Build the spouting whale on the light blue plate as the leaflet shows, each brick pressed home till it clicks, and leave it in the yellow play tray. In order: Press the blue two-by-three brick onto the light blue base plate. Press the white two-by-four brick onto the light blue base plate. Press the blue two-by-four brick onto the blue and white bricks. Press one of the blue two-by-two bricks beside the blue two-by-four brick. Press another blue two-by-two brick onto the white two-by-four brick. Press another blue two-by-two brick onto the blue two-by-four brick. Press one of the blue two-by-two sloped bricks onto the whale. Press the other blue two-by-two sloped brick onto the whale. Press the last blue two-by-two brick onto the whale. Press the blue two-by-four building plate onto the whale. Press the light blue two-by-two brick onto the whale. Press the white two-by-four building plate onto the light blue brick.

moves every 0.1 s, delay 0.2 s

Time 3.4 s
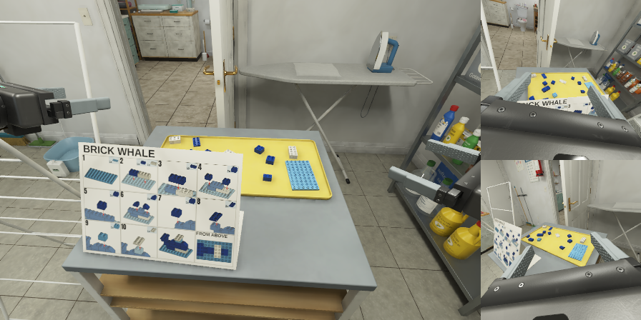C539 R579568335447515584583489554110e643602247 L428547354539529587591499459110e350527257

hold
R500498500 L500498500
R500494500e500494500 L500494500e500494500
R500488500e500488499 L500488500e500488500
R500482500e500482499 L500482500e500482500
R500477499e500478501 L500477499e500478500
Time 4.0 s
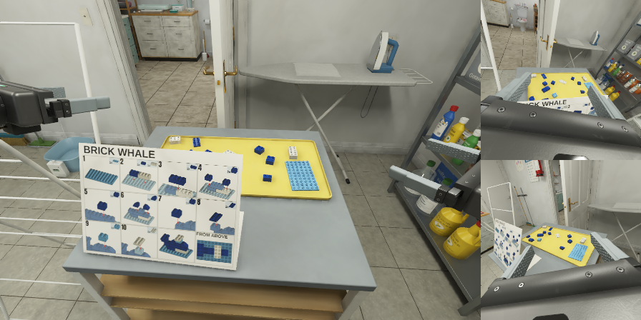C539 R579567335447515584583489554110e643602247 L428547354539529587591499459110e350527257

R500472500e501473502 L500472500e501474499
R500473500e501473502 L500472500e501474499
R500477500e501477501 L500477500e501477499
R500480500e500480500 L500480500e500480500
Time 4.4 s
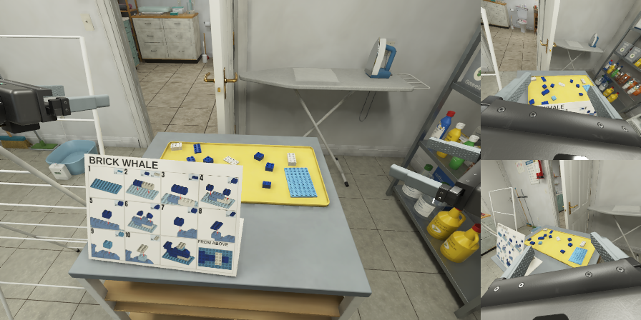C539 R579566335447515584583489554110e643601248 L428546354539529587591499459110e350526256

R500480500e500480500 L500480500e500480500
R500478500e500479500 L500478500e500479500
R500478500e500479499 L500479500e500479500
R500479499e500479499 L500479499e500479500
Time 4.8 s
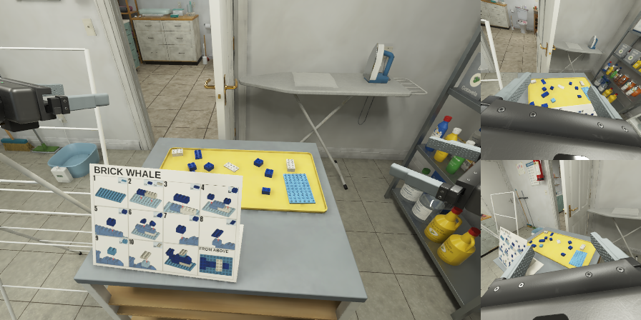C539 R579566335447515584583489554110e643601248 L428545354539529587591499459110e350526256

R500479500e500479500 L500479499e500479500
R501478500e500478500 L500478500e500478500
R500479500e500479500 L500479500e500478501
R500478500e500479500 L500478500e500478501
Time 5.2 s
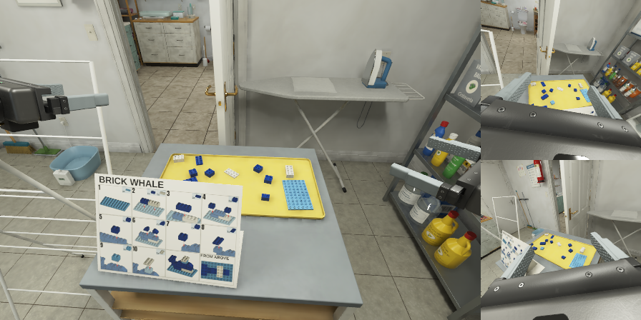C539 R579566335447515584583489554110e643601248 L428546354539529587591499459110e350526256

R500479500e500479500 L500478500e500479501
R500478500e500479500 L500478500e500479500
R500479500e500479500 L500479500e500478500
R500480500e499480499 L500481500e500479501
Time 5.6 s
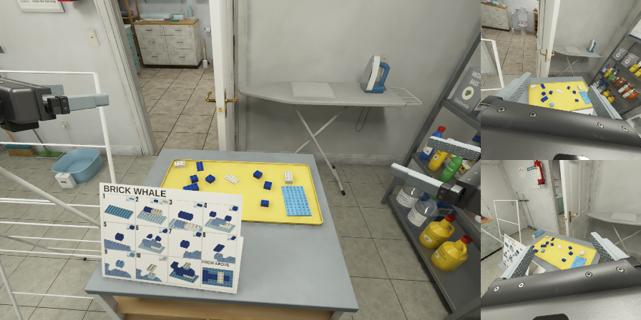C539 R579566335447516584583489554110e643601248 L428546354539529587591499459110e350526256

R500485500e498485496 L500485500e498484502
R500491500 L500491500
R500497500
hold
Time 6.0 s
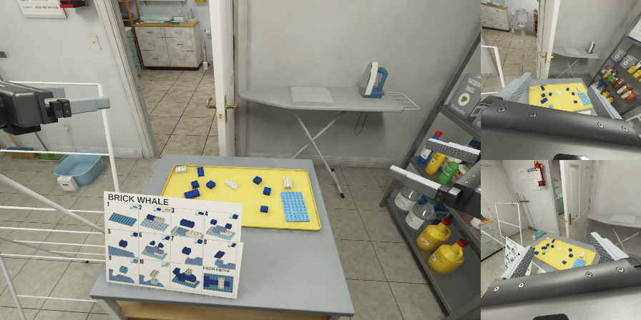C539 R579568335447515584583489554110e643602247 L428547354539529587591499459110e350527257

hold
hold
hold
L510504497498503501460e517456490
L522510496495506503460e543409486
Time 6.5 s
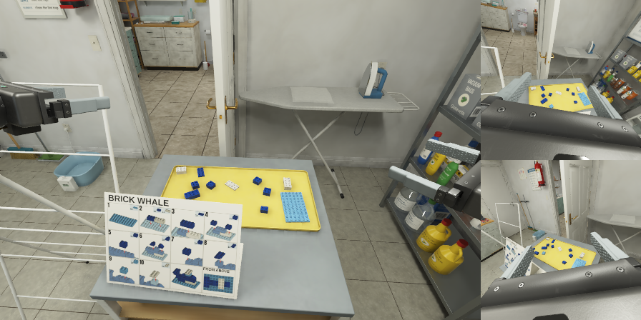C539 R579567335447516584583489554110e643602247 L428547354539529587591499459110e350527257

L532513494492509505460e563395499
L540513494492511505460e554430516
L543514494492512505462
L544518492490513506500e522483531
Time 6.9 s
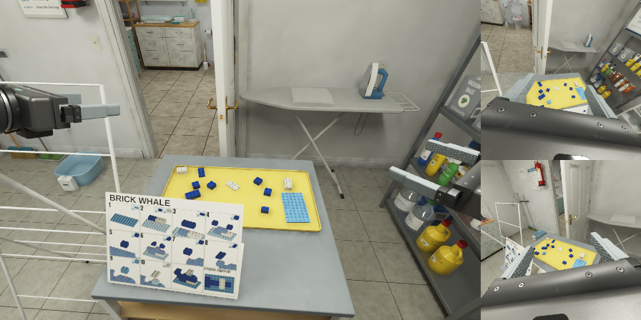C539 R579568335447515584583489554110e643602247 L437552353545538581588500452083e370494257

L543518491490514507500e516492535
L545516490490514508500e515496539
L548514490490514508500e517498540
L551512489490514509500e521497541
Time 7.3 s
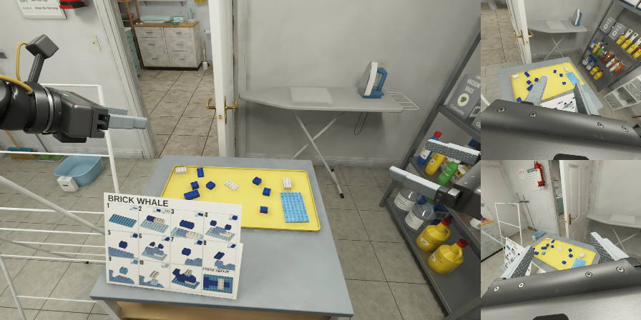C539 R579567335447516584583489554110e643602247 L455558349554552566577500437053e378488270

L550511490491514510500e525497541
L546508491492514510500e528497539
L543507491493514510500e531498537
L543505490493514510500e535497535
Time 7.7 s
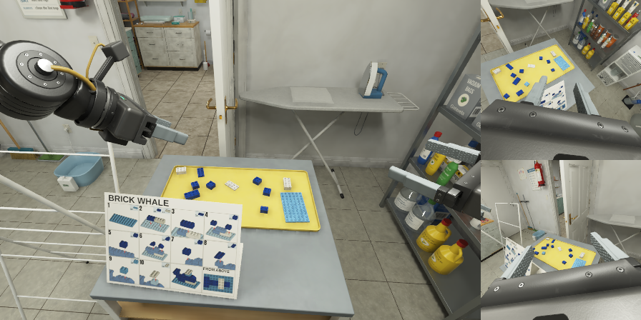C539 R579568335447515584583489554110e642602247 L475563346557568547564500423053e388487287

L540503491494513509500e534498530
L532500493496510507500e526500523
L520499495497506504500e515503516
L508500498e505505511
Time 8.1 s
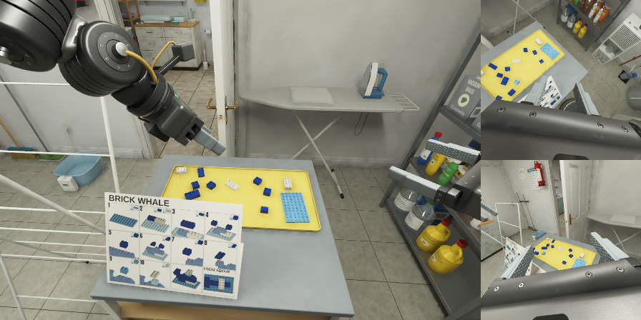C539 R579568335447516584583489554110e643602247 L492565342554579530548500412053e402486300

L500502499500501500500e499506507
Le498504503
hold
hold
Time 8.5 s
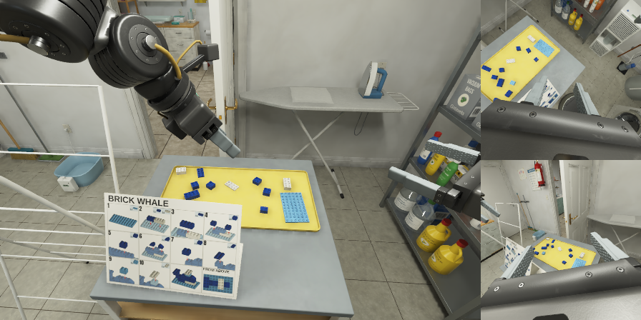C539 R579568335447515584583489554110e643602247 L496566341553581526545500410053e403488303

hold
hold
hold
hold
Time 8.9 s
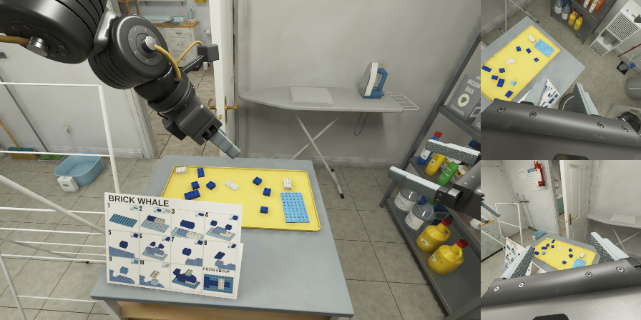C539 R579568335447515584583489554110e642602247 L496566341553581526545500410053e402488303

L498500500
hold
hold
hold
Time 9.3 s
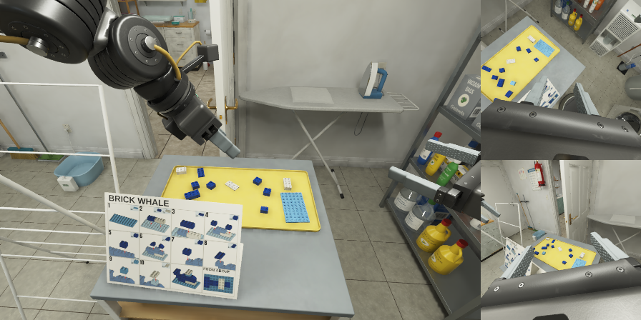C539 R579568335447516584583489554110e643602247 L495566341553581526545500410053e402488303

hold
L500499500
R500496500e500496500 L500495500e501496500
R500488499e500488500 L500488500e501489500
R500480499e500480500 L500481500e500481500
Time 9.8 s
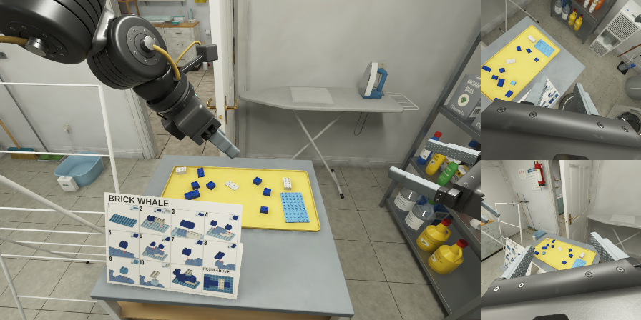C539 R579568335447516584583489554110e643602247 L495566341553581526545500410053e402487303

R500477499e500477500 L500478500e500478501
R500480500e499480499 L500480500e501480501
R500488500e499488499 L500487500e501487501
L500495500
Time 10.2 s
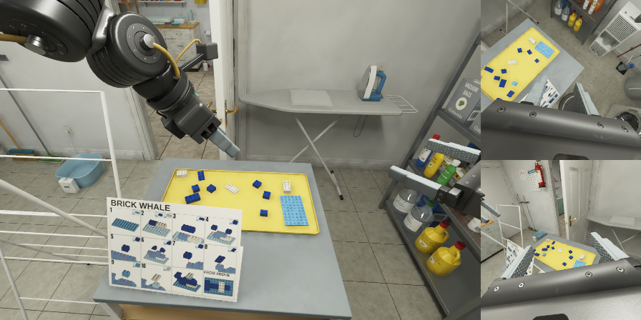C539 R579567335447515584583489554110e643601247 L495565341553581526545500410053e402487303

L500500500
hold
hold
hold
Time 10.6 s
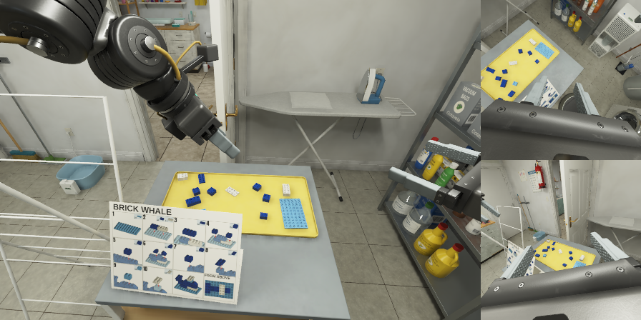C539 R579568335447516584583489554110e642603247 L495566341553581526545500410053e402488303

B501500500
B510500500
B524500500
B537500500
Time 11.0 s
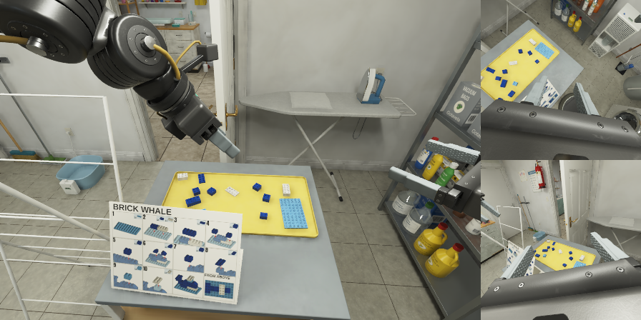C539 R579567335447515584583489554110e643603248 L495565341553581527545500410053e403488305

B540500500
B533500500
B518500500
B506500496
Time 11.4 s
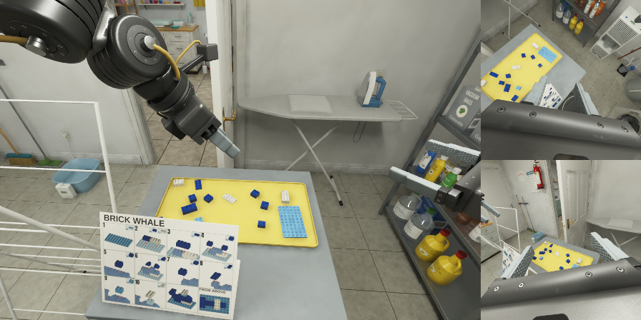C539 R579568334447516584583490554110e642602247 L495566341553581526545500411053e402488303

R495493484 B502500486
B502500473
R501498494 B503500460
L505503507 B505500449
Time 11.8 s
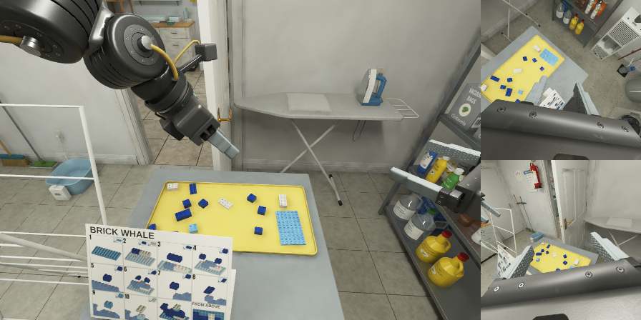C539 R579567334447516584583489555110e643602244 L495565340553580526545500410053e403488303

B508500439
R503503507 B509500432
L501499498 B509499427
R500496491 B508499423
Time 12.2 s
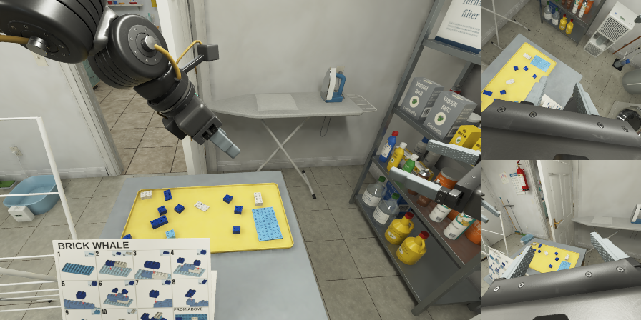C539 R579568334447516584583490554110e643602241 L496566341553581526545500411053e405488304

B508499423
B508499426
B509499429
B508499435
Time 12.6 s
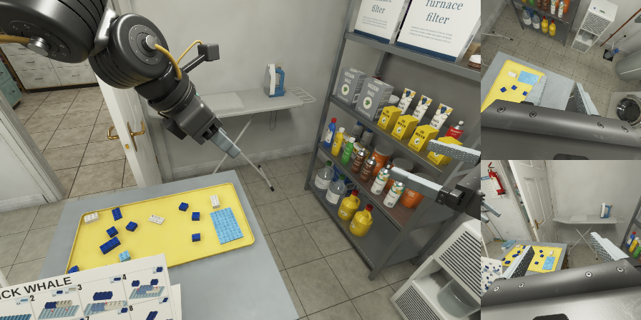C539 R579567335447515584583489554110e643602244 L496565341553581527545500410053e405488307

B507500442
B506500452
R499498496 L499498496 B504500463
B502500477
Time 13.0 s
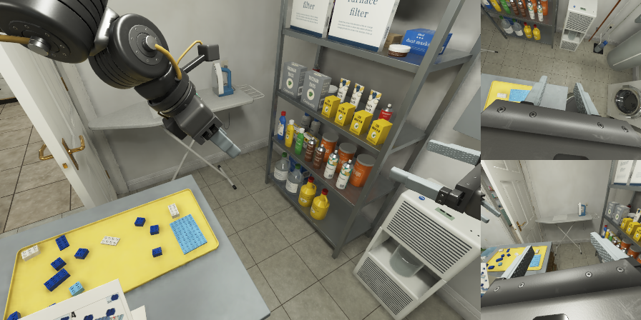C539 R579568334447516584583490555110e643602246 L496566341553581526545500410053e403488303

R497500501 B501500489
R496500503 L496501501
hold
hold
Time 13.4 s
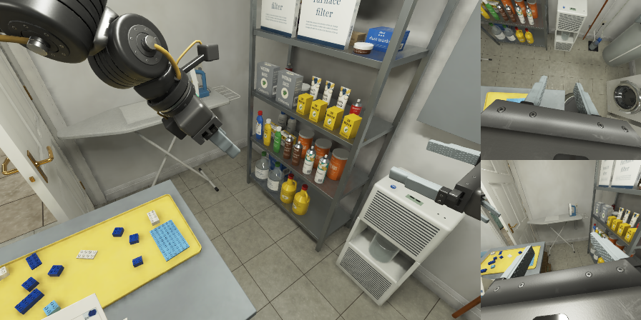C539 R579568335447515584583489555110e642602247 L495565341553581526545500410053e402488303

L501499499
hold
hold
hold
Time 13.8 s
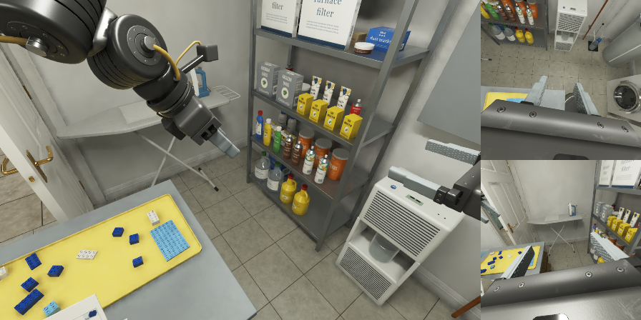C539 R579568335447515584583489554110e642602247 L495566341553581526545500410053e402488303

hold
hold
hold
L500500500
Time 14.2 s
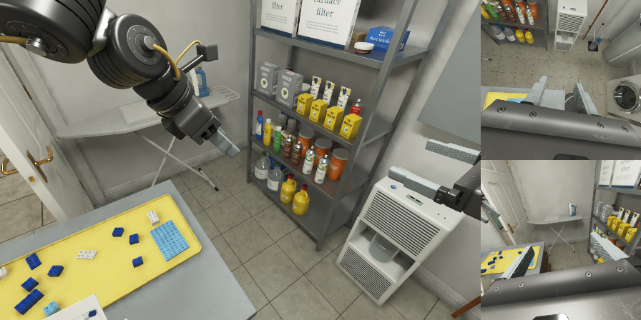C539 R579568335447516584583489554110e643602247 L495566341553581526545500410053e402488303

L496499503500498500500
L489499508501496500500
L478498514503492501500e491498490
L467497520504489501500e487497485
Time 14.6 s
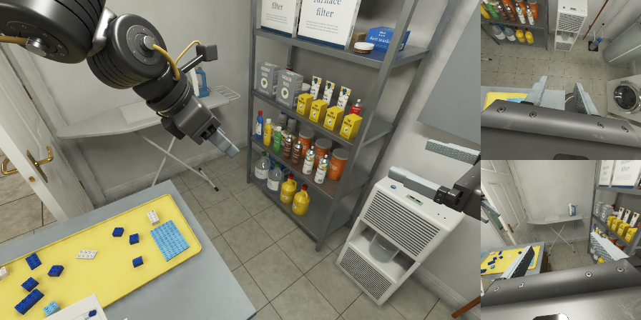C539 R579568335447515584583489554110e642602247 L494565342552581527546500411053e401488302

L457495524504485501500e482497481
L447494527504481501500e478499478
L436494528505478501500e474501474
L427495527505476500500e471503470
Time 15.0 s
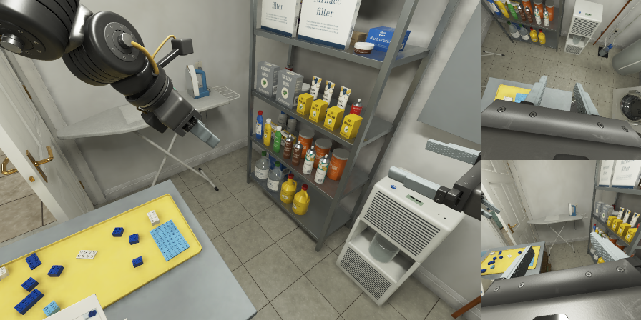C539 R579568335447515584583489555110e642602247 L480564351546579540561505421053e394488295

L418497522505475500500e469505467
L411500517504473499500e467509465
L408505509504472498500e466515466
L408511502503471498500e466519466
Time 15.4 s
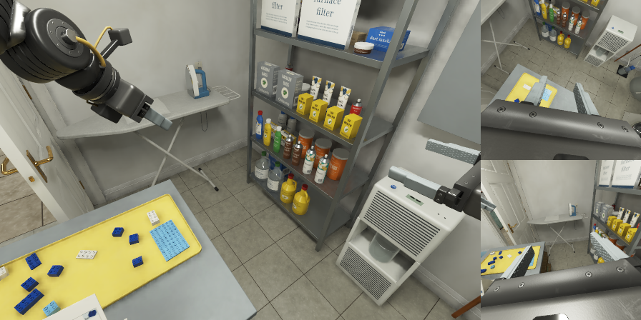C539 R579568335447515583583489555110e642602247 L449562361529576558584509446053e380490282

L409518494501472498500e467523468
L415525488499473497500e469526470
L422532482498475497500e471529473
L432539478497477497500e473532477
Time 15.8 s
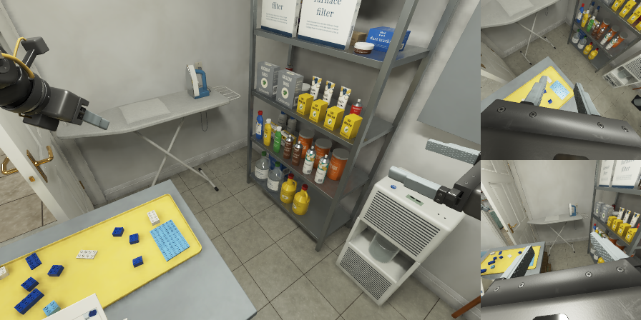C539 R579568335447515583583489555110e643602247 L412568361508574567598506482053e366501269

L442544475496479497500e475535482
L453546474495482497500e479536487
L463547474494484497500e481535490
L473546475494487497500e485534494
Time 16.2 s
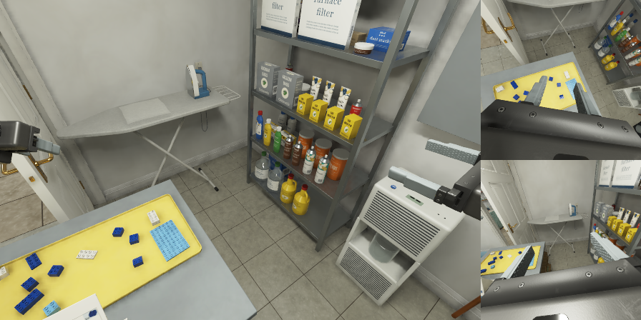C539 R579568335447515583583489555110e643602247 L386584352492577564599500512053e355515260

L482543477494490498500e488532498
L488540479493492499500e489531501
L493535483494494499500e492527504
L496531486495496499500e495522505
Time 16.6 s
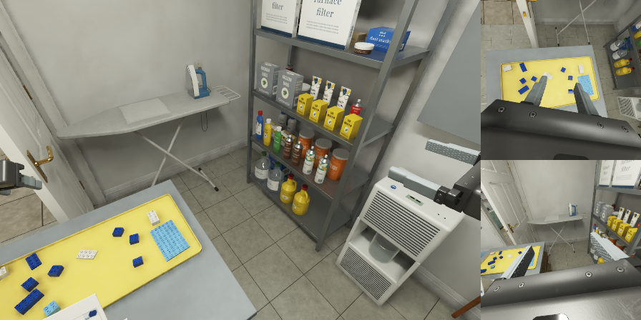C539 R579567335447515584583489555110e643602247 L376602343485582555596498529053e350529258

L499525488496497500500e496519505
L500519490496498500500e497516505
L501513494e498512504
L500507497499499500500e499506502
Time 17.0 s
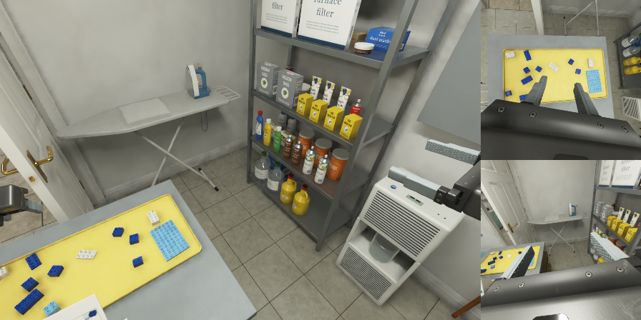C539 R579567335447516584583489554110e643602247 L375614337483586549594499534053e348537260

L500503498e500503501
hold
hold
hold
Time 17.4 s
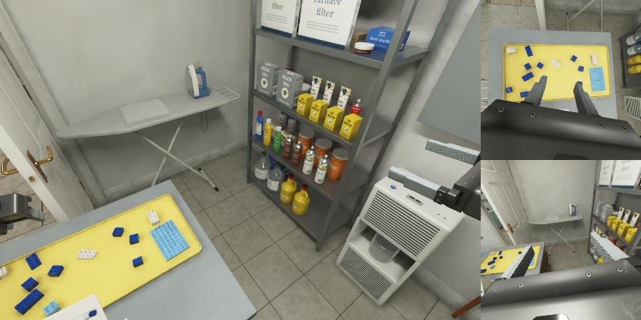C539 R579567335447515584583489554110e643602247 L374617336483586547594500535053e347539260

L500500500
L499502499499498500500
L496508496499494500500
L493514494499489500500
L491519491499485500500
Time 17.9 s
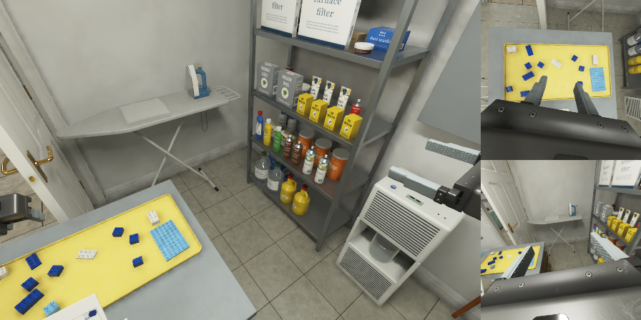C539 R579567335447515584583489554110e643602247 L374618335481587546592500538053e347539261

L489523489499482500500
L488525488499481500500
L488525487499481499500
L489525487499481499500
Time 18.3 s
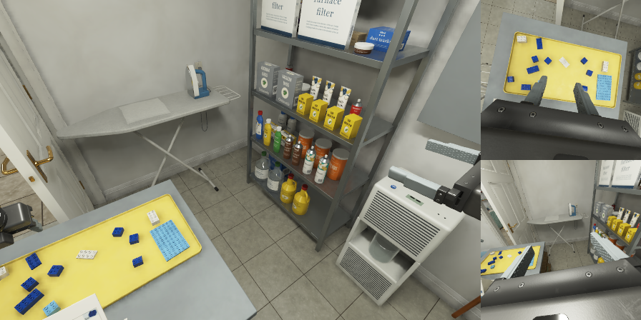C539 R579567335447516584583489554110e643602247 L369628330470588538578500562053e347543267

L489524487499481499500
L489524488499481500500
L489524487499480500500
L489524487499480499500
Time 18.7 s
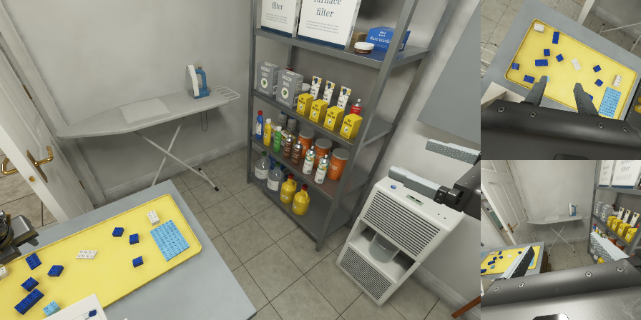C539 R579567335447516584583489554110e643602247 L365637326463588529561500579053e348548273

L489525487499481499500
L490525487500481499500
L490524487500481499500
L490524487499481499500
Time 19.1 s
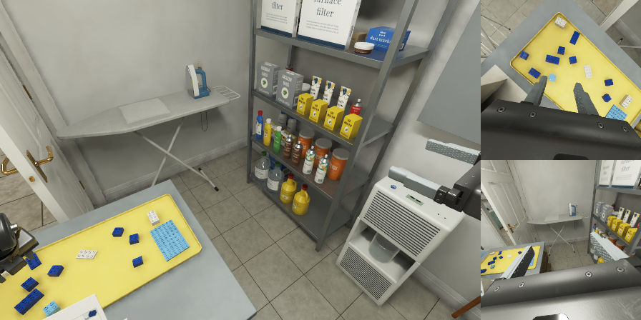C539 R579567335447516584583489554110e643602247 L360648320458589517537500593053e349554277

L490524488499481499500
L490524487500481499500
L491524488500481499500
L491524487500481499500
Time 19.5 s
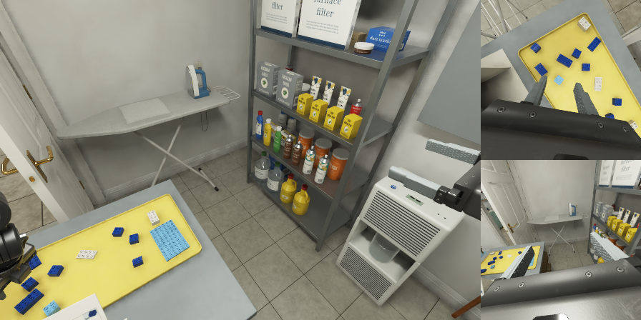C539 R579567335447516584583489554110e643602247 L356658315457590504510500599053e350560280

L491524487500481499500
L490524487500481499500
L491524488500481498500
L491524488501481498500
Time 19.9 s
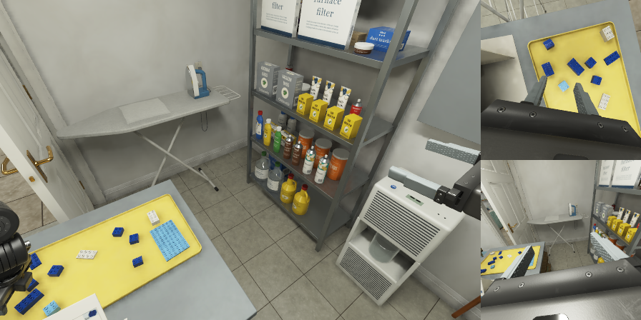C539 R579567335447516584583489554110e643602247 L352668310458591492483500599053e351565282

L491524488501480499500
L492525487501480499500
L492525488500481499500
L491526488500482499500
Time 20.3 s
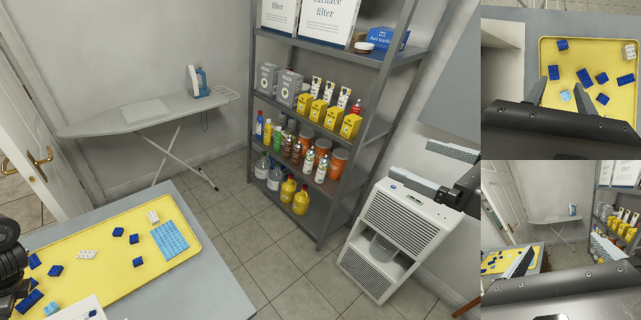C539 R579567335447516584583489554110e643602247 L349678305464592482456500590053e352570283

L493526490501483499500
L495523492501487499500
L497517495501492499500
L499509497
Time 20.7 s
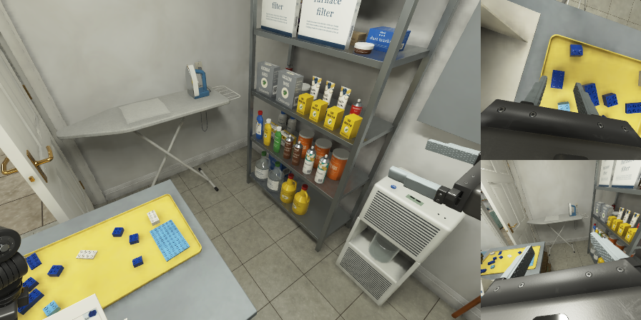C539 R579567335447516584583489554110e643602247 L346689301470592475436500577053e353576284

L500502499
hold
hold
hold
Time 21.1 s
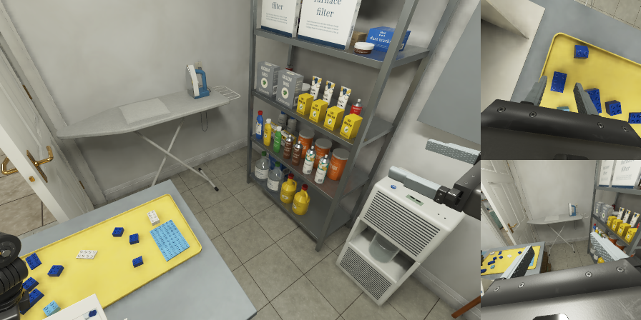C539 R579567335447515584583489554110e643602247 L345691300471592475434500575053e353577284

hold
L501500500
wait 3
L501509499500500501500
L501518498
L500523498
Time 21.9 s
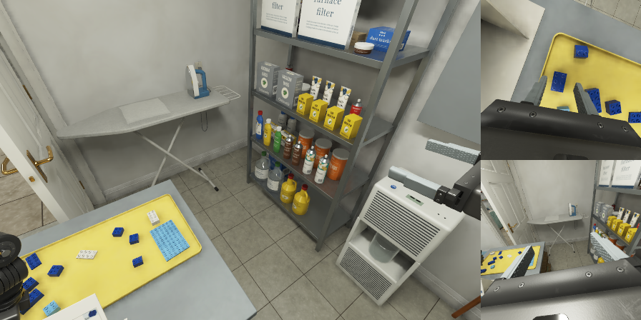C539 R579567335447515584583489554110e643602247 L345691300471592475434500575053e354578284

L500524500
L500522500
L500517500e507512506
L500509500e504506505
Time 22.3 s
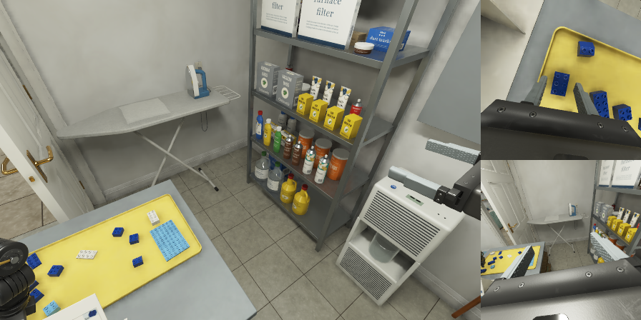C539 R579567335447516584583489554110e643602247 L346701300471592474434500575053e357586286

L501503501500500500500
L500500500
hold
hold
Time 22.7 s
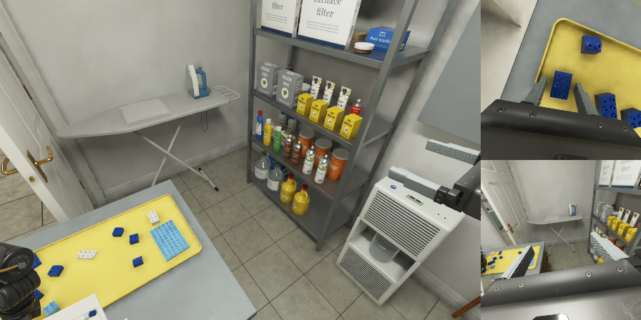C539 R579567335447515584583489554110e643602247 L346704300471592474434500575053e358588287

hold
L500500499500500500460
L501500500500500500460
L501500500500500500460
L500500500500500500461
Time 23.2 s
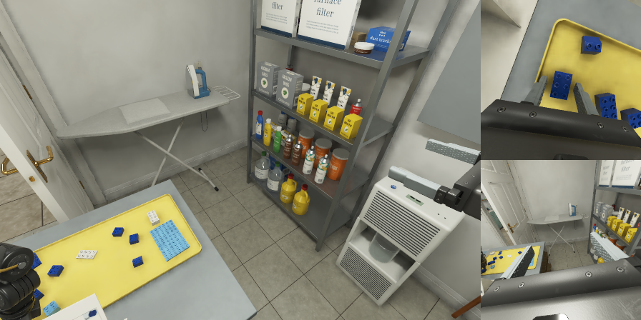C539 R579567335447515584583489554110e643602247 L346704300471592474434500575039e358588287

hold
hold
L500497500
L501485501
L503474504500502500500
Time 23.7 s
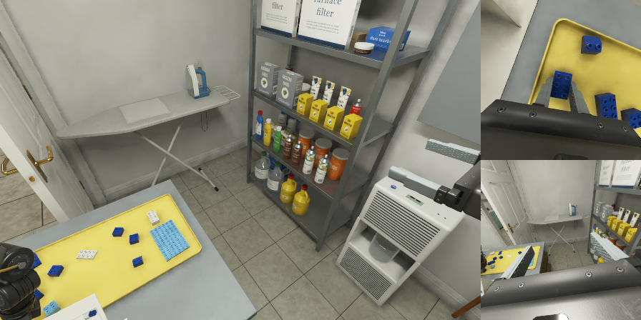C539 R579567335447516584583489554110e643602247 L346704300471592474434500575031e358587287

L513472514500508500500
L525478526500514500500
L532487535500518500500
L534495538499520500500
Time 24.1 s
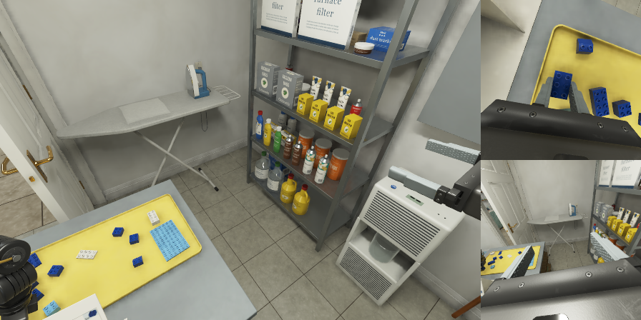C539 R579567335447515584583489554110e643602247 L349695304469592477440500580031e356582287

L534500537499520500500
L534500537500520500500
L534500537501520500500
L534500537500520500500
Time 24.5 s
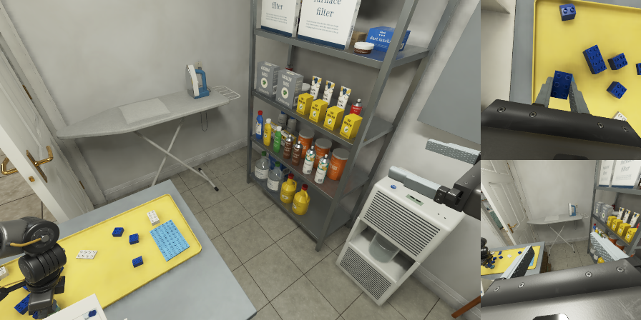C539 R579567335447516584583489554110e643602247 L363692318464592485464501593031e362588294

L535500537500520500500
L535500537500519501500
L535500537500520501500
L534500536500520500500
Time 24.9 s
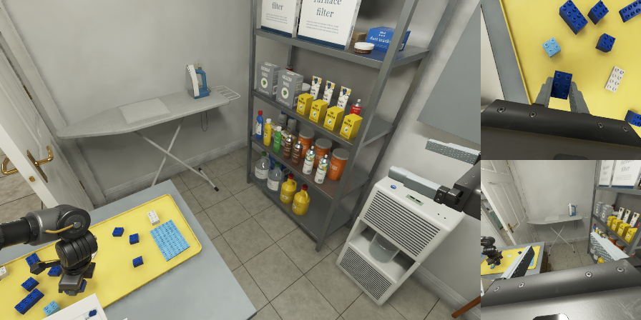C539 R579567335447516584583489554110e643602247 L377692334461592497492500600031e370594303

L534500537501520500500
L534500536501519500500e522504520
L535499537500520500500
L536499537500520500500
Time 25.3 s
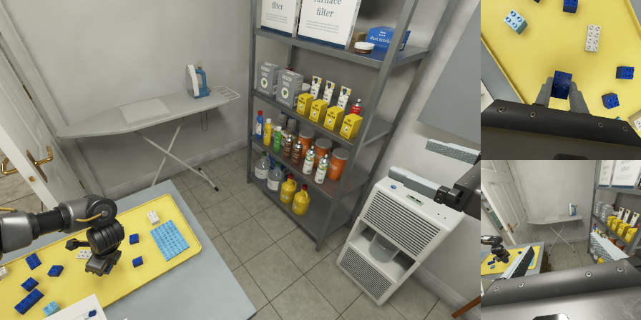C539 R579567335447516584583489554110e643602247 L391692349462592508520500598031e380597311

L535500536500520500500
L536500537501520500500
L535499537501519499500
L536499537500520499500
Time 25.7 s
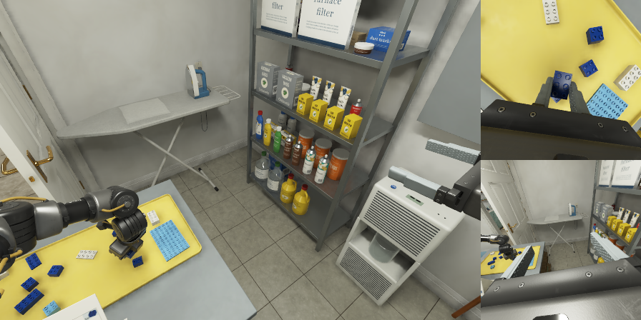C539 R579568335447516584583489554110e642602247 L406692364465592518547501588031e389599319

L535501536500520500500
L534502534500519500500
L527505527501515500500
L518506517501510500500
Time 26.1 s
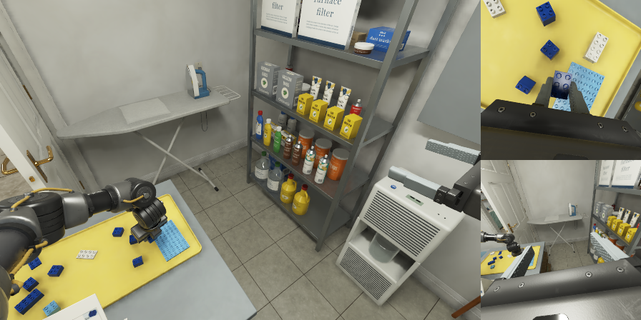C539 R579567335447516584583489554110e643602247 L420693380472592526570501571031e400599325

L508506507
L503503502
L500502500
hold
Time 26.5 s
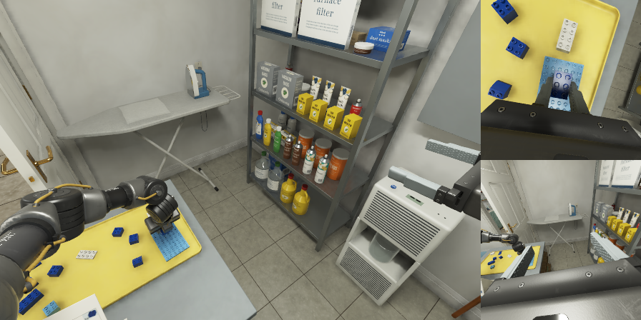C539 R579568335447516584583489554110e642602247 L427695386475592530578501562031e405600327

hold
hold
L500506499
L501511499
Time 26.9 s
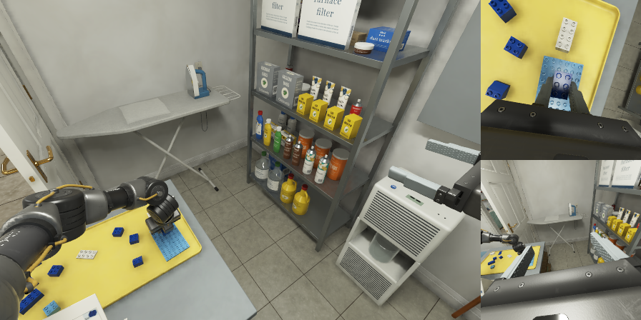C539 R579568335447515584583489554110e642602247 L427695386475592530578500563031e405600327

L501513499500501500500
L501510500
L501506499
L500503499
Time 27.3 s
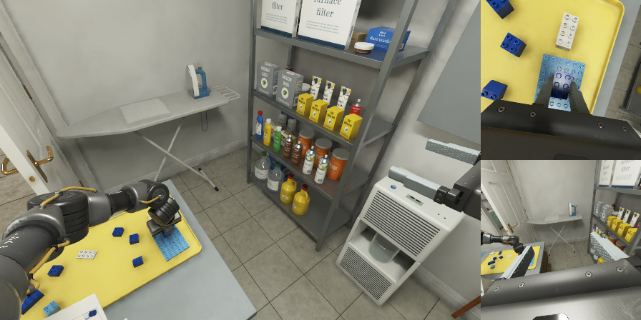C539 R579568335447516584583489554110e643602247 L427699386475592530578501562031e407602326

hold
hold
L500500500
hold
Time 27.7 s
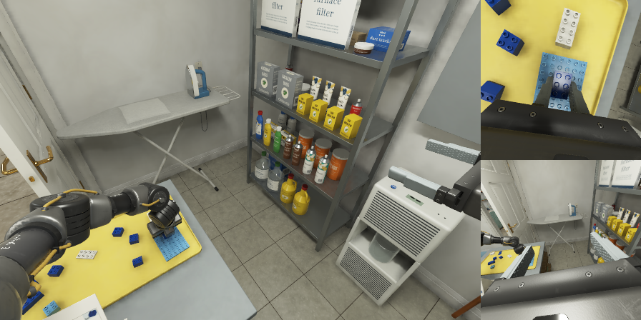C539 R579567335447515584583489554110e643602247 L427701386476592530579500562031e407603326

hold
L500501500
L500501501501499499500
L500502500
L500503500
L501506500499500500500
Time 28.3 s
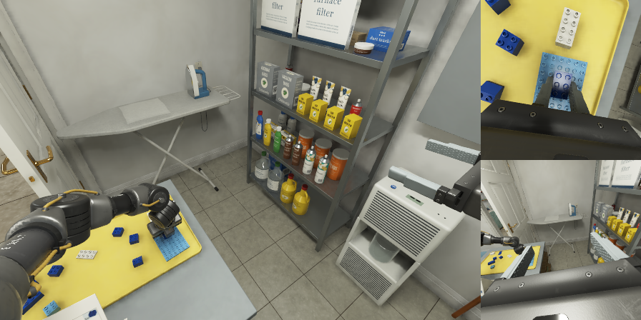C539 R579568335447515584583489554110e642602247 L427701386476592531578499563031e407603326

L500509500
L500513499498500500500
L500516499498500499500
hold
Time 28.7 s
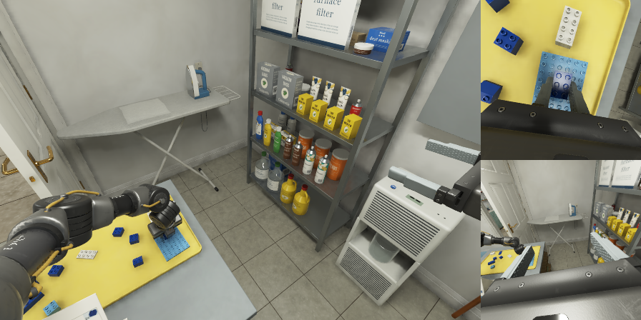C539 R579567335447515584583489554110e642603248 L427702387476592531578500563031e409604327

L500512499
L500508499
L500503500500501500500
L500502500
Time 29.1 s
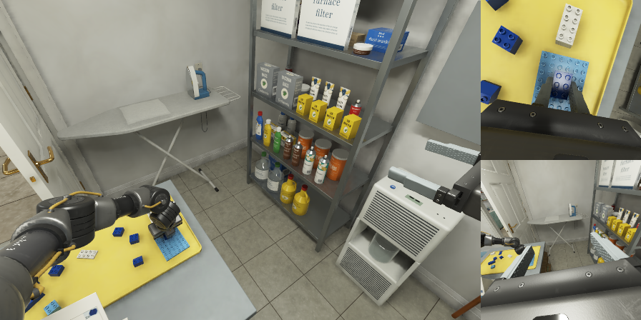C539 R579568335447515584583489554110e642603248 L427703387476592530578500563031e409605327

hold
hold
hold
hold
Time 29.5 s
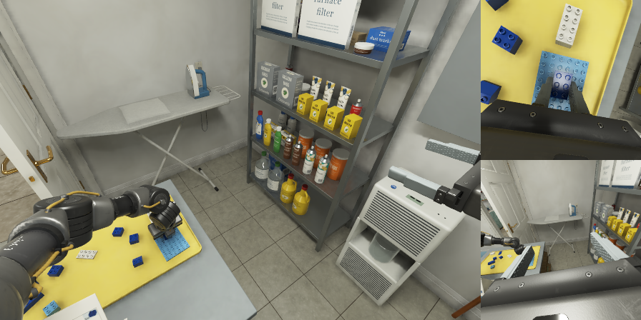C539 R579567335447515584583489554110e643602247 L427703386476592530578500563031e408604326

L500501501500500500500
hold
hold
hold
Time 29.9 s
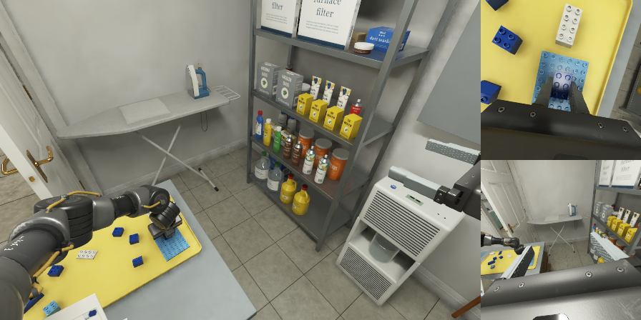C539 R579567335447515584583489554110e642602247 L427703386476592530578500563031e408604326

L500501501500500500521
hold
hold
hold
hold
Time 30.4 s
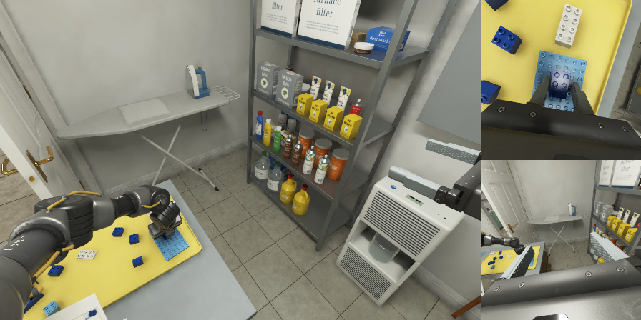C539 R579567335447515584583489554110e642602247 L427703386476592530578500563052e409604326

hold
L499496500
L498484500
L492473508503501502500
L479473522508503506500
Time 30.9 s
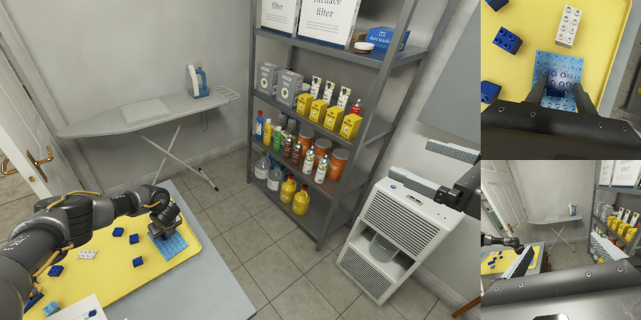C539 R579568335447516584583489554110e642602247 L427700386476592530578500563052e407603326

L468482534512504510500
L463491539514504511500
L466499537514503511500
L474505528511502508500
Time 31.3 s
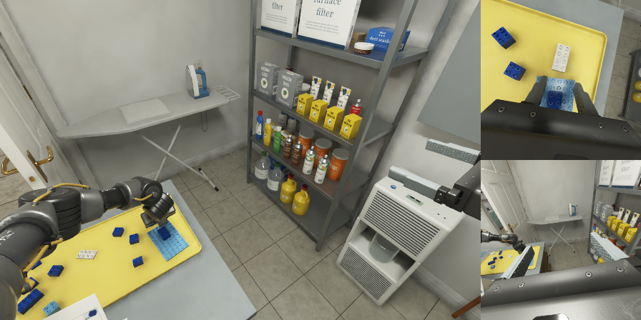C539 R579567335447515584583489554110e643602247 L416692398467583544581500559052e403599327

L485507517508502505500
L493504508
hold
hold
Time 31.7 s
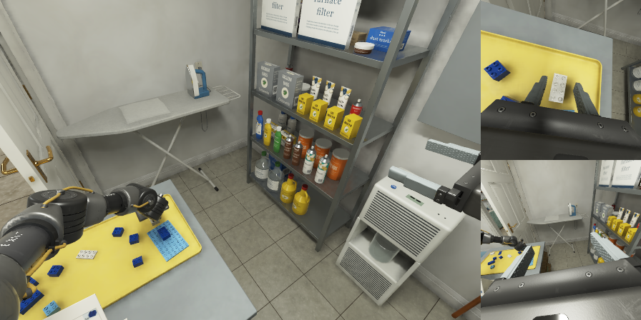C539 R579568335447516584583489554110e643602247 L408694406462575554582500557052e406601326

hold
L500510500
L500519500
L501522499
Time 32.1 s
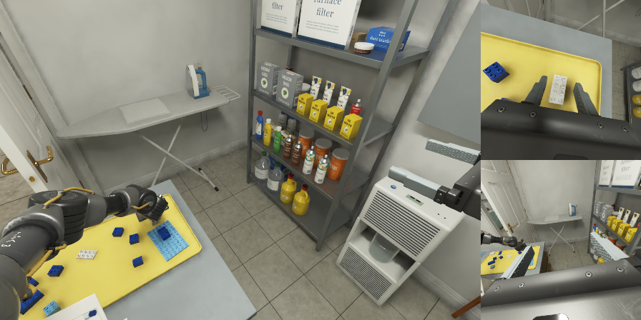C539 R579567335447515584583489554110e643602247 L408695407462575555582500557052e406602327

L501517500
L501511499
hold
hold
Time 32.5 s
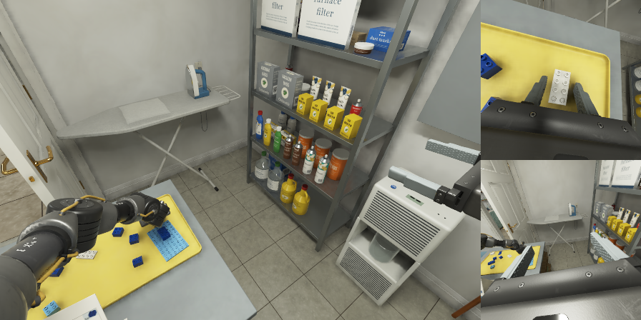C539 R579568335447516584583489554110e642602247 L409703406462575555582500557052e412607326

hold
L499499500501500500460
L500499500501500500460
L500500500500500500460
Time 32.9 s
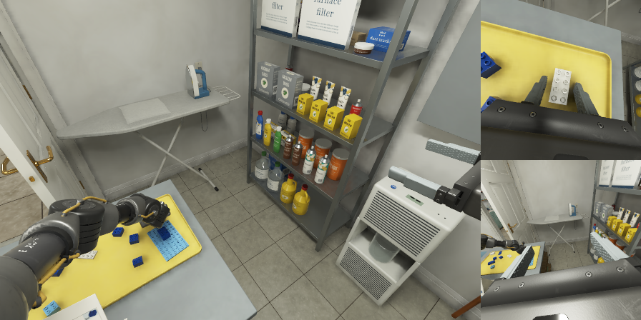C539 R579568335447515584583489554110e643602247 L408703406462574555582500557052e412607325

L501500500500500500460
L500500500500500500468
hold
L500494500
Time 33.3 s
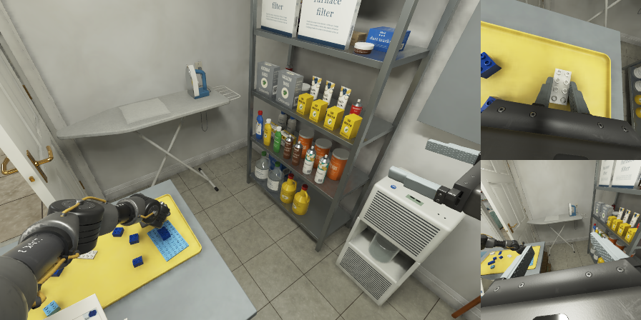C539 R579568335447515584583489554110e643602247 L409703406462574555582500557031e412607326

L500483500
L506474494
L515472482499499500500
L525478471499498500500
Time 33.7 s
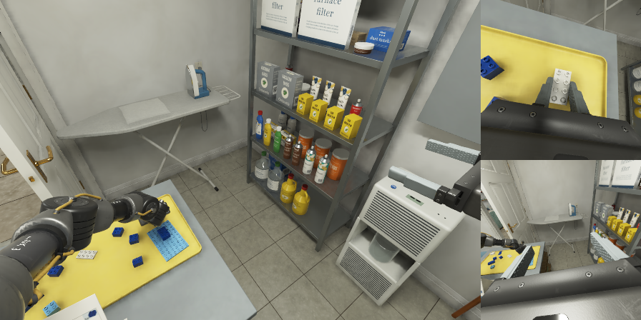C539 R579568335447516584583489554110e642602247 L409697405462574555582500557031e407603326

L530488466500497500500
L533496463500497501500e501507496
L535499461500497501500e507512496
L534501462499497500500
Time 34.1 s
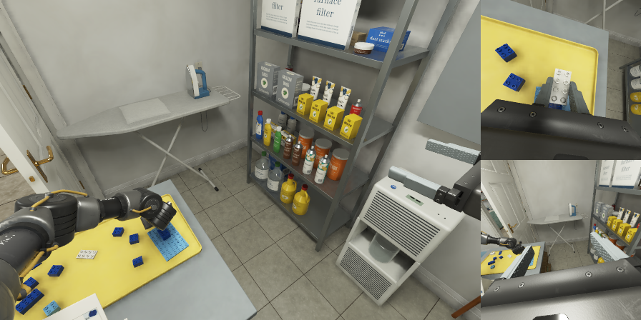C539 R579568335447515584583489555110e643602247 L421691392460574554580500559031e401602324

L531503464
L525507471500498500500
L517511480
L510510489
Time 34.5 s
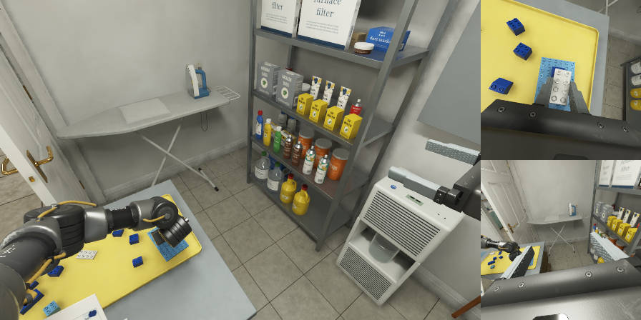C539 R579568335447515584583489554110e642603247 L433692378459575553579500562031e405609321

L504506495
hold
hold
hold
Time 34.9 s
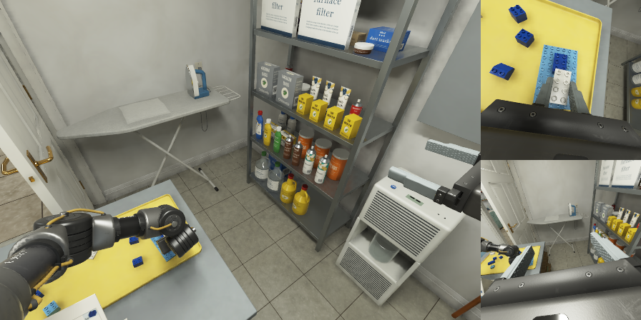C539 R579568335447516584583489554110e642602247 L436694375459574552578500562031e408612320

L498501500499497500500
L497503499499494500500
L497507499500494500500
L498510500
L498511500500499500500
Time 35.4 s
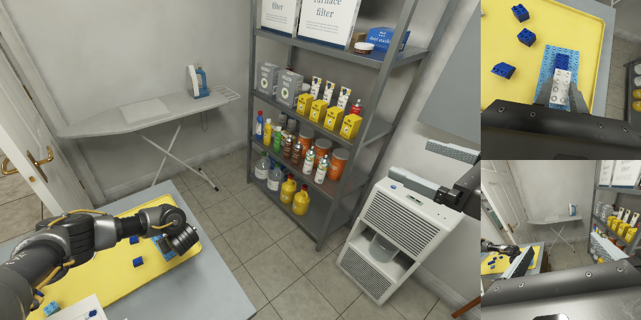C539 R579568335447516584583489554110e642602247 L435695375456575549575500566031e410614320

L499508501
L499505501
L500503500
hold
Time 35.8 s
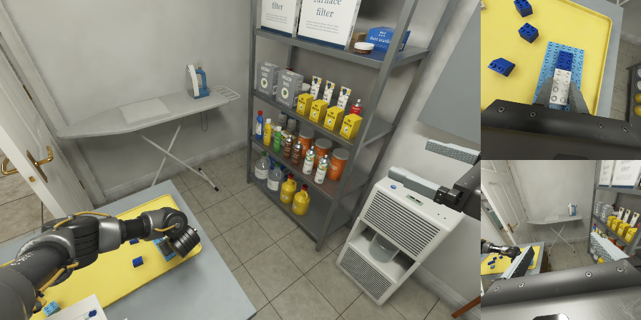C539 R579568335447516584583489554110e643602247 L434699376455575549574500568031e411614320

hold
L500500500
hold
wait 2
L500501500
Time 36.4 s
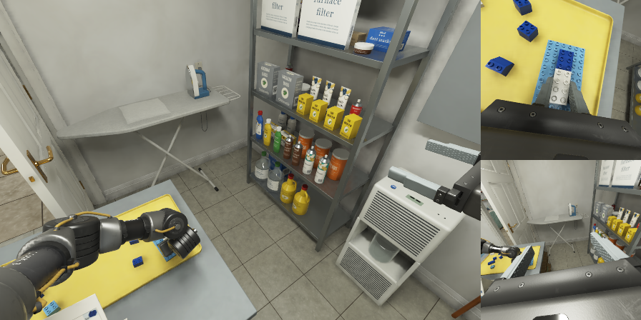C539 R579568335447515584583489554110e642602247 L434700376455575549574500568031e411614320

hold
L500502500
L500503501
L500507500
L500510500499500499500
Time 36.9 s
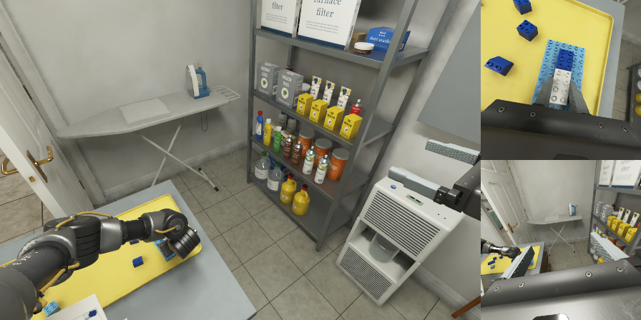C539 R579568335447515584583489554110e642603247 L434701376455575549574500568031e411614320

L500515500498500499500
L500518500497500498500
L500516500497500498500
L500512500
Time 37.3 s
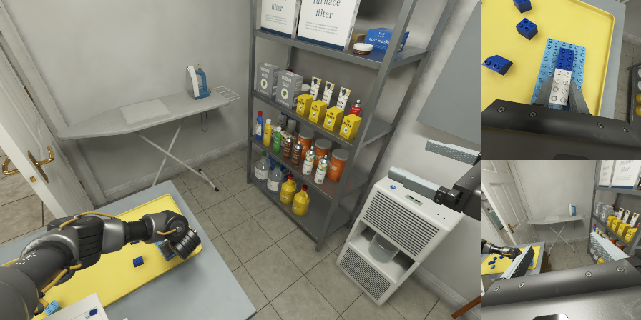C539 R579568335447515584583489554110e642603248 L434703377454575549573501568031e413615322

L499505500499500499500
L499500500500500500500
L500499500
hold
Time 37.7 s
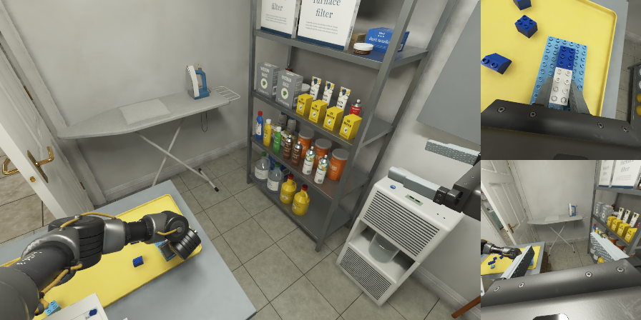C539 R579568335447515584583489554110e642603247 L434703376455575548573500568031e412614320

hold
hold
hold
hold
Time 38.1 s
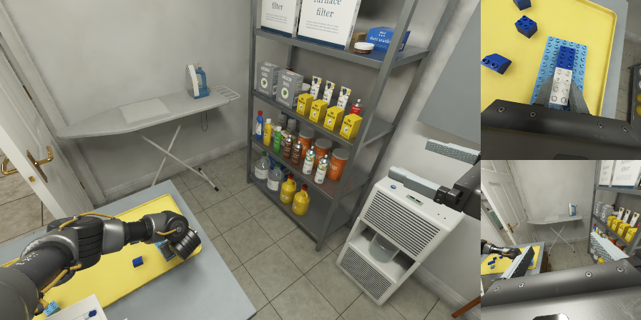C539 R579568335447515584583489554110e642602247 L434703376455575548574500568031e412614321

L499500500500500500540
L500500500500500500540
L500500499500500500540
L500499500500500500540
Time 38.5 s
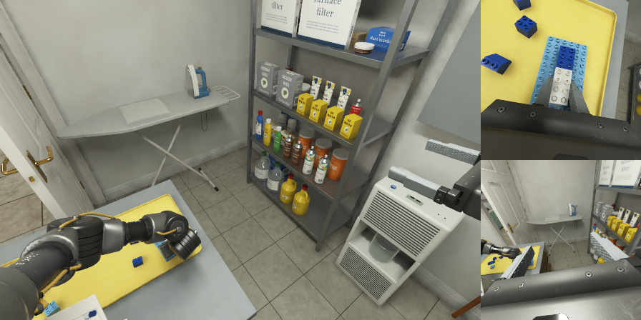C539 R579568335447516584583489554110e643602247 L434703376455575548573501568032e412614320

L500501500500500500538
hold
hold
L499500499
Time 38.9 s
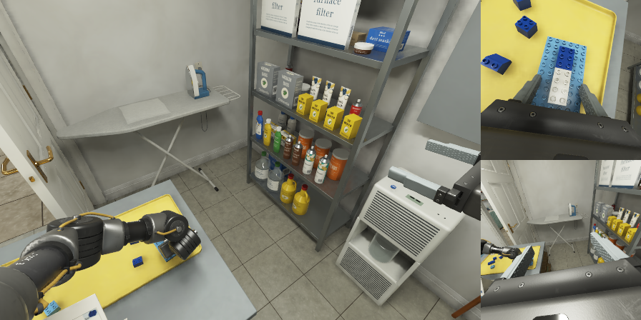C539 R579568335447515584583489554110e642602247 L435703376455575548573500568084e412614320

L499498499
L499486499
L496474498
L479472490500498500500
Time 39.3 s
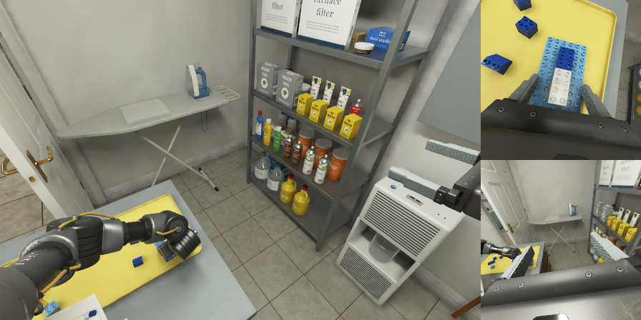C539 R579568335447515584583489554110e642602247 L434701375455575548574501568084e411614320

L461479481500496500500
L449488476500495500500
L446496474500495500500
L446500473500494500500
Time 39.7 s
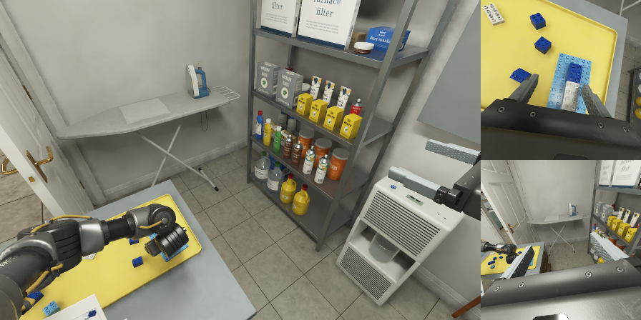C539 R579568335447515584583489555110e642602247 L421692369453575547571500571084e398613314

L447500473499494500500e461483482
L447500474499495500500e462479483
L446500474500495500500e463477480
L447500473500495500500e464476479
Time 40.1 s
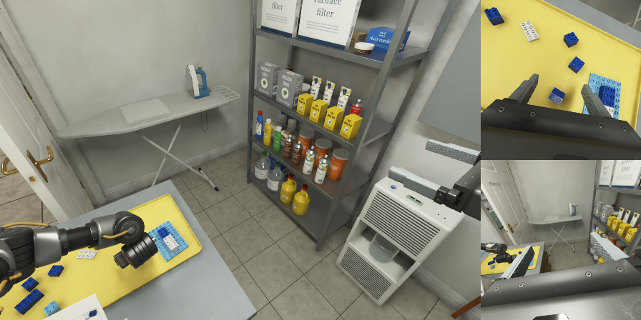C539 R579568335447515584583489554110e642602247 L399691358450576542565500576084e381606307

L447500473500495500500
L448500473500495500500
L447500473500495500500
L447499473499495499500
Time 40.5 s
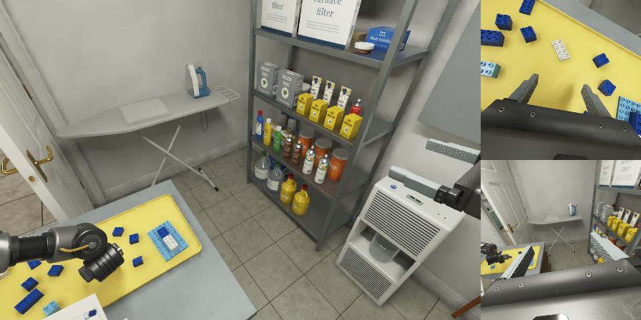C539 R579567335447515584583489555110e643602247 L378691347447575539559500581084e368595298

L448499474499495499500
L447499474500495500500
L447500473500495500500
L449501474500495500500
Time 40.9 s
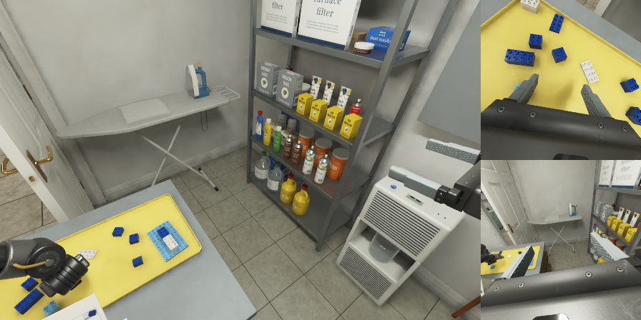C539 R579567335447515584583489555110e643602247 L356691336445576534553501585084e358585289

L453502476500495500500
L464506481500496500500
L475508488
L489507494
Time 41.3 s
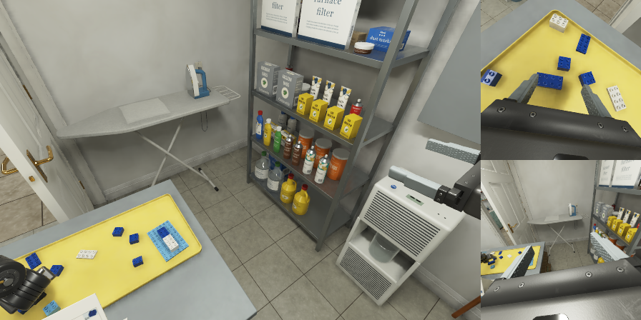C539 R579567335447515584583489554110e643602247 L337692327442576530547501588084e354580284

hold
hold
hold
hold
L501509500500499499500
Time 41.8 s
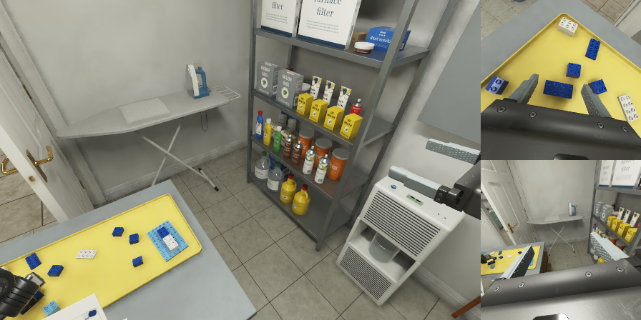C539 R579567335447515584583489554110e643602247 L334694325442576530547500588084e354580283

L501518500
L501521500501499500500
L500518500
L500511499
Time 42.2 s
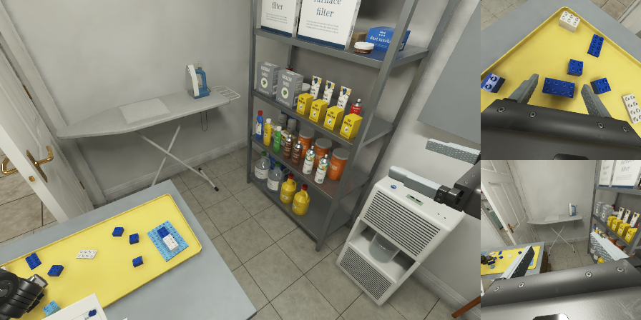C539 R579567335447516584583489554110e643602247 L334700325442576530546500589084e356585284

hold
hold
hold
hold
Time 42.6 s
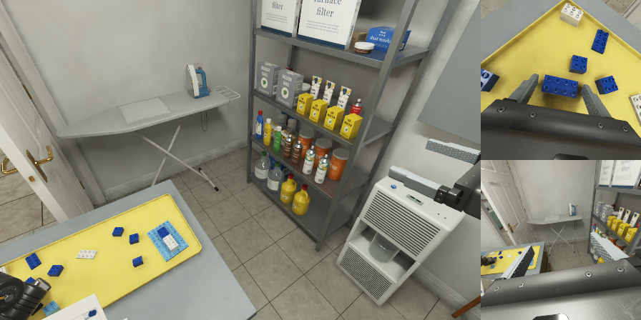C539 R579567335447515584583489554110e643602247 L334703325442576530546499589084e357588285

L500500500500500500460
L500500500500500500460
L500499500500500500460
L500499500500500500460
L500500500500500500490
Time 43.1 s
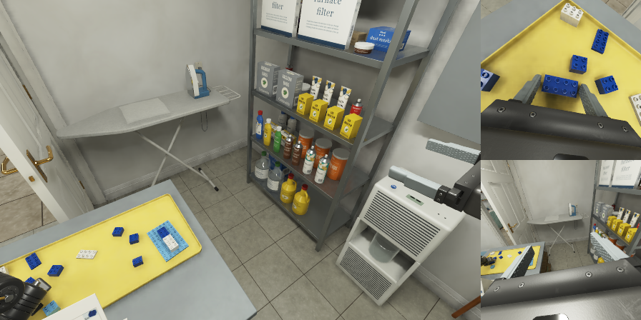C539 R579567335447516584583489554110e643602247 L334703325442576530546499589063e357588285

L500500500500500500490
L501493500500500500490
L501479501
L508471506500505500500
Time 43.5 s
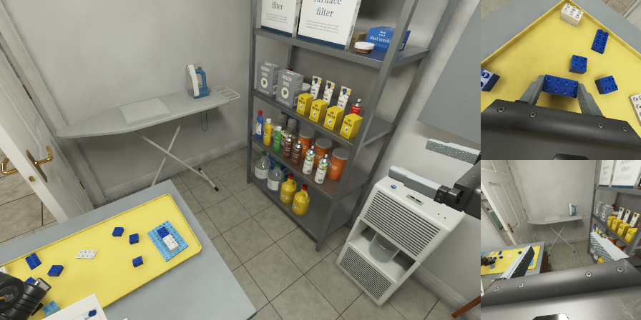C539 R579567335447516584583489554110e643602247 L334702325442576530546499589063e357587284

L521473514500512500500
L531482520500518500500
L534492522500520500500
L534498523500520500500
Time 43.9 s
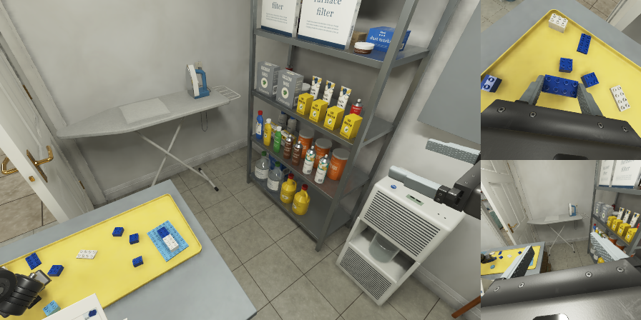C539 R579567335447515584583489554110e643602247 L341692330447576538558500581063e353579283

L534500522500520500500
L534500522500520500500
L535499522500521500500
L536499522500521499500
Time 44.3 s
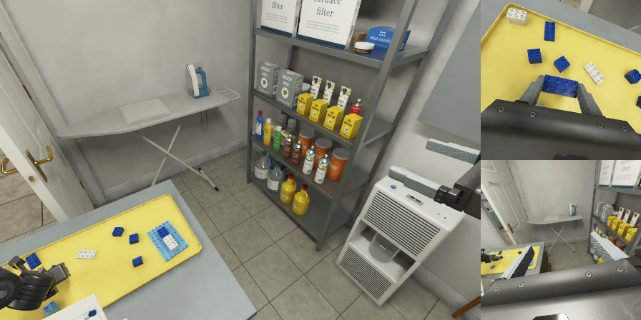C539 R579567335447516584583489554110e643602247 L356691339460576551579500562063e354580284

L535499521501520499500
L535500521501520500500e505505508
L535500521500520500500
L535499521500520500500
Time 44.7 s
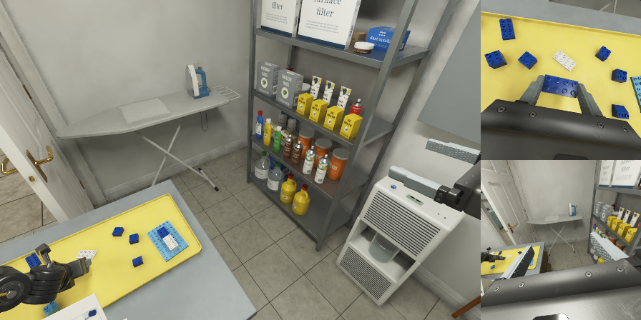C539 R579567335447515584583489554110e643602247 L370691348476576561593500536063e356582286

L534499520500520500500
L536499520500520500500
L536500520500520500500
L536500520500520500500
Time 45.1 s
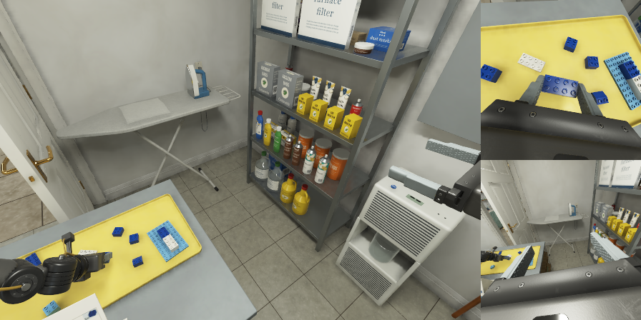C539 R579567335447515584583489554110e643602247 L385691357494576565600500508063e358585289

L535500519500520499500
L535499519500520499500
L536499519500520500500
L536499519500520500500
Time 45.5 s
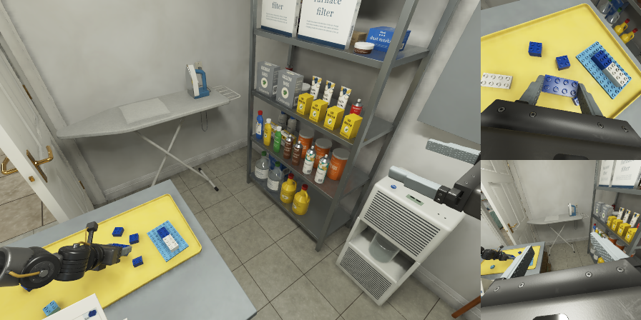C539 R579567335447516584583489554110e643602247 L399691365513576564598500480063e361587294

L535499519500520500500
L535499518500520500500
L535500517500520500500
L534500517500520500500
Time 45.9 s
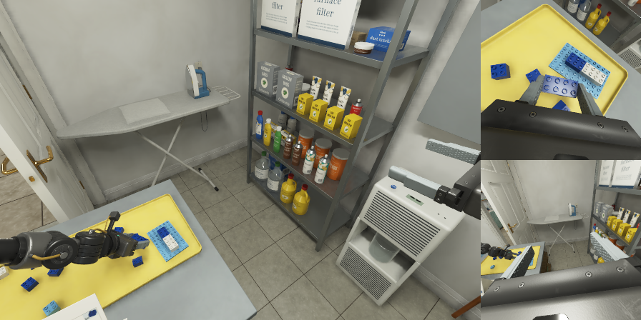C539 R579567335447516584583489554110e643602247 L414690373531576558588500453063e366590300

L534502518499520500500
L530505515499517500500
L522508511500513500500
L512508506500507500500
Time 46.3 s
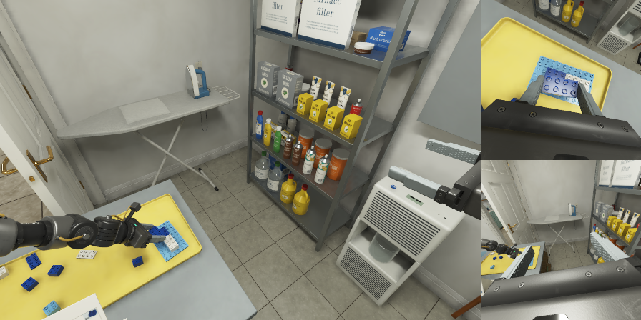C539 R579567335447516584583489554110e643602247 L428691380545576547572500430063e374593308

L505504502500503500500
L501502500
hold
hold
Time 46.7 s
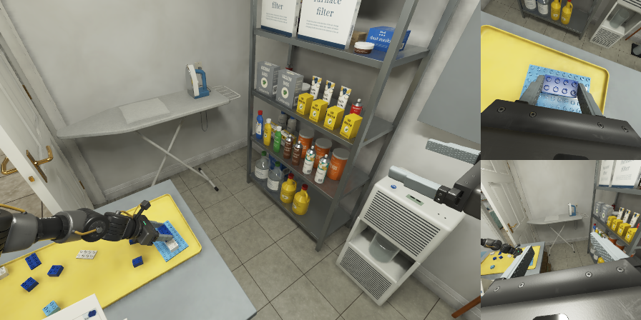C539 R579567335447515584583489554110e643602247 L431694381548576544567500426063e378595311

hold
L500502499
L500504499
L500505499
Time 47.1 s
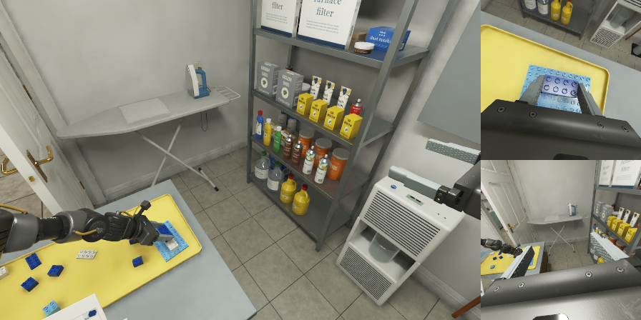C539 R579567335447516584583489554110e643602247 L431694381548576544567500426063e378596311

L500504500
L500506500
L500511500499500501500
L500515500
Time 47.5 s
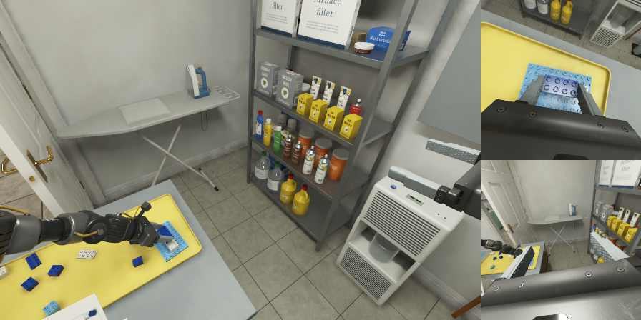C539 R579567335447515584583489554110e643602247 L431696381548576544567500426063e379597311

L500518499497500502500
L500516499
L499515499
L499510499499500501500
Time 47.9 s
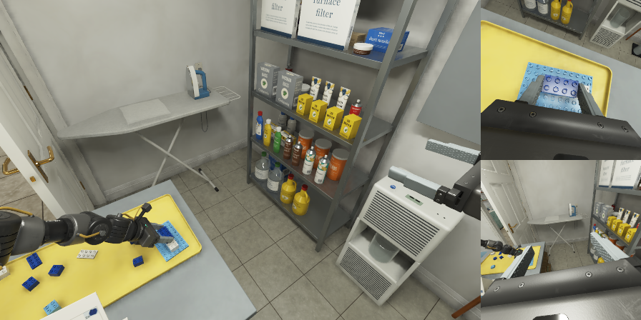C539 R579567335447515584583489554110e642602248 L431697382548576544567500426063e380598313

L499505499e500498502
L500504499
L500504500500500501500
hold
hold
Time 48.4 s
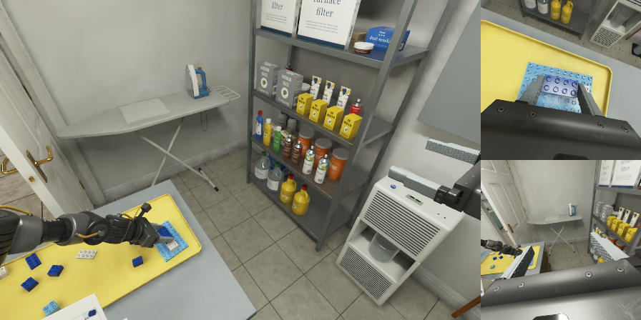C539 R579567335447515584583489554110e643602247 L431696381548576544567500426063e380597312

hold
L500501501500500500500
hold
hold
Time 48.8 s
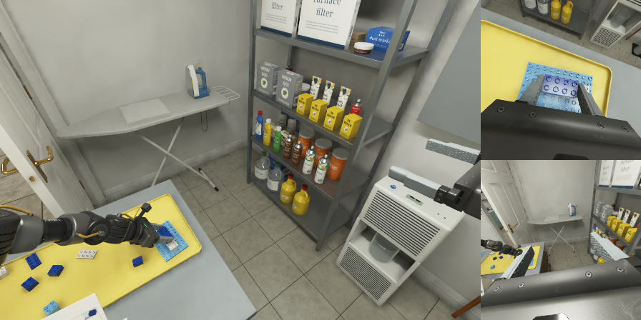C539 R579567335447515584583489554110e642602247 L431697381548576544567500426063e379597312

hold
L500500500
hold
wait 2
L500500500500500500516
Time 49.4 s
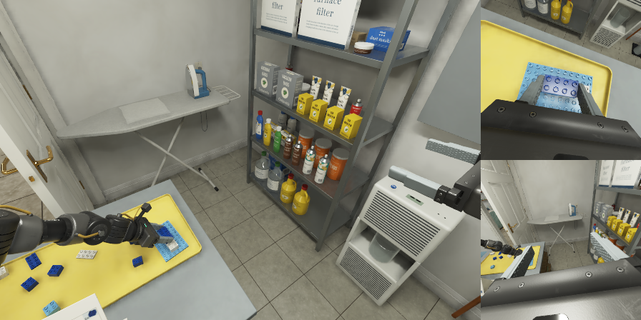C539 R579567335447516584583489554110e643602247 L431697381548576544567500426063e380597311

hold
hold
hold
hold
hold
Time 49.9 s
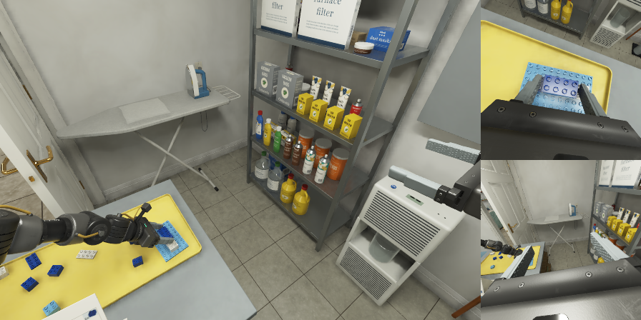C539 R579567335447515584583489554110e643602247 L431697381548576544567500426079e380597312

L500497500
L499488499500500501500
L494479498500499501500
L478477492500494500500
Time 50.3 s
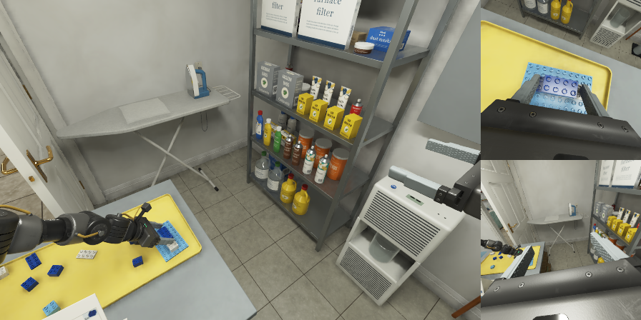C539 R579567335447516584583489554110e643602247 L431695381548576544567500426079e378595311

L462481487500490499500
L451490483500487499500
L448498482500487500500
L447503482500486500500
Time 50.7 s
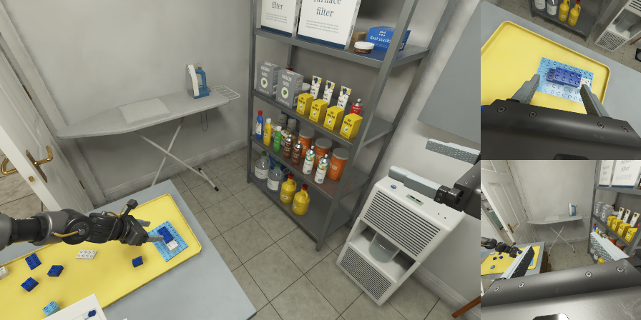C539 R579567335447515584583489555110e643602247 L417687377542576549576500435079e368588304

L447503482501486500500
L447503482501486500500
L446503481501486500500
L446503481501485499500
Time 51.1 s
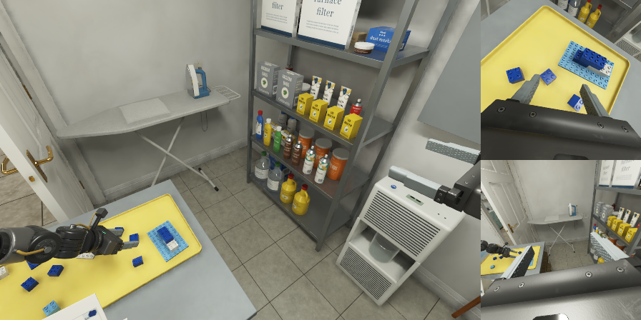C539 R579567335447516584583489555110e643602247 L396688369532576557587500451079e360584294

L446503481500485500500
L446503482500486500500
L447503482501486500500
L446503481501486500500
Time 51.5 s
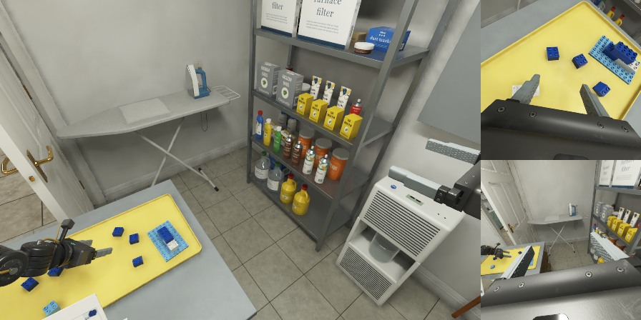C539 R579567335447515584583489554110e643602247 L374690361520576563595500470079e356582288

L447503481500486500500
L449503481500487500500
L453505483501488501500
L466509488501491501500
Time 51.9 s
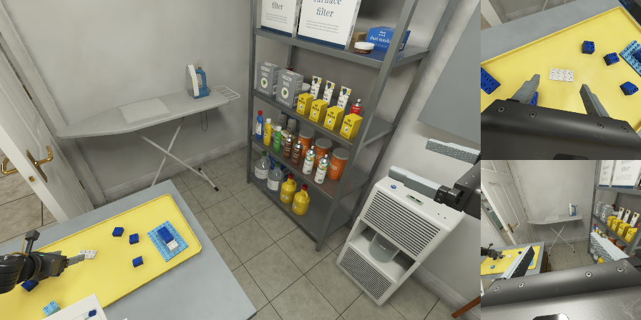C539 R579567335447515584583489555110e643602247 L351691354507575566599500490079e354581283

L479511492500494500500
L490507496
L497502499
hold
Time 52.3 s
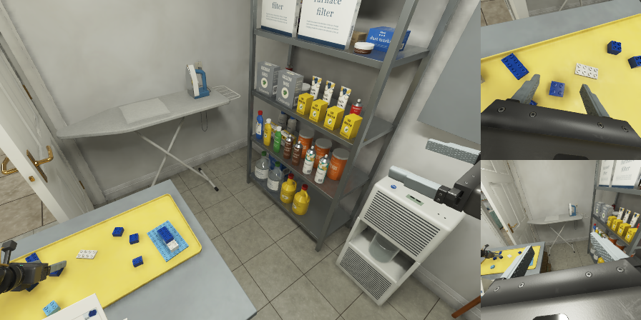C539 R579567335447516584583489554110e643602247 L341694350501575566600500499079e355585282

hold
L501510500500499501473
L501519501e509519506
L501523501
L500519502
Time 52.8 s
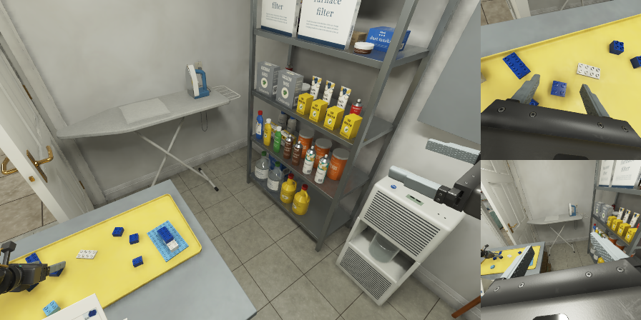C539 R579567335447515584583489554110e643602247 L341697350500575566600500500079e356589283

L500512500
L500504500501500500500
hold
hold
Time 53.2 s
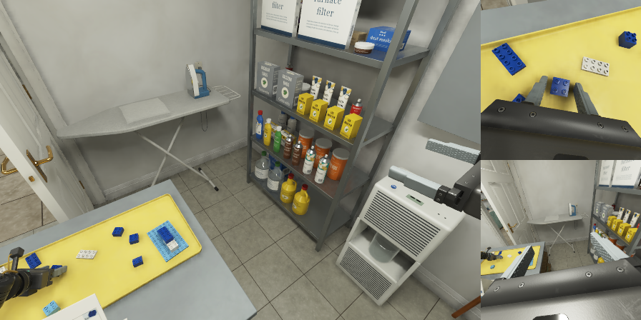C539 R579567335447516584583489554110e643602247 L341703350500575566600501500052e359595283

hold
L500500500500500500460
L500500499500500500460
L500500499500500500460
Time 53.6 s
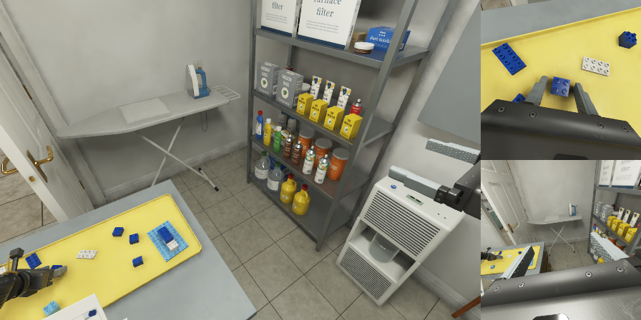C539 R579567335447515584583489554110e643602247 L341703350500574567600500500052e359595283

L500499500500500500464
hold
hold
L500493500
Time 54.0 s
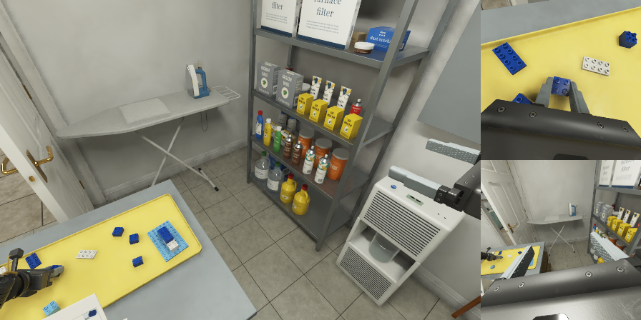C539 R579567335447515584583489554110e643602247 L341703350500574567600500500031e359595283

L500480500
L508471504500498500500
L523469512500494500500
L537476519499490500500
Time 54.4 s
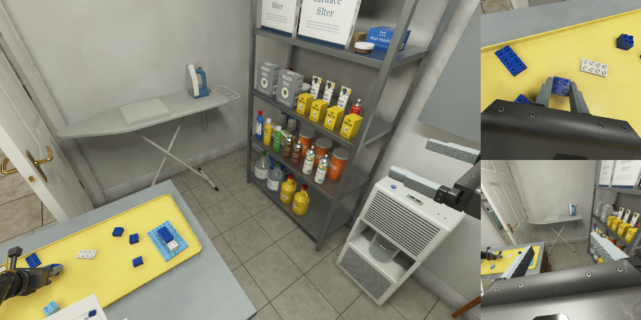C539 R579567335447516584583489554110e643602247 L341698350499574567600501500031e356587283

L545486523499488500500
L548494525500488499500
L549497526500488499500
L547496525500487500500
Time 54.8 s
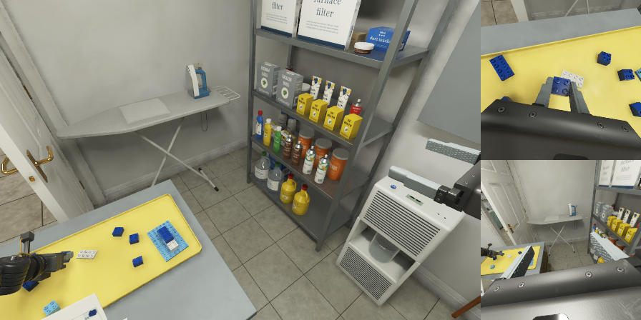C539 R579567335447515584583489554110e642602247 L356690358490575566599501514031e355581286

L549496525500487500500
L550496525500487500500
L549497524500487500500e525520529
L549497525500486500500
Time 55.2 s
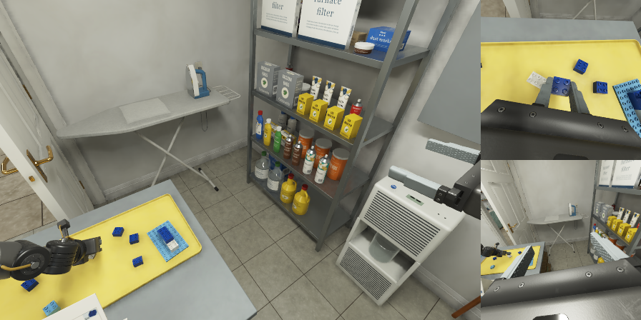C539 R579567335447516584583489554110e643602247 L377688369479575563595500532031e362588294

L547497525499487500500
L549496525499487500500
L548496523500487500500
L547498523500487500500
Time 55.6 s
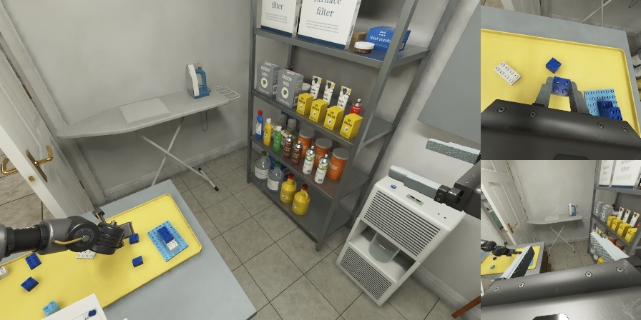C539 R579567335447516584583489554110e643602247 L396687379468575558587500549031e375597307

L545501521500488500500
L537505517500490501500
L525510512500493501500
L514510507500496500500
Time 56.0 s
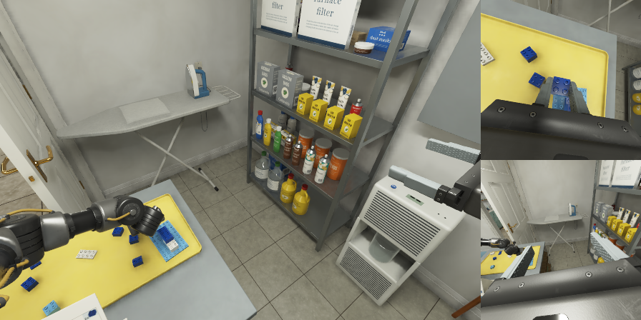C539 R579567335447516584583489554110e643602247 L415686388458575552578500563031e395608316

L505506502
hold
hold
hold
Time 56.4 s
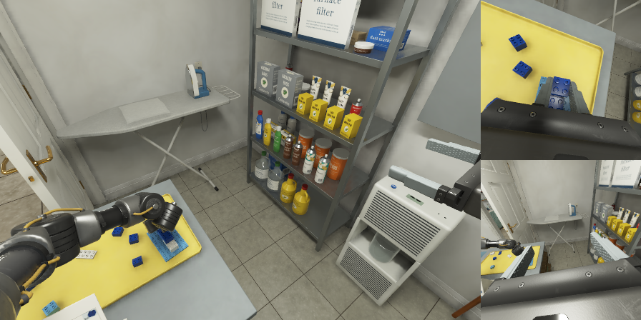C539 R579567335447516584583489554110e643602247 L420690391455575549574500567031e401610318

L500506500
L500512499
L500513498
L501509498
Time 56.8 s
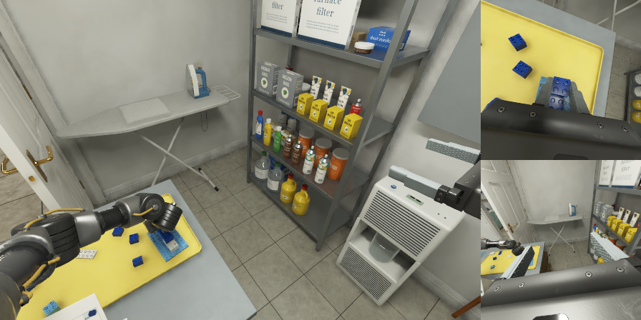C539 R579567335447515584583489554110e643602247 L420691391455575549574500567031e402611318

L501505499
L500503499
hold
hold
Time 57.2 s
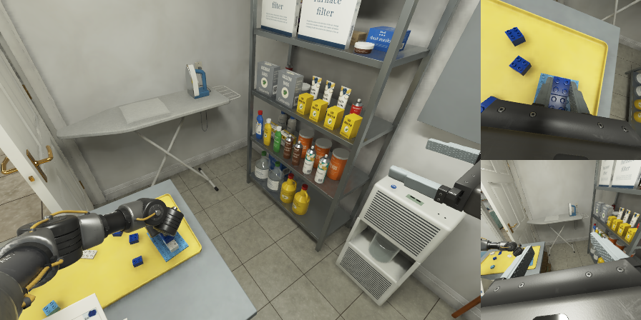C539 R579567335447516584583489554110e643602247 L421695390455575549574500567031e403612318

L500500500
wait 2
L500501500
hold
L501502500
L501503500
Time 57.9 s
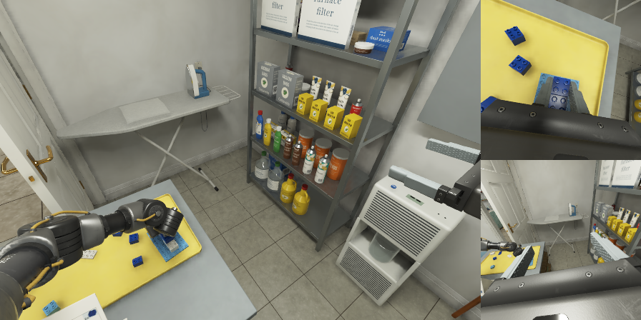C539 R579567335447515584583489554110e643602247 L421695390455575549574500567031e403612318

L500504500
L500505500
L500507500
L500508500
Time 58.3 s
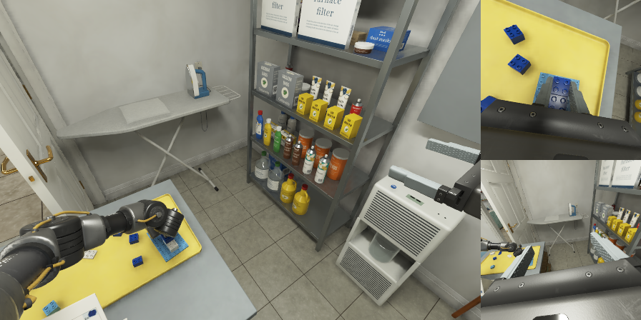C539 R579567335447515584583489554110e643602247 L421696390455575549574500567031e404612318

L500507500
hold
L500504500
L500501500
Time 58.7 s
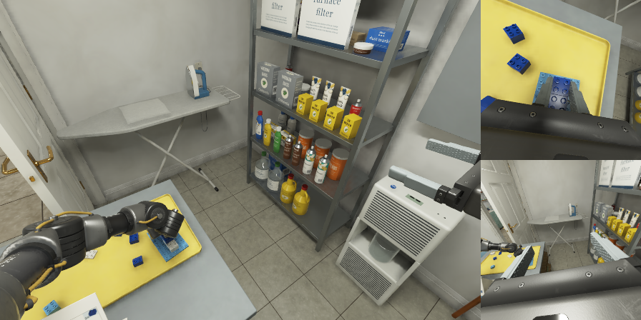C539 R579567335447515584583489554110e642602248 L420697391455574550574500567031e404612319

hold
L500500500500501500500
hold
hold
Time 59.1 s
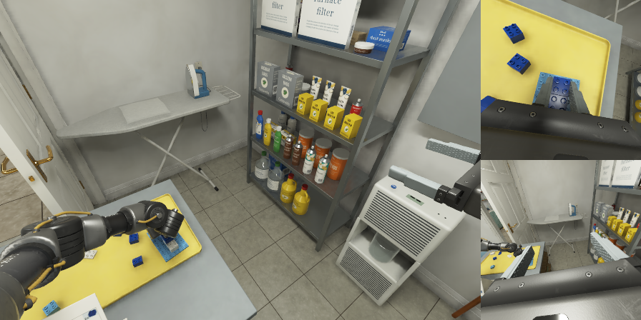C539 R579567335447516584583489554110e643602247 L421697390455575549574500567031e404612318

hold
L500501500500500500521
hold
hold
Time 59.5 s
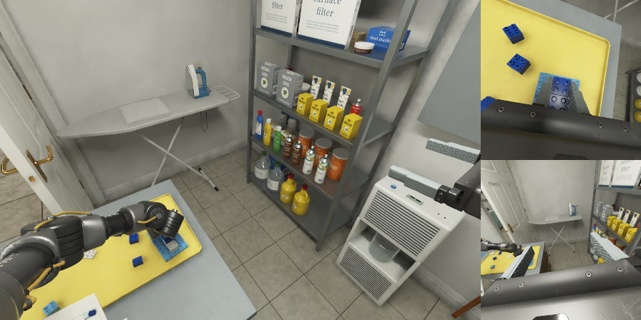C539 R579567335447515584583489554110e643602247 L421697390455574550575500567032e404612318

hold
hold
L500499500
L499492500
L499480500
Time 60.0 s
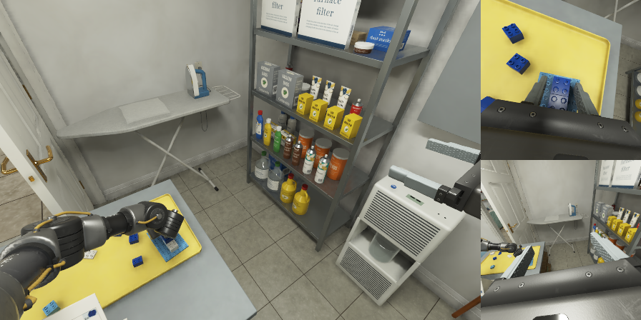C539 R579567335447515584583489554110e643602247 L421697390455574550575500566052e404612318

L491475500500504500500
L477478501500511500500
L465487500500517500500
L461496499499519500500
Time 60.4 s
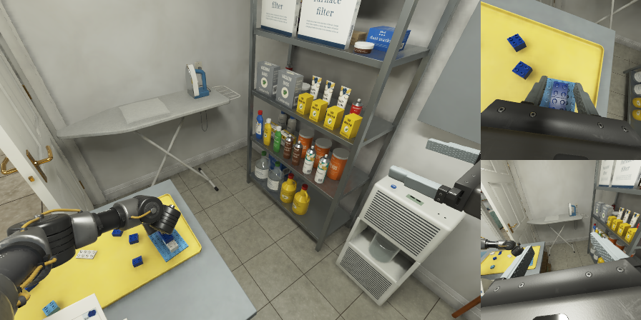C539 R579567335447515584583489554110e642602247 L416689390459574553579500561052e395607317

L461503498499520499500
L462505500499520499500
L462505499500520500500
L463504499500519500500
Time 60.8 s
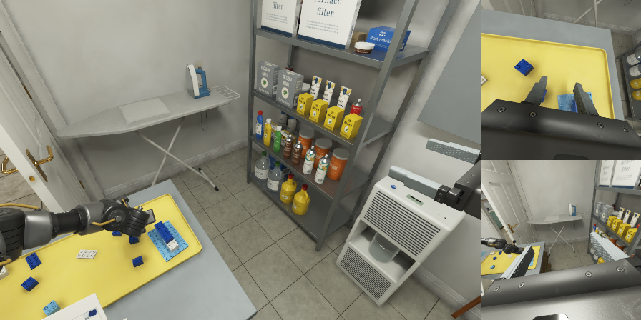C539 R579567335447515584583489555110e643602247 L401688390475575561593500538052e379597311

L463505498500519500500
L463506499500519499500
L468509498500517499500
L477511499500512500500
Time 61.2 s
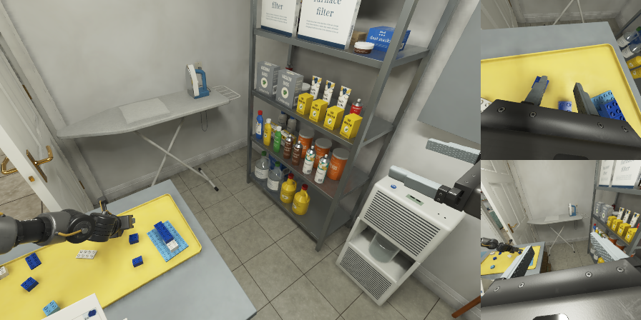C539 R579567335447515584583489555110e643602247 L386691390492575565599500512052e371592305

L487509499500507500500
L495504500500503500500
hold
hold
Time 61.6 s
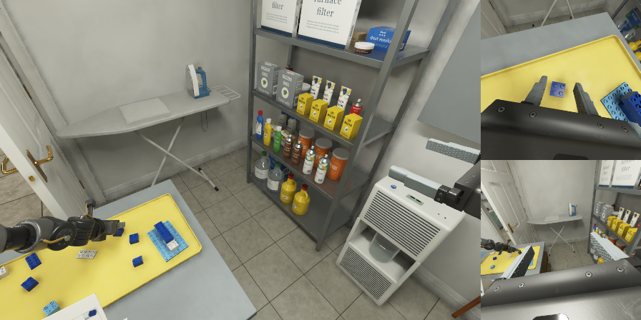C539 R579567335447516584583489554110e643602247 L379694389500575566600500500052e370593303

hold
L500510499
L500520499
L501524500
L500519501501500500500
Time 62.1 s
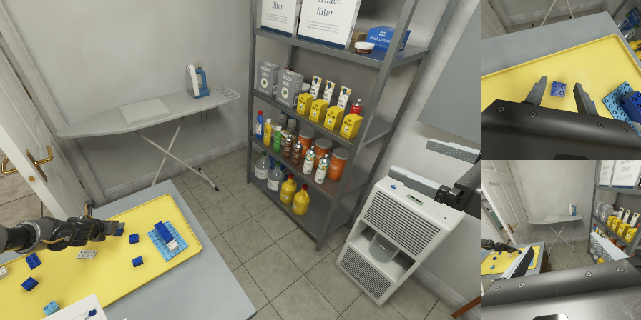C539 R579567335447515584583489554110e643602247 L379697389500576566600500499052e372596304

L500511500
hold
hold
L500500499
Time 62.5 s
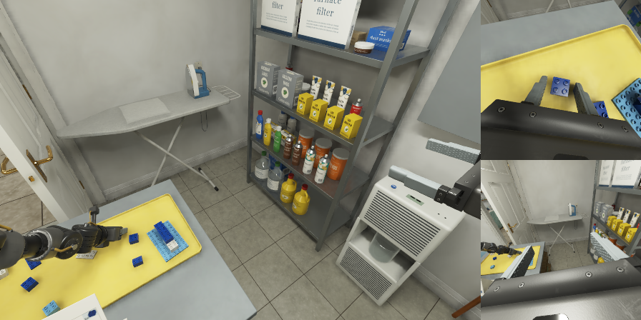C539 R579567335447516584583489554110e643602247 L379703389500575566600500499052e376601304

hold
L500500500500500500460
L500500500500500500460
L500500500500500500460
L500500500500500500460
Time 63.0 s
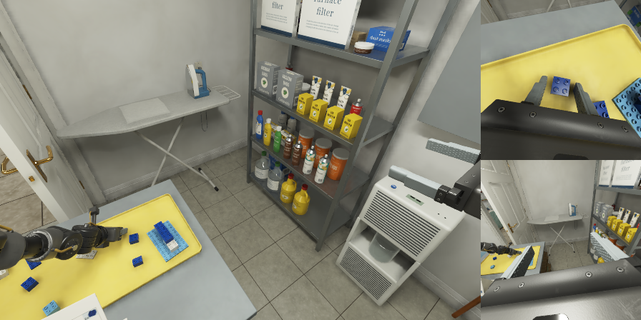C539 R579567335447516584583489554110e643602247 L379703389500575566600500500052e376601304

L500500500500500500468
hold
L500493500
L500481500
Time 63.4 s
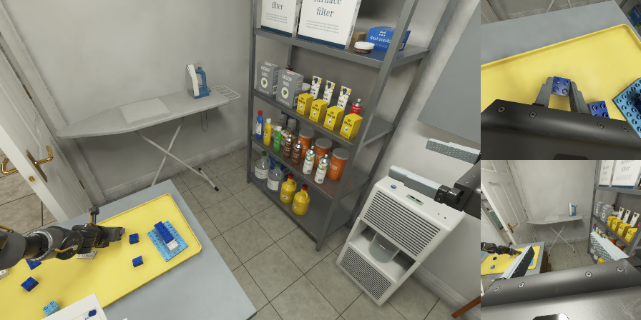C539 R579567335447516584583489554110e643602247 L379703389500575566600500500031e376601305

L507472498500497500500
L521469494500493500500
L534474490500488500500
L543483488500484500500
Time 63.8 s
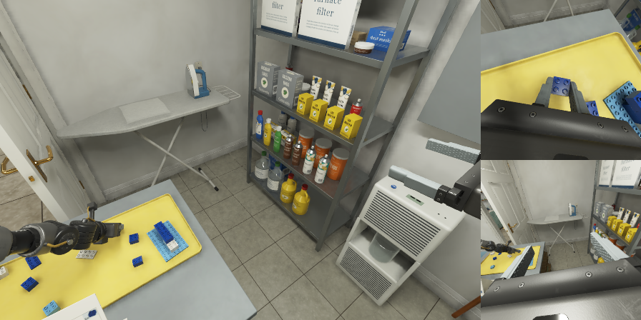C539 R579567335447515584583489554110e643602247 L383694388497575566600500504031e370593303

L548492487499483500500e512504512
L549495487499482500500
L548496487500482500500
L549497485500482500500
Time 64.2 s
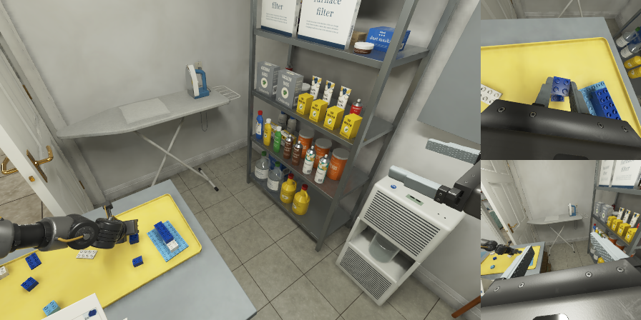C539 R579567335447515584583489554110e643602247 L401689383482575563596500527031e373594307

L550496484500482500500
L550495485500482500500
L549497486500482501500
L545500487499482501500
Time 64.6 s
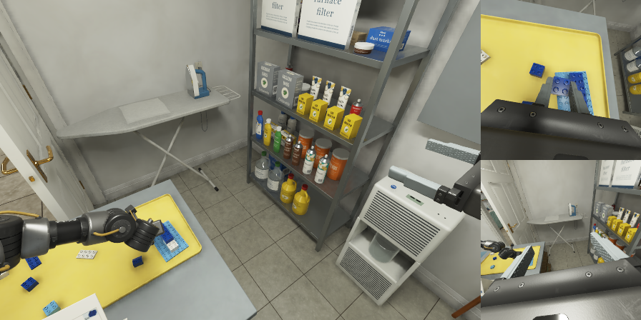C539 R579567335447516584583489554110e643602247 L421686377468575557587499550031e386605311

L536506487499485500500
L524513489499490500500
L513513494500495501500
hold
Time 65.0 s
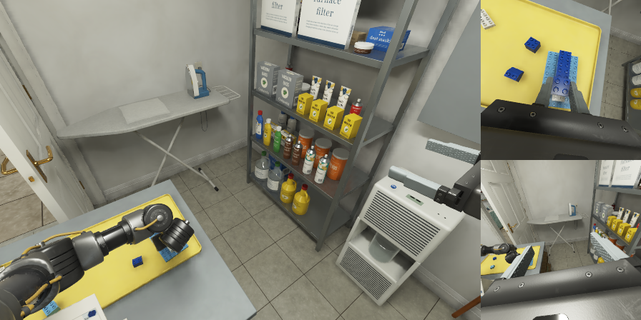C539 R579567335447516584583489554110e642602247 L436688372457575549575500566031e405623309

hold
hold
hold
L501506499
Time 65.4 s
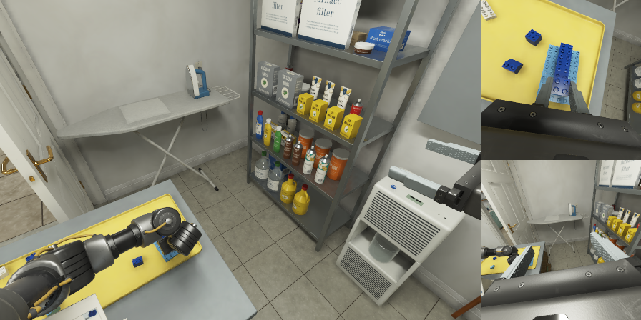C539 R579567335447516584583489554110e643602247 L437690372456575549574500567031e408624309

L500512500
L499512501
L498509502500500499500
L499505501
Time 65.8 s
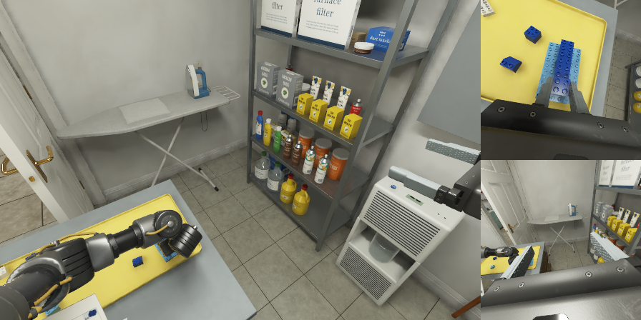C539 R579567335447515584583489554110e643602247 L437693372455575549574501567031e407622311

L500502500
L500501499
hold
hold
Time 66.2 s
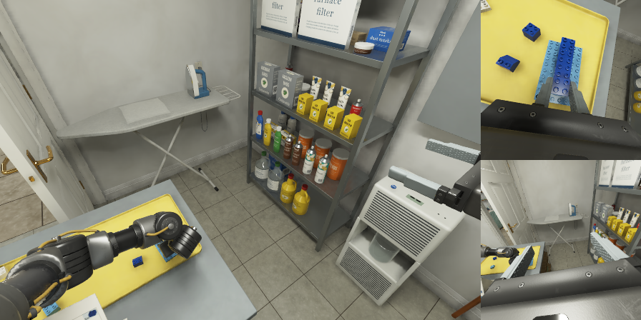C539 R579567335447515584583489554110e643602247 L437695372456575549574500567031e407621312

hold
L500501500501500500500
L500502500
L500502500
L500503500
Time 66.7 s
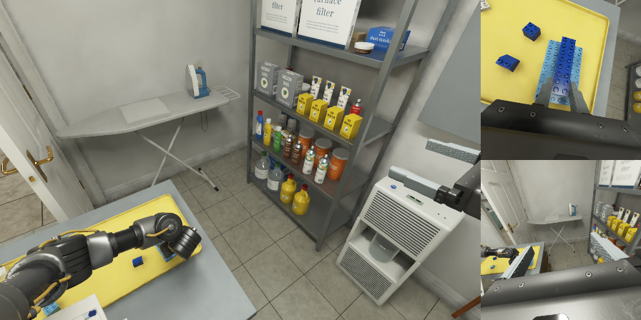C539 R579567335447515584583489554110e643602247 L437695372456575549574499567031e407621312

L500505500
L500507500499500500500
L500510500
L500512500498500499500
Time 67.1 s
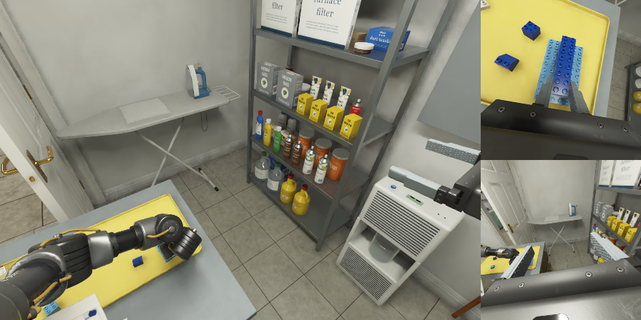C539 R579567335447515584583489554110e642602247 L437696373456575550574500567031e407620313

L500510500
hold
L500505500499501499500
L500501500
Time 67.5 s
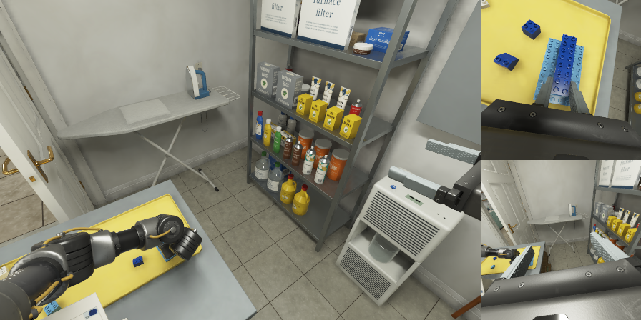C539 R579567335447515584583489554110e642602248 L437697373455575549574500567031e408620314

L500500500500500500500
L500499500500500500500
hold
hold
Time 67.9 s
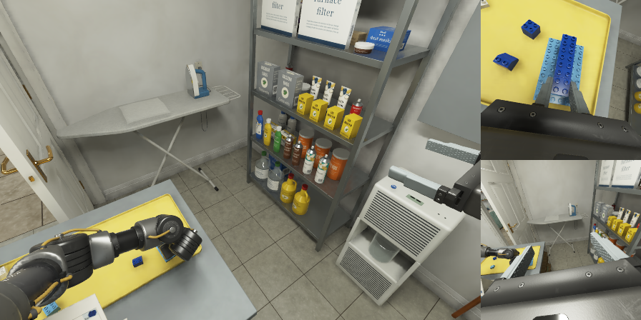C539 R579567335447516584583489554110e643602247 L437697372455575549574500567031e408620313

hold
L500500500500500500521
hold
hold
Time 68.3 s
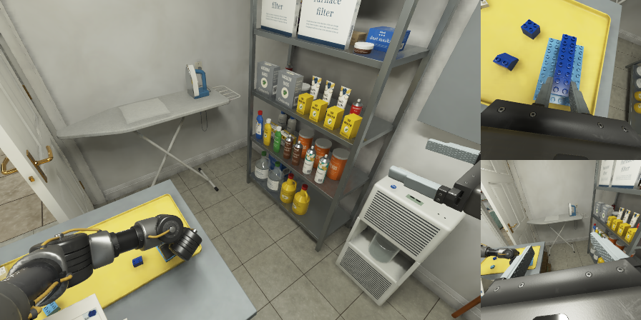C539 R579567335447516584583489554110e643602247 L437697372456575549574500567032e407620313

hold
L500499500
L500490500
L498479500
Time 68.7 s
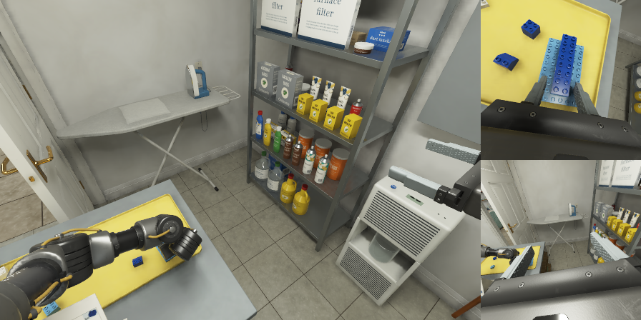C539 R579567335447515584583489554110e643602247 L437697372456575549574500567052e407620313

L485474503500504500500
L470476507500508500500
L458484510500511500500
L453494511499513500500
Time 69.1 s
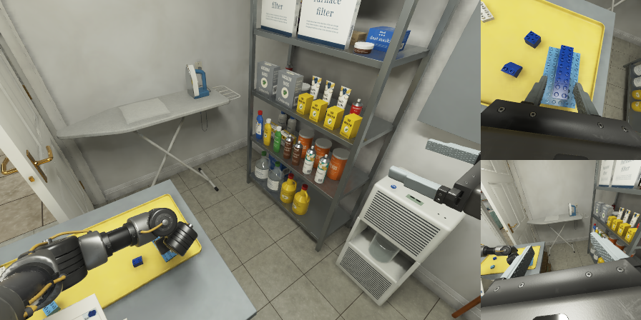C539 R579567335447515584583489555110e642602247 L431688374458575552578500563052e399618311

L450499511499514500500
L452500511499514499500
L454501510500513499500
L458502509500512499500
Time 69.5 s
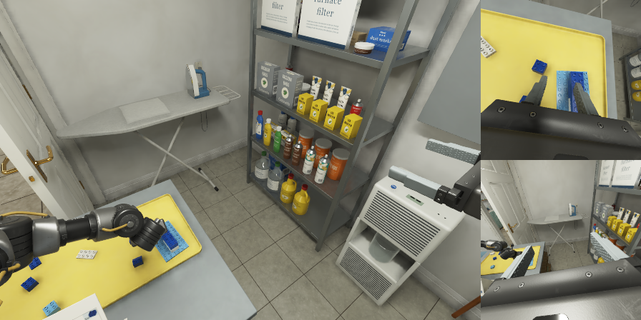C539 R579567335447516584583489554110e643602247 L412686378468576557588501547052e381600311

L467505507500510500500
L478508506500507500500
L490507503
hold
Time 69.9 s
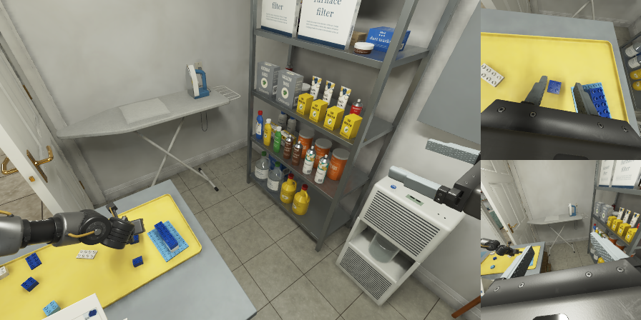C539 R579567335447515584583489554110e643602247 L399688381477576561594500535052e373593307

hold
hold
hold
L499510500
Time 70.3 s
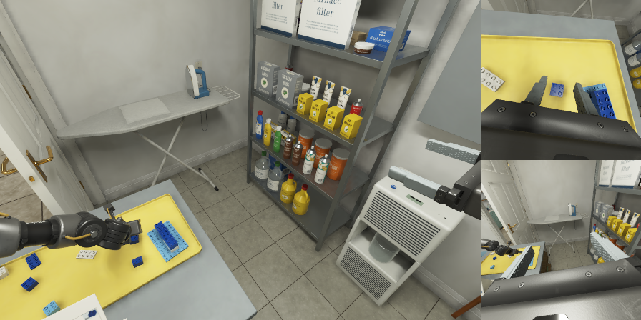C539 R579567335447515584583489554110e642602247 L398689381477576561594500534052e373594306

L500519500
L501525500
L500525500
L500524499
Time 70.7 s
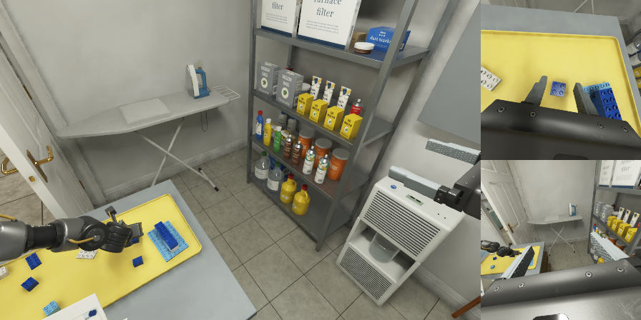C539 R579567335447516584583489554110e643602247 L398695382477576561594500534052e376597307

L500519499
L500510500
hold
hold
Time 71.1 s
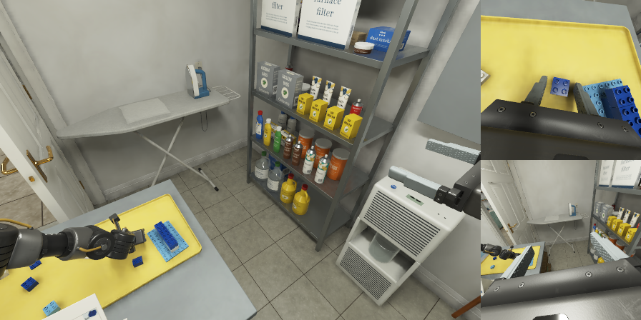C539 R579567335447516584583489554110e643602247 L398703381477576561594500534052e380602307

hold
L500500500501500500460
L500500500500500499460
L500500499500500500460
L499499500500500500466
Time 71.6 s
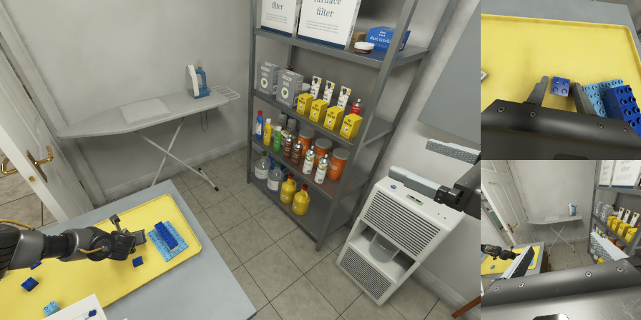C539 R579567335447515584583489554110e643602247 L398703381478576561594500534034e379603307

L500500500
hold
L501492500
L501479500
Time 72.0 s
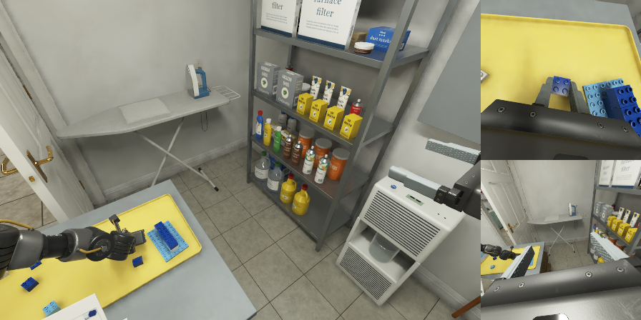C539 R579567335447515584583489554110e643602247 L397703381478576561594500534031e379602307

L510469499500497500500
L526468497500491500500
L542473496500486500500
L551482496499484501500e533520519
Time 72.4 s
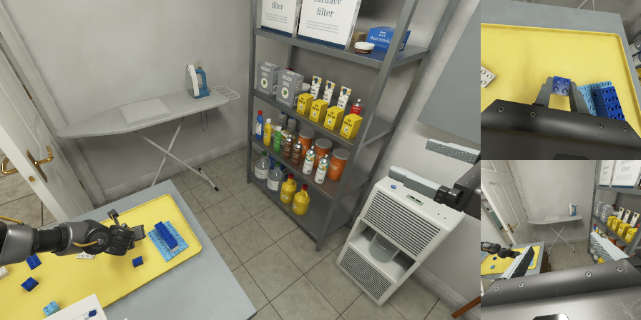C539 R579567335447515584583489554110e643602247 L402693381475576560592499539031e377598308

L555489496499483501500
L554493497500483501500
L544500495500485501500
L531507495500489500500
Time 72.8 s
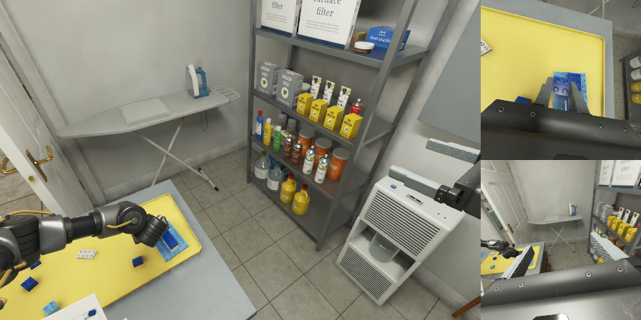C539 R579567335447516584583489554110e642602247 L423686379462576553581500559031e392609314

L517509496500494500500
L507506499
L502503500500499500500
hold
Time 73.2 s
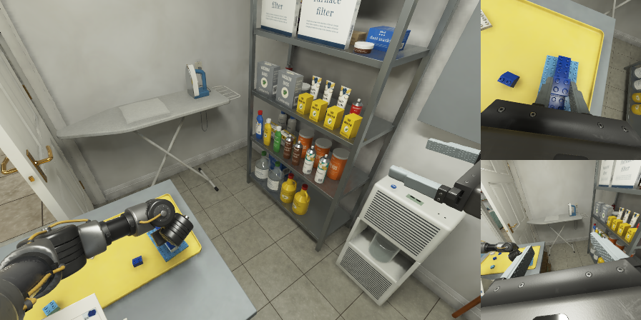C539 R579567335447515584583489554110e643602247 L431689378456576549574500567031e404617315

hold
hold
L500502500
L500504500
L500504500
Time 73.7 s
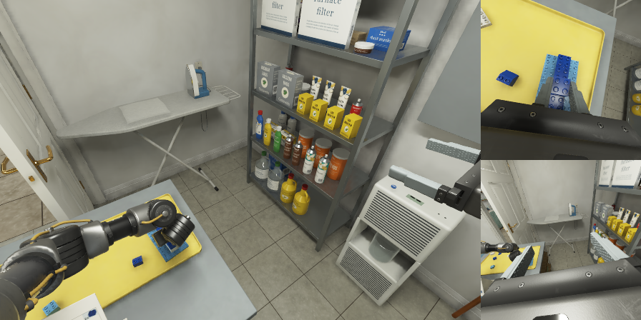C539 R579567335447515584583489554110e643602247 L432689378456576548574500567031e405617315

L500504499
L500505499
L500507500499500499500
L500510500
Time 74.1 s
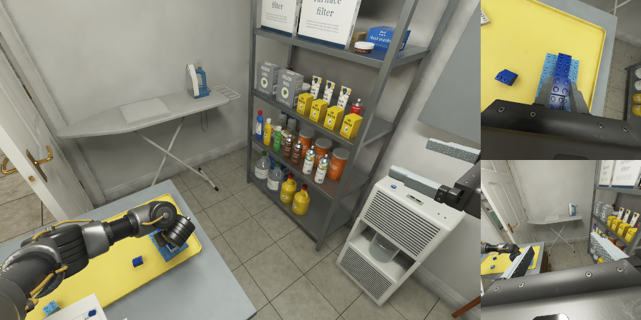C539 R579567335447516584583489554110e643602247 L432691378456575549574500567031e405616315

L501512499498500499500
L501510499
hold
L500505500
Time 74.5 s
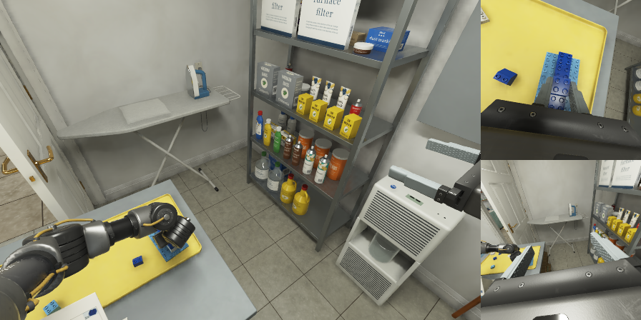C539 R579567335447515584583489554110e642602248 L431692379456576548574500568031e405616317

L500501500499501499500
L500500500
hold
hold
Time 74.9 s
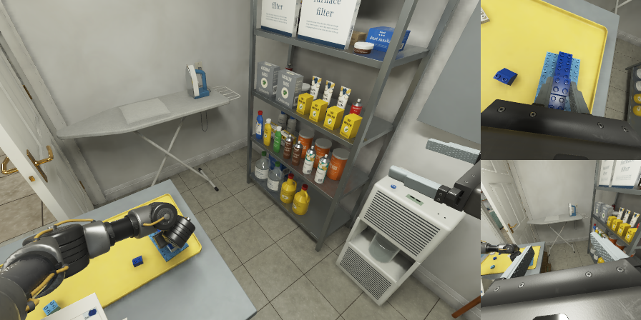C539 R579567335447515584583489554110e643602247 L432692378456576548574500567031e405616315

L500500500500500500516
hold
hold
hold
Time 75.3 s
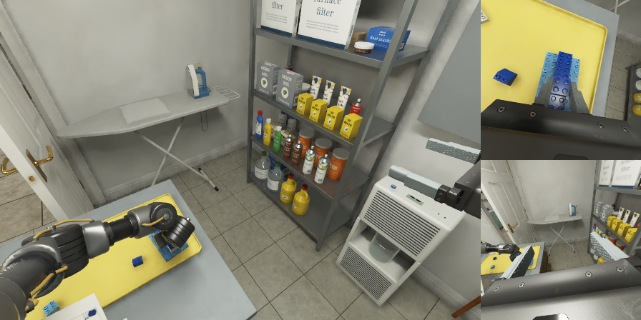C539 R579567335447515584583489554110e643602247 L432692378456576548574500567036e405616316

L500498499
L500487498
L497476496500502500500
L484474488499506499500
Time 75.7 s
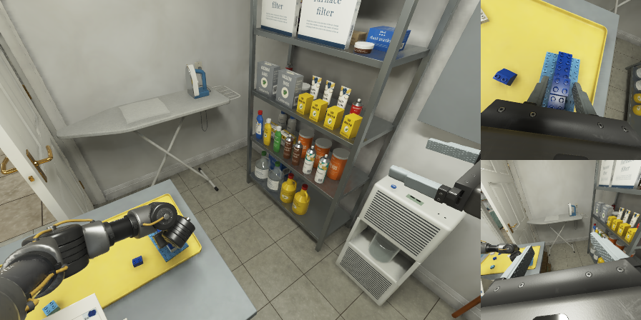C539 R579567335447516584583489554110e643602247 L432691378456576548574500567047e405617315

L469481479498511499500
L459491472497515498500
L456500468497516498500
L456504466496517498500
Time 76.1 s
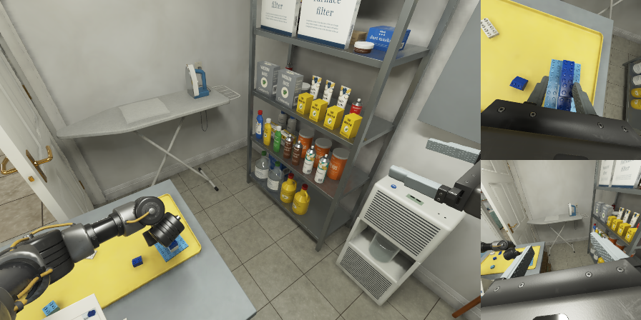C539 R579567335447515583583490555110e642602247 L424682372462577551581500559047e387611308

L456505465496517498500
L457504466496517498500
L457504466497517498500
L456503466497518498500
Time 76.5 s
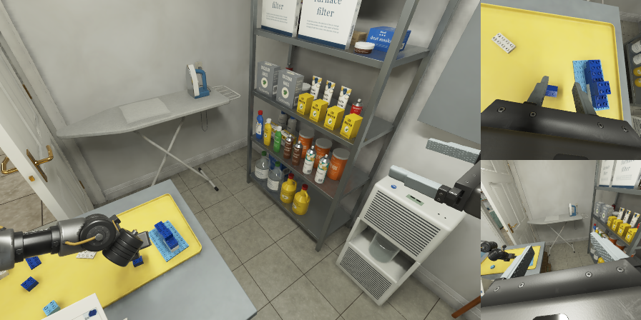C539 R579567335447515584583489555110e643602247 L406684359476581554592501539047e365593296

L455503466497518499500
L455503466497517499500
L456504466497517499500
L456504466497517500500
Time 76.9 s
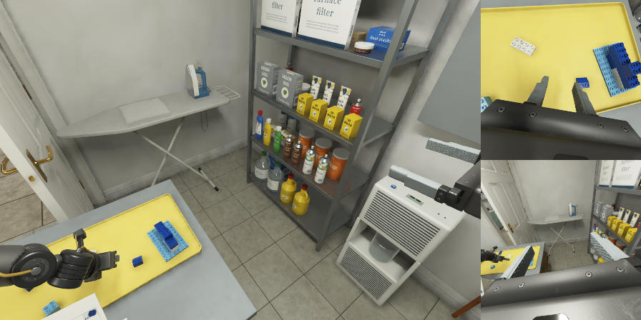C539 R579567335447515584583489555110e643602247 L389685345491584554599501515047e354578284

L457504466496517500500
L457504466496517500500
L456504466496517500500
L456504465497516501500
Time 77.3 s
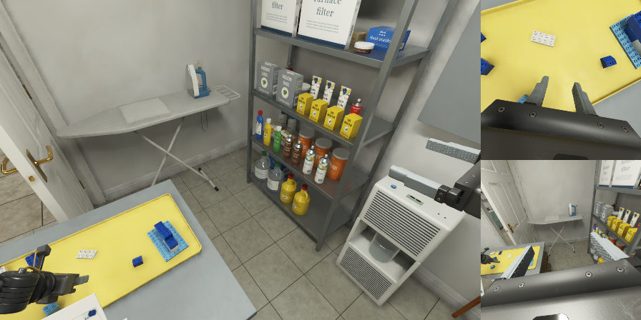C539 R579567335447515584583489555110e643602247 L371687331504586550600500492047e350568278

L457504465497516501500
L457504465497516501500
L456504465496517501500
L456504466496517501500
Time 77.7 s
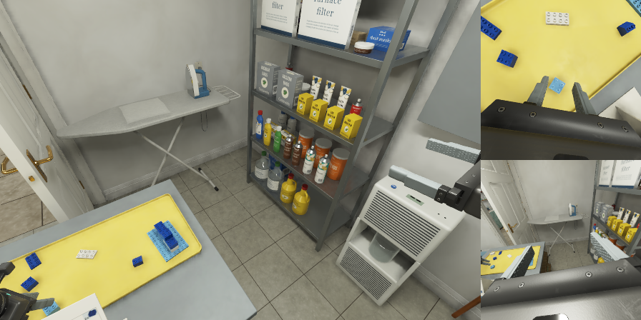C539 R579567335447515584583489555110e643602247 L353689317514589544595501468047e349565275

L457504466497516502500
L458506467497515502500
L461507469498514502500
L470509477498511502500
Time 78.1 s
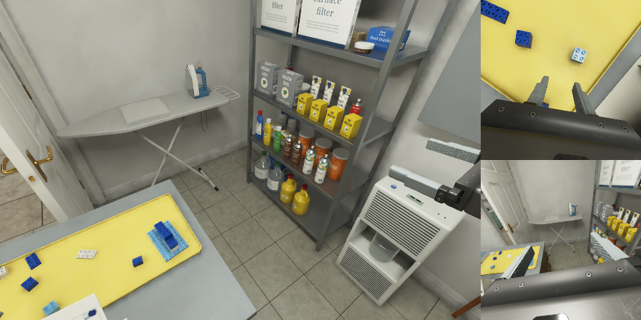C539 R579567335447516584583489555110e643602247 L335690303522591535585500447047e349571273

L482511485499507501500
L491508493
hold
L500500501500500501500
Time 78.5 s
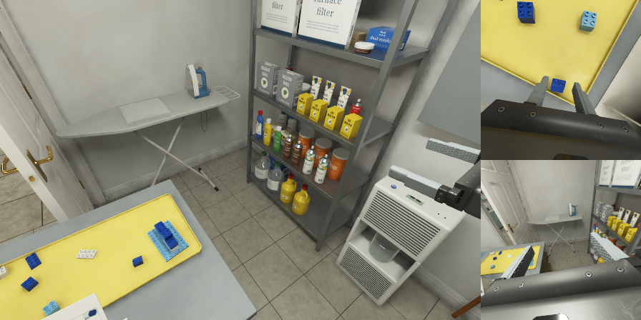C539 R579567335447516584583489555110e643602247 L324694294525592530576500435047e351583269

hold
hold
hold
L499500500500500500505
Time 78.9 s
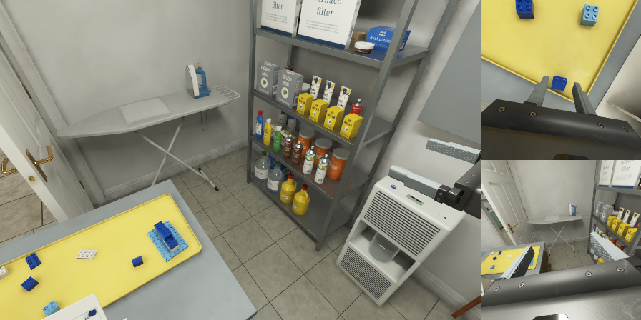C539 R579567335447515584583489554110e643602247 L324695294525592530576500435047e350583269

hold
hold
hold
L501505500
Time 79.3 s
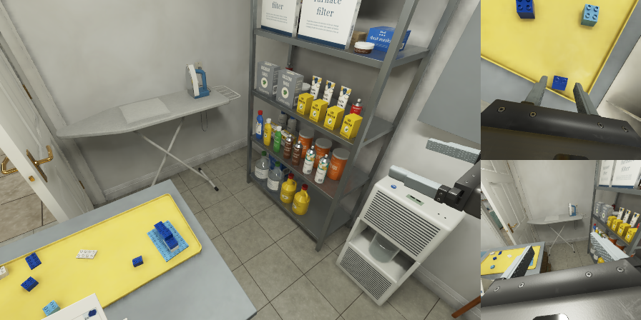C539 R579567335447516584583489554110e643602247 L324695294525592530576500435052e351583269

L501514500
L500521500500500499500
L500522500
L500516500e510527491
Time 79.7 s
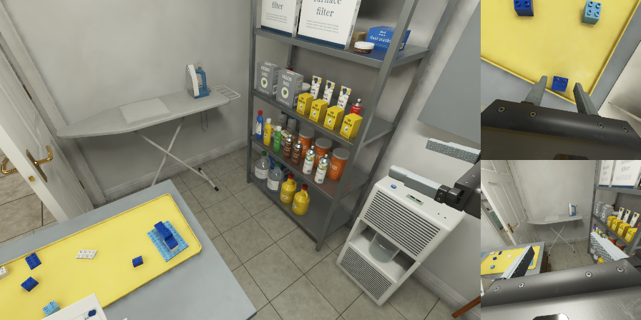C539 R579567335447516584583489554110e643602247 L324699294525592530576500435052e352590267

Le506514496
hold
hold
L500500500
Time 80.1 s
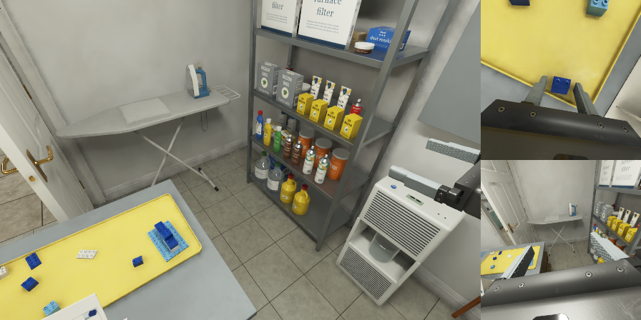C539 R579567335447516584583489554110e643602247 L324704294526592530576500435052e355597265

L499500500500500500460
L499500500500500500460
L500500500500500500460
L501500500500500500460
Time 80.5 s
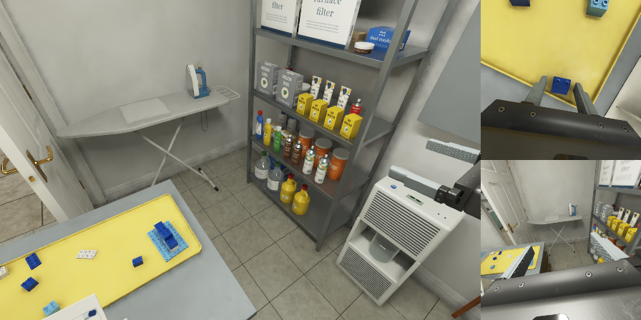C539 R579567335447516584583489554110e643602247 L324704294526592530576500435049e355597265

L500500500500500500466
L500500500
L500498500
L500486500
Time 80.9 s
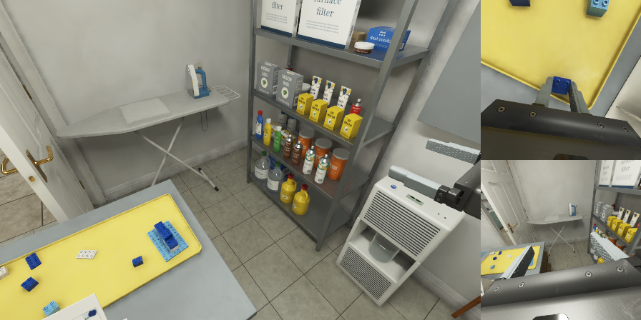C539 R579567335447515584583489554110e643602247 L324704294526592530576500435031e355598265

L500470500
L500453500
L503446501500499500500
L515452510500495500500
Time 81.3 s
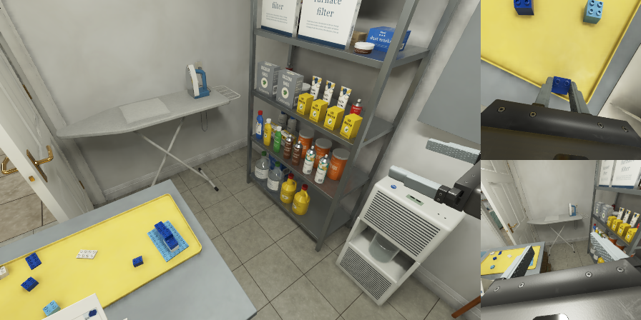C539 R579567335447516584583489554110e643602247 L324693294525592530576500435031e351582270

L530465519500490499500
L542481527499486499500
L546492532499484499500
L549498534500483500500
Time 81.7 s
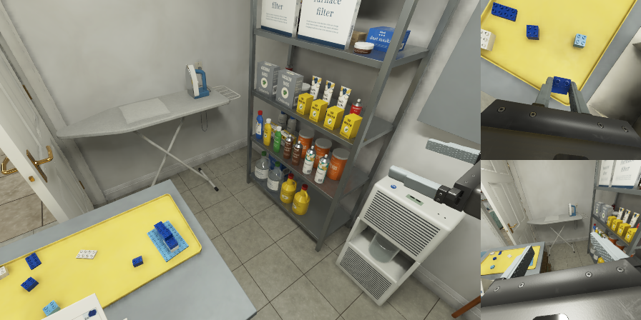C539 R579567335447515584583489554110e643602247 L334678301521592533584500446031e348557273

L549499534500483500500
L549499533500483500500
L549499533500483500500
L548500533500482500500
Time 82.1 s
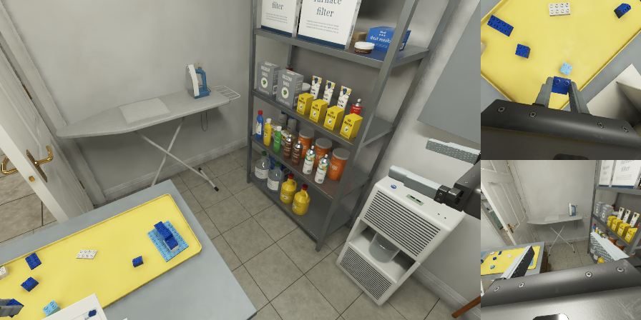C539 R579567335447516584583489554110e643602247 L354678315512592537595500468031e348552273

L548500533500482500500
L548500533500483500500
L549500533500483499500
L549500533500482500500
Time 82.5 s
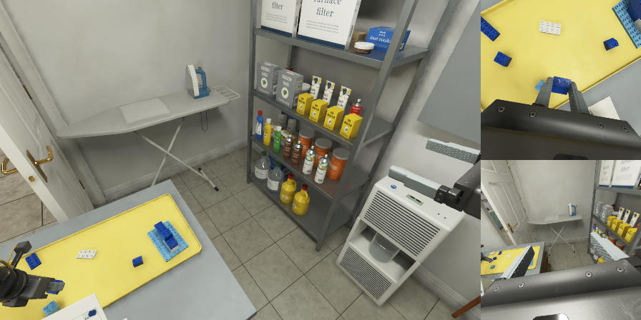C539 R579567335447516584583489554110e643602247 L373677328503592539600500493031e349559277

L548500532500482500500
L548500532500483500500
L548500532499483500500
L547500532499483501500
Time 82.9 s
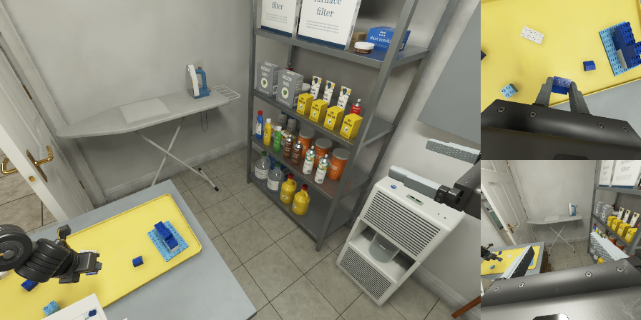C539 R579567335447516584583489554110e643602247 L394677342494592539598499518031e354575287

L547500532499482501500
L548500532500482501500
L549500531500482501500e558527552
L549501530499483500500e562511554
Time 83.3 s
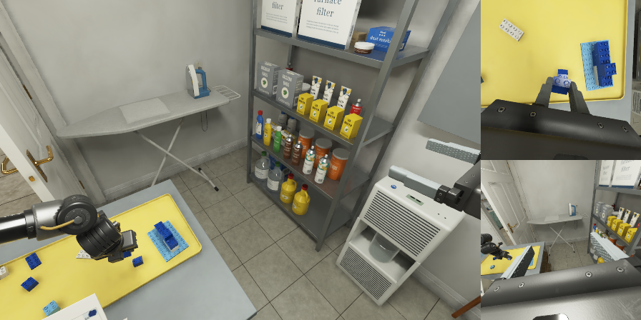C539 R579567335447516584583489554110e643602247 L416677357483592535590499544031e371593305

L547502529499483500500e563499552
L542507526499484501500e559495544
L534513522500487501500e552496532
L520519513500493500500e533498518
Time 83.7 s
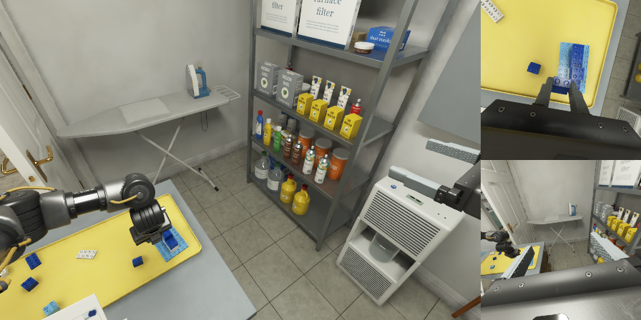C539 R579567335447516584583489554110e643602247 L432678367476592530579500562031e396595325

L508520505500497500500e517500508
L501513500e505501502
L500505500e501500500
Le499500500
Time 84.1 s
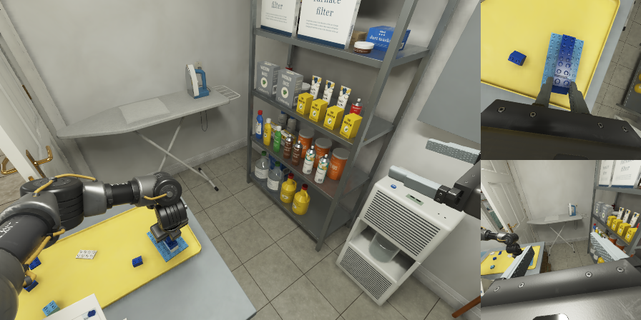C539 R579567335447515584583489554110e643602247 L438685371473592528574501567031e406595330

hold
hold
L500505500501500500500
L499511501
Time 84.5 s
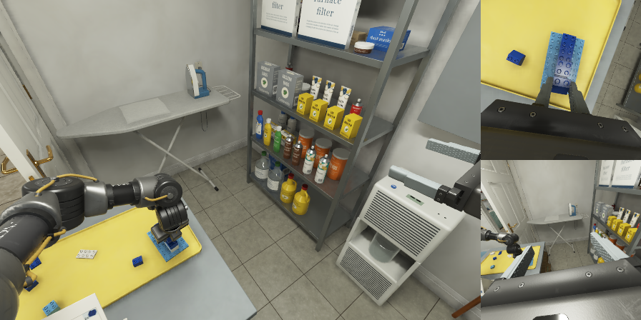C539 R579567335447515584583489554110e642602247 L438685371474592528574501567031e405594330

L498512501
L498509502
L499505501
L500503500
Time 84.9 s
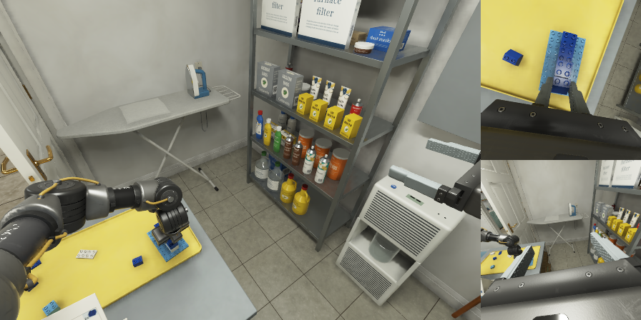C539 R579567335447516584583489554110e643602247 L437689372474592529574500567031e406597329

hold
hold
hold
L500501500
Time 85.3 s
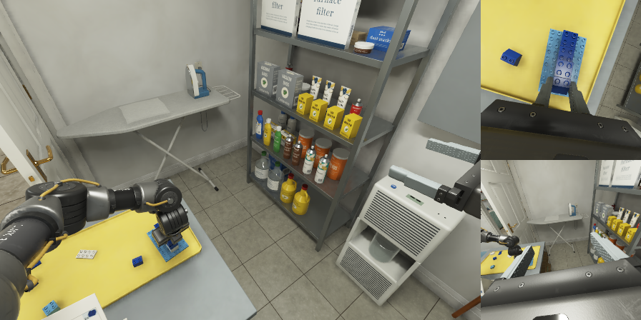C539 R579567335447516584583489554110e643602247 L437690372474592529574500567031e406597329

L500502499500500499500
L500503499
L500503500
L500505500
L500507500
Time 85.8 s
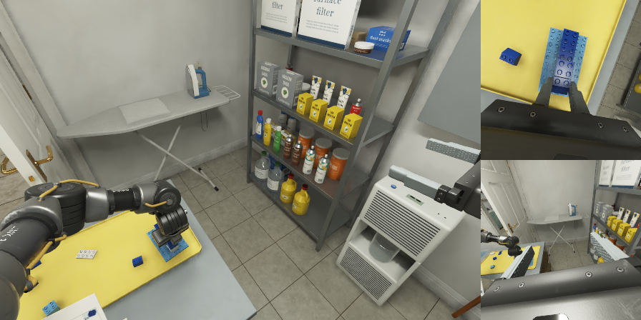C539 R579567335447515584583489554110e643602247 L437691372474592529574499567031e406597329

L500510499499500500500
L500512499
L500510499
hold
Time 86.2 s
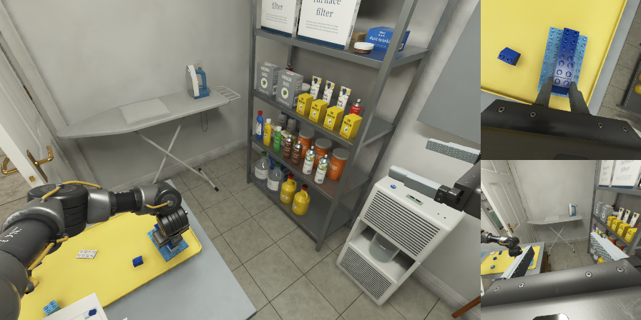C539 R579567335447515584583489554110e642602248 L437692373474592529574500567031e406598329

L500505500
L500501500
L500500500
L500500500500500500500
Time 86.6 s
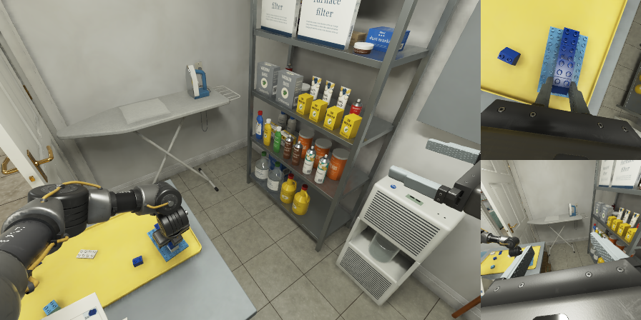C539 R579567335447515584583489554110e643602247 L437692372474592529574500567031e406598329

hold
hold
hold
L500500500500500500521
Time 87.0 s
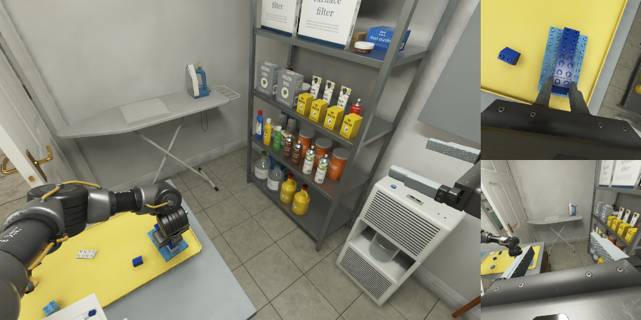C539 R579567335447515584583489554110e643602247 L437692372474592529574500567031e406598329

hold
hold
hold
hold
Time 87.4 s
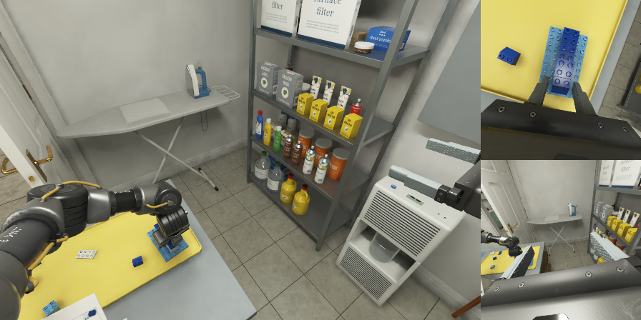C539 R579567335447516584583489554110e643602247 L437692372474592529574500567052e406598329

hold
L499493499
L497480499501501500500
L486475494503503502500
L468481486507507506500
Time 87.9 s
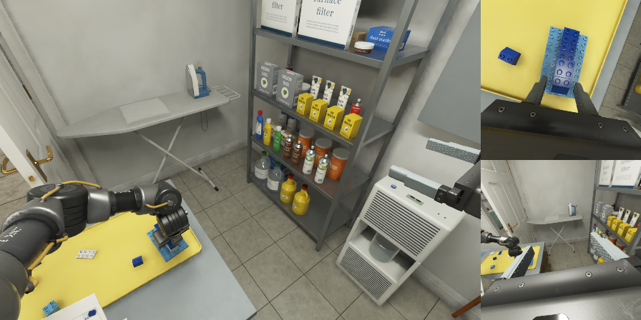C539 R579567335447516584583489554110e643602247 L437691371474592529574500567052e405596329

L454493480510510509500
L449503478511512509500
L452510479511511508500e455492471
L459515481510509507500
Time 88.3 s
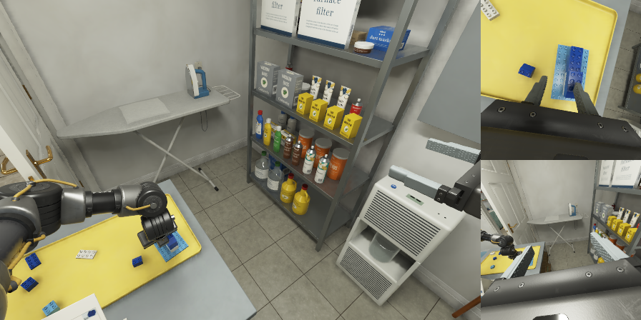C539 R579567335447515584583489555110e642602247 L424684366470586542581500558052e389593321

L471518487507507505500
L484520492504504502500
L494516498
L499509500501501500500
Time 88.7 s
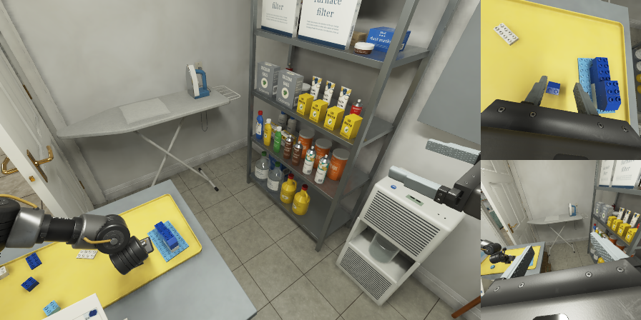C539 R579567335447515584583489554110e643602247 L409691360469577555587501549052e379592314

hold
hold
hold
L500509500
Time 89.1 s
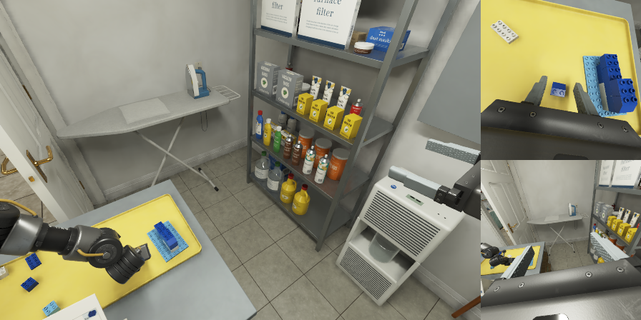C539 R579567335447516584583489554110e643602247 L408694359469577556588500548052e379592314

L500519500500501500500
L501523500
L501519500
L500511499
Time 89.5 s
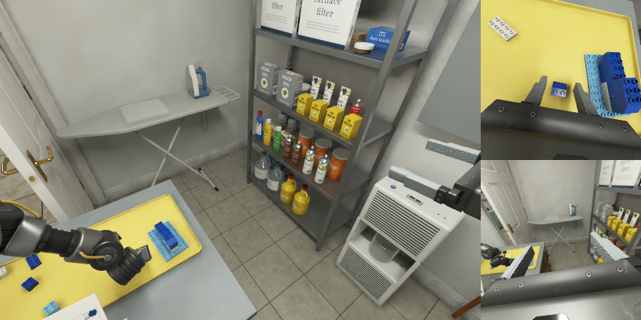C539 R579567335447515584583489554110e643602247 L408699359470577557588500547052e382596315

hold
hold
hold
hold
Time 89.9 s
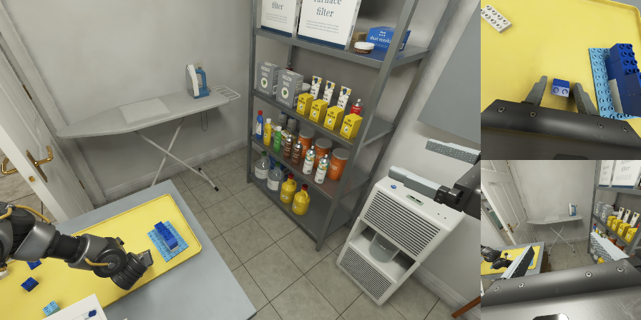C539 R579567335447516584583489554110e643602247 L408703359470577557588500547052e383597315

L500500500500500500460
L500500500500500500460
L500500500500500500460
L500500500500500500460
L500500500500500500465
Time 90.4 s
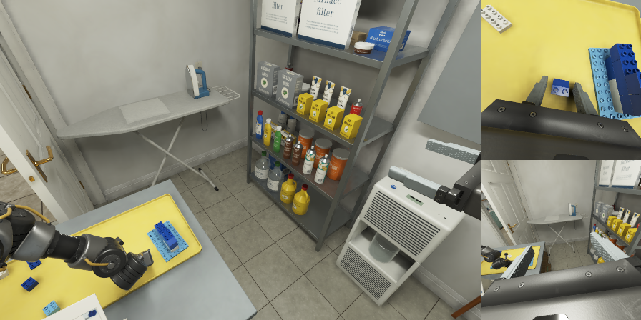C539 R579567335447516584583489554110e643602247 L408703359470577557588500547035e383597315

hold
L500493500
L500481500
L500467500
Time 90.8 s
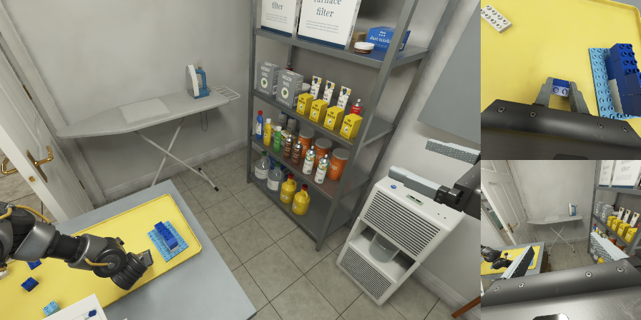C539 R579567335447516584583489554110e643602247 L408702359470577557588500547031e383597315

L501456500
L506455507500498500500e491483501
L514463521500494500500e511496513
L522477534500491500500e533510523
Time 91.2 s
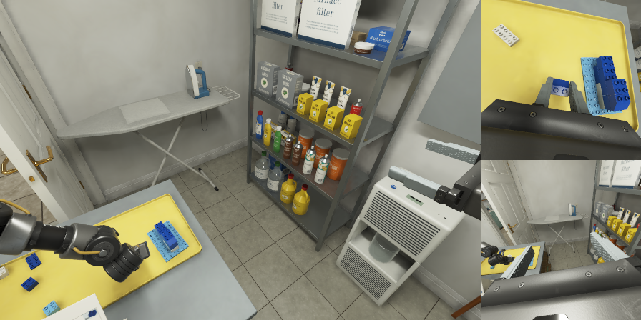C539 R579567335447515584583489554110e643602247 L409687360470577557588500547031e377589313

L527490541499488501500e546517529
L529499542499488501500e552517529
L528504538500489501500e552514526
L523508530500491500500
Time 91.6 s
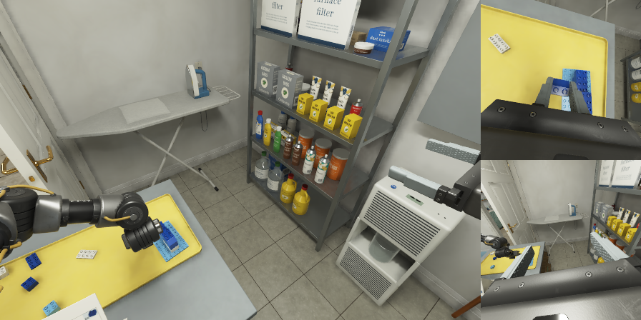C539 R579568335447516584583489554110e642602247 L419681375462577551581500559031e392594323

L515511520500494500500
L508511510500497500500
L503507504
hold
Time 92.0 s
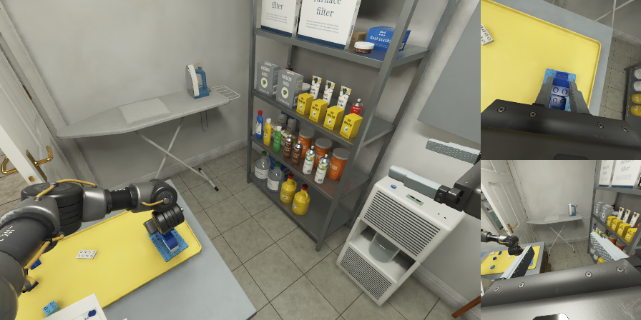C539 R579567335447516584583489554110e642602247 L426684384457577547575501567031e406597329

hold
hold
L500505500
L500511500501500500500
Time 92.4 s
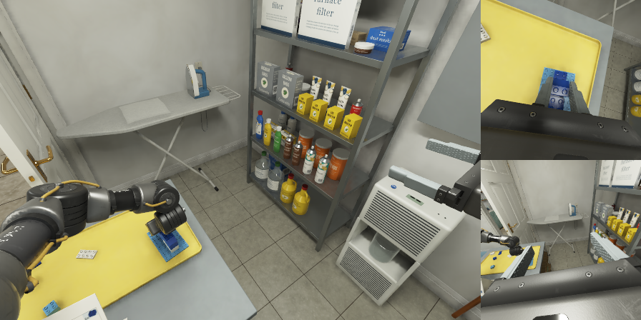C539 R579567335447515584583489554110e643602247 L426685385457577547575500567031e406598329

L500512499
L501510498
L501506498
L501503498
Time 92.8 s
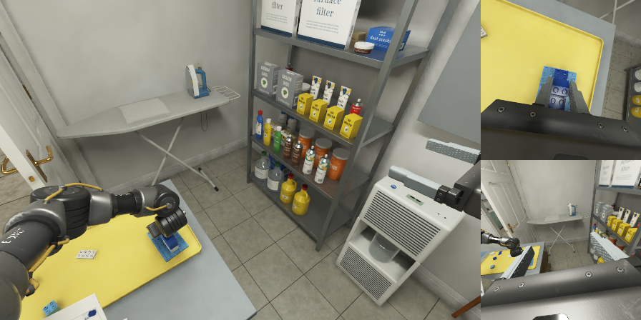C539 R579567335447516584583489554110e643602247 L426689384457576548574500567031e407600328

hold
L500501500
hold
hold
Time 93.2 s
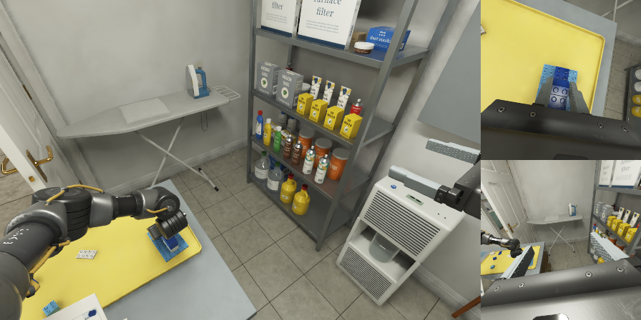C539 R579567335447515584583489554110e643602247 L426690384457576548575500567031e407600328

hold
L500500500500499500500
L500501500
L501502500
L500503500
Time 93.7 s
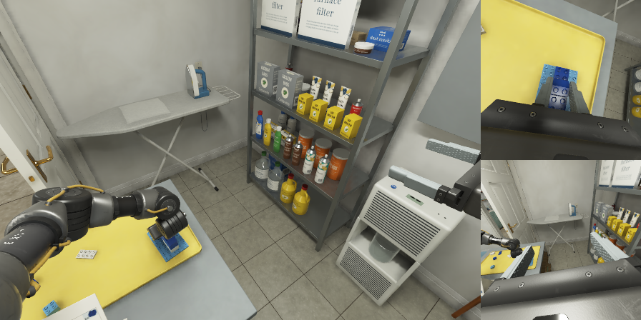C539 R579567335447515584583489554110e643602247 L426690384457577548574500567031e408600328

L500505500
L500507499499500499500
L500511499
L500514499498500499500
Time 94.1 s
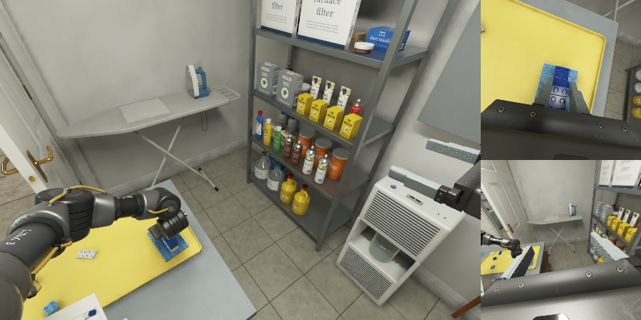C539 R579567335447515584583489554110e642602248 L426691385456576548574500567031e408601329

hold
hold
L500503500
L499499501500501499500
L500498501
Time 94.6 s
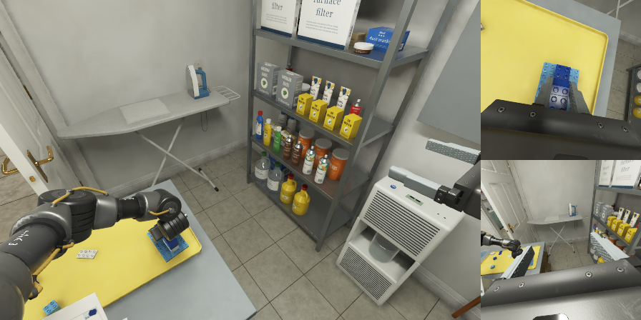C539 R579567335447515584583489554110e642602248 L426693385456577547574500568031e409602329

hold
L500498500
hold
hold
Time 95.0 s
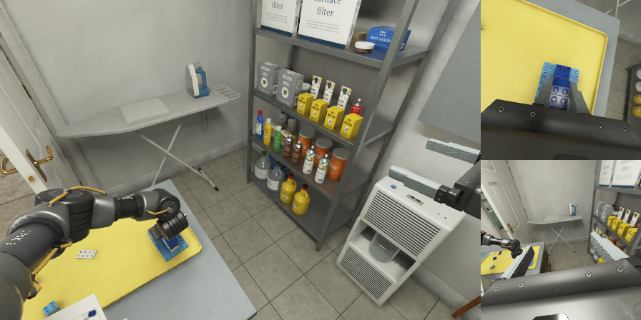C539 R579567335447516584583489554110e643602247 L426692384457577547574500567031e408601328

hold
L500500500500500500521
hold
L500499499
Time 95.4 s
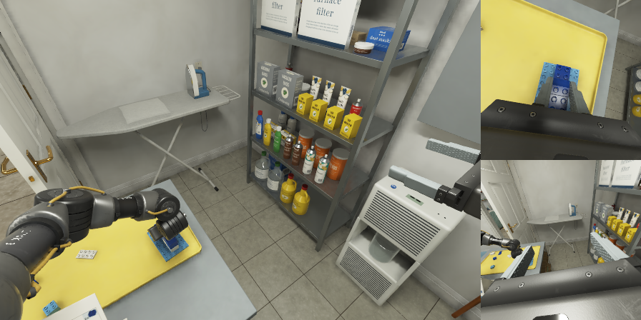C539 R579567335447516584583489554110e643602247 L426692384457577547574500567031e408601328

hold
hold
hold
L500498500
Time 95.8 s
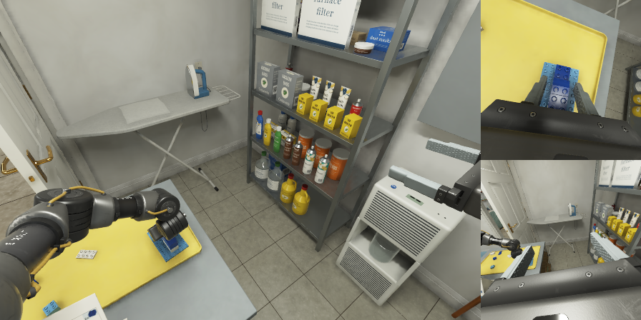C539 R579567335447515584583489554110e643602247 L426692384457577547574500567052e408601328

L499487499
L495475497500499500500
L478475490500497501500
L460483482500495501500
L449495477500495501500
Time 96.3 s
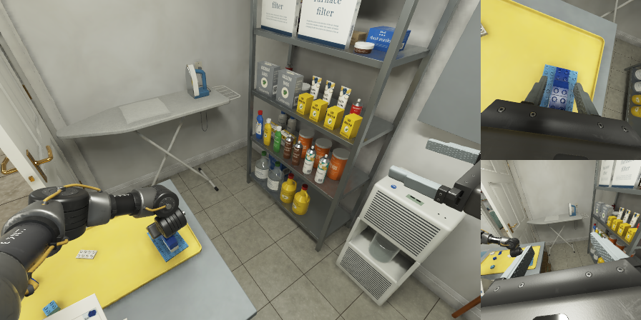C539 R579567335447515584583489554110e643602247 L425685383457577547574500568052e403598327

L446502476500495500500
L445505475500494500500
L446505475501494501500
L447505475501494501500
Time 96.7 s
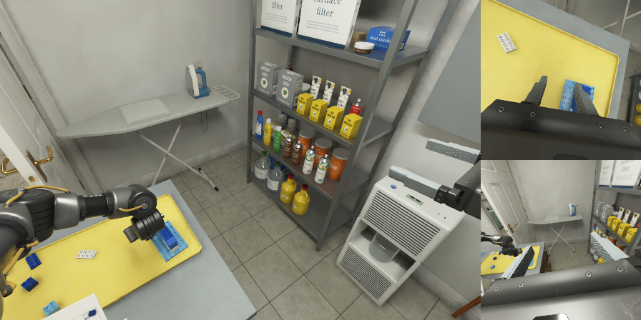C539 R579567335447515584583489555110e643602247 L404683374453577544569500573052e387594319

L447505475500494500500e469486478
L447505476500494500500e471485478
L447505476500495500500e473485477
L447505475500495501500
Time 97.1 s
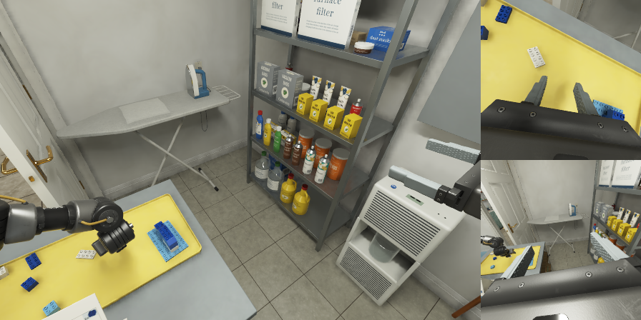C539 R579567335447515584583489555110e643602247 L382685364449576540562500579052e373589310

L448504476500495501500
L448505475500494500500
L447504476501494500500
L446505475501495501500
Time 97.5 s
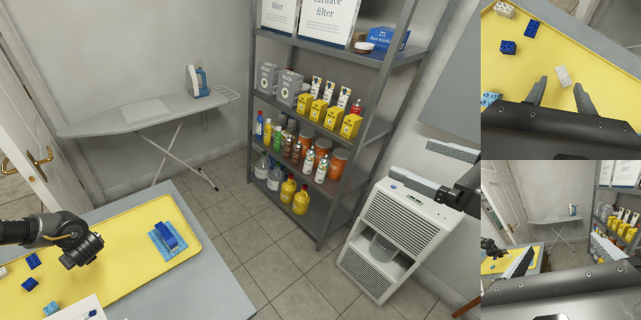C539 R579567335447515584583489554110e643602247 L361688354445575536556501583052e364584300

L448505476500495501500
L450505476500495500500
L454506478500495500500
L464509483500496500500
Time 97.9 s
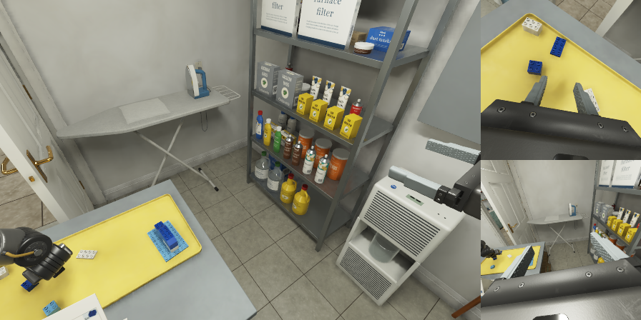C539 R579567335447515584583489555110e643602247 L339690344442575532549501587052e359581293

L477511489500497500500
L489508495
hold
hold
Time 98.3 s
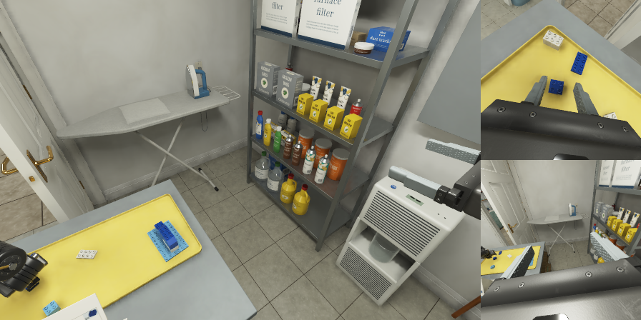C539 R579567335447516584583489554110e643602247 L325694338440575529544501590052e358583291

hold
L500509500501500500500
L500519501
L501523500
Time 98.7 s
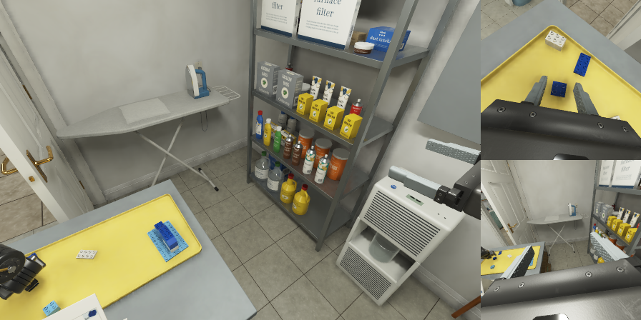C539 R579567335447515584583489554110e643602247 L325695338440574529544500590052e359584292

L500518500
L501511500
hold
hold
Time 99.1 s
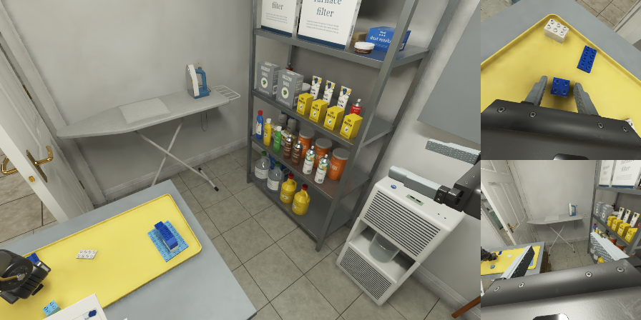C539 R579567335447516584583489554110e643602247 L325703338440574530544500590052e362590293

hold
hold
L499500500500500501460
L500500500500500501460
L500500499500500500460
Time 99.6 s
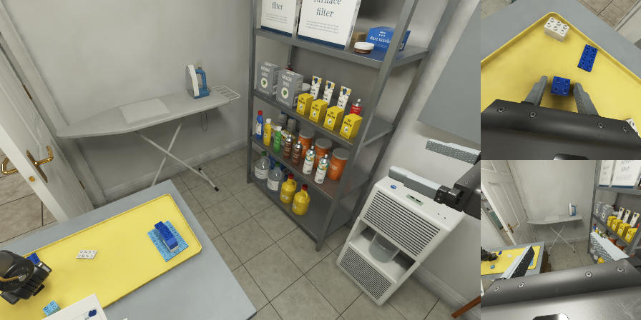C539 R579567335447515584583489554110e643602247 L325703338440574530544500590052e362591293

L500500500500500500463
hold
hold
L500492500
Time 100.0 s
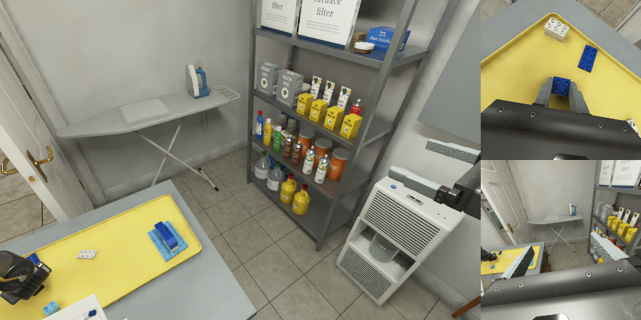C539 R579567335447515584583489554110e643602247 L325703338440574530544500590031e362591294

L500479500
L509470505500501500500
L524469514500503499500e492476501
L538475523500505500500
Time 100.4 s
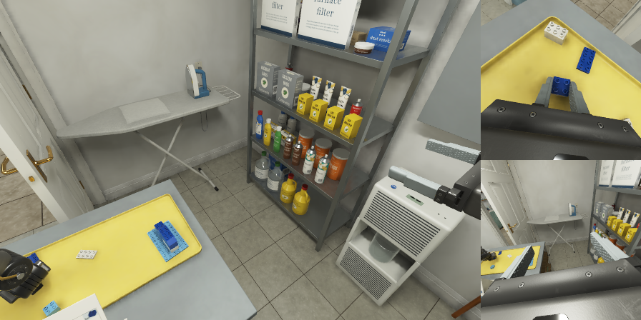C539 R579567335447516584583489554110e643602247 L325698338439574530544500590031e359585292

L546485528500505500500
L550492531500506500500
L550495531500506500500
L550495530500506500500
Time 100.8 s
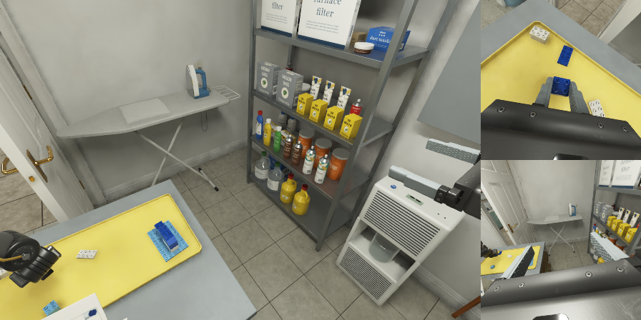C539 R579567335447515584583489554110e643602247 L341689348442574534550500587031e360582296

L550495529500506500500
L549494530500505500500
L549494530500505500500
L550494531500506500500e527510526
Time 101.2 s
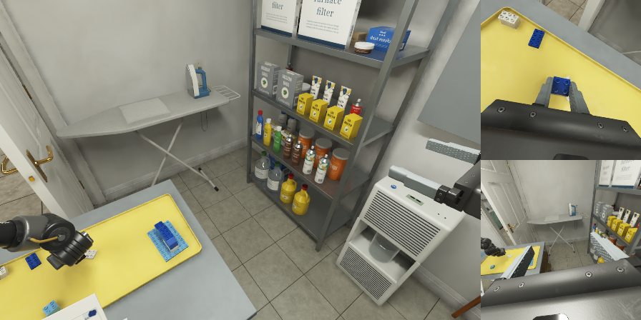C539 R579567335447516584583489554110e643602247 L362687360445574539558500582031e368586304

L550495530500506500500
L550494530500506501500
L551494530500506500500
L550494530500506500500
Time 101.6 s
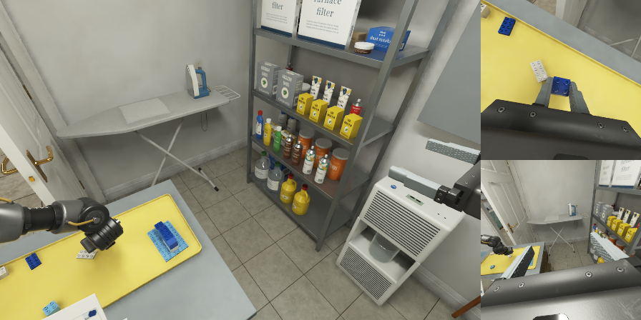C539 R579567335447516584583489554110e643602247 L382685372449574543564500577031e379590315

L551494530500506500500
L549496528500506500500
L547497528500505500500
L538502523500504500500
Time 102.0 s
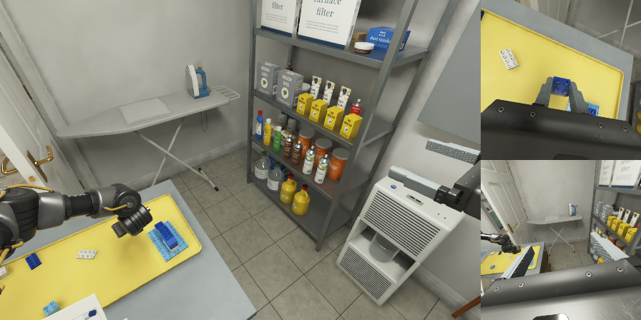C539 R579567335447516584583489554110e643602247 L406682386453574548571500570031e393594324

L527509516500503500500
L514510508500502500500
L506506503
hold
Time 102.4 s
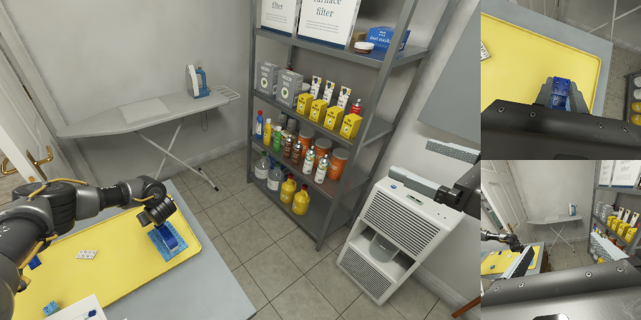C539 R579567335447516584583489554110e642602247 L417684393455575549574501567031e404597328

hold
hold
L500506499501501500500
L500511499
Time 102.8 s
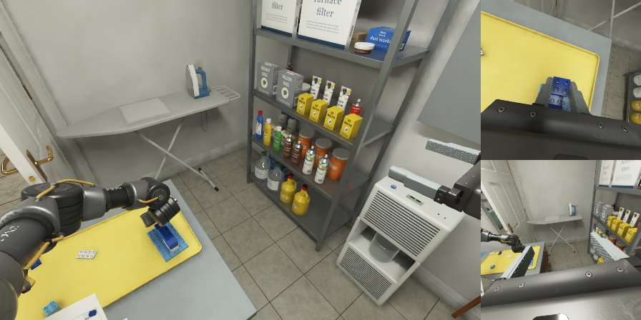C539 R579567335447515584583489554110e643602247 L418685394455575549574500567031e404597328

L500512498
L501509498
L501506499
L500503499
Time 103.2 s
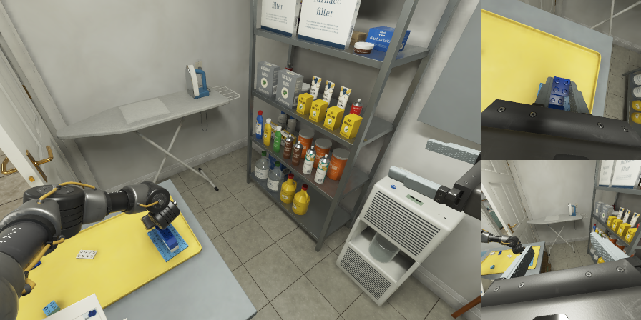C539 R579567335447516584583489554110e643602247 L418689393456574550575500566031e405599328

L500501500
hold
L500500500
hold
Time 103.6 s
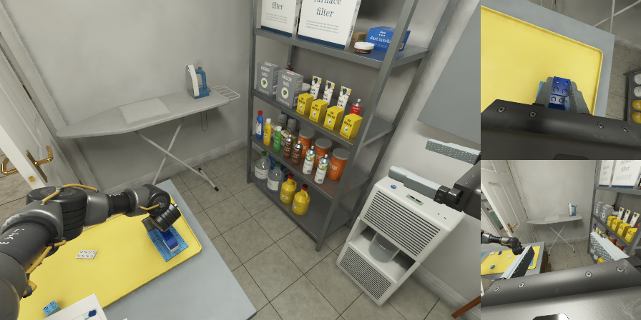C539 R579567335447515584583489554110e643602247 L418690393456574550575500566031e405599328

hold
L500501500
hold
L500502500
L500503500
L501505498499500499500
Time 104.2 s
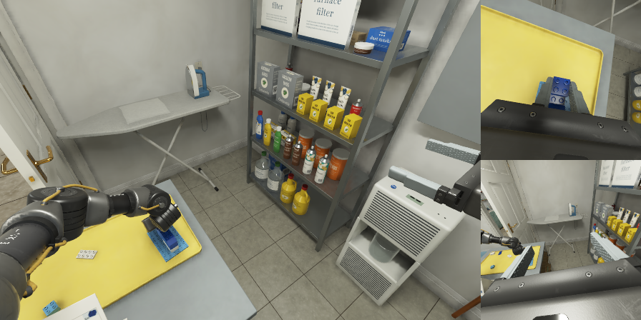C539 R579567335447515584583489554110e643602247 L418691393456574550575500566031e406600328

L503506496
L504508495
L505508495
L504508495498501499500
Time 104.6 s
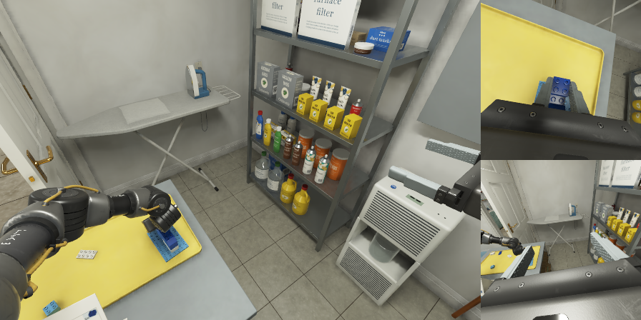C539 R579567335447515584583489554110e643602247 L419692393456574550575500566031e406601327

L504507496
L502504497498501499500
L500501499
L500501500
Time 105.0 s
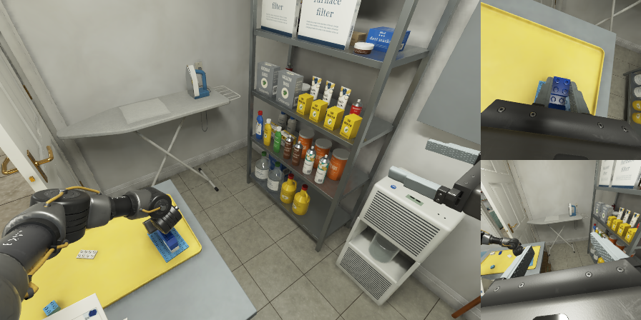C539 R579567335447515584583489554110e643602247 L419692393456574551575500566031e406601328

hold
L500500500500500500500
hold
hold
L500500500500500500521
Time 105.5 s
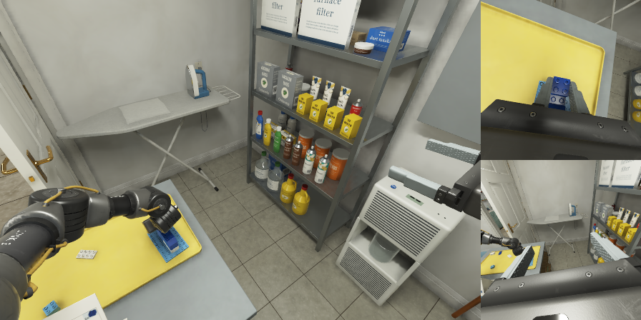C539 R579567335447516584583489554110e643602247 L419692393456575550575500566031e406600327

hold
hold
hold
hold
hold
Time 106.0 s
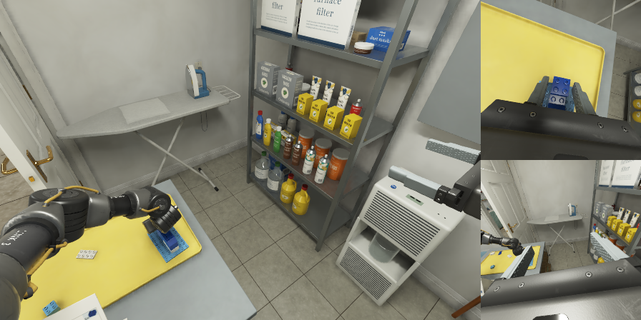C539 R579567335447515584583489554110e643602247 L419692393456575550575500566052e406600327

L500493499e498494503
L498480499
L486474496500499500500
L467478490500498500500
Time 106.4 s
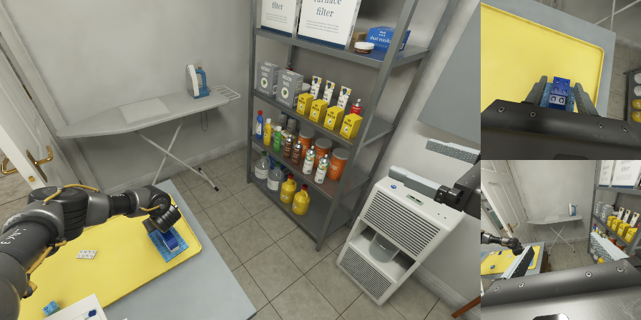C539 R579567335447516584583489554110e643602247 L418689392456575550575500566052e405598328

L451489484500497500500
L445498482500497500500
L444504482
L443505483500498501500
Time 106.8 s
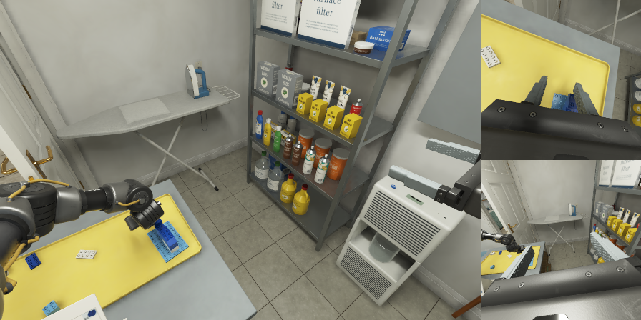C539 R579567335447515584583489555110e643602247 L402683387455575549573500568052e390592323

L444505483500497501500
L445505482500497500500
L445505482500497500500
L444505482
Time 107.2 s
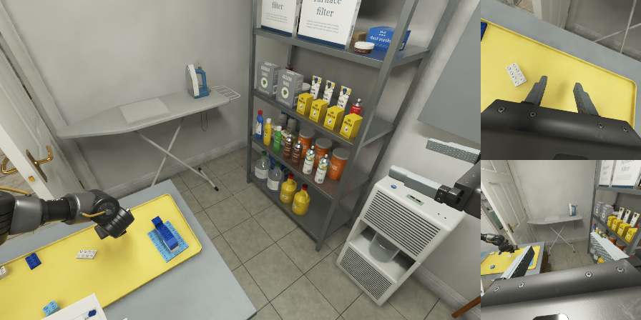C539 R579567335447515584583489555110e643602247 L378685380452574547570500571052e376588313

L443505482501498500500e480490482
L444504482501497500500
L446504483500497500500
L445505482500497501500
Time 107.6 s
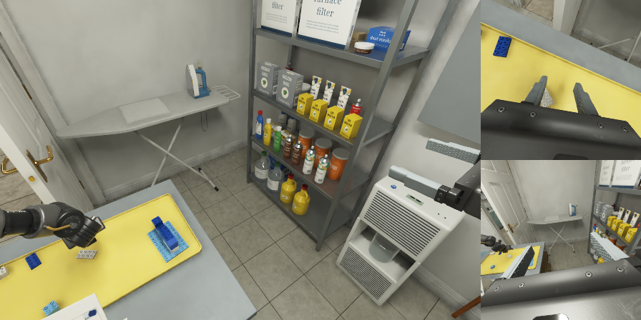C539 R579567335447515584583489554110e643602247 L356687373450574546568500574052e368584306

L445505482
L444505481500498500500
L445505482501497500500
L448506484501497500500
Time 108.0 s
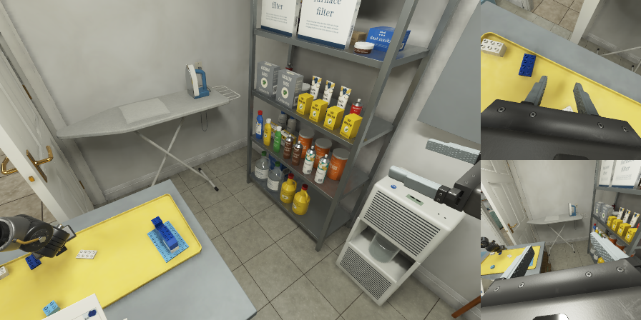C539 R579567335447515584583489555110e643602247 L333690365448574544565501576052e364584300

L457508486500498500500
L470510490
L483509494500499501500
L493505497
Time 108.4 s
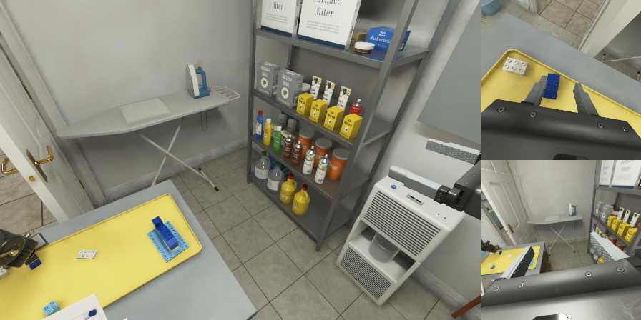C539 R579567335447516584583489554110e643602247 L315693360447573543563500578052e364589297

hold
hold
hold
L500510500
L500520500501500499500
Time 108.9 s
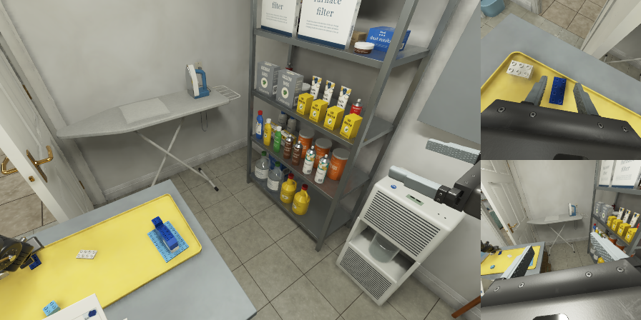C539 R579567335447515584583489554110e643602247 L313694359446573542562500578052e365590297

L501525500
L500520500500500500500
L501512500
hold
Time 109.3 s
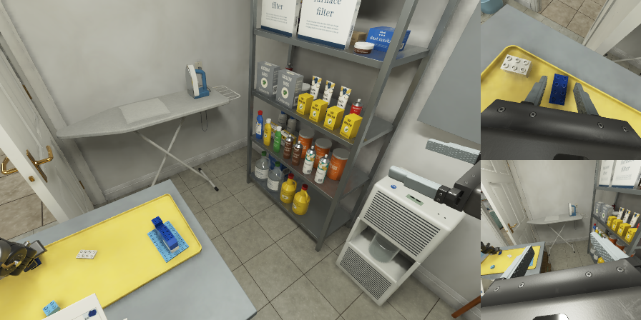C539 R579567335447516584583489554110e643602247 L313702359447573543562499578052e371600298

hold
hold
hold
L499500500500500500460
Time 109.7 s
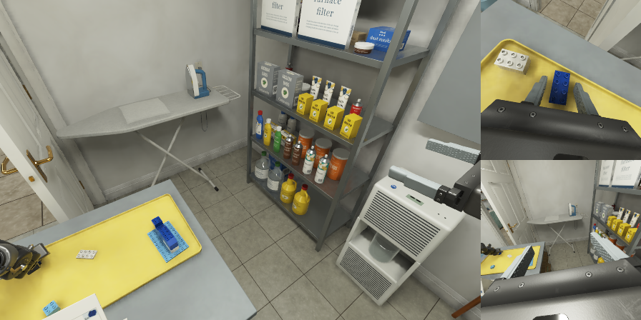C539 R579567335447515584583489554110e643602247 L313704359447573543562500578052e372602299

L500500500500500500460
L500500500500500500460
L500500500500500500460
hold
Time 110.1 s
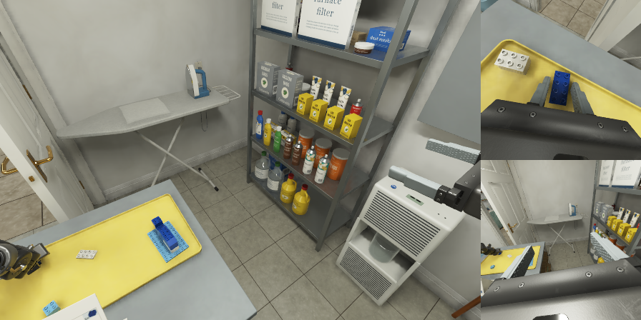C539 R579567335447516584583489554110e643602247 L313704359447573543562500578031e372602299

hold
L500492500
L500479500
L507469503500504500500
L522467508500511500500
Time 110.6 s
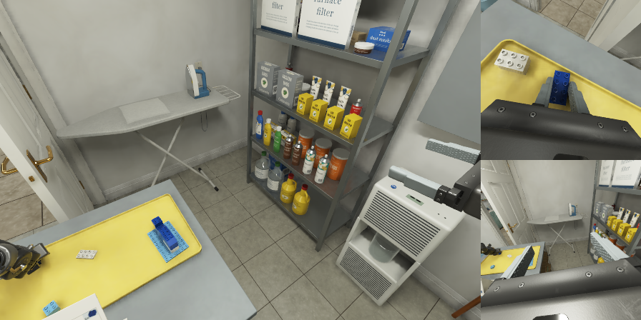C539 R579567335447516584583489554110e643602247 L313702359447573543562500578031e369597298

L535474513500516500500e482465494
L541484515500519500500e490478497
L543493516500520500500
L543496516500520499500
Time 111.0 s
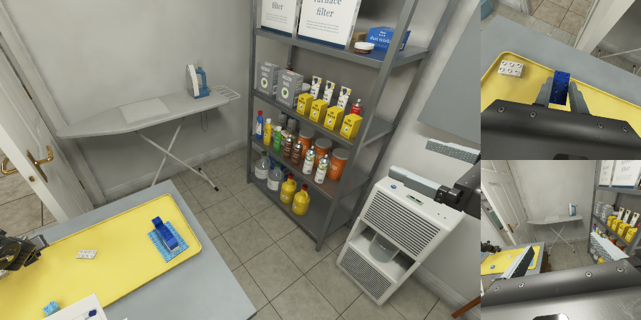C539 R579567335447515584583489554110e643602247 L323690363454573551574500567031e361583296

L542496515500520499500
L543496515500521500500
L544496515500521500500
L544496515500520500500
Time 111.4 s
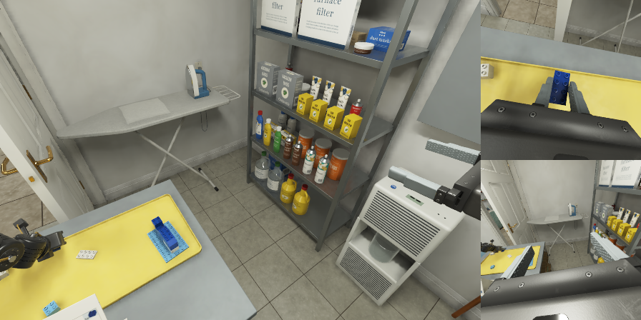C539 R579567335447516584583489554110e643602247 L340688369470573561590500544031e360581295

L543495514500520499500
L544496514500520499500
L543496513500520500500
L544496514501520500500
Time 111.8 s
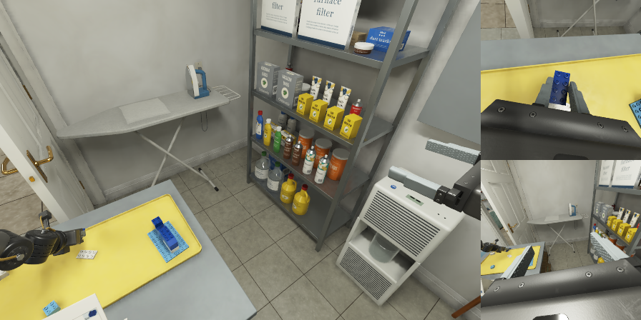C539 R579568335447515584583489554110e642602247 L358687375489573567599500516031e361581297

L542495514500520500500e506499510
L543496513500520500500e508499513
L543495513500520500500
L543496512500519500500
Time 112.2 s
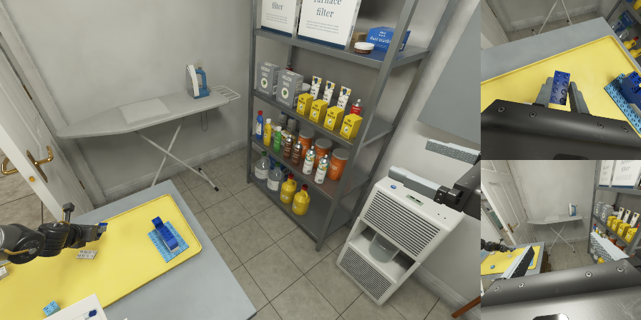C539 R579567335447515584583489554110e643602247 L376685381508573568599501488031e363581301

L544496512500520499500
L543496512500520499500
L543495512500520500500
L542495511500520500500
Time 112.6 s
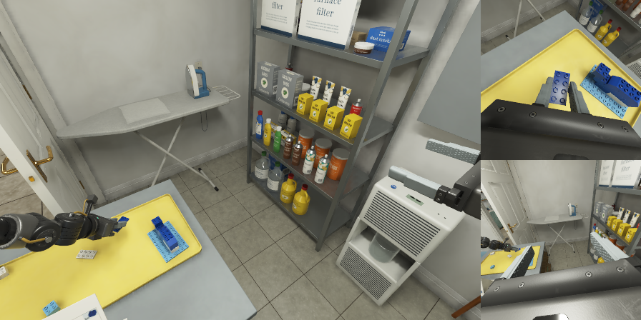C539 R579567335447516584583489554110e643602247 L394683386527573563592500460031e368581307

L542497511500520500500
L541500511500519500500
L536505509500516500500
L525510506499512500500
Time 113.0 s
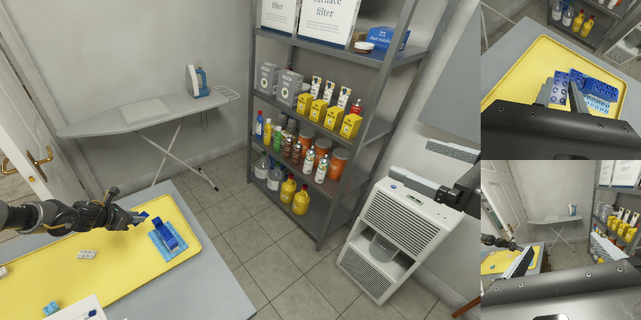C539 R579567335447516584583489554110e643602247 L411682391544573553577500436031e375583314

L513510503500506500500
L505506501
L500502500500500500500
L500501500
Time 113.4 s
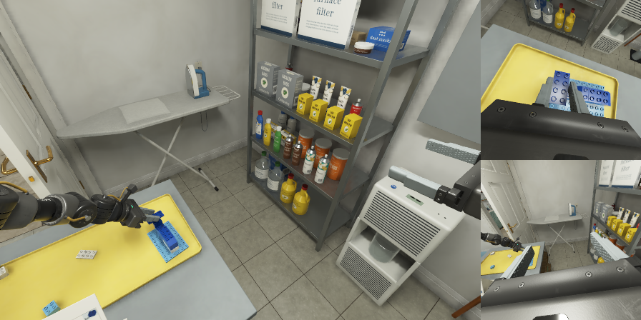C539 R579567335447516584583489554110e642602247 L420685393551573546567500426031e380586318

hold
hold
L500500500
hold
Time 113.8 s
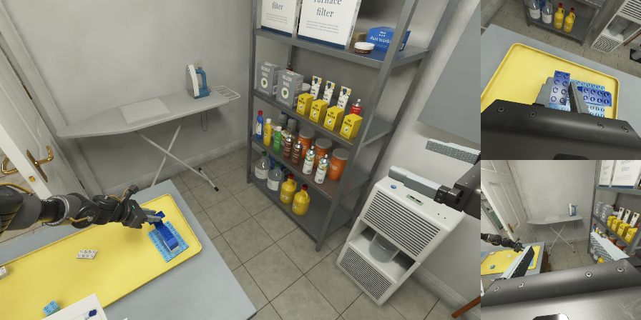C539 R579567335447515584583489554110e643602247 L421686393551573546567500426031e381587318

hold
hold
L500501498
L501502497500500501500
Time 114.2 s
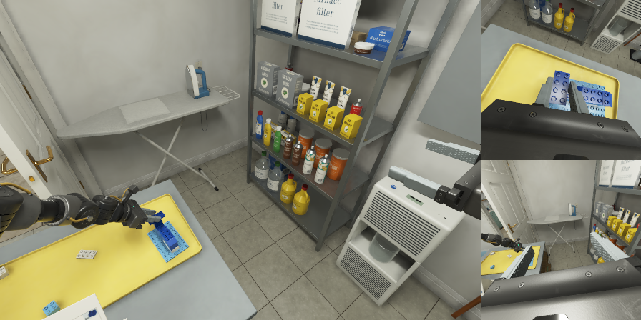C539 R579567335447515584583489554110e643602247 L421686393551573546567500426031e381587318

hold
L501500499
hold
hold
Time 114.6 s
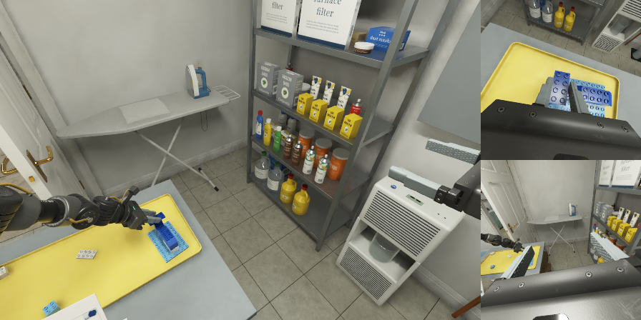C539 R579567335447515584583489554110e643602247 L421686392550573546567500426031e381587318

hold
L500501500
L500502500500500499500
L500502500
L500503499
L502504498
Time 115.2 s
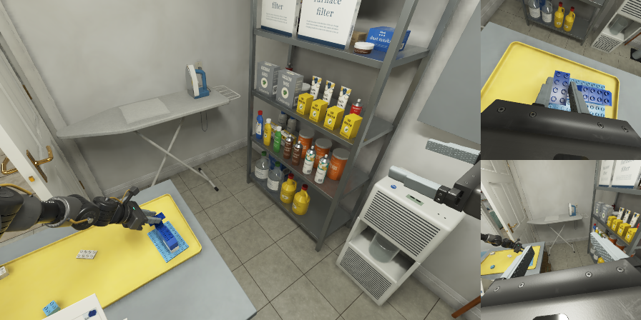C539 R579567335447516584583489554110e643602247 L421687392551573545567500426031e381587318

L504507495499500500500
L506511493
L507514492497501500500
hold
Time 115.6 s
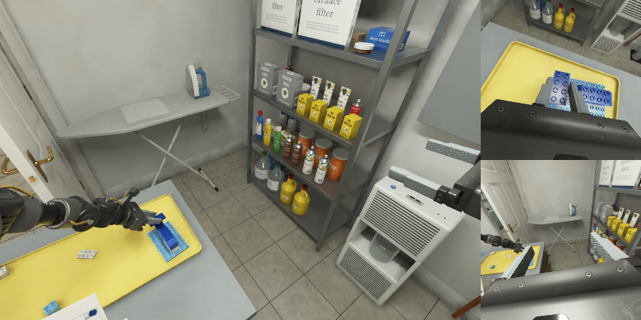C539 R579567335447515584583489554110e642602248 L422687392551572547567501426031e381588318

hold
L500507498498500501500
L498503501499500501500
L497502502
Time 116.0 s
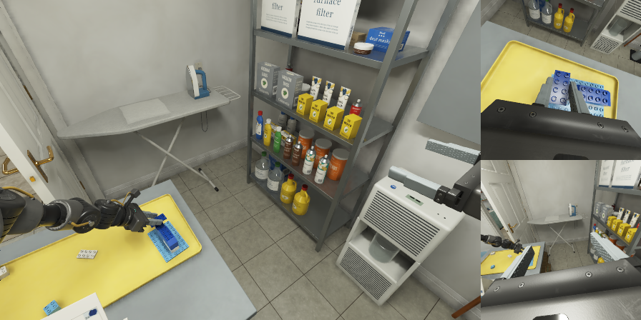C539 R579567335447515584583489554110e642602248 L422688392551572546567500426031e381589318

hold
hold
hold
hold
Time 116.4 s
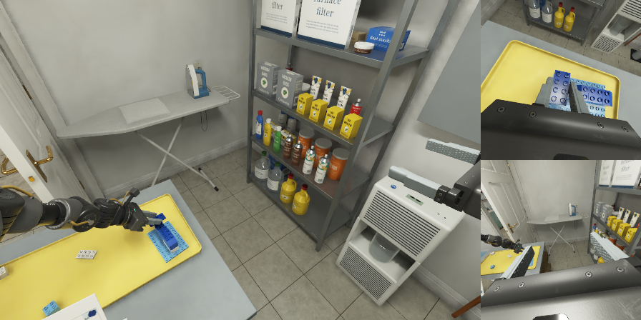C539 R579567335447515584583489554110e643602247 L421688392551573546567500426031e381588318

L500499499
L500497499e500494502
L498494498
L495492495
L487495488
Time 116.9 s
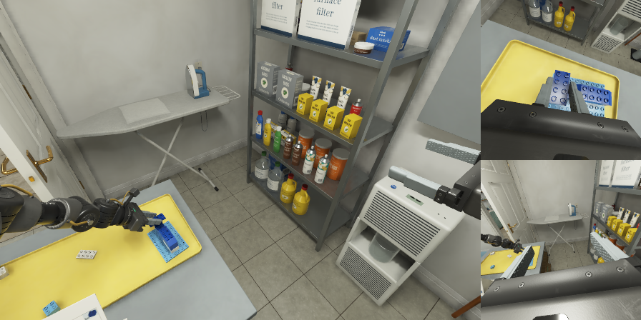C539 R579567335447516584583489554110e643602247 L421686391551573546567500426031e381587318

L481497483
L480499482
L484500486
L491500491
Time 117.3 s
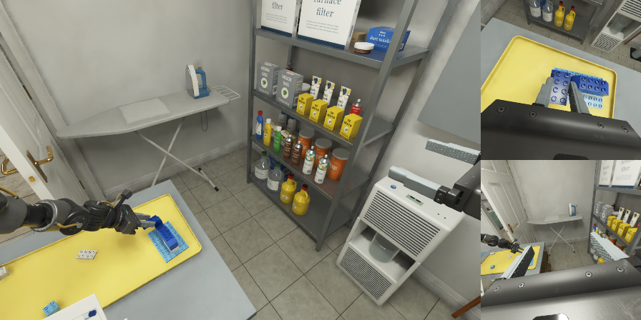C539 R579567335447515584583489554110e643602247 L415685386550573546567500426031e375584314

L496500496
hold
hold
hold
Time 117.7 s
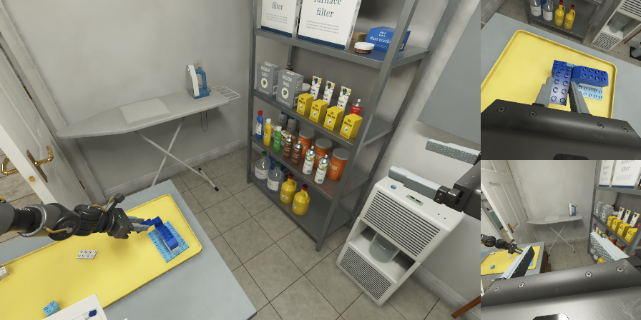C539 R579567335447515584583489554110e642602247 L412685383551573546567500426031e373583312

hold
L504499509
L510499519
L517501523
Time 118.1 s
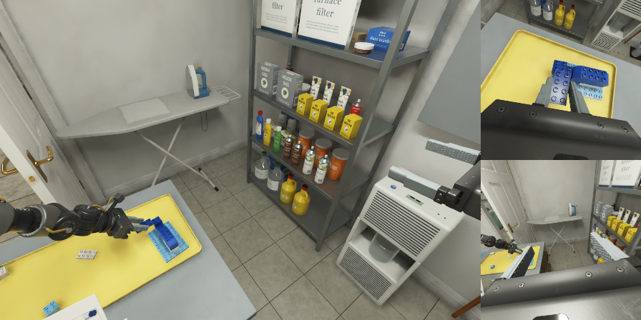C539 R579567335447515584583489554110e643602247 L413685384551573546567500426031e374584313

L519503520
L515504514
L508503507
L503503502
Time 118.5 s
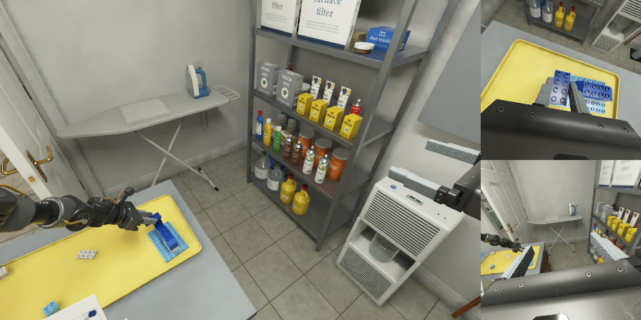C539 R579568335447516584583489554110e642602247 L419686392551573546567500426031e380587318

hold
L500501500
hold
hold
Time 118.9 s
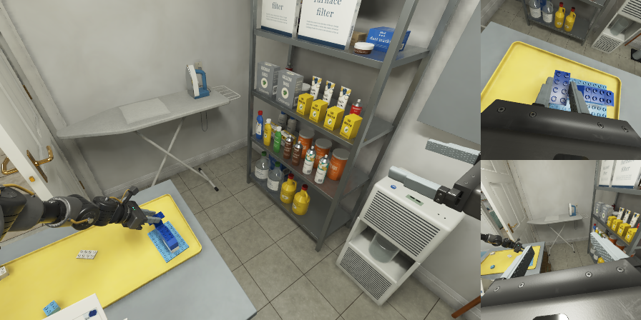C539 R579567335447515584583489554110e643602247 L420687393551573546567500426031e382588319

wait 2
L500500500
L500501500
L501502500
L501502500
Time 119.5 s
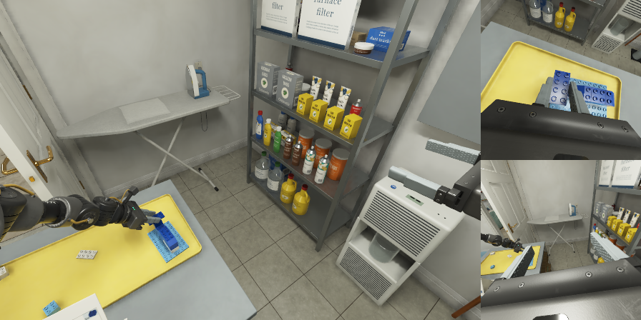C539 R579567335447515584583489554110e643602247 L420687393551573546567500426031e382588319

hold
L500501499
L501501498
hold
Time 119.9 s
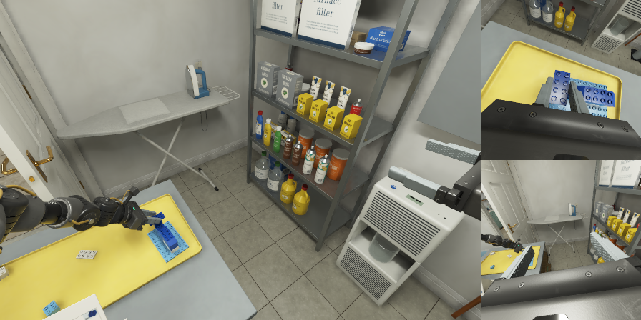C539 R579567335447516584583489554110e643602247 L420688393551573546567500426031e382588319

L502500498
L502500498
hold
hold
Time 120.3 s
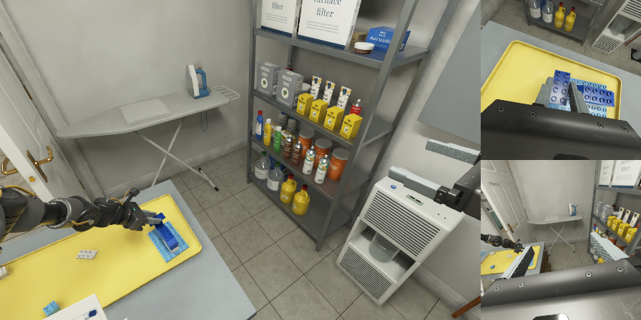C539 R579567335447515584583489554110e643602247 L421688392551573546567500426031e382588318

hold
L501502499
L502503498
L503505496499500500500
L504507495
L505510493498501500500
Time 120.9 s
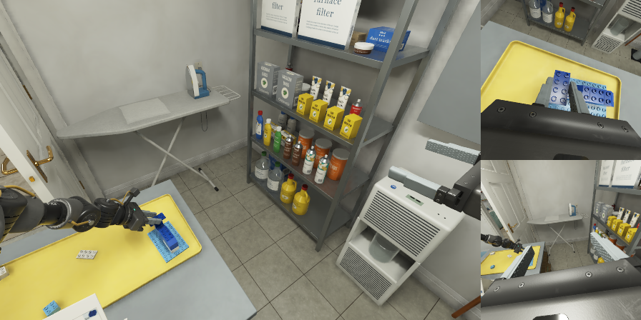C539 R579567335447515584583489554110e643602247 L421688392550573546567501426031e382588318

L507512492497502500500
hold
hold
L505506494497501499500
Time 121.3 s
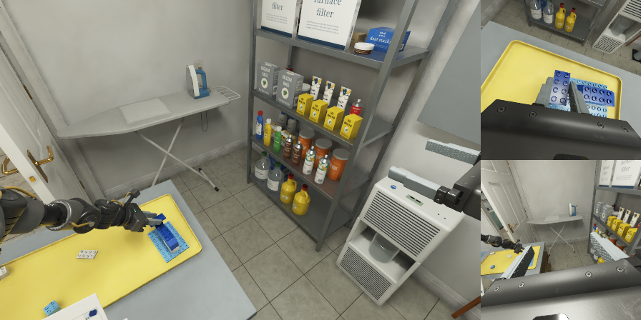C539 R579567335447515584583489554110e643602247 L421689392550573547567502426031e382589319

L504502496
hold
L502501498499500500500
hold
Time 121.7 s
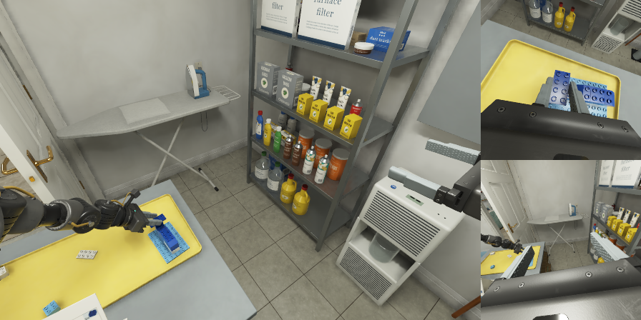C539 R579567335447515584583489554110e643602247 L422688391551573546567500426031e382588318

hold
hold
L501501500499501500510
L500500500500501500509
L500500500500500500500
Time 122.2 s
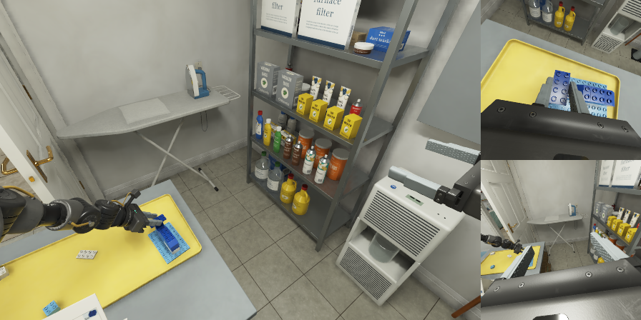C539 R579567335447515584583489554110e643602247 L422688391550573546567500426031e382588318

hold
L500498500
L500497500
hold
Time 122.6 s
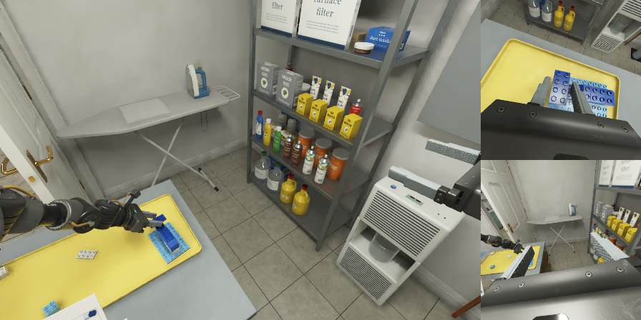C539 R579567335447516584583489554110e643602247 L422689391550573546567500426040e382588318

hold
hold
L500500500500500500460
hold
hold
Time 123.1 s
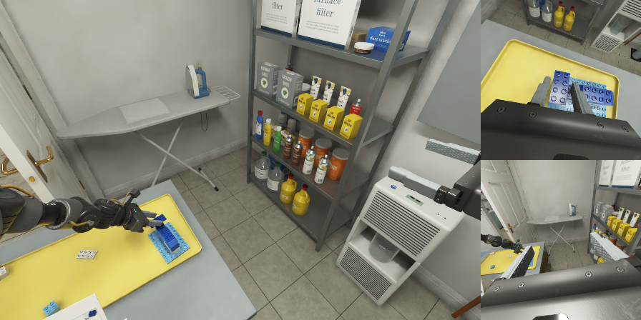C539 R579567335447515584583489554110e643602247 L422688391550573546567500426040e381588318

hold
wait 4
L501501498
L502503497499500500500
L504506495
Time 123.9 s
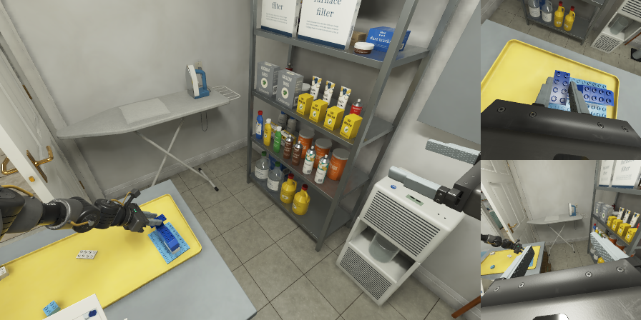C539 R579567335447516584583489554110e643602247 L422688391550573546567500426031e381588318

L505509494498501499500
L506511493
L505510494497501500500
L504507495
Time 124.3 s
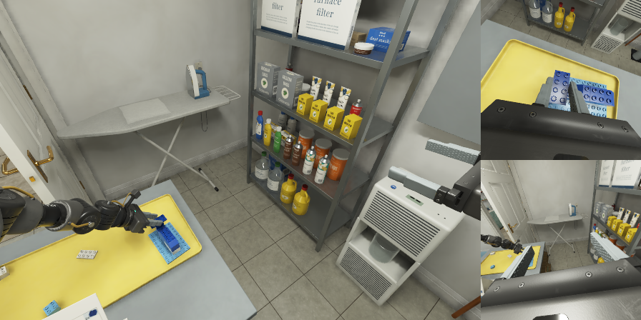C539 R579567335447515584583489554110e643602247 L422688391551572547567501426031e381589318

L503502496498501500500
L502500497
hold
hold
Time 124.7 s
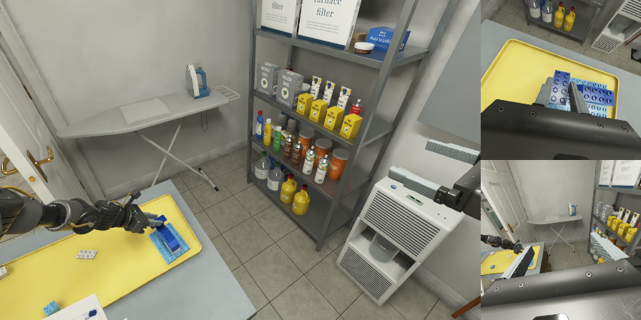C539 R579568335447516584583489554110e643602247 L422688390551573546567500426031e381588317

L501500500500500500521
L500500500
hold
hold
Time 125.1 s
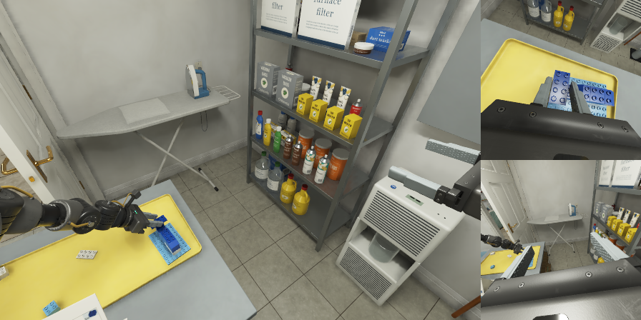C539 R579567335447515584583489554110e643602247 L423688390551573546567500426049e381588318

L499497499
L497487496
L491477491500499500500
L478479478500498500500
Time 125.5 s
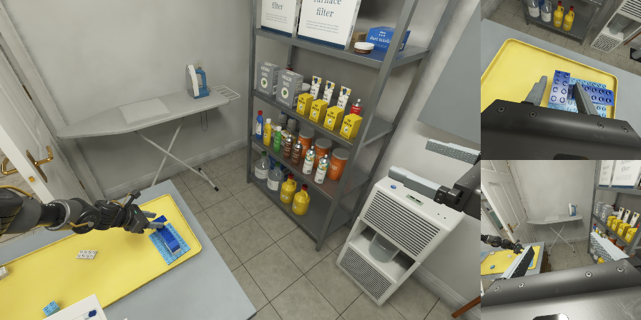C539 R579567335447516584583489554110e643602247 L422687389551573545567500426052e380586317

L467489465499497501500e469480475
L460498458499496501500e469485470
L459502457499496500500e472489468
L459505456499496500500e474494466
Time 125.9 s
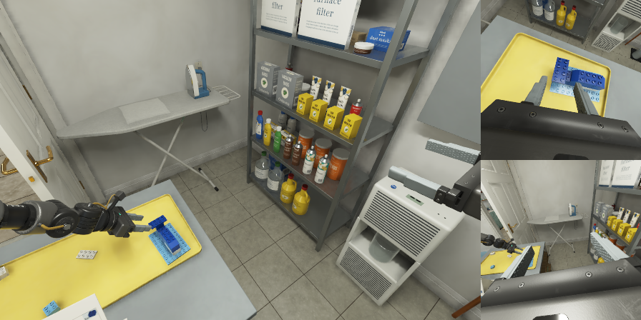C539 R579567335447515584583489555110e643602247 L411681378548574547570500429052e367578308

L460504458499496501500
L459504457499496501500
L460503458500496500500
L459504457500496500500
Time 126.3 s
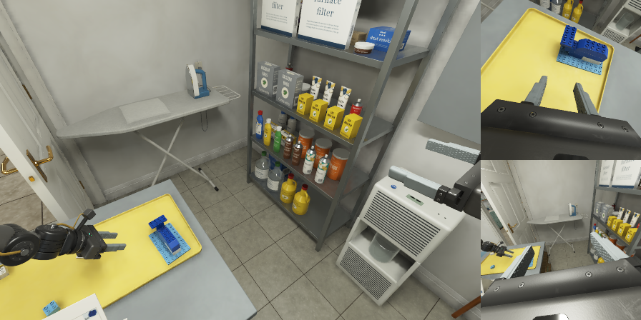C539 R579567335447515584583489555110e643602247 L394682360544575549574500433052e358575294

L459504458499496501500
L459504457499496501500
L459504457499496501500
L460504458499496501500
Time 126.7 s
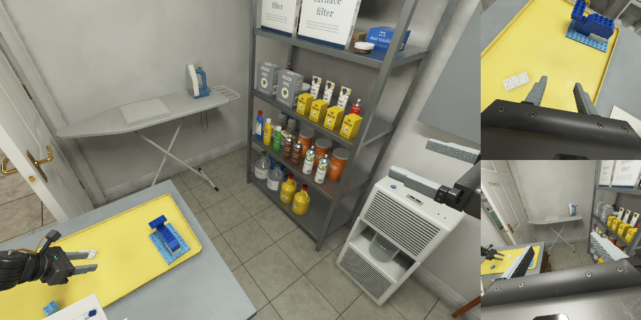C539 R579567335447515584583489555110e643602247 L377684342540576551578500438052e352571284

L462506459499496500500
L466511463500497500500
L472516470500497500500
L483520482e505525499
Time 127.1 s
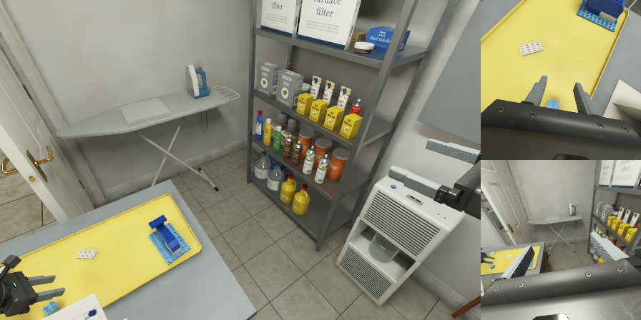C539 R579567335447515584583489554110e643602247 L361687325537577552581500442052e351572280

L493521492
L498514498
L500505500500500501500
hold
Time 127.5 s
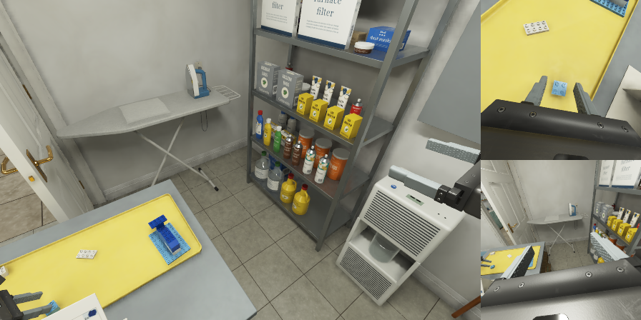C539 R579567335447516584583489555110e643602247 L356694320536577552582500443052e353582280

hold
hold
L501509500
L503518500500501500500
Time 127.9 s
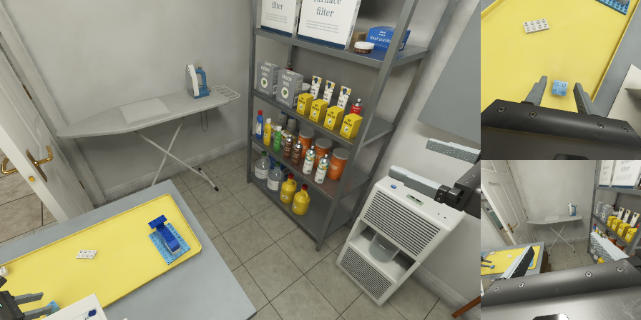C539 R579567335447515584583489554110e643602247 L356694320536577552582500443052e353581280

L504522499
L501518499500501500500
L500511500
L500504500
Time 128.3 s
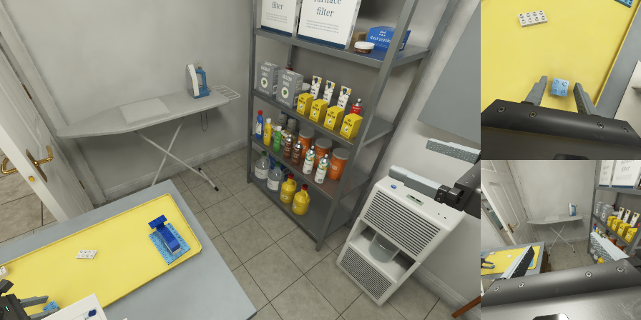C539 R579567335447516584583489554110e643602247 L357701320537577552582500442052e356590280

hold
hold
L500500500500500500460
L500500500500500500460
L500500500500500500460
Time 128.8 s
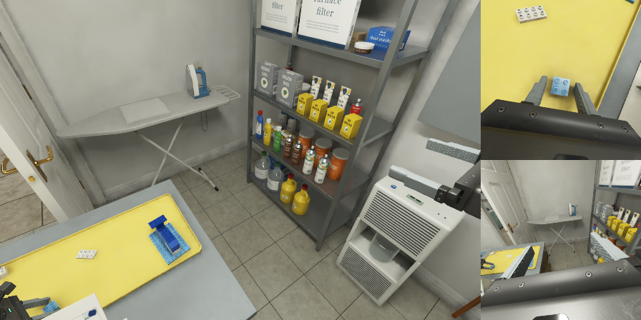C539 R579567335447515584583489554110e643602247 L357702320537577552581500442052e357591280

hold
L500499500500500500463
hold
L500492500
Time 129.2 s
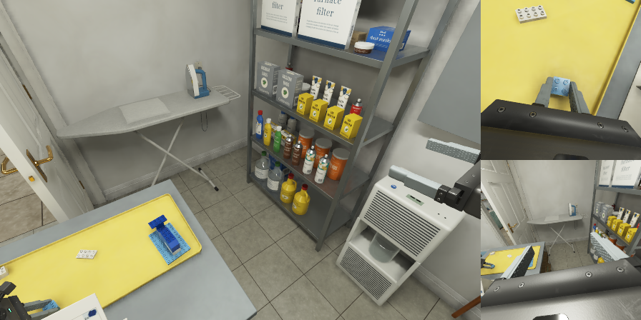C539 R579567335447516584583489554110e643602247 L357702320537577552581500442031e357591280

L501479500
L509470506
L525469517500502500500
L539475526499504499500
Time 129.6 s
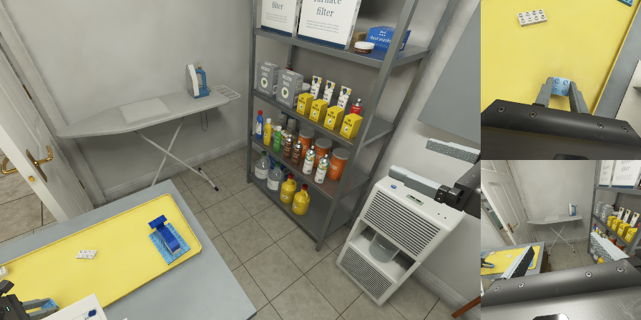C539 R579567335447516584583489554110e643602247 L357697320536577552582501442031e354582280

L546483532499504499500
L548490534500504500500
L548493534500504500500
L547493533500504500500
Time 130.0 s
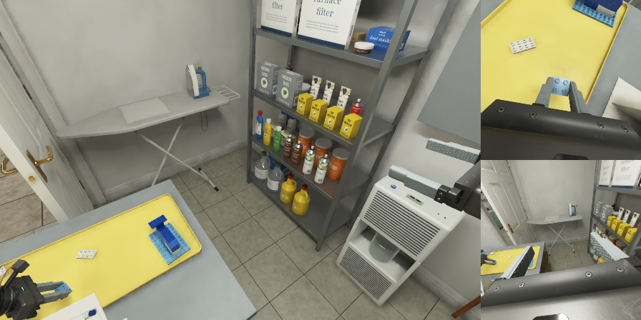C539 R579567335447515584583489554110e643602247 L373688331539577550579500439031e352573282

L548492534500504500500
L549492534500504500500
L548492534500504500500
L548492533500504500500
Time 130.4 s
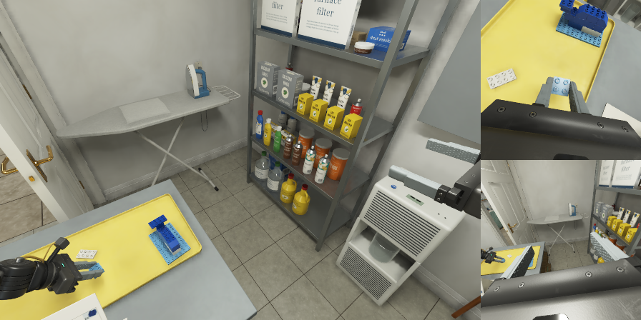C539 R579567335447516584583489554110e643602247 L395685347542577548575500434031e355574288

L547492533500504500500
L547492533500504500500
L547492534500504500500
L547494533500504500500
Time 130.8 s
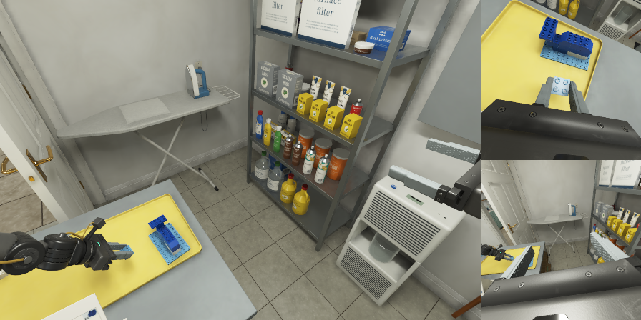C539 R579567335447516584583489554110e643602247 L412682359544577546571500430031e360578297

L545497531500503500500
L536503525500503501500
L525509517
L512511509
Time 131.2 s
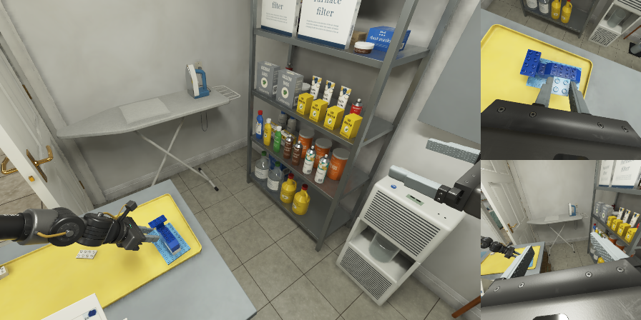C539 R579567335447516584583489554110e643602247 L431680372547577543568500426031e370583309

L504507503
hold
L499501499
hold
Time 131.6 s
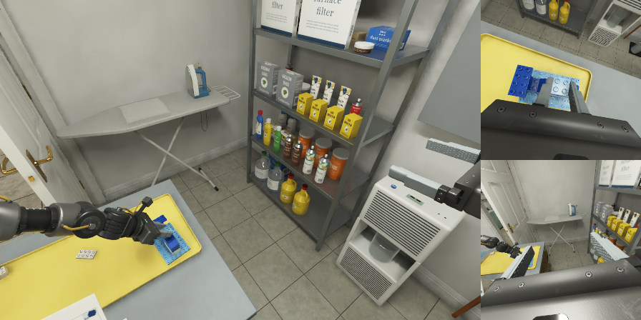C539 R579567335447516584583489554110e643602247 L436684375547577543567501426031e374586311

hold
hold
hold
L497487498
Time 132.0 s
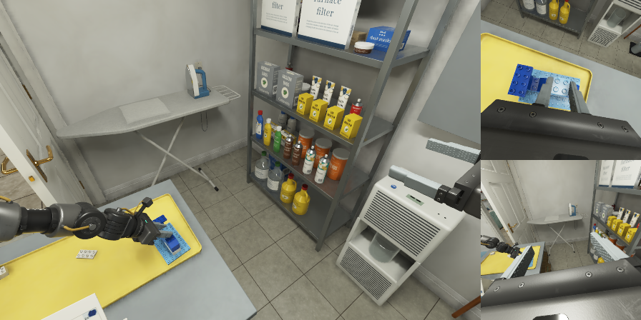C539 R579567335447515584583489554110e643602247 L436684375547577543567501426031e374586312

L490475496499499500500
L473475490498497502500
L456484484496496504500
L446493481496495504500e477479477
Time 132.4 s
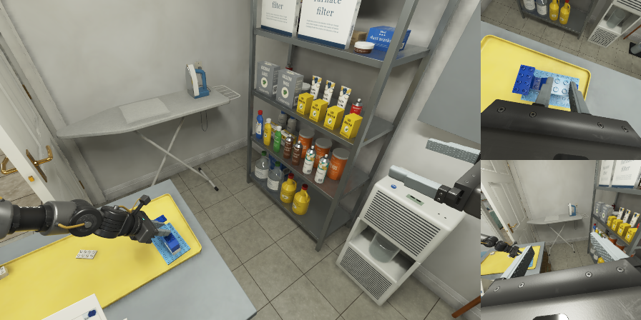C539 R579567335447516584583489554110e643602247 L433678374546578543568500426031e368580308

L445500481495494504500
L450508481495494504500
L458514484496495504500
L474521490
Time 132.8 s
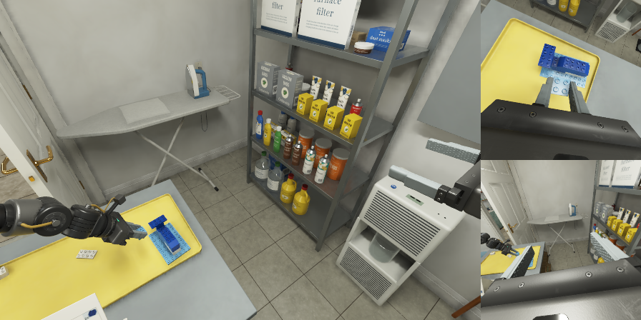C539 R579567335447515584583489554110e643602247 L412676367538583541573500432031e360574299

L488527496499499501500
L497529499
L499529500
L500529500
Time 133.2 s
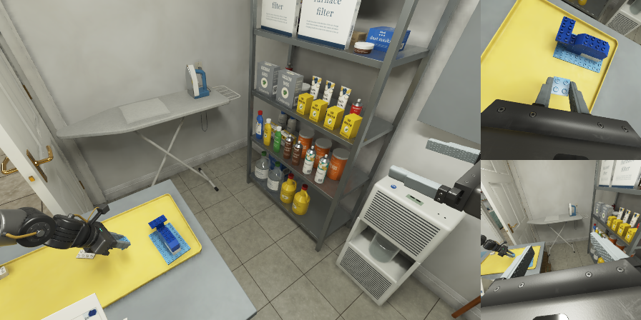C539 R579567335447515584583489554110e643602247 L402685363534585540575500434031e361578300

L500528500
L500524499
L500519499
L500513500
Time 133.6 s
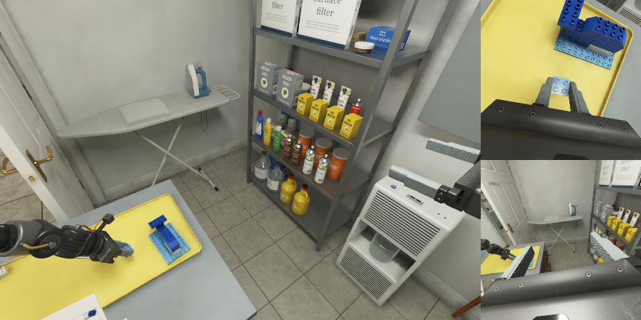C539 R579567335447516584583489554110e643602247 L402697363534585540575500434031e366586302

L500507500
hold
hold
hold
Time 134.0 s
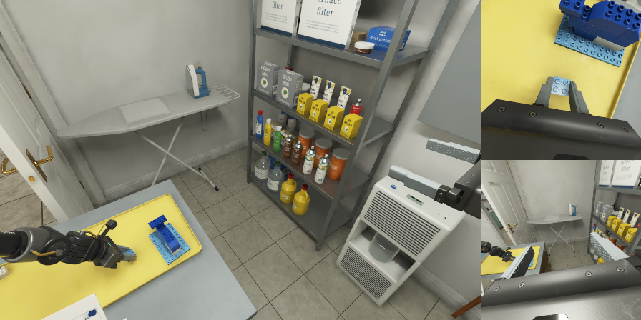C539 R579567335447516584583489554110e643602247 L402701363534585540575500434031e368588303

L499500500500500500522
hold
L500500500
hold
hold
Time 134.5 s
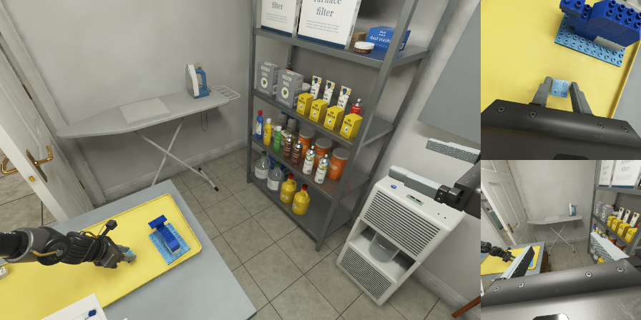C539 R579567335447516584583489554110e643602247 L402701363534585540576500434051e368588303

hold
L500494500
L500485500
L500475500
L500469500
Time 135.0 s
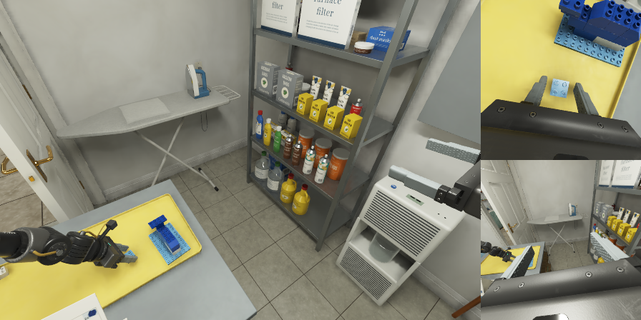C539 R579567335447516584583489554110e643602247 L402700363534585540576500434053e366586302

L500469500
L500474500
L500483500
hold
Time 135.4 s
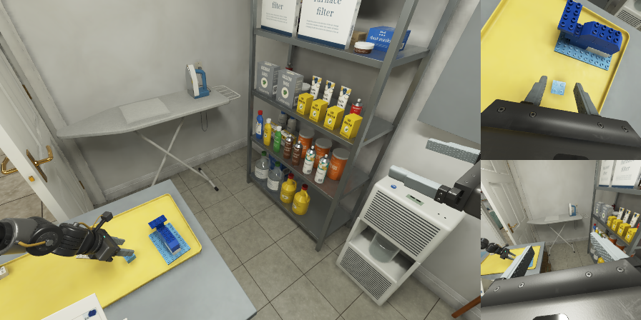C539 R579567335447515584583489554110e643602247 L402688363534585540576501435053e361578299

hold
hold
hold
L500508499504500497500
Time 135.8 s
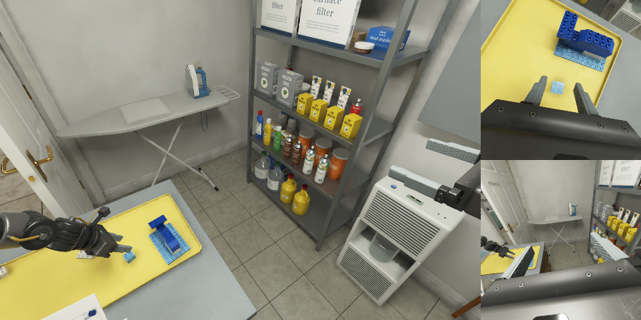C539 R579567335447516584583489554110e643602247 L402685363534585540576500434053e361577298

L499516499507500494500
L498522498508500493500e506518500
L498520499507500494500
L500514499
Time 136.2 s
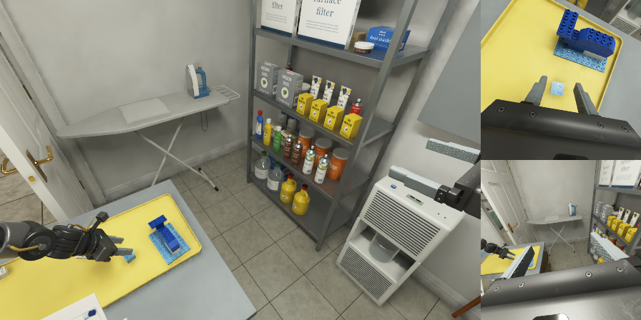C539 R579567335447516584583489554110e643602247 L401691363539580546576500434053e362582298

hold
hold
hold
hold
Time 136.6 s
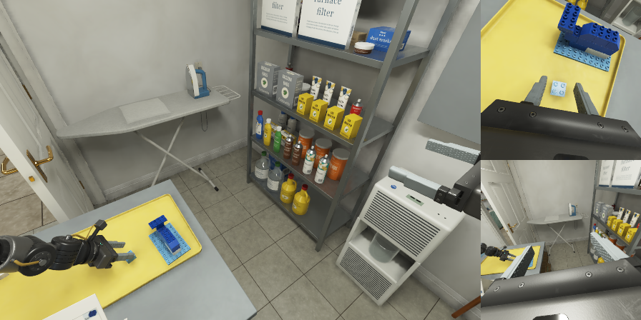C539 R579567335447516584583489554110e643602247 L402694363542577548575500434053e363586298

L500509500
L500518499
L500521499
L500517500500499499500
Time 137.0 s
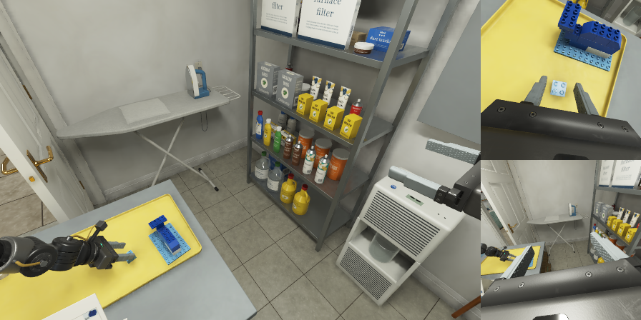C539 R579567335447515584583489554110e643602247 L402698362542577548575500434053e365588299

L500510500
hold
L500500500
hold
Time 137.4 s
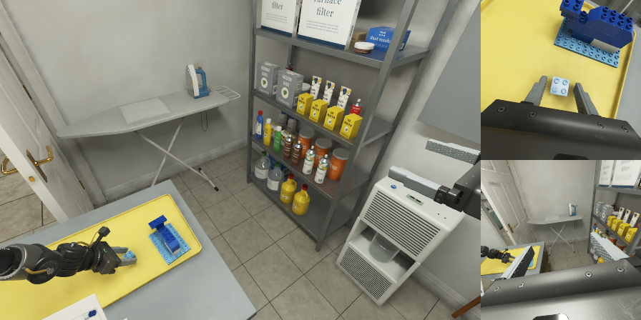C539 R579567335447516584583489554110e643602247 L401703362542577549576500435053e367593300

hold
L500500500500500500460
L500500500500500500460
L500500500500500500460
L500500500500500500460
L500500500500500500469
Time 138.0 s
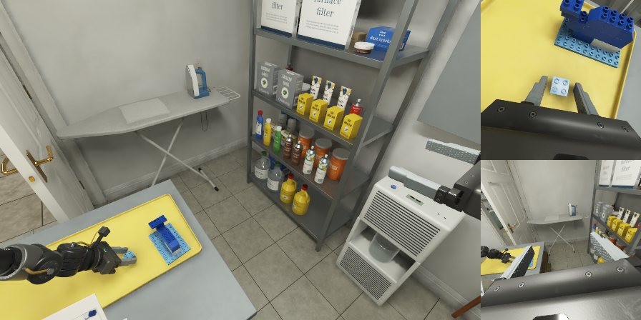C539 R579567335447516584583489554110e643602247 L402703362542577549576500435038e367593300

hold
L500493500
L500483500
L505472502500501501500
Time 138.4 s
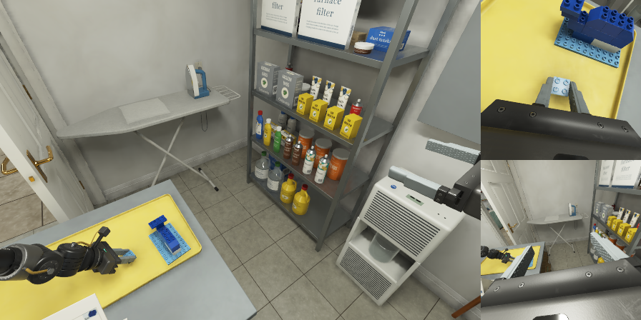C539 R579567335447516584583489554110e643602247 L402702362542577549576500435031e367592300

L517467505500502500500
L530468511500503500500
L539475514500504500500
L544481516500505500500
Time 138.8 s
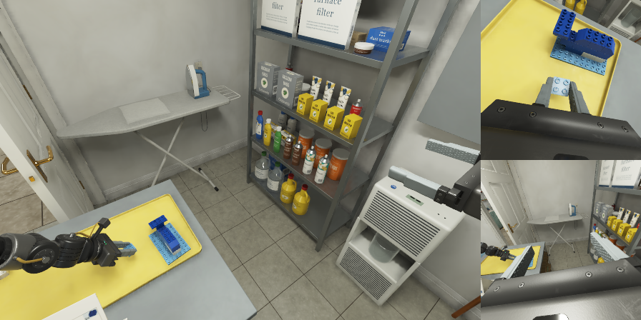C539 R579567335447515584583489554110e643602247 L408690365543577548575500433031e363584300

L545484517500505500500
L543487517499505500500e515500520
L542490515499505500500e518499523
L534497512500504500500e517503519
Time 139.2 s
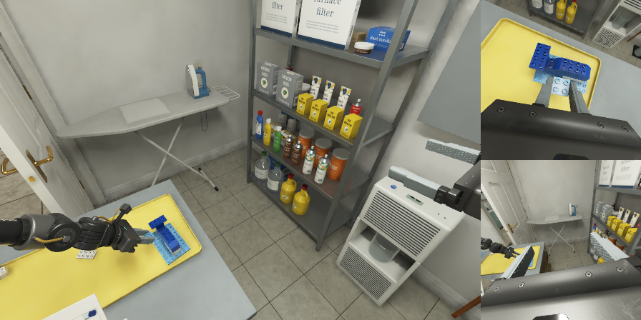C539 R579567335447516584583489554110e643602247 L426683371546577545570500428031e368583306

L521505508
L510509504
L504506501
hold
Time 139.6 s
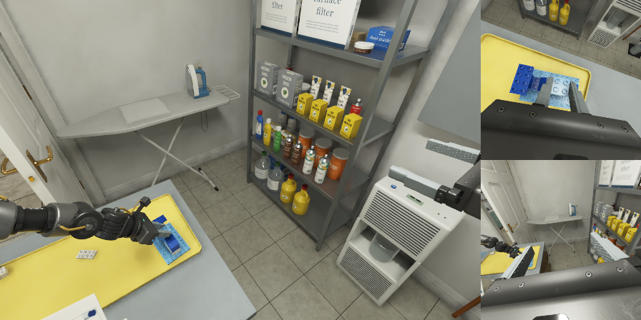C539 R579567335447516584583489554110e642602247 L436683375547577543567500426031e373585312

hold
L500500500
hold
hold
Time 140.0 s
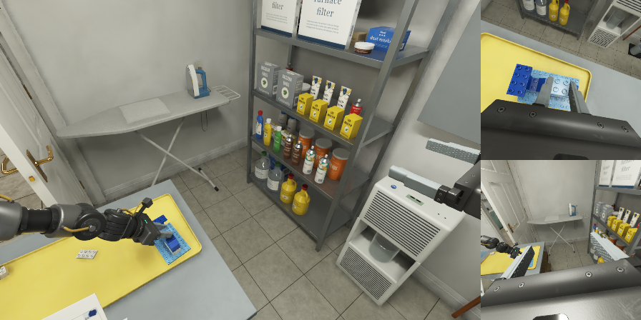C539 R579567335447515584583489554110e643602247 L436684375547577543567500426031e374585312

hold
L497487498
L490475496499499501500
L472475490498497503500
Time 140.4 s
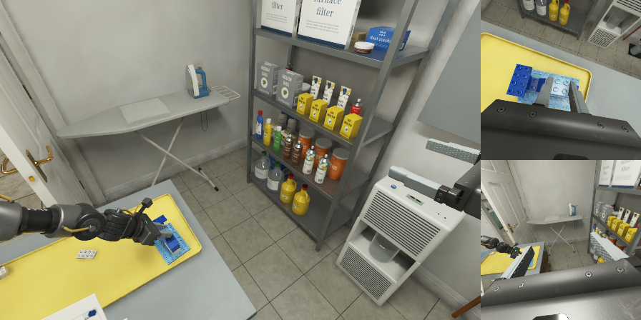C539 R579567335447516584583489554110e643602247 L436683375547577543567500426031e373584311

L456484484496496504500
L446493480495495504500
L444500480495495504500
L449508482496495504500
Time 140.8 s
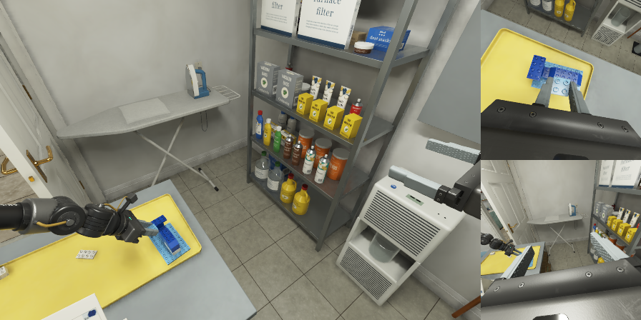C539 R579567335447515584583489555110e642602247 L420675370541581542571500430031e363576303

L457514485496495504500
L474521490
L488527495
L497529499
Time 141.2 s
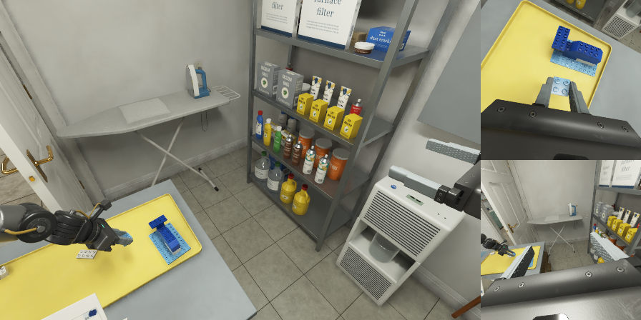C539 R579567335447515584583489554110e643602247 L403680363535585540575500434031e360574298

L499529501
L500528500e513517512
L501528499e513517510
L500524500
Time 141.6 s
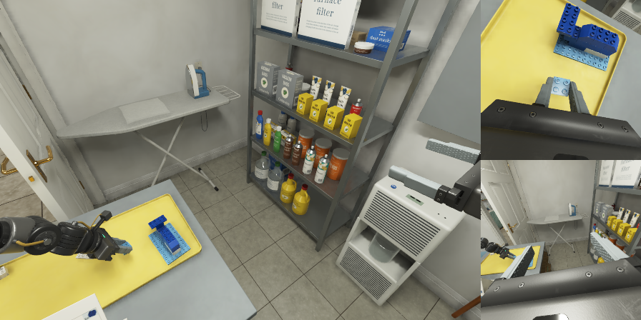C539 R579567335447516584583489554110e643602247 L402693363535585540575500434031e364582301

L500520500
L500512500
L500506500
L499502500
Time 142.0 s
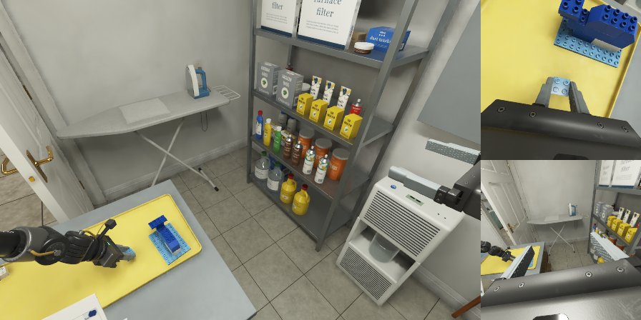C539 R579567335447516584583489554110e643602247 L402701363535585540575500434031e368588304

hold
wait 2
L500499500500500500522
hold
hold
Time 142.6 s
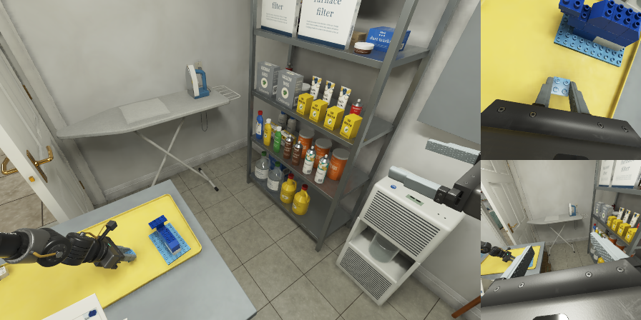C539 R579567335447515584583489554110e643602247 L402702363535585540575500434031e368588304

hold
hold
hold
L500495500
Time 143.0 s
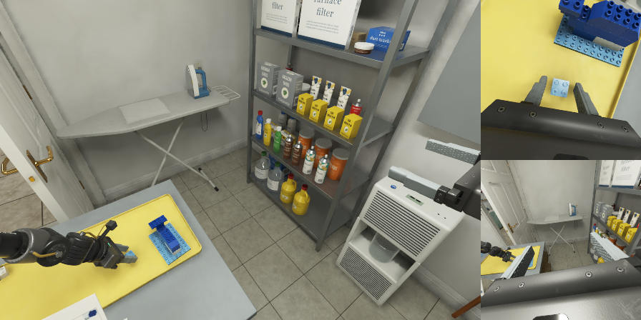C539 R579567335447515584583489554110e643602247 L402702363535585540575500434053e368588304

L500485500
L500476500
L501469499
L500469499
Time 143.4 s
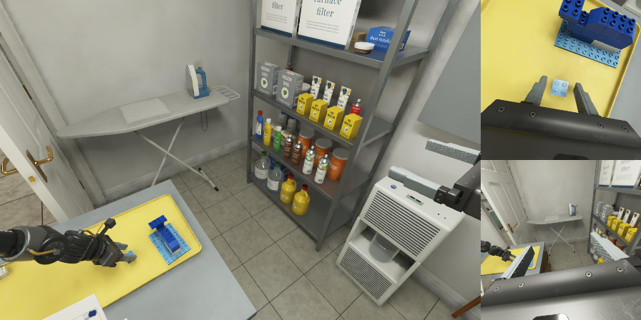C539 R579567335447515584583489554110e643602247 L402695363535585540575501434053e366584302

L500473500
L500483500
hold
hold
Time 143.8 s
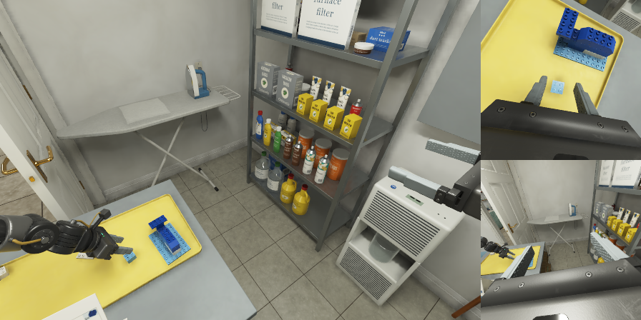C539 R579567335447515584583489554110e643602247 L402685363535585540575501434053e361577299

hold
L500509500503500497500
L499517499507500494500
L499522498508500494500
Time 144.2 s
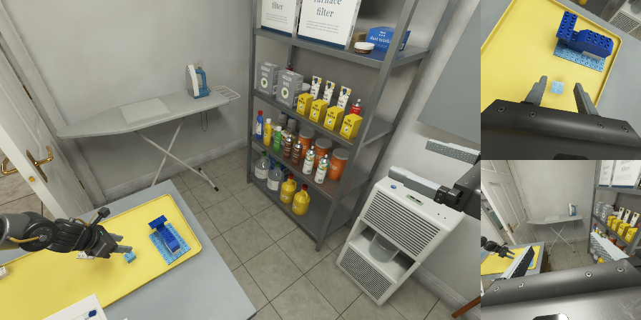C539 R579567335447515584583489554110e643602247 L402686363536584541575500434053e361578299

L498520499506500495500
L500513500504501497500
hold
hold
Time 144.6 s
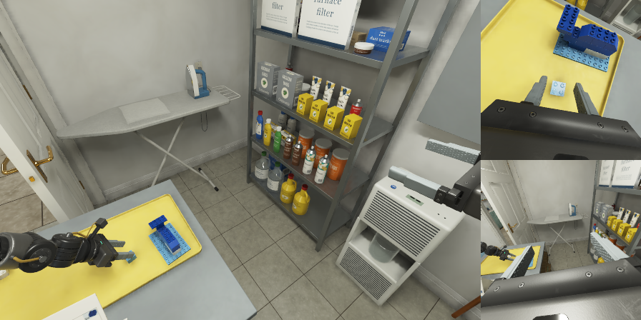C539 R579567335447516584583489554110e643602247 L402694363542577548575500434053e364585299

L500500499
hold
L500505500500499499500
L500514500
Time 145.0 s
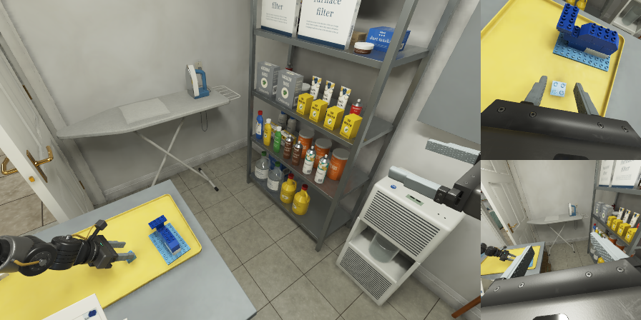C539 R579567335447515584583489554110e642602247 L402694363542577548575501434053e363586299

L501520499499499499500
L501519500
L500514500
hold
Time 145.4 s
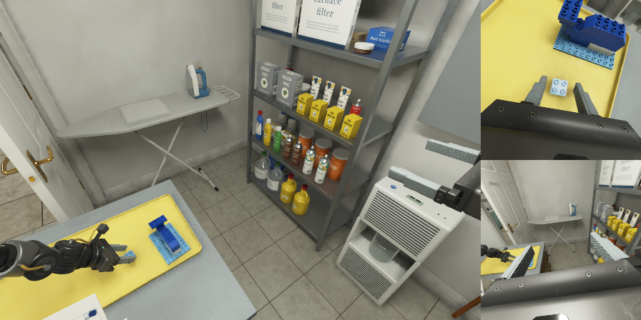C539 R579567335447516584583489554110e643602247 L402701363543577548576499435053e367591300

hold
hold
hold
L500500500500500500460
L500500500500500500460
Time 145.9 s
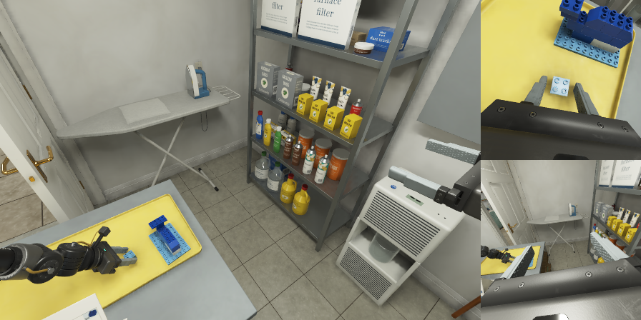C539 R579567335447515584583489554110e643602247 L402703362542577548576499435053e367593300

L500500500500500500460
L501500500500500500464
hold
hold
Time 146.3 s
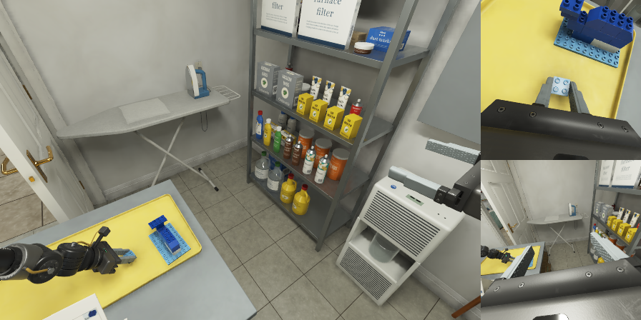C539 R579567335447515584583489554110e643602247 L402703362542577548576499435031e367593300

L500498500
L500489500
L501478500
L510469504500501501500
L523466508500503500500
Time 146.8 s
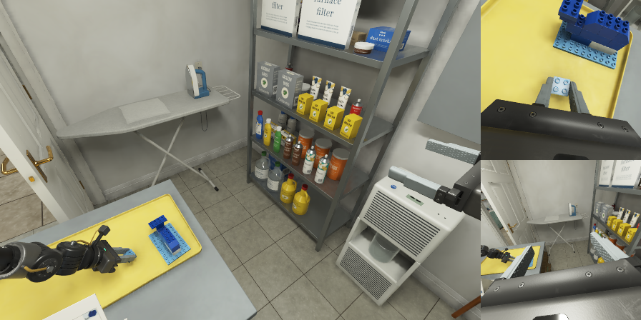C539 R579567335447516584583489554110e643602247 L402698362542577548576499435031e365589299

L535470513500504500500e500483510
L541478515500504500500e507490516
L545482517500505500500e511496518
L545485517500505500500
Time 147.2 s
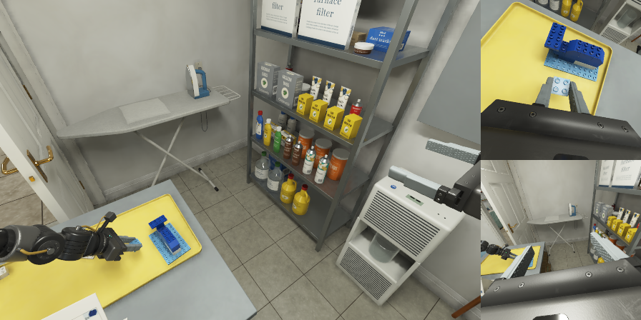C539 R579567335447515584583489554110e643602247 L415686367544577547573500432031e365582303

L543488516500505500500
L538494513500504500500
L527501510500503500500
L516508506
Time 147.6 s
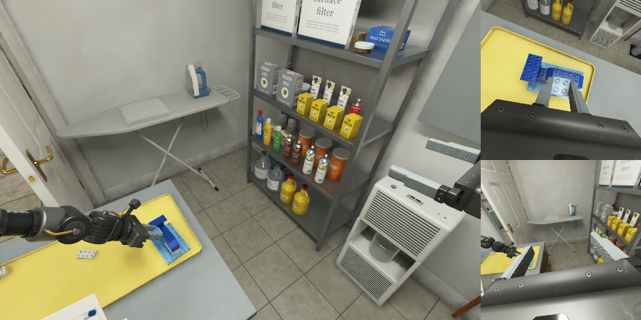C539 R579567335447516584583489554110e643602247 L432681373547577544568500427031e371582310

L506508503
L502504500
hold
L500501499
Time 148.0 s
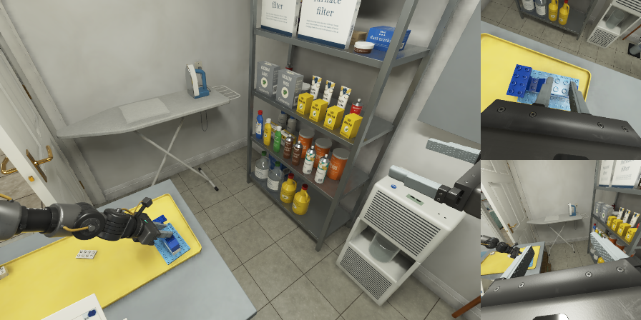C539 R579567335447516584583489554110e643602247 L436684375548577543567500426031e374585312

hold
hold
hold
hold
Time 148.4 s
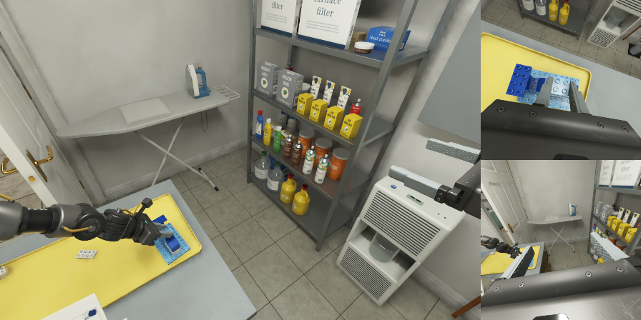C539 R579567335447515584583489554110e643602247 L436684375548577543567500426031e374585312

L500501500500501500500
L500503500
L500504500
L500504500
L500505500
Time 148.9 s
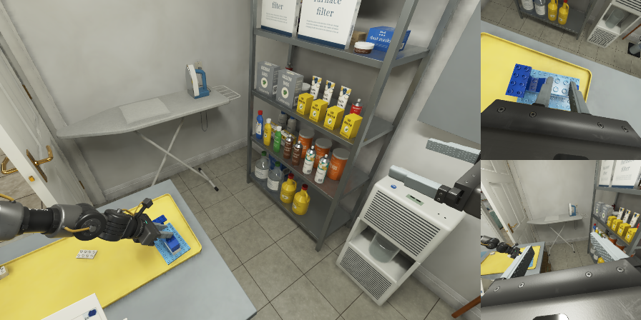C539 R579567335447515584583489554110e643602247 L436685375548577543566500425031e375586313

L500507500
L500510500499501501500
L500512500498501501500
L500510500
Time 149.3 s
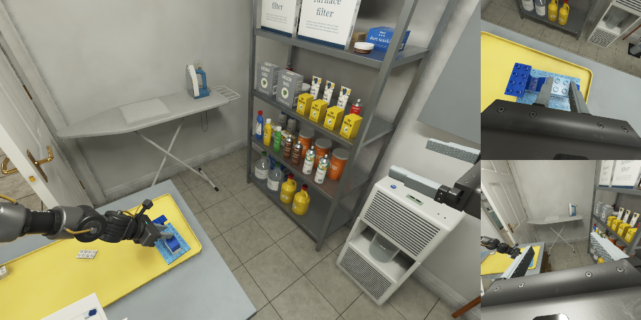C539 R579567335447515584583489554110e643602248 L436687376548576543566500425031e375587314

hold
L500506500
L500502500500500501500
L500501500
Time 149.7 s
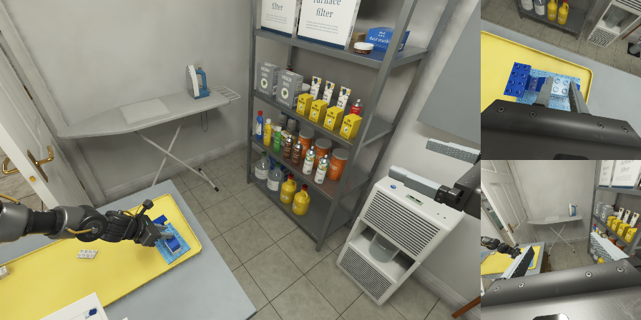C539 R579567335447515584583489554110e642602248 L436687376548576543566500425031e375587314

hold
hold
L500500500500500500540
L500500500500500500540
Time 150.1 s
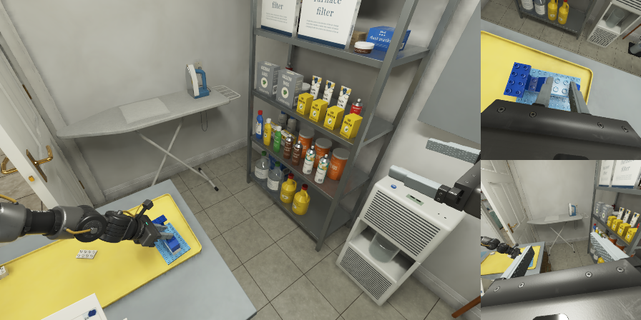C539 R579567335447515584583489554110e643602247 L436686375548577543566500425031e375587313

L500500500500500500540
L500500500500500501538
hold
hold
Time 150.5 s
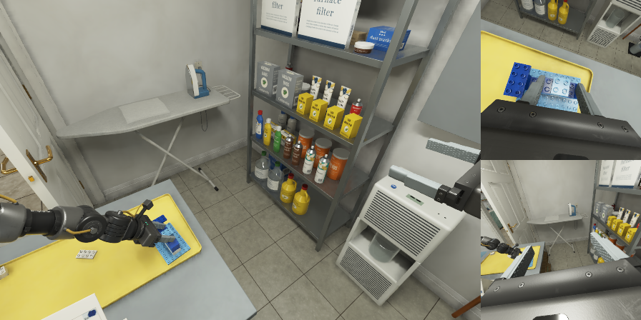C539 R579567335447516584583489554110e643602247 L436687375548577543566500425071e375587313

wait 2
L500498500
L498487500
L492476499500498500500
L474478498499492500500
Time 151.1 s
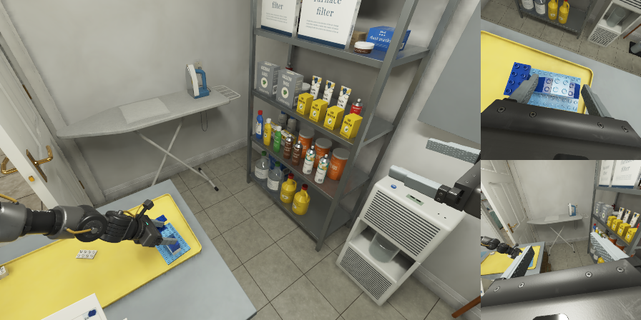C539 R579567335447516584583489554110e643602247 L436686375547577543566501425084e374585312

L455489495498486501500
L443501493498483502500
L440508493498483502500e484491482
L440512493498483501500
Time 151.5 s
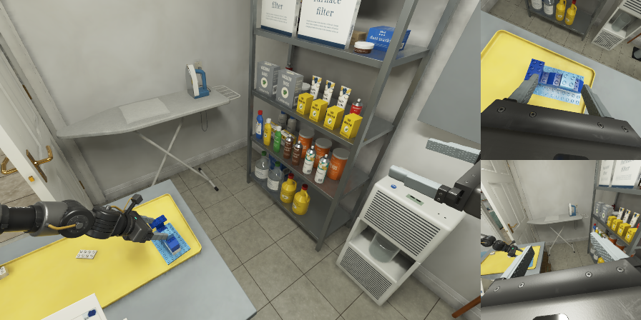C539 R579567335447515584583489555110e642602247 L423679374540578547576500435084e366580305

L441511494498482501500
L441512492498482501500
L440512492498482501500
L441512492497482501500
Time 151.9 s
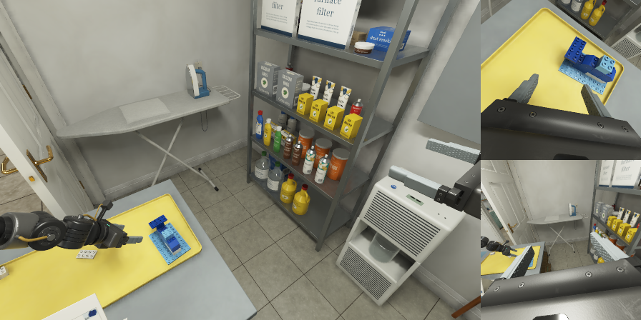C539 R579567335447516584583489554110e643602247 L399684371526580553590500456084e361578298

L441512492497482502500
L444511493498483501500
L449512493498485501500
L461513495498489501500
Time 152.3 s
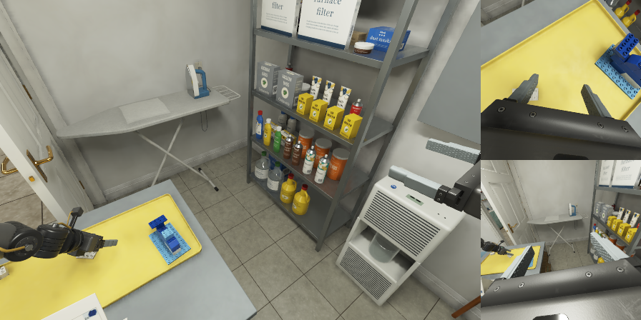C539 R579567335447516584583489554110e643602247 L374689368511583555598500480084e359579295

L474514496499492501500
L488509498
hold
L500500500
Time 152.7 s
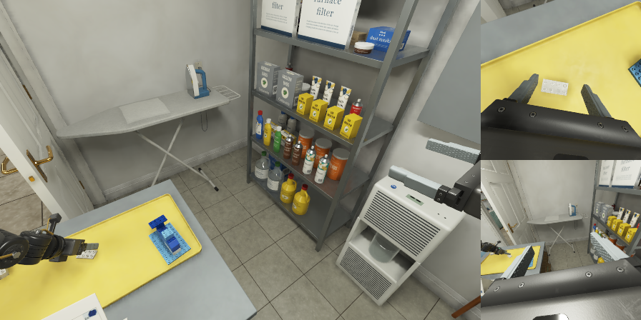C539 R579567335447516584583489554110e643602247 L360694366503584554600500495084e360582295

hold
hold
L501511500
L501521500499499499500
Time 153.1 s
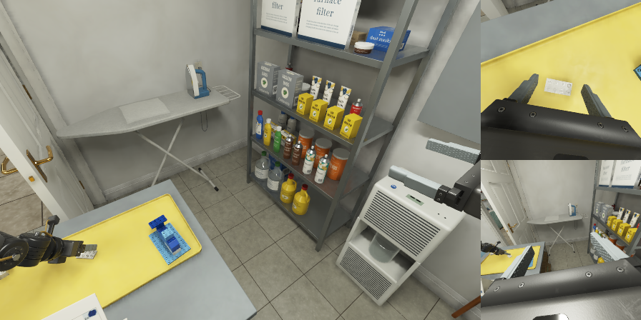C539 R579567335447515584583489554110e643602247 L359694366502584555600501495084e360582295

L500525500
L499520500
L500512500
L500504499
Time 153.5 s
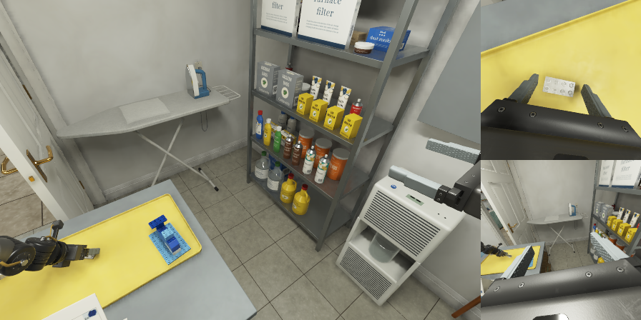C539 R579567335447516584583489554110e643602247 L360703366503584554600499496084e364590297

hold
hold
hold
L500500500500500500460
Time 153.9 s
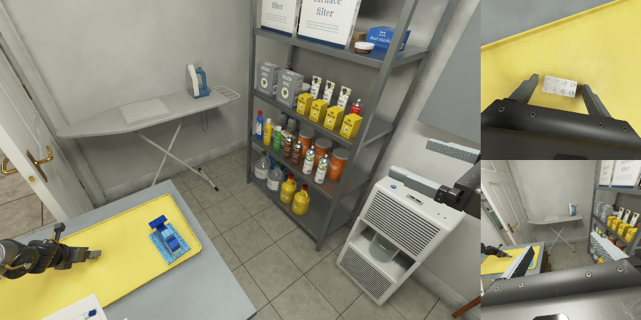C539 R579567335447515584583489554110e643602247 L359704366503584554600500496084e365591297

L500500500500500500460
L500500500500500500460
L500499500500500500460
L500499500500500500460
L500500500500500500490
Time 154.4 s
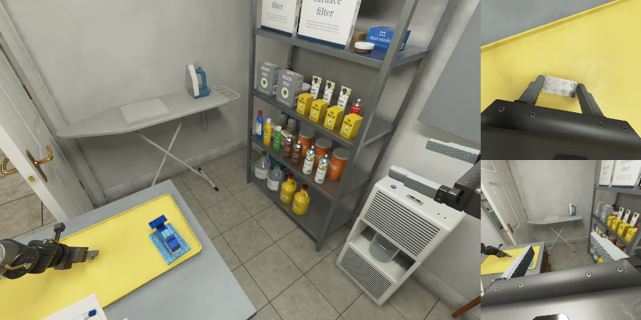C539 R579567335447515584583489554110e643602247 L360704366503584554600500496063e365591297

L500493500500500500490
L500480500500500500490e491480498
L507468501501498500500e486471495
L522465502500494500500e487470495
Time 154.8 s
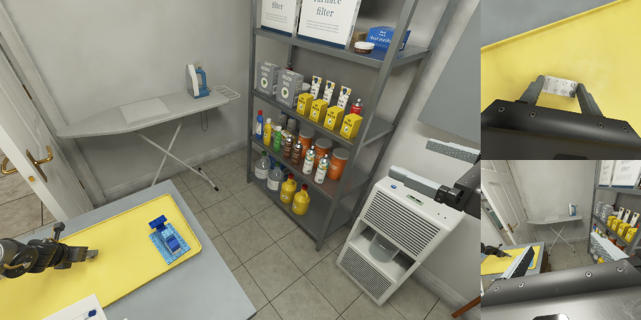C539 R579567335447516584583489554110e643602247 L360700366502584554600500496063e363587297

L537469505500489500500
L547478507500486500500
L551486508500485500500
L553489508500485500500
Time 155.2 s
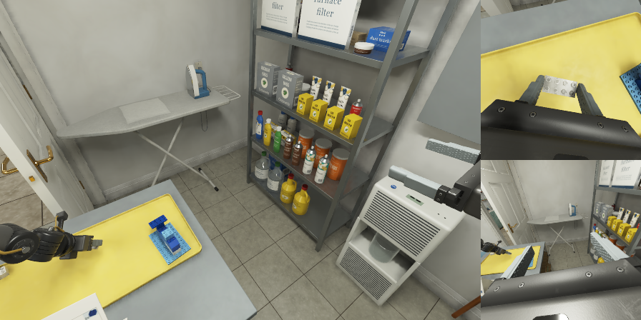C539 R579567335447515584583489554110e643602247 L372688368495584554600500510063e360578297

L553490507499484500500
L553490507499484500500
L553490507500484500500
L554489507500484501500e539514538
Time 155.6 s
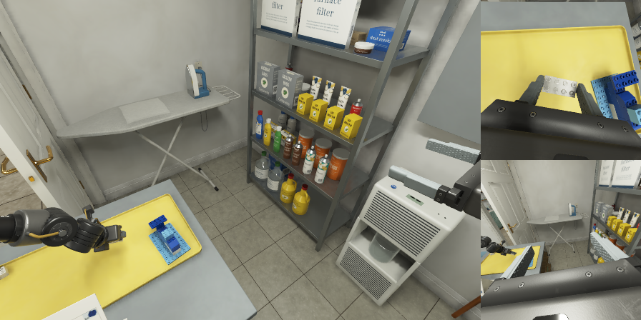C539 R579567335447516584583489554110e643602247 L394684370483584551595500531063e367582305

L554489507500484501500
L554489508500484501500
L552492506499483500500
L550494505499484500500e564515535
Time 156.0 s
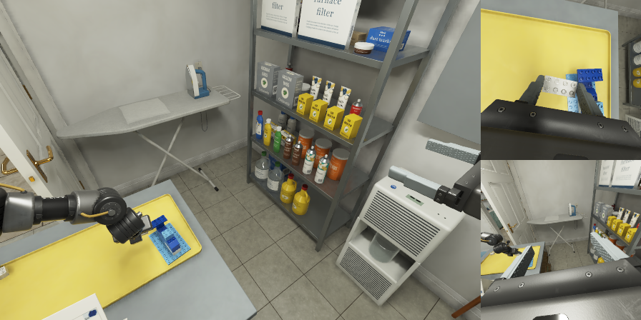C539 R579567335447516584583489554110e643602247 L416679373472584547586500551063e383588320

L541500504499487501500e558508529
L528507503499491501500e545502521
L515511501499495500500e527499512
L505507500500498500500e512497506
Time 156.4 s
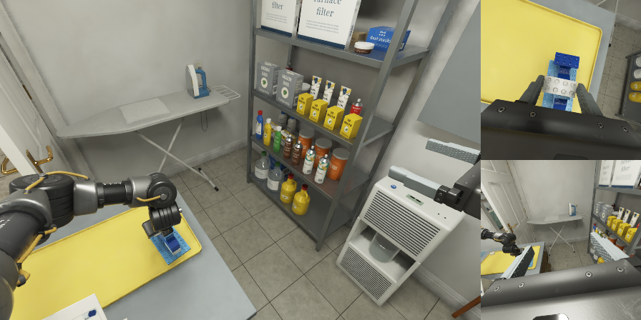C539 R579567335447516584583489554110e642602247 L432679375464584541575500566063e405592331

L500503499e504497503
hold
hold
L501500500
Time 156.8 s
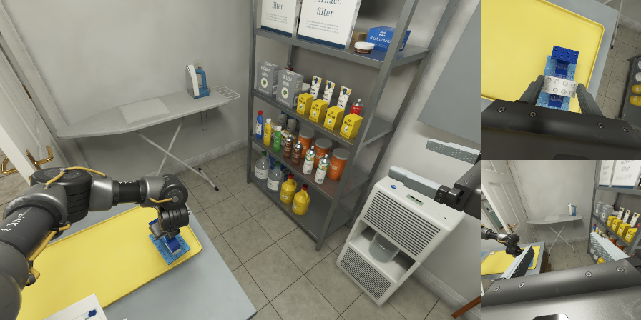C539 R579567335447516584583489554110e643602247 L434681375463584540574500567063e409591333

hold
hold
hold
hold
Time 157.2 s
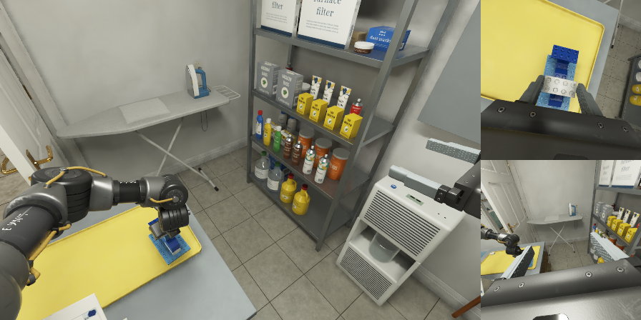C539 R579567335447515584583489554110e643602247 L434681375463584540574500567063e409591333

hold
L500502500
L499504500500500499500
L499505500
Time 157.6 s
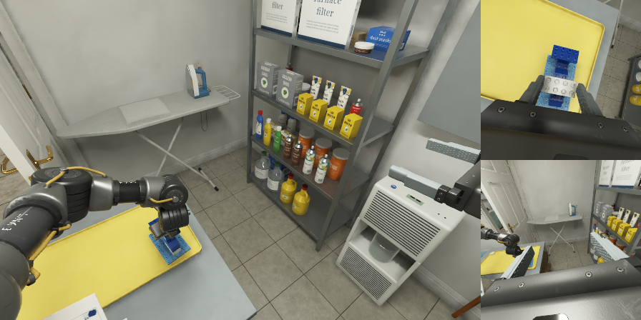C539 R579567335447515584583489554110e643602247 L434681375463584540574500567063e409591333

L499504499
L500505499
L500508499499500500500
L500511499
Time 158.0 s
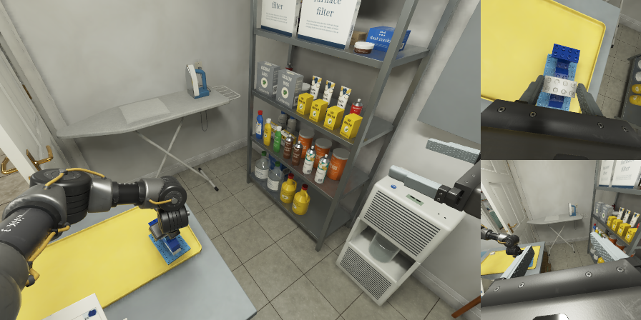C539 R579567335447515584583489554110e643602247 L434682376464584540574500567063e408592333

L500514499498500499500
L500513499
hold
L499502500
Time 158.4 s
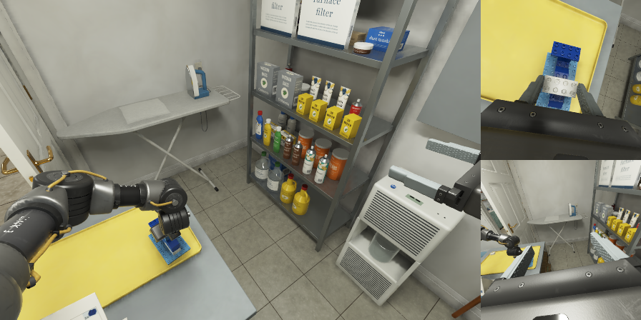C539 R579567335447515584583489554110e642602248 L434684376464584540574500567063e409593333

L499498500500500500500
L499497500
hold
hold
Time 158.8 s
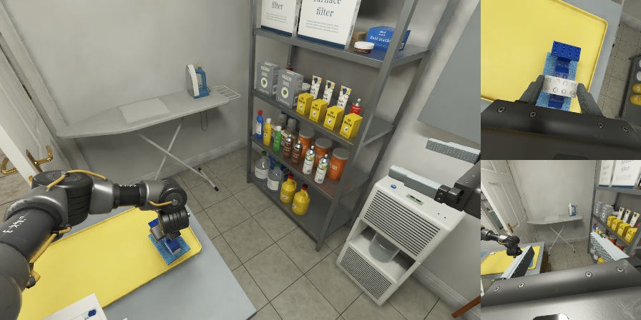C539 R579567335447516584583489554110e643602247 L434684375464584540574500567063e409592332

hold
hold
hold
L500500500500500500524
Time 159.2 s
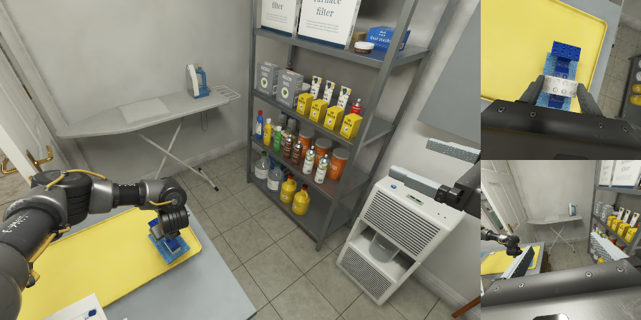C539 R579567335447515584583489554110e643602247 L434683375464584540574500567063e408592332

hold
hold
hold
hold
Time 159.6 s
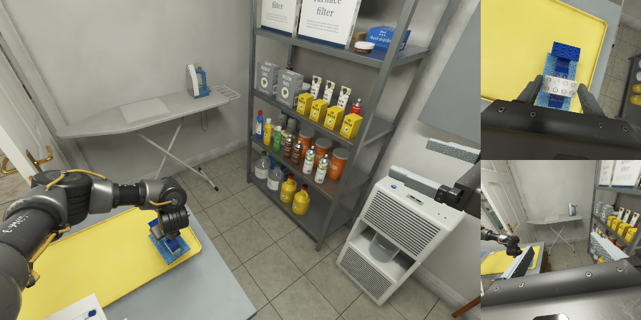C539 R579567335447516584583489554110e643602247 L434684375464584540574500567083e409592332

hold
L500498500
L500487500e500490504
L501473499e501477509
L504459496e504462514
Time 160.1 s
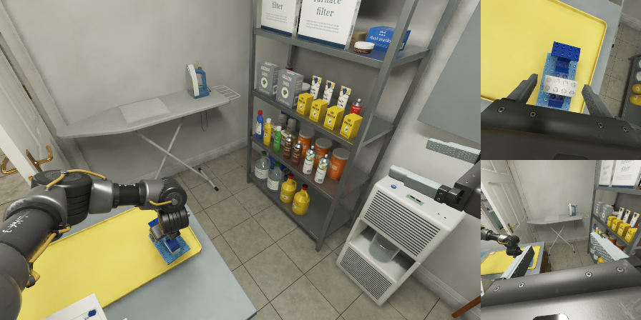C539 R579567335447516584583489554110e643602247 L434683375464584540574500567087e408591333

L508451492e508454516
L513449487e516445518
L514452484e524442516
L511461486e522448512
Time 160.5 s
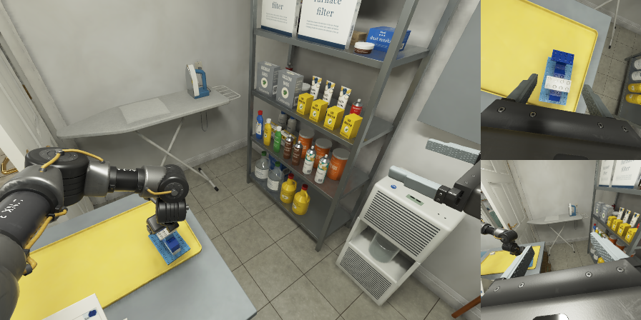C539 R579567335447515584583489554110e643602247 L436666373465584541574499567087e411573339

L508473490e516465507
L504486494e510481504
Le504493502
hold
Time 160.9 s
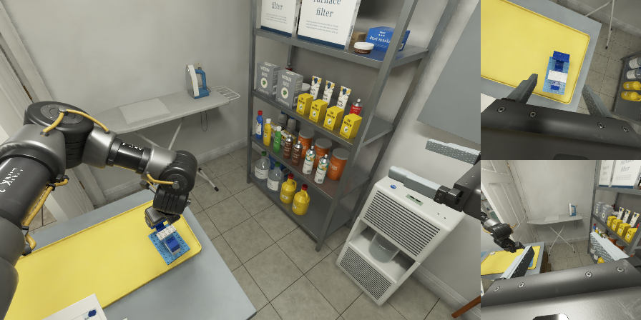C539 R579567335447515584583489554110e642602247 L440652368464584540574499567087e417557342

hold
hold
hold
hold
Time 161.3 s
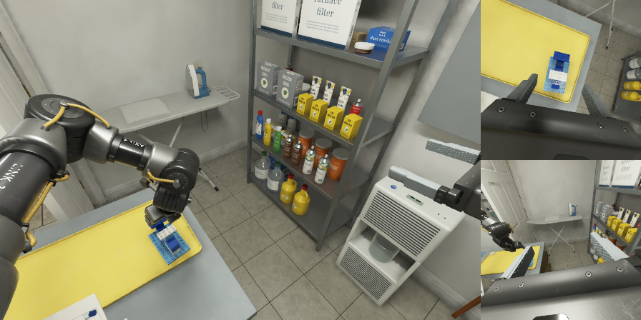C539 R579567335447516584583489554110e643602247 L441651368464584540574500567087e418557342

hold
hold
hold
hold
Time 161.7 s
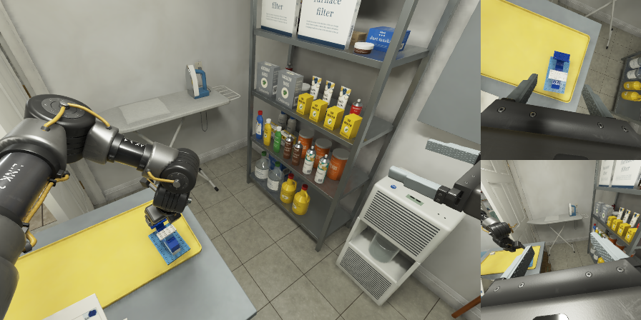C539 R579567335447515584583489554110e643602247 L441651368464584540574500567087e418557342

hold
hold
hold
hold
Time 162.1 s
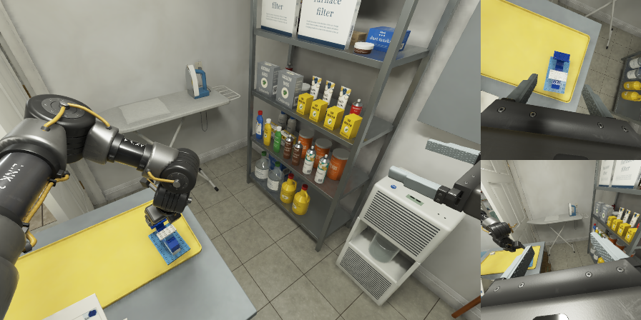C539 R579567335447515584583489554110e643602247 L441651368464584540574500567087e418557342

hold
hold
hold
hold
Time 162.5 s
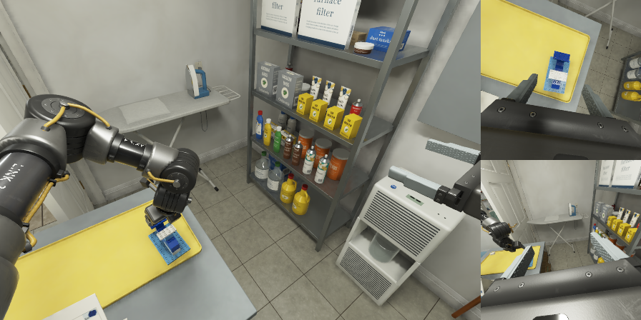C539 R579567335447516584583489554110e643602247 L441651368464584540574500567087e418557342

done
